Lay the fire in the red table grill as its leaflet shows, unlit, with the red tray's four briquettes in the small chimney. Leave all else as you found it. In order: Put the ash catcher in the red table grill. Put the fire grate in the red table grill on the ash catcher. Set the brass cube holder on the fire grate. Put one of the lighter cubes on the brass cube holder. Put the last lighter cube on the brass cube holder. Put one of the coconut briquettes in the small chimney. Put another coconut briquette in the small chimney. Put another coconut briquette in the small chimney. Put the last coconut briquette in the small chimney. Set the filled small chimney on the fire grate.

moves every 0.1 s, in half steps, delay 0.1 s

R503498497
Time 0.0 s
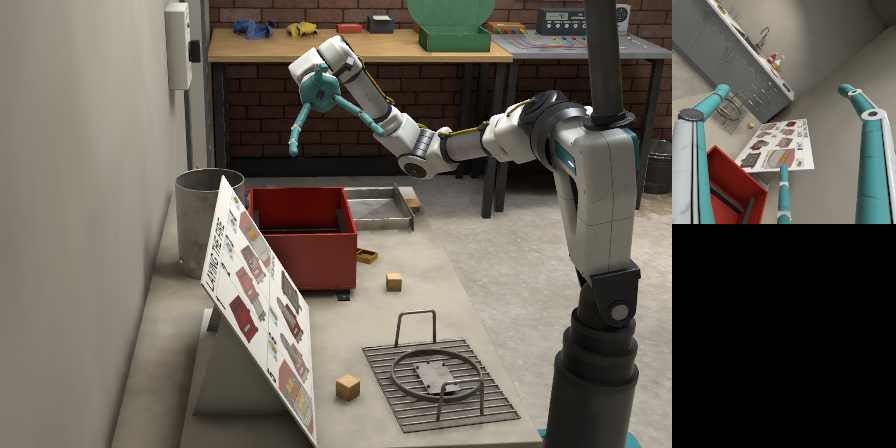C522 R498600634517507402407468481175t500404700i583548700m417548700e553649736

B498496500
B491487500
B483475500
B475463500
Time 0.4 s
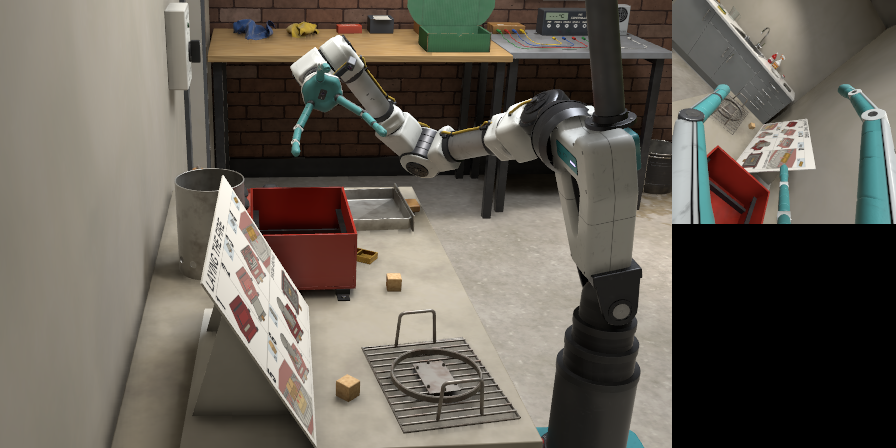C522 R500601636517508402407468481175t500404700i583548700m417548700e555649738

B470455500
B467452500
B468452500
B470456500
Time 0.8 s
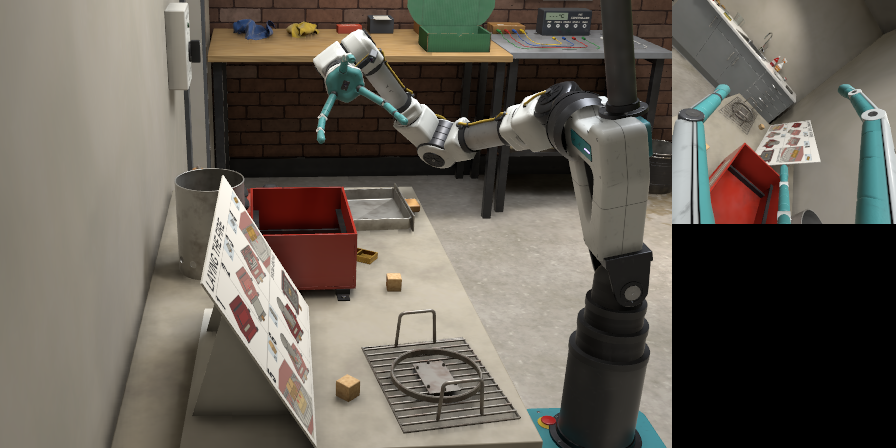C522 R512600658517507402407468482175t500404700i583548700m417548700e567649757

B474464500
B481474500
B490486499
hold
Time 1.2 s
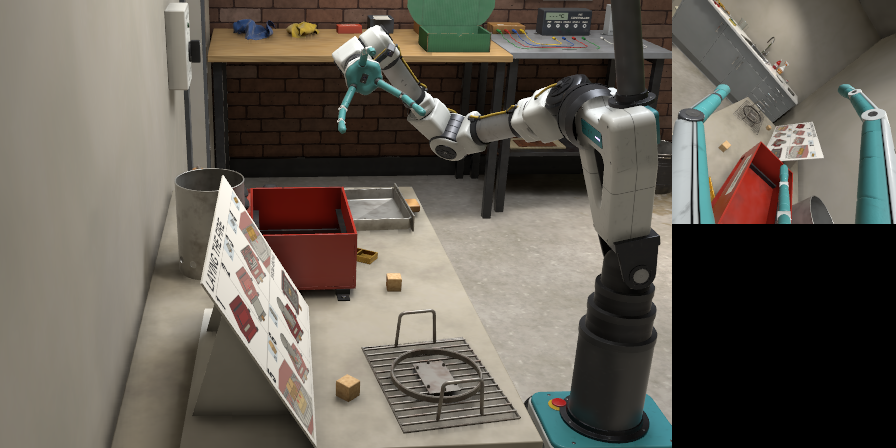C522 R522600674517507402407468482175t500404700i583548700m417548700e576649773

hold
hold
hold
hold
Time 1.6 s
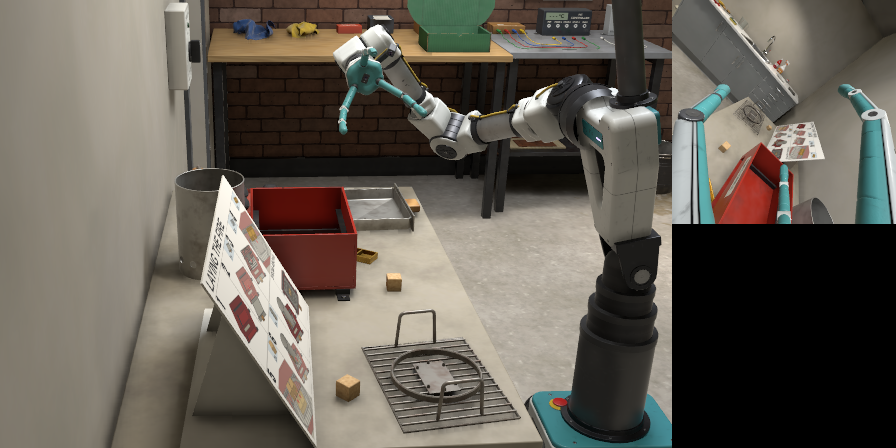C522 R522600671517508402407468481175t500404700i583548700m417548700e576649774

hold
hold
hold
hold
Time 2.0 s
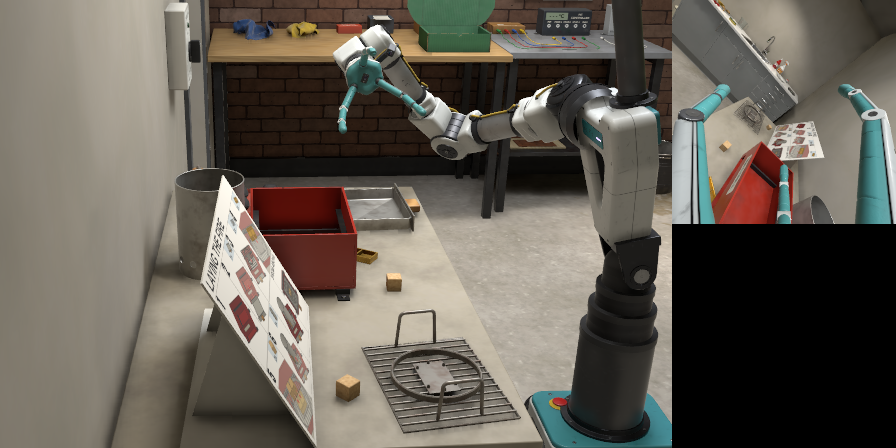C522 R522600673517507402407468482175t500404700i583548700m417548700e577649775

hold
R488498495t500505500i495497500m505497500
R477500491t500511500i491495500m509495500
R477500491t500512500i490494500m510494500
Rt500511500i491495500m509495500
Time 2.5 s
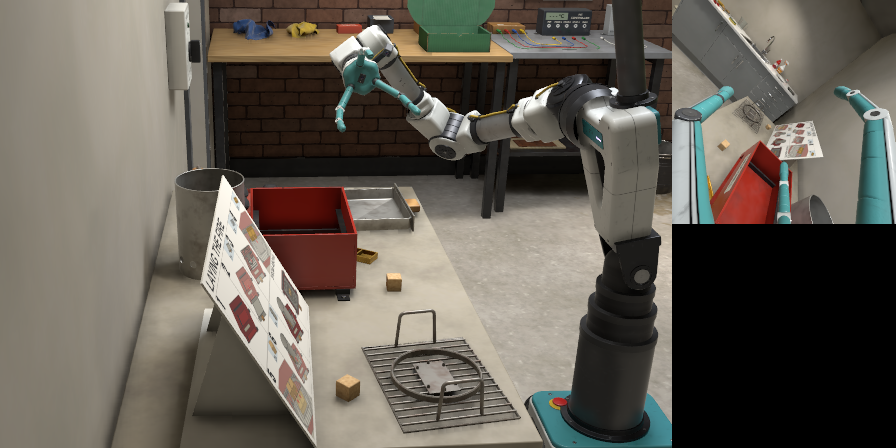C522 R519601672517507402407468482163t500412700i576544700m424544700e576649773

Rt500511500i490495500m510495500
Rt500511500i490495500m510495500
R501498498t500511500i491495500m509495500
Rt500511500i491494500m509494500
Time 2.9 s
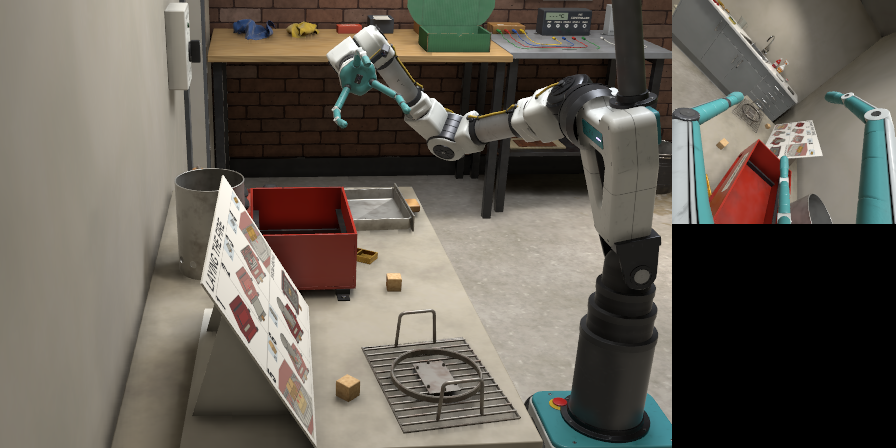C522 R518601672517507402407468482135t500427700i564537700m436537700e574649772

Rt500511500i491494500m509494500
Rt500511500i490494500m510494500
R503496497t500511500i490494500m510494500
R505494497t500511500i490494500m510494500
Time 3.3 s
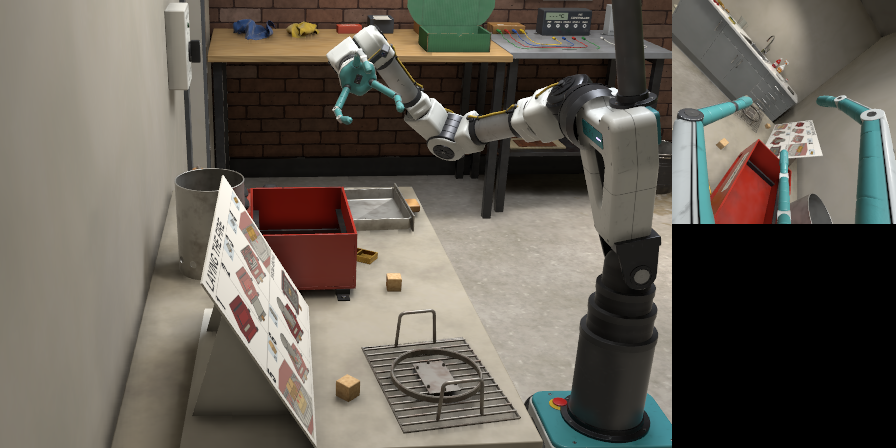C522 R518601672517507402407468482108t500441700i552530700m448530700e574649772

Rt500512500i490494500m510494500
R503496497t500512500i490494500m510494500
Rt500512500i490494500m510494500
Rt500512500i489494500m511494500
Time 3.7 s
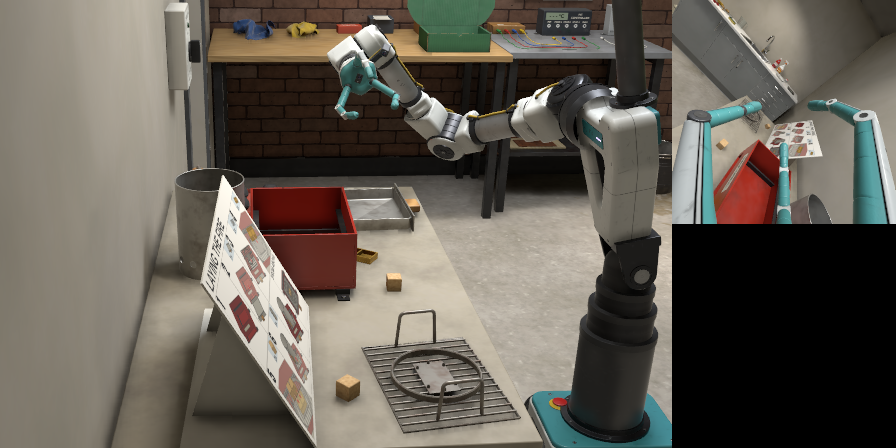C522 R518600672517507402407468482078t500456700i540523700m460523700e574648772

Rt500505500i491495500m509495500
Rt500505500i495497500m505497500
Rt500504499i496498499m504498499
R501498496t500513498i487493497m513493497
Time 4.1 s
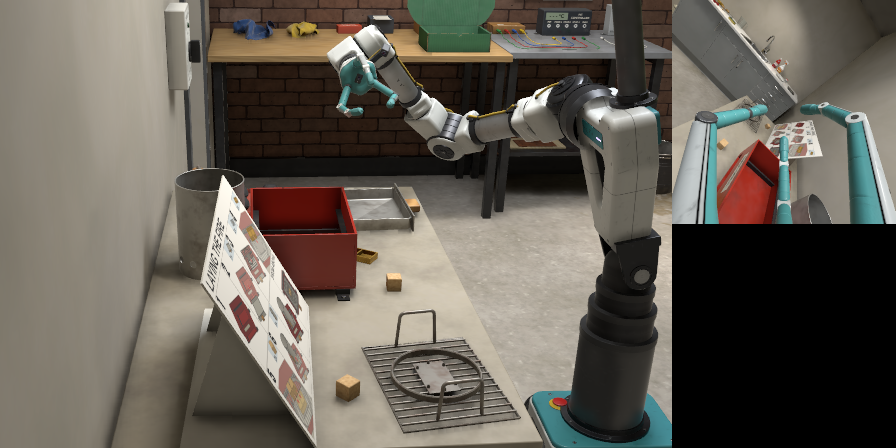C522 R518600672517507402407468482057t500465700i530517700m470517700e574648772

R495502495502504501500t500501500i499500500m501500500
R487504491503506503500t500497501
R481508488505510503500
R474512484505512505500
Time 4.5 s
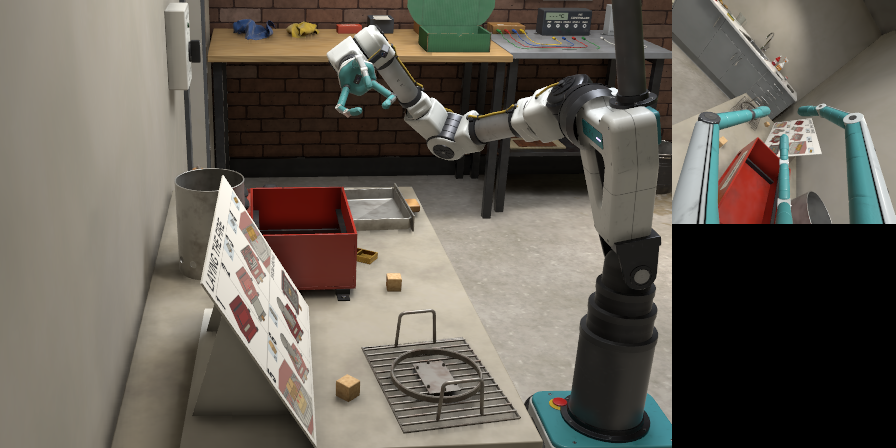C522 R517601671515509401407467483052t500468700i528516699m472516699e574648772

R464516480508516506500m499500500
R458518477509520510500
R451518477509522512500
R445518476510524516500
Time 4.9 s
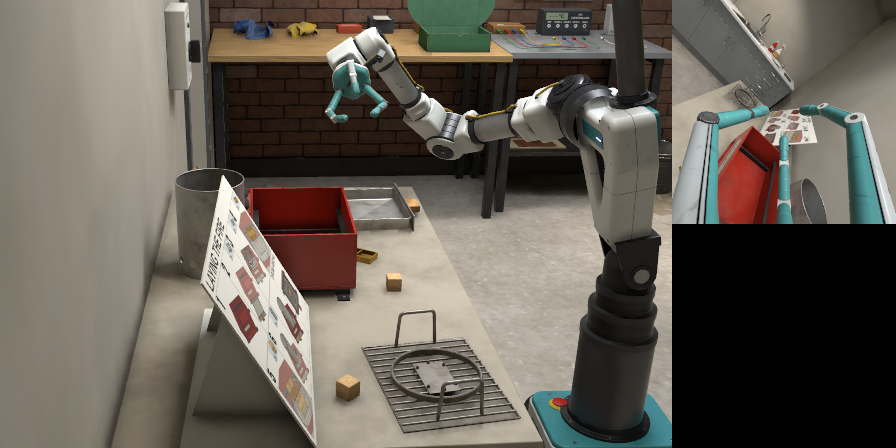C522 R510605668505513401407464490054t500467700i529517700m471517700e574648772

R439518476510526518500
R435516476511530522500
R433512477512532526500
R431506479511532530500
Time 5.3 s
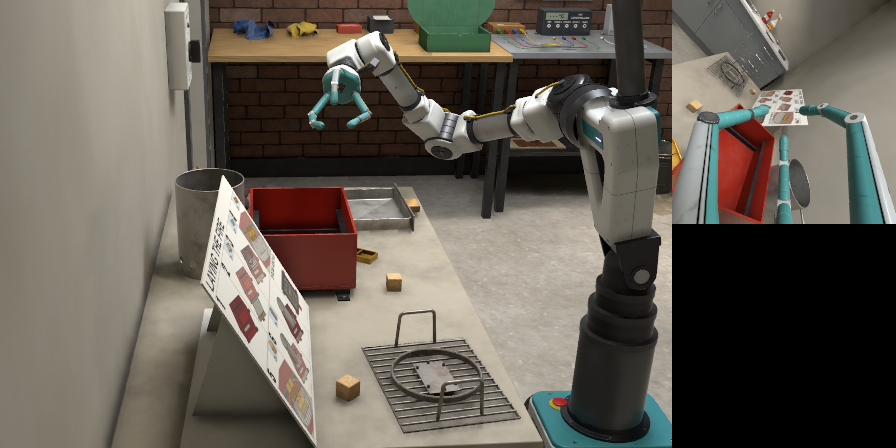C522 R498608665489519402411455501054t500467700i529517700m471517700e572648771

R429498480512532534500
R432490481511532538500e493496496
R436478480511532545500e495494497
R444466480510532549500e496496499
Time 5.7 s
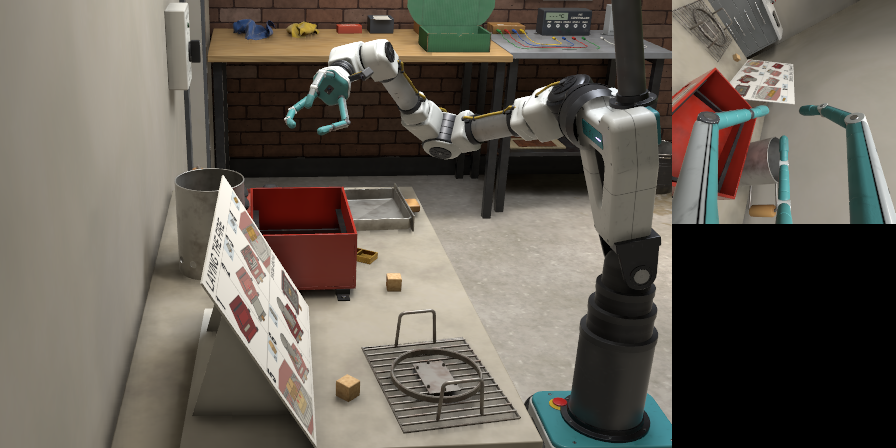C522 R484609662468521408423438513054t500467700i529517700m471517700e570647769

R453454482509530555500e495498497
R463442482510528559500e495498497
R475428483509524566500e498496499
R492418483510522569500e498496500
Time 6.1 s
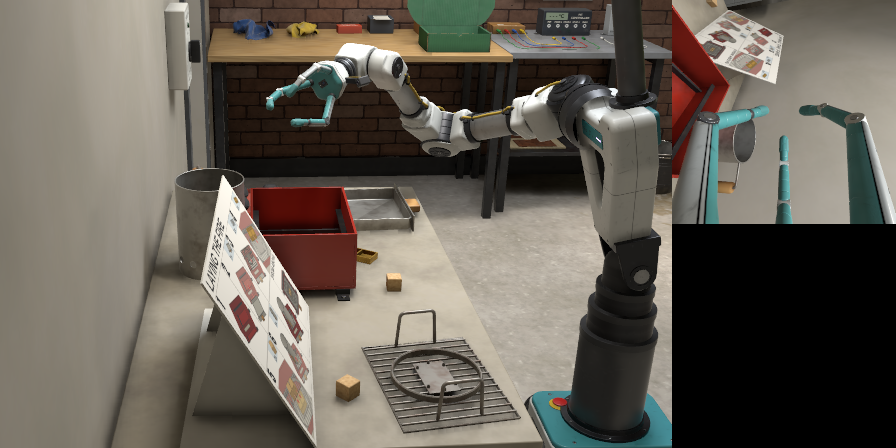C522 R474601660448512416449416519054t500467700i529517700m471517700e569646769

R506412484511520573500e501496504
R523406482512516577500e503496505
R539402483515514581500e506494509
R555404481516512585500e509494510
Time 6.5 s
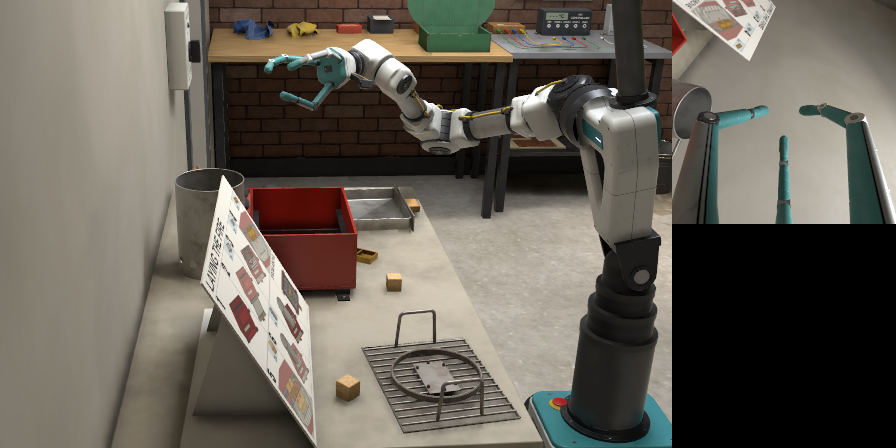C522 R474585658438493422490402517054t500467700i529517700m471517700e568645769

R567410480518510586500e509496512
R579416479519508588500e511500512
R585424478521508588500e511502510
R588436479523508587500e510506508
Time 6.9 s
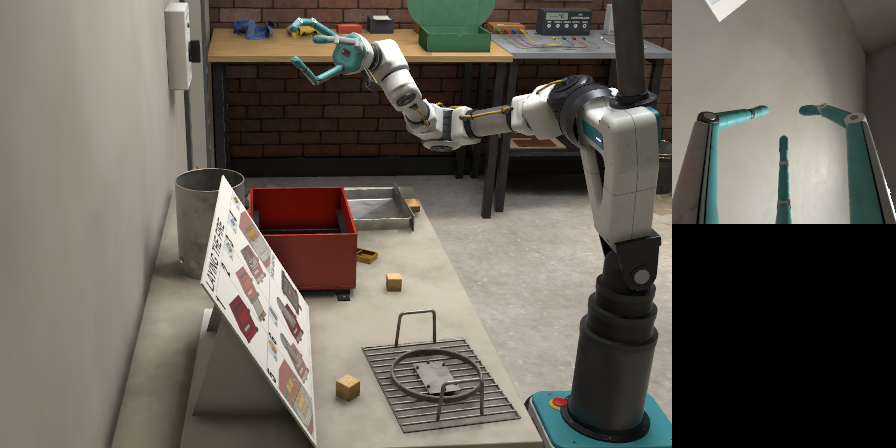C522 R485568655442471424539408505054t500467700i529517700m471517700e569643770

R586452480527510586500e510510506
R579470479529510586500e511516502
R569490478532512583500
R559512474535512580500
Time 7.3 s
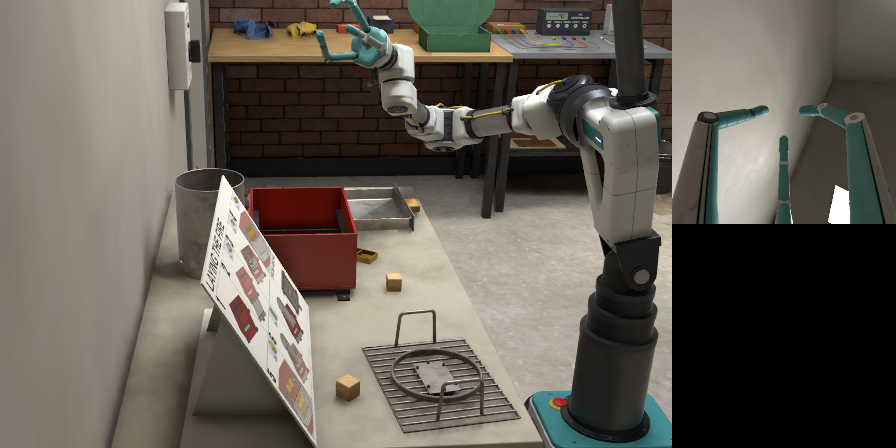C522 R500560652456457422578438490054t500467700i529517700m471517700e570644771

R548534470541512577500e506526492
R538554462546512573500e504526491
R533578449552512570500e501524487
R537596432559508568500e496518484
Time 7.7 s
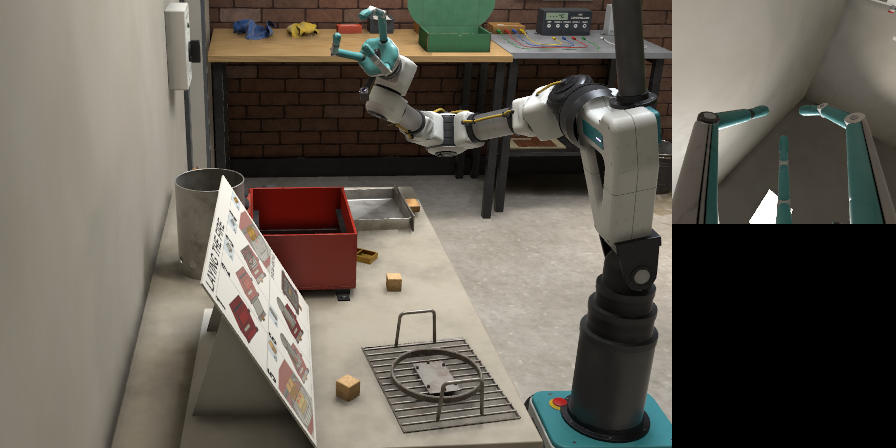C522 R509566647468459415595482474054t500467700i529517700m471517700e571647770

R548612417564502569500e489512480
R562626399570494568500e478500476
R582640386576486568500e464488471
R603650379583478571500e453470466
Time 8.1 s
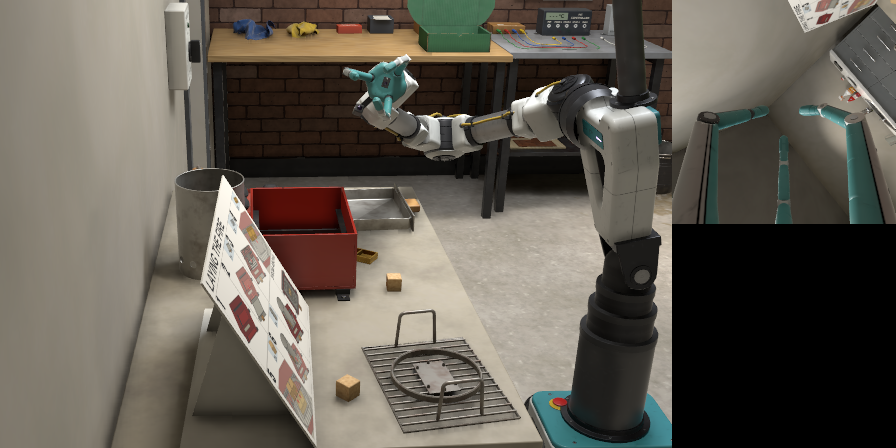C522 R518587632480481404592530475054t500467700i529517700m471517700e570649768

R616662384588472576500e443454460
R618668400588468578500
R608666425586466576500
R588656454583470573500
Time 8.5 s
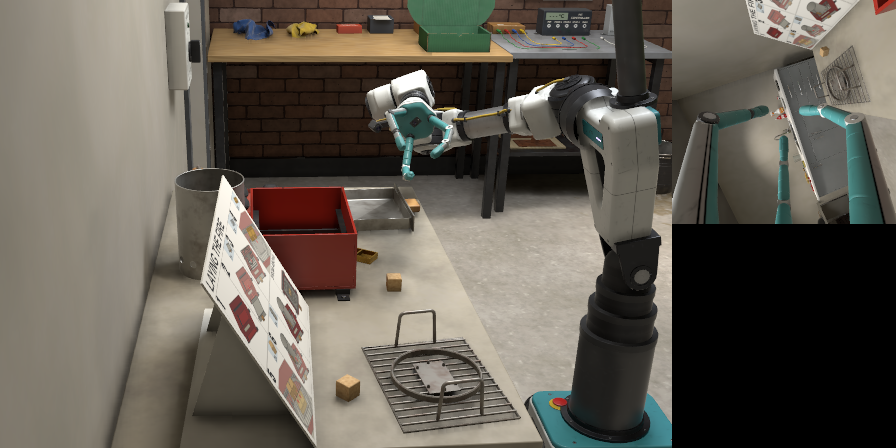C522 R538617614494523403570570513054t500467700i529517700m471517700e561643761

R563642481578474568500
R539628501573478565500
R518612514566480562500e463426464
R500594527561484559500e468426469
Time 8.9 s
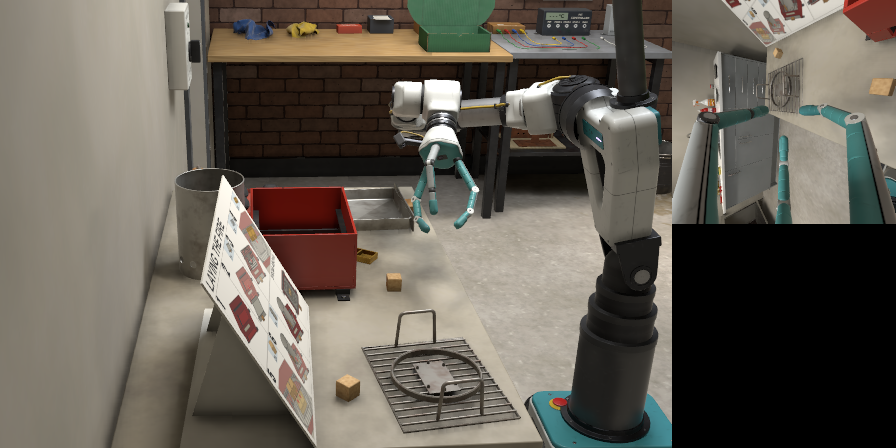C522 R548644612491559420534577553054t500467700i529517700m471517700e552631753

R487576534557488556500e473430472
R478560538551490552500e479436472
R471546536545492549500e482440476
R470534536539494544500e487446479
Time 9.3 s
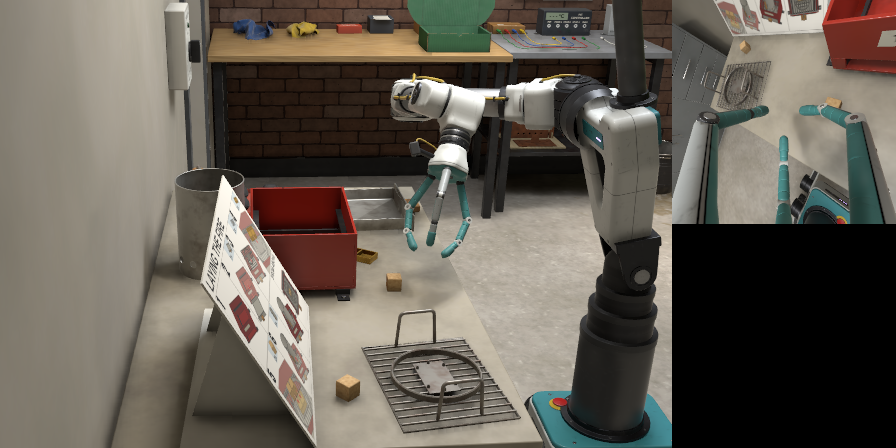C522 R544658619474576440506563577054t500467700i529517700m471517700e547619748

R471524534534496539500e490452482
R472514529531498534500e490460486
R475508526525498529500e495466487
R480504519520500522500e496472491
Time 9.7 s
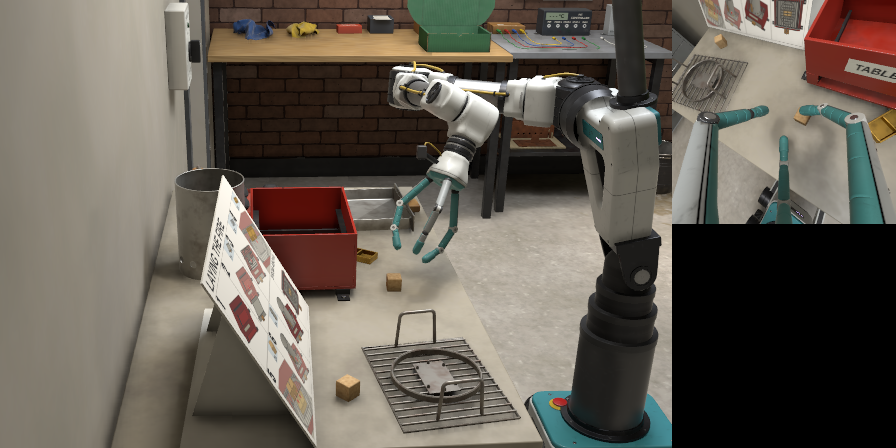C522 R538662625457578454491547588054t500467700i529517700m471517700e545611744

R485502516514500517500
R490500511509500512500
R495498505506500507500
hold
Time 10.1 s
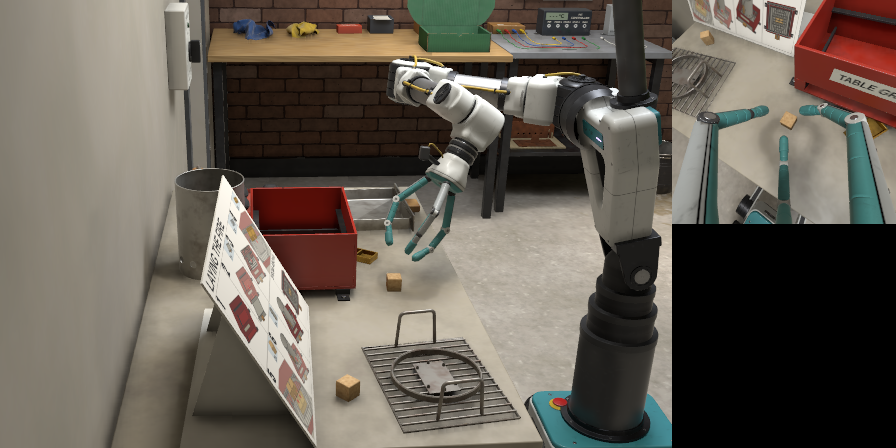C522 R534663629450577460486539591054t500467700i529517700m471517700e544607742

hold
hold
R497500495505500495500
R491500490509500487500
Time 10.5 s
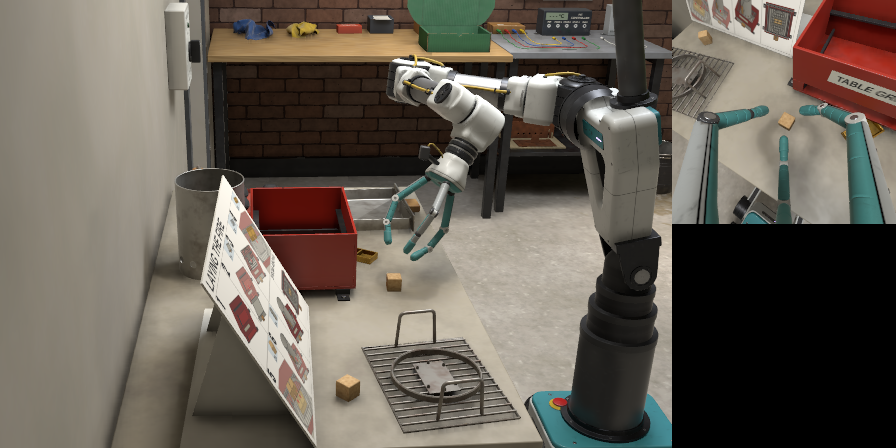C522 R534663629450577460486538591054t500467700i529517700m471517700e544606742

R484500485517500477500
R479500482524500470500
R477502483529500464500
R479506482530498462500
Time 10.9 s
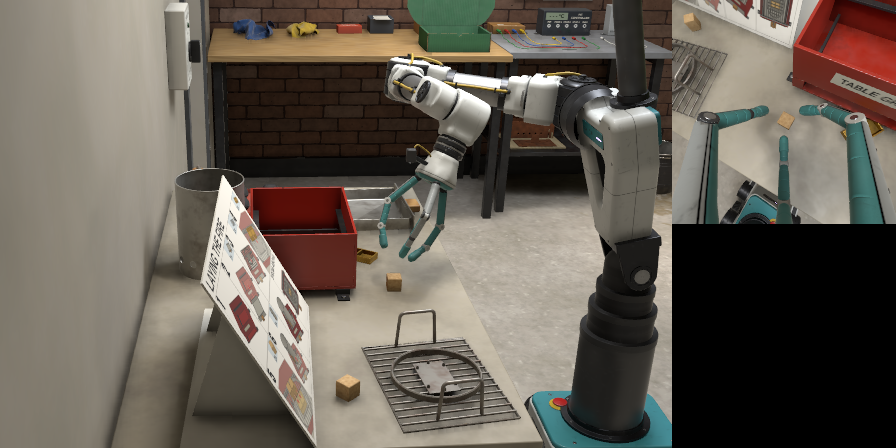C522 R532664627460586469491530595054t500467700i529517700m471517700e542604737

R482510484532498460500
R484514485532500460500
R485516487532500460500
R489522488530500462500
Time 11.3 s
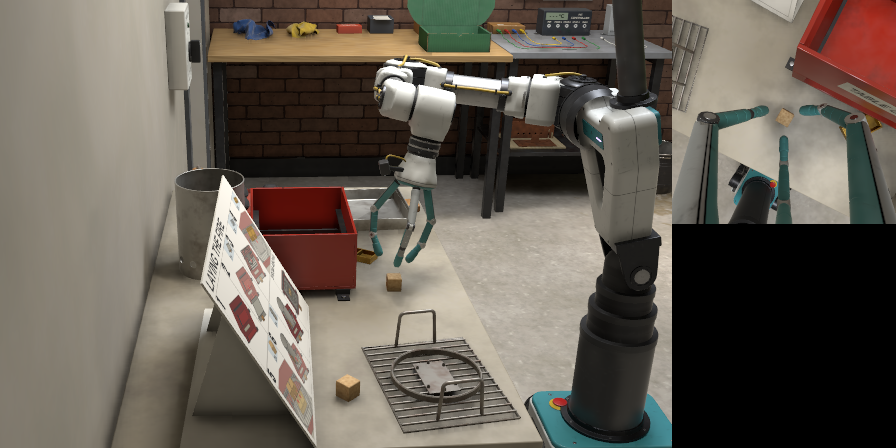C522 R530667626482597486495513599054t500467700i529517700m471517700e539603726

R491532490524500470500
R496542493516500480500
R499546496508500490500
R500544498t500504500i498498500m503499500
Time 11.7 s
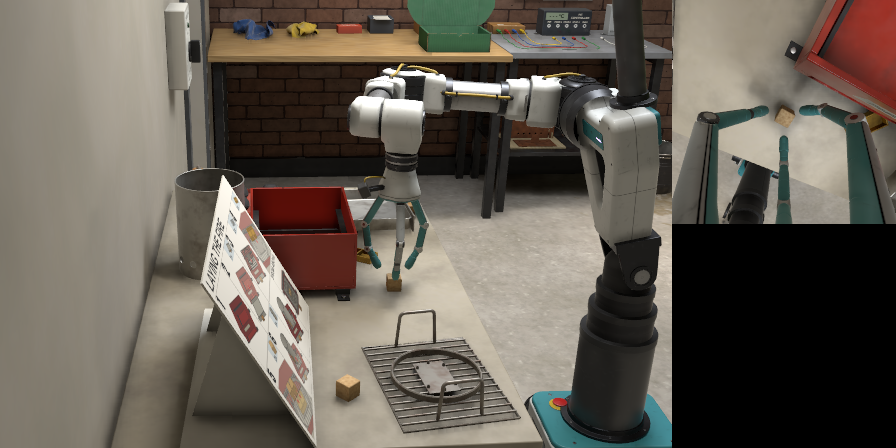C522 R529673626499600499497501600054t500467700i529517700m471517700e538606715

R501530498t500509500i493495500m508496500
Rt500513500i490494500m511494500
R502504500500500500500t500513500i489494500m510494500
Rt500506500i490495500m509494500
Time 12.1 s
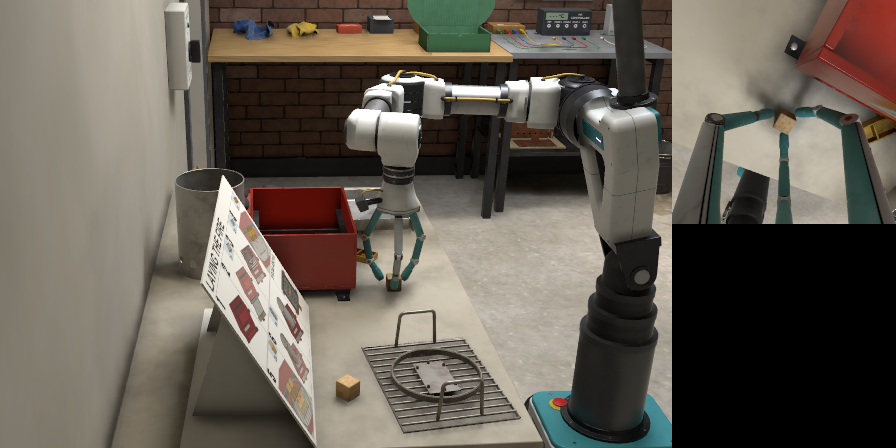C522 R529678626500600500496500600034t500478700i521512700m480512700e537609714

R502498500i499500500m501499500
Rt500504498i494497498m506497498
Rt500509497i489495496m511495496
Rt500511496i485492494m515492494
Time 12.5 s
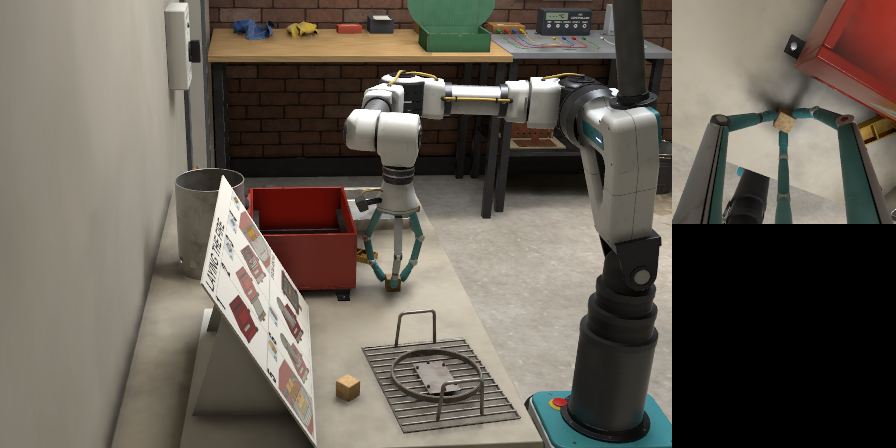C522 R529678626500600500496500600027t500483699i519510700m481510700e537609714

Rt500508497
Rm516493495
Rt500504499i485497496m516495495
Ri485498496
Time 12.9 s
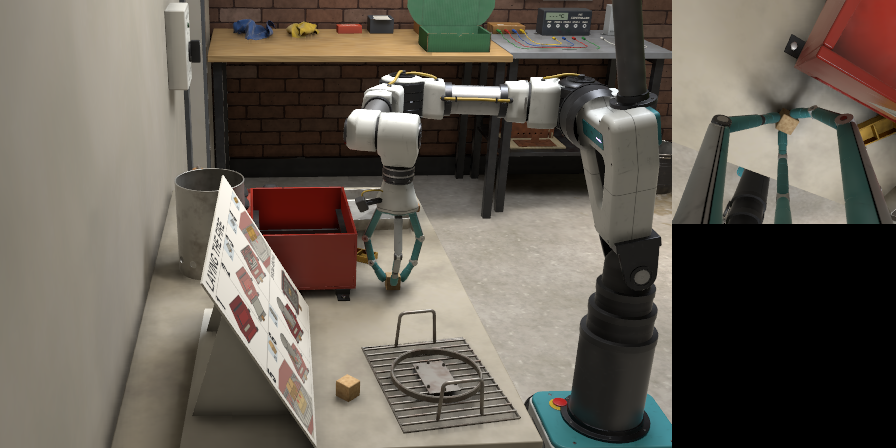C522 R529678626500600500496500600022t500487697i518507699m482508699e537609714

Rm516496495
hold
R503488495t500503499i484498495m516497495
R504472493
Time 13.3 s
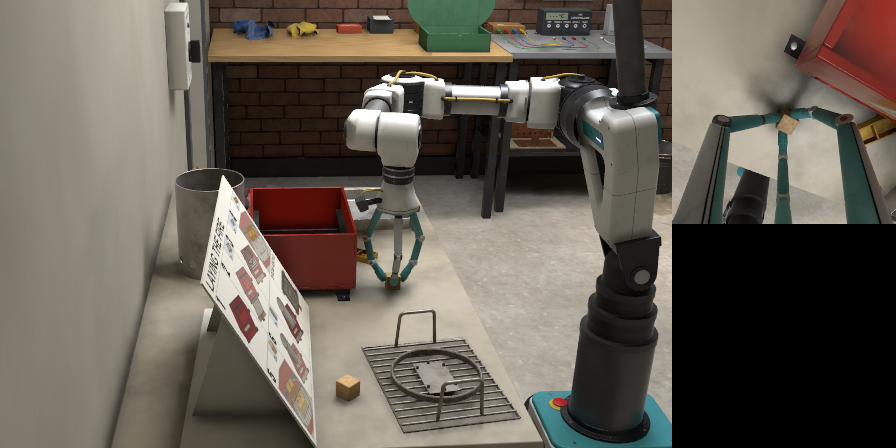C522 R529678626500600500496500600022t500487697i518508699m482508699e537609714

R507458476i484499495
R513454450i485499496
R517472434t500502500
R519506434
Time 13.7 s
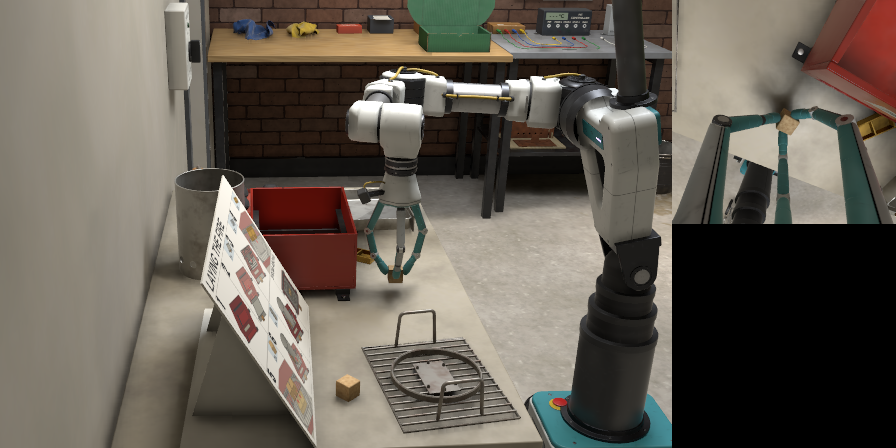C522 R530672621500600500496500600022t500488697i517509699m481509699e537606711

R515532451i484498496m517497495
R508540471
R504530489t500501500i492499498m509498498
R503516497t500499500i499500500m500499500
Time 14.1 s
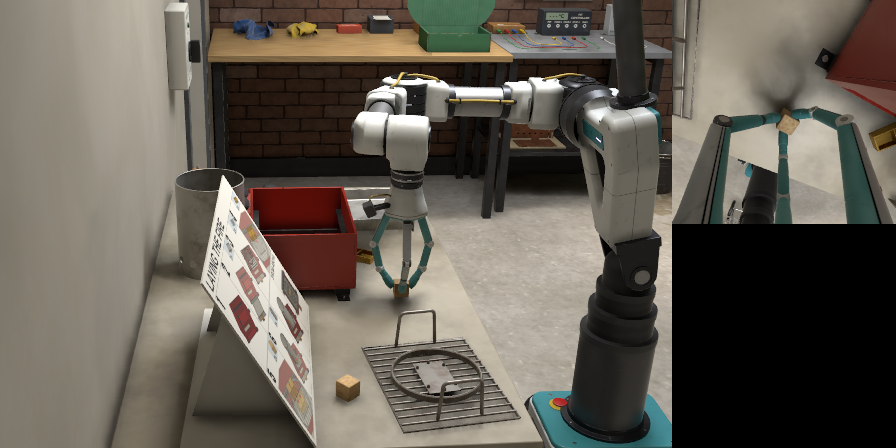C522 R532676613500600500497500600022t500488698i517509699m482509699e537608702

Ri501500500m499500500
Rt500498500i501501500m499501500
Rt500497500i502501500m499502500
Rt500497500i502502500m498502500
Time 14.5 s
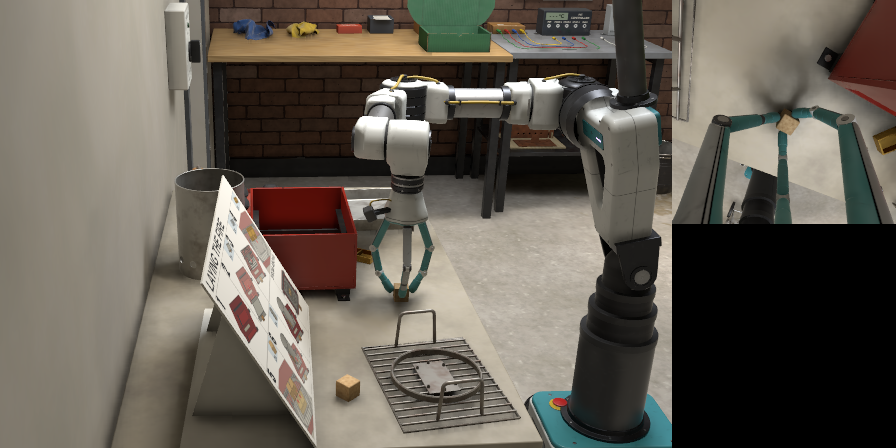C522 R532678613500600500496500600026t500486698i519509699m480509700e537609702

Rt500488501i507505500m493505500
Rt500488501m494504500
Rt500490501i504503500m497503500
Rt500496501
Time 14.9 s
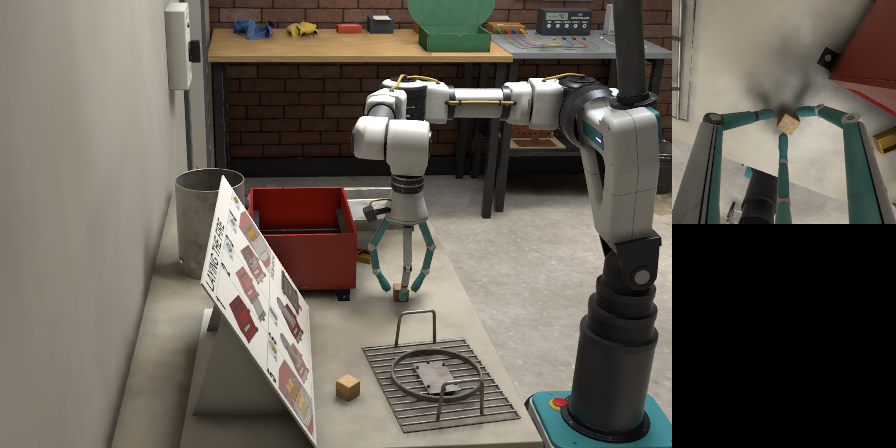C522 R532678613500600500496500600045t500474699i526514699m473514700e537609702

Rt500498500
Rt500499500
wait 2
R501482498
R501462498
R501436498
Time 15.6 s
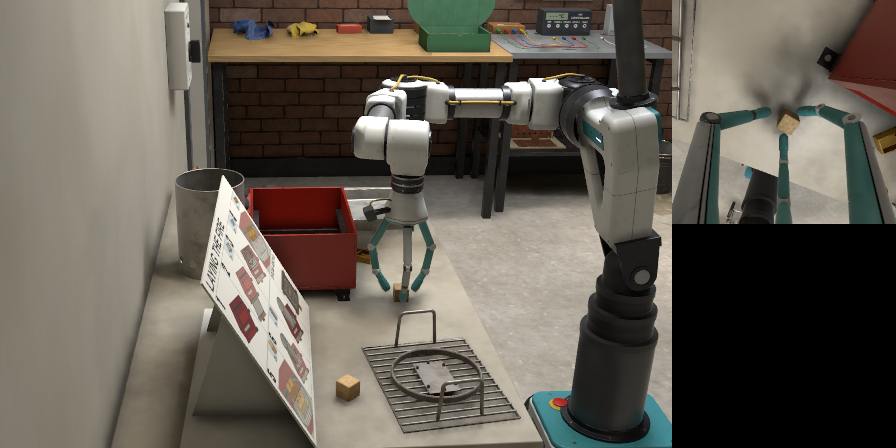C522 R532677613500600500496500600047t500471699i526514699m474514700e537609702

R501418498
R501404498
R503400497
R501414498
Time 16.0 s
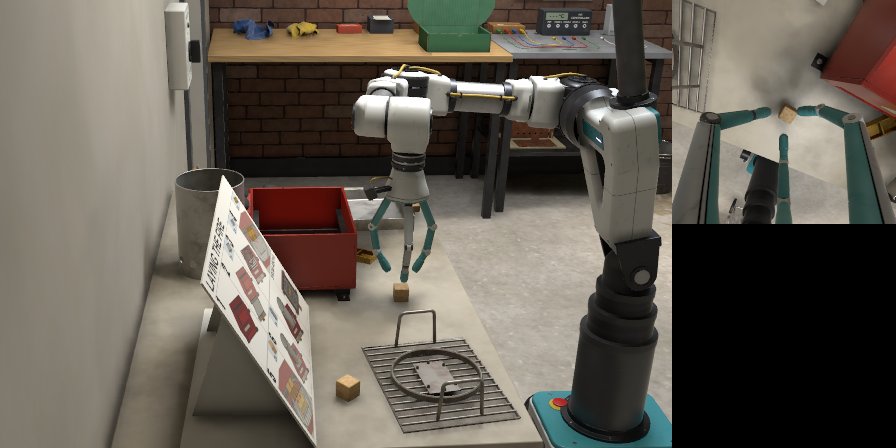C522 R532665613500600500497500600047t500471699i526514699m474514700e537602702

R502434500
R502462500
hold
hold
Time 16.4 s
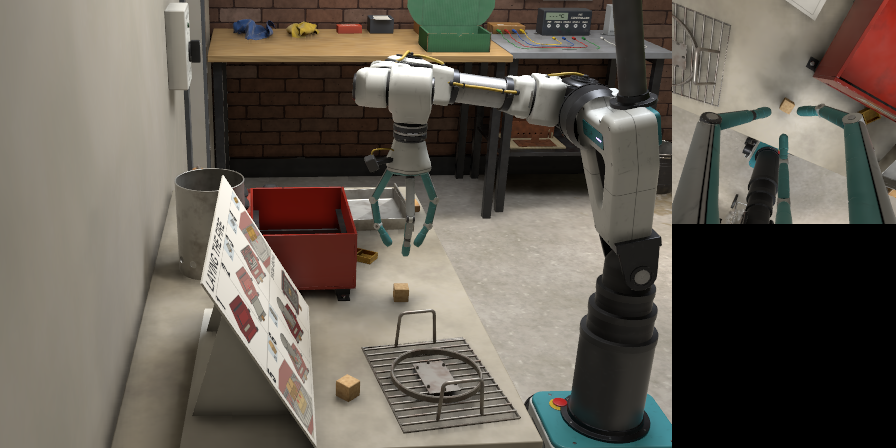C522 R532653613500600500496500600047t500471699i526514699m474514700e538596701

hold
hold
Rt500505502i498500502m502499501
Rt500531504i492498506m507496506
Rt500563498i483496510m514492510
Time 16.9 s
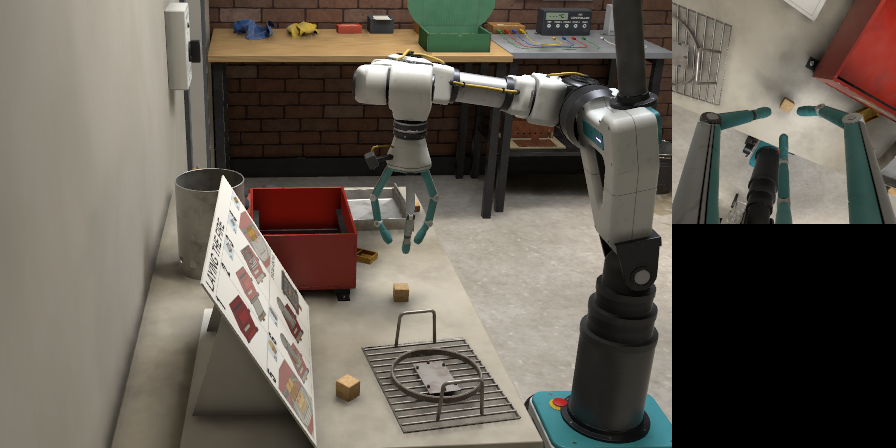C522 R532653613500600500496500600046t500472700i526514700m474514700e538596701

Rt500587481i476493510m520488510
Rt500575471i479493506m518489506
Ri487495502
Ri493497500m506496500
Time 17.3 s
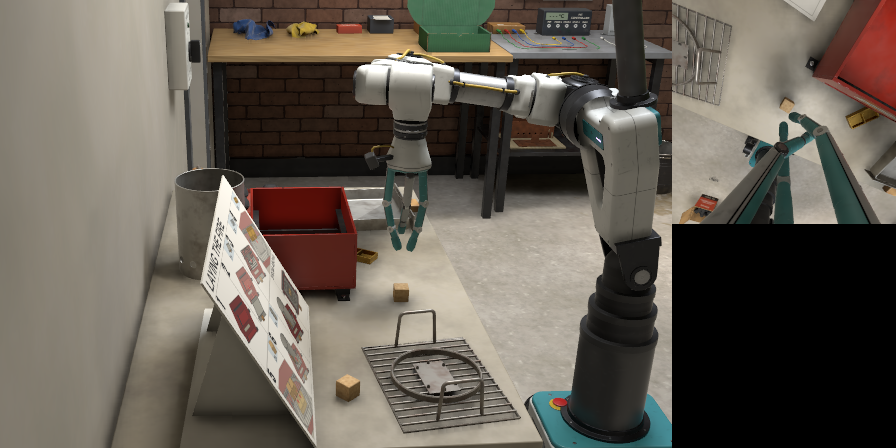C522 R532653613500600500496500600042t500561687i505510712m491504712e538596701

Rt500500499i497498499m503499499
Rt500482512i498496489m506498490
Rt500451525i504497467m502502468
Rt500439522i511499443m492508449
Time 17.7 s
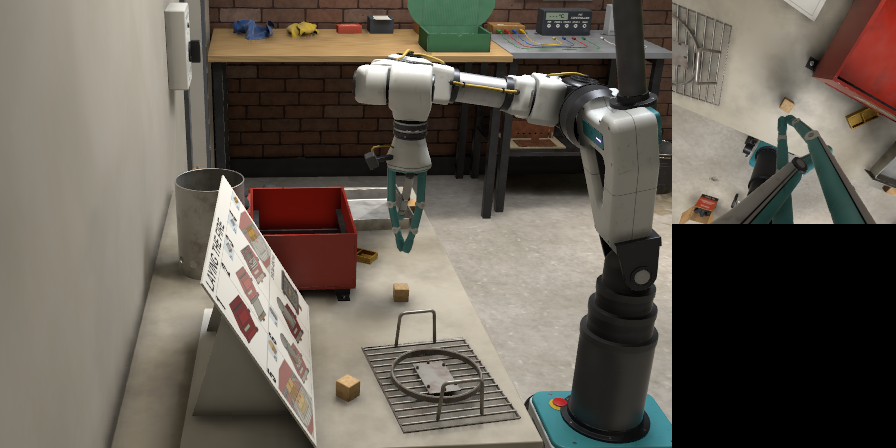C522 R532653613500600500496500600043t500572678i500508711m497498710e538596701

Rt500446512i513501450m485513447
Rm485512468
Ri502503489m496507483
Rt500493500i503502494m497502496
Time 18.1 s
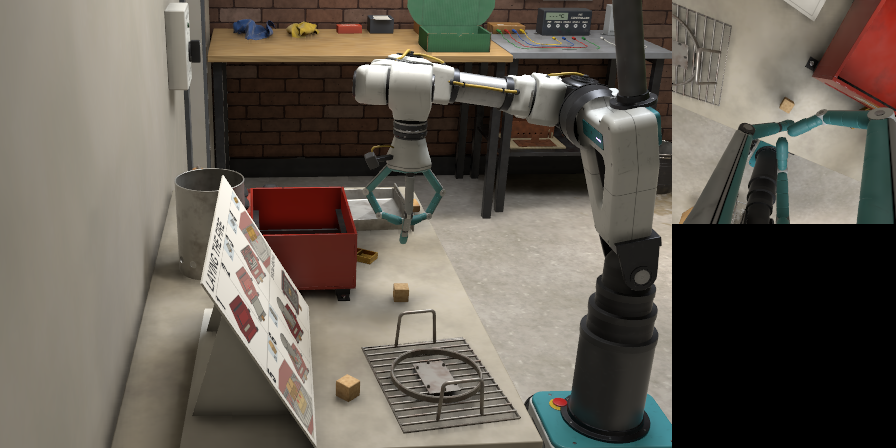C522 R532653613500600500496500600009t500507700i511506653m489506650e538596701

Ri502501494
R500502508500496502500
R496510526501488506500
R492520545501474514500
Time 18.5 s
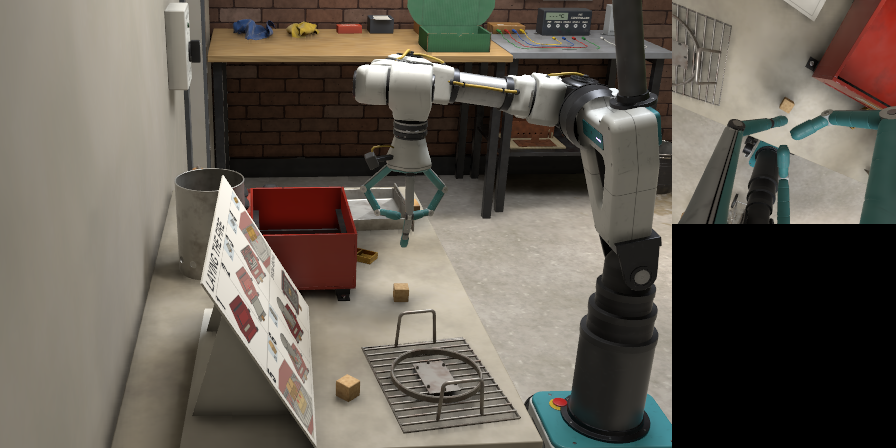C522 R532653614500600500496500600009t500500700i514508646m486507646e538596701

R492526560501456522500
R492530570503442530500
R493532576508432535500
R492534578511426538500
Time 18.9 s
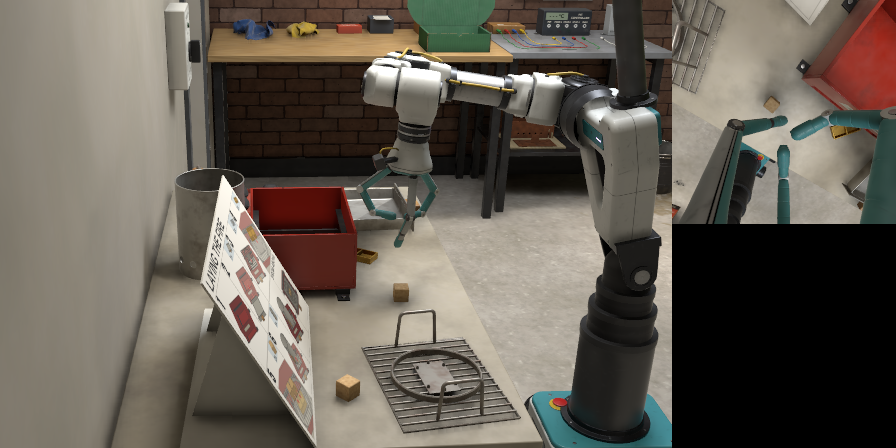C522 R530657623489599499475498597009t500500700i514508646m486507646e538596711

R490534578516426539500e515492591
R490534580520426540500e520488586
R490536580526428541500
R490536578530430540500
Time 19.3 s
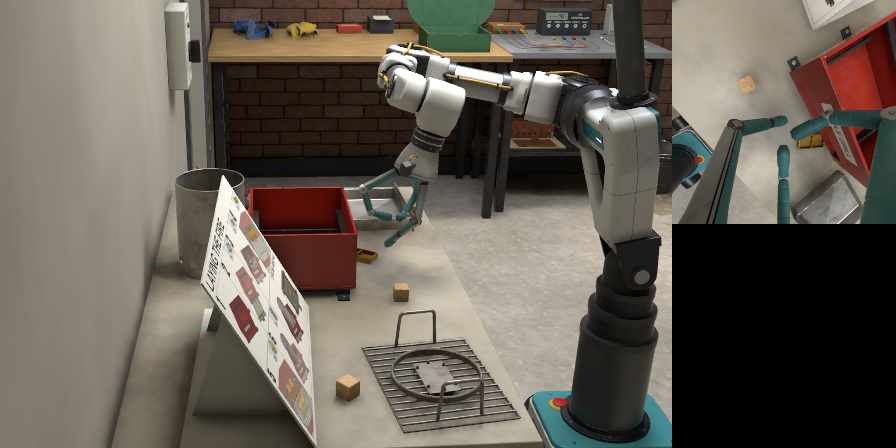C522 R526663636467594497439481577009t500500700i514508646m486507646e540595726

R490536578533432542500
R490538578536434541500
R490536580541436542500
R490536578543440541500
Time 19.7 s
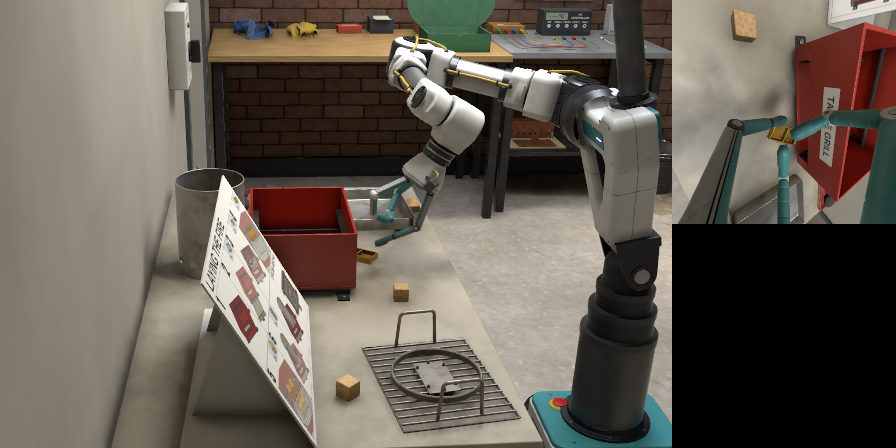C522 R522669650446584495423453543009t500500700i514508646m486507646e544594739

R491536574542446539500
R491532566537456534500
R491526558528470524500
R494518543518484514500
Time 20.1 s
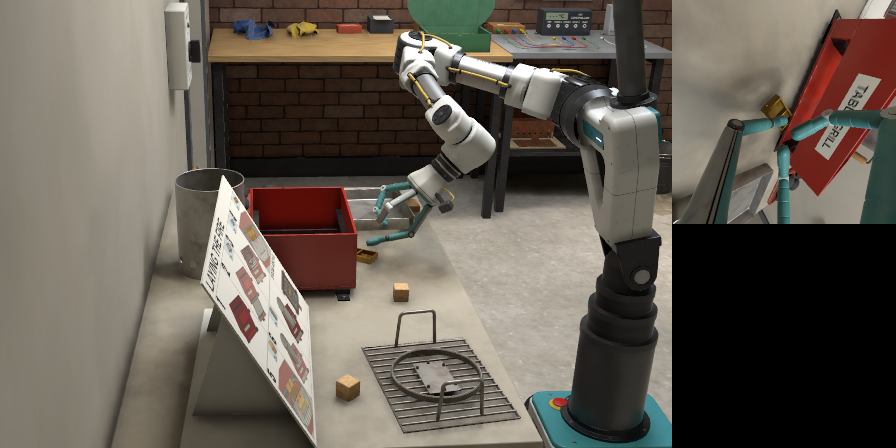C522 R519674662430571493429430504009t500500700i514508646m486507646e548593748

R496510526
hold
hold
hold
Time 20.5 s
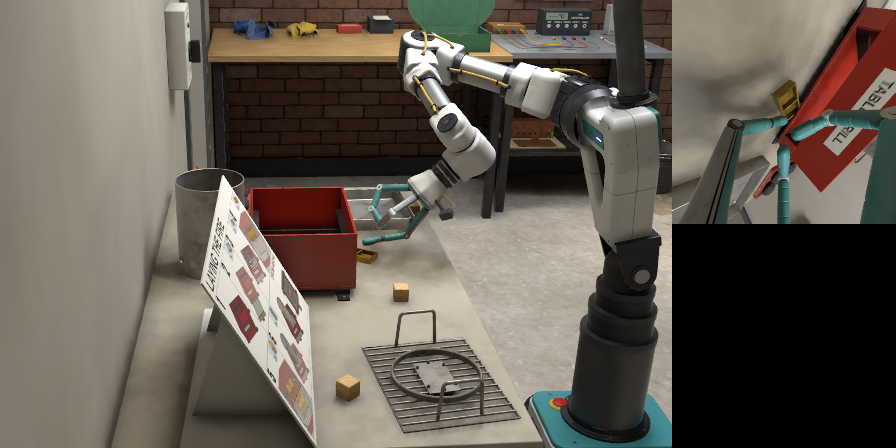C522 R518677668426567493433426494009t500500700i514508646m486507646e551593753

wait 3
R502494491502500491500
R501492485502500483500e505480503
R501488479504500474500
R500484475503500469500
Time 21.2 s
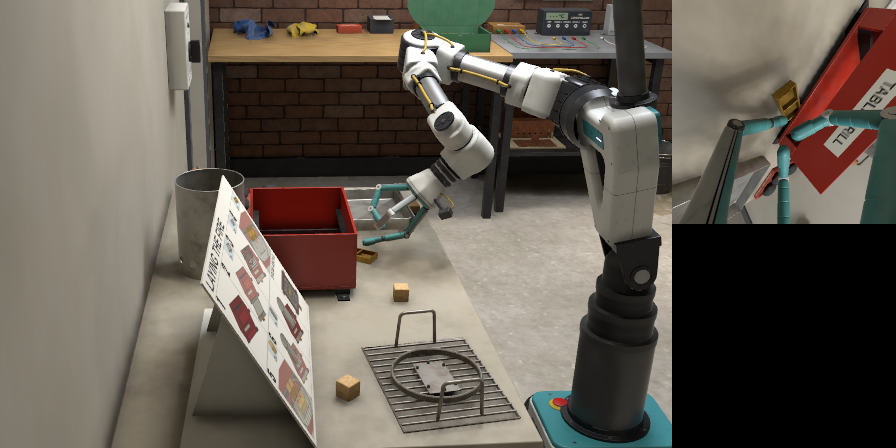C522 R518677668429570494430429493009t500500700i514508646m486507646e551592752

R500484473502498465500
R498484474502498465500
R493496477501500469500
R490508482500500475500
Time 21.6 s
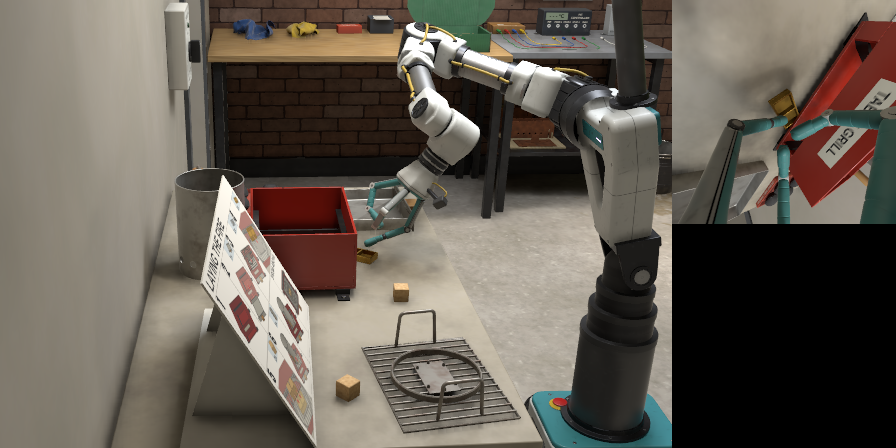C522 R518675664443582495418443492009t500500700i514508646m486507646e551588751

R491520490500500484500
R495524497
R500518498
R501510498
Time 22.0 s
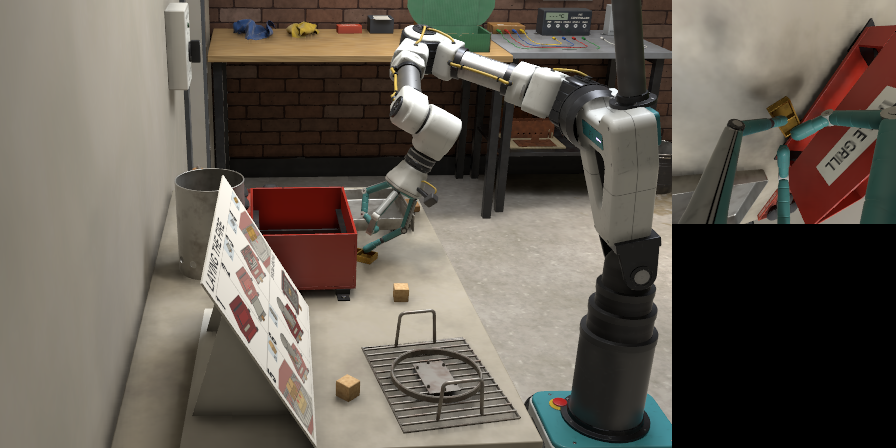C522 R517678662453588495412453491009t500500700i514508646m486507646e550590750

R510502498501500496500
R518498500502500491500
R525496500503500485500
R529496501502500483500
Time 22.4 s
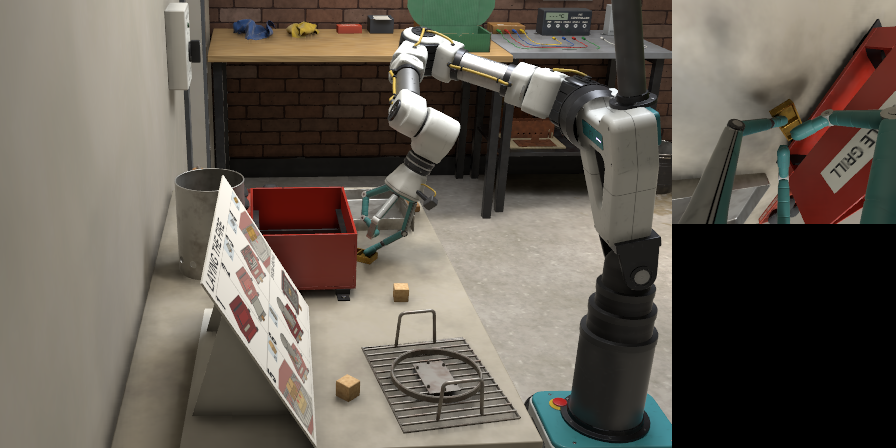C522 R518680662455589496411455491009t500500699i514508646m486507646e550591750

R531496501501500479500
R531496501503500477500
R531496501502500475500
R531496501502500473500
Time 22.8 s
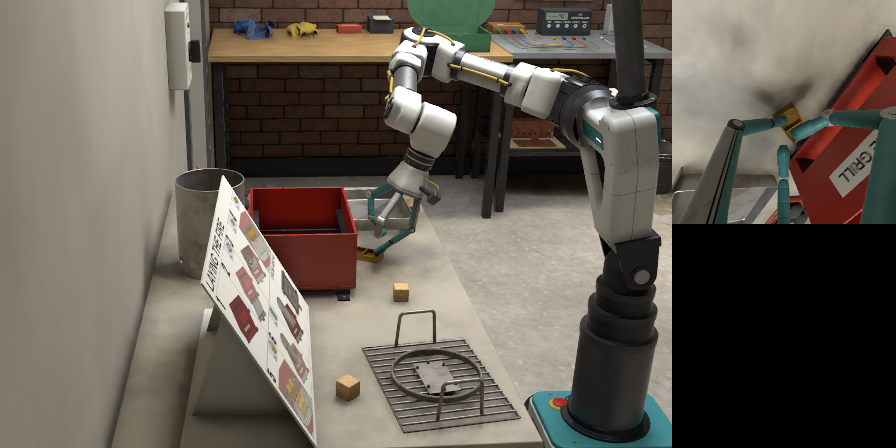C522 R524680662465594497407465491009t500500699i514508646m486507646e550591751

R535496502501500471500e503504503
R540496503503500470500e501504504
R542496502504500474500
R542494502503500479500
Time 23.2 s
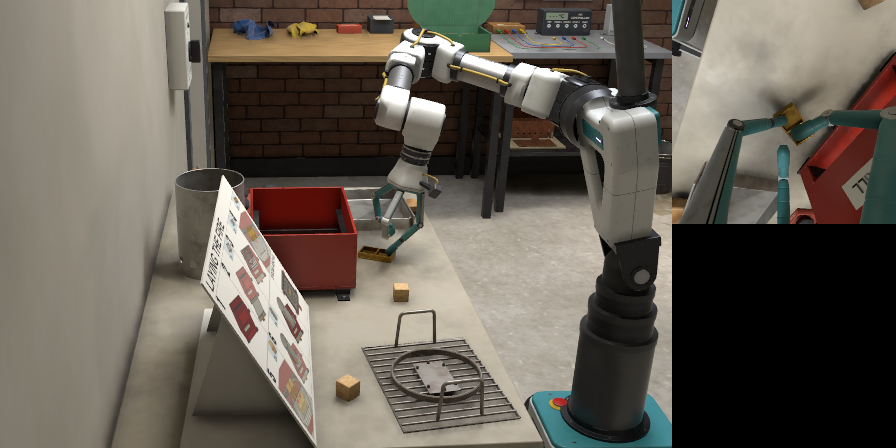C522 R530680663481598498402481490009t500500699i514508646m486507646e550591751

R529478501
R516460500499500496500
R518442500498500511500
R529434499499500523500
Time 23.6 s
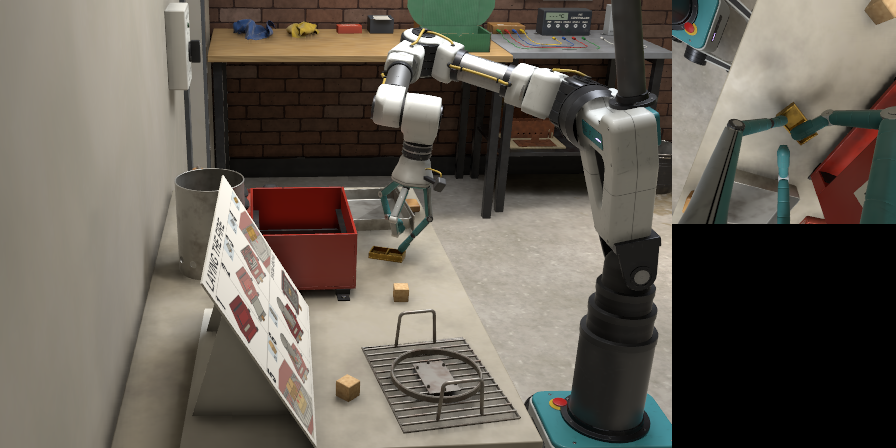C522 R536677664490599499401490490009t500500699i514508646m486507646e550591752

R533438500498500527500
R529450499499500523500
R518468500499500515500
hold
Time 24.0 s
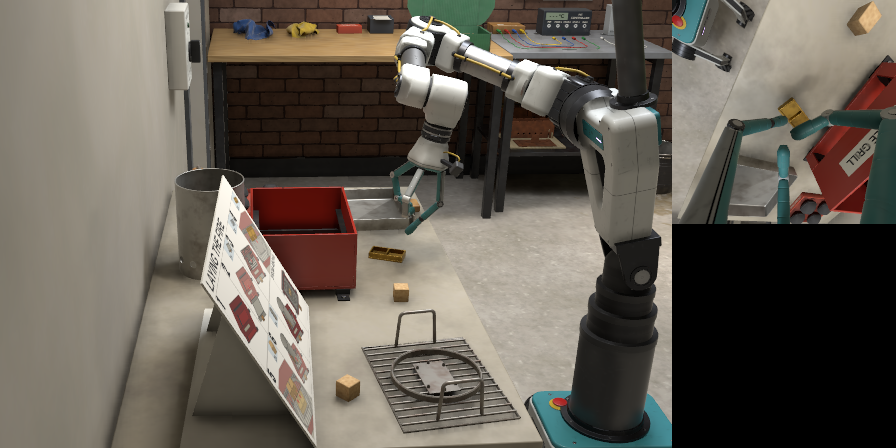C522 R539667664477597498403477490009t500500699i514508646m486507646e553584753

hold
hold
hold
Rt500495502i501501506m499501505
Rt500472507i513507528m488508528
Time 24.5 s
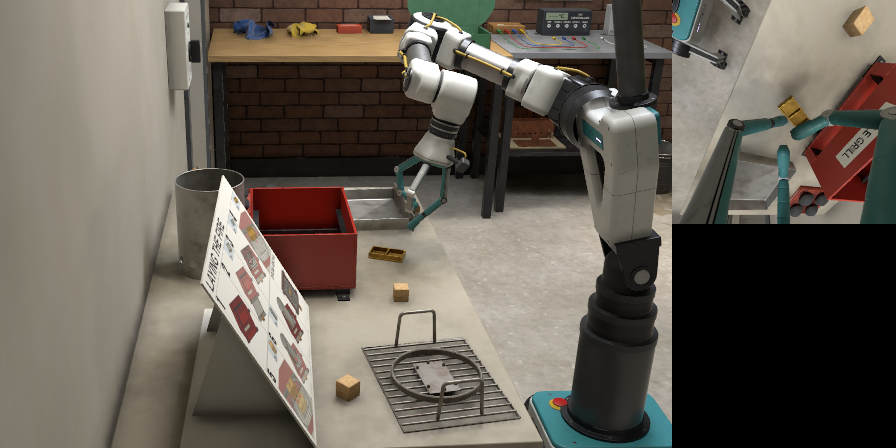C522 R540665664474597498404474490009t500500699i514508646m486507646e554583753

Rt500438508i539522549m462523549
Rt500424501i556532545m444533545
Rt500434492i548528524m452528524
Ri525515506
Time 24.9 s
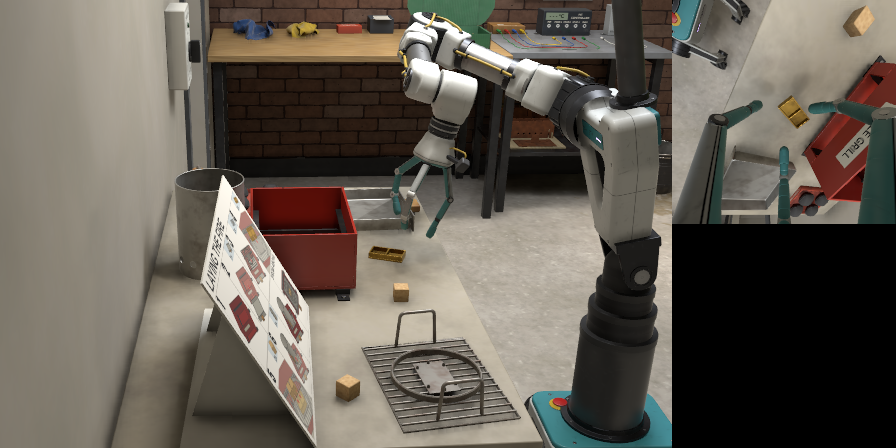C522 R540665664474597498404474490107t500440708i552530695m449530695e554583753

Ri514508499m486508499
Ri507504499m492504499
hold
R502494510t500506500i493496500m507496500
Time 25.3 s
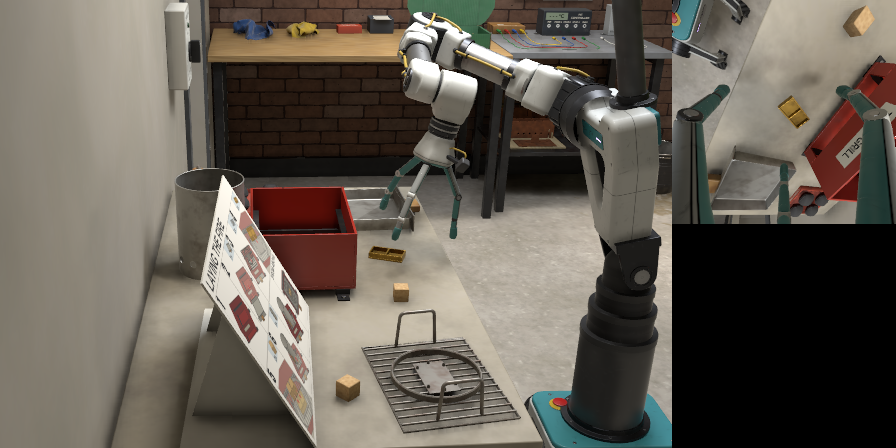C522 R540665664474597498404474490175t500404699i582547699m418548699e554583753

R505486530500500502500t500512500i489494500m511494500
R509478564503498503500t500512500i489494500m510494500e548498571
R512476602506498507500t500512500i490494500m509495500e575498597
R515480632509496510500t500512500i490494500m510494500
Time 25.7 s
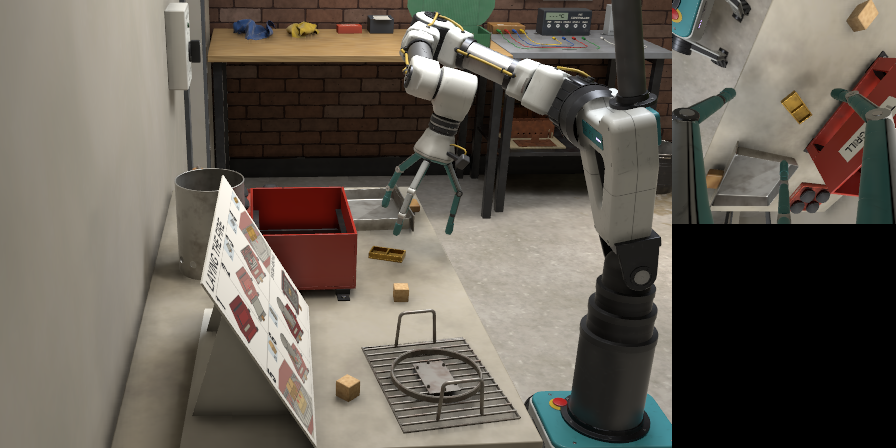C522 R540664669474596498404473490156t500415699i572542699m427542700e557583758

R517490650511496512500t500512500i490494500m510494500
R517496658513496511500t500512500i490494500m510494500
R518502662515496511500t500512500i490494500m510494500e650560629
R519506658515496511500t500512500i489494500m510494500e663570615
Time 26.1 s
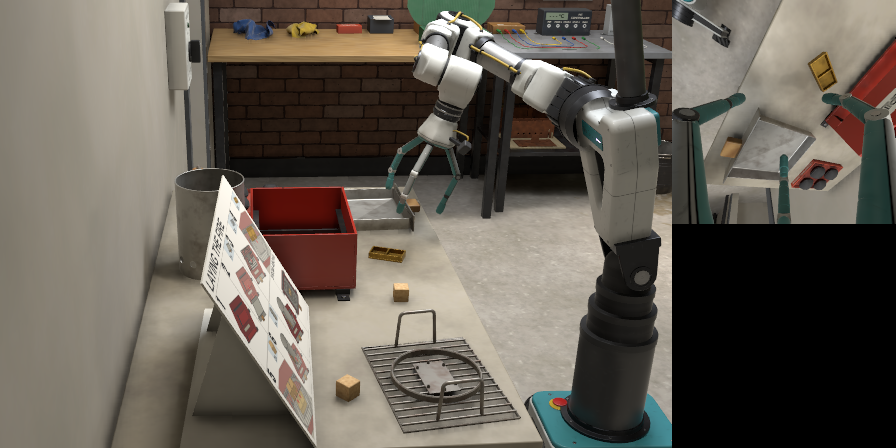C522 R542662693467594502406468486127t500430699i560535699m439535699e575586779

R519508650513496509500t500512500i489494500m510494500e671576597
R516508630512498507500t500512500i489494500m511494500
R511504600508500506500t500512500i490494500m511494500
R509502564t500505500i496497500m509495500
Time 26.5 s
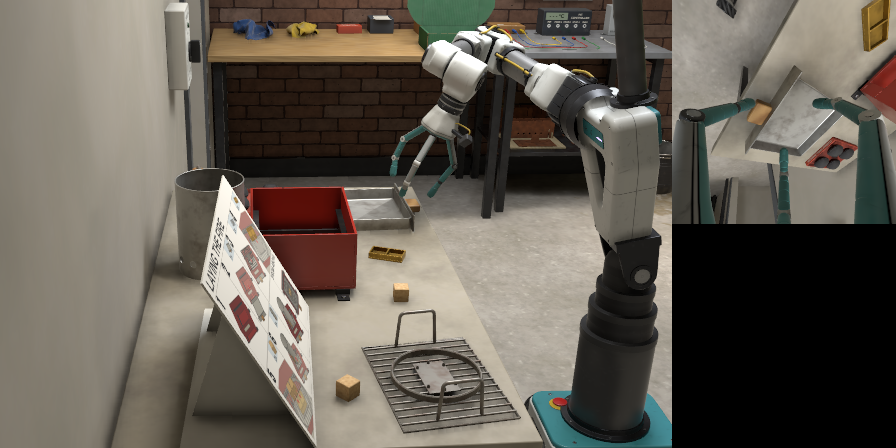C522 R544663719462592507409464482096t500446699i546527699m452528699e602598797

R505500532504500501500t500505500i496497500m504497500
Ri497498500m502499500
Rt500508499i491495499m507496499
Rt500501500i498499500m502499500
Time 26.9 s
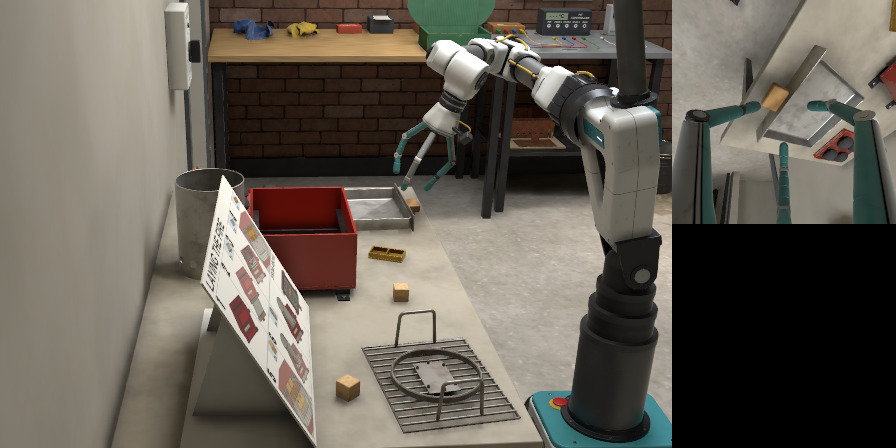C522 R545664728461591509409463480080t500454699i540523699m460523699e612603800

Ri501501500
hold
hold
Rm499501500
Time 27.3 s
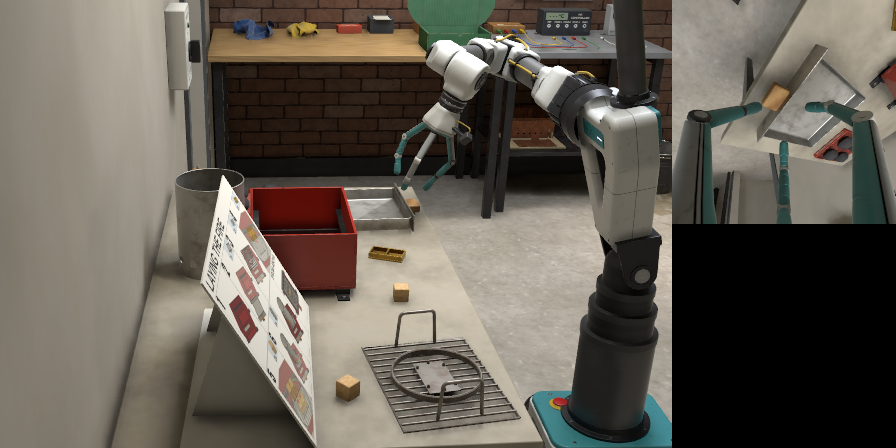C522 R545664728461591510409463480076t500455699i539522699m462522699e612603800

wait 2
R497494497496502493500
R492492494494502483500
R488498493490504467500
R486506493488504458500
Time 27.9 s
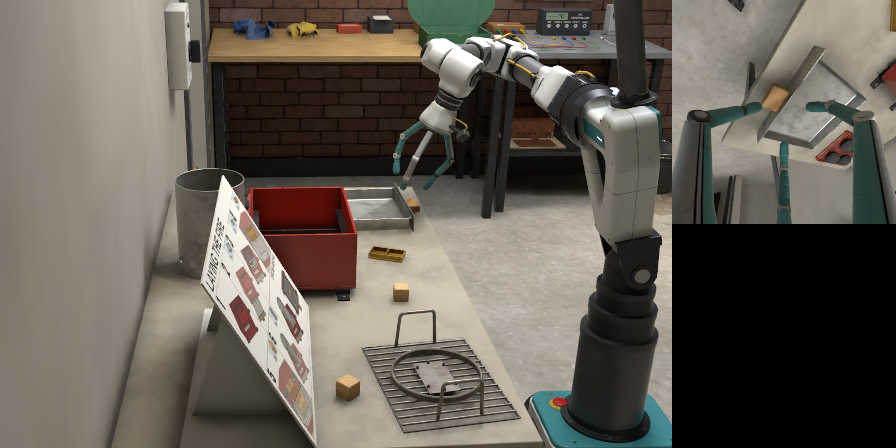C522 R544663727466594508407468482077t500455699i539522699m461523699e610602800

R486516495486506450500
R489524496486506452500
R493540497489504463500
R498554499495502479500
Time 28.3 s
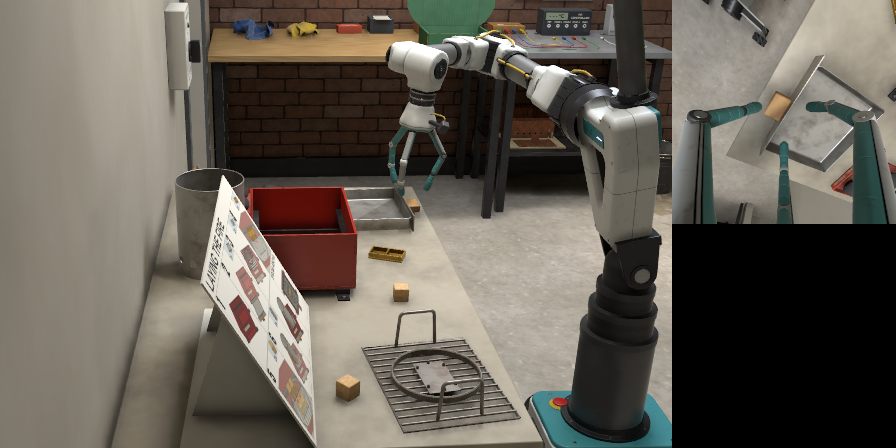C522 R544667726493600501401494487077t500455699i539522699m461523699e602600797

R500558498e494510499
R501554498t500503500i498499500m502498500e500506502
R501534498t500505500i496498500m504497500e505506503
Rt500505500
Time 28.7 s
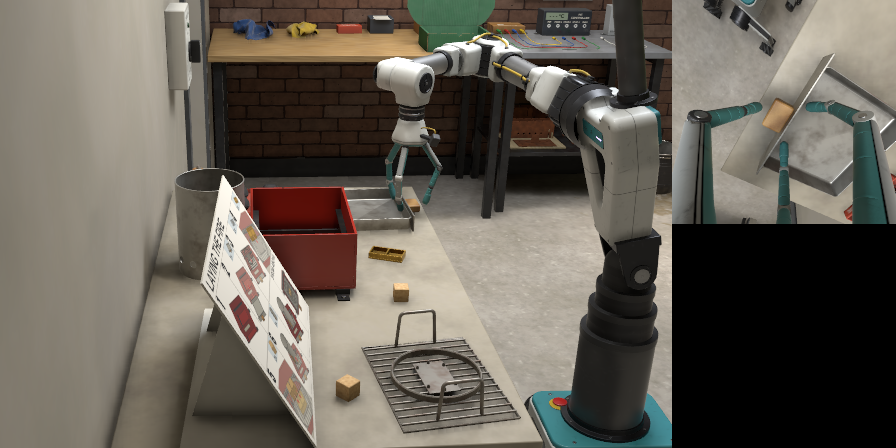C522 R544677726500600500401500487075t500457699i538522699m462522699e599601796

R501504498t500505500i496498500m504498500
Rt500505500i496497500m504498500
R501498498t500505500i496497500m504498500
Rt500505500i496498500m504498500
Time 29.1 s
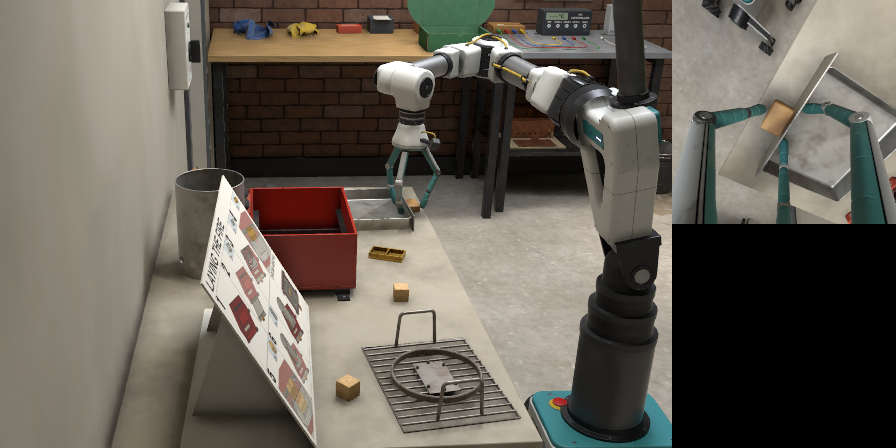C522 R544678726500600500401500487063t500463699i533519699m467519699e599602796

Rt500505500i496498500m504498500
Rt500505500i496498500m504497500
Rt500499500i496497500m504497500
Rt500499500i501500500m504497500
Rm504497500
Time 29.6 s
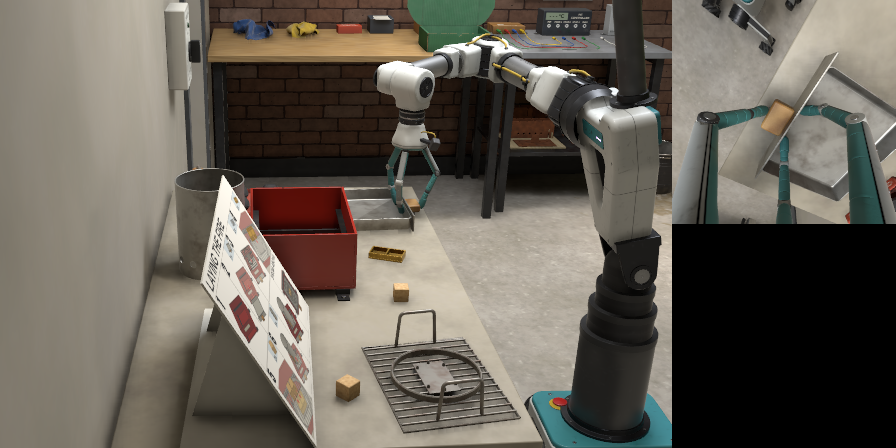C522 R543678726499600500401500487055t500465700i528517700m472517700e599602796

Rm505497500
Rm505496500
hold
Rm505495499
Rm505495499
Rm505495499
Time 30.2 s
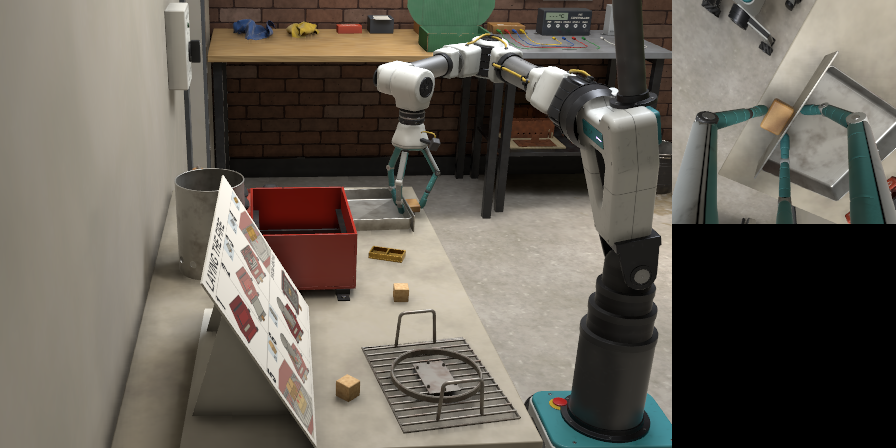C522 R543678726500600500401500487054t500465700i530518699m476516700e599602796

Rt500502499i499499500m502497499
Rt500519495i478487494m521486492
Rt500536488i458476483m540474480
Rt500547482i449470474m551467470
Rt500549481i467471481m535467477
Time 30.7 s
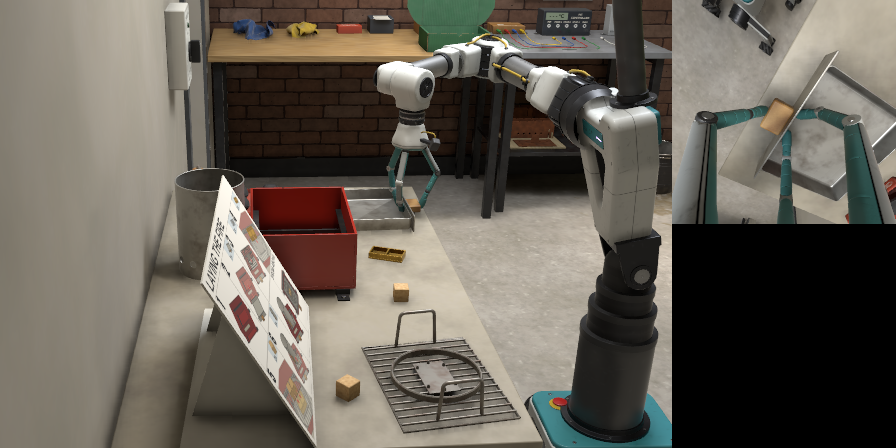C522 R544678726500600500401500487035t500467699i514514696m490514696e599602796

Ri468471480m535468476
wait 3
R503476497
R511454495
R536432487500500498500
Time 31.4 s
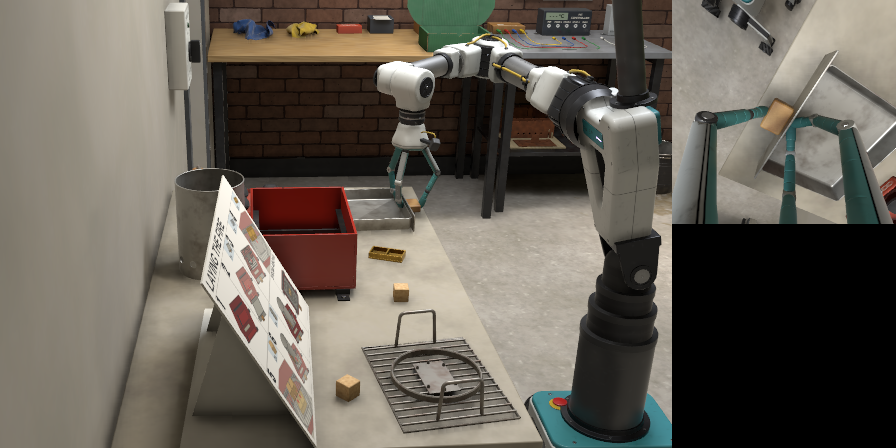C522 R544678726500600500401500487029t500468698i506514694m498514694e599602796

R565424472t500547482i466470477m533466474
R584422445499502496500i467470478m532466475
R587430418501502496500e470464487
R577442391501502494500e434450466
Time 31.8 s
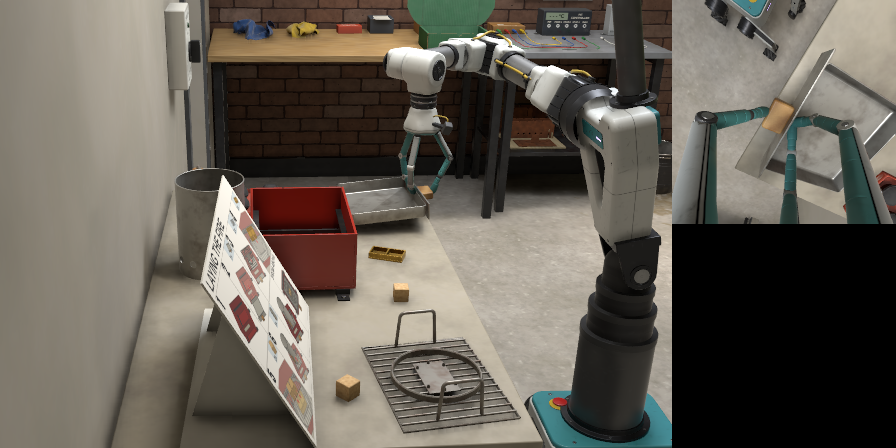C522 R552666723501600500401501487029t500469698i507515695m500515695e600600796

R565452374501500494500e409440448
R552462364501500494500e391438429
R540470357501502494500e382434409
R526480352501502494500e378438393
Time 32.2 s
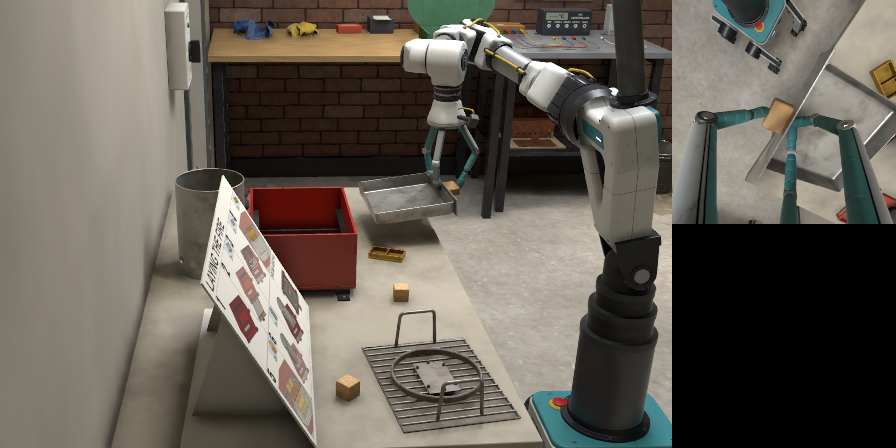C522 R564658704505600501401505488029t500469698i507515695m500515695e585590788

R516486350499502494500e385448381
R501496350499502494500e391460372
R487506351499502494500e403472367
R468520364499502494500e415492374
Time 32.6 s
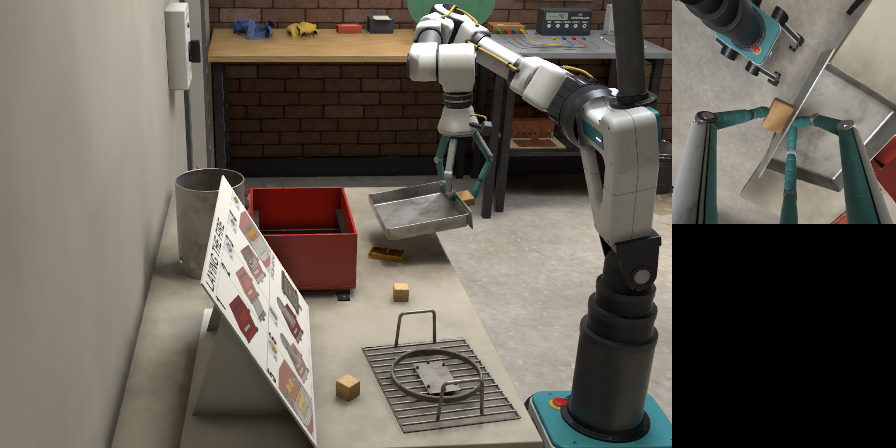C522 R567656680509600502401509489029t500469698i507515695m500515695e564579766

R449534383499502494500e431508393
R445536416
R450532446
R467520475
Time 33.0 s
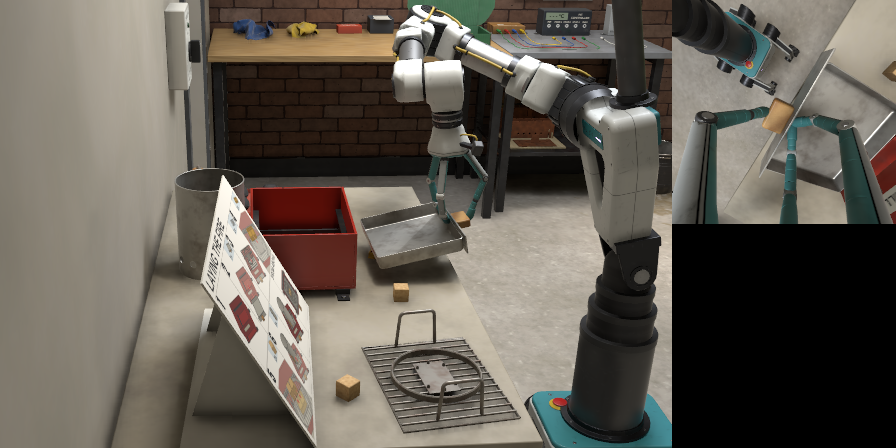C522 R561661659514599502401514490029t500469698i507515695m500515695e551578746

hold
hold
hold
hold
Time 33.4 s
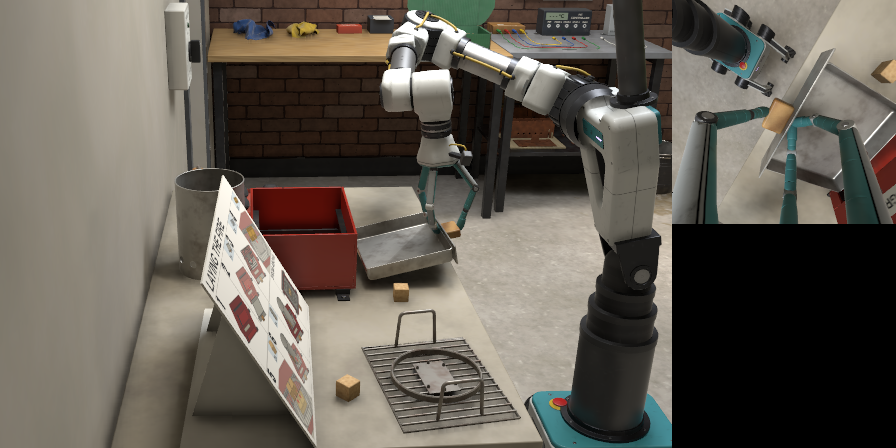C522 R557664656514599501401514490029t500469698i507515695m500515695e549580743

R501498498499500502500
hold
hold
R501496498
hold
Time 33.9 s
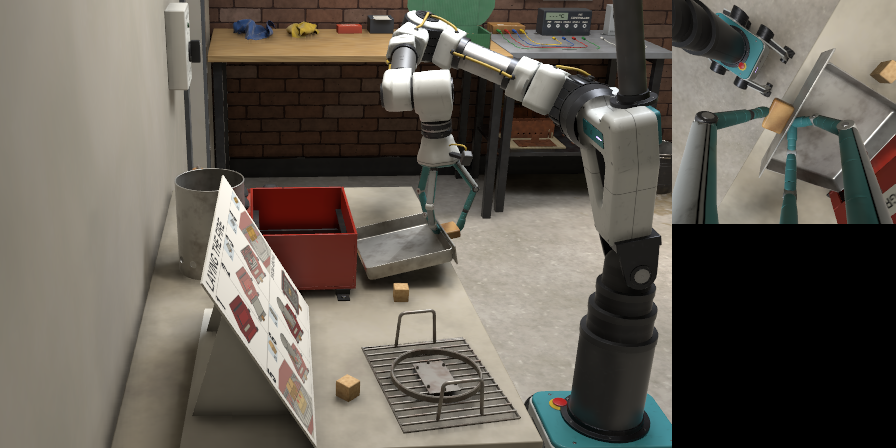C522 R556664656513599501401513490029t500469698i507515695m500515695e549580743

hold
R489492498502504501500
R479490499502508500500t500547483m532466474
R473486498502508500500
R475484498
R478484495500502502500
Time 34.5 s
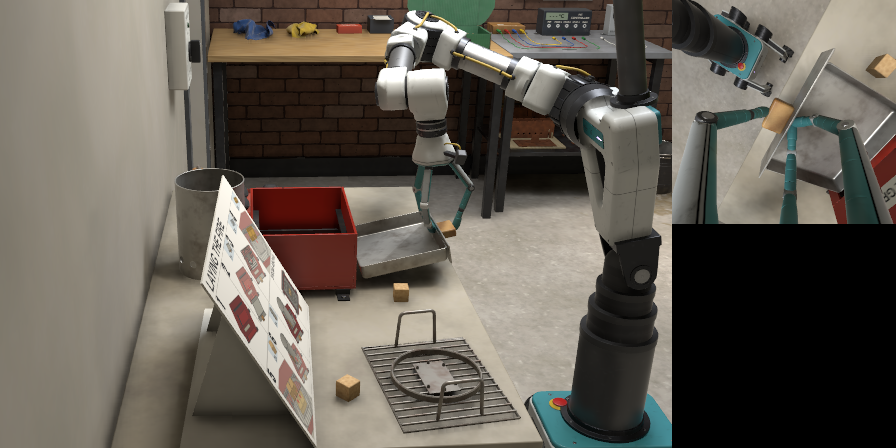C522 R554663656514599501401514494029t500469698i507515695m500515695e549580743

R480488494499502504500
R485498495500500508500
R491508498499500513500
R495516497500500516500
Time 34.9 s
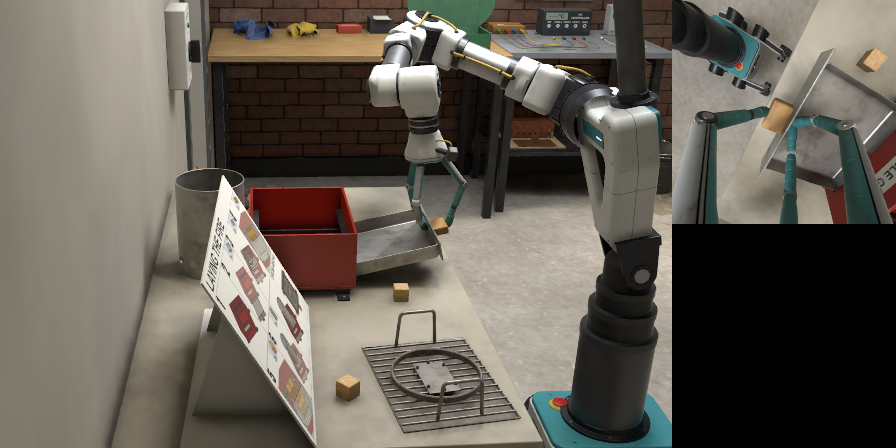C522 R550662655513599501401513495029t500469698i507515695m500515695e549580742

R497520497498500517500
R500520498498500517500
R500516498499500515500
hold
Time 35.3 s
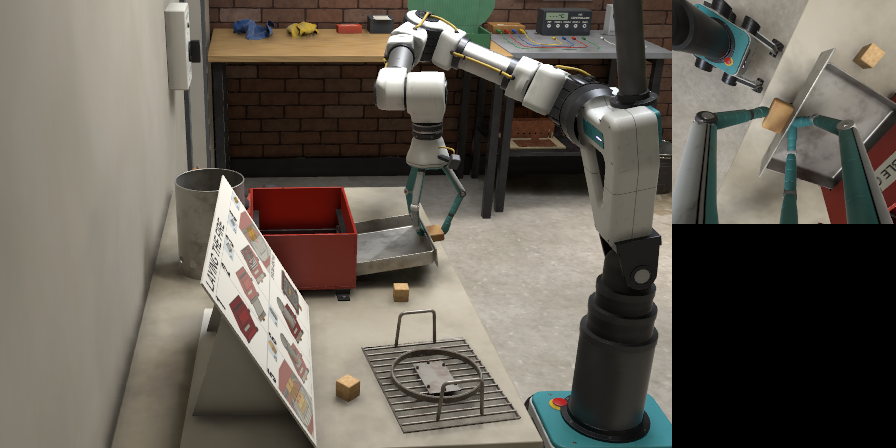C522 R548665655506600500400506495029t500469698i507515695m500515695e549580743

R501502498499500506500
hold
hold
hold
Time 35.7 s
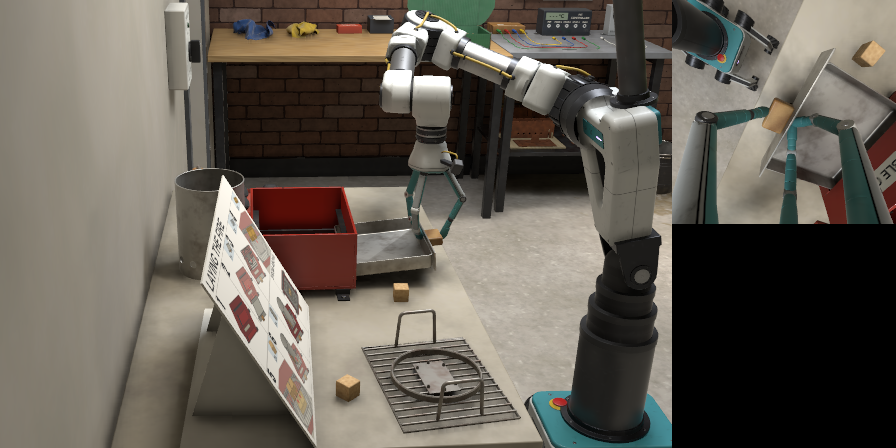C522 R548667655502600500400502495029t500469698i507515695m500515695e549580743

R487506499499500506500e501502504
R470516497499500513500e500500502
R447520494499500513500e497504497
R430514492499500513500
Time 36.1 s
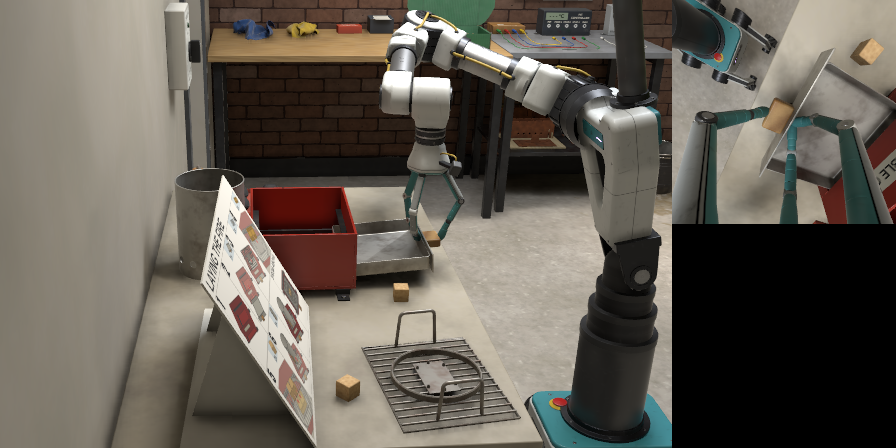C522 R546669655500600500400500495029t500469698i507515695m500515695e549580743

R418508491
R412504492
R420500492m533465473
R437500492t500536489i473478485m526474483
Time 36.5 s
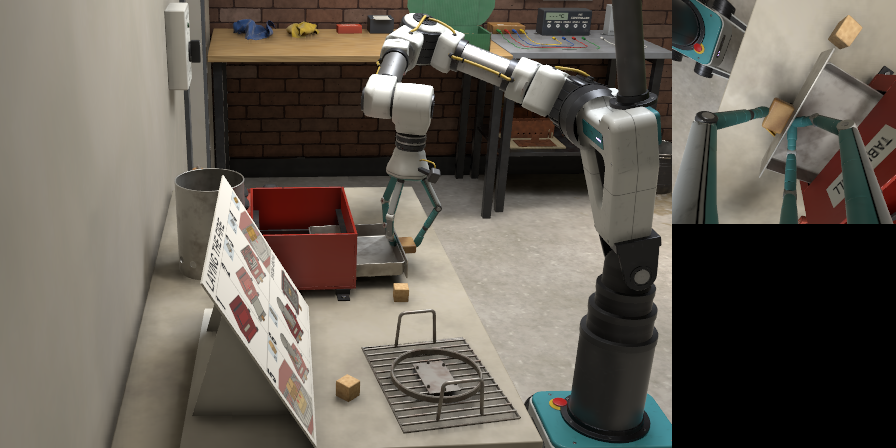C522 R533671654496600499400495495029t500469698i507515695m500515694e548582741

R460498495t500512497i491492496m509491495
Rt500499500i501500500m499500500
Rt500499500i501500500m499500500
R501498498t500499500i501501500m499501500
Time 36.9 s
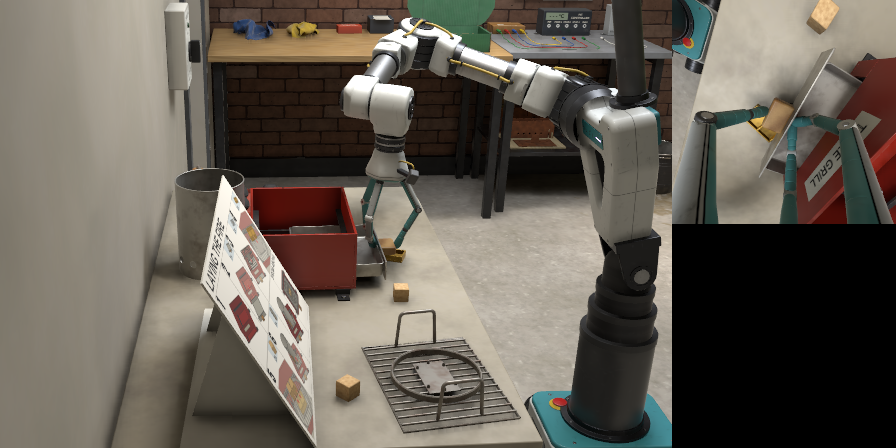C522 R524671653495600499400495495031t500467698i508515695m499516695e547584739

Rt500499500i501501500m499501500
Rt500495500i507502501m492502501
Rt500487501i519505503m479507503
Rt500482501i525507503m468507504
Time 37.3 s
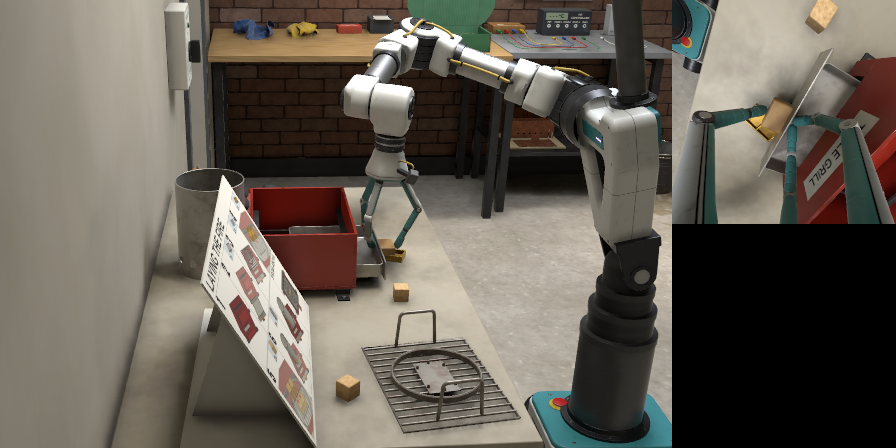C522 R524671653494600499400494495037t500464698i511517696m496517695e547584739

Rt500489501i521505503m473505503
Rt500497500i512502501m483501501
Rt500503500i506500500
R501498498500500502500t500504500
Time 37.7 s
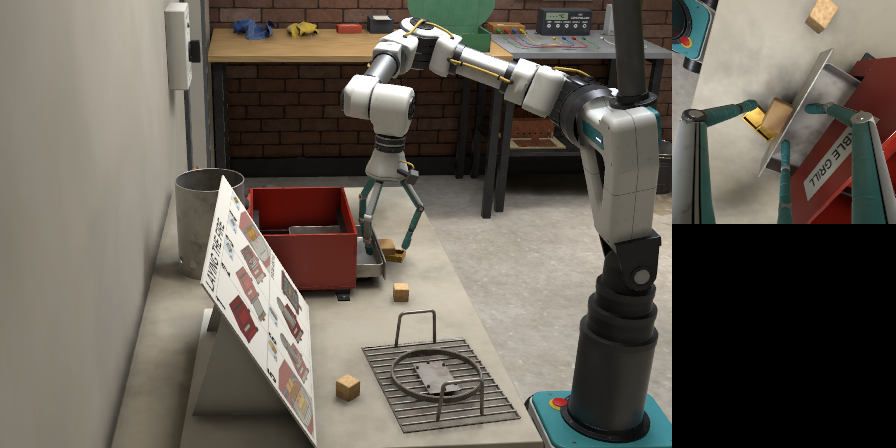C522 R524671653494600499400494495079t500448699i536523700m464523699e547584739

R499496496500496510500t500505500m499500500
R499494494500492518500m499500500e507482503
R499490494499492529500
R499486496499494537500
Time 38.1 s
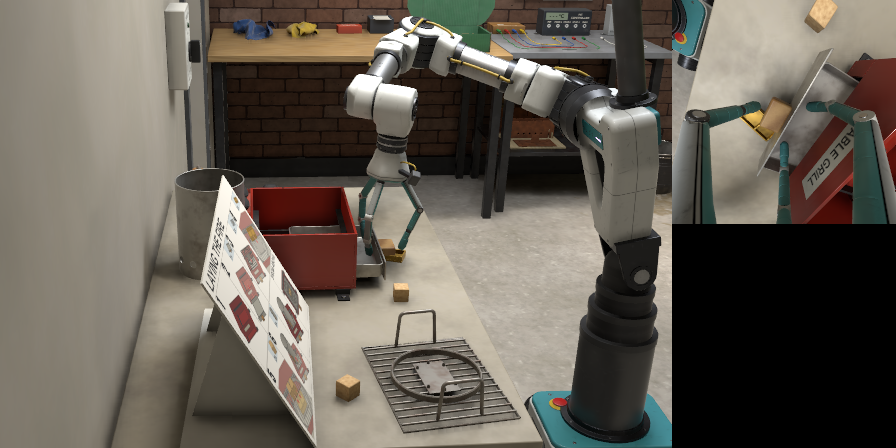C522 R523671653490600499401490493078t500454699i539523699m462523699e547583739

R503484497498498544500
R508482498496500544500
R510484500496500544500
R510486500496500544500t500500501i498499500m502498500
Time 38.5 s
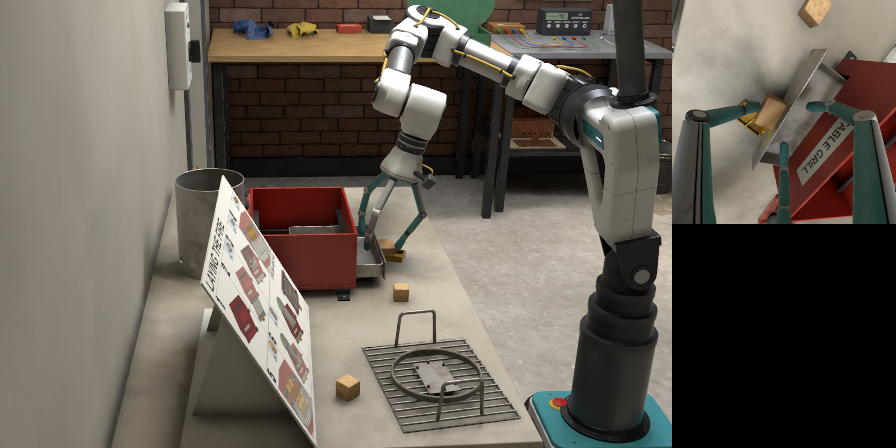C522 R522669652468595497406468491079t500453699i539523699m461523699e549576740

R510492500498500544500t500500501i493496500m507496500e506468482
R510494498498500542500t500501500i490494500m510494500e502472473
R505498497497500538500t500500499i490494500m510494500
R501498498496500536500t500505499i497498500m504498500
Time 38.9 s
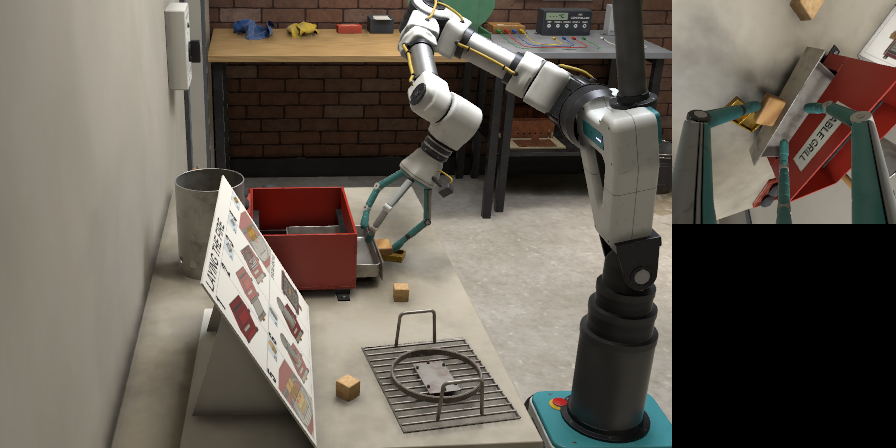C522 R521667653445584495417445492070t500452700i533519699m467519699e551571737

R500502498497500531500t500508499i496498499m505497499
R495504497499500529500t500512499i494497498m506497498
R491504496498500525500t500510499i493496498m507496498
R487504497499500521500t500508499i493496499m506496499
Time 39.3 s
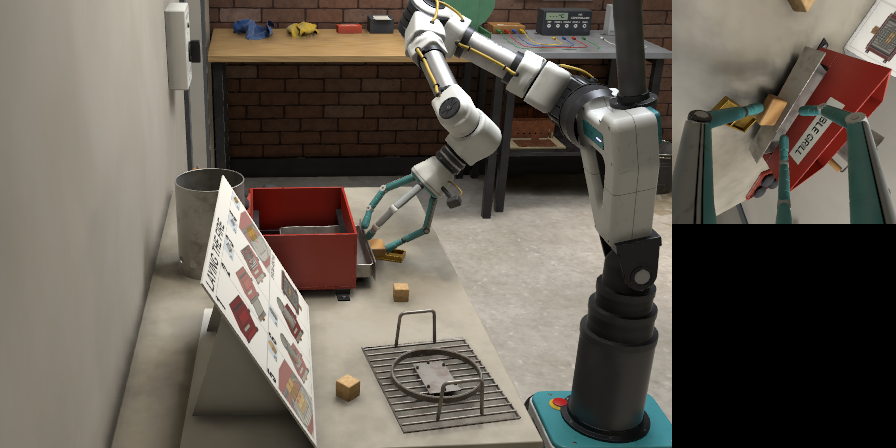C522 R520667652431572493429430493055t500459699i527515698m474515698e549570731

R483504496499500515500t500507500i494497500m505497500
R481504496t500506500i495497500m505497500
R478502495t500506500i496497500m505497500
R479500497t500502501i507504502m493504502
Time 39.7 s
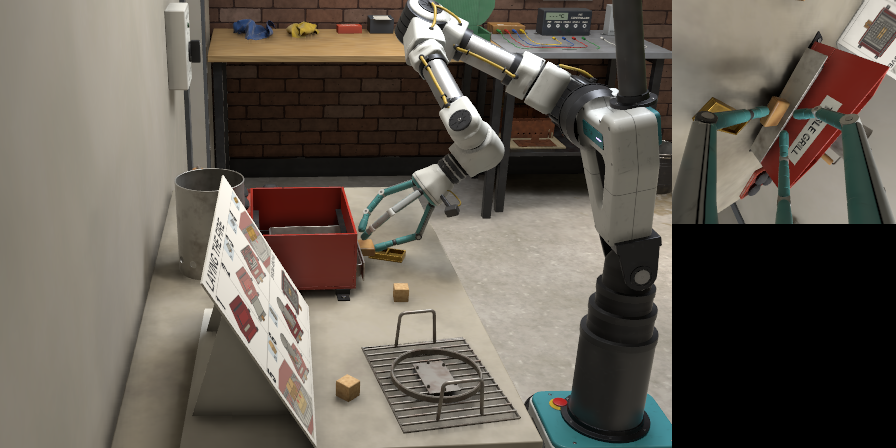C522 R517667652424565493436424494037t500468698i519511697m482511698e548571728

R483498496
R487498497t500500502
R491498498t500501501
hold
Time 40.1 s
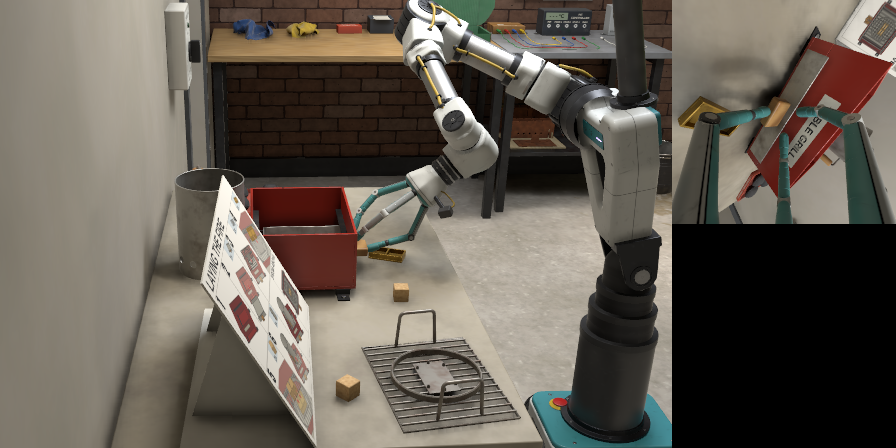C522 R514667652424565493436424494046t500469699i525514699m475514699e548572728

Rt500503500
Rt500504500
hold
hold
R510486500t500505499
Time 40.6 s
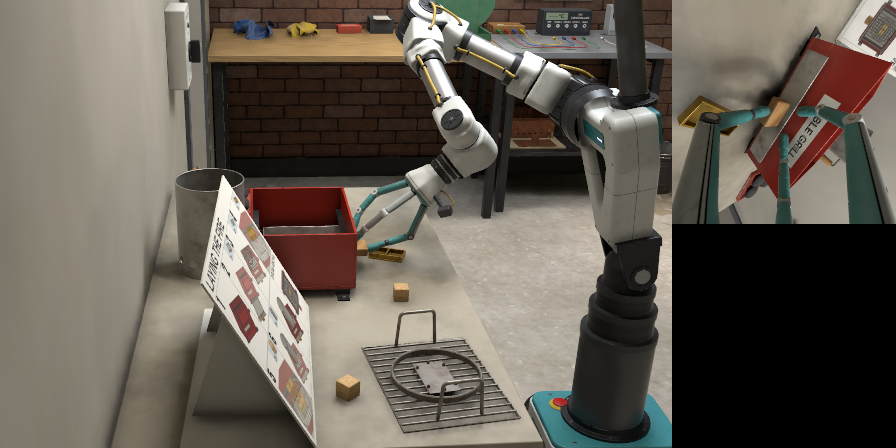C522 R514667652424565493435424493047t500469700i525515699m475514699e548572729

R527470502500500500500t500502499i503502500m497502500
R540450503499500488500t500495499i508504500m492505500
R547434505500500473500t500485500i512507500m488507500
R538426503502500458500t500481500i515508500m485508500
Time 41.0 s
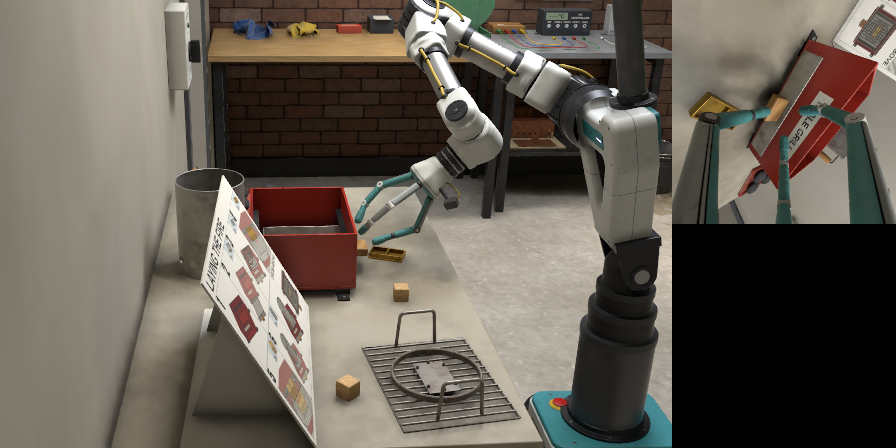C522 R518663652427568493433426494056t500467699i530517699m470517699e549569730

R525422502502498446500t500481500i515509500m485509500
R514420497500498440500t500482500i516509500m484509500
R505418497498496439500t500483500i515509500m485509500
R501422496498496441500t500483500i515509500m484509500e511512537
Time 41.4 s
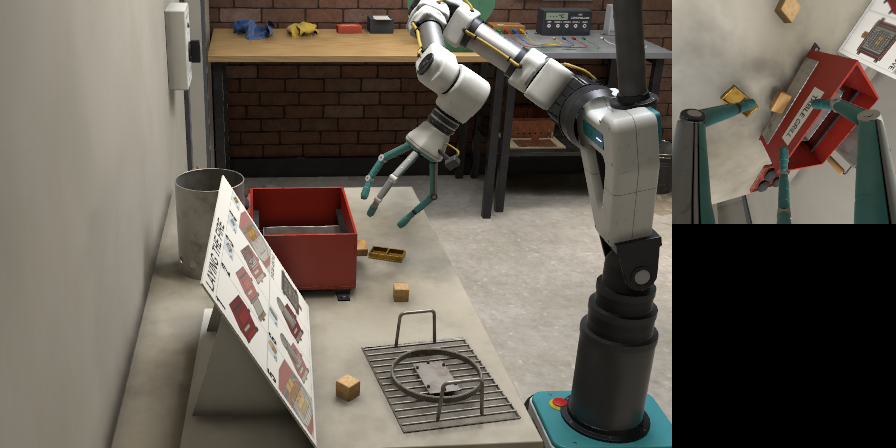C522 R523651653449586494414449493102t500442699i549528699m451528700e556564741

R497428497499496445500t500483500i515509500m485509500
R499436496498498455500t500483500i516509500m485509500
R501448496498498467500t500484500i515508500m486508500
R501466498500498482500
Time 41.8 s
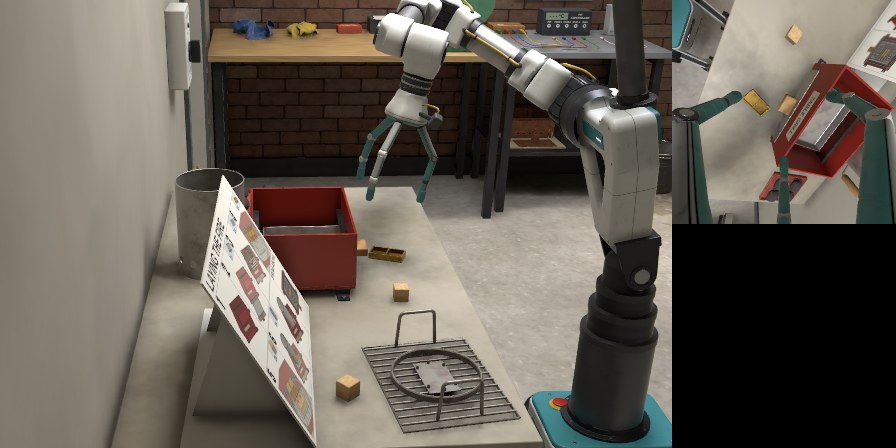C522 R525641653478597493403477491147t500420700i569540700m431540700e557566745

hold
hold
hold
hold
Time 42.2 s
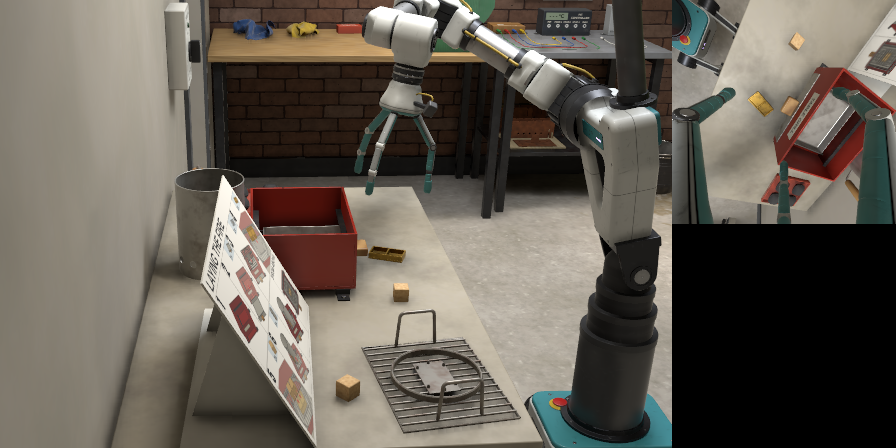C522 R525638653483598492402483490163t500412699i576544700m424544700e556567745

hold
B501500501
B507503505
R501498498 B519510514
B532517524
B542523532
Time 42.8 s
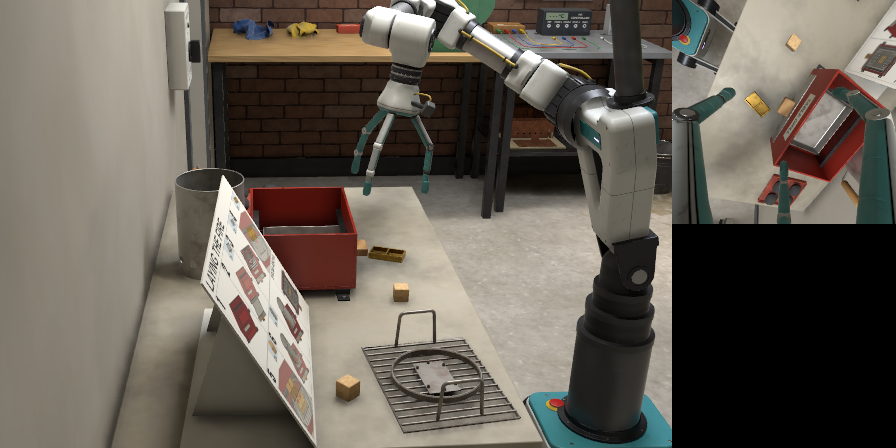C522 R522637649483598492402482489163t500412699i576543700m424544700e551566741

R502498489 B548527537
B551529539
B550528538
B545524534
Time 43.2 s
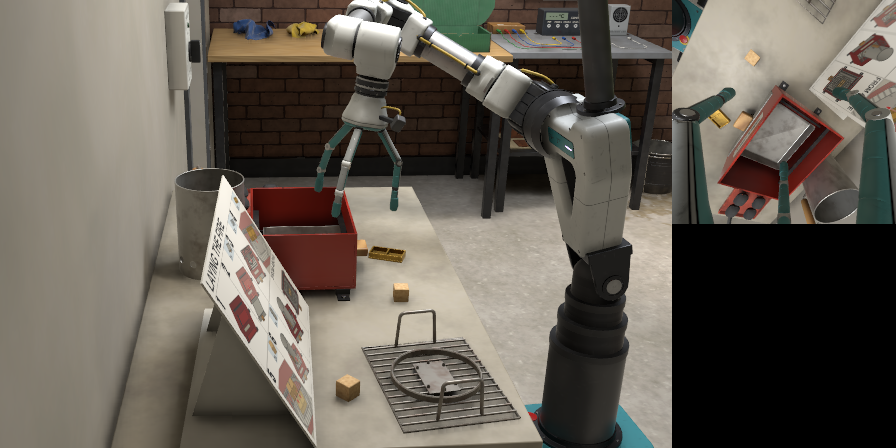C522 R505638621484598491404482478163t500412699i576543700m424544700e524566715

B536518528
B524512519
B511505509
hold
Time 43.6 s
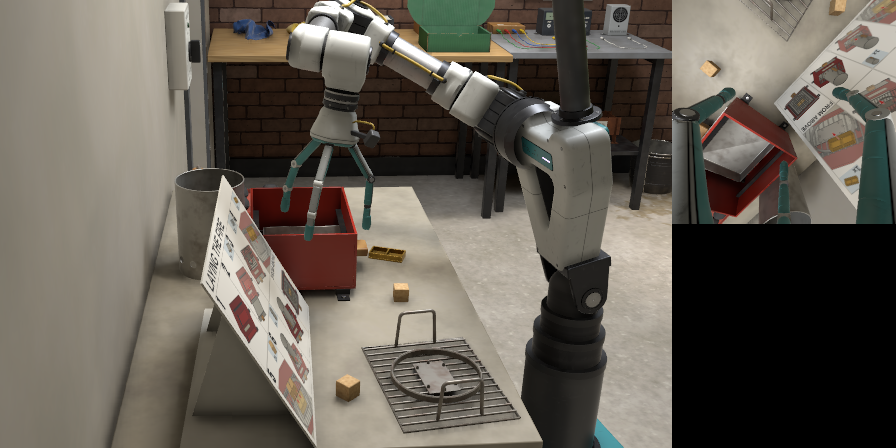C522 R493638598485598490406483470163t500412699i576543700m424544700e505566696

hold
hold
hold
hold
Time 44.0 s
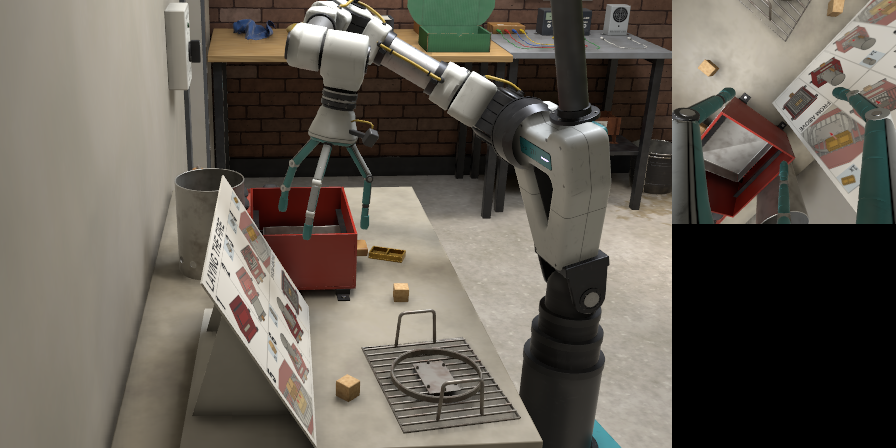C522 R492638599485598489406482470163t500412699i576543700m424544700e504567696

hold
hold
hold
hold
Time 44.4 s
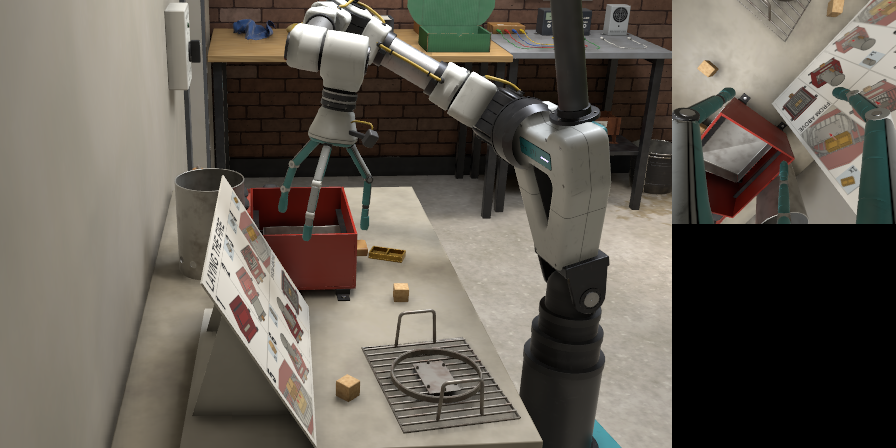C522 R493638598485598489406482470163t500412699i576543700m424544700e504566695

R518504484496502502500
R533512465490506504500
R555522445476512508500
R569528431462520513500
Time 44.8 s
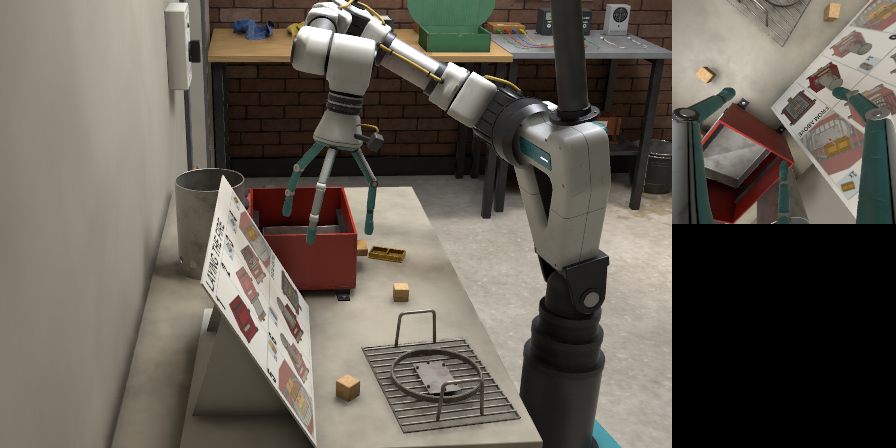C522 R495639595483598486406480472163t500412699i576543700m424544700e504566694

R580534422450524515500e502496498
R588536416446526513500
R594538406458528503500
R596538396476530488500
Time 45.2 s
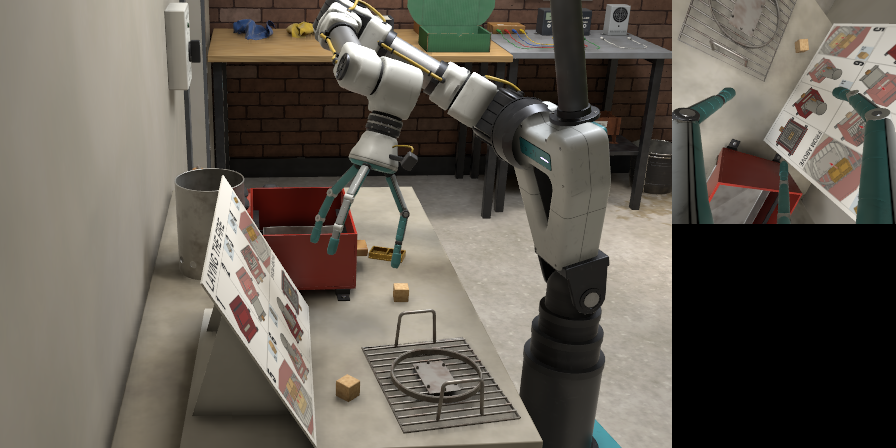C522 R507645581472589464406468493163t500412699i576543700m424544700e504565692

R590536390499532474500e495492346
R584536388519534466500
R580534390533534461500
R580534392539532459500
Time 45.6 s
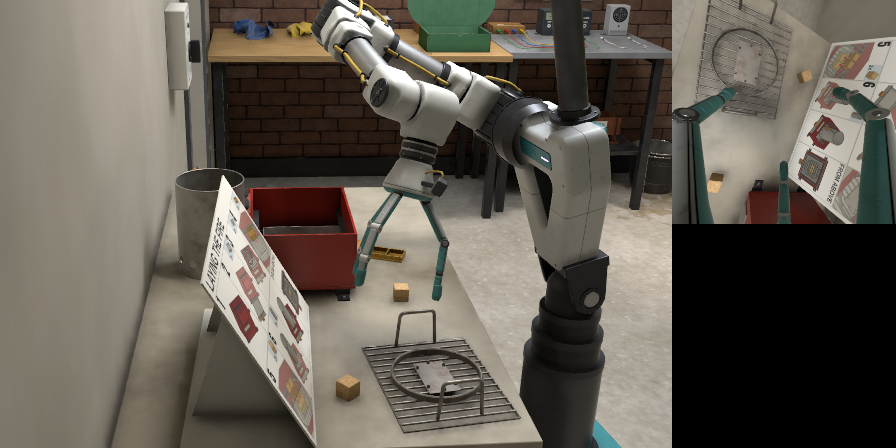C522 R522651564478593470402481511163t500412699i576543700m424544700e503563668

R578530398539530463500
R574528406535528467500
R564524423528520477500
R549520441518512486500
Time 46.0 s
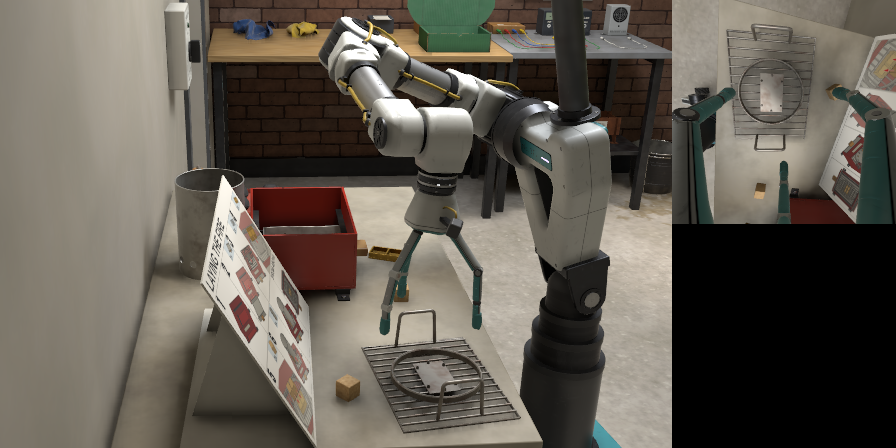C522 R536657549496600495403497526163t500412699i576543700m424544700e508569638

R531512465508506494500
hold
hold
hold
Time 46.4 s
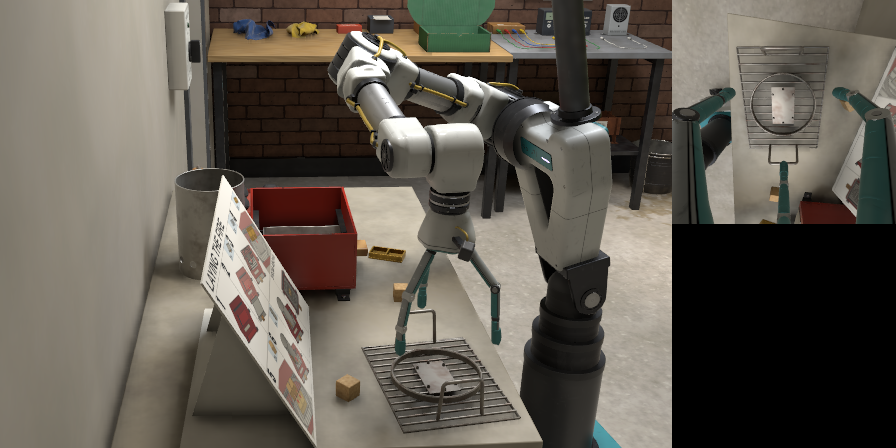C522 R541659543500600501405500530163t500412699i576543700m424544700e512573626

hold
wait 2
R502514502e498504500
R502534504e494512502
R502558506e490528496
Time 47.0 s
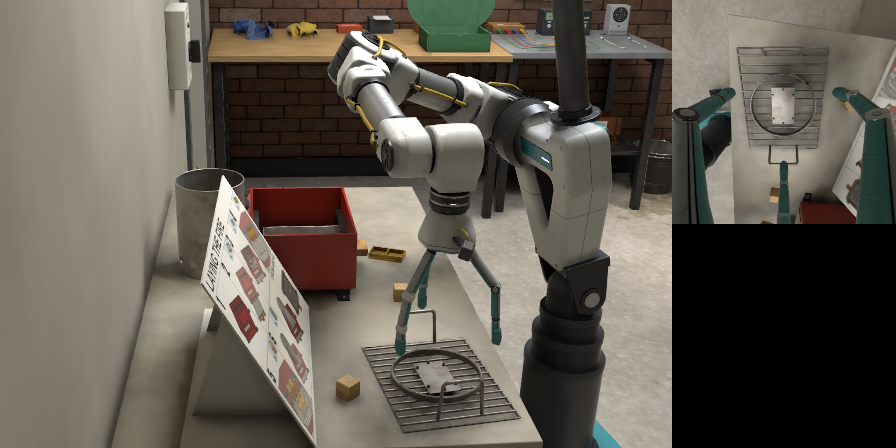C522 R541660543500600500405500530163t500412699i576543700m424544700e512573626

R502576506e488538492
R502576504e488538494
R502570502e490538492
R502556500e492528496
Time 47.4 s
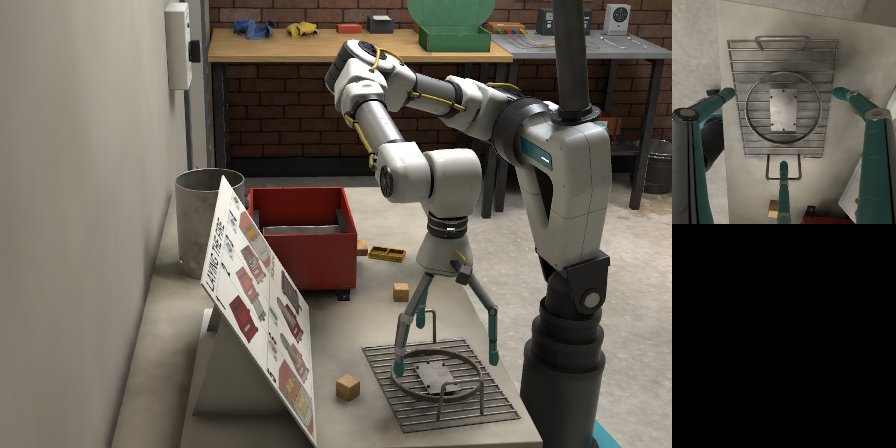C522 R541671544500600500405500530163t500412699i576543700m424544700e511578625

R502544500
R502526500
R502512498
hold
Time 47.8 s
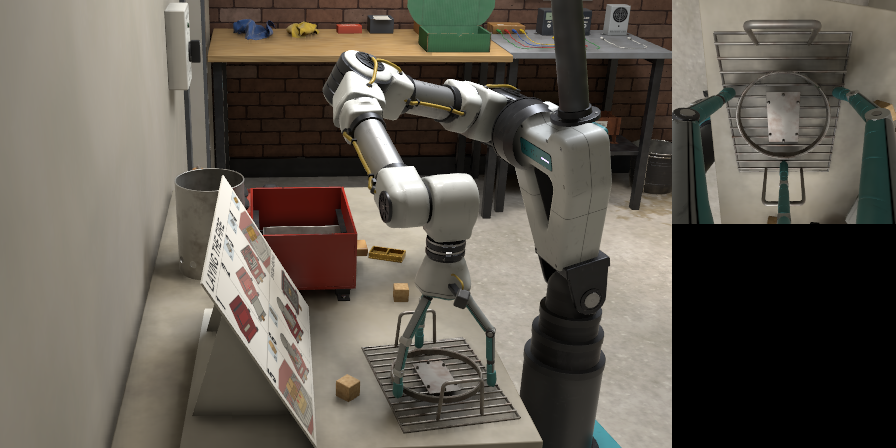C522 R541679544500600500405500530163t500412699i576543700m424544700e510582624

Rt500503500i498499500m502499500
Rt500509500i493496500m507496500
Rt500512500i490494500m510494500
Rt500512500i490495500m510494500
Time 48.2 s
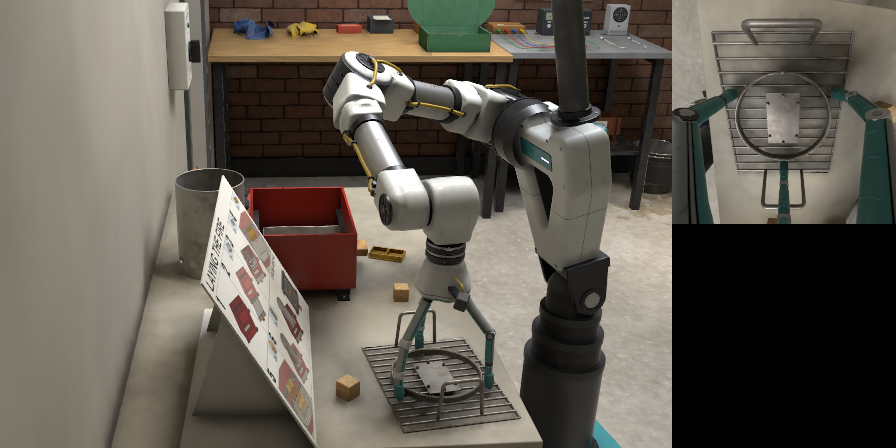C522 R541680544500600500405500530152t500419700i571541700m428542700e510582623

Rt500501500i499500500m501500500
Rt500518502i479488503m523487503
Rt500537501i455474500m547472500
Rt500553498i436464493m565462493
Rm564462493
Rt500550498m564460492
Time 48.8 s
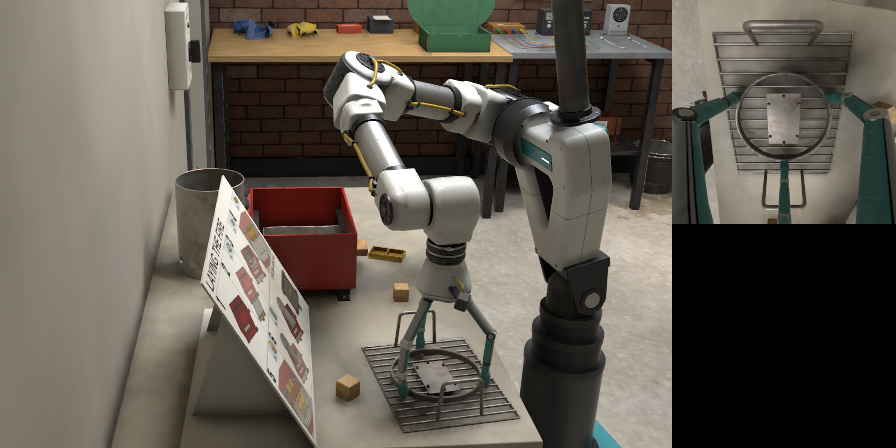C522 R541680544500600500404500530140t500425699i566537700m433540700e510582623

Rm564459492
Ri437465492
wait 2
R500476504
R498452508
R490416520i437466492m562458493
R483390538500502498500
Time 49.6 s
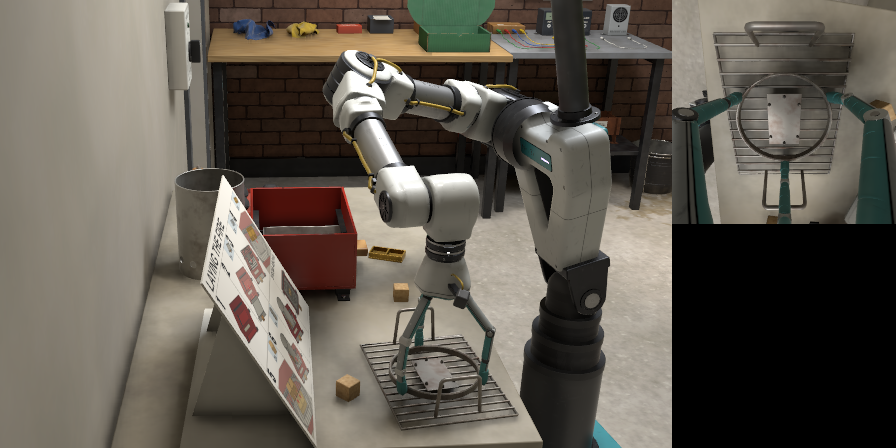C522 R541677544500600500405500530140t500425699i565538700m433541700e510581624

R467384561500504500500
R458390581500504500500
R450404597500504500500e474454613
R444416607500504500500e475460625
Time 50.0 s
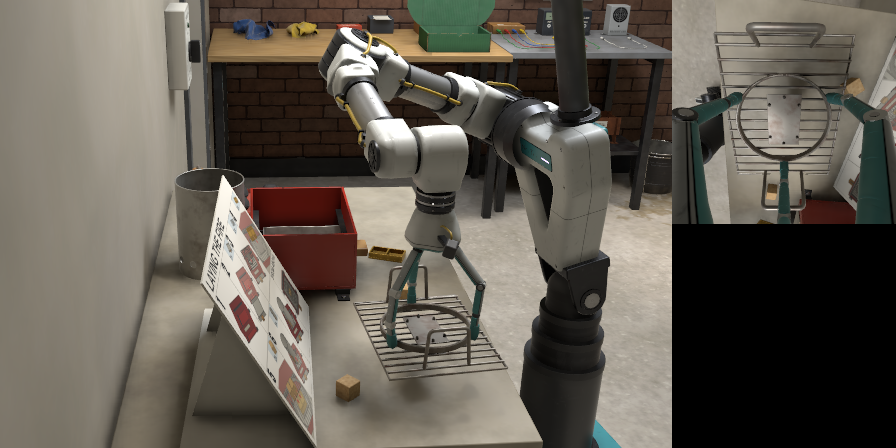C522 R536660553500600500405500531140t500426699i564539700m432540700e507572636

R440428615500506500500e479468630
R438438617e481480632
R436446619502506500500e485490632
R436450621e491496632
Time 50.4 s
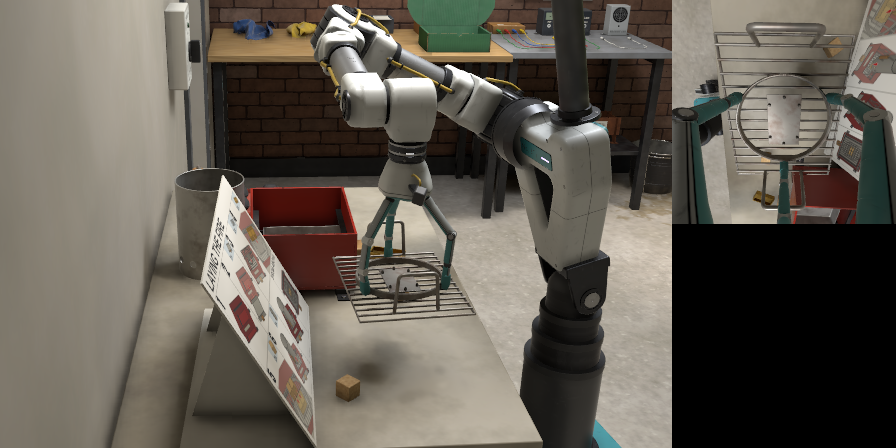C522 R526648571500600499406500534140t500426699i564539700m432540700e503566658

R438454621502506500500e497502632
R436460621e503508630
R435466623502504500500i440464492m564460493e509514628
R435468623502504500500e517514628
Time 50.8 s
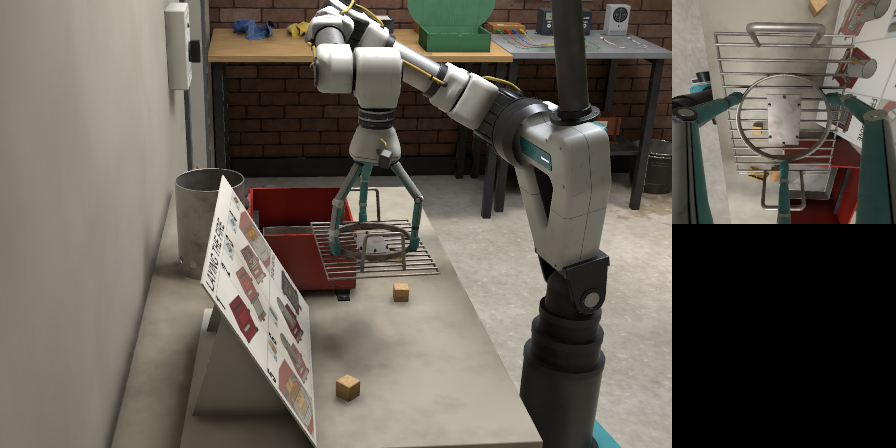C522 R514641592500600499407500536140t500426699i564539700m432540700e502566681

R435472625502506500500e521522628
R435476625502506500500e527524623
R435482625e528532615
R433486625502504500500e534530609
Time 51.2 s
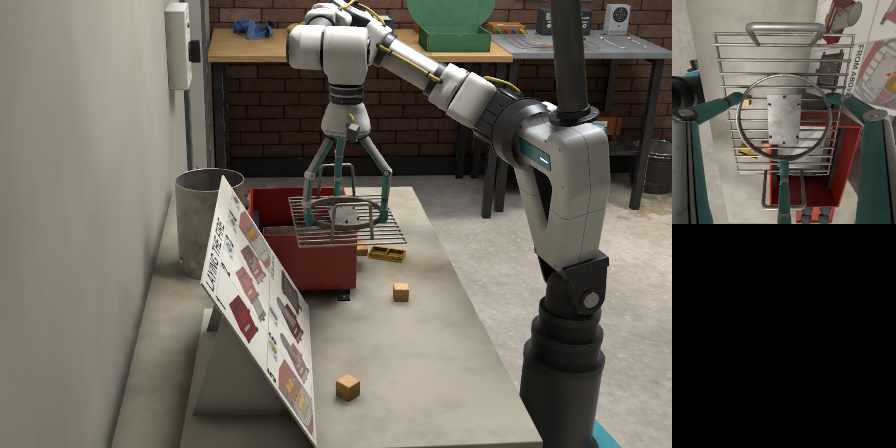C522 R503637613500600499408501539140t500426699i564539700m432540700e505569702

R433494625502504500500
R435500623502506500500
R440516615
R448530601502504502500
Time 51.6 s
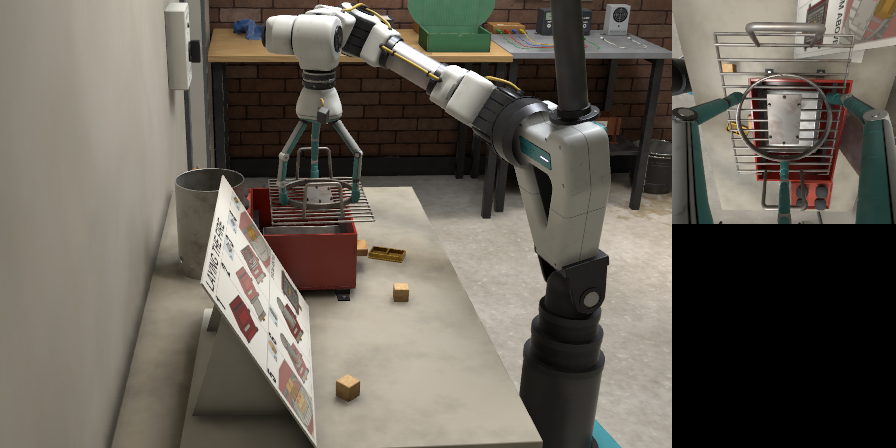C522 R491636634501600499409501541140t500426699i564538700m432540700e511574721

R463540569
R481540538e515524532
R494526514
hold
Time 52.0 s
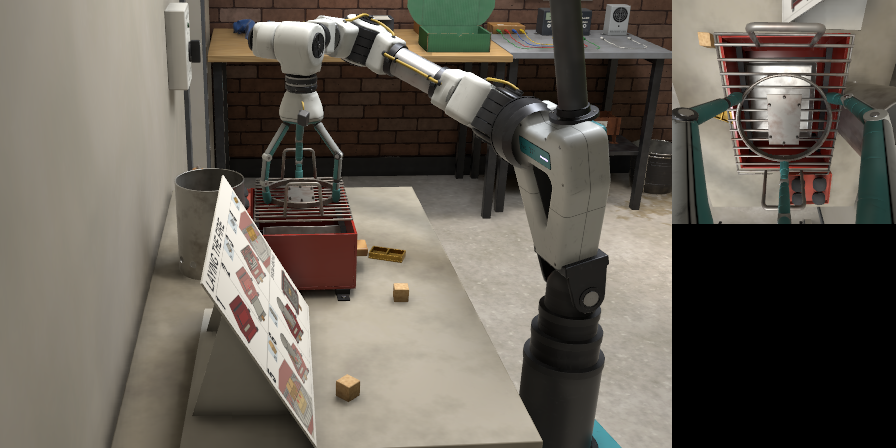C522 R483643648500600499409501542140t500426699i564539700m432540700e515581731

hold
hold
R504496498
hold
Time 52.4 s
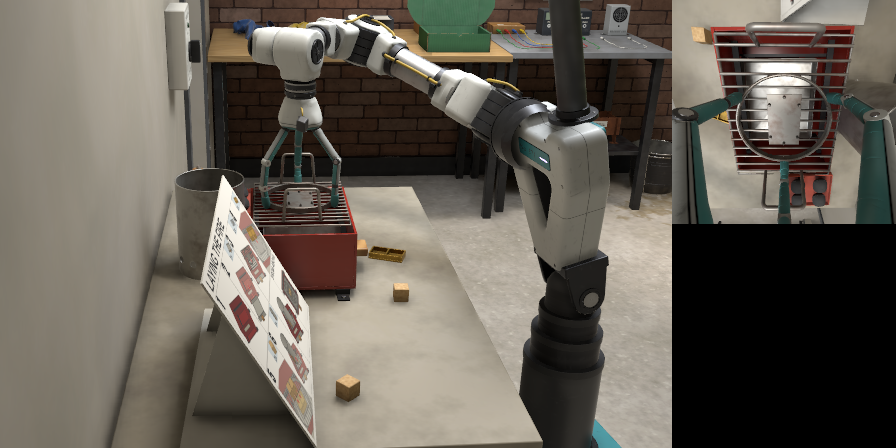C522 R483645649500600500409500542140t500426699i564539700m432540700e515581731

Rt499549498i440466492m565459492
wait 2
Rt499549498i440466493m564460493
hold
Rt499549498
R504492498t499549498
Rt499549498i441466493
Rt499549498
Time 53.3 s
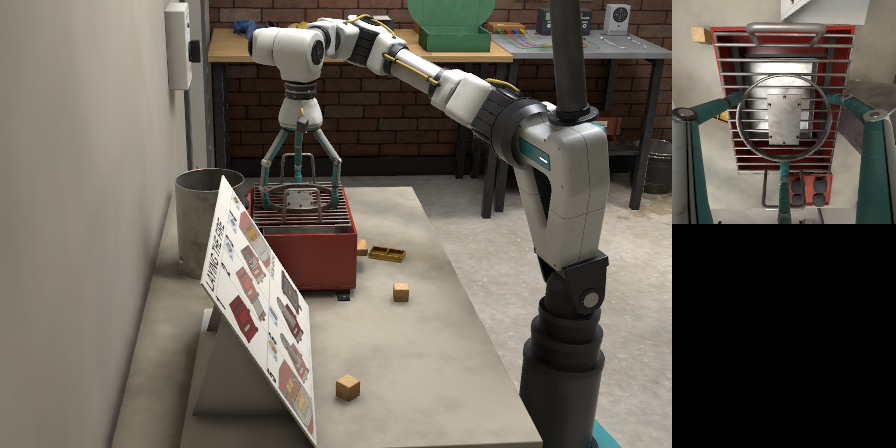C522 R483645649500600500409500542140t500426699i564539700m432540700e515581731

R502494498t499549498
Rt499549498
Rt499549498
R504498496t499549498
R506506490500498498500t499549498
R508510488498498498500t499549498i442466493
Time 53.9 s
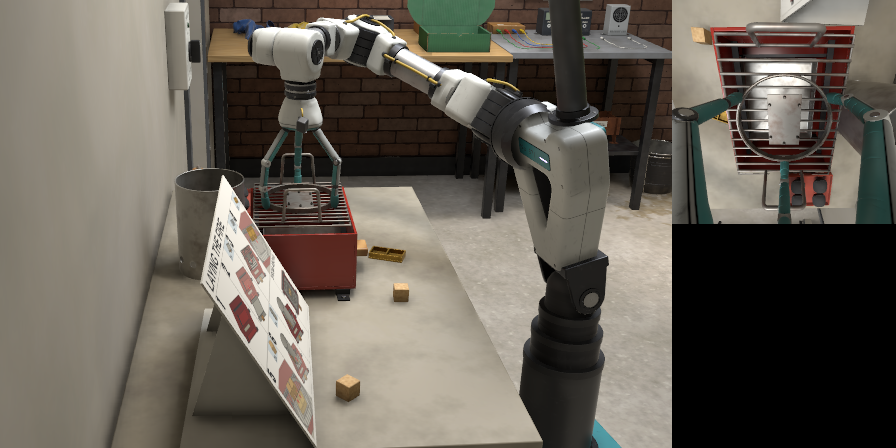C522 R483645648500600500409500542140t500426699i564539700m432540700e515581731

R506510490t499549498
R504514494t499549498
R504520498t498549498
R504532498t498549499
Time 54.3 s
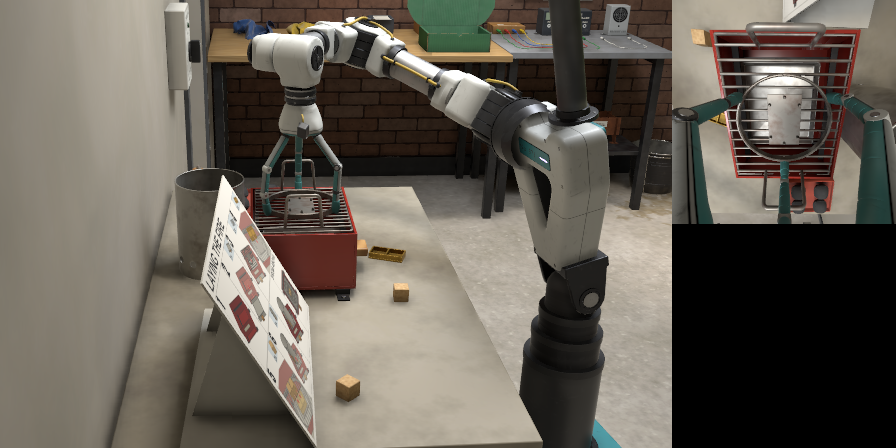C522 R483648647501600499409501542140t500426699i564539700m432541700e514582731

R504542498t498549499
R504550498t498549498
R502546498t498549498i442467494
R502538498t499525501i470483501m533479502
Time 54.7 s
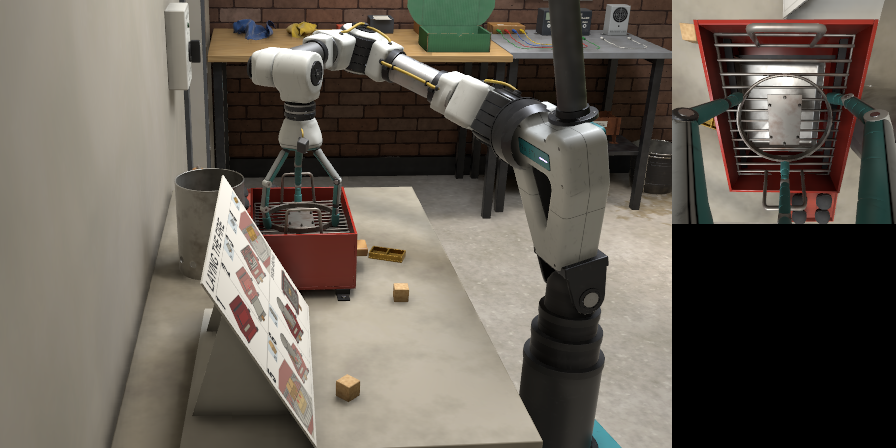C522 R483656647501600499409502541140t500427699i564539700m432541700e513586731

R502522498t500500501i500499500m500500501
Rt500499500i501500500m499501500
Rt500499500i501500500m499501500
Rt500499500i501500500m499500500
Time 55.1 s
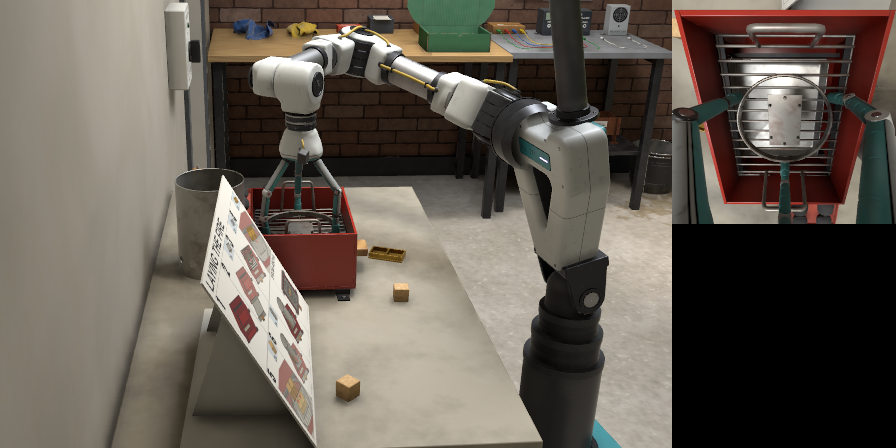C522 R483660647500600499409501542145t500425699i566541700m430543700e513587731

Rt500498500i502501500m499500500
Rt500489500i508504500m493503500
Rt500490500i509504500m494502500
Rt500494500i506502500m496501500
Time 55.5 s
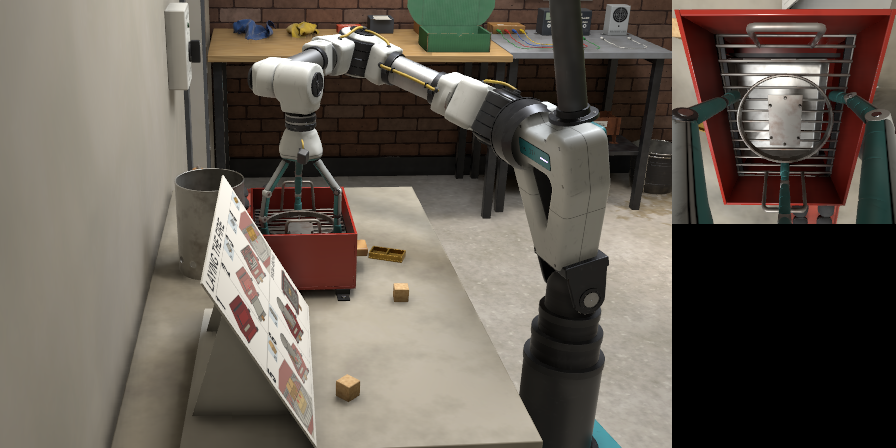C522 R483660647501600499409501542157t500417699i572543700m426545700e513588731

Ri500499500m498500500
Ri500498499m497499499
Ri500498499
Rm496500499
hold
Rm496501499
Ri501500500
R504494500t500504500i497498500m500499499
R504474500500504500500t500509500i492495500m506496499e506490504
R506446500500510500500t500513500i489493500m510495500e506480502
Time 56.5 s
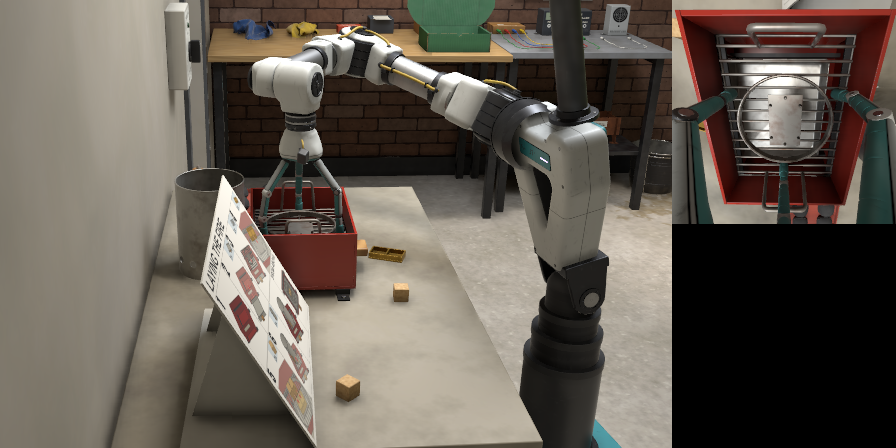C522 R483660647501600499409501542156t500417699i572542699m425543699e513588731

R520412504500538500500t500513500i489494500m511494500e518464506
R540390511502566500500t500513500i502501500m512494500
R573390524502592500500t500513500i505503500m511494500
R605404534502604500500t500513500m511494500
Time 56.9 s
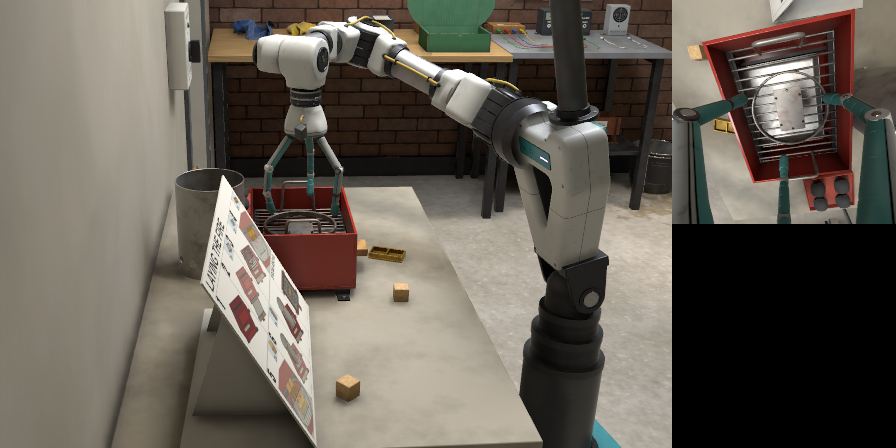C522 R487646648501600499422501562128t500434699i564537699m439535699e515582732

R631440543502610500500t500513500m511493500e563484557
R641478549502612500500t500513500m511493500e567500563
R641524549502614498500t500512500m511494500e565520565
R631562545502610498500t500505500m511494500e557540563
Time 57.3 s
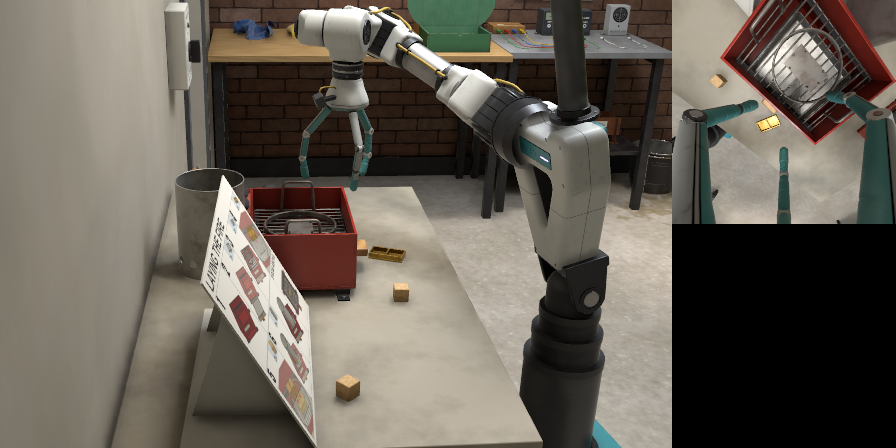C522 R507637656499600499474500596108t500451699i568539699m453527699e525578741

R611600538502594498500t500505500m509495500e545556557
R589624530500570498500t500506500i490494502m506496500e537566547
R564638521500542498500t500521496i470483501m522487496e525564535
R544636513t500501500i497498500m501499500
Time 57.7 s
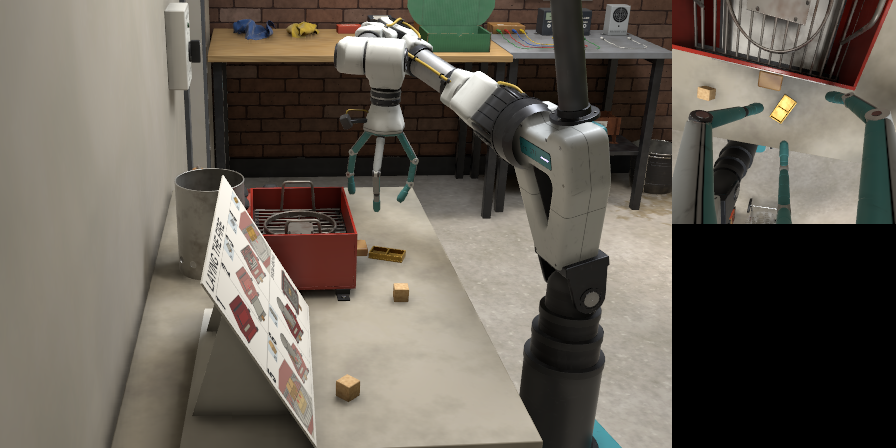C522 R525654663499600500525500597091t500460699i563536700m464521699e533585750

R528614505i501501499
R514584502i505503498
R508548500i492495499
Ri491494499
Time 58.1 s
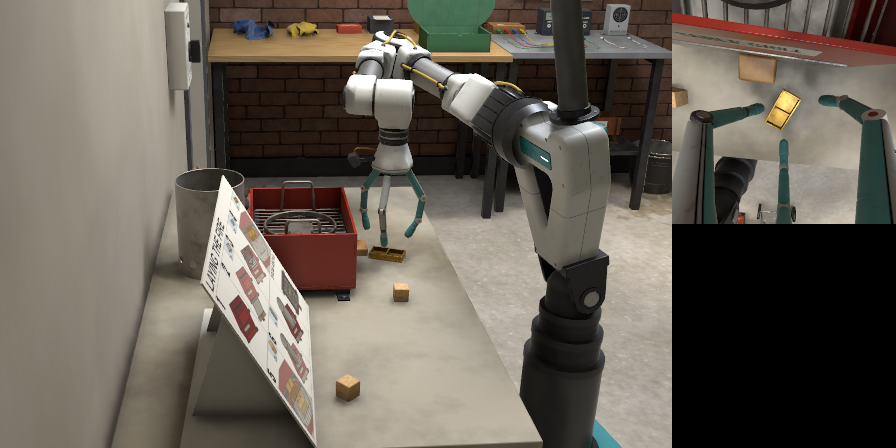C522 R529672664500600500530500596084t500459699i555532699m465520699e533593752

Ri489494500
Ri489494500
Ri489494500
Rt500512498i487492499m515492498
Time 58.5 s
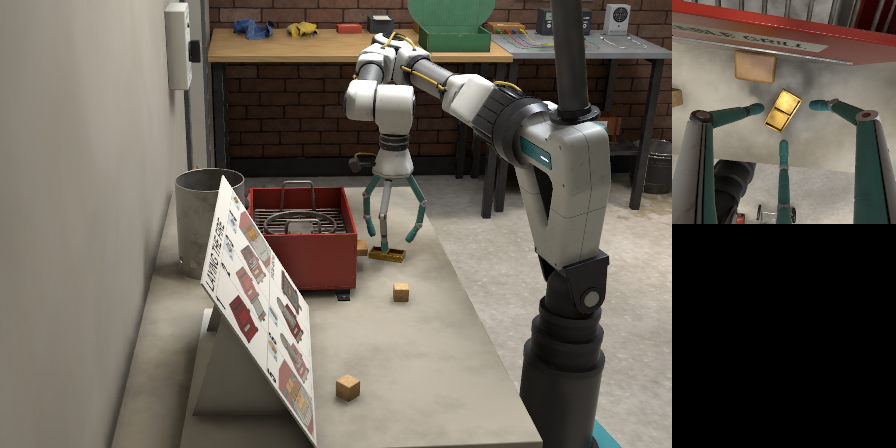C522 R530674664500600500529500596074t500459699i541524699m464520699e533594752

Rt500526494i471483493m532481491
Rt500497501i500500501m498502501
Rm486508503
hold
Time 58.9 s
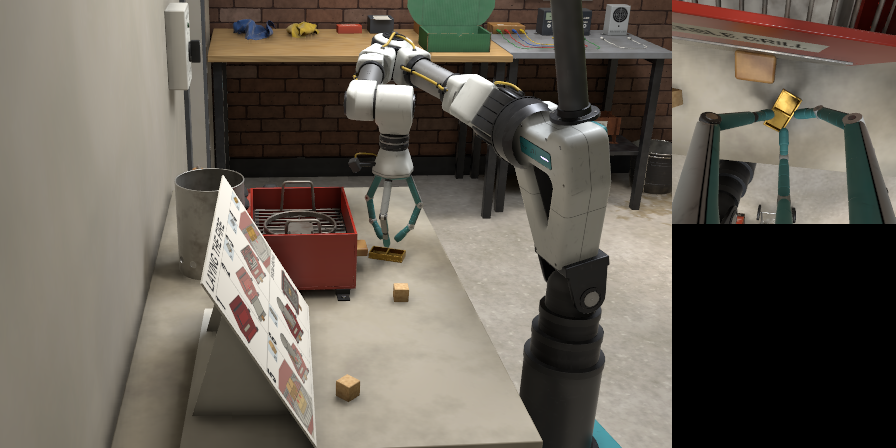C522 R530674664500600500529500596044t500469698i526515698m479512697e533594752

hold
hold
R500506502500504500500
R498516506500506500500
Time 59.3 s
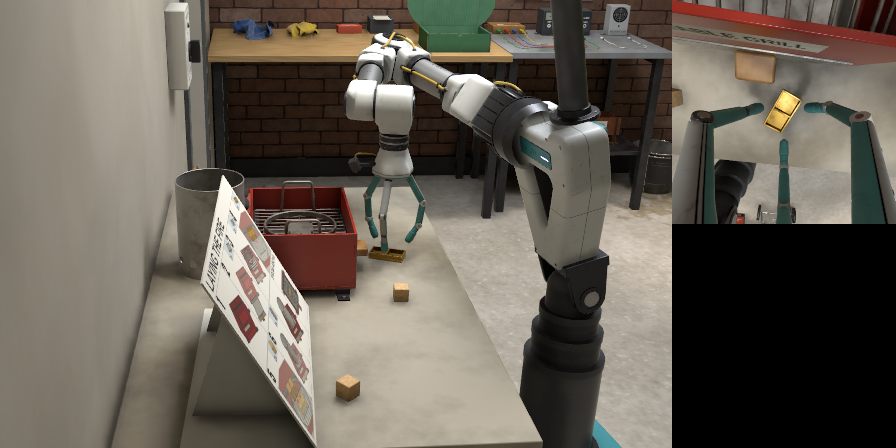C522 R529674664500600500530500596070t500459700i536521700m465520700e533594752

R498532506
R500540504
R502532500
hold
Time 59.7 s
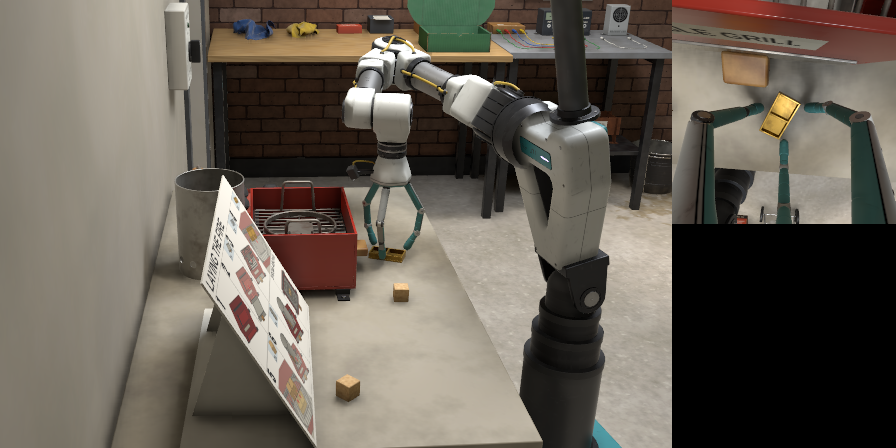C522 R529679666500600500532500595070t500459700i536521700m465520700e534597753

hold
Rt500503500i497498500m503498500
Rt500509500i492496500m507496500
Rt500513500i489494500m511494500
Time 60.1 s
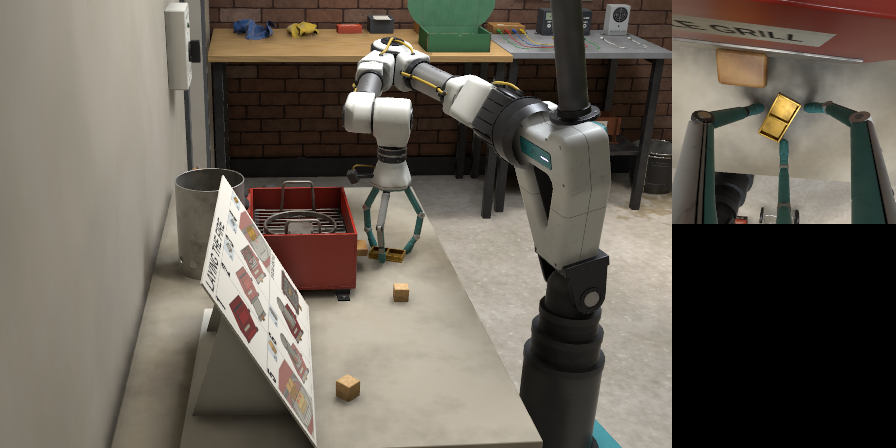C522 R529681666500600500532500595067t500460700i535520700m466520700e533597753

Rt500503499i496498499m504498499
Rt500507498i491494498m509495498
Rt500510497i488492496m512492496
Rt500513497i486491496m514491496
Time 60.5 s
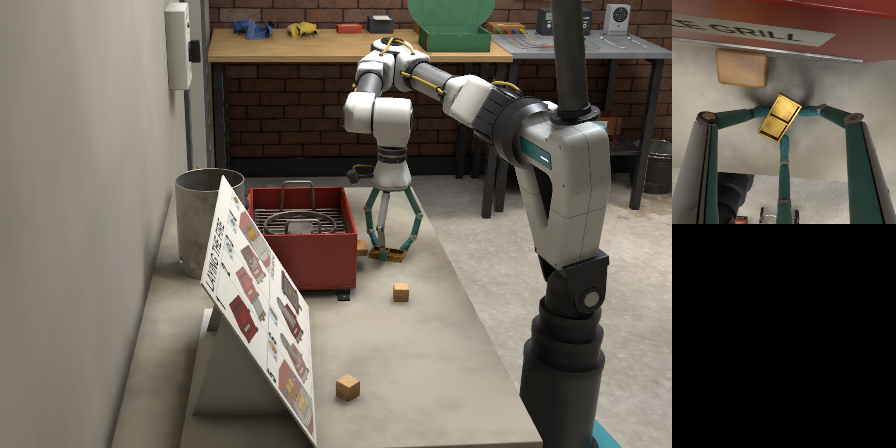C522 R529681666500600500532500595048t500468699i525516699m475516699e533597753

Rt500513497i490492497m510491497
Rt500514497i495492499m505492499
Rt500513498i497491499m503491499
Ri498491499m502490499
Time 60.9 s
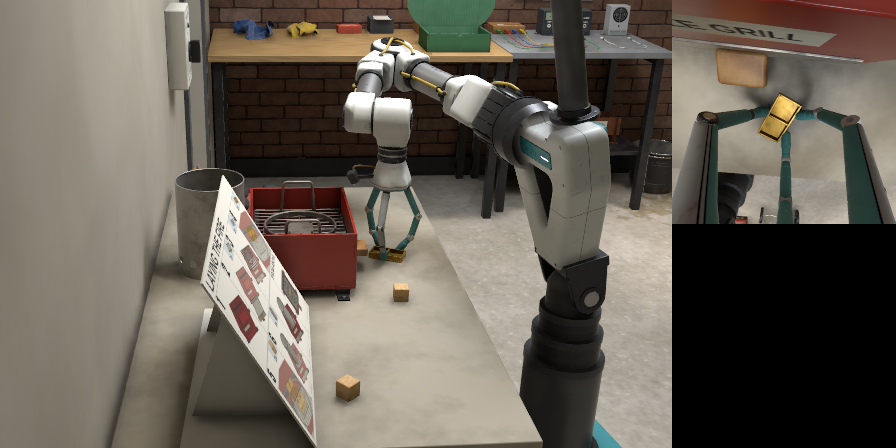C522 R529681666500600500532500595040t500468699i519514698m481514698e533597753

hold
Ri498490498
R502486498
R502466498500502502500i499490498m501490498
R502436498500510502500
R500406496500524500500t500514497i500490499m500490499e518476506
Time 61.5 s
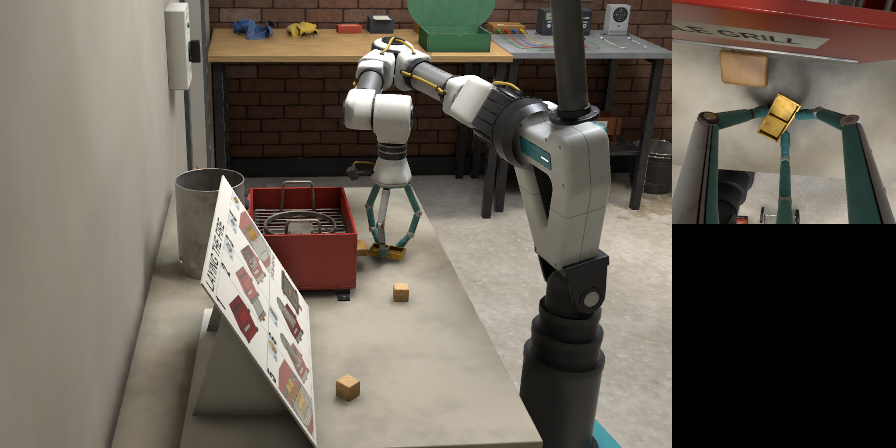C522 R529678666500600500533500595040t500468700i519513698m481513698e534597753

R494382494500538500500e516462502
R488368492500550500500e512454496
R480364488502556500500
R468366485500560500500
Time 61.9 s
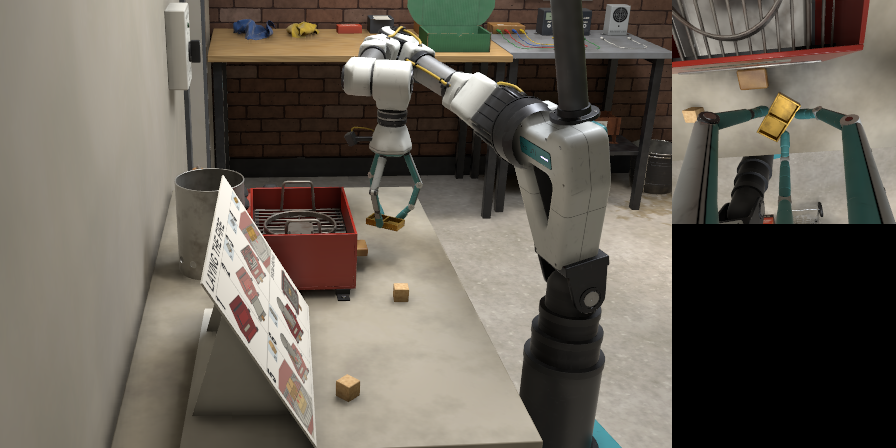C522 R527659665499600500553501585041t500467700i520513698m481513698e535591753

R448380477500560500500
R425400468500562500500e477446464
R403434460500562500500e469446455
R387472454500562500500
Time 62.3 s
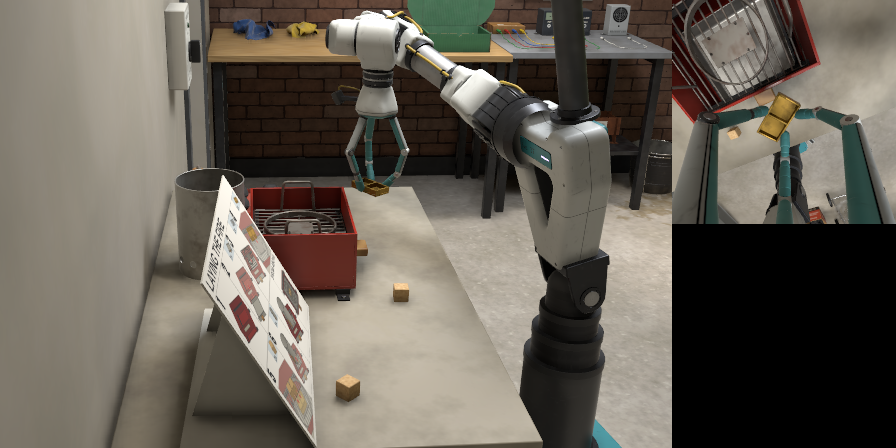C522 R518640661500600500579500561041t500467700i520513698m481513698e533581748

R383510452500560500500
R383538454500560502500
R391556456500556502500
R401562460500548502500e453502453
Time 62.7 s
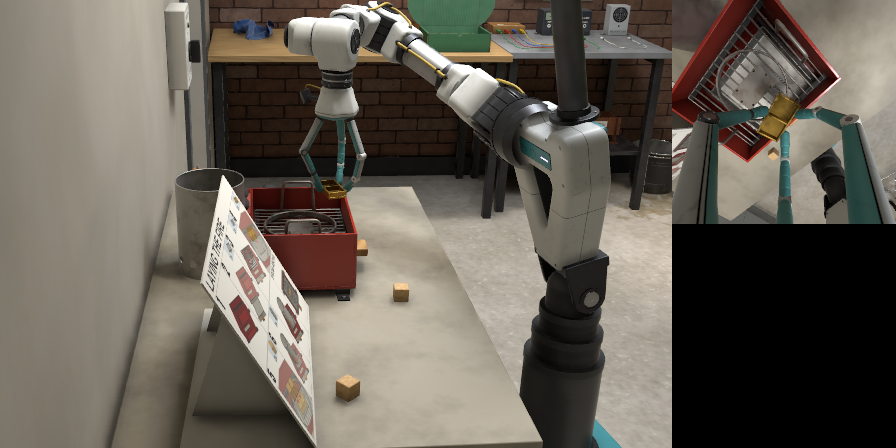C522 R498642653501600500595499530041t500467700i520513698m481513698e525575739

R423558470500534502500
R450552481500520504500
R476538491
hold
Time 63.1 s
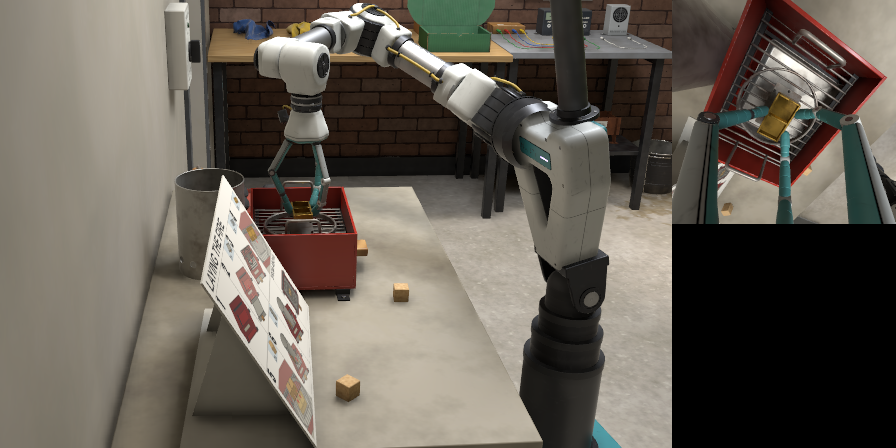C522 R485652648500600500599499511041t500467700i520513698m481513698e518575731

hold
R504500498
hold
hold
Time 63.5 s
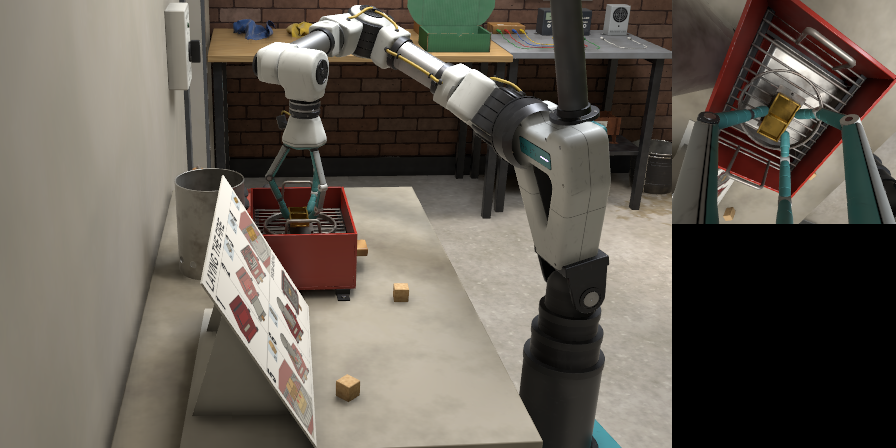C522 R485654648499600500599501511041t500467700i520513698m481513698e517576731

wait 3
R502496498
hold
hold
R506506496500498498500
R508516496500498496500
R508520496
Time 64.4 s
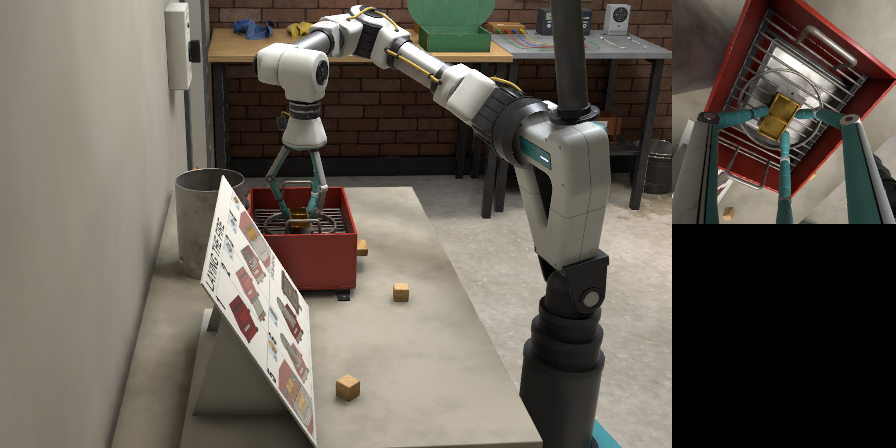C522 R485655648500600500599500511041t500467700i520513698m481513698e517576731

R506516498
R504512498
R504510498t500511497i500494499m500494499
Rt500504499i500498500m500498500
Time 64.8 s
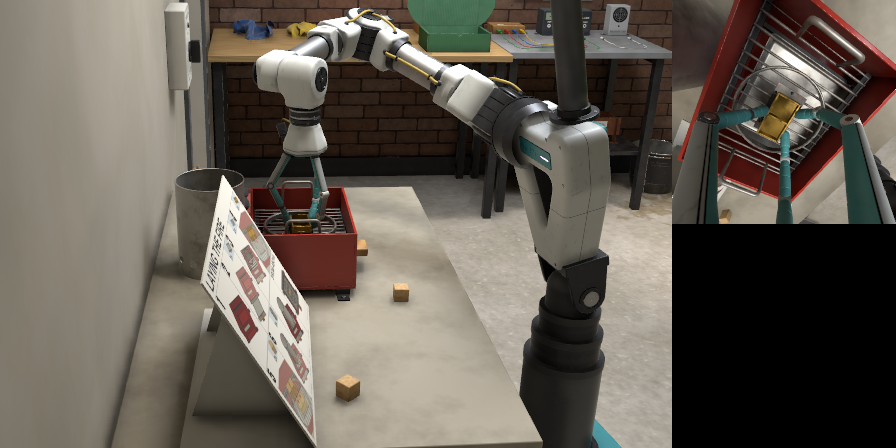C522 R485657648501600500599499512041t500467700i520513698m481513698e516578731

Rt500499500i500501500m499500500
Ri501500500m498501501
R502502500t500498500i502501499m497501500
Rt500498500i503501500m497501500
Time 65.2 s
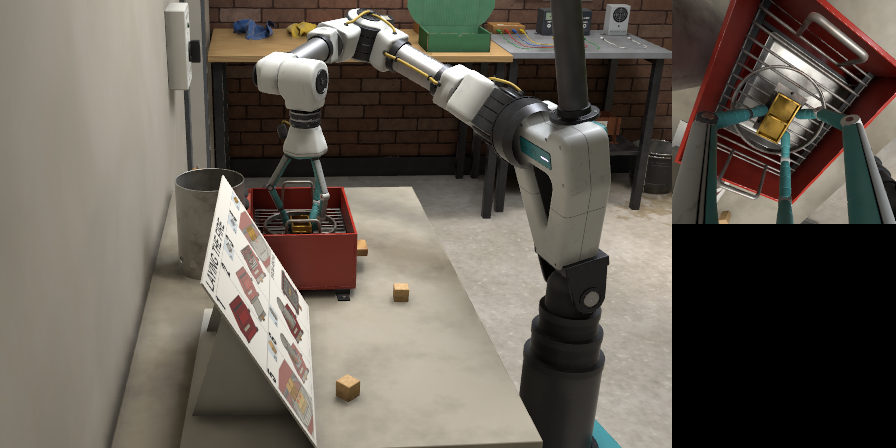C522 R486658648501600500599499512044t500465700i521514698m480514698e516578731

Rt500495500i508503500m493503500
Rt500495500i510504501m490504501
Rt500498500i509504501m490504501
Rt500501500i508502501m494502501
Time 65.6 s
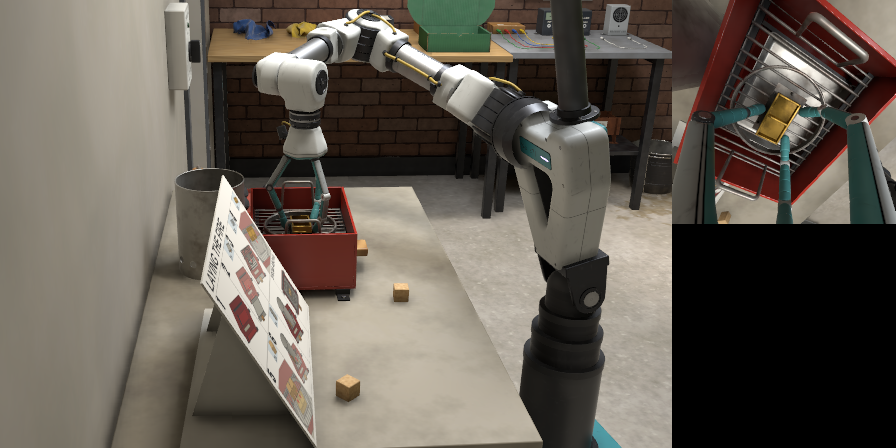C522 R486659648501600500599499512059t500460699i528518698m471518699e516578731

Ri503501501
Ri501500500
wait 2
Rt500506500i496497500m504497500
Rt500510500i491495500
Rt500505500m504497500
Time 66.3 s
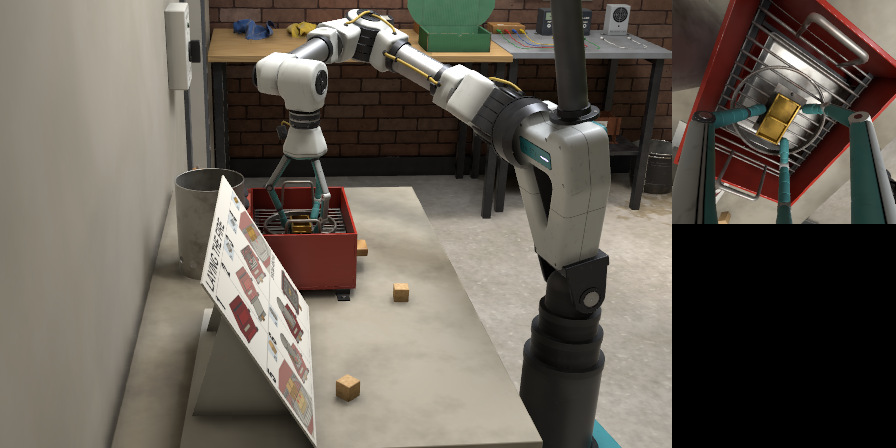C522 R486659648501600500599499512062t500463699i532519699m468519700e516578731

Rt500499500i501500500m504497500
Rm504497500
Rt500505499i498496499m503498499
Rt500510498i489493498m508495498
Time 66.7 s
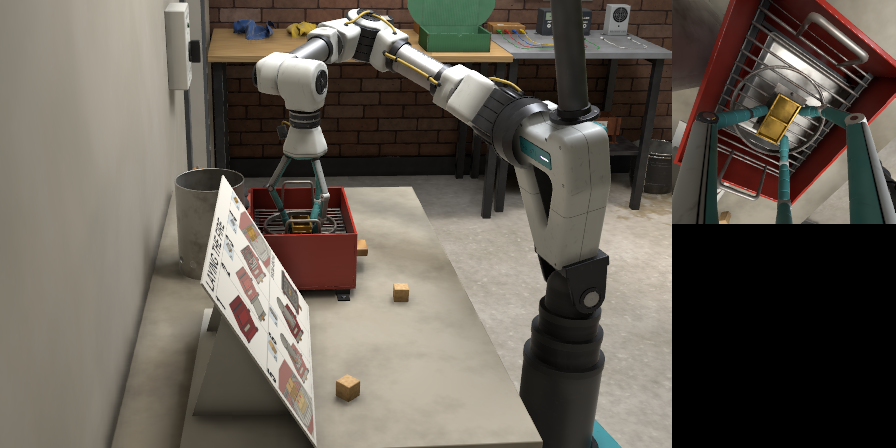C522 R486659648501600500599499512055t500465700i529518699m472516700e516578731

Rt500514497i483490496m513492496
Ri486489496
Rt500513497i490492497m509492497
R504496498t500513497i494492498m506493498
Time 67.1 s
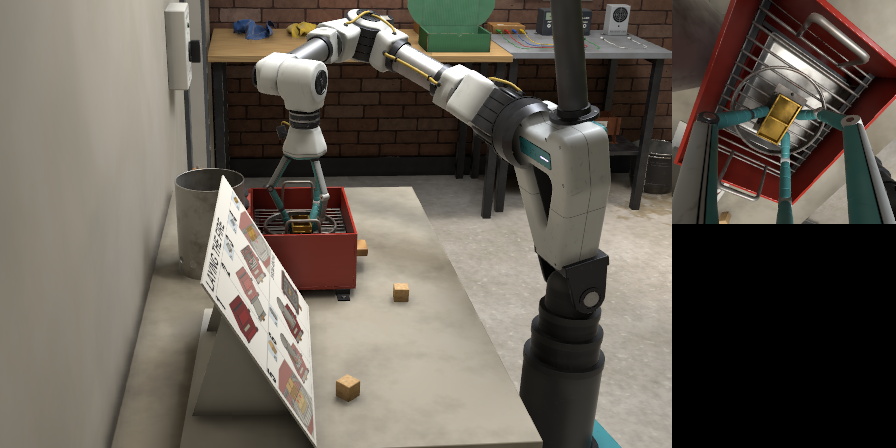C522 R485659648501600500599499512041t500468699i519515697m480514698e516578731

Rm505493499
Ri497492499m504493499
hold
hold
R500498502i496490498m503492498
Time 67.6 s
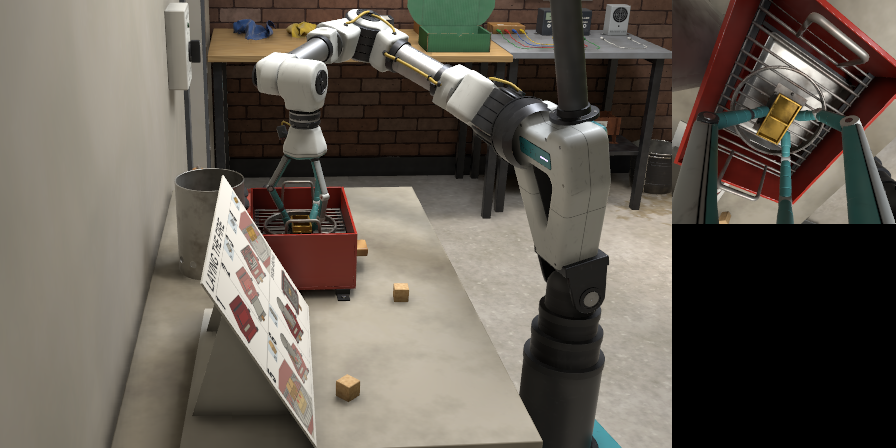C522 R485659648501600500599499512039t500468699i518514698m482514698e516578731

R498498506t500510499i497493499m502494499
Rt500503500i499498500m501498500
R500496504t500499500i501500500m499500500
Ri501501500m499501500
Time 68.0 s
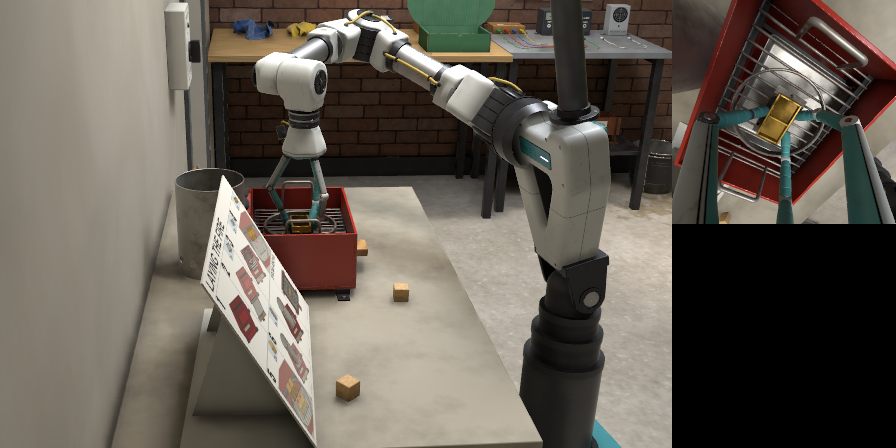C522 R485659649501600500599499512040t500468700i518514698m481514698e516579731

Rt500499500i503501500m498501500
Rt500498500i503501500m498501500
Rt500494499i509503500m493503500
Rt500493500i515504501m490504501
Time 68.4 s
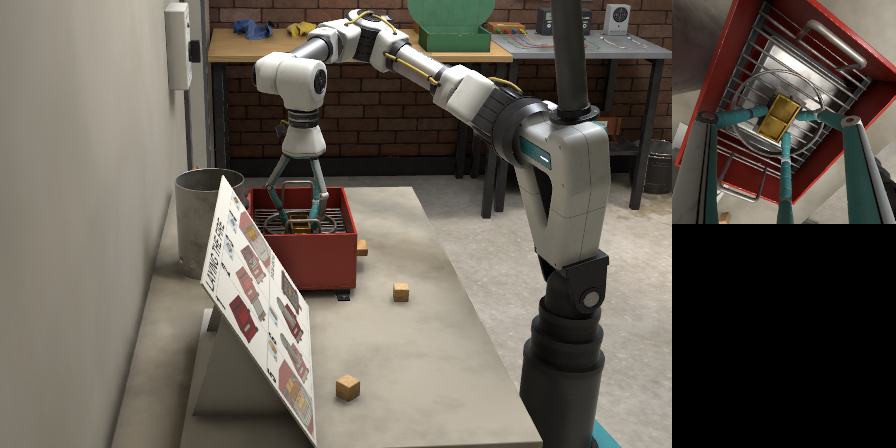C522 R485659649501600500599499512044t500465699i519516698m479516698e516579731

Rt500496500i517504502m490503501
Rt500501501i517502502
Rt500503500i503500500m497500500
Ri497499500
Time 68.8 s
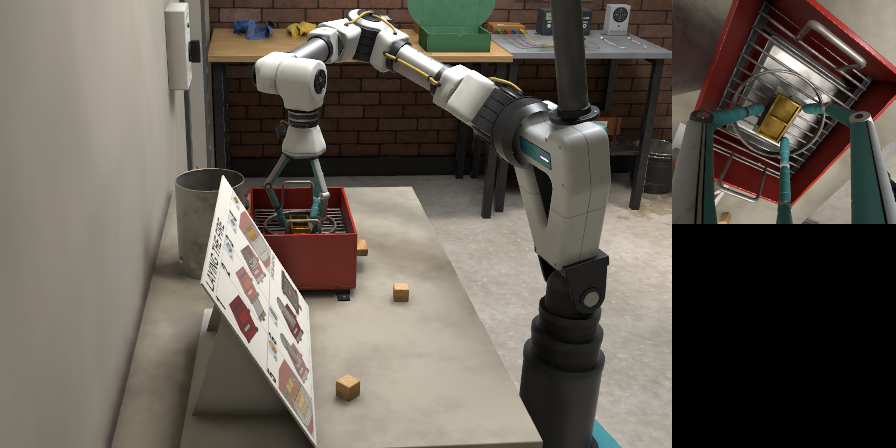C522 R485659649501600500599499512066t500460699i536520699m469519699e516579731

Rm499500500
hold
hold
Rt500502500i498499500m502498500
Rt500508500i493496500m504497500
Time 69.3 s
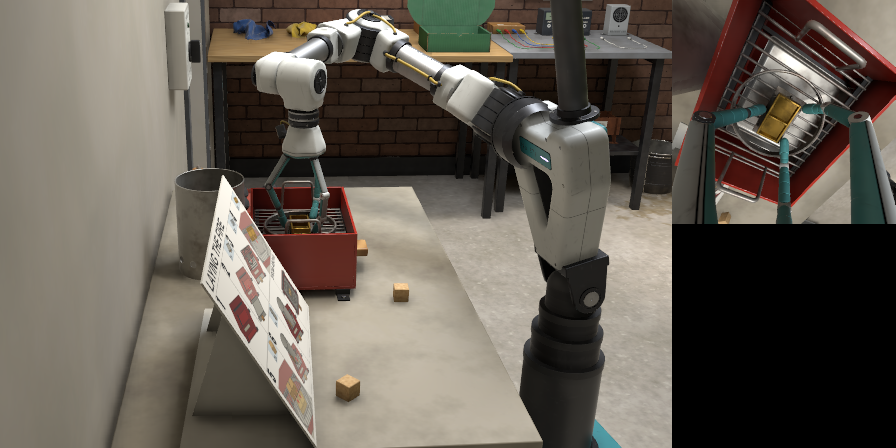C522 R485659649501600500599499512063t500462699i533519699m468519699e516579731

Rt500510500i491495500
Rt500505500i496497500m504497500
Rt500498500i501500500m500499500
Rt500504499i494496498m504496499
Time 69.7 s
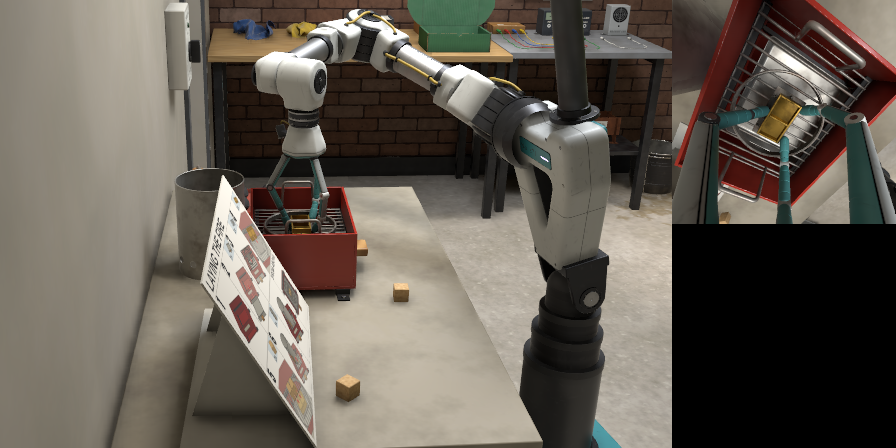C522 R485658649501600500599499512053t500468700i529517700m472517699e516579731

Rt500510498i488493497m508494498
Rt500513497i484491496m513491497
Ri486491496m510494497
Rt500512497i490490497m506494498
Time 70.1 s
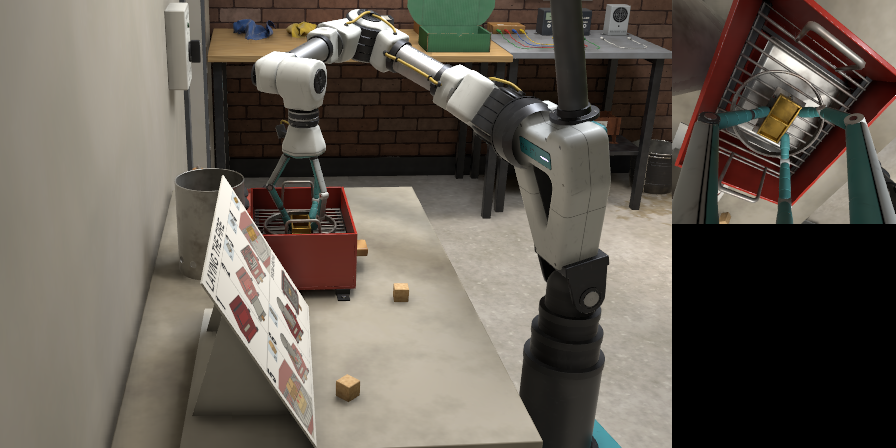C522 R485658649501600500599499512046t500469699i525516698m478515698e516579731

Rm502494499
Rt500511498i490489498
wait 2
R500500498i491489497m501493499
R498500498t500508498i494491498m501494499
R496500498t500503500i498497500m500498500
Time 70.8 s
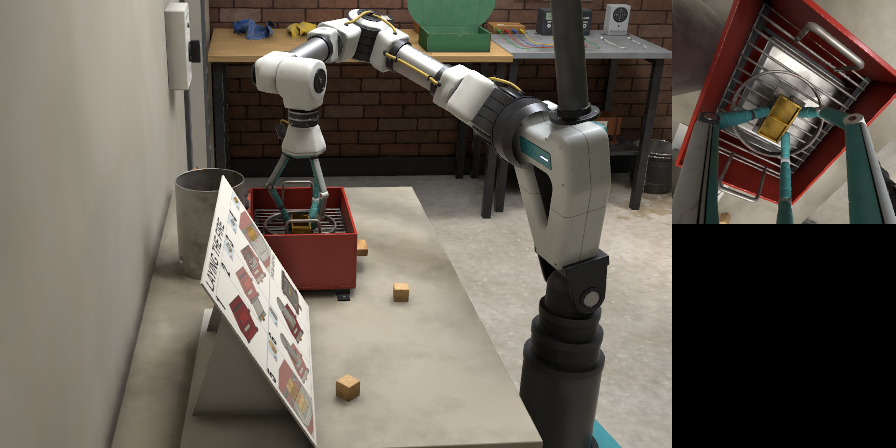C522 R485658649501600500599499512045t500469699i524516699m479515698e516578731

Rt500499500i501500500m500501500
Rt500498500i502500500m499501500
Rt500498500i502500500m498501500
R502500500t500497500i503500500
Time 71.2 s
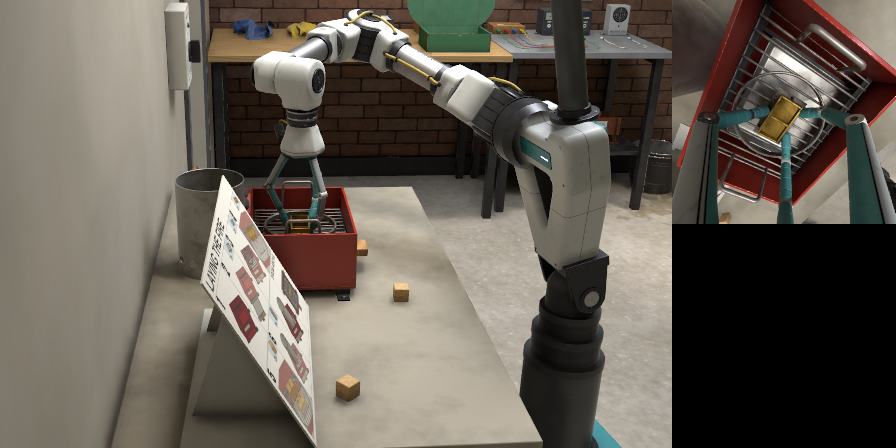C522 R484658649502600500599498512048t500468699i525518698m478517698e516579731

R502500500t500495500i506501501m493503500
Ri508501501m491503501
Ri508501501m492502501
Ri504500500m495500501
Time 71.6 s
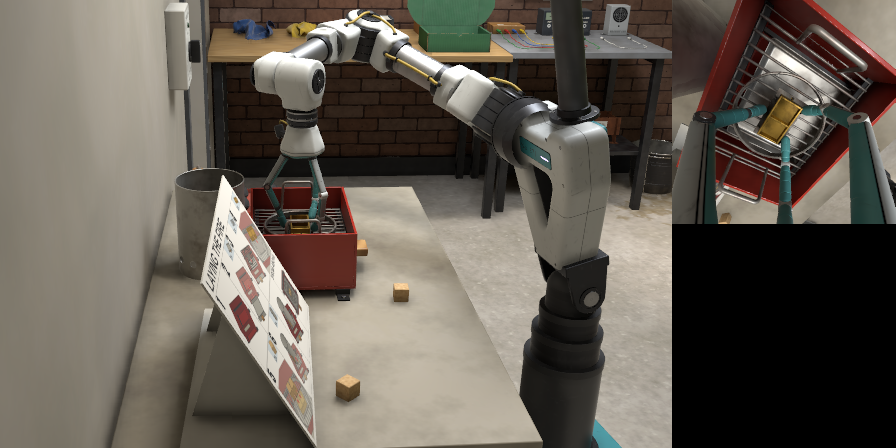C522 R484659649501600500599499512060t500463699i531519699m472520699e516579731

Ri501500500m495499501
hold
Ri499500500m495498500
Rm496498500
hold
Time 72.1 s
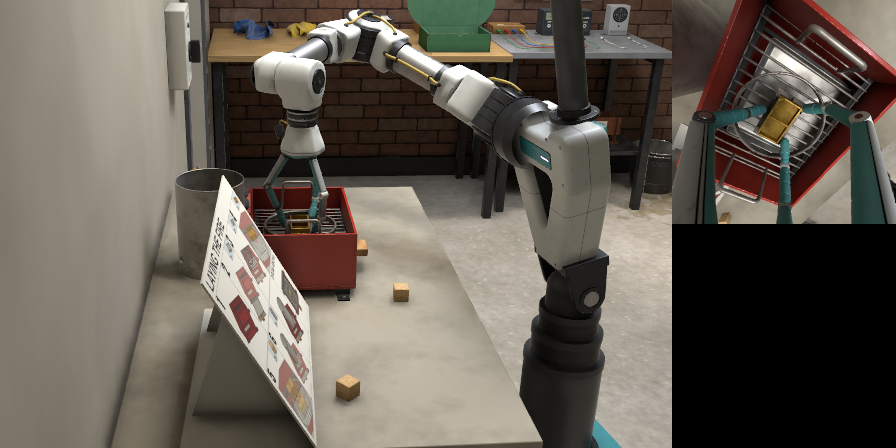C522 R484659649501600500599499512064t500462699i534520699m467520699e516579731

Rm498498500
hold
Rm500497500
hold
R502500498
Rm502497500
hold
Rm503497500
hold
R500498500
Rm503497500
R502488500
R504468498m504496500
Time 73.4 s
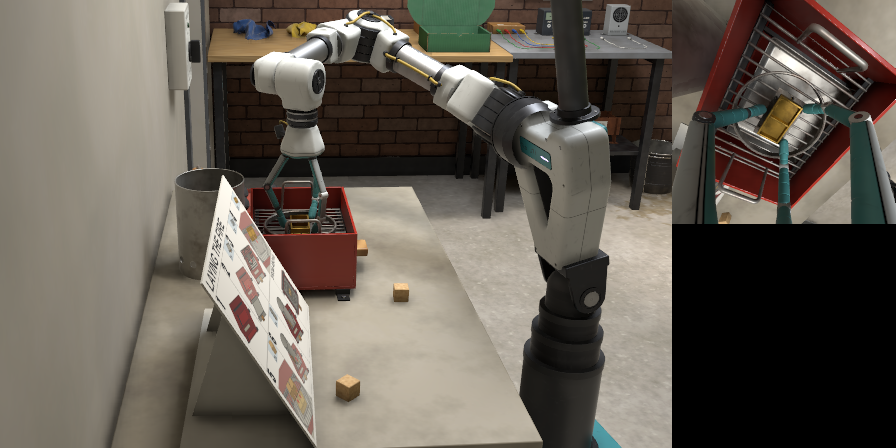C522 R484659649501600500599499512065t500462699i533520699m466520700e516579731

R516442488500490500500t500504500i496497500m500499500e508476496
R537420471500474500500m498502500
R567418451500452500500
R593432430500430502500t500503499i496498499m509496499
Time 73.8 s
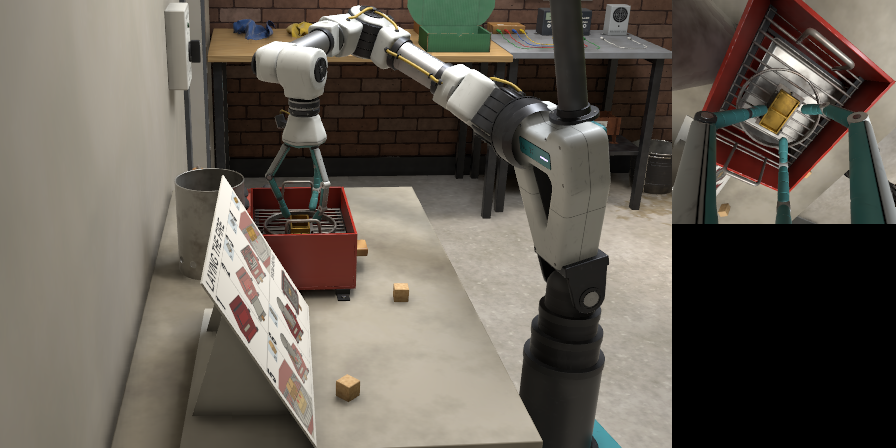C522 R486651648501600500599499517059t500465699i531518699m467518700e517576731

R610454418500416502500t500501500i499500500m502499500
R622478411500410500500t500499500e475472443
R626502409500408500500t500499501m499501501e469476429
R624522409500408498500m501500500e462482421
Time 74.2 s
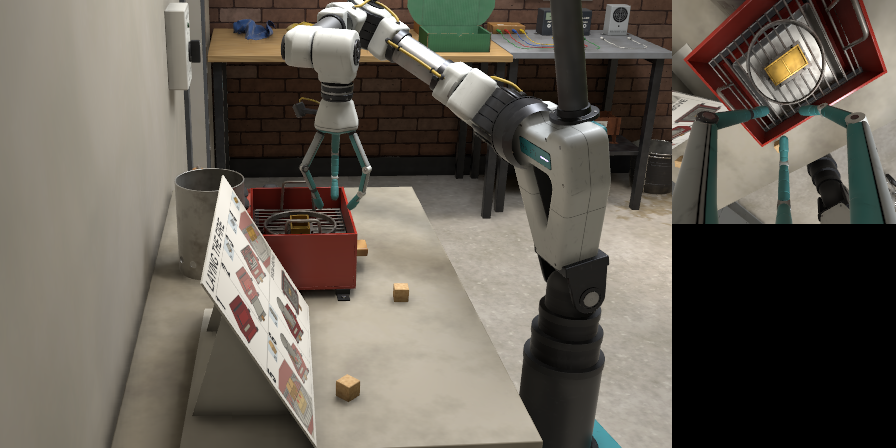C522 R503642635500600500582500557055t500467699i529517699m470517699e515569723

R618548416500406498500m502499500e456494417
R608572424500406498500
R591594436498412498500
R567606453498420498500
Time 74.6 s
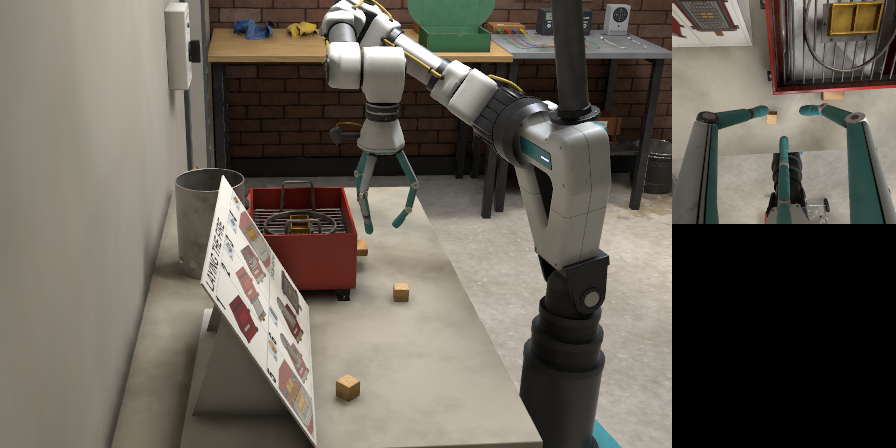C522 R522649621500600501540499591055t500467700i529517699m471517700e508566707

R543600469498438498500
R526582483498458500500
R514554492498478500500e484530484
R508528498e494514498
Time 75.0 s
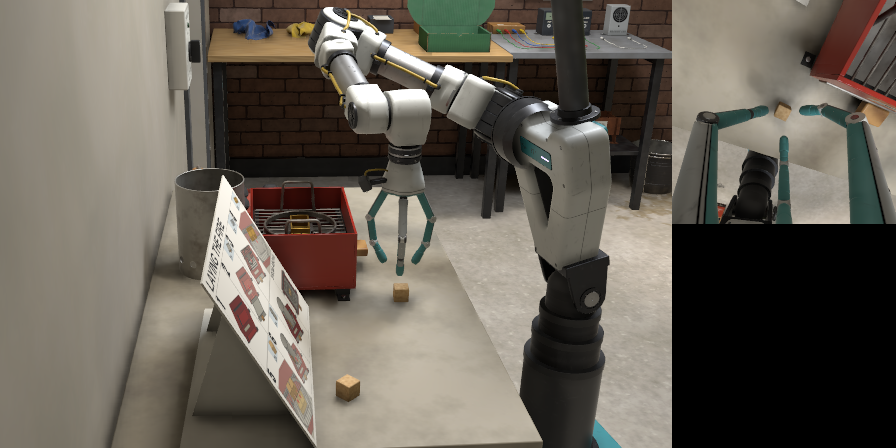C522 R531666615500600501502499600055t500467700i529517699m471517700e500574695

hold
hold
hold
hold
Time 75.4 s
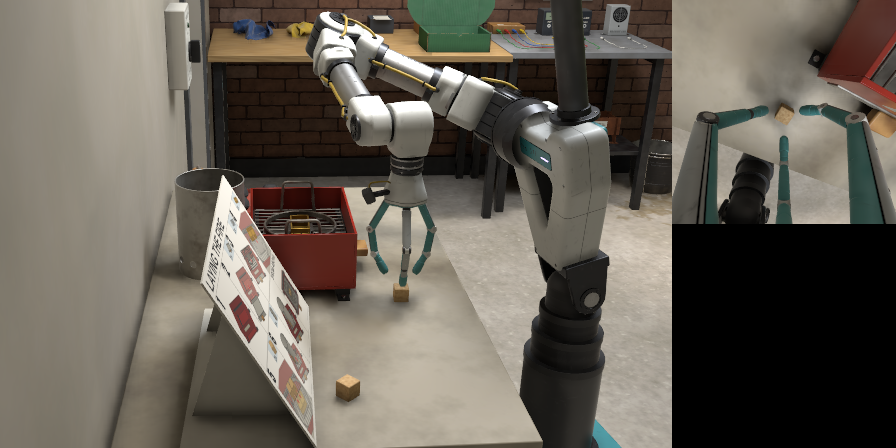C522 R532670615500600500498500600055t500467700i529517699m471517700e500575694

R502502498
R504506496
R504522496
R504536498
R502542498
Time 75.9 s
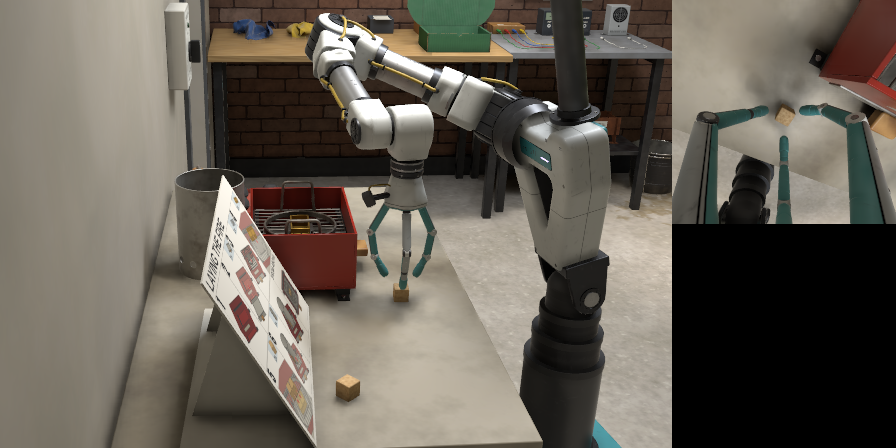C522 R532672615500600500498500600055t500467700i529517699m471517700e499576693

R502538500
R502526500
hold
hold
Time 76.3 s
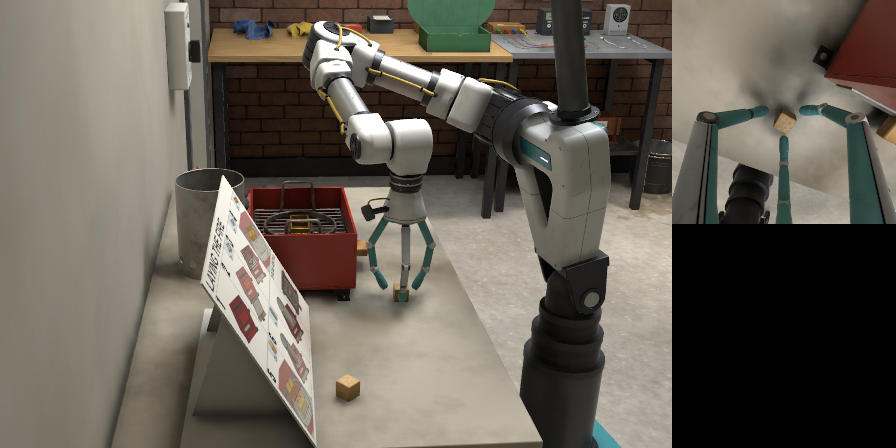C522 R532678615500600500498500600055t500467700i529517699m471517700e497579692

Rt500503500i498499500m503499500
Rt500509500i493496500m507496500
Rt500512500i490494500m511494500
Rt500512500i490494500m510494500
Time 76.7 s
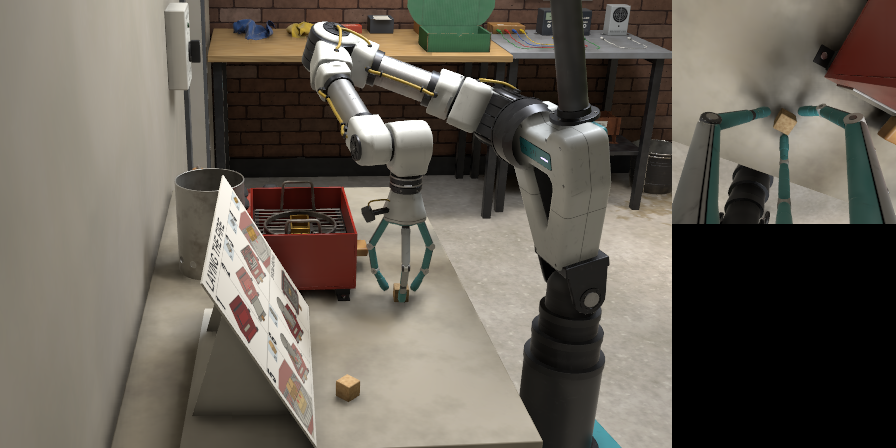C522 R532678615500600500498500600044t500473700i525515699m475515700e497580692

R502498498t500506500i490494500m510494500
Rt500505500i501500500m500499500
Rt500502499i497499499m504498498
Rt500506498i492496497m509496497
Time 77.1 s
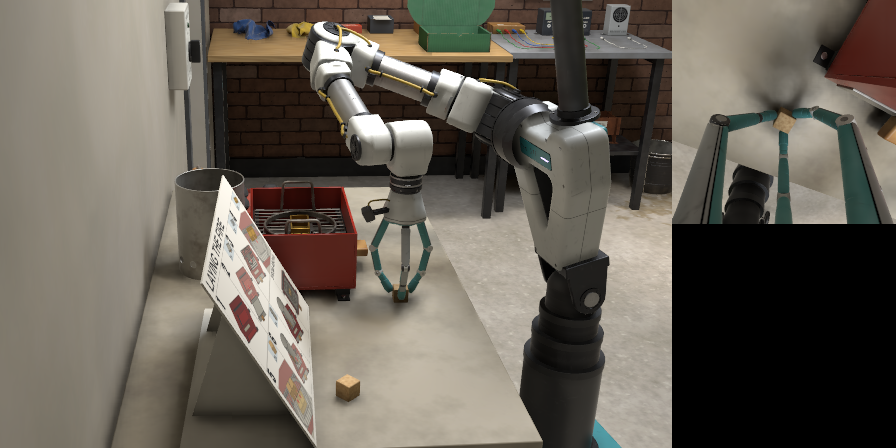C522 R532678615500600500498500600029t500482700i520510700m481510700e497580692

Rt500509496i485492495m515493495
Rt500509497m515493495
Ri486495496m515493495
Rt500505499i486497496
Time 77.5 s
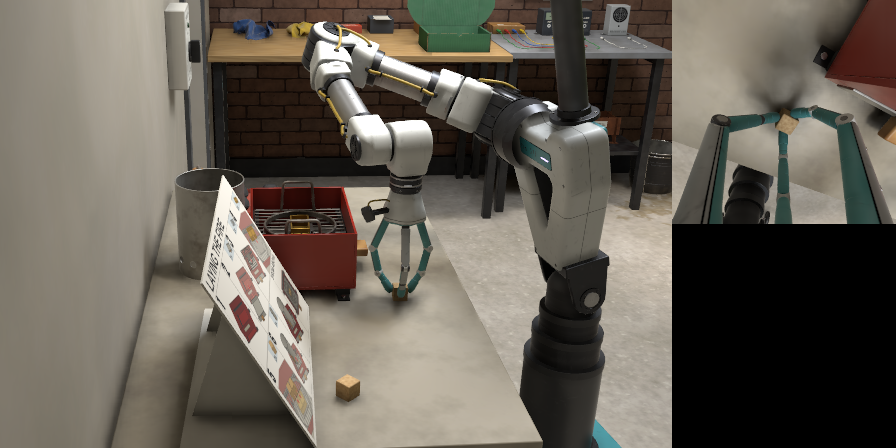C522 R532678615500600500498500600022t500487697i518507699m482508699e497580692

Rt500503499i485498496m516494495
Ri484498496
Rm516495495
Rm516496495
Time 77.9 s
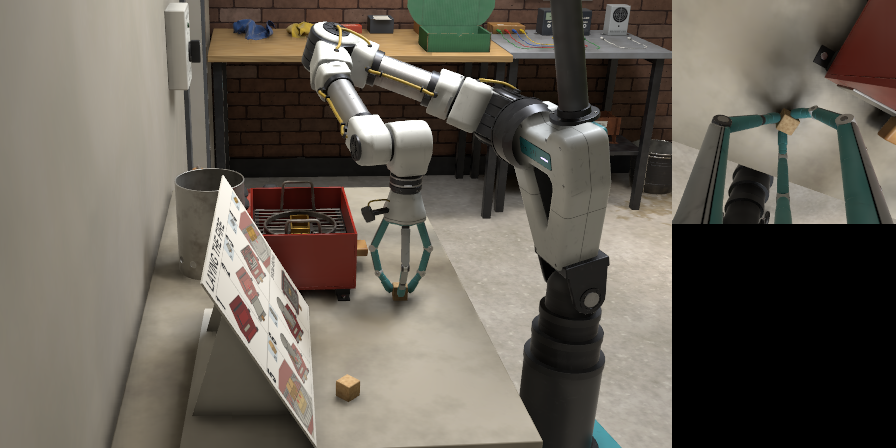C522 R532678615500600500498500600022t500488697i518508699m482508699e497580692

hold
R502486498i484498495
R502466500t500502500
R500436502m516497495e517470528
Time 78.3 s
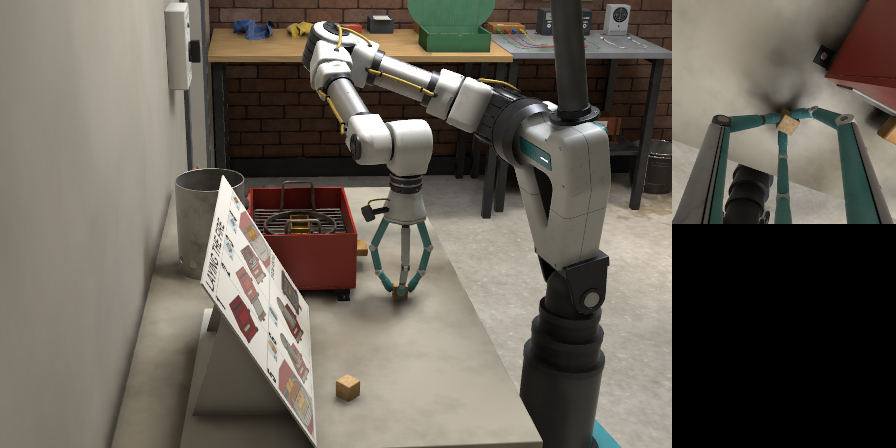C522 R532677615500600500498500600022t500488697i518508699m482508699e497580692

R496404504e525456539
R486382510e533452551
R474370519m517497495e537458563
R459374533500498500500e540472579
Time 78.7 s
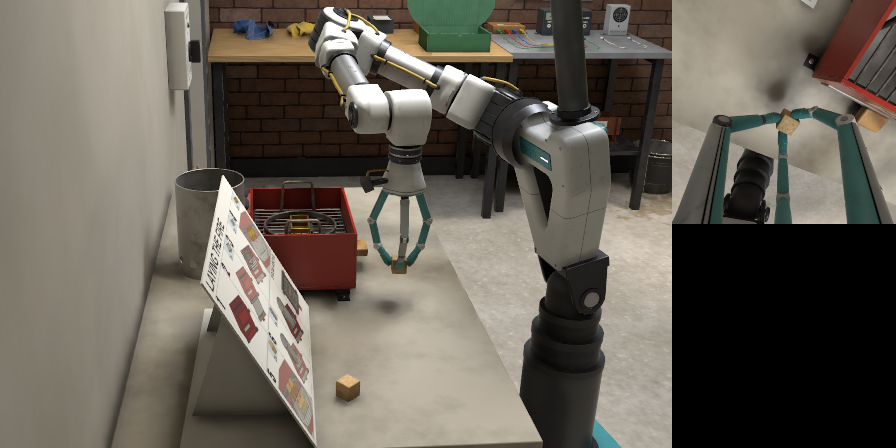C522 R530662616500600500498500600022t500488698i518508699m482508699e501573696

R441386547t500501500i484498496e540488587
R423406560e538504591
R409426570500498500500e536520593
R402450576e534528587
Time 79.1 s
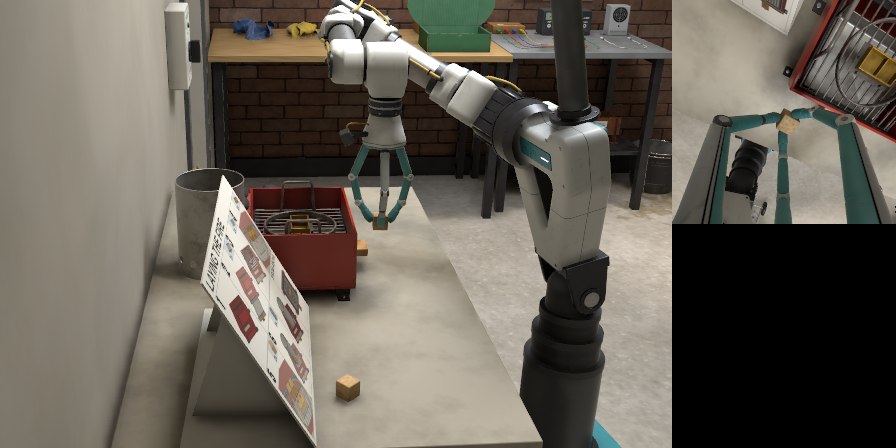C522 R520644624500600499497501600022t500487698i518509699m482508699e508569710

R396472582t500501500i483498495m517498495
R392492584502498502500
R390506584i483499495
R394516582502498502500t500500499
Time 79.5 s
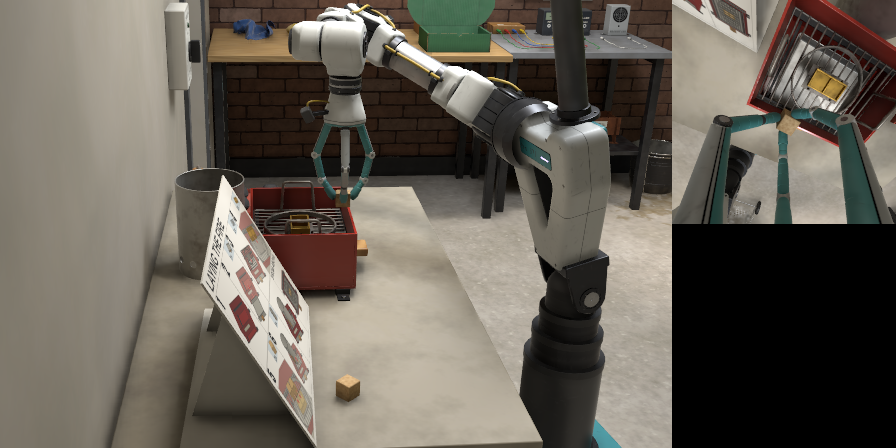C522 R502639637501600499496501600022t500488698i518509699m482508699e513575724

R402524576m518498495e519536542
R421530562
R449534539t500505498i487493495m514494495
R474528519i487493496
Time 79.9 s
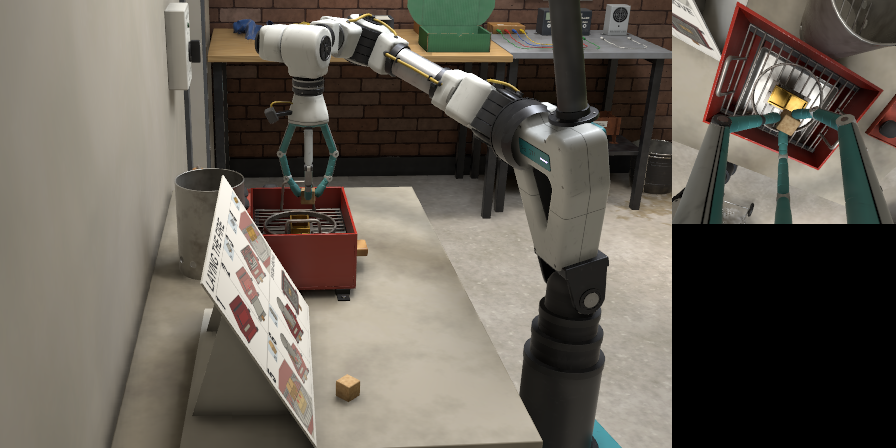C522 R485644650501600499496501600022t500487697i518509699m482508699e516581732

R492516506t500504499
Ri486496496
Rm514495496
R502498498
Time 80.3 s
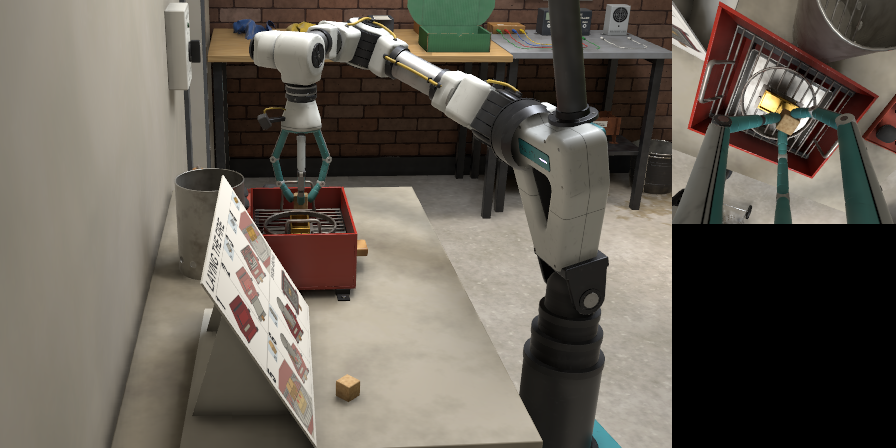C522 R483647651500600500495500600022t500488697i518508699m482507699e516583733

hold
Ri485497496
hold
hold
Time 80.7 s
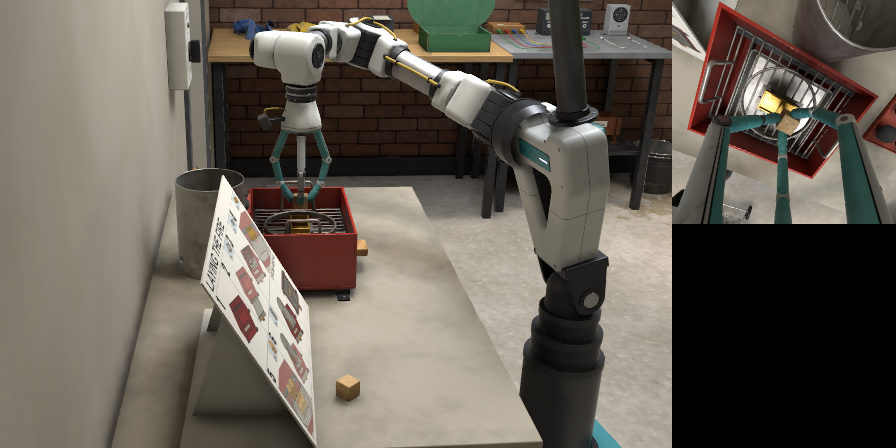C522 R483647651500600500496500600022t500488697i518508699m482507699e516583733

Rm515496496
hold
hold
R502502496504496500500
R500508494508490500500
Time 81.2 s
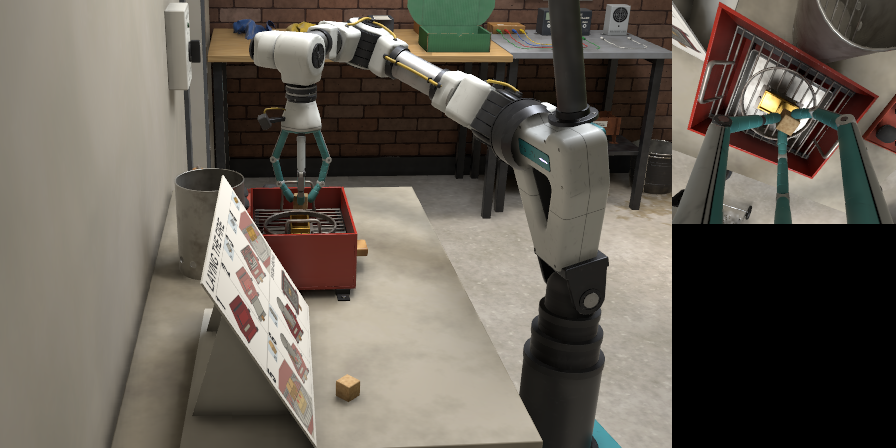C522 R483647651500600500495500600022t500488697i518509699m482507699e516583733

R500512492510486500500m516496495
R498514492512486500500
R500514494510488500500
R500514494508490500500
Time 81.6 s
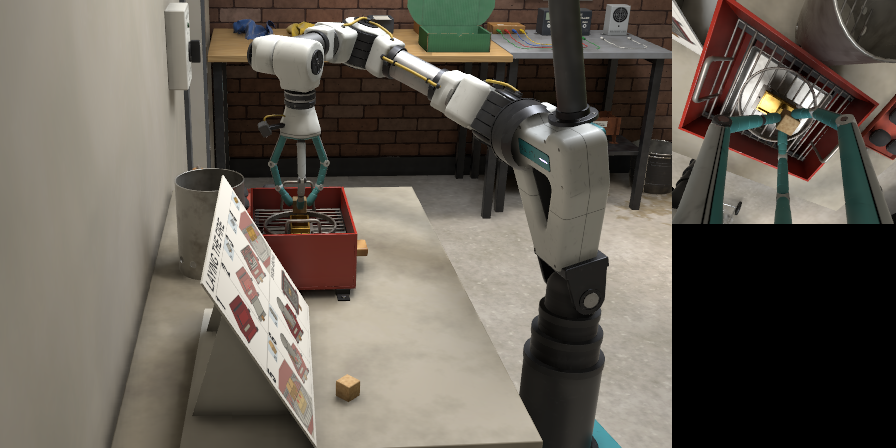C522 R482649651500600505488495599022t500488697i518509699m482508699e514583730

R500512494
R502510496
R502514498
R502516500t500503499i489497497m512497497
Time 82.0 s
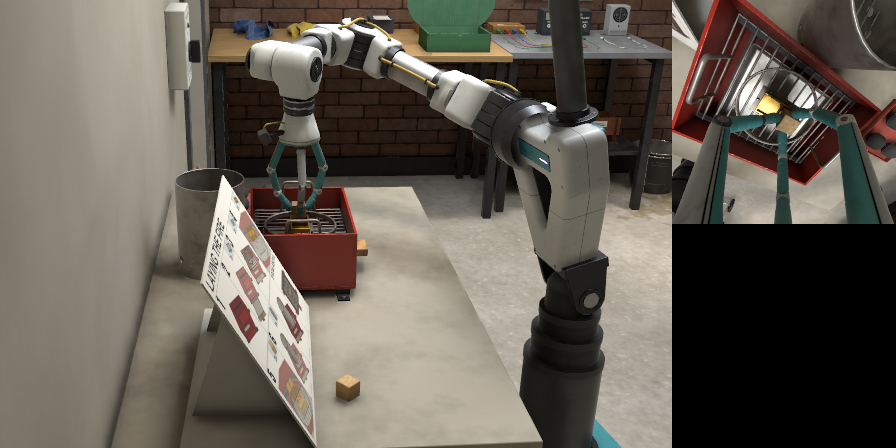C522 R482652650500600508485492599022t500488697i518509699m482508699e512583728

R502514500t500501500i496499499m504499499
Rt500499500i501500500m499500500
Rt500498500i501501500m499501500
Rt500498500i502502500m499501500
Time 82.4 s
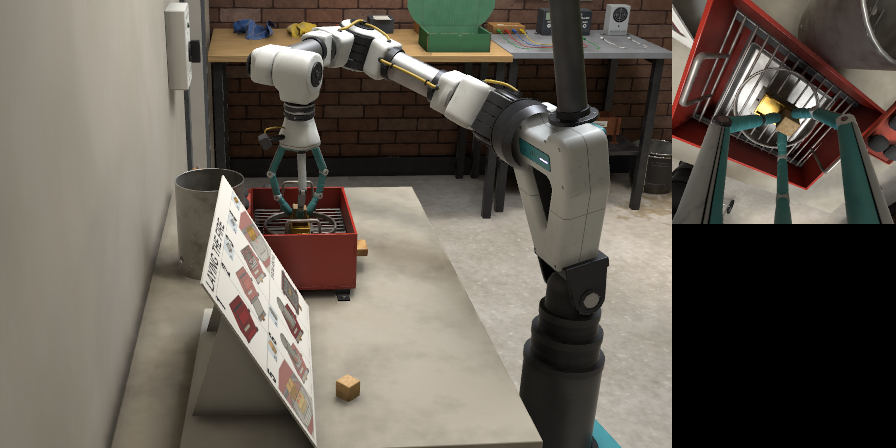C522 R482654650500600508485492599024t500487697i519509699m480508699e512584728

Rt500497500i502502500m499501500
Rt500492501i505504500m496503500
Rt500488502i507505501m494505500
Rt500489502i504503501m495505500
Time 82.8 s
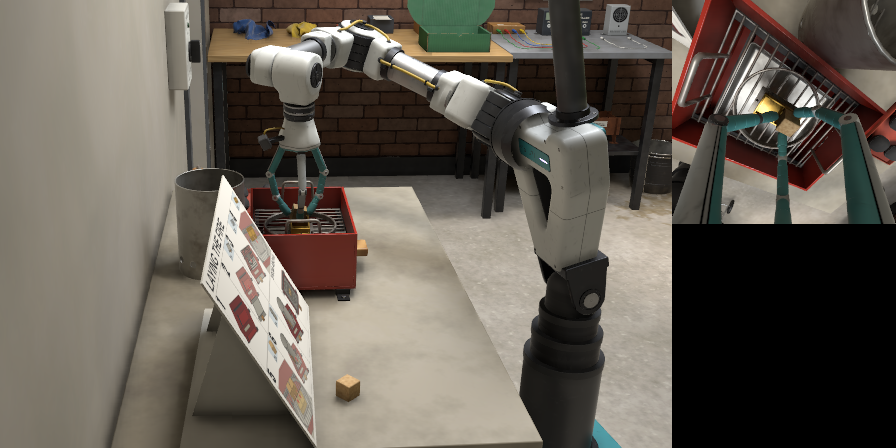C522 R482654650500600508485492599034t500481698i523512699m477510700e512584728

Rt500493501m498504500
Rt500496501
Rt500498500
Ri500501500m501500500
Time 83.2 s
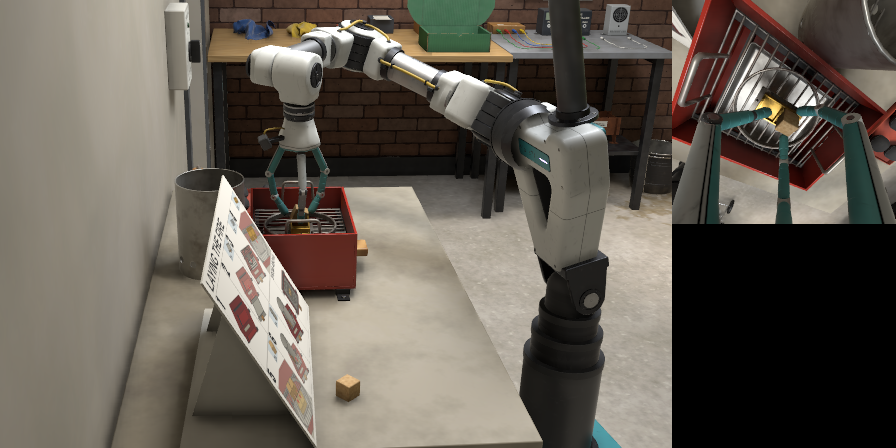C522 R482654650500600508485492599046t500471700i526514700m474515700e512584728

hold
hold
hold
Rt500502500i497498500m503498500
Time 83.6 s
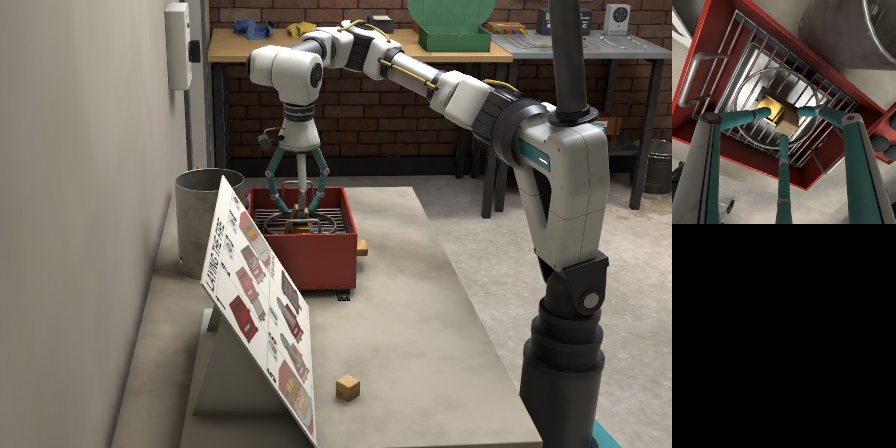C522 R482654650500600508485492599046t500471699i526515700m474515700e512584728

Rt500508500i492495499m507496500
Rt500511500i489493500m511494500
Rt500511500i490494500m510494500
Rt500500499i496498498m504498498
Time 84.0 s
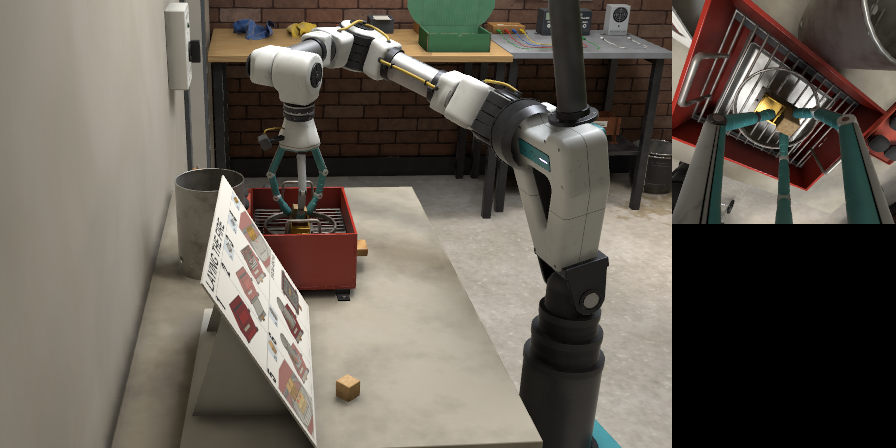C522 R482654650500600508485492599030t500480699i519510700m480511700e512584728

Rt500501498i491496496m509496496
Rt500504497i487494494m513494494
hold
hold
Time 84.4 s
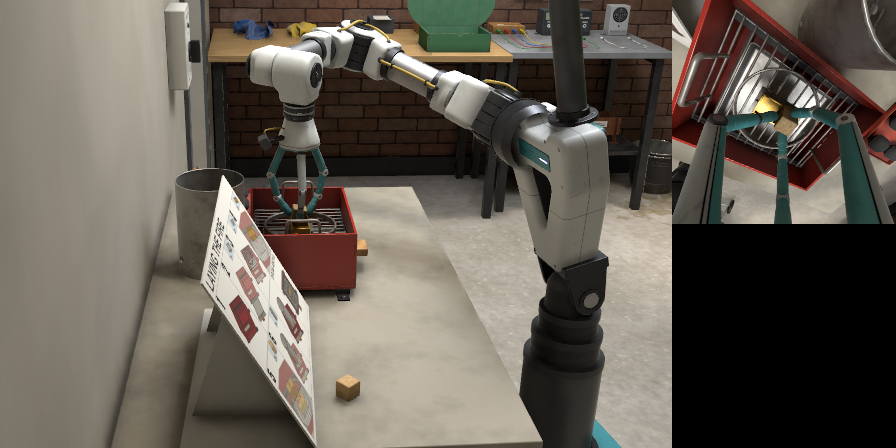C522 R482654650500600508485492599025t500484697i518508699m481507698e512584728

hold
Rm512497497
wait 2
R500498496
R496498496t500501500i490497498m509498498
Ri497499499m503499499
Rt500499500i501500500m499500500
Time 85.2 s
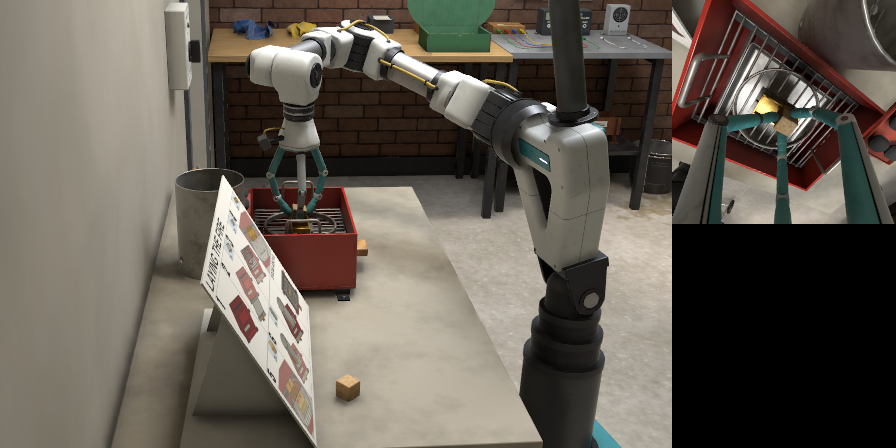C522 R482654650500600508485492599024t500485697i518508699m481507698e512584728

Rt500498500i502501500m499501500
Rt500497500i502501500m499501500
Rt500497500i502501500m498502500
R502496498t500493501i505503500m495503500
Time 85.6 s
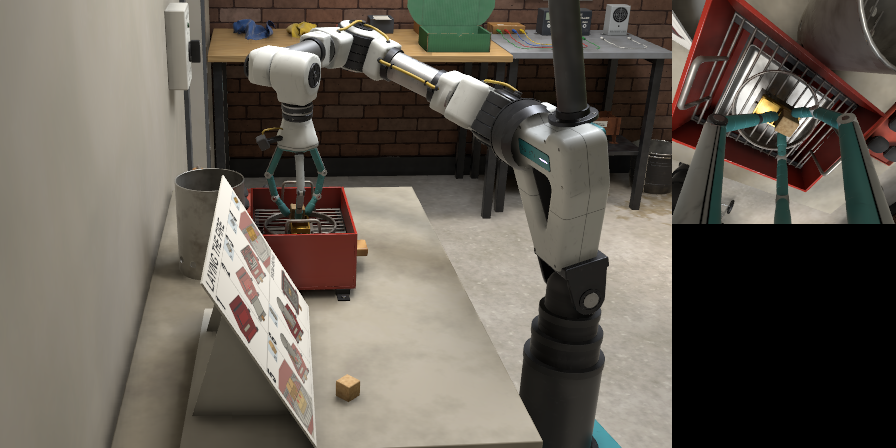C522 R481654650500600508485492599028t500483697i520509699m480508699e512584728

Rt500492502i505504501m496505501
Rt500492502i504504501
Rt500495501i501503500m499504500
Rt500497501i500502500m499502500
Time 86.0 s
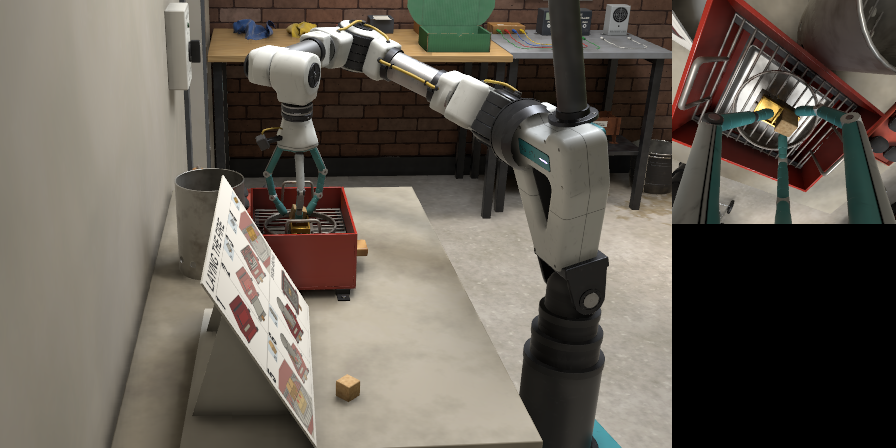C522 R481654650500600508485492599042t500474699i525512699m475512699e512584728

hold
hold
Rt500499500
R504498500500502500500
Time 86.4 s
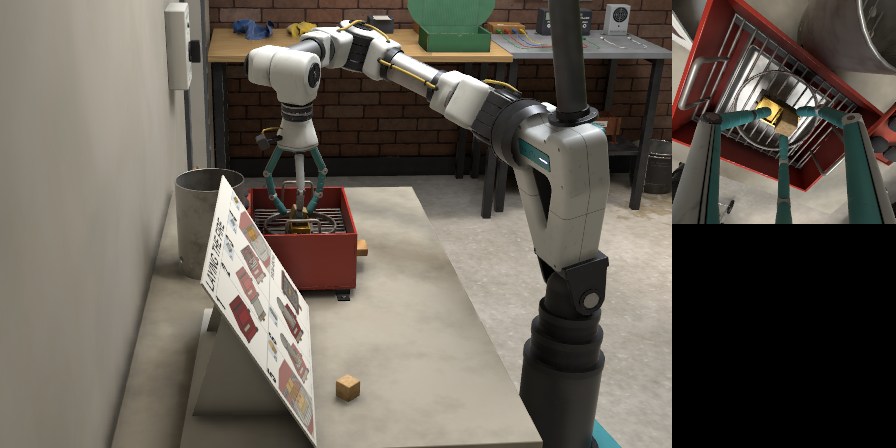C522 R481654650500600508485492599046t500471700i525514699m474514699e512584728

R504498500498504500500
R504498502494504500500
R504498502494504500500
R506498504492506500500
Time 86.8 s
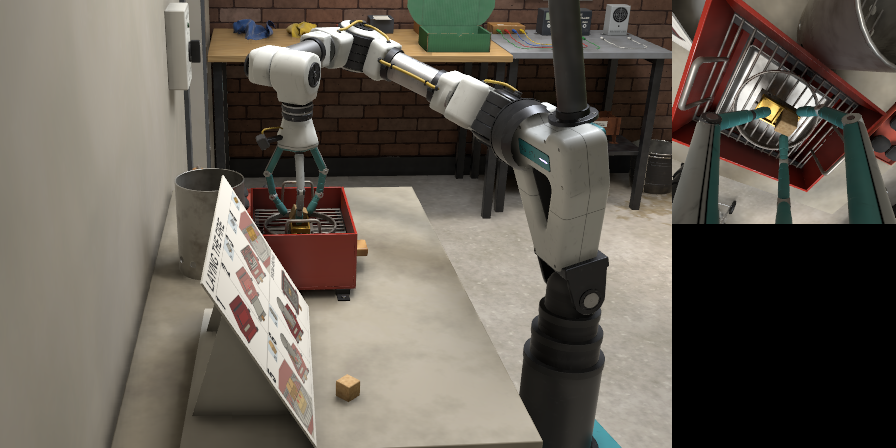C522 R481654650500600507486493599046t500470700i525514699m474514699e512584728

R506498502494506500500
R506496502494506500500
R506496502494504500500
R504496500494504500500
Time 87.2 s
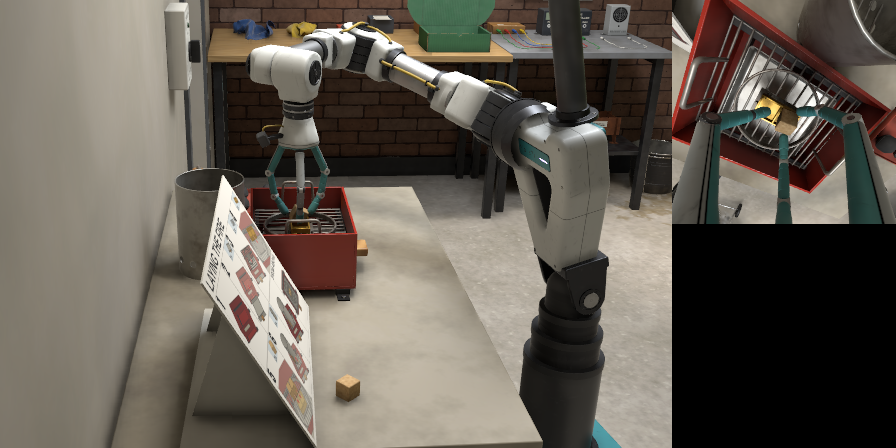C522 R482654651500600503490497599046t500470700i525514699m474514699e514585731

R504498500
hold
hold
Rt500506500i495498500m505498500
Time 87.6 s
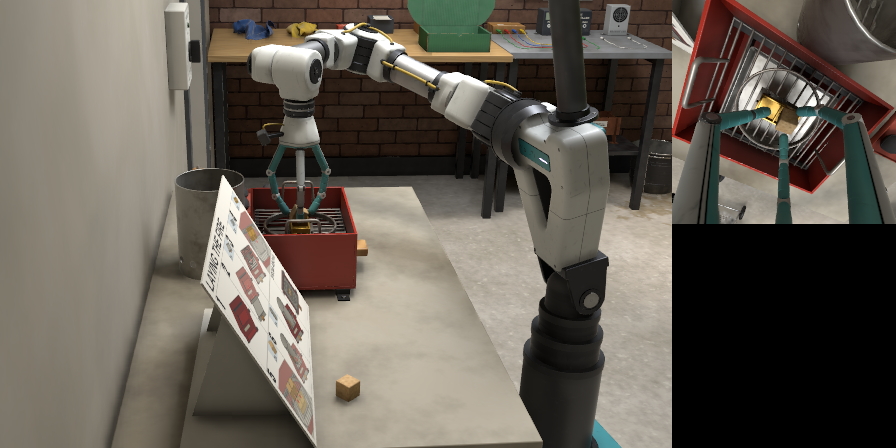C522 R482654651500600500491500600046t500470700i525514699m474514699e515586733

Rt500511500i490495500m509495500
Rt500512500i490494500m510495500
Rt500501500i499499500m501500500
Rt500500499i496498498m504498498
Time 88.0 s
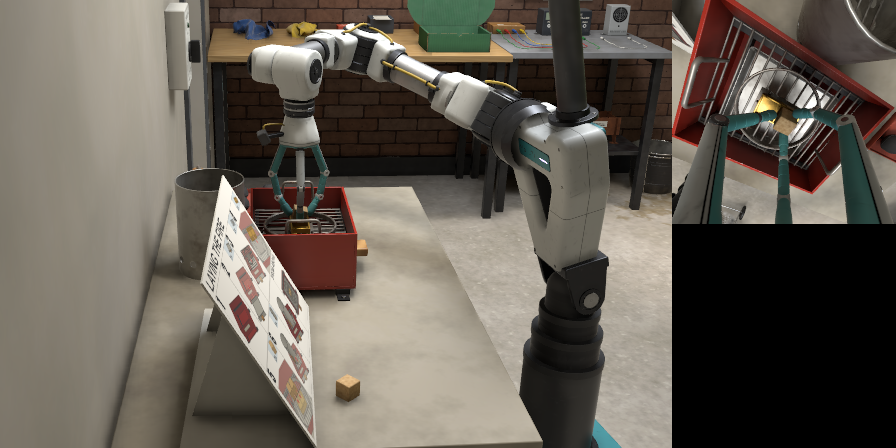C522 R482654651500600500491500600029t500482700i519511700m480511700e515586733

Rt500503497i490495496m510495496
Rt500508497i487493495m513493496
hold
hold
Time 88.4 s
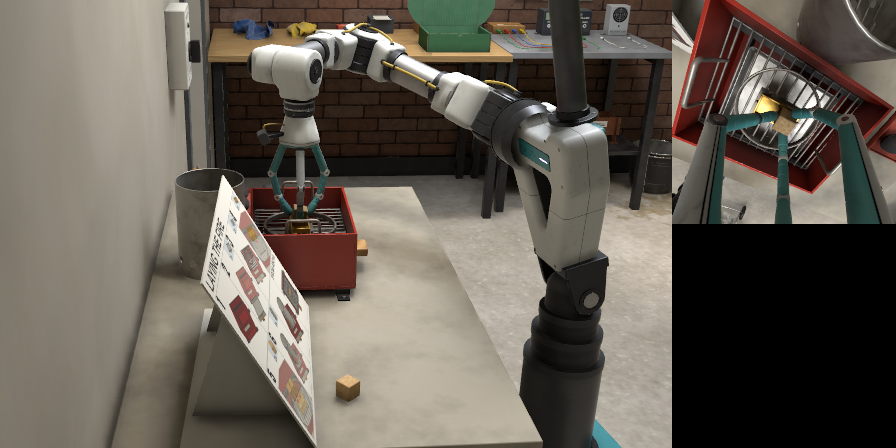C522 R482654651500600500491500600026t500483697i518509698m481509699e515586733

Ri488497496m512497496
Ri488498497
hold
Rm511498497
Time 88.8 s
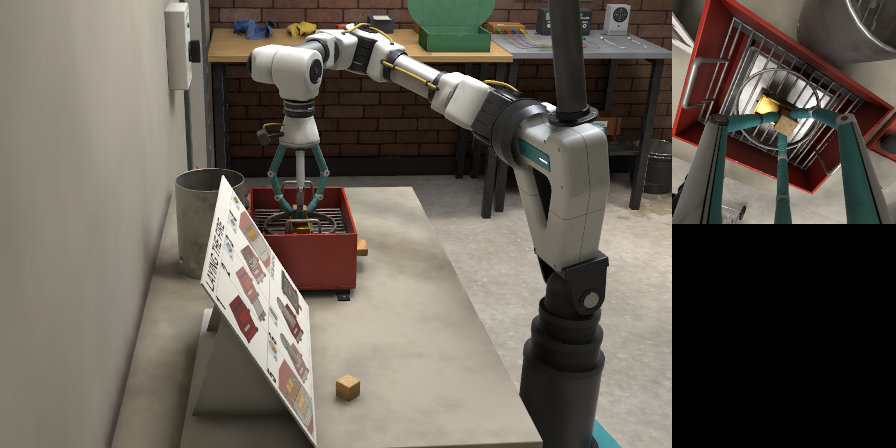C522 R482654651500600500491500600023t500485697i517507698m482508698e515586733

hold
hold
R502498500i488498497
R504500502m511498497
R504504504
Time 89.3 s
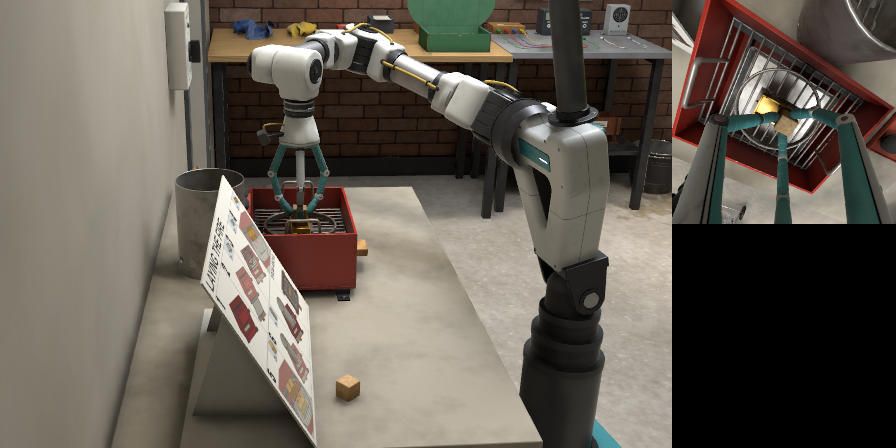C522 R482654651500600500491500600023t500485697i517508698m482508698e515586733

R504506502t500501500i491498498m509499498
Ri497499499m503500499
R502502498t500499500i501500500m499500500
Rt500498500m499500500
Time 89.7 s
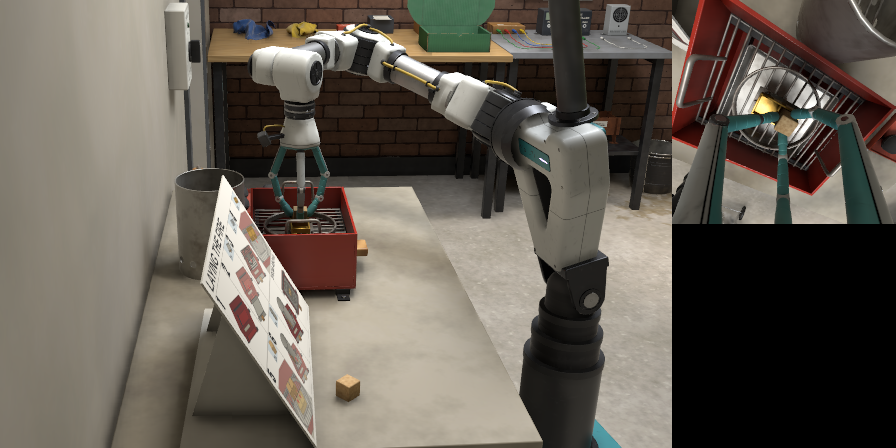C522 R482655651500600500491500600024t500485697i518508698m482508698e515587734

Rt500497500i501501500m498501500
Rt500497500i502502500
Rt500493500i505504500m495504500
Rt500491501i505504500m495505500
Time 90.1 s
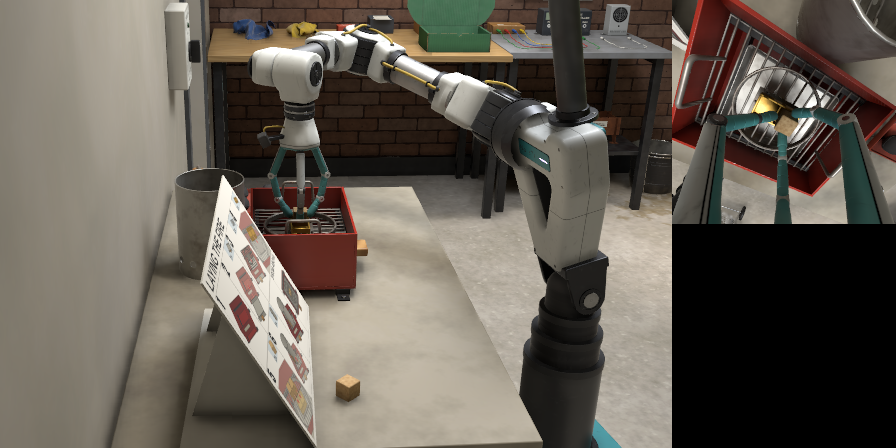C522 R482655651500600500491500600029t500482697i520509699m479509698e515587734

Rt500492502i504504501m496504501
Rt500495502m499503501
Rt500497501m500501501
hold
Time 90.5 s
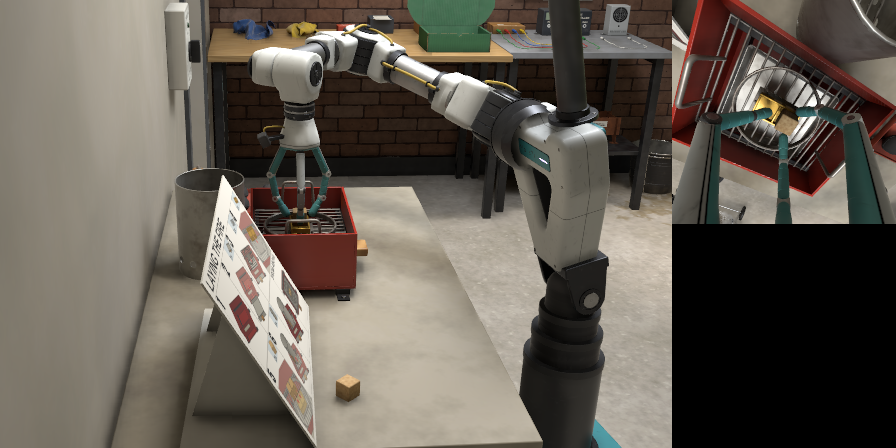C522 R482655651500600500491500600045t500472699i525514699m475514699e515587734

hold
R504476498e504490502
R504452494t500497500i503502500m497502500e504480496
R508418480498504502500t500496500i504502500m496502500e504466492
R511402460494508504500e500460482
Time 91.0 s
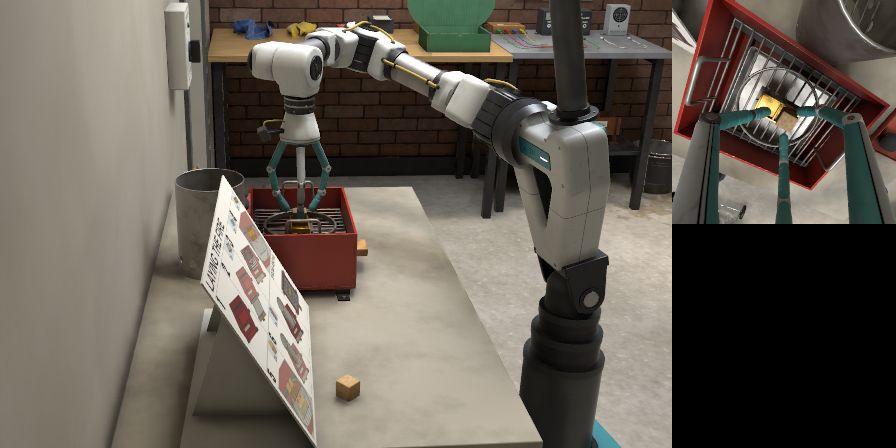C522 R482651651500600500491500600048t500469699i526515700m474515699e515585733

R518408426488516508500
R528426391482522510500
R533458367478528510500
R535484355476528510500e471474441
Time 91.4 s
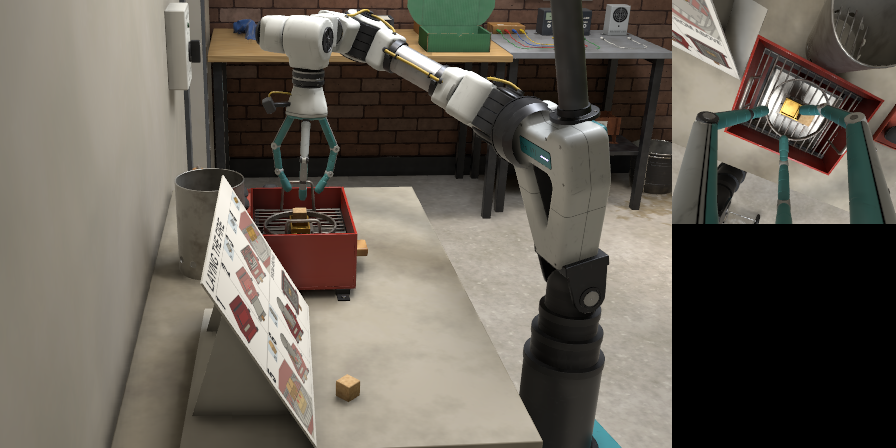C522 R485637638495600493501507600054t500467699i529516700m471516699e514578728

R535506351474528509500e469480437
R537518351472528509500e469484431
R537528353472528507500e467492433
R537536355470528507500e468494427
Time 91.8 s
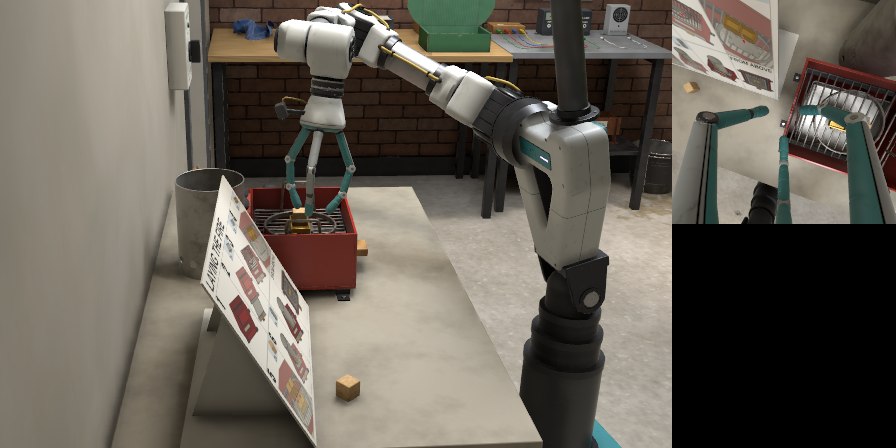C522 R490638612488597481517521596054t500467699i529516700m471516699e508573716

R535542355470528507500
R535546355470528505500
R535550357470526505500
R535554359468526503500e474504399
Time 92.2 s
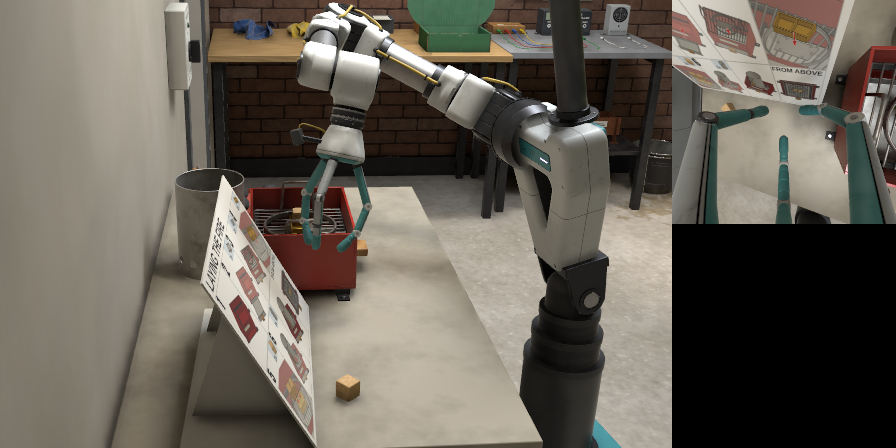C522 R495645587481593468531537588054t500467699i529516700m471516699e503571701

R535556359468526503500
R535558361468526503500
R535562361468524501500
R533564363468524501500
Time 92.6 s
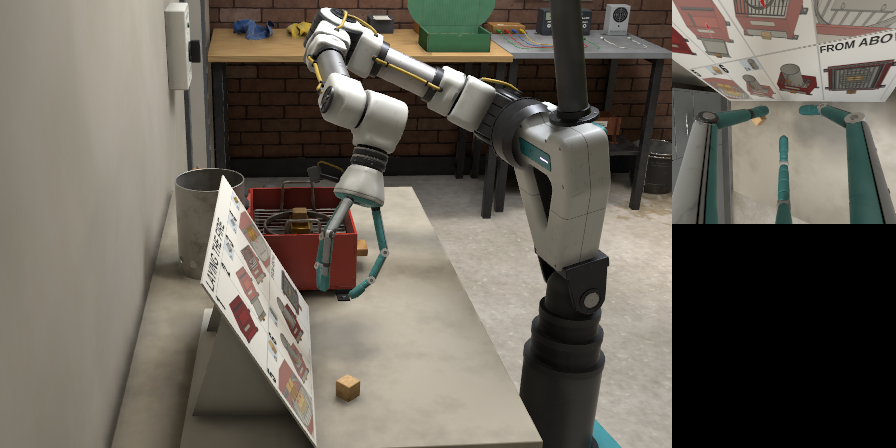C522 R500654563474586456543551574054t500467699i529516700m471516699e499571681

R531562371470520501500
R528556383474518501500e496542390
R522546408482512500500e500536412
R517534432e503528434
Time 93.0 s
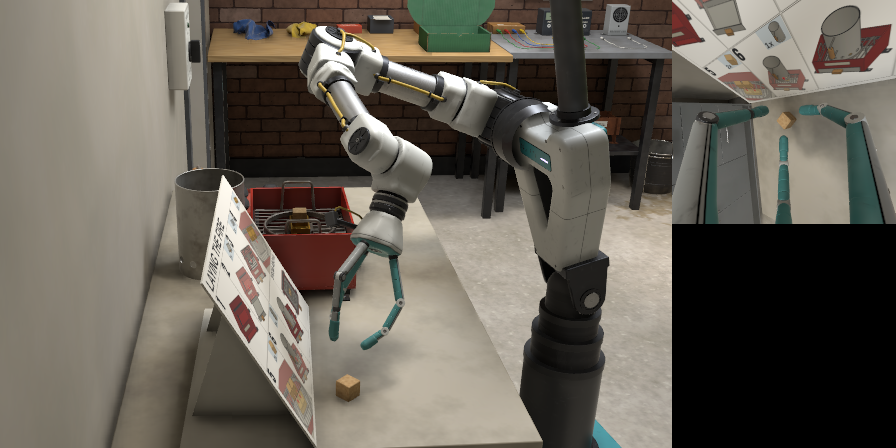C522 R505664541468578446551562560054t500467699i529516700m471516699e498577660

R509518460e503518460
hold
hold
hold
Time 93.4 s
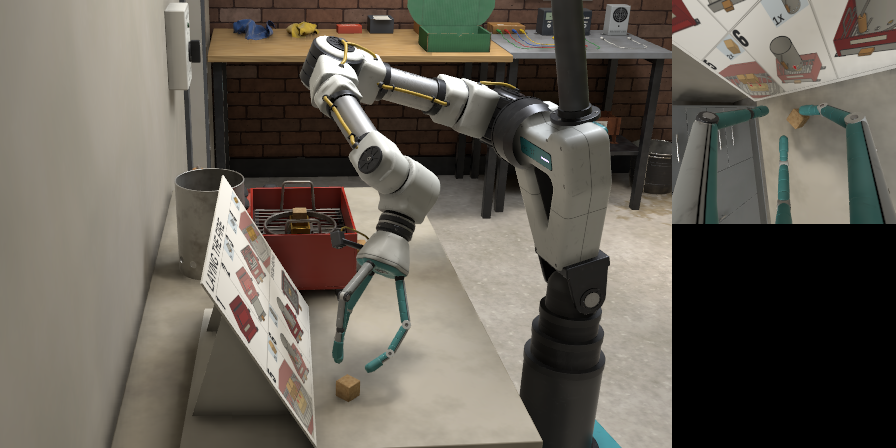C522 R506668535467577445552563557054t500467699i529516700m471516699e498580652

hold
R500496496506500496500
R498492492514500492500
R496488488524502486500
R496488484532502479500
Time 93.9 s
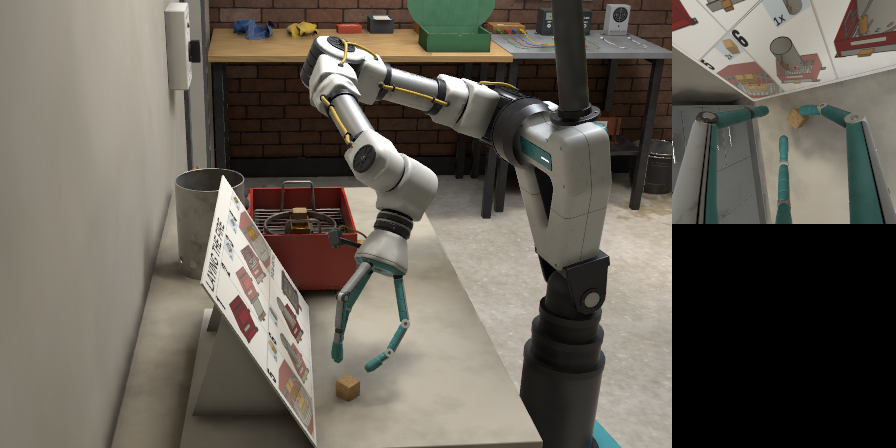C522 R506667534469580448554559560054t500467699i529516700m471516699e499580651

R494492484537502475500
R494498484541502471500
R494504484543502471500
R496508484543504471500
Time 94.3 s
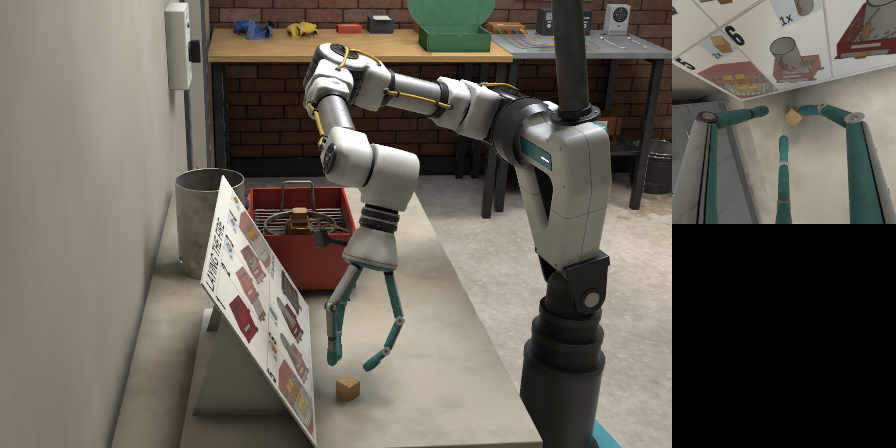C522 R505667533481593468562537570054t500467699i529516700m471516699e500582643

R498510486543504473500
R498514488541504475500
R500524492534502481500
R502536494524502486500
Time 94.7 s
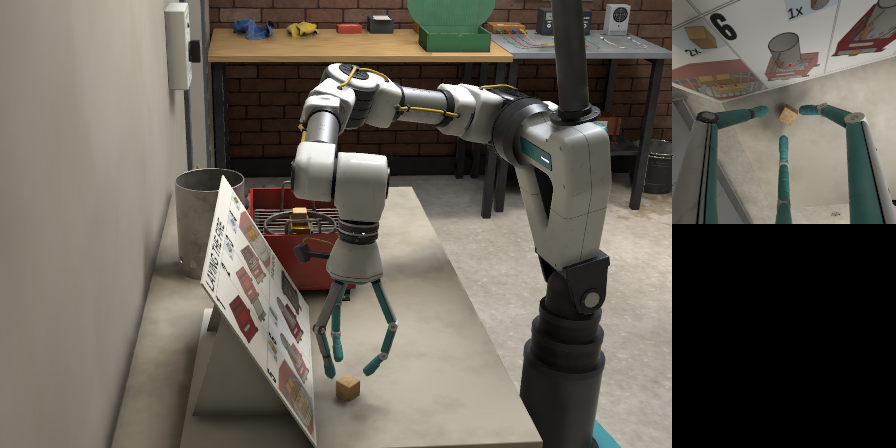C522 R505670533496600492567509574054t500467699i529516700m471516699e505588629

R502542498
R502542500t500502500i497499500m503499500
R502528500t500508500i493496500m507496500
R502514500t500511500i489494500m511494500
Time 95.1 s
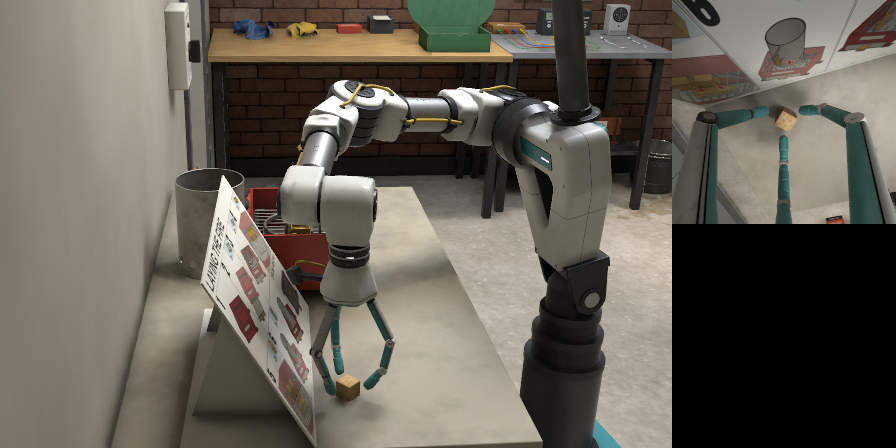C522 R505677533501600500567500574051t500468699i528516700m472516699e508594622

Rt500511500i490494500m510494500
R502500500t500511500i490494500m510495500
Rt500503499i495498498m505498498
Rt500504498i491496496m509496496
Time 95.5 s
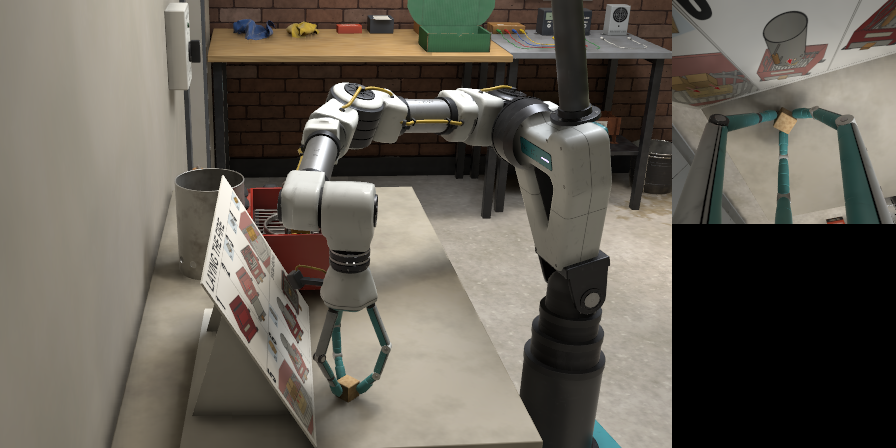C522 R505678533500600500567500574028t500482699i519510700m481510700e508595622

Rt500505497i487494495m513493495
hold
Rm513495496
hold
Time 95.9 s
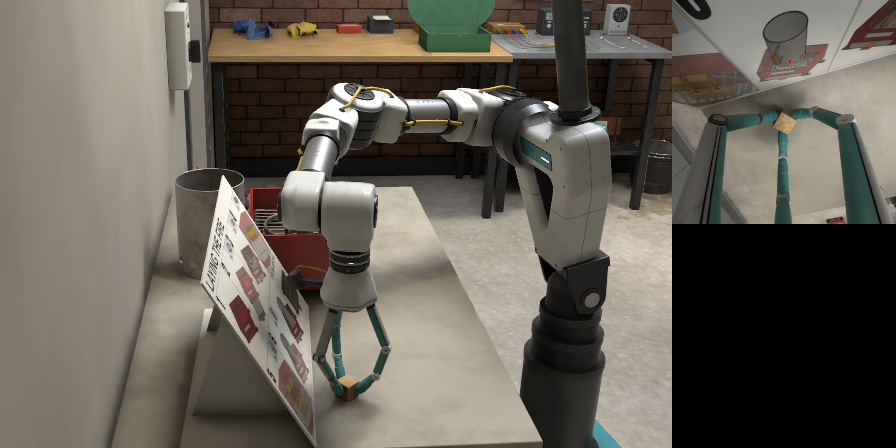C522 R505678533500600500567500574026t500483698i518509699m482508699e508595622

hold
R500480508
R498462522500498500500i487495496
R493442550500494500500m513496496
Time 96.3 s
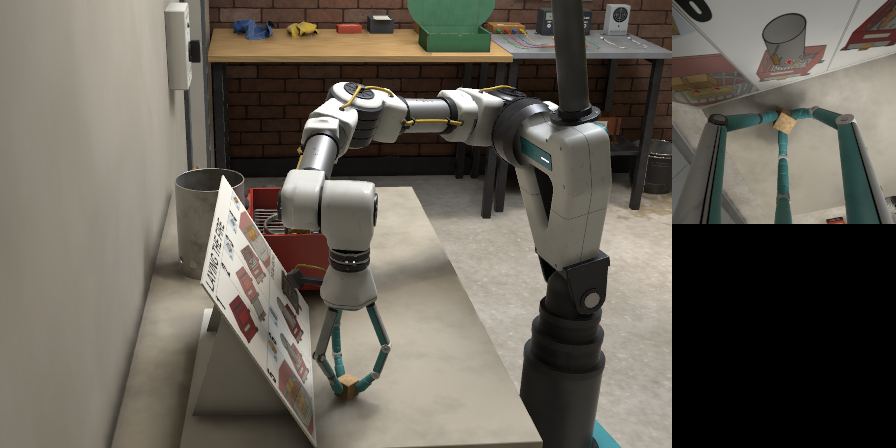C522 R505677533500600500567500574026t500483698i518509699m482508699e507595622

R488434578500488500500
R482428602502482500500
R480428612502476500500
R480426616502472500500e470456613
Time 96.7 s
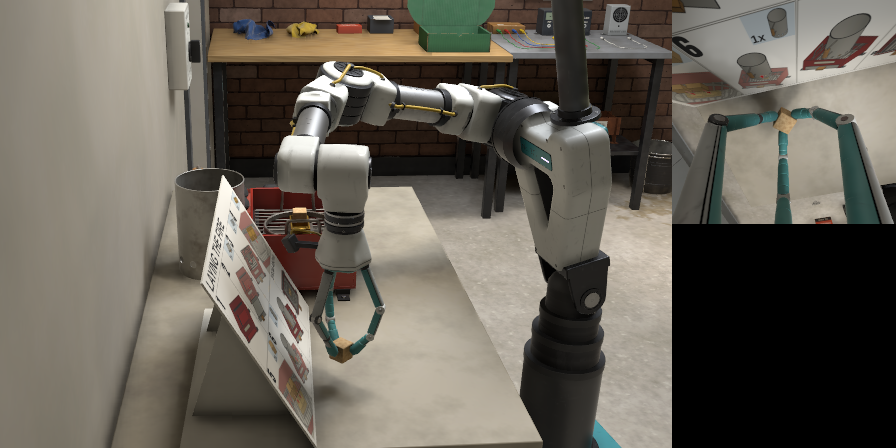C522 R502666546500600500562500579026t500483698i518509699m482509699e503588633

R478430618502472500500e476458617
R478430620500472498500
R478432620502472498500
R479434622502472498500
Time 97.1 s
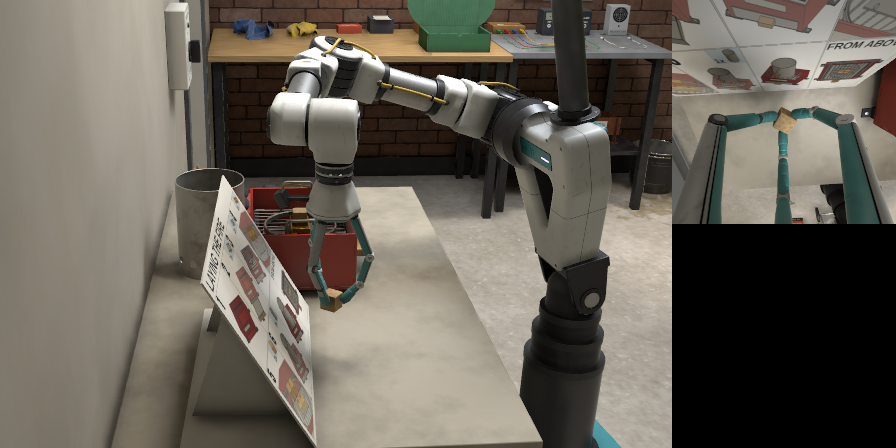C522 R498655566500600499548501588026t500483698i518509699m482509699e498580653

R478436620502472500500
R481438622502472500500i487496496
R479440622502472500500
R479442624502470500500
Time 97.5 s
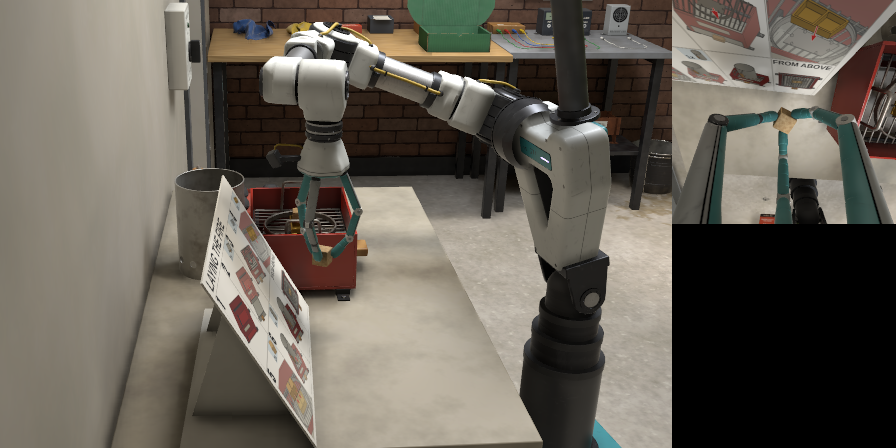C522 R494645587500600499533501594026t500483698i518509699m482509699e497577674

R479446624502470500500m514496496e518494614
R479450626502472500500e524498616
R479454626502472500500e526504611
R477464631502472500500e530514613
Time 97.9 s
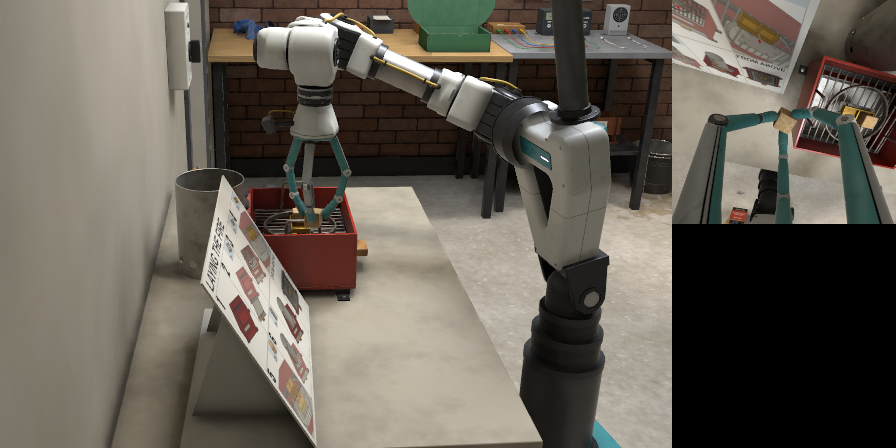C522 R490636608500600499517501599026t500483698i518509699m482509699e499575694

R475474633502472498500e534520613
R477494633502472500500i486496496
R479516626502472500500
R482548602502476500500t500504499
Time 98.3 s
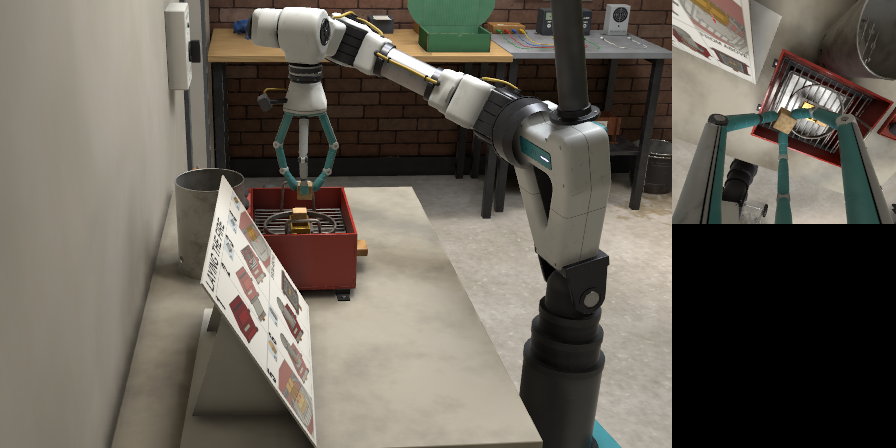C522 R485633631500600499500501600026t500483698i518509699m482509699e505578713

R487570572502482500500
R495572540
R500560518
R502536504
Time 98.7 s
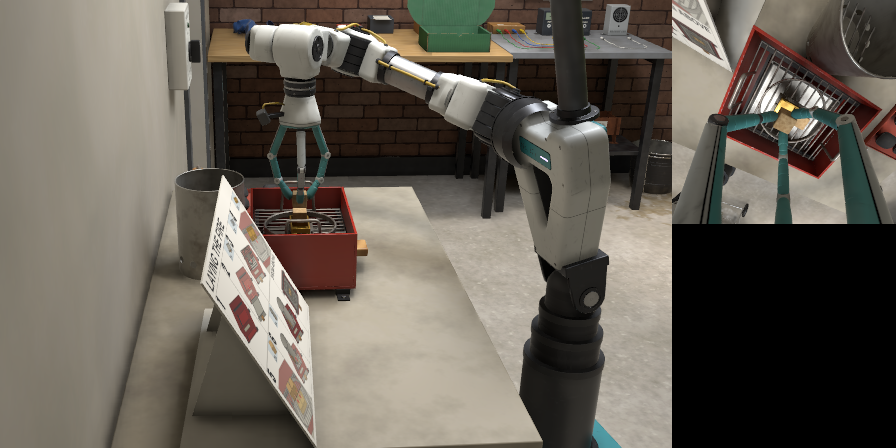C522 R483643643500600500491500600026t500483698i518509699m482509699e509586725

hold
Rm514496496
hold
hold
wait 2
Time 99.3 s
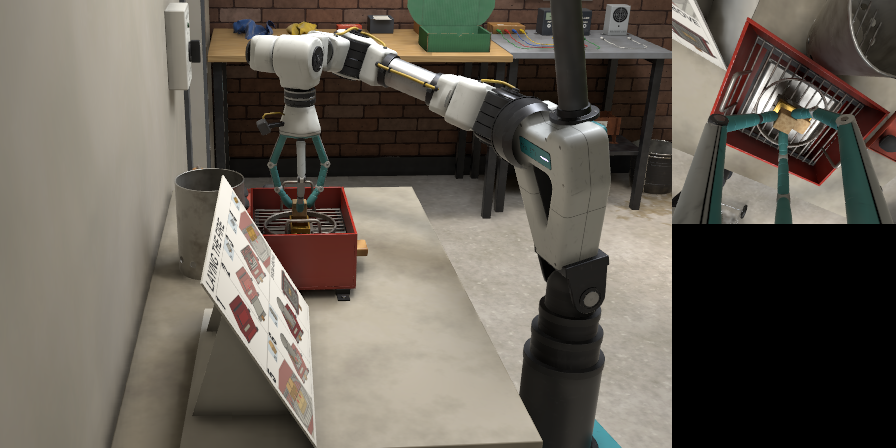C522 R483647643500600500490500600026t500483698i518509699m482509699e509588726

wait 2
R504508498
R506520498
R506526498500502498500e502510508
R506526498
R504518498
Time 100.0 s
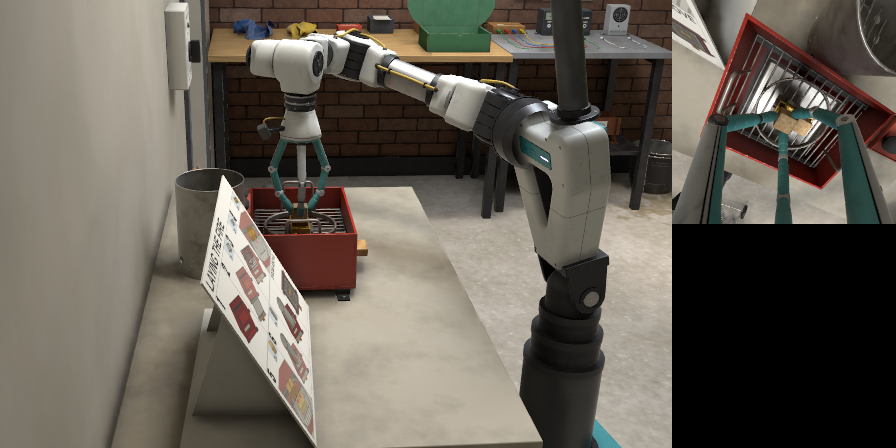C522 R483650643500600500491500600026t500483698i518509699m482509699e509589727

R504514500
R502514500
R502518500t500503500i489497497m511497497
R502514498t500501500i496499499m504499499
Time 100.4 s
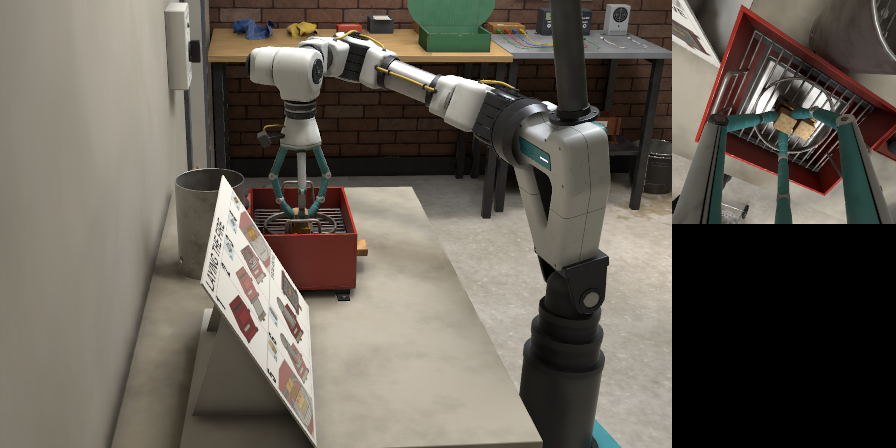C522 R483653643501600500491500600026t500483698i518509699m482509699e509590727

Rt500499500i501500500m499500500
Ri501501500m499501500
Rt500498500i501501500m499501500
Rt500497500i502501500m498501500
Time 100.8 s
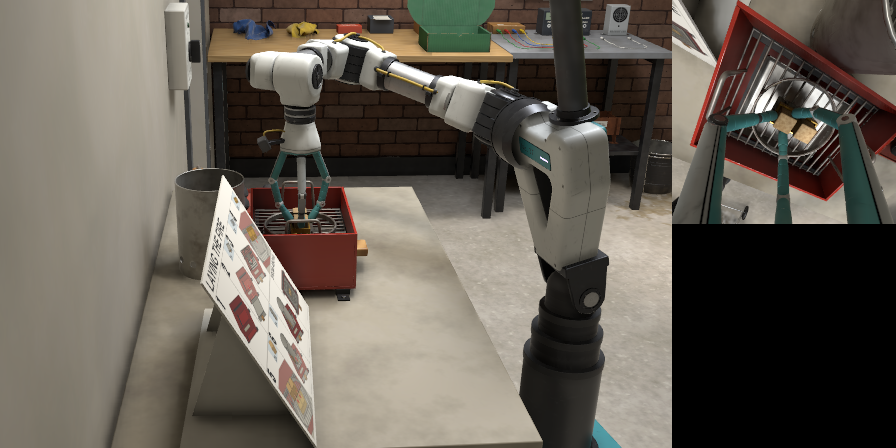C522 R483655643501600500491500600029t500482698i520509699m480509699e509591727

Rt500494500i505503500m495503500
Rt500492501i505504500m495504500
Rt500493501
hold
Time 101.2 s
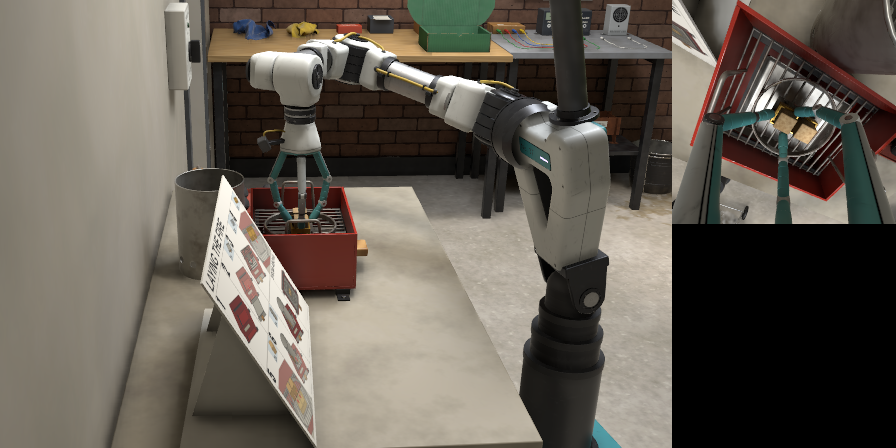C522 R483655643501600500491500600039t500476698i524512699m476512699e509591727

Ri501501500m499501500
Rt500499500
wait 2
R502478500
R502454502500500502500t500496500i503502500m497502500
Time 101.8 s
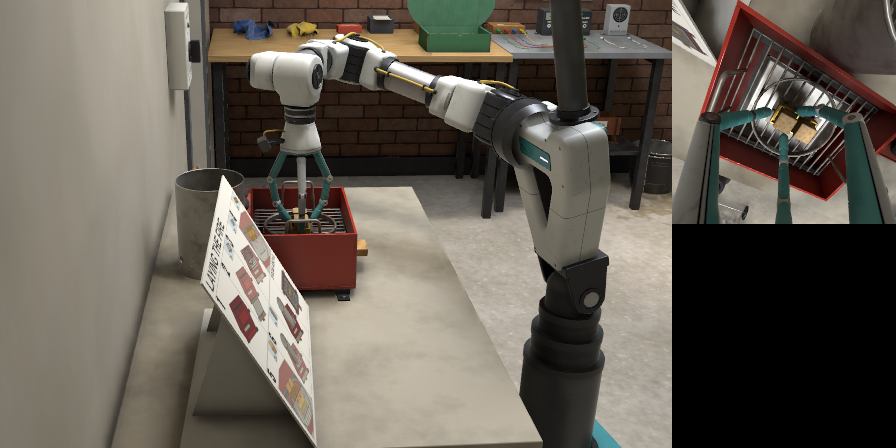C522 R483655643501600500491500600046t500471699i526514699m474514699e509591727

R498420510502504506500t500490500i508505500m492505500
R492400524504510512500
R481402556506518520500e533464531
R470420589509524526500e551472553
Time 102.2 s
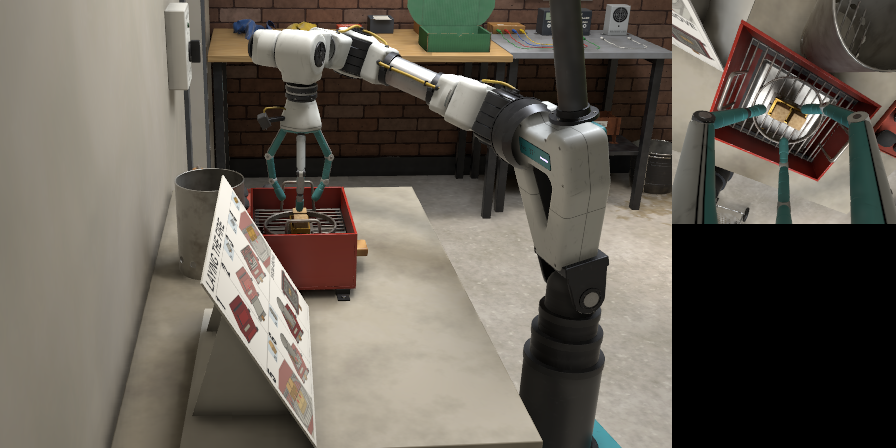C522 R482642646497600501494499600063t500462699i533518699m467519699e510587728

R458454617509528530500
R453486629509528532500
R449512633507528534500
R451528633505528534500
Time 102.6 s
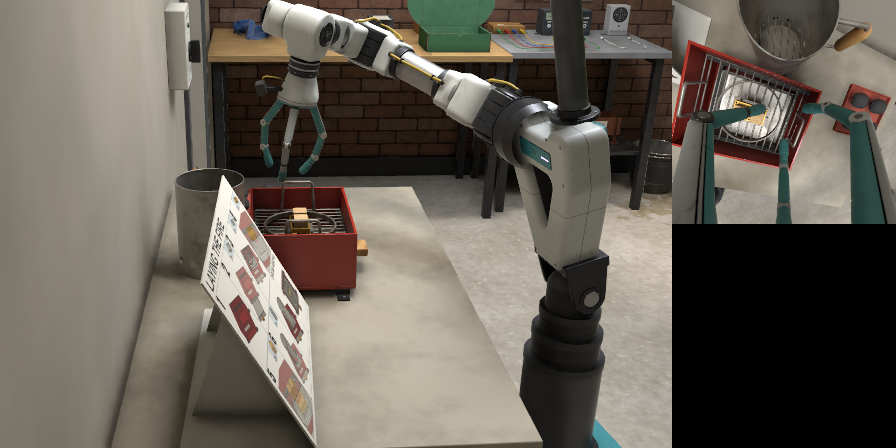C522 R473636665481598507511495599065t500461699i534519699m467519699e519585738

R453540631503528536500
R453550629503528536500
R453556627503528536500
R453560625501526536500
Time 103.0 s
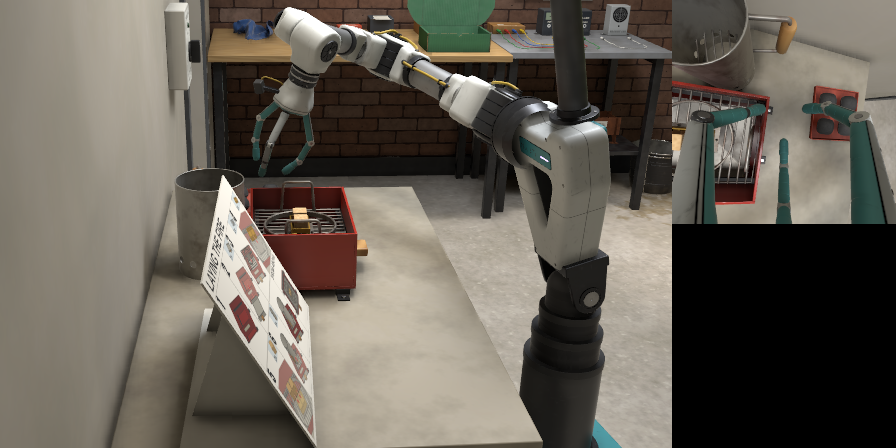C522 R463643688463592512527498596065t500461699i534519699m466519699e532594752

R455564623499526538500
R456568621499524538500
R460568613499522534500
R462564601499518528500
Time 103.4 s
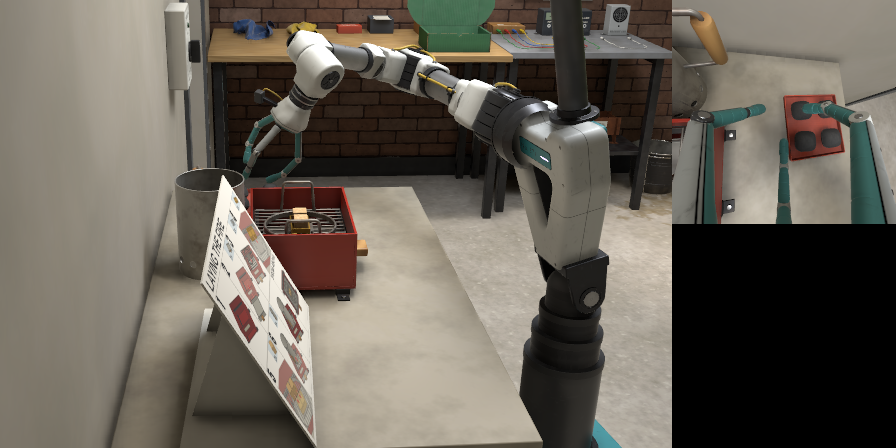C522 R454653709447583518541506591065t500461699i534519699m466519699e547605762

R470552579498512520500
R479536556
R489520532
hold
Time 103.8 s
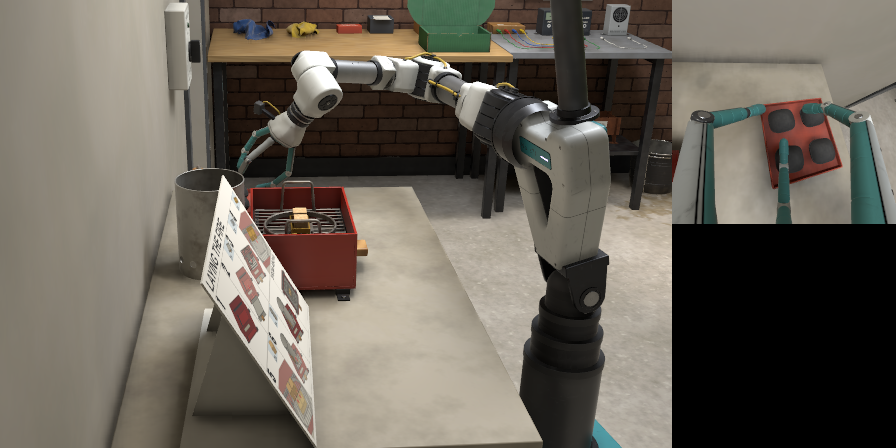C522 R448662722440577521546512588065t500461699i534519699m466519699e558610766

R500500502500500502500
hold
R504496498
hold
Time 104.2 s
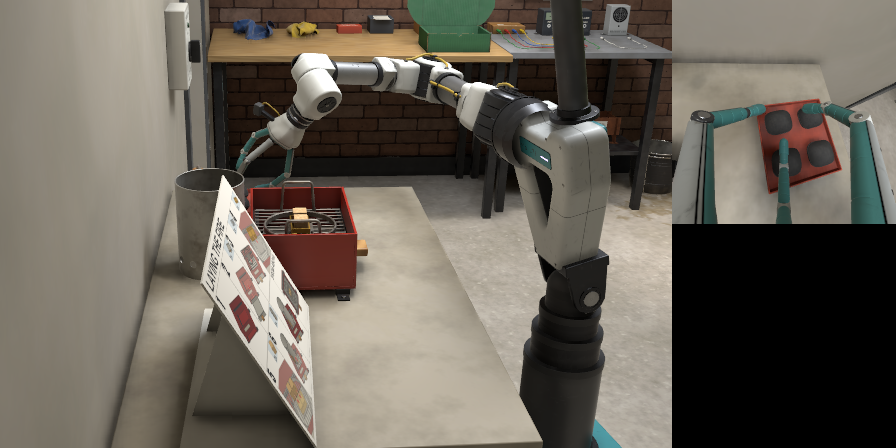C522 R447662723439576521546512588065t500461699i534519699m466519699e559610766

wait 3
R502496498
hold
hold
R496496498498500494500
R490498500494500484500
R482500502489500472500
R476502504487500462500
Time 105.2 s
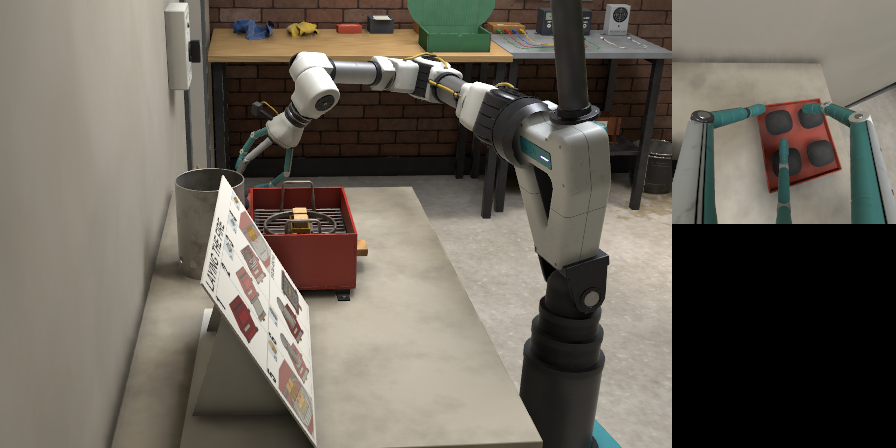C522 R447662723442579521547512588065t500461699i534519699m466519699e557610766

R476504504483500456500
R476508504483500452500e421470466
R480512504481500450500e417468460
R482514502481500450500
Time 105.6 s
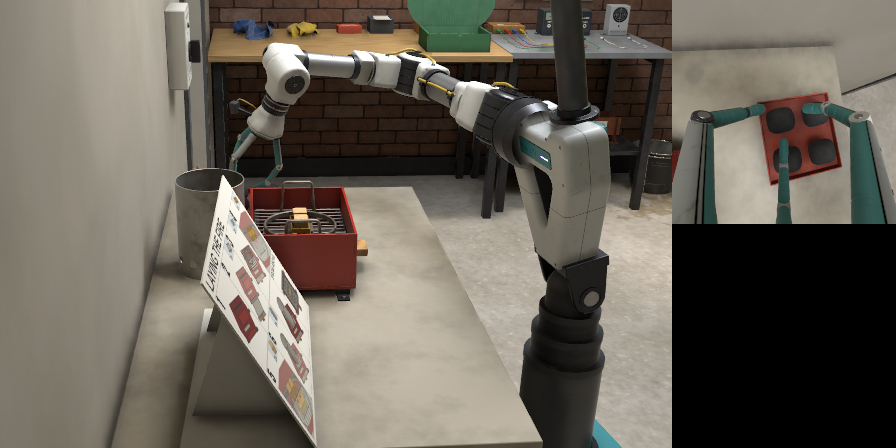C522 R444665724462592513549507587065t500461699i534519699m466519699e547606761

R484516502481500450500
R486520502483500456500
R492532500487500466500
R498544500494500480500
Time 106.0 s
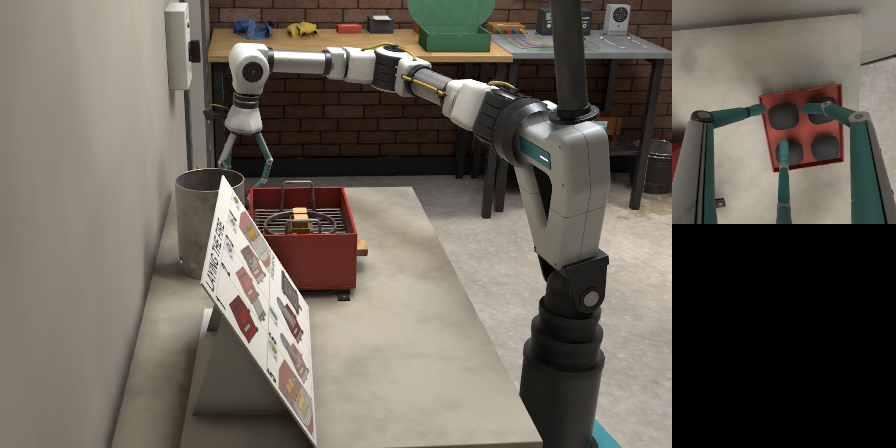C522 R442669724491600503551502586065t500461699i534519699m466519699e533602754

R500550500498500490500
R502546500t500502500i498499500m502499500
R502530498t500504500i496498500m504498500
R502514498
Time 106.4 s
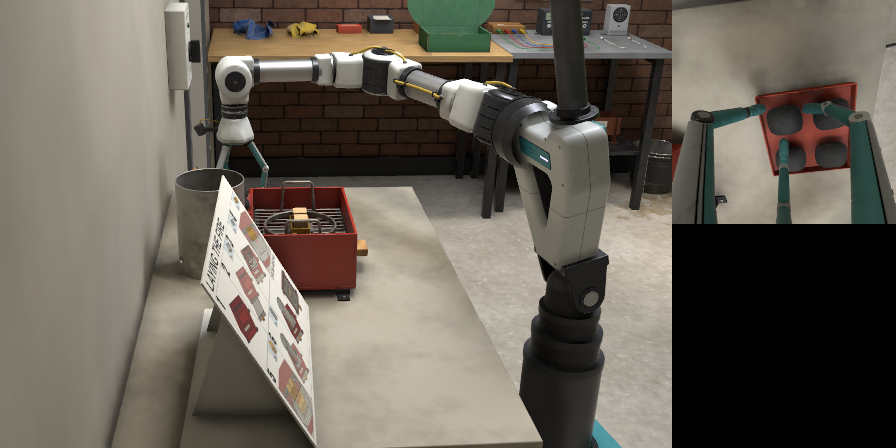C522 R442677724500600500551500586064t500462699i533519699m467519699e528603750

Rt500504500i496498500m504498500
Rt500504500i496498500m504498500
Rt500500501i499500500m501500500
Rt500501500i496498499m504498499
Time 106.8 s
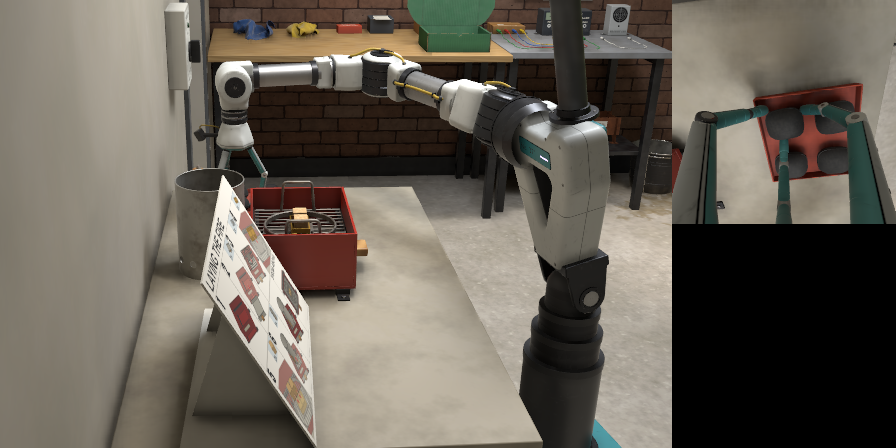C522 R442679724500600500551500586055t500467699i529517699m471517699e528604750

hold
Rt500504499i495497499m505497499
hold
R504496498
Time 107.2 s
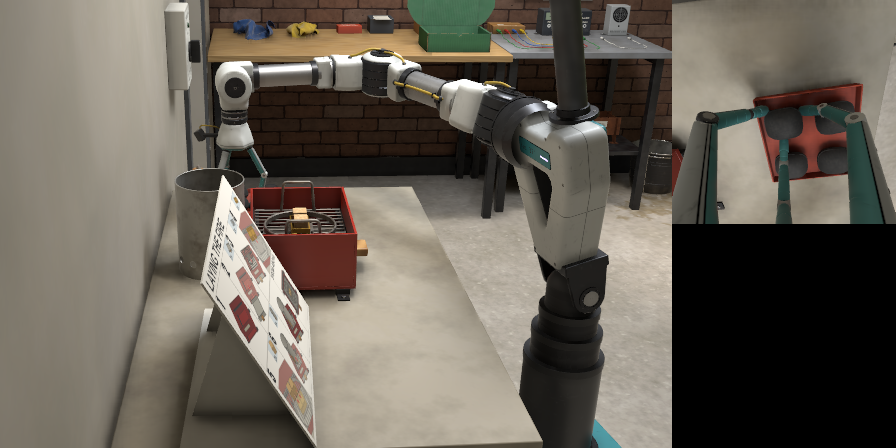C522 R442679724500600500551500586052t500467699i528516699m472516699e528604750

Rt500502500
hold
hold
R502476498i496499500
R502454496
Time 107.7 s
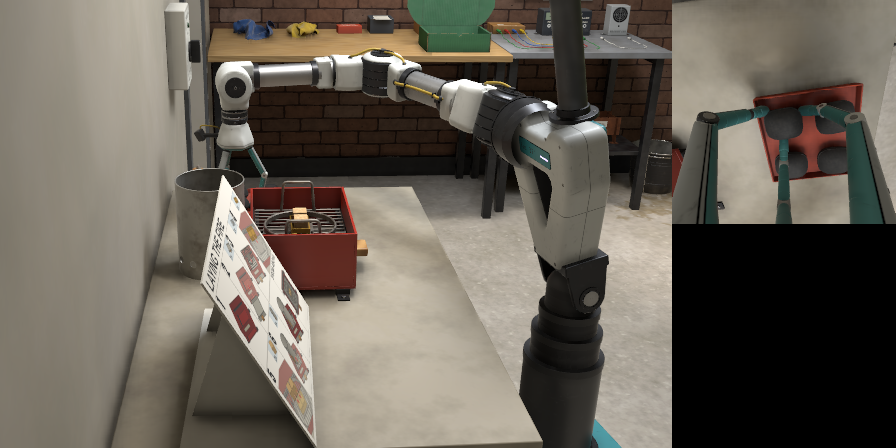C522 R442679724500600500551500586051t500468699i528515699m472516699e528604750

R502422482500502500500
R501402462500504500500
R499388436500508500500e475460475
R498388418500512500500
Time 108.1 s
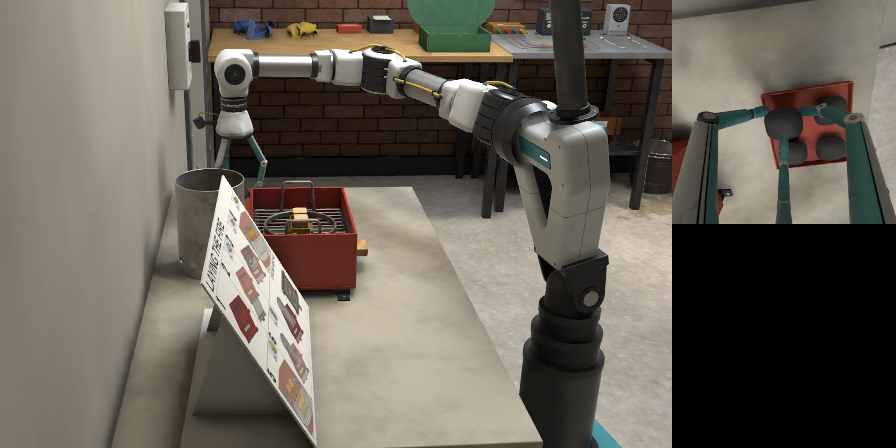C522 R442669722500600500551500586052t500468699i527516699m472516699e528601749

R496392404500516500500
R496398396500516500500
R496402390500516500500
R496408386500516500500
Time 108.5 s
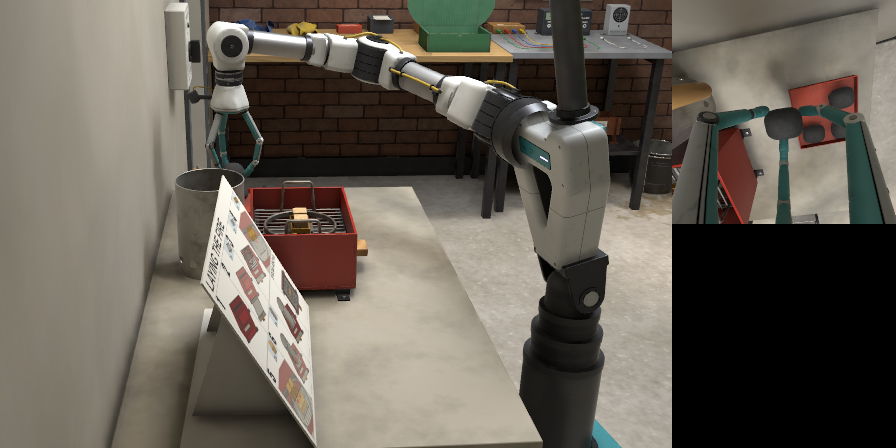C522 R441651707500600500558500581052t500468699i527516699m472516699e522594743

R494410382500516500500
R494414380500516498500
R493420376500516500500e452454421
R495424374500516500500e458454419
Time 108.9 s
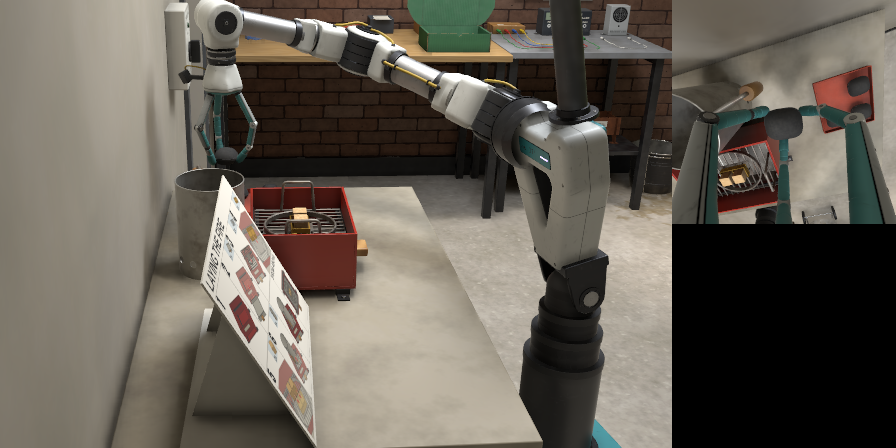C522 R440637688500600500565500576052t500468699i527516699m472516699e514587733

R495430372500516500500
R495440370500516500500i496497499m504499500
R493464370500516500500
R495488378500514502500
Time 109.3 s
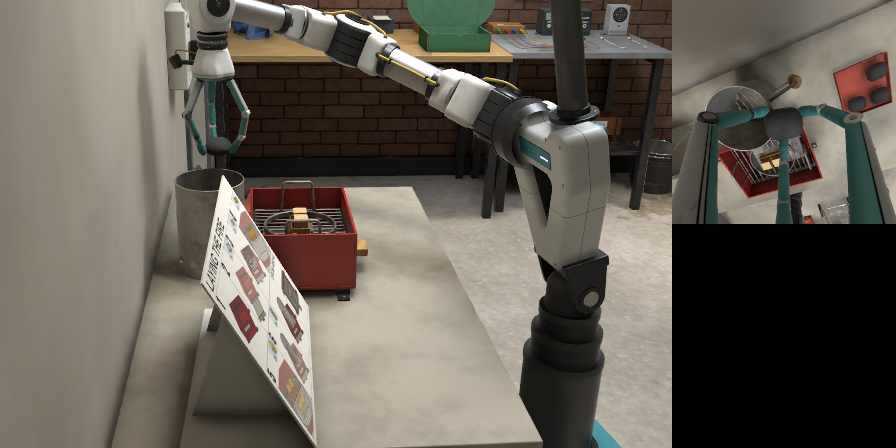C522 R439625667500600500572500569052t500468699i527516699m472516699e507579718

R498516406500510502500
R499530440498506500500
R501526470
hold
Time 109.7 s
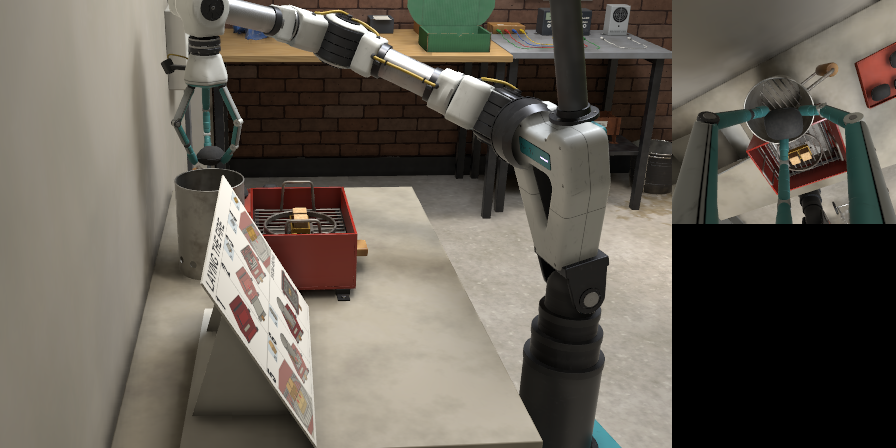C522 R438626650500600500577500564051t500468699i528515699m472516699e502578707

R502502496
hold
hold
hold
Ri496499499m504498499
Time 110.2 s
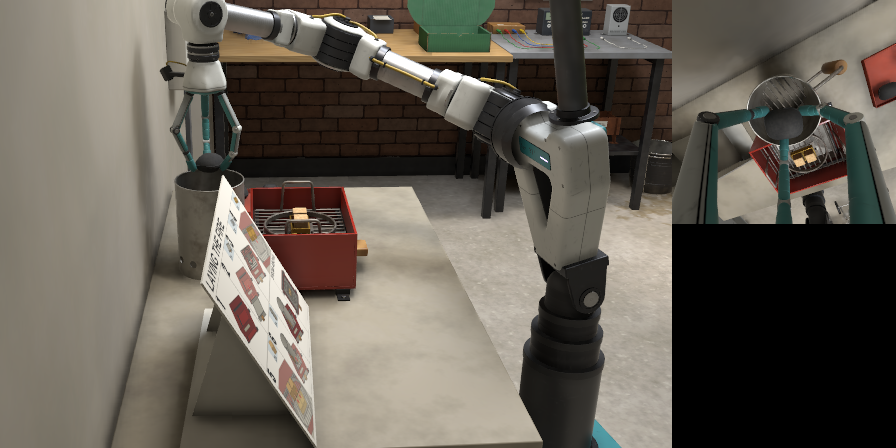C522 R437628649500600499577500564051t500468699i528515699m472516699e502579706

R504498500
hold
hold
hold
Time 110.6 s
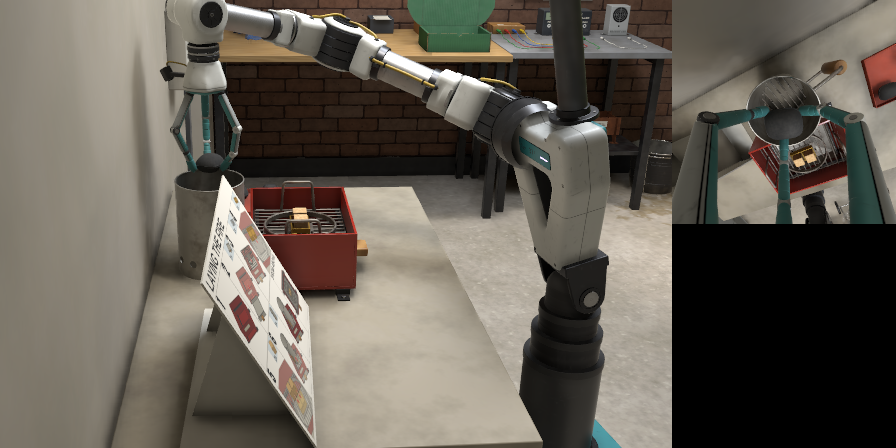C522 R437628649500600499577500564051t500468699i527516699m472516699e502579707

R504512498
R504528498
R504546498
R504552498
R504550496
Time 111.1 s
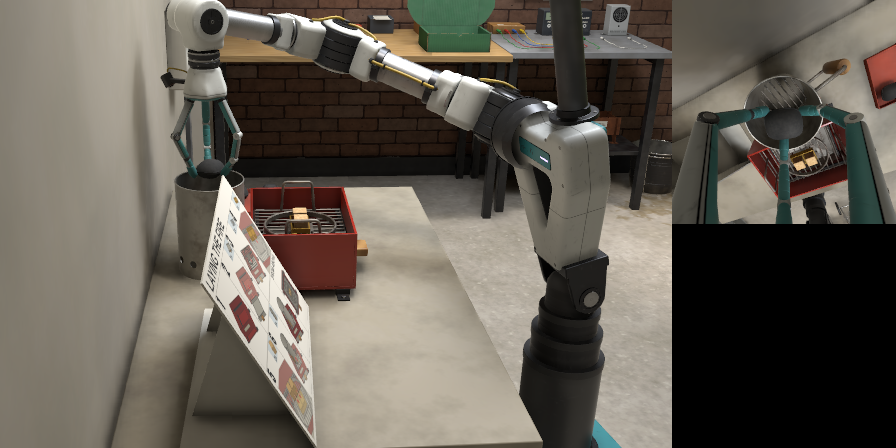C522 R438632649500600499577500564051t500468699i527516699m472516699e502581708

R504542498t500501500m503498499
R502526498i499500500m501499500
Rt500499500i501500500m499500500
Rt500499500i501501500m499501500
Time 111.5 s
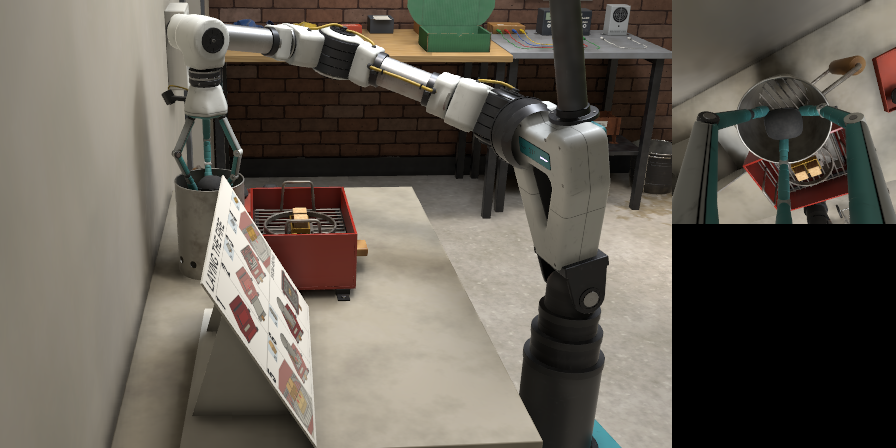C522 R438640648500600499577500564052t500467699i527516699m472516699e501584710

Rt500498500i502501500m498501500
Rt500497500i502501500m498502500
Rt500496500i504502500m497502500
Rm497502500
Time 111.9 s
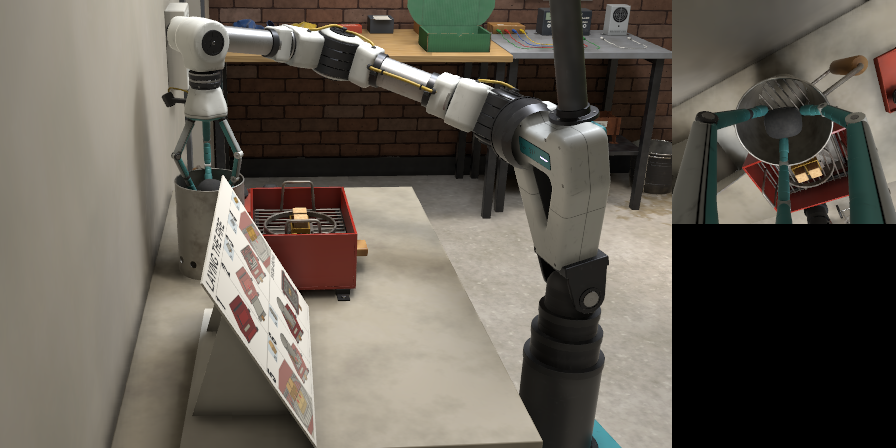C522 R438641648500600499577500564057t500465699i530517699m470517700e501585710

Rt500498500i503502500
hold
hold
hold
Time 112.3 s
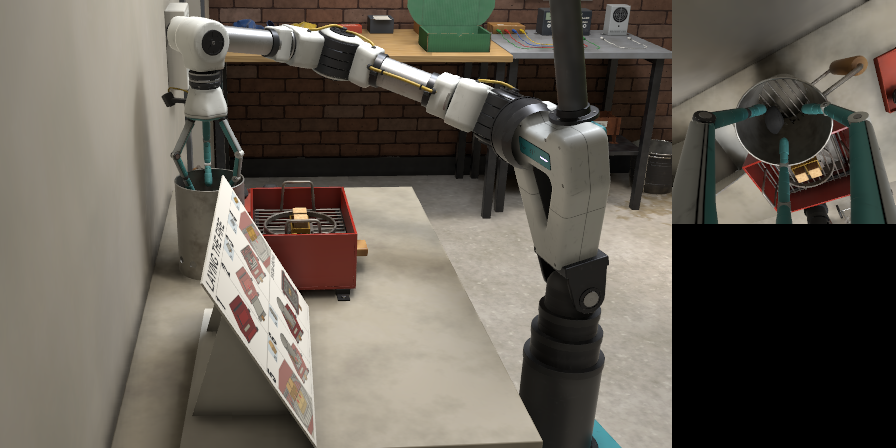C522 R438641648500600499577500564063t500462699i533519699m467519699e501585710

hold
hold
hold
hold
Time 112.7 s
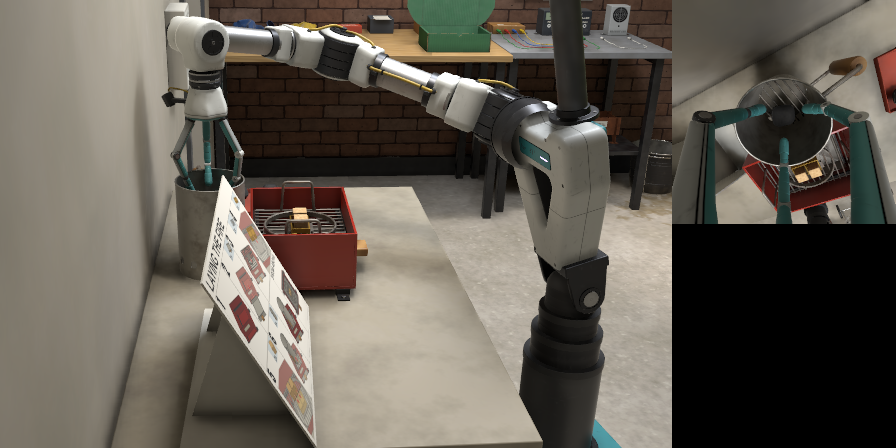C522 R438641648500600499577500564064t500462699i533519699m467519699e501585710

hold
hold
hold
R504476500
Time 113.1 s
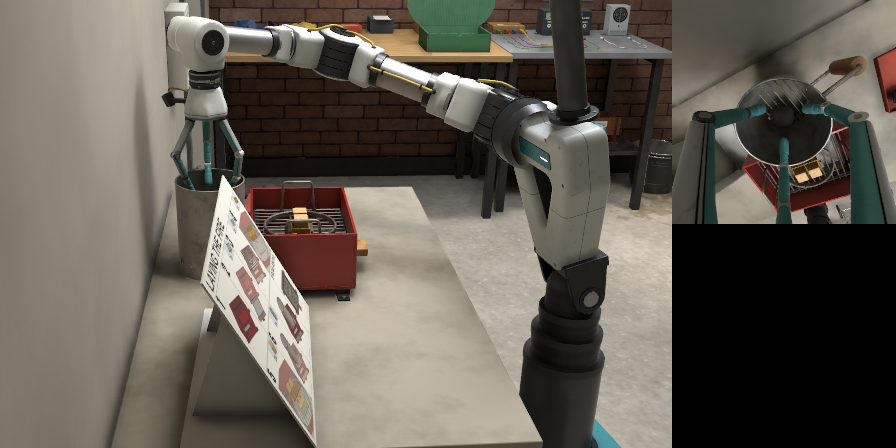C522 R438641648500600499577500564064t500462699i533519699m467519699e501585710

R504452502502500502500
R506424518502498506500e514462504
R511412540502494514500e529458527
R516432576507486528500e546476575
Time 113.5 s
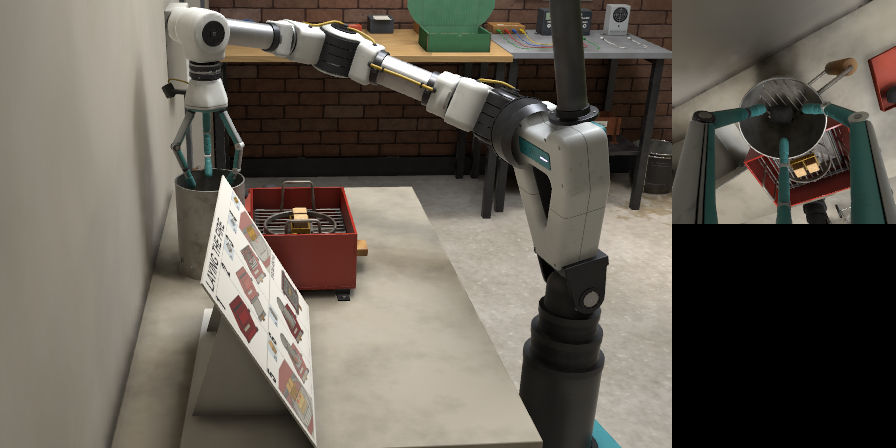C522 R438635649499600500577501564064t500462699i533519699m467519699e502582709

R522468604509478540500e566502619
R525506624513474550500
R525530630515474552500
R525544628519474554500
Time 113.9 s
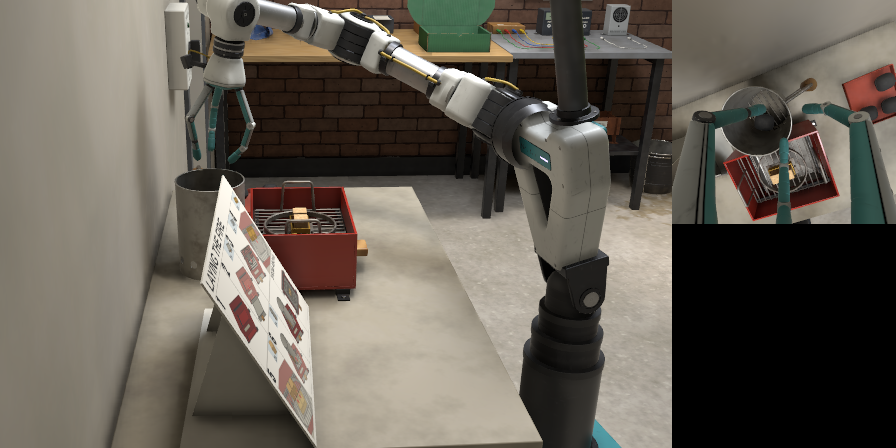C522 R439628665479598503568512572064t500462699i533519699m467519699e512580726

R525552624521474554500
R524558620523474552500
R524562620523476552500
R524566618525476551500
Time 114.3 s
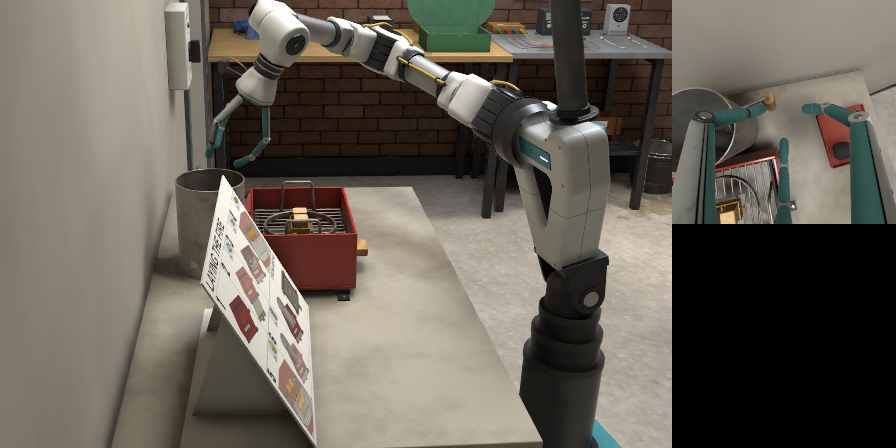C522 R440636687449586508551523583064t500462699i533519699m467519699e530591750

R522568618529478549500
R522568620533480537500
R518566620534484519500
R514564618538488493500
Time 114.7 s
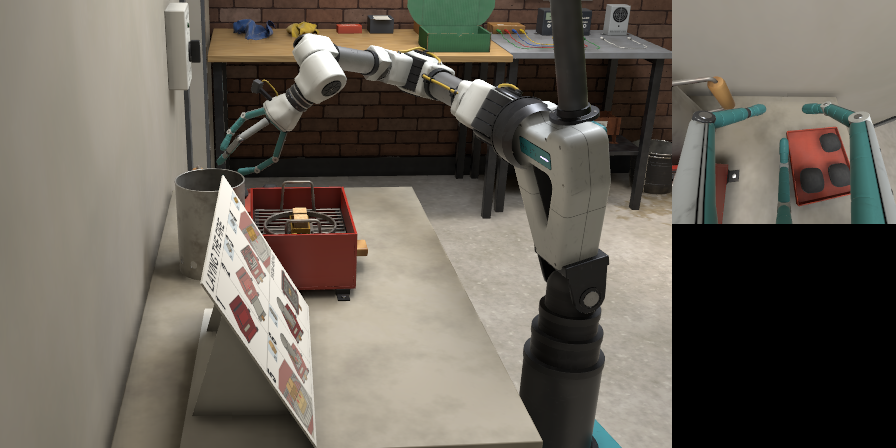C522 R441646708426566511533521592064t500462699i533519699m467519699e554608765

R508560616539492471500
R504554608537494459500
R504548600531496459500
R506538582521498470500
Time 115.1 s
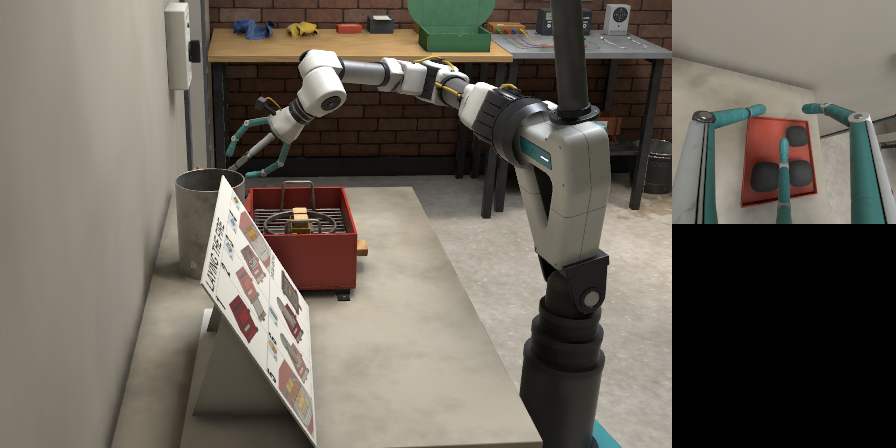C522 R443657728432570522528497596064t500462699i533519699m467519699e563612767

R507526562512498482500e508508502
R507514538e510510502
Re508508502
hold
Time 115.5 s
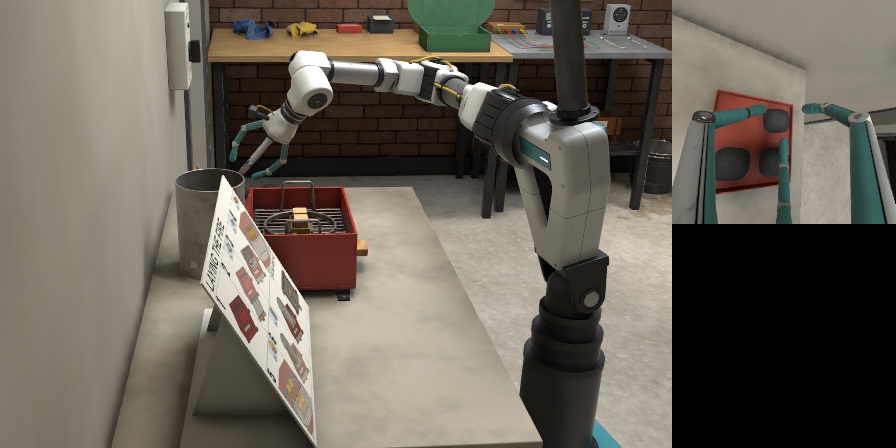C522 R444663741441576527525485596064t500462699i533519699m467519699e563613767

hold
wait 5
R502496496
hold
hold
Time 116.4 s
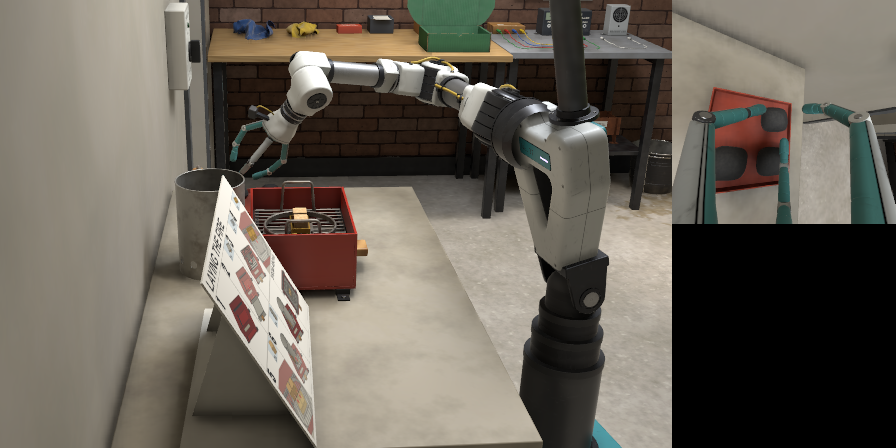C522 R444664741442576528525484596064t500462699i533519699m467519699e563613767

R502496498
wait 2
R496496500498500494500
R490496504494500484500
R482496506487498472500
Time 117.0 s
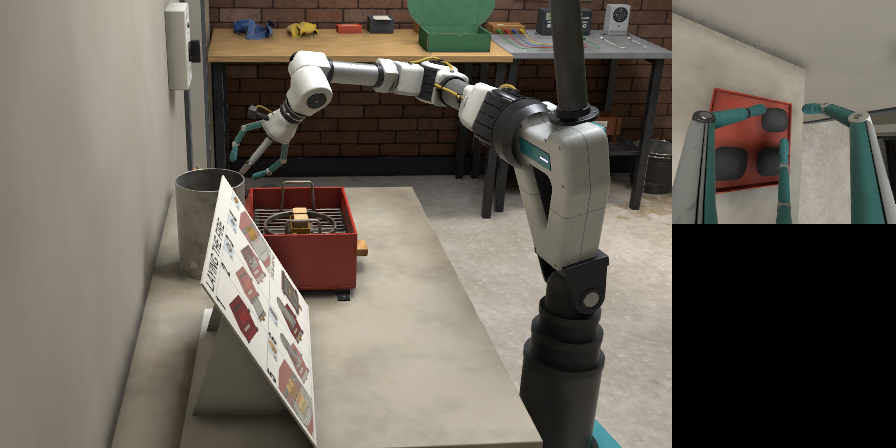C522 R444664741442577527525484596064t500462699i533519699m467519699e563613767

R478498508483498464500
R478502508481496456500
R480506508479496452500e417462468
R482510506477496450500e411458462
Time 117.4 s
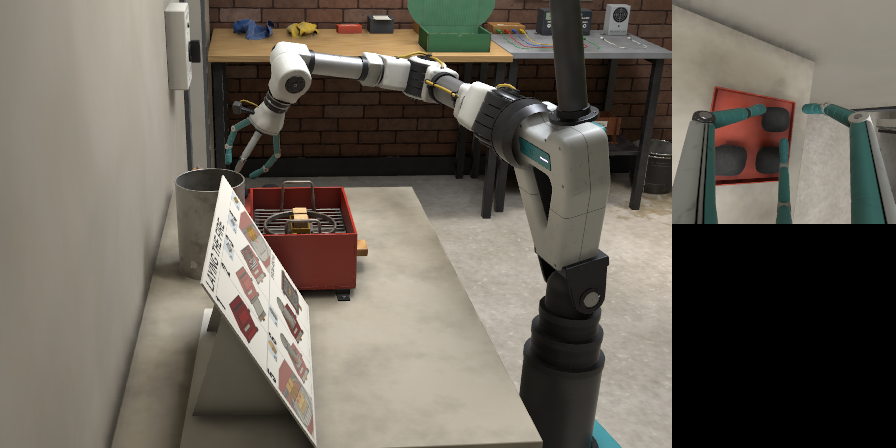C522 R441665742458588520521488597064t500462699i533519699m467519699e553609764

R484512506477496452500
R486512506479496454500
R488516504479496458500
R492530502485498468500
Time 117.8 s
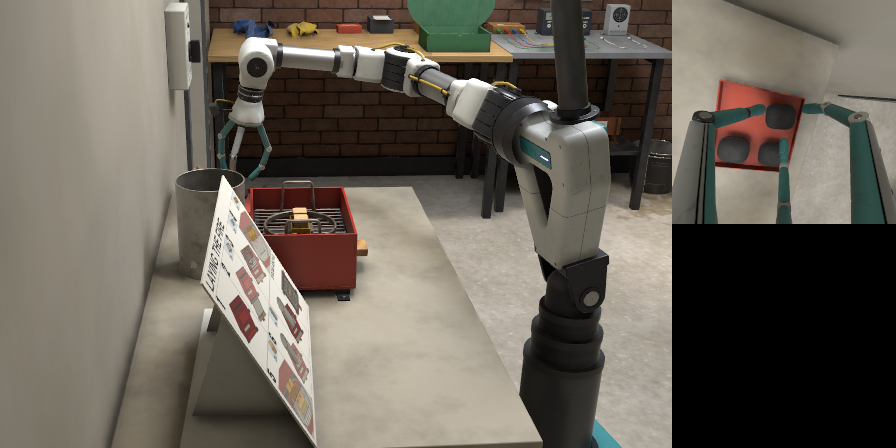C522 R440668743484599507516495599064t500462699i533519699m467519699e539602757

R496544500490498480500
R500550498
R502546498t500503500i498499500m502499500
R504530498t500505500i496498500m504497500
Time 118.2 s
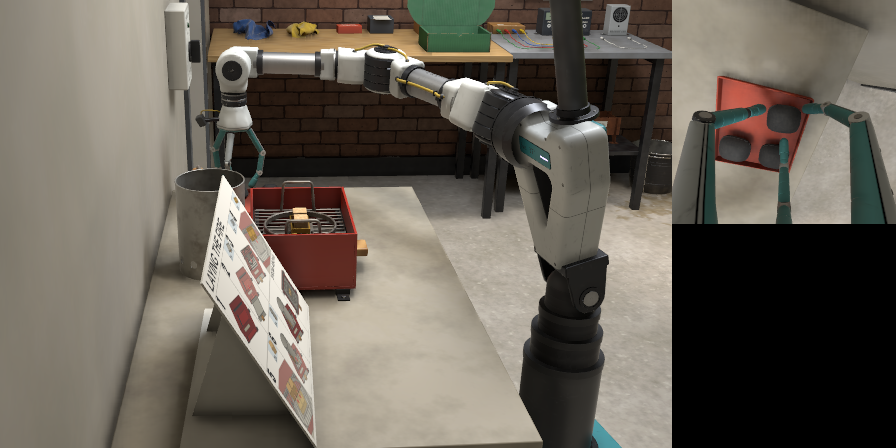C522 R440675743500600500514500599064t500462699i533519699m467519699e530602751

hold
Rt500505500i496498500m504497500
Rt500502500
Rt500504499i496497499m505498499
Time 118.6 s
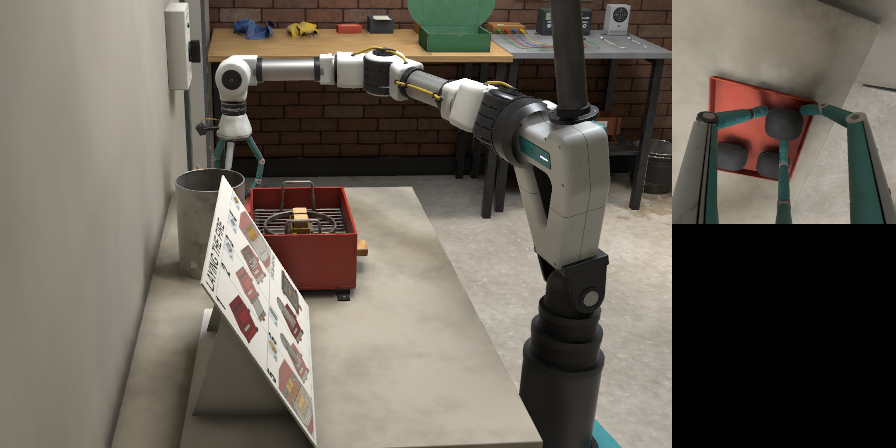C522 R440679743500600500514500599054t500468699i529517699m471516700e530603751

Rt500504499i495497499m505497499
hold
hold
R504474498
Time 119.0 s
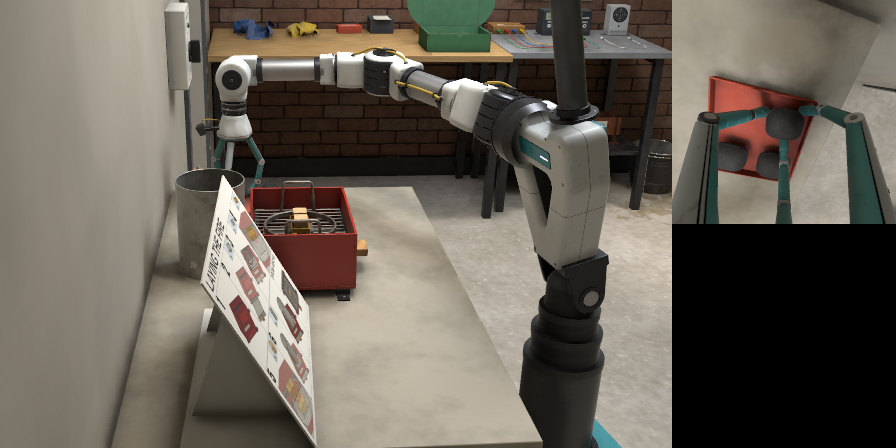C522 R440679743500600500514500599051t500469699i527516699m472516699e530603751

R504452496
R502420482
R501398466
R501388438502496500500
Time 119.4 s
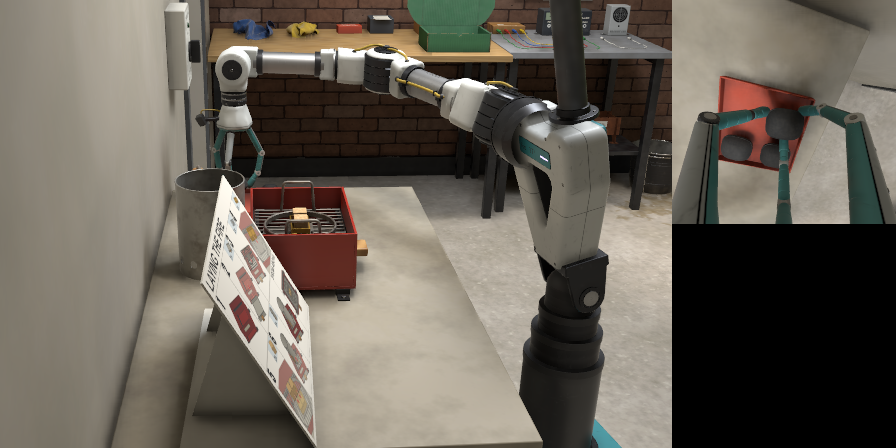C522 R440671742499600499514501599051t500469699i527516699m472516699e530602751

R500388416502494500500e469458473
R500396396500492498500
R500406384500494498500
R499416378500494498500
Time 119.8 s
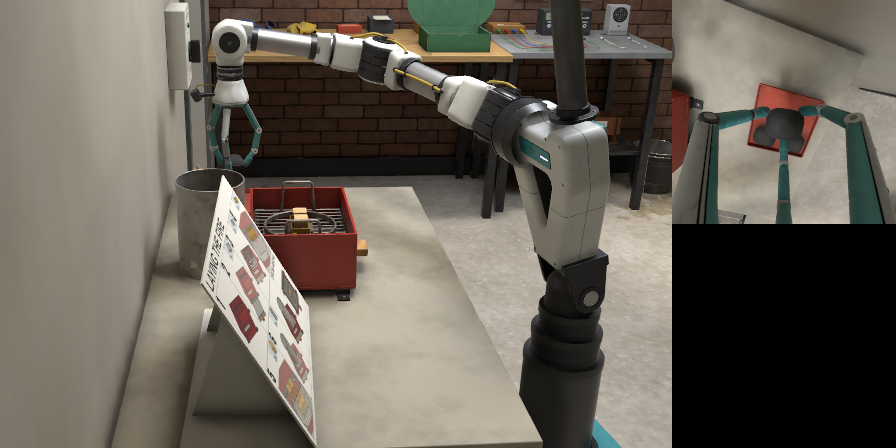C522 R439653728499600500511500599050t500469699i527516699m472516699e527596748

R499422374500492500500
R499426370500492500500
R499430368500492500500e455462443
R499436364500494500500
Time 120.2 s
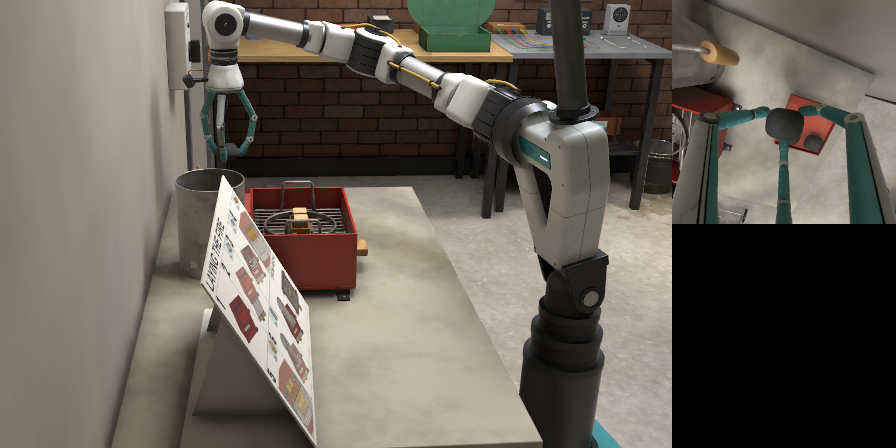C522 R439641707500600500507500600050t500469699i527516699m472516699e521590741

R499440362500494500500
R499446362500492500500
R497452362500492500500
R499456358498492500500
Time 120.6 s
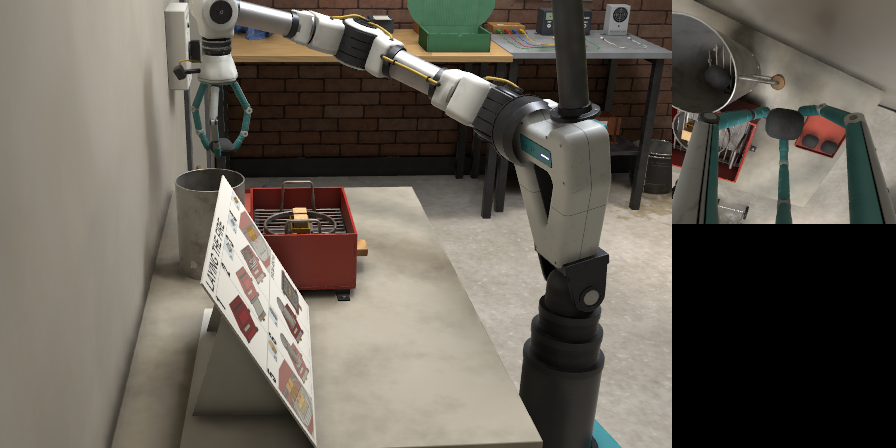C522 R438632684500600501503499600050t500469699i527516699m472516699e513583730

R501460358498494500500i496499500m504496499
R499472360500494500500
R499486368500494500500
R500504394e473488433
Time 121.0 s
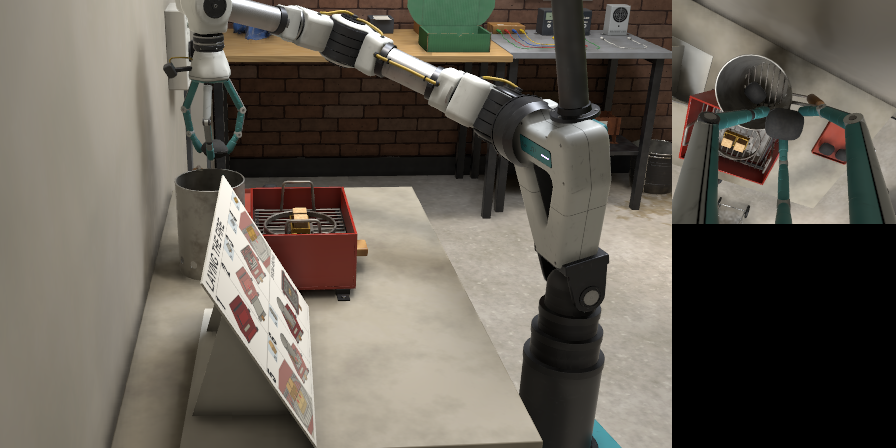C522 R438626661500600500499500600050t500469699i527516700m472515699e506579716

R502516426
R503516460
hold
Ri497498499m505498499
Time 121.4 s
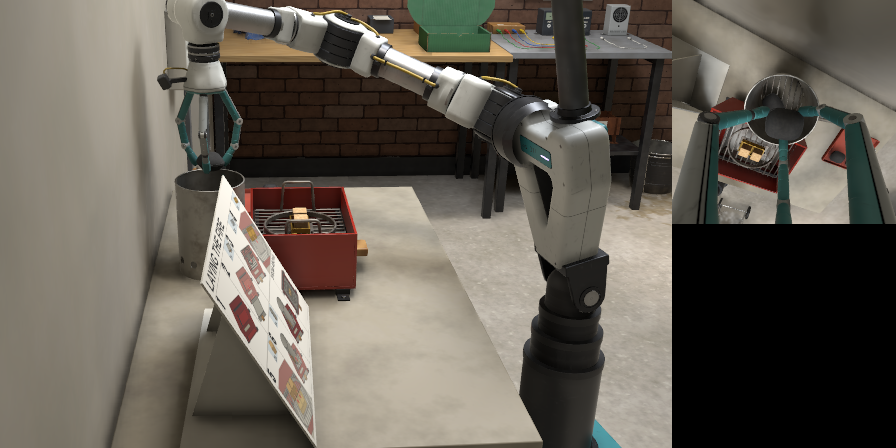C522 R438628649500600501498499600050t500469699i527516700m472515699e503577706

hold
hold
hold
hold
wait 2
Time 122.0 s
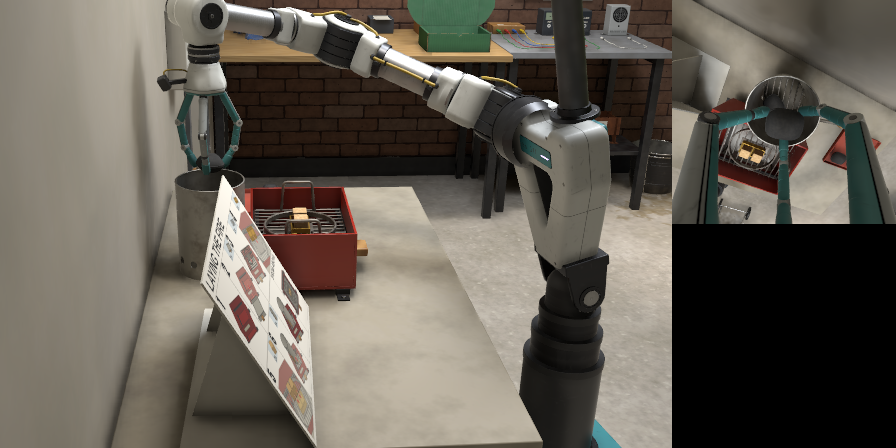C522 R438629648500600500498500600050t500469699i527516699m472516699e502577706

R506512500
R506528500
R506544500
R504550500
R504548498
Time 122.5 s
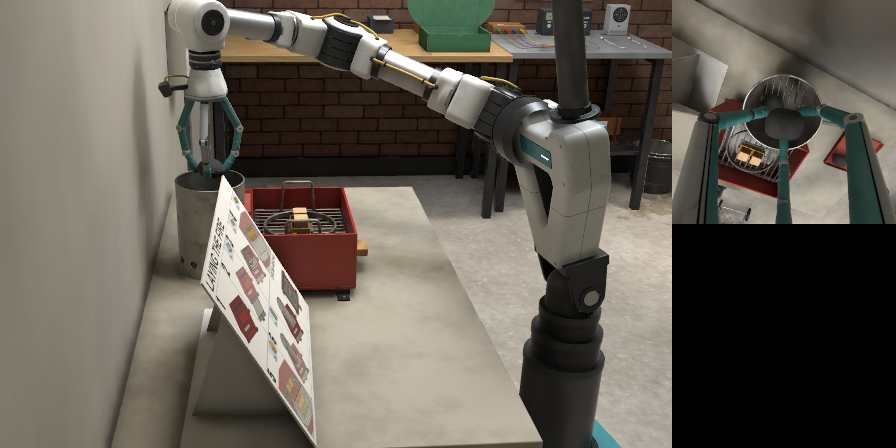C522 R438633649500600500498500600050t500469699i527516699m472516699e502579708

R504540498t500502500i498498499m504498499
R504526498t500501500i499499500m501499500
Rt500499500i500501500m499500500
Rt500499500i501501500m498501500
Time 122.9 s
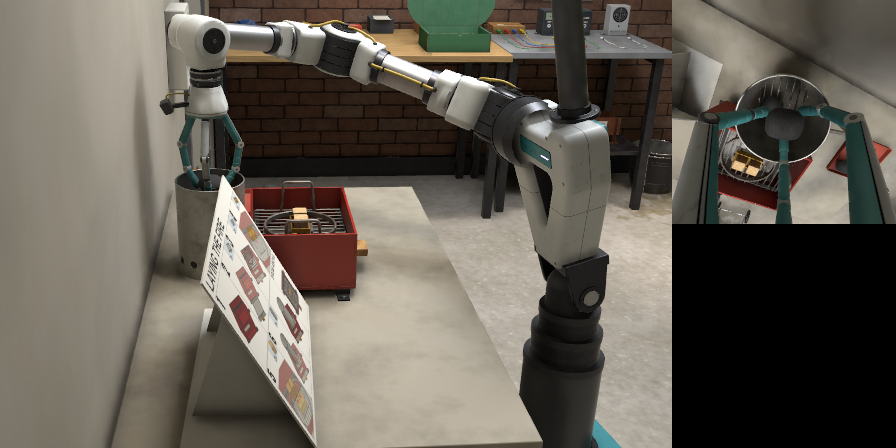C522 R438640648500600500498500600051t500469699i527516699m472516699e502583709

Rt500498500i502501500m498501500
Rt500497500i503501500m498501500
Rt500495500i505503500m496502500
Ri504502500m497502500
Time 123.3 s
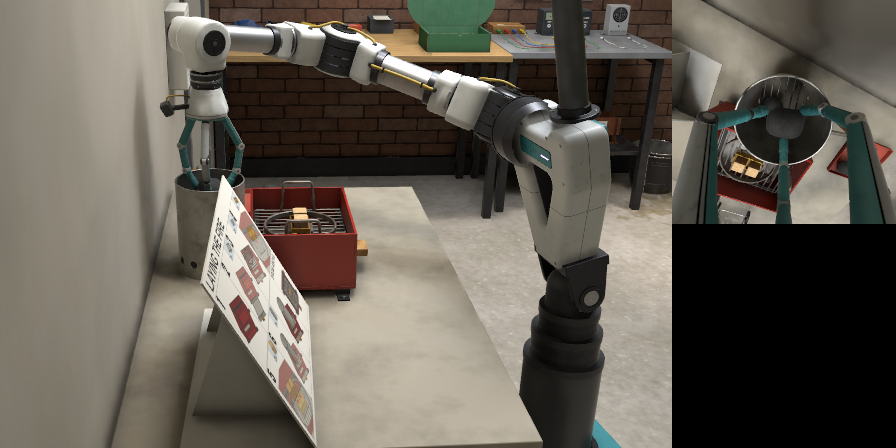C522 R438641648500600500498500600056t500467699i529517699m469517700e502583710

Rt500497500
hold
hold
hold
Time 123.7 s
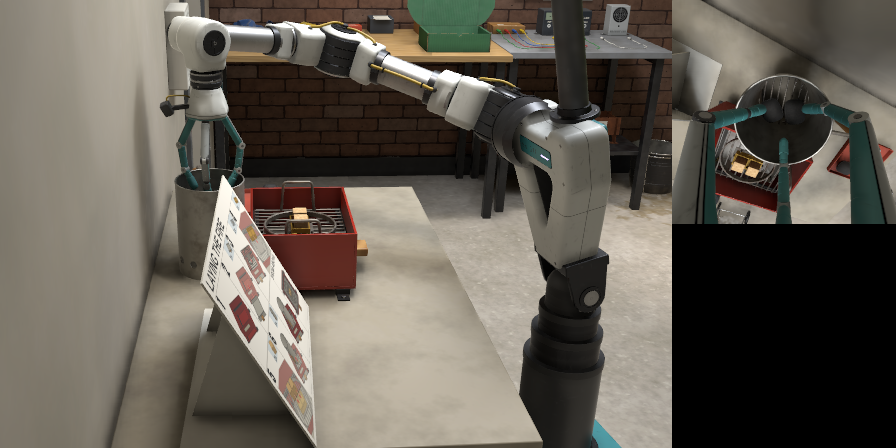C522 R438641648500600500498500600063t500462699i533519699m467519700e502583710

hold
hold
R502476500
R504452502
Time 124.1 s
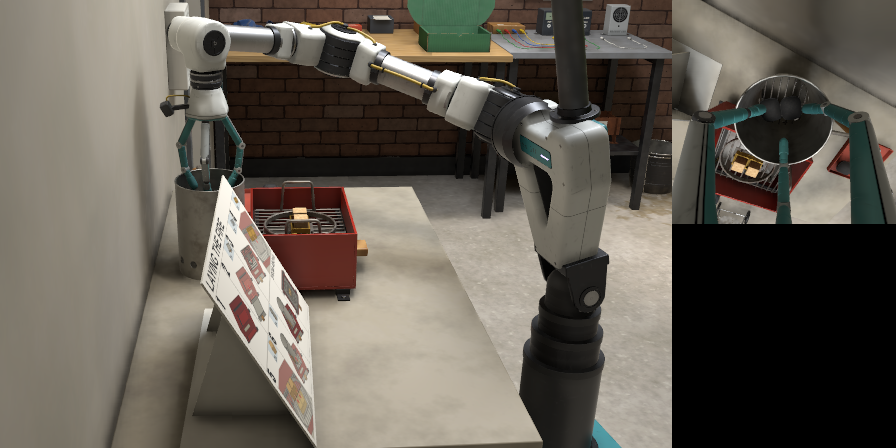C522 R438641648500600500498500600063t500462699i533519699m467519700e502583710

R508424516500504504500
R517412536502512512500
R529432567502528524500
R540462591503542538500
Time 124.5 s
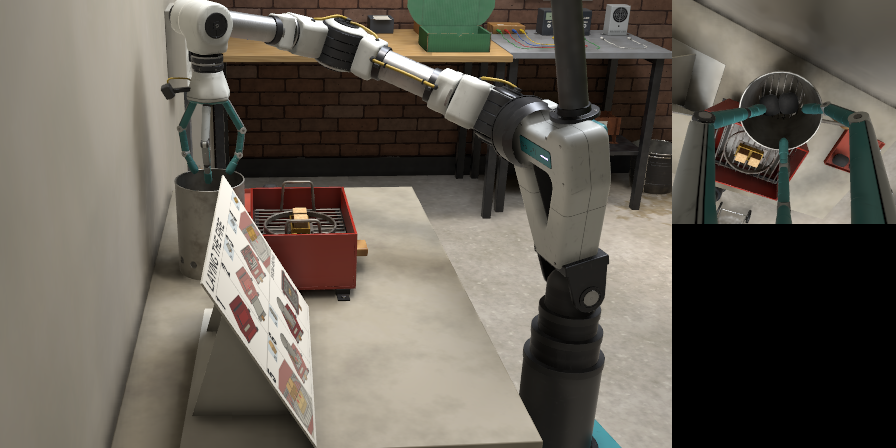C522 R439631651498600500500500600064t500462699i533519699m467519700e504579711

R546496607499550546500e587512640
R546518611495554550500
R546532611491554550500
R546540609489552550500
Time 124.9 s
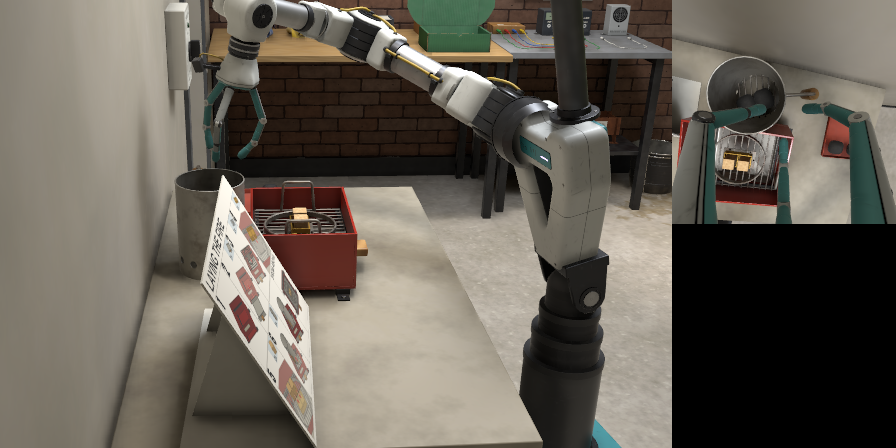C522 R443628668474597504526503597064t500462699i533519699m467519700e517579732

R546546607485550550500
R546550605481548550500
R544552605477548552500
R544554605475546553500
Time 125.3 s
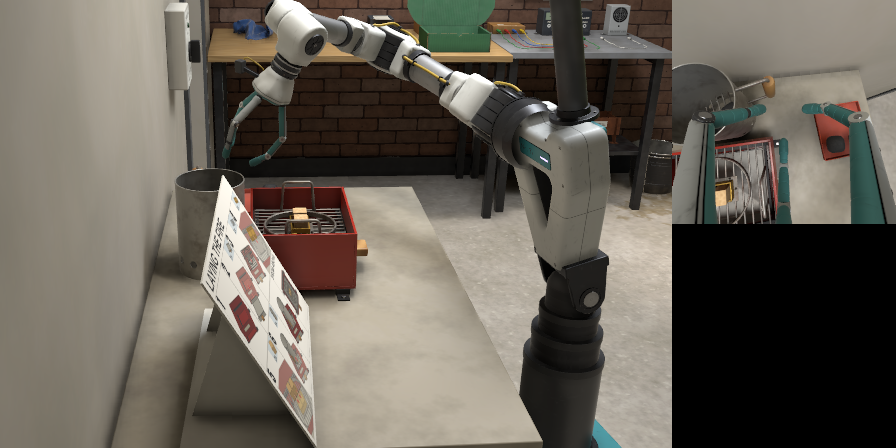C522 R448635687448585508549522584064t500462699i533519699m467519700e535592753

R544556605471544555500
R544558605469542551500
R544558609469544537500e653608535
R542560613470548517500e620582520
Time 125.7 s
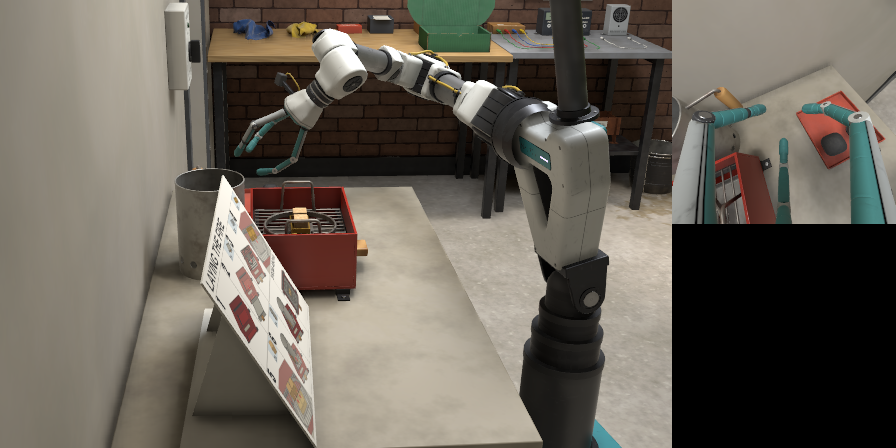C522 R453644705427567511558552563064t500462699i533519699m467519700e560611766

R536558615472552495500e574552506
R532558613476556480500e536524503
R528552607481554474500e508506500
R528546599488550476500e504502502
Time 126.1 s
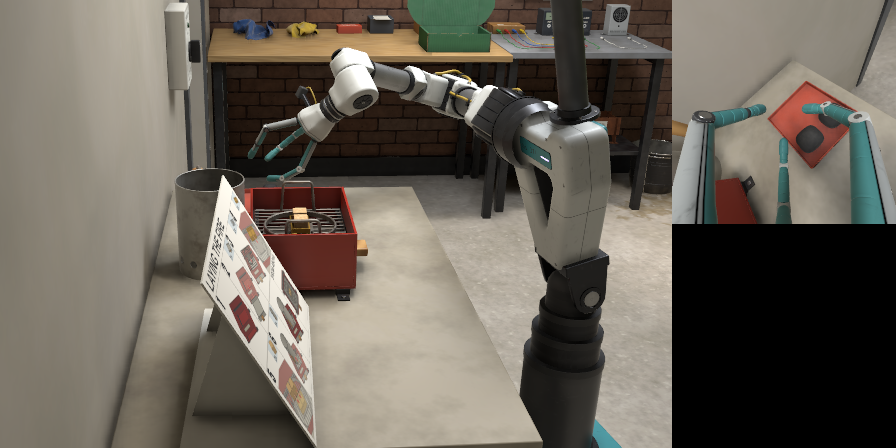C522 R460654726430568521570562535064t500462699i533519699m467519700e575622769

R524536582494534484500
R521526562496520490500
R515514538
hold
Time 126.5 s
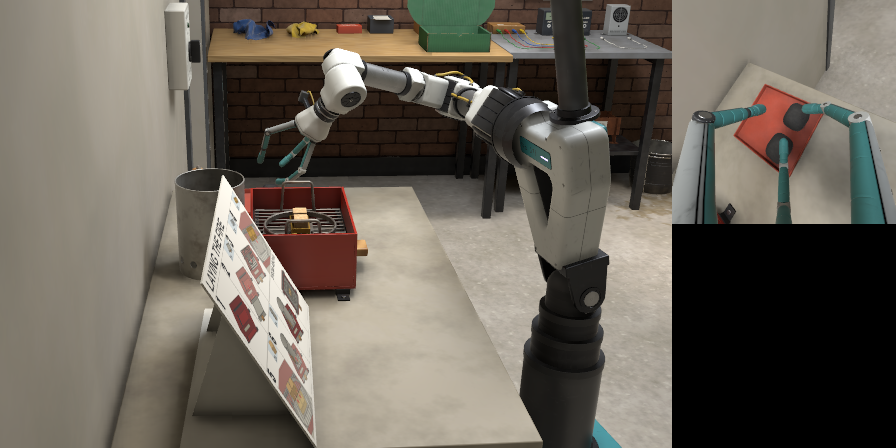C522 R464662741443576531582555514064t500462699i533519699m467519700e577623769

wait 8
R502496498
hold
hold
R498498502498500494500
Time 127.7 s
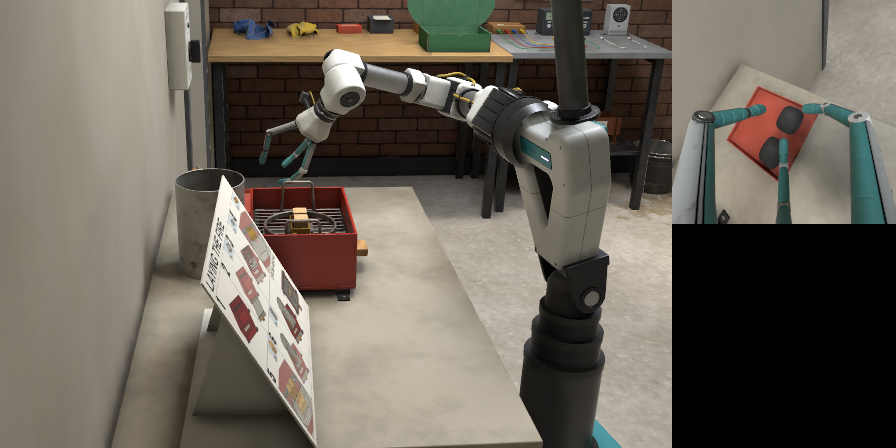C522 R465663744444577531583554513064t500462699i533519699m467519700e578623769

R492498506492500486500
R486500510485500474500
R482502512481500466500
R480504510477500460500
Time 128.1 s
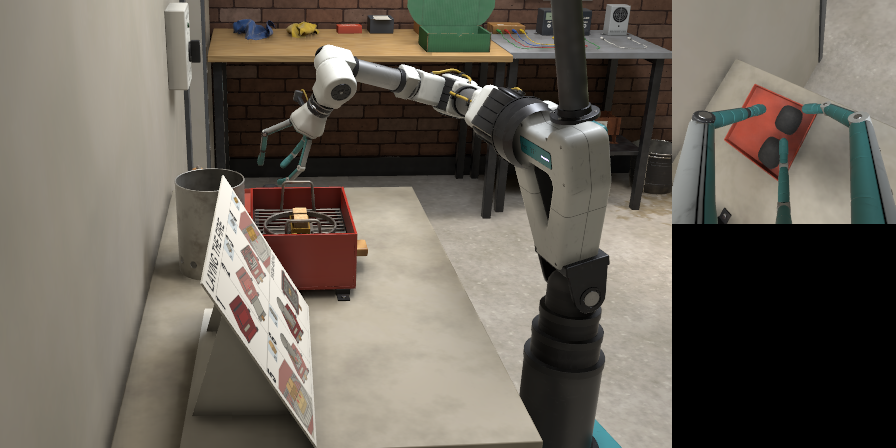C522 R464664745452583527588547510064t500462699i533519699m467519700e575621769

R482508510475500457500
R484510508473500455500
R486514508473500455500
R488516506473500457500
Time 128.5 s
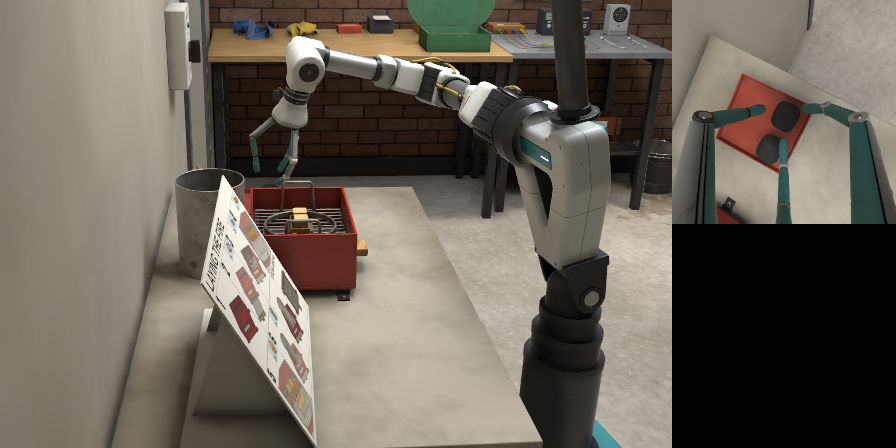C522 R462666746475596514597524505064t500462699i533519699m467519700e564614767

R488518504475500461500
R494530504481500470500
R496544502490500480500
R502550500
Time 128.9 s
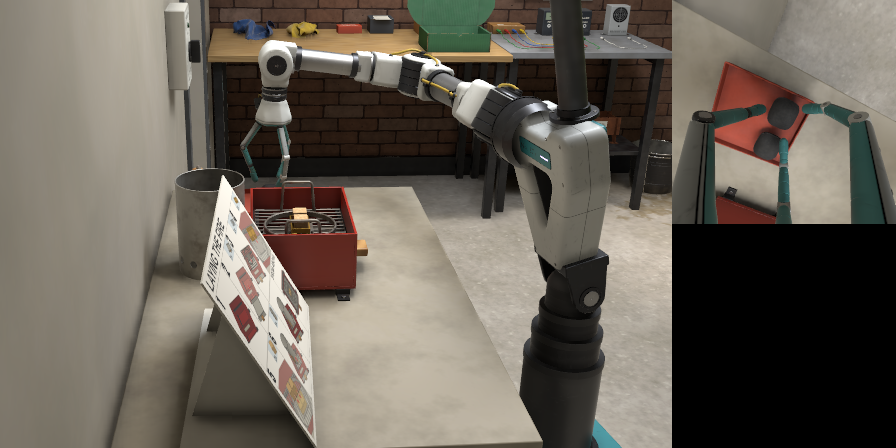C522 R461671746497600501600503504064t500462699i533519699m467519700e552608764

R502546500t500502500i498499500m503499500
R502530498t500504500i496498500m505498500
Rt500504500i496498500
Rt500504500i496498500m504498500
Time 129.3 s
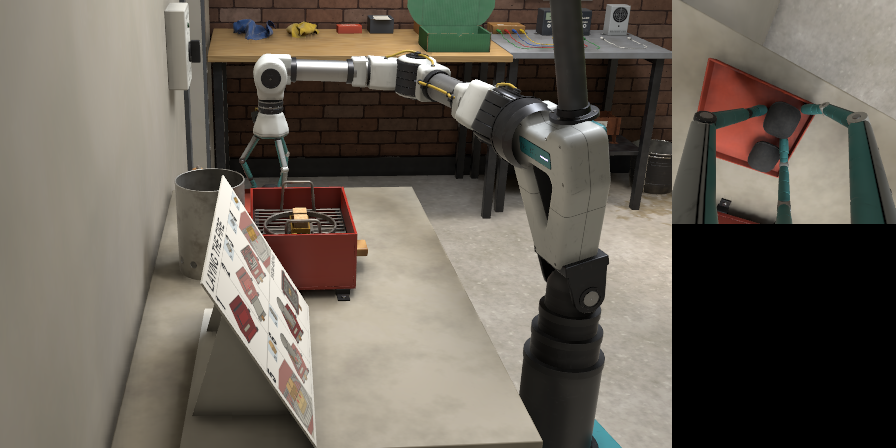C522 R461679746500600501600500504058t500465699i531518699m470518700e550608763

Rt500502500i497498499m503498499
Rt500503500i495497499m505497499
Rt500503500m505497499
hold
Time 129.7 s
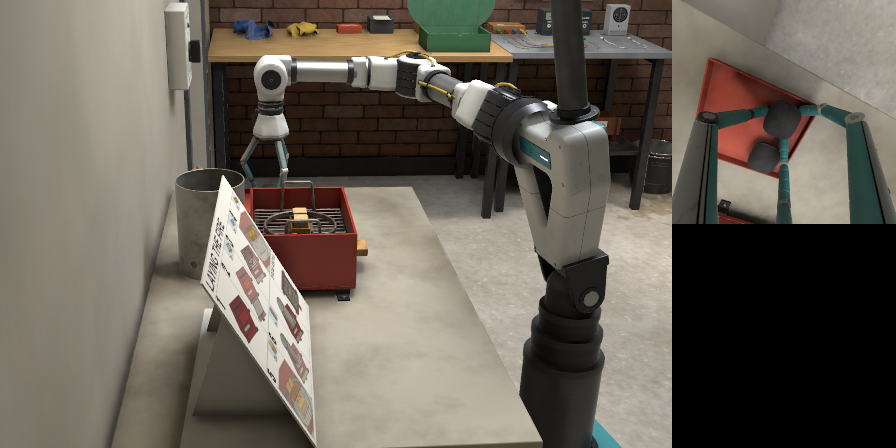C522 R461679746500600501600500504052t500467699i528516699m472516699e550608763

Rt500503499
hold
hold
R504474498
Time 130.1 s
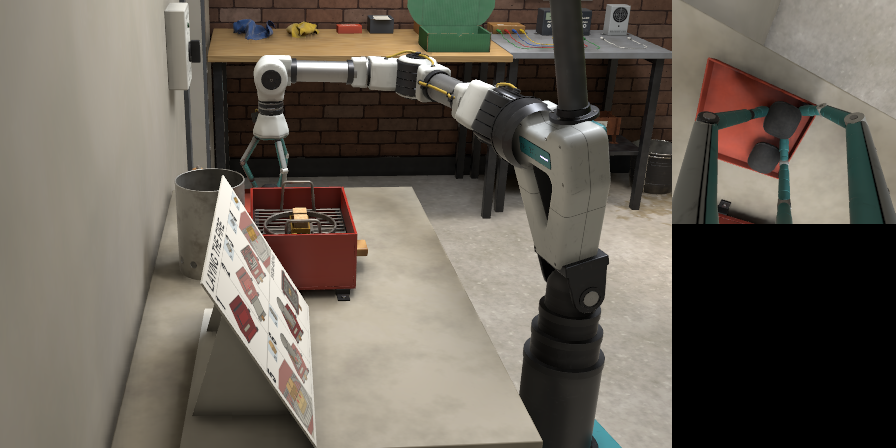C522 R461679746500600501600500504051t500468699i528516699m473516699e550608763

R502452494
R497422474
R491406450
R482398420e456464479
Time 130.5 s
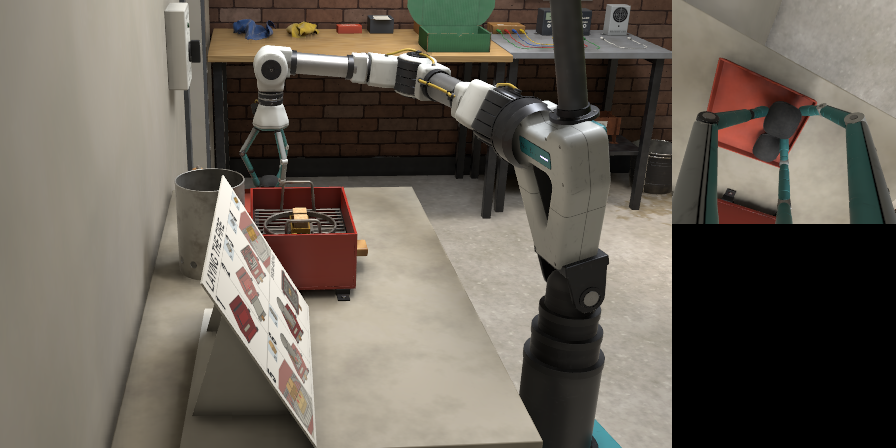C522 R461671744499600500600501503051t500468699i528516699m473516699e549607763

R478402398e443456471
R474408385e437450463
R474416379e433450453
R471422375e431448447
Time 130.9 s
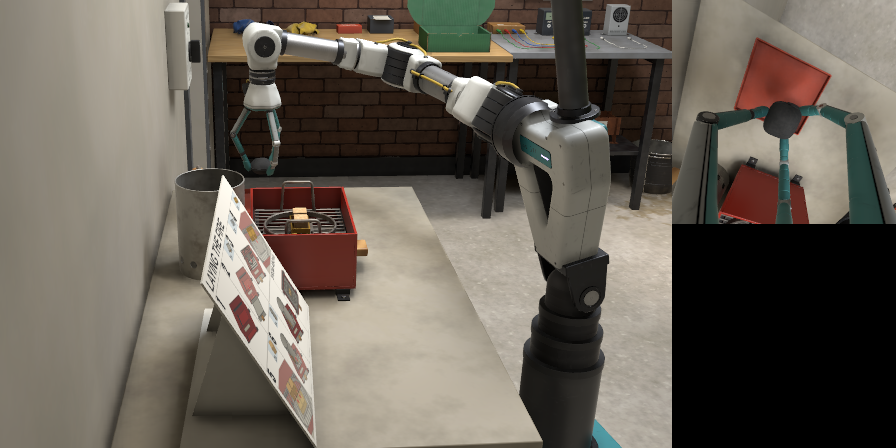C522 R457656728499600501600501504051t500468699i528516699m473516699e542600758

R471426373e433446445
R471430371498500500500
R471430369
R471434367
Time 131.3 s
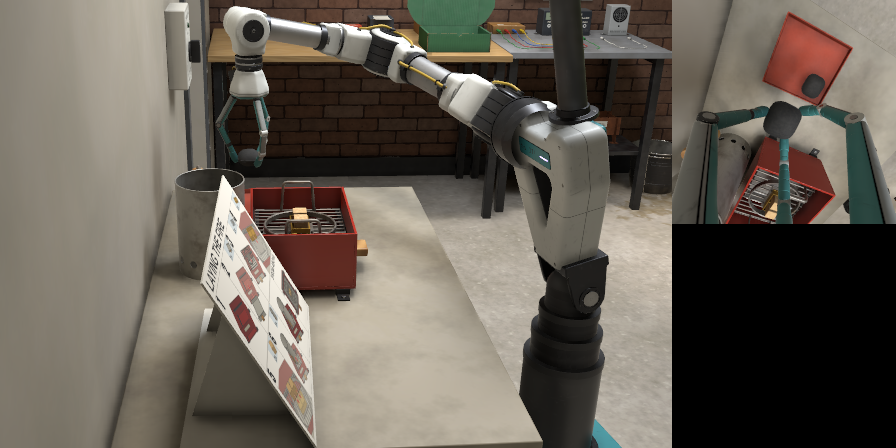C522 R452644706500600500600500504051t500468699i528516699m473516699e530591749

R469436367
R469442365
R469444363
R469448363e438456399
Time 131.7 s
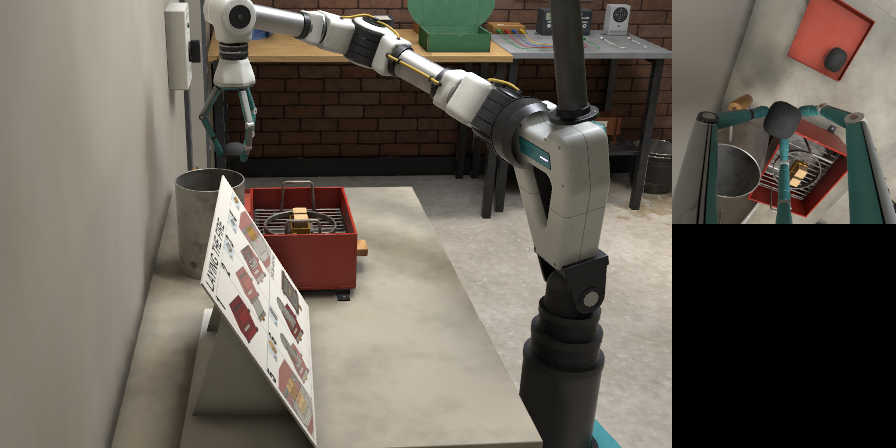C522 R446634684500600500600500504051t500468699i528516699m473516699e519583736

R469452361m503497500
R471462365
R473476371
R478496394
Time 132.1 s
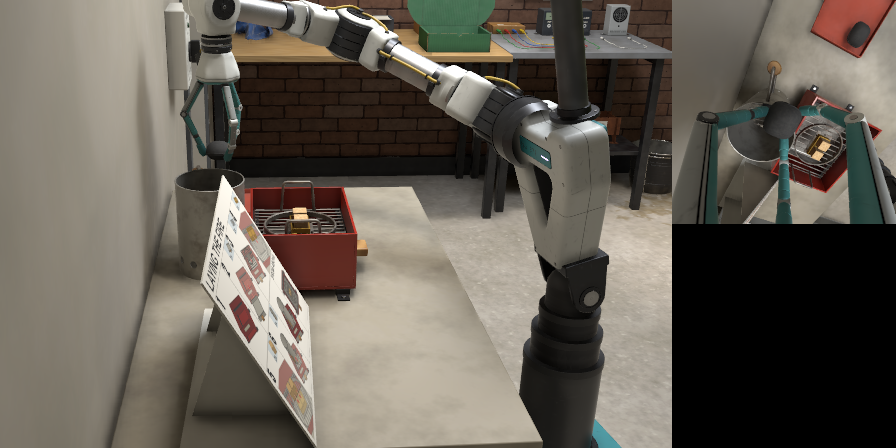C522 R441626661500600500600500504051t500468699i527516699m472516700e509576719

R484510422
R493512456
R498506480
hold
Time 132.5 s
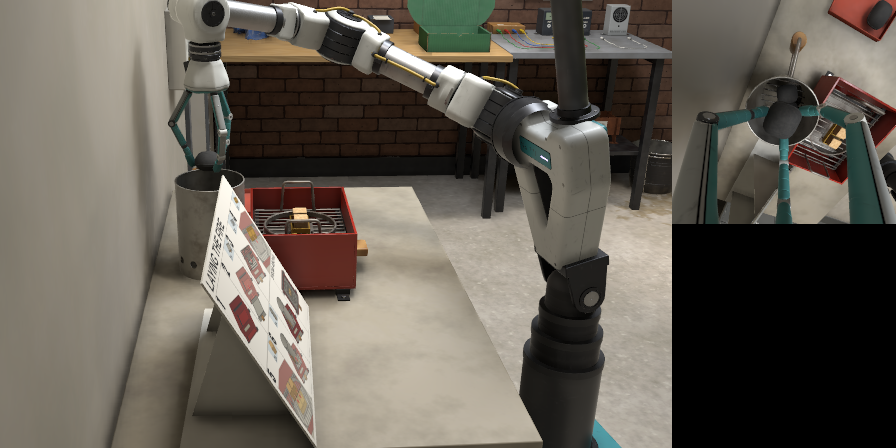C522 R438628649500600500600500504051t500468699i527516699m472516700e504575707

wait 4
R504498500
hold
hold
hold
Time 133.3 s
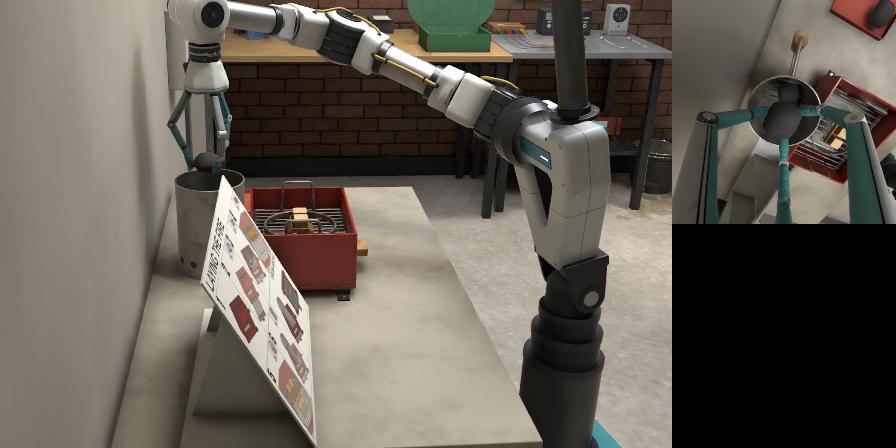C522 R438628649500600500600500504051t500468699i527516699m472516700e503575707

R504512498
R504528496
R504546496
R504552498
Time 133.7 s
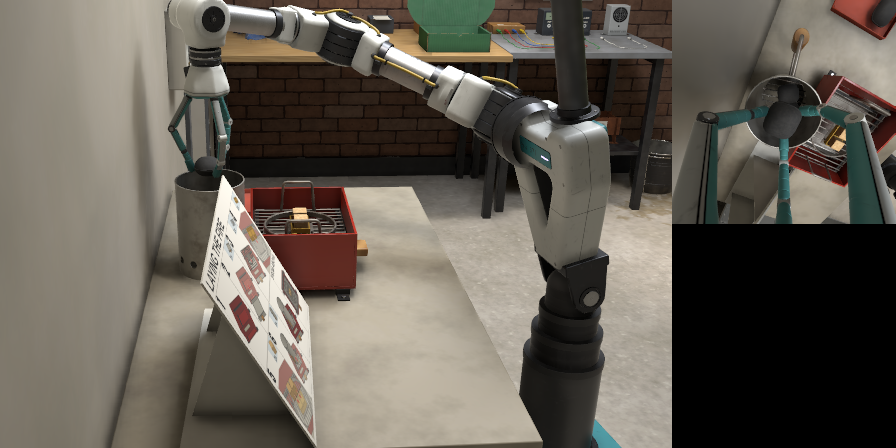C522 R438631648500600500600500504051t500468699i527516699m472516700e503576708

R504550498
R504542498t500502500i498498500m503498499
R504526498t500501500i499499500m501499500
Rt500499500i501500500m499500500
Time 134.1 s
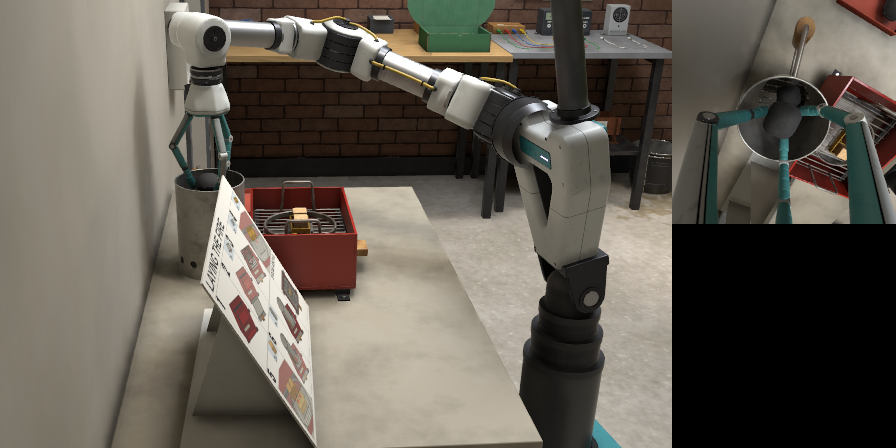C522 R438640648500600500600500504051t500468699i528516699m472516700e503580709

Rt500499500i501501500m498501500
Rt500498500i502501500m498501500
Rt500497500i502502500m498501500
Rt500496500i504502500m497502500
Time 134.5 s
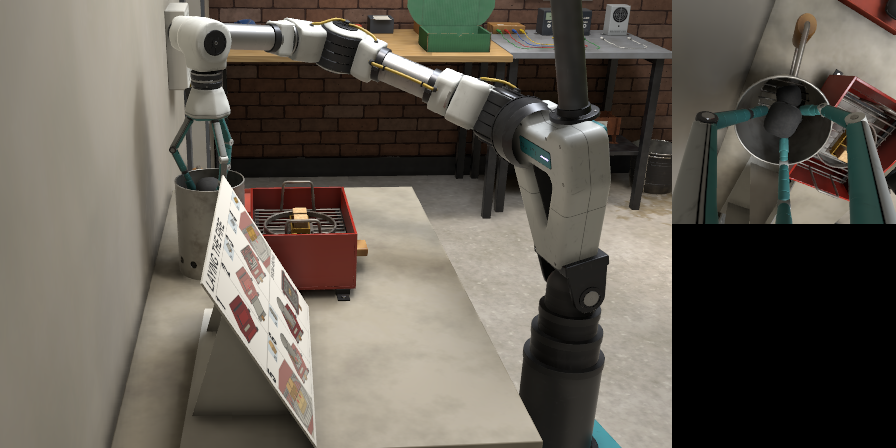C522 R438641648500600500600500504056t500466699i529517699m470517700e503581710

Ri503502500m496502500
hold
Ri501501500
Rt500499500
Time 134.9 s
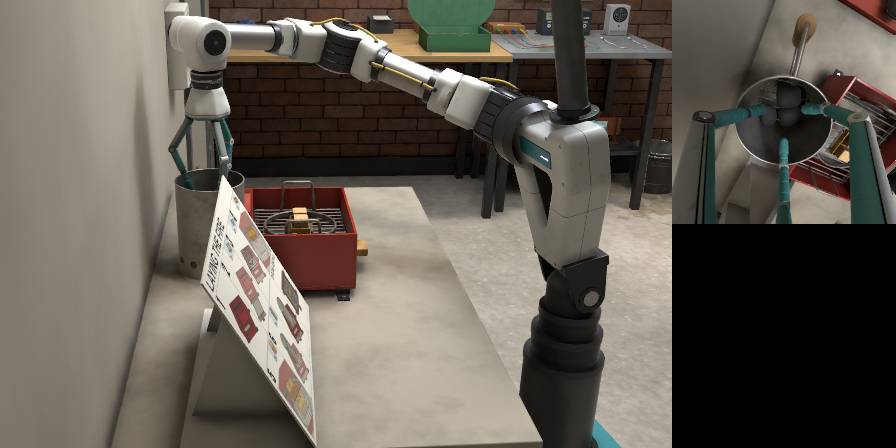C522 R438641648500600500600500504063t500462699i532518699m467519700e503581710

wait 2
R502474500i501500500
R504450502
R512420522502498504500
R527410547506494510500e533458533
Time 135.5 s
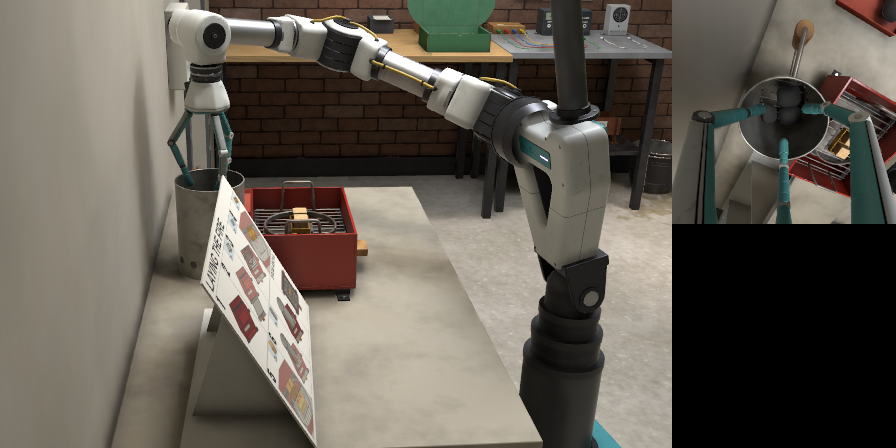C522 R438636649499600500600501504064t500462699i533519699m466519700e503580709

R544432587510488520500e556470583
R560472617515484528500
R567516635517482530500
R569542639519480532500
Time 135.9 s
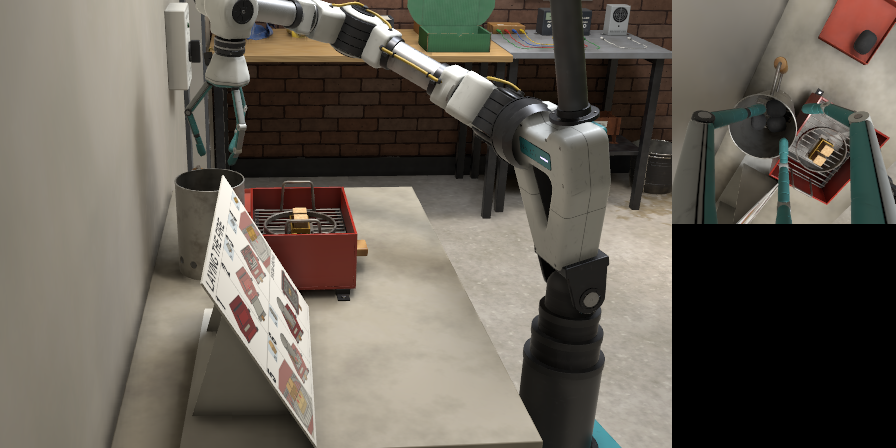C522 R444627664487599505599512511064t500462699i533519699m466519700e511574721

R567558637521480532500
R569568633521480532500
R567574629523482530500
R567580627523482530500
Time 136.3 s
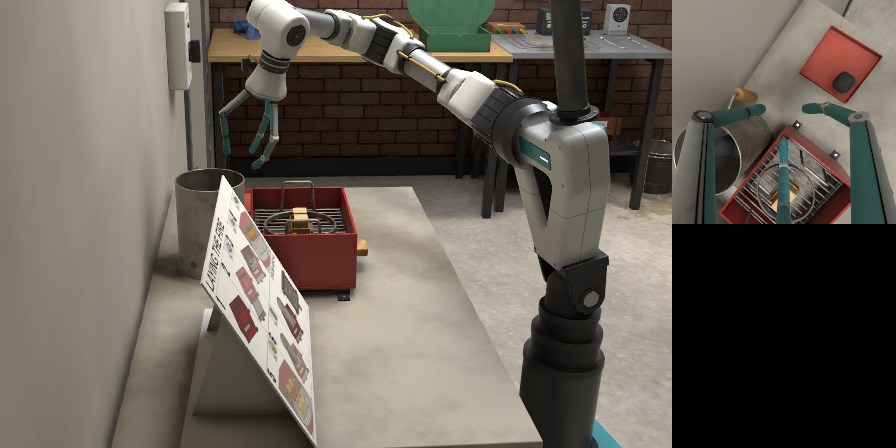C522 R453637688468594513593529524064t500462699i533519699m466519700e527584745

R565582625525482530500
R563586623525484529500
R560586615525486525500
R554582605522488524500e651626545
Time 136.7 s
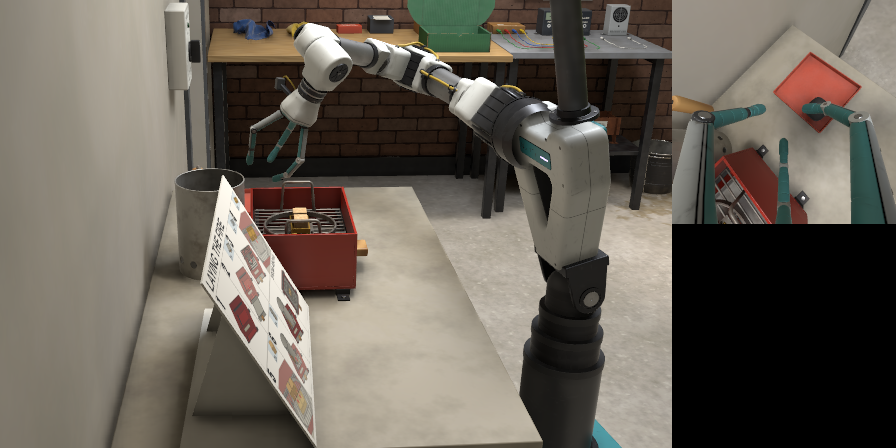C522 R462651710450584521583540538064t500462699i533519699m466519700e549603762

R544568583516492516500
R531550557508494510500
R517528532504498504500
hold
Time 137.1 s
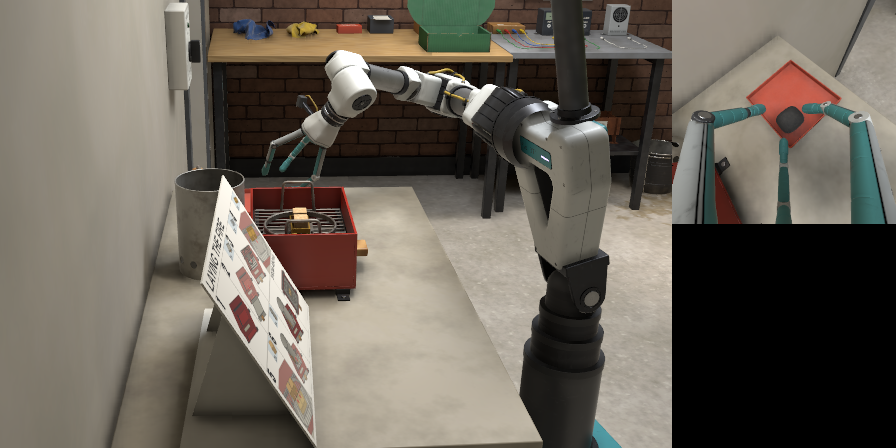C522 R468662724441577525577544545064t500462699i533519699m466519700e570621768

hold
hold
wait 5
R500496498
hold
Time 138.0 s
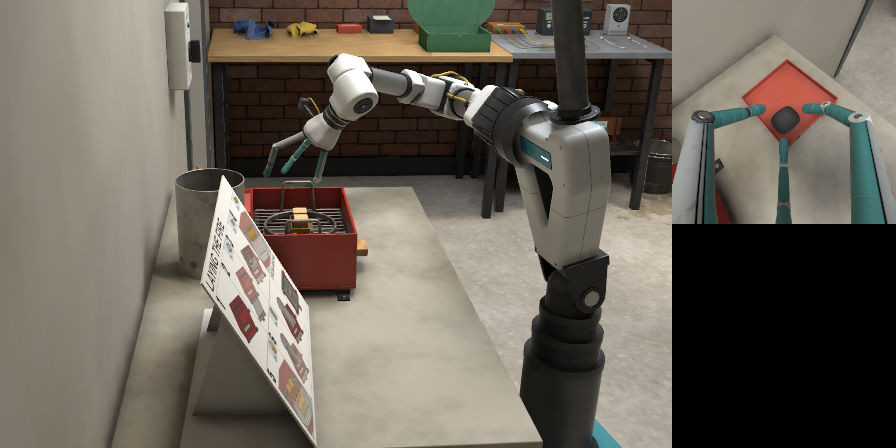C522 R469663726441577526578544545064t500462699i533519699m466519700e573623769

hold
R502498498
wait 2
R496498500498500494500
R490498504494500486500
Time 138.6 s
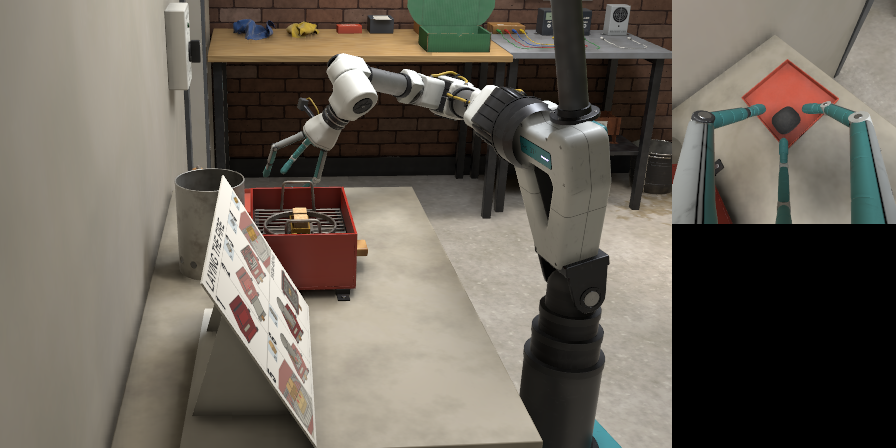C522 R468663725441577525578544545064t500462699i533519699m466519700e573622769

R482500506487502474500
R478502508481502464500
R478504508479504456500
R478508508477504454500
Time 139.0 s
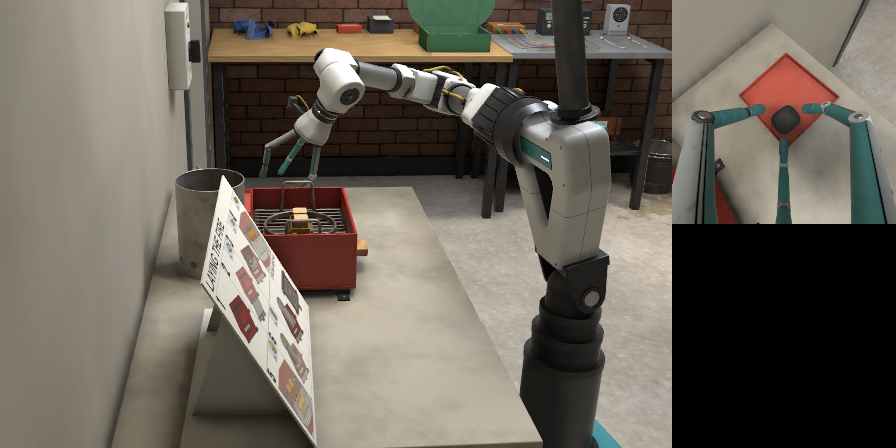C522 R466664726452585521583537542064t500462699i533519699m466519700e568618768

R482512506477504452500
R482514506477504452500
R486516506477504454500
R488520504479504458500
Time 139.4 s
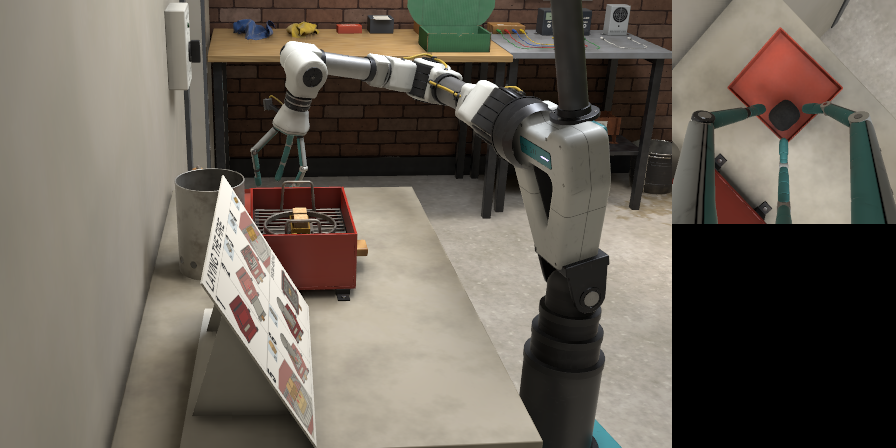C522 R464667727478597510591517537064t500462699i533519699m466519700e556610765

R492532502485502468500
R496544500492502480500
R500550500
R502546500t500502500i498499500m503499499
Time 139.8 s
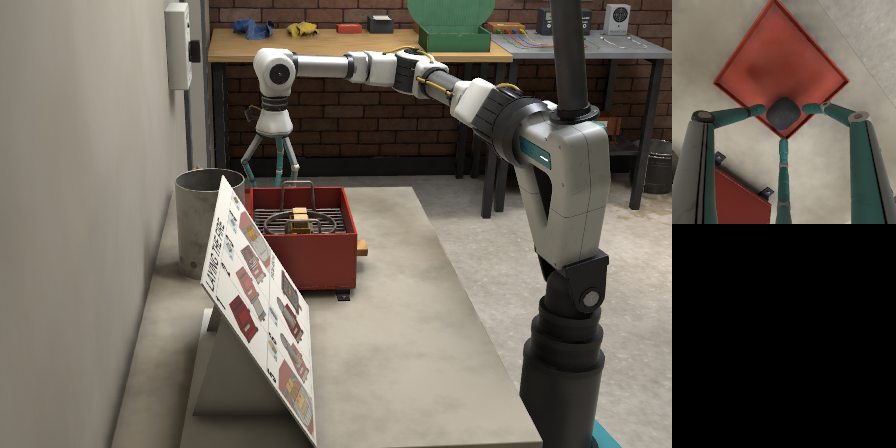C522 R464673727499600501594501534064t500462699i533519699m466519700e547605762

R502530498t500504500i496498500m505498499
R502514498t500504500
Rt500504500i496498500m504498500
Rt500504500i496498500m503498500
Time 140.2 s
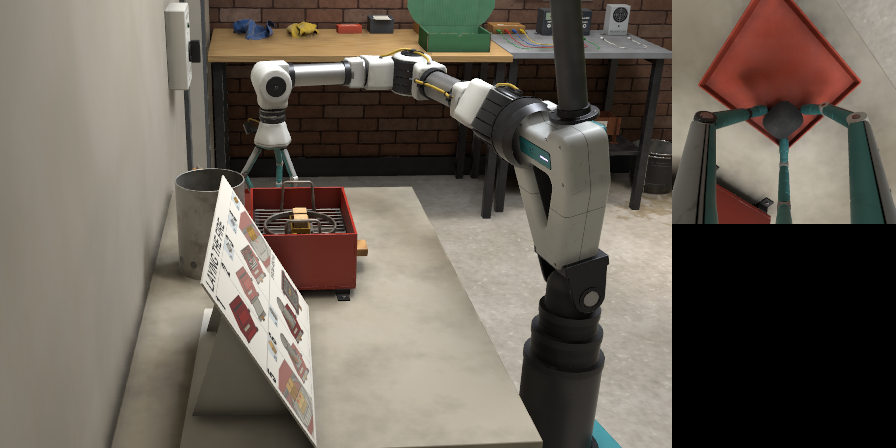C522 R464679727500600500594500534057t500465699i530517699m470517699e547606761

Ri495498500m504498500
Ri496498499m504498499
Rt500503499i495497499m505497499
hold
Ri496498499
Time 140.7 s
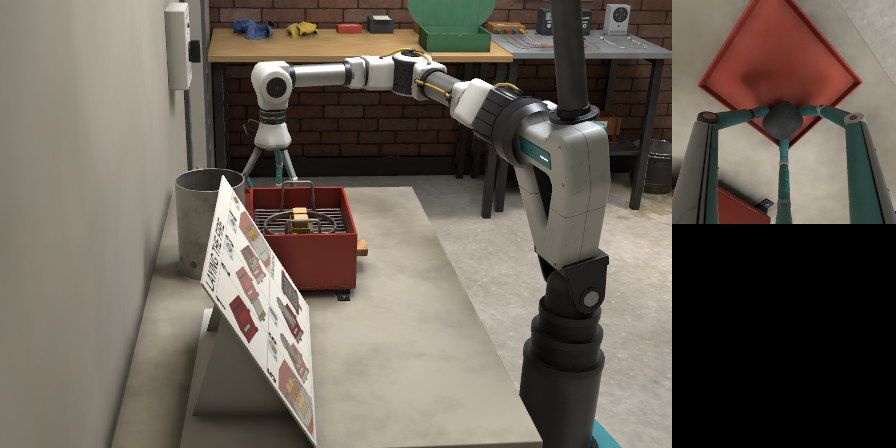C522 R464679727500600500594500534051t500468699i527516699m473516699e547606762

Rt500503500
hold
hold
R504474498
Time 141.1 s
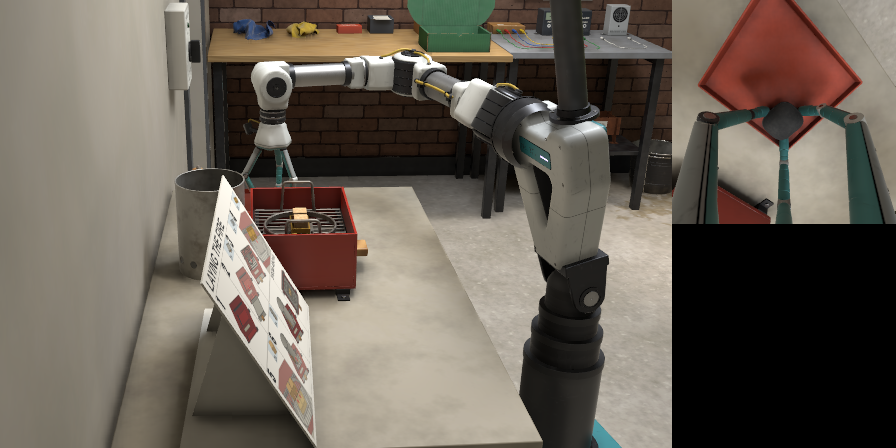C522 R464679727500600500594500534050t500468699i527516699m473516699e547606762

R502450496
R498418484
R493396468e472466487
R485384444e453454475
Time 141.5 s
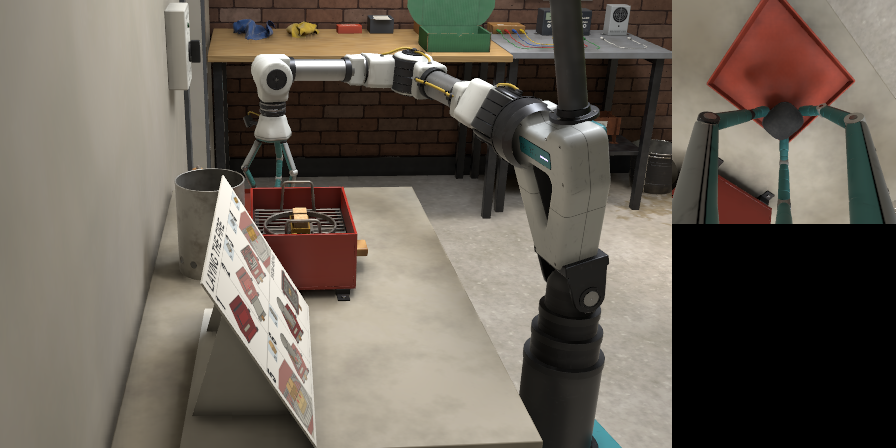C522 R464673727499600500594501534050t500468699i527516699m473516699e547605761

R476384422
R472392405e433438451
R466400393500500498500e429432443
R466408385
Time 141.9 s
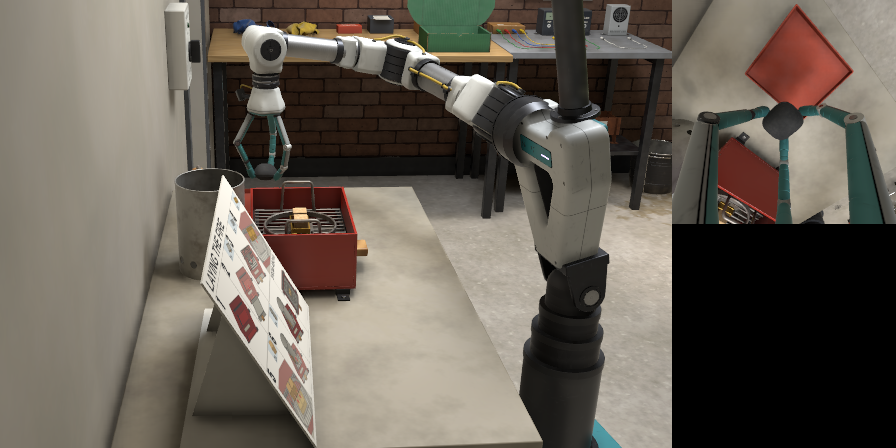C522 R460655716499600500594500534050t500468699i527516699m473516699e538597756

R464414381
R463422377
R463426373
R461432371
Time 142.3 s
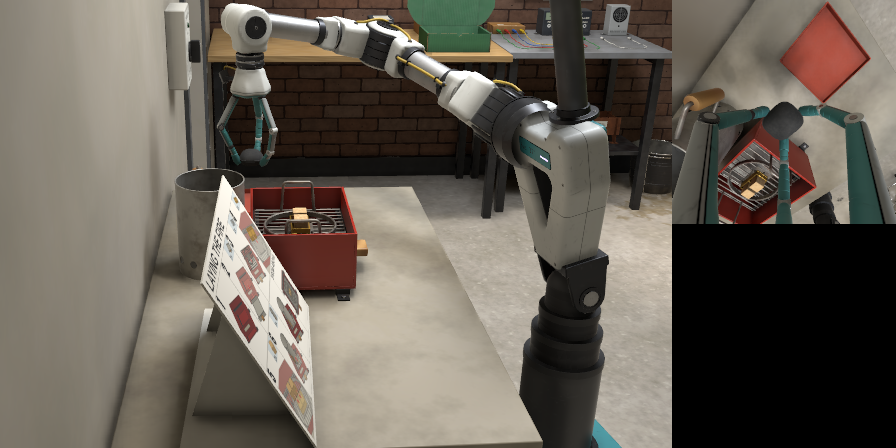C522 R454640696500600500594499534050t500468699i527516699m473516699e526585745

R459438369e434452403
R459444367e436454395
R459450365e440462391
R459464367e446470391
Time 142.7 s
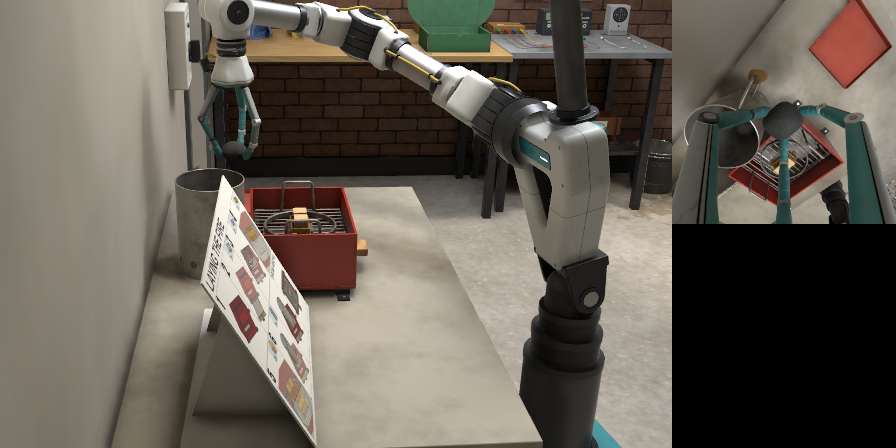C522 R446630675501600500594499534050t500468699i527516699m473516699e515576728

R463480373
R470500399
R478514426
R489514458
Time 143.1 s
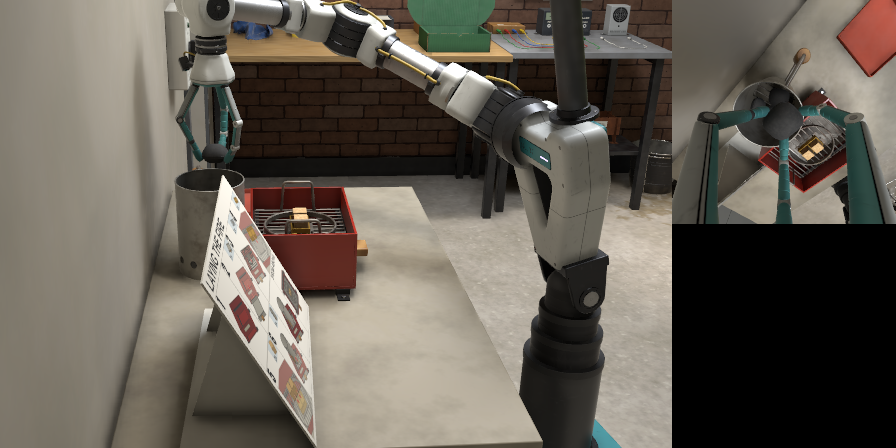C522 R440626653501600500594499534050t500468699i527516699m473516699e506572710

R498508482
hold
hold
hold
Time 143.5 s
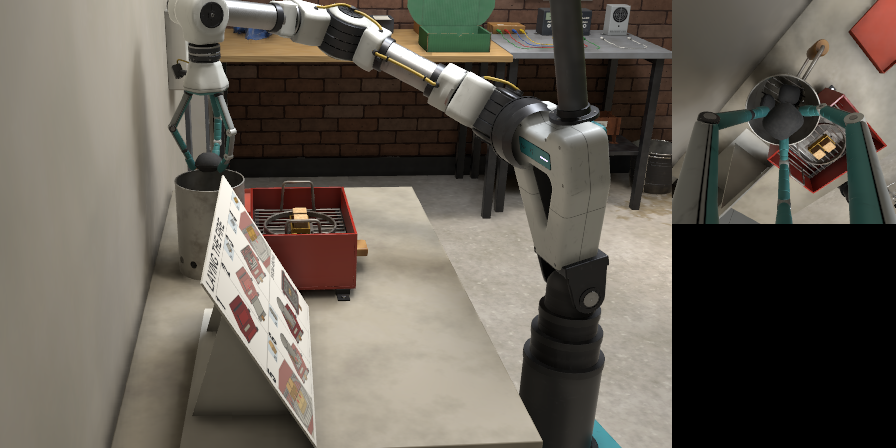C522 R438628648500600500594500534050t500468699i527516699m473516699e504572706

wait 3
R504498498
hold
hold
R504512498
R502528498i497497499
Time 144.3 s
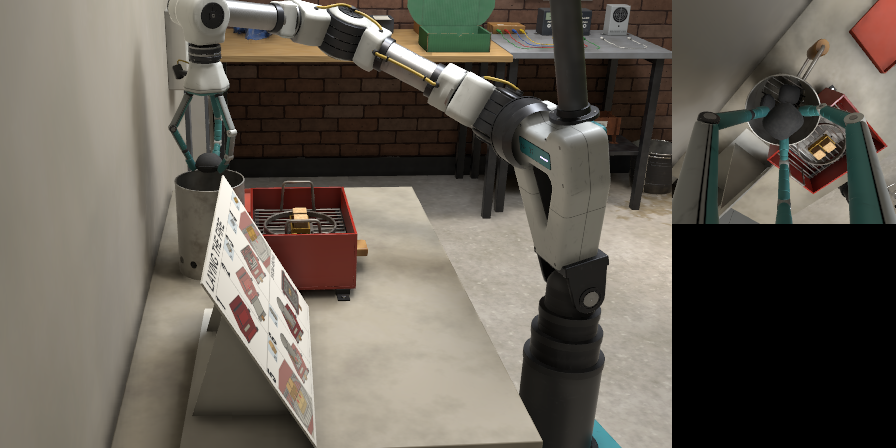C522 R438629648500600500594500534050t500468699i527516699m473516699e504573707

R502544500
R502552500
R502548500
R504540498i497499500m502498500
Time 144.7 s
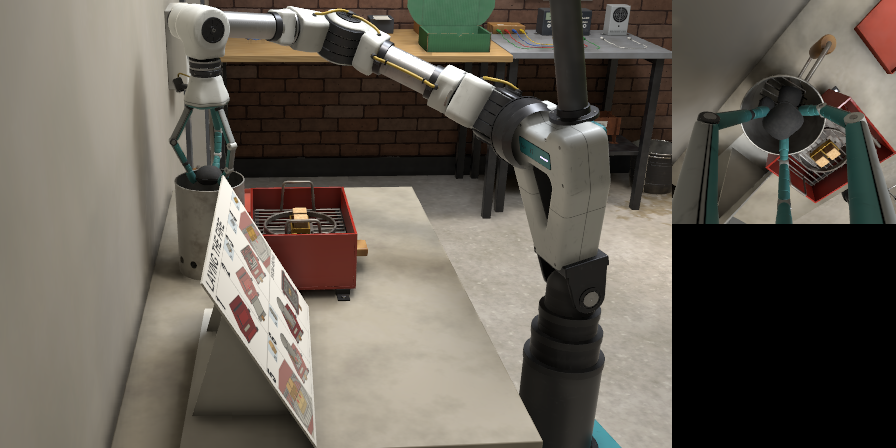C522 R438636649500600500594500534050t500468699i528515699m473516699e504575708

R504526498t500501500i499500500m501499500
Rt500499500i501500500m499500500
Rt500498500i501500500m499501500
Rt500498500i502501500m498501500
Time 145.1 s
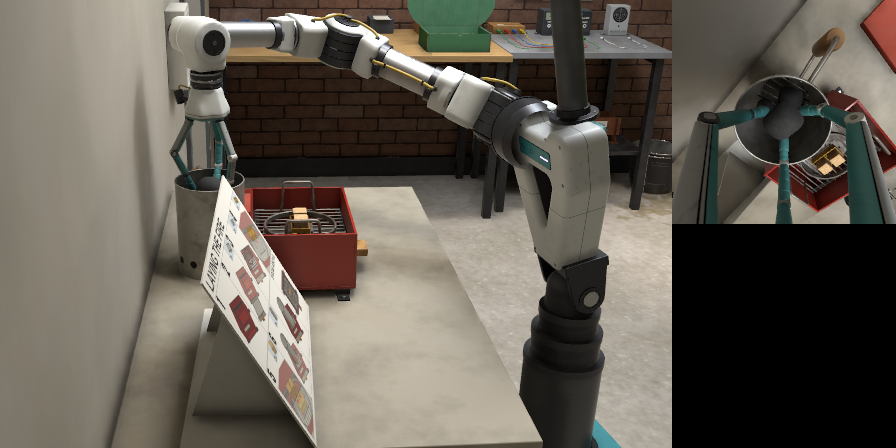C522 R438641648500600500594500534052t500467699i529516699m472516699e503578709

Rt500497500i502501500m498501500
Rt500496500i504502500m496502500
Rt500496500i503502500
Rm497502500
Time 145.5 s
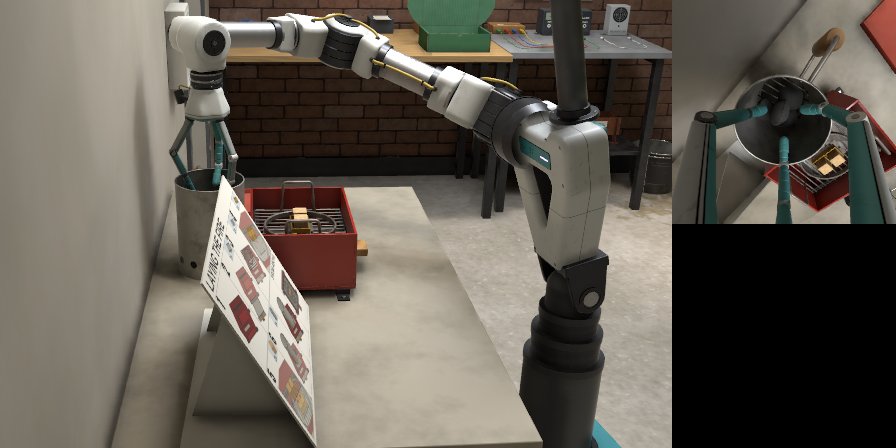C522 R438641648500600500594500534060t500463699i531517699m469518699e503578709

Ri501502500
Ri501501500
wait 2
R502474498
R502452498500496500500t500497500i503502500m497502500
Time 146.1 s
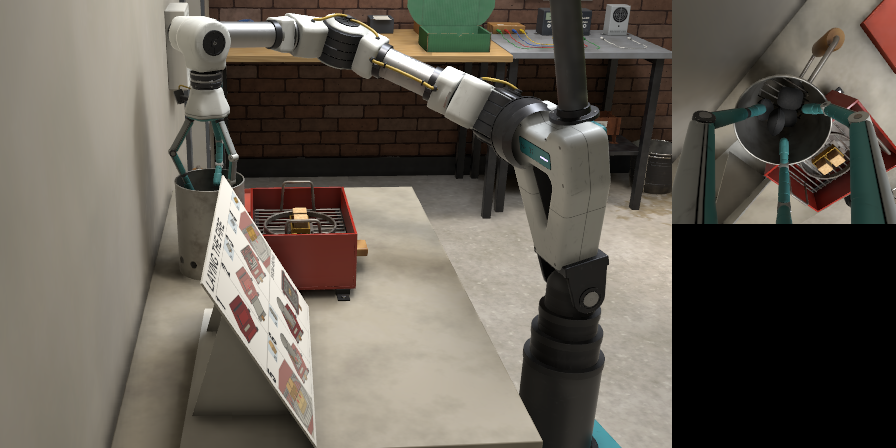C522 R438641648500600500594500534064t500462699i533519699m467519699e503578709

R502434498500474500500t500491500i507504500m492504500
R504434498500448500500t500486500i512507500m488507500
R504442498500422500500t500484500i514508500m485508500
R504452500500406500500t500483500i515509500m485509500e502486488
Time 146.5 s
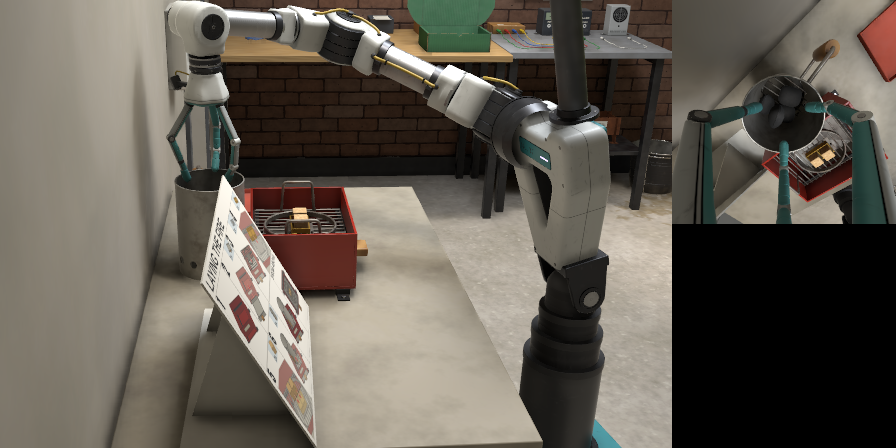C522 R438632648500600500589500545080t500453699i540523699m460523699e504575707

R502458500500396502500t500483500i515509500m485509500
R502466498500392502500t500483500i516509500m485509500
R502482498500392500500t500483500i516509500m484509500
R502502498500392500500t500484500i515509500m485509500
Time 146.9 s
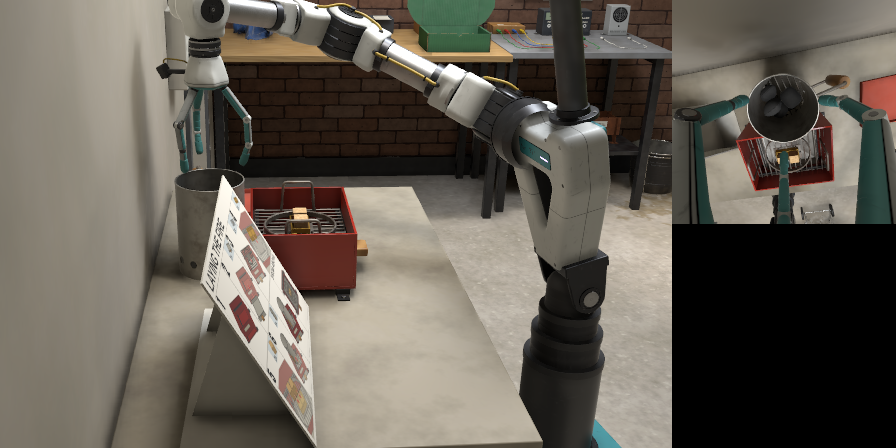C522 R438625649500600500551500586124t500431700i559534700m441534700e504573706

R502518498500396500500t500489500
R502524498500404500500
R502524498500424500500
R502522500500444500500
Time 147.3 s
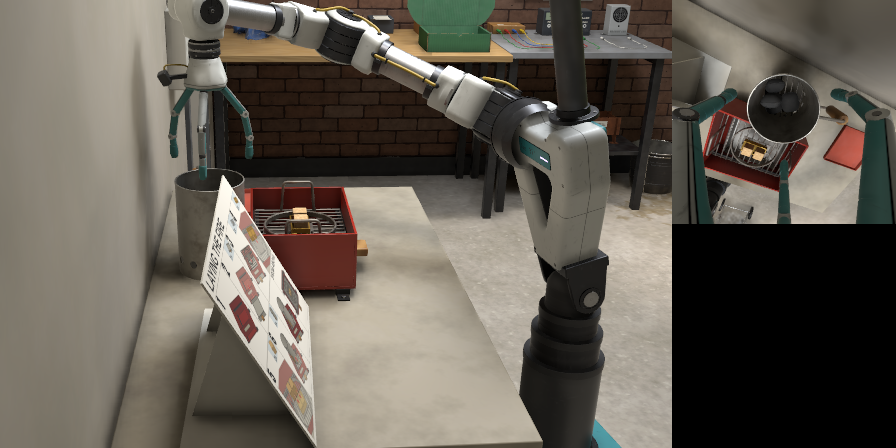C522 R438627648500600500492500600158t500415700i574543700m427543700e503575706

R502512500500468502500
hold
R504500498
R504498498500498500500
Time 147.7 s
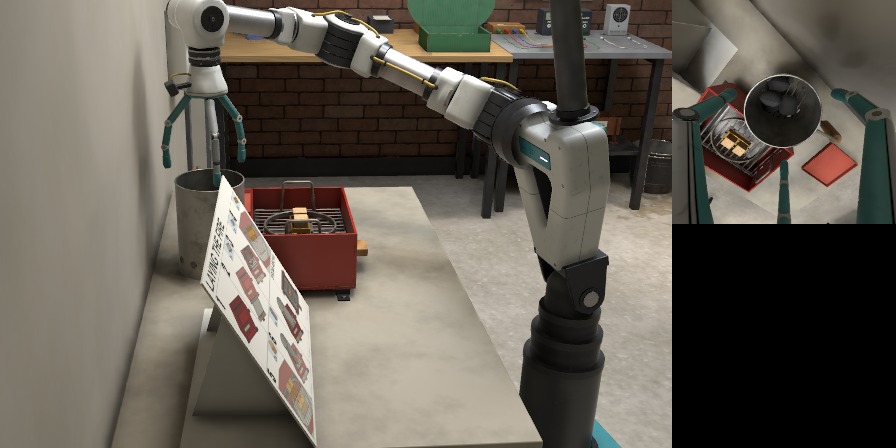C522 R438630649500600500468500595158t500414700i574543700m426543700e503577707

hold
hold
hold
R502502498
R502508496
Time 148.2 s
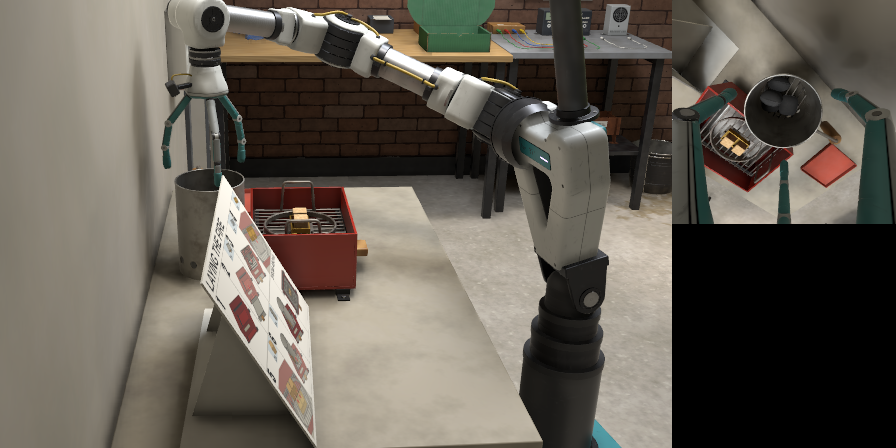C522 R438630648500600500467500594158t500414700i574543700m426543700e503577707

R502524496
R504538498
R504548500e496520510
R504550500
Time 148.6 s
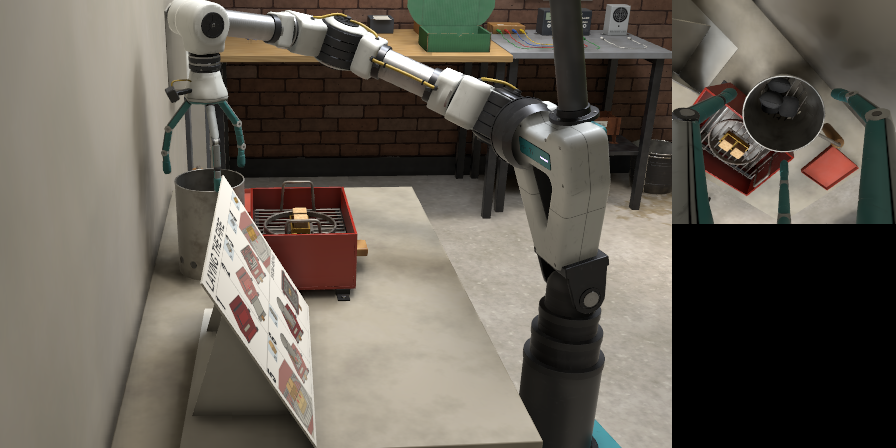C522 R438634648500600500467500594158t500414700i574543700m426543700e502579708

R504546498
R504542498
R502526498
R502512500
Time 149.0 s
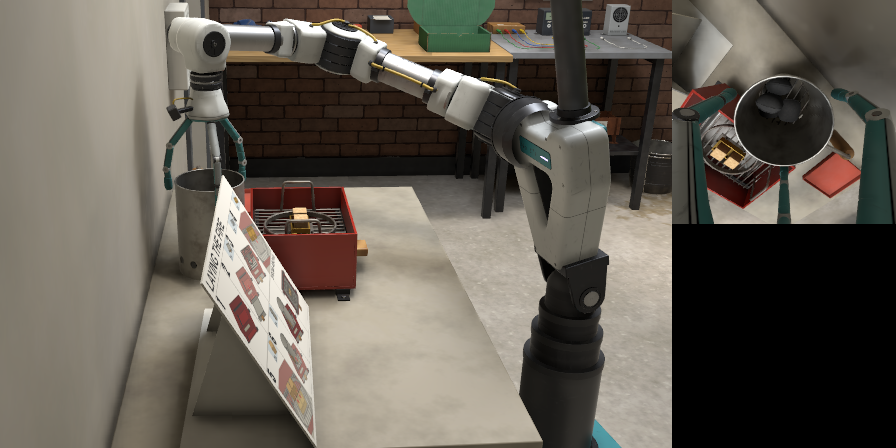C522 R438642648500600500467500594158t500414700i574543700m426543700e502582710

hold
Rt500503500i498499500m502499500
Rt500508500i493496500m507496500
Rt500512500i490494500m510494500
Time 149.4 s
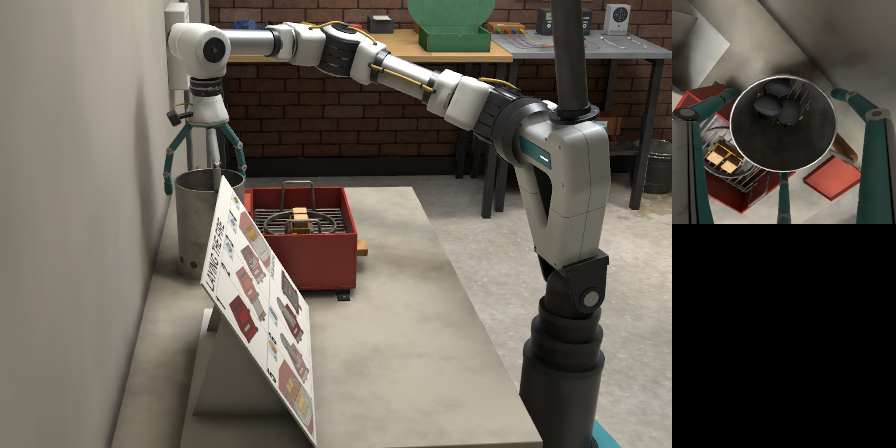C522 R438644648500600500467500594157t500415700i573543700m427543700e502582710

Rt500511500i490494500m510494500
Rt500501500i499499500m501499500
Rt500507501i492495501m508495501
Rt500517501i479488501m521488501
Rt500529500i465480499m535480499
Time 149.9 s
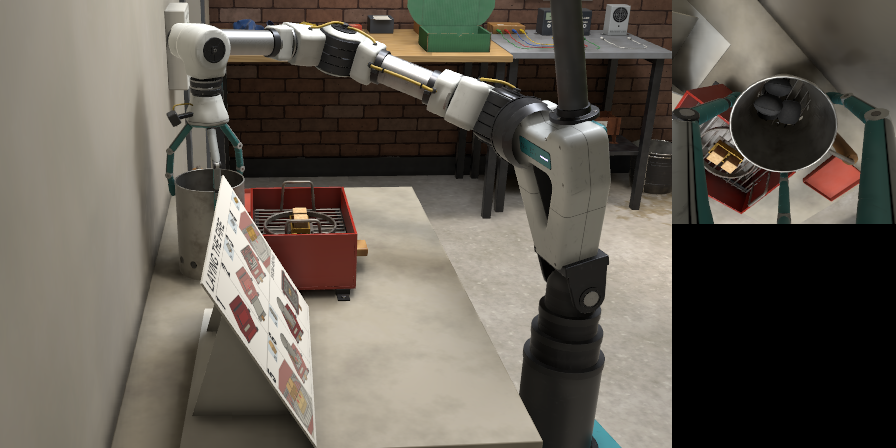C522 R438644648500600500467500594135t500426700i564537700m436537700e502582710

Rt500529500i466480499m535480499
Rm534479499
Rt500527500i467479499
Rm534478499
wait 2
R504476498
R504450498
R504414498500500500500
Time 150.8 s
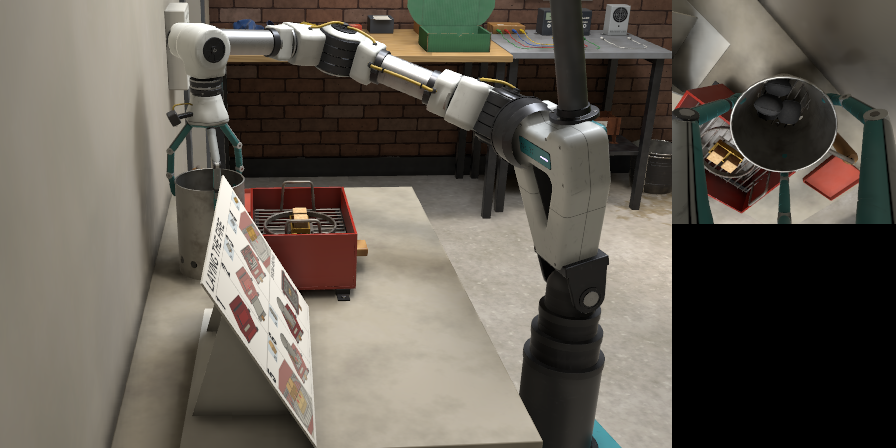C522 R438644648500600500467500594130t500429699i561536700m439537700e502582710

R508382498
R512358496
R514352496500504500500
R520352496500526500500e513440460
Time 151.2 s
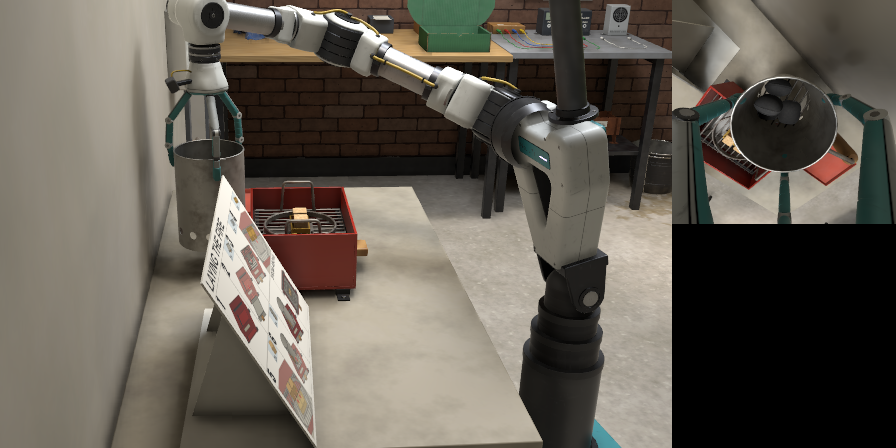C522 R438625648500600500467500595130t500429699i561536700m439537700e503576707

R526360497502550500500e519438462
R536370497502572500500e529428467
R546382497502584500500e538426477
R564400499502590500500e544430497
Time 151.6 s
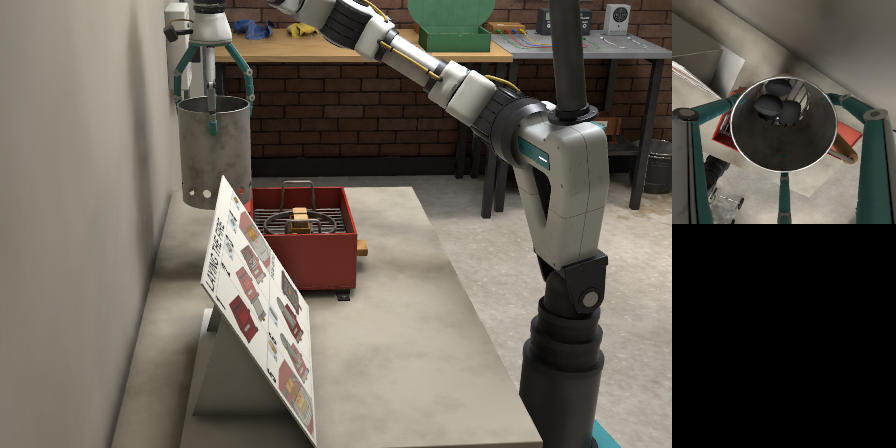C522 R442604648501600500496500600130t500429699i561536700m439537700e506565701

R578422498502592500500e546446519
R594460498502592500500i466480499m533477499e545466545
R602494498502592500500e539486561
R602528498500592500500e535500571
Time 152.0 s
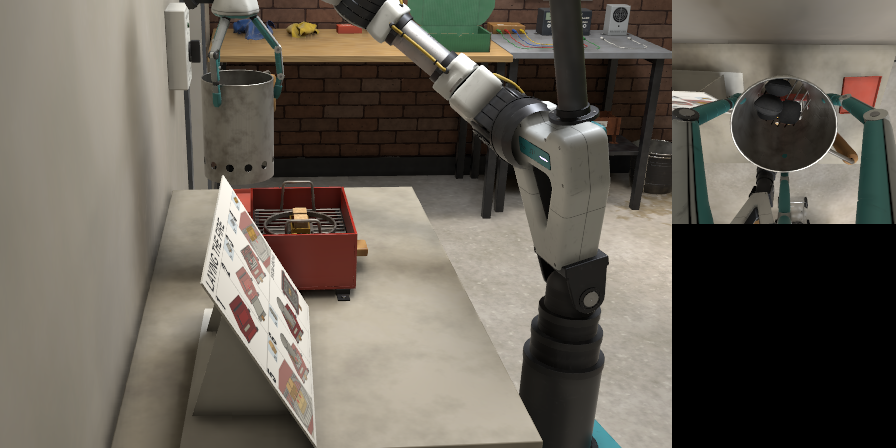C522 R455593648500600500547500588130t500429699i561536700m438537700e514554704

R598548498500594500500e531510571
R594562498500594498500e523522568
R588568498500592498500e519526562
R582566498500588498500e519524554
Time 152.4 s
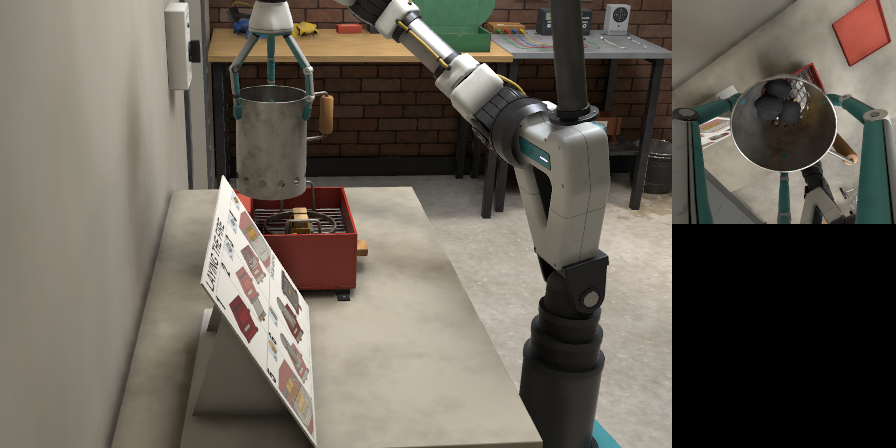C522 R471602648499600501586500552130t500429699i561536700m438536700e520555716

R574562498500580498500e519518546
R556552497500558498500e513516534
R534542497500534498500i468479499e504514522
R516524498500516498500e500512512
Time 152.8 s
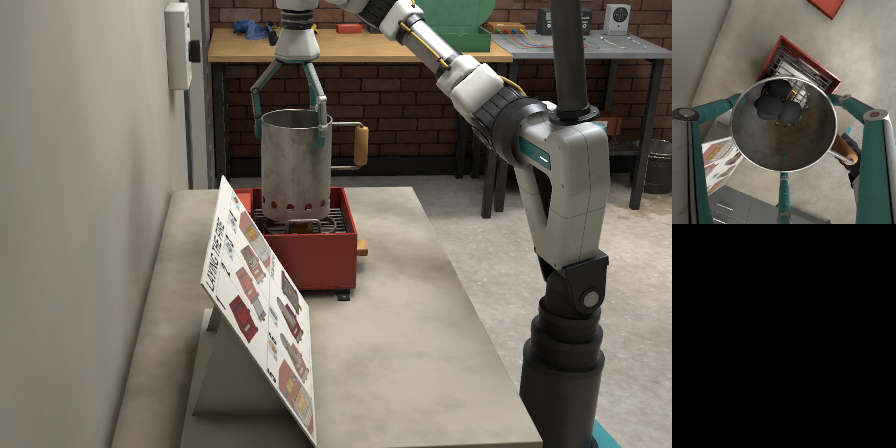C522 R482613648500600501599500512130t500429699i561536700m438536700e524558724

hold
R504498498
hold
hold
hold
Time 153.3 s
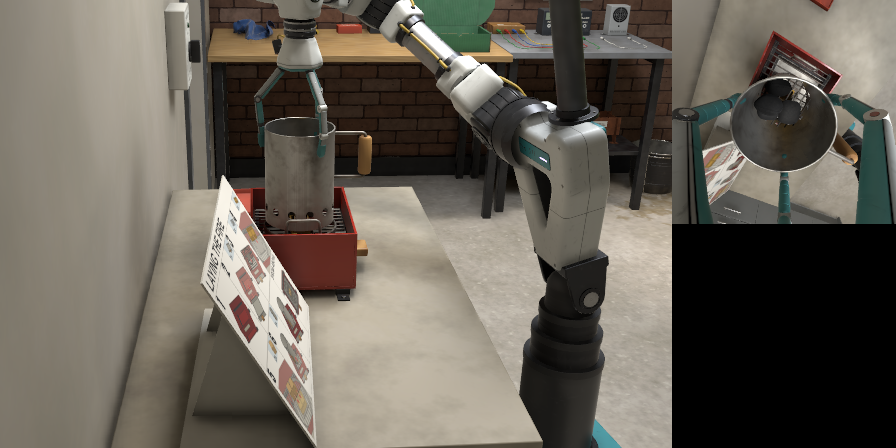C522 R482616648500600501600500507130t500429699i561536700m438536700e524559725

hold
R504492498
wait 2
R504500496
R504508496
R504512496
R504510498
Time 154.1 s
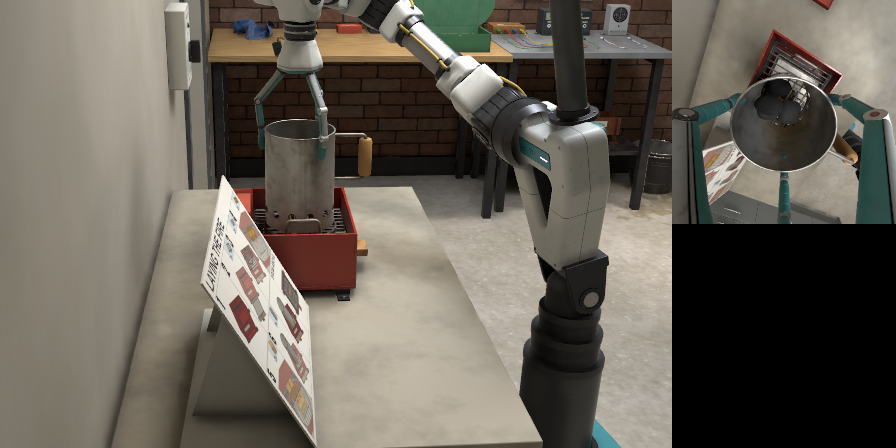C522 R483618648501600501600499508130t500429699i561536700m438536700e524559725

R504512498
R504518498t500520501i476484500m525483500
R504514498t500507501i492495501m508494501
Rt500499500i501500500m499500500
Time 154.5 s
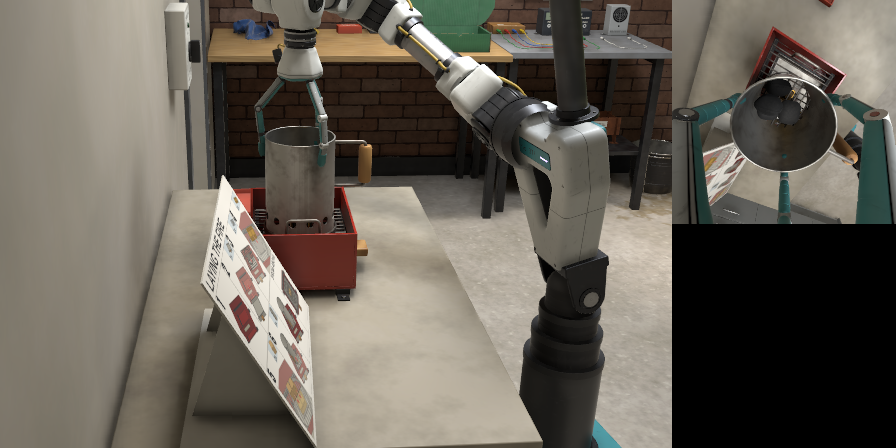C522 R483621648500600501600499508130t500429699i561536700m438536700e523560726

R504496498t500499500i501501500m499501500
Rt500498500i501501500m498501500
Rt500499500i501501500m498501500
Rt500494500i505502500m495503500
Rt500490500i509505500m491505500
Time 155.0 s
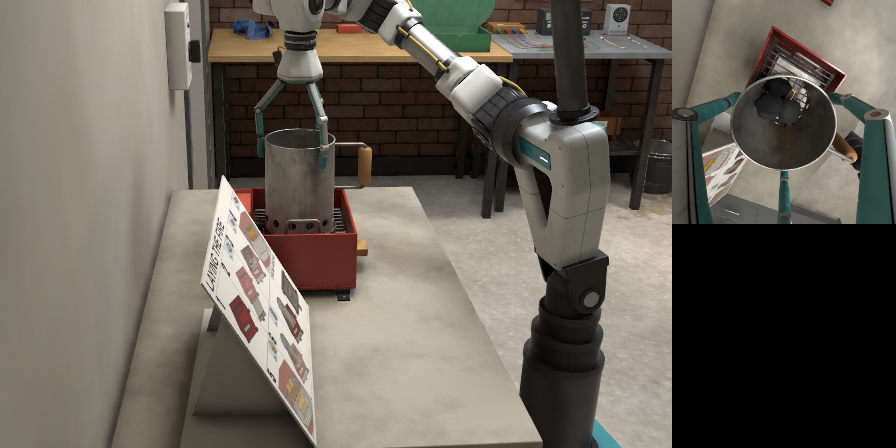C522 R483622648501600500600499508136t500425699i564538700m436538700e523561726

Rt500492501i508504500m493503500
Rt500496500
hold
hold
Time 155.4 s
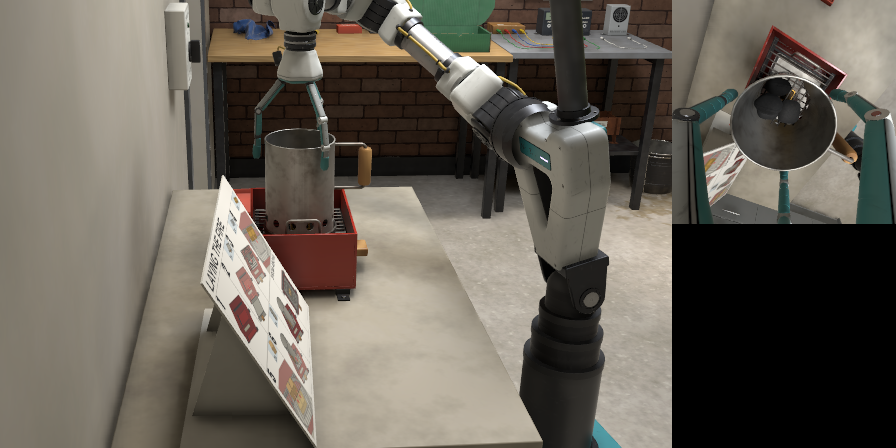C522 R483622648501600501600499508154t500416699i572542700m428541700e523561726

R502478498
R502456498
R504436498
R508426500498500502500t500497500i503501499m497502499e514478496
R526422503496500512500t500492500i508504499m492505499e532476515
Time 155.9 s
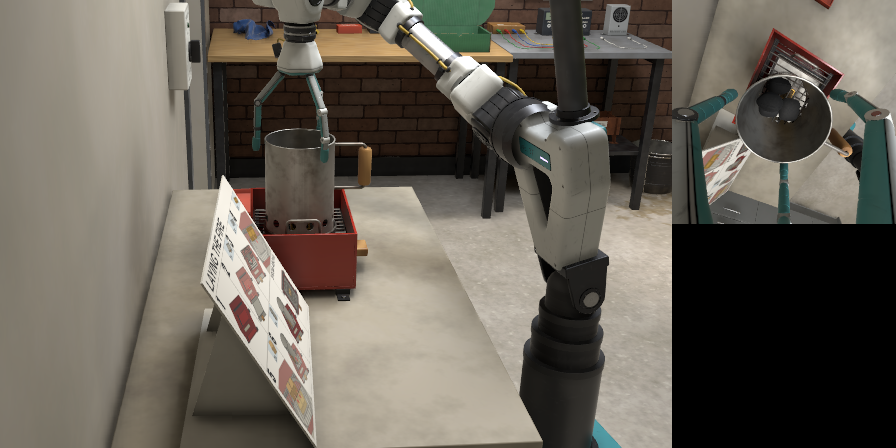C522 R483616648501600501600499508154t500416699i572542700m428541700e523559725

R546420509493500526500t500488501i511506500m489507500e543490539
R568428515491500540500t500491500e547514563
R576438518489500548500e544536575
R580448518487500552500e540546573
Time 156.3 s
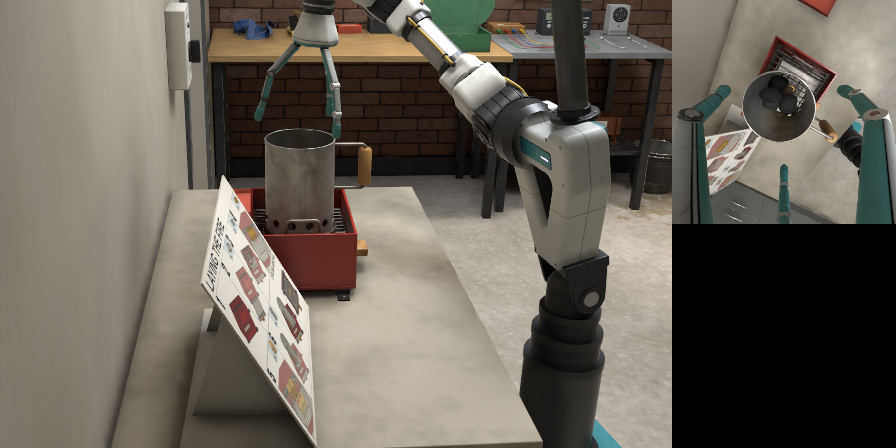C522 R488604649489599497599512507175t500404700i583548699m417548699e529557730

R584454518487500554500e535550567
R588458518487500554500e531550561
R588462520487500554500e527548551
R586464520487500554500e525542543
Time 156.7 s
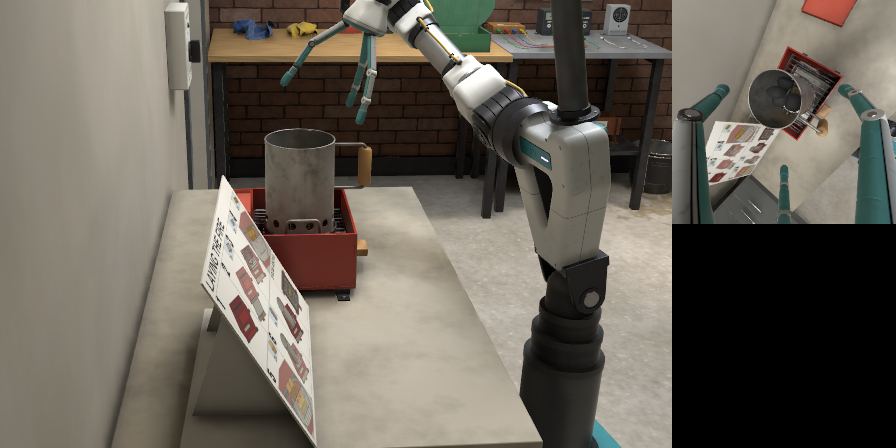C522 R499595652458590489590542506175t500403699i584548700m416549700e536563741

R586468518487500552500e523536538
R582470518487500550500e525528529
R576472516489500546500e522518522
R566474515491502536500e516510516
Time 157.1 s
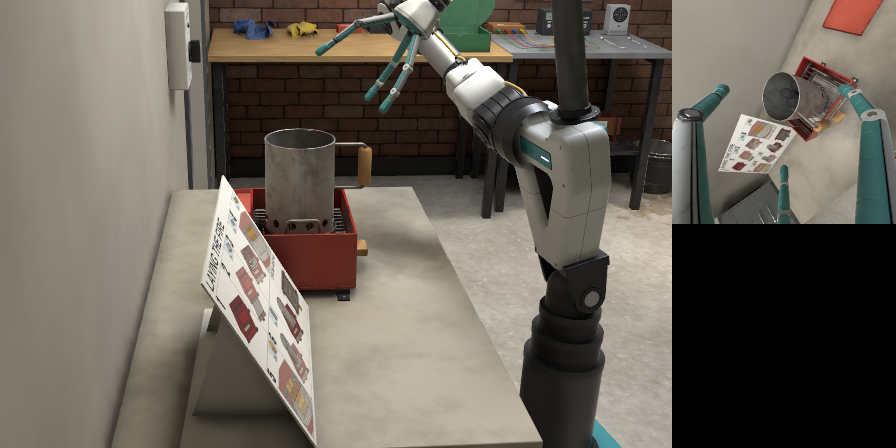C522 R512589655433572482573569501175t500403699i584548700m416549700e540568747

R556478511494500524500
R538484505498500512500
R520490502500500506500
hold
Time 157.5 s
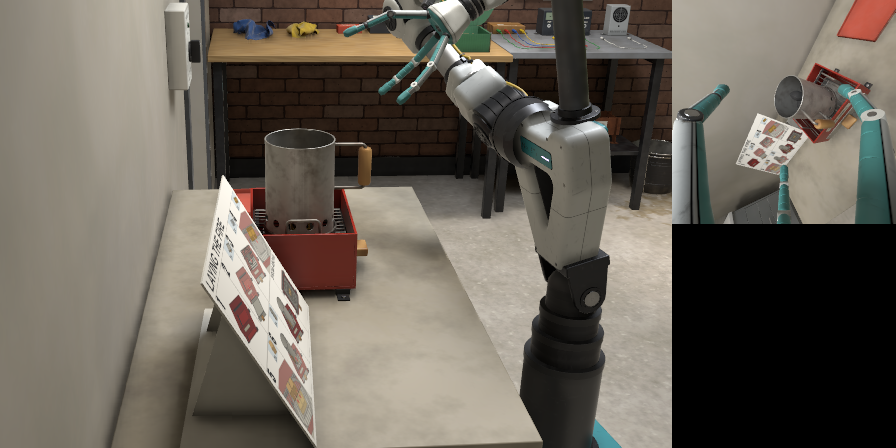C522 R520584658421558480559580497175t500403699i584548700m416549700e542568748

hold
hold
hold
hold
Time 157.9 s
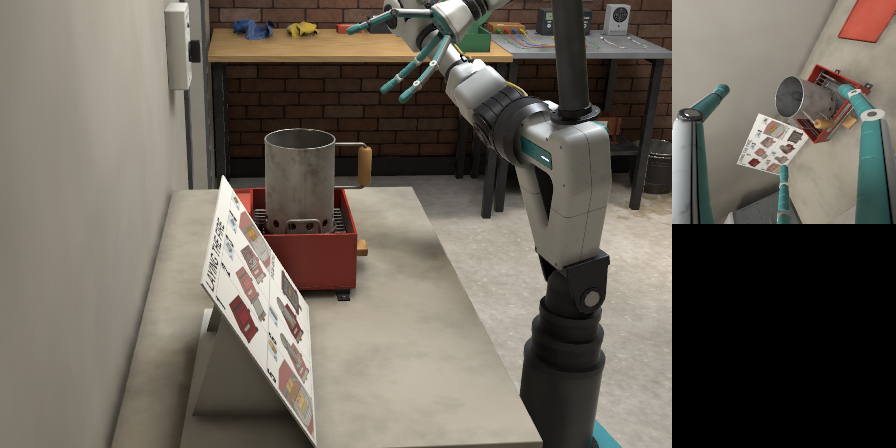C522 R521584658420557480559581497175t500403699i584548700m416549700e542567748

hold
hold
hold
hold
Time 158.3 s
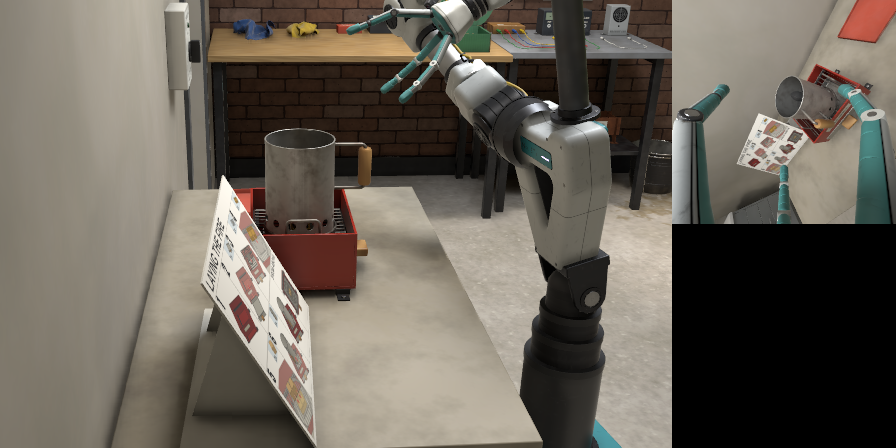C522 R521584658420557480559581497175t500403699i584548700m416549700e542567748

done
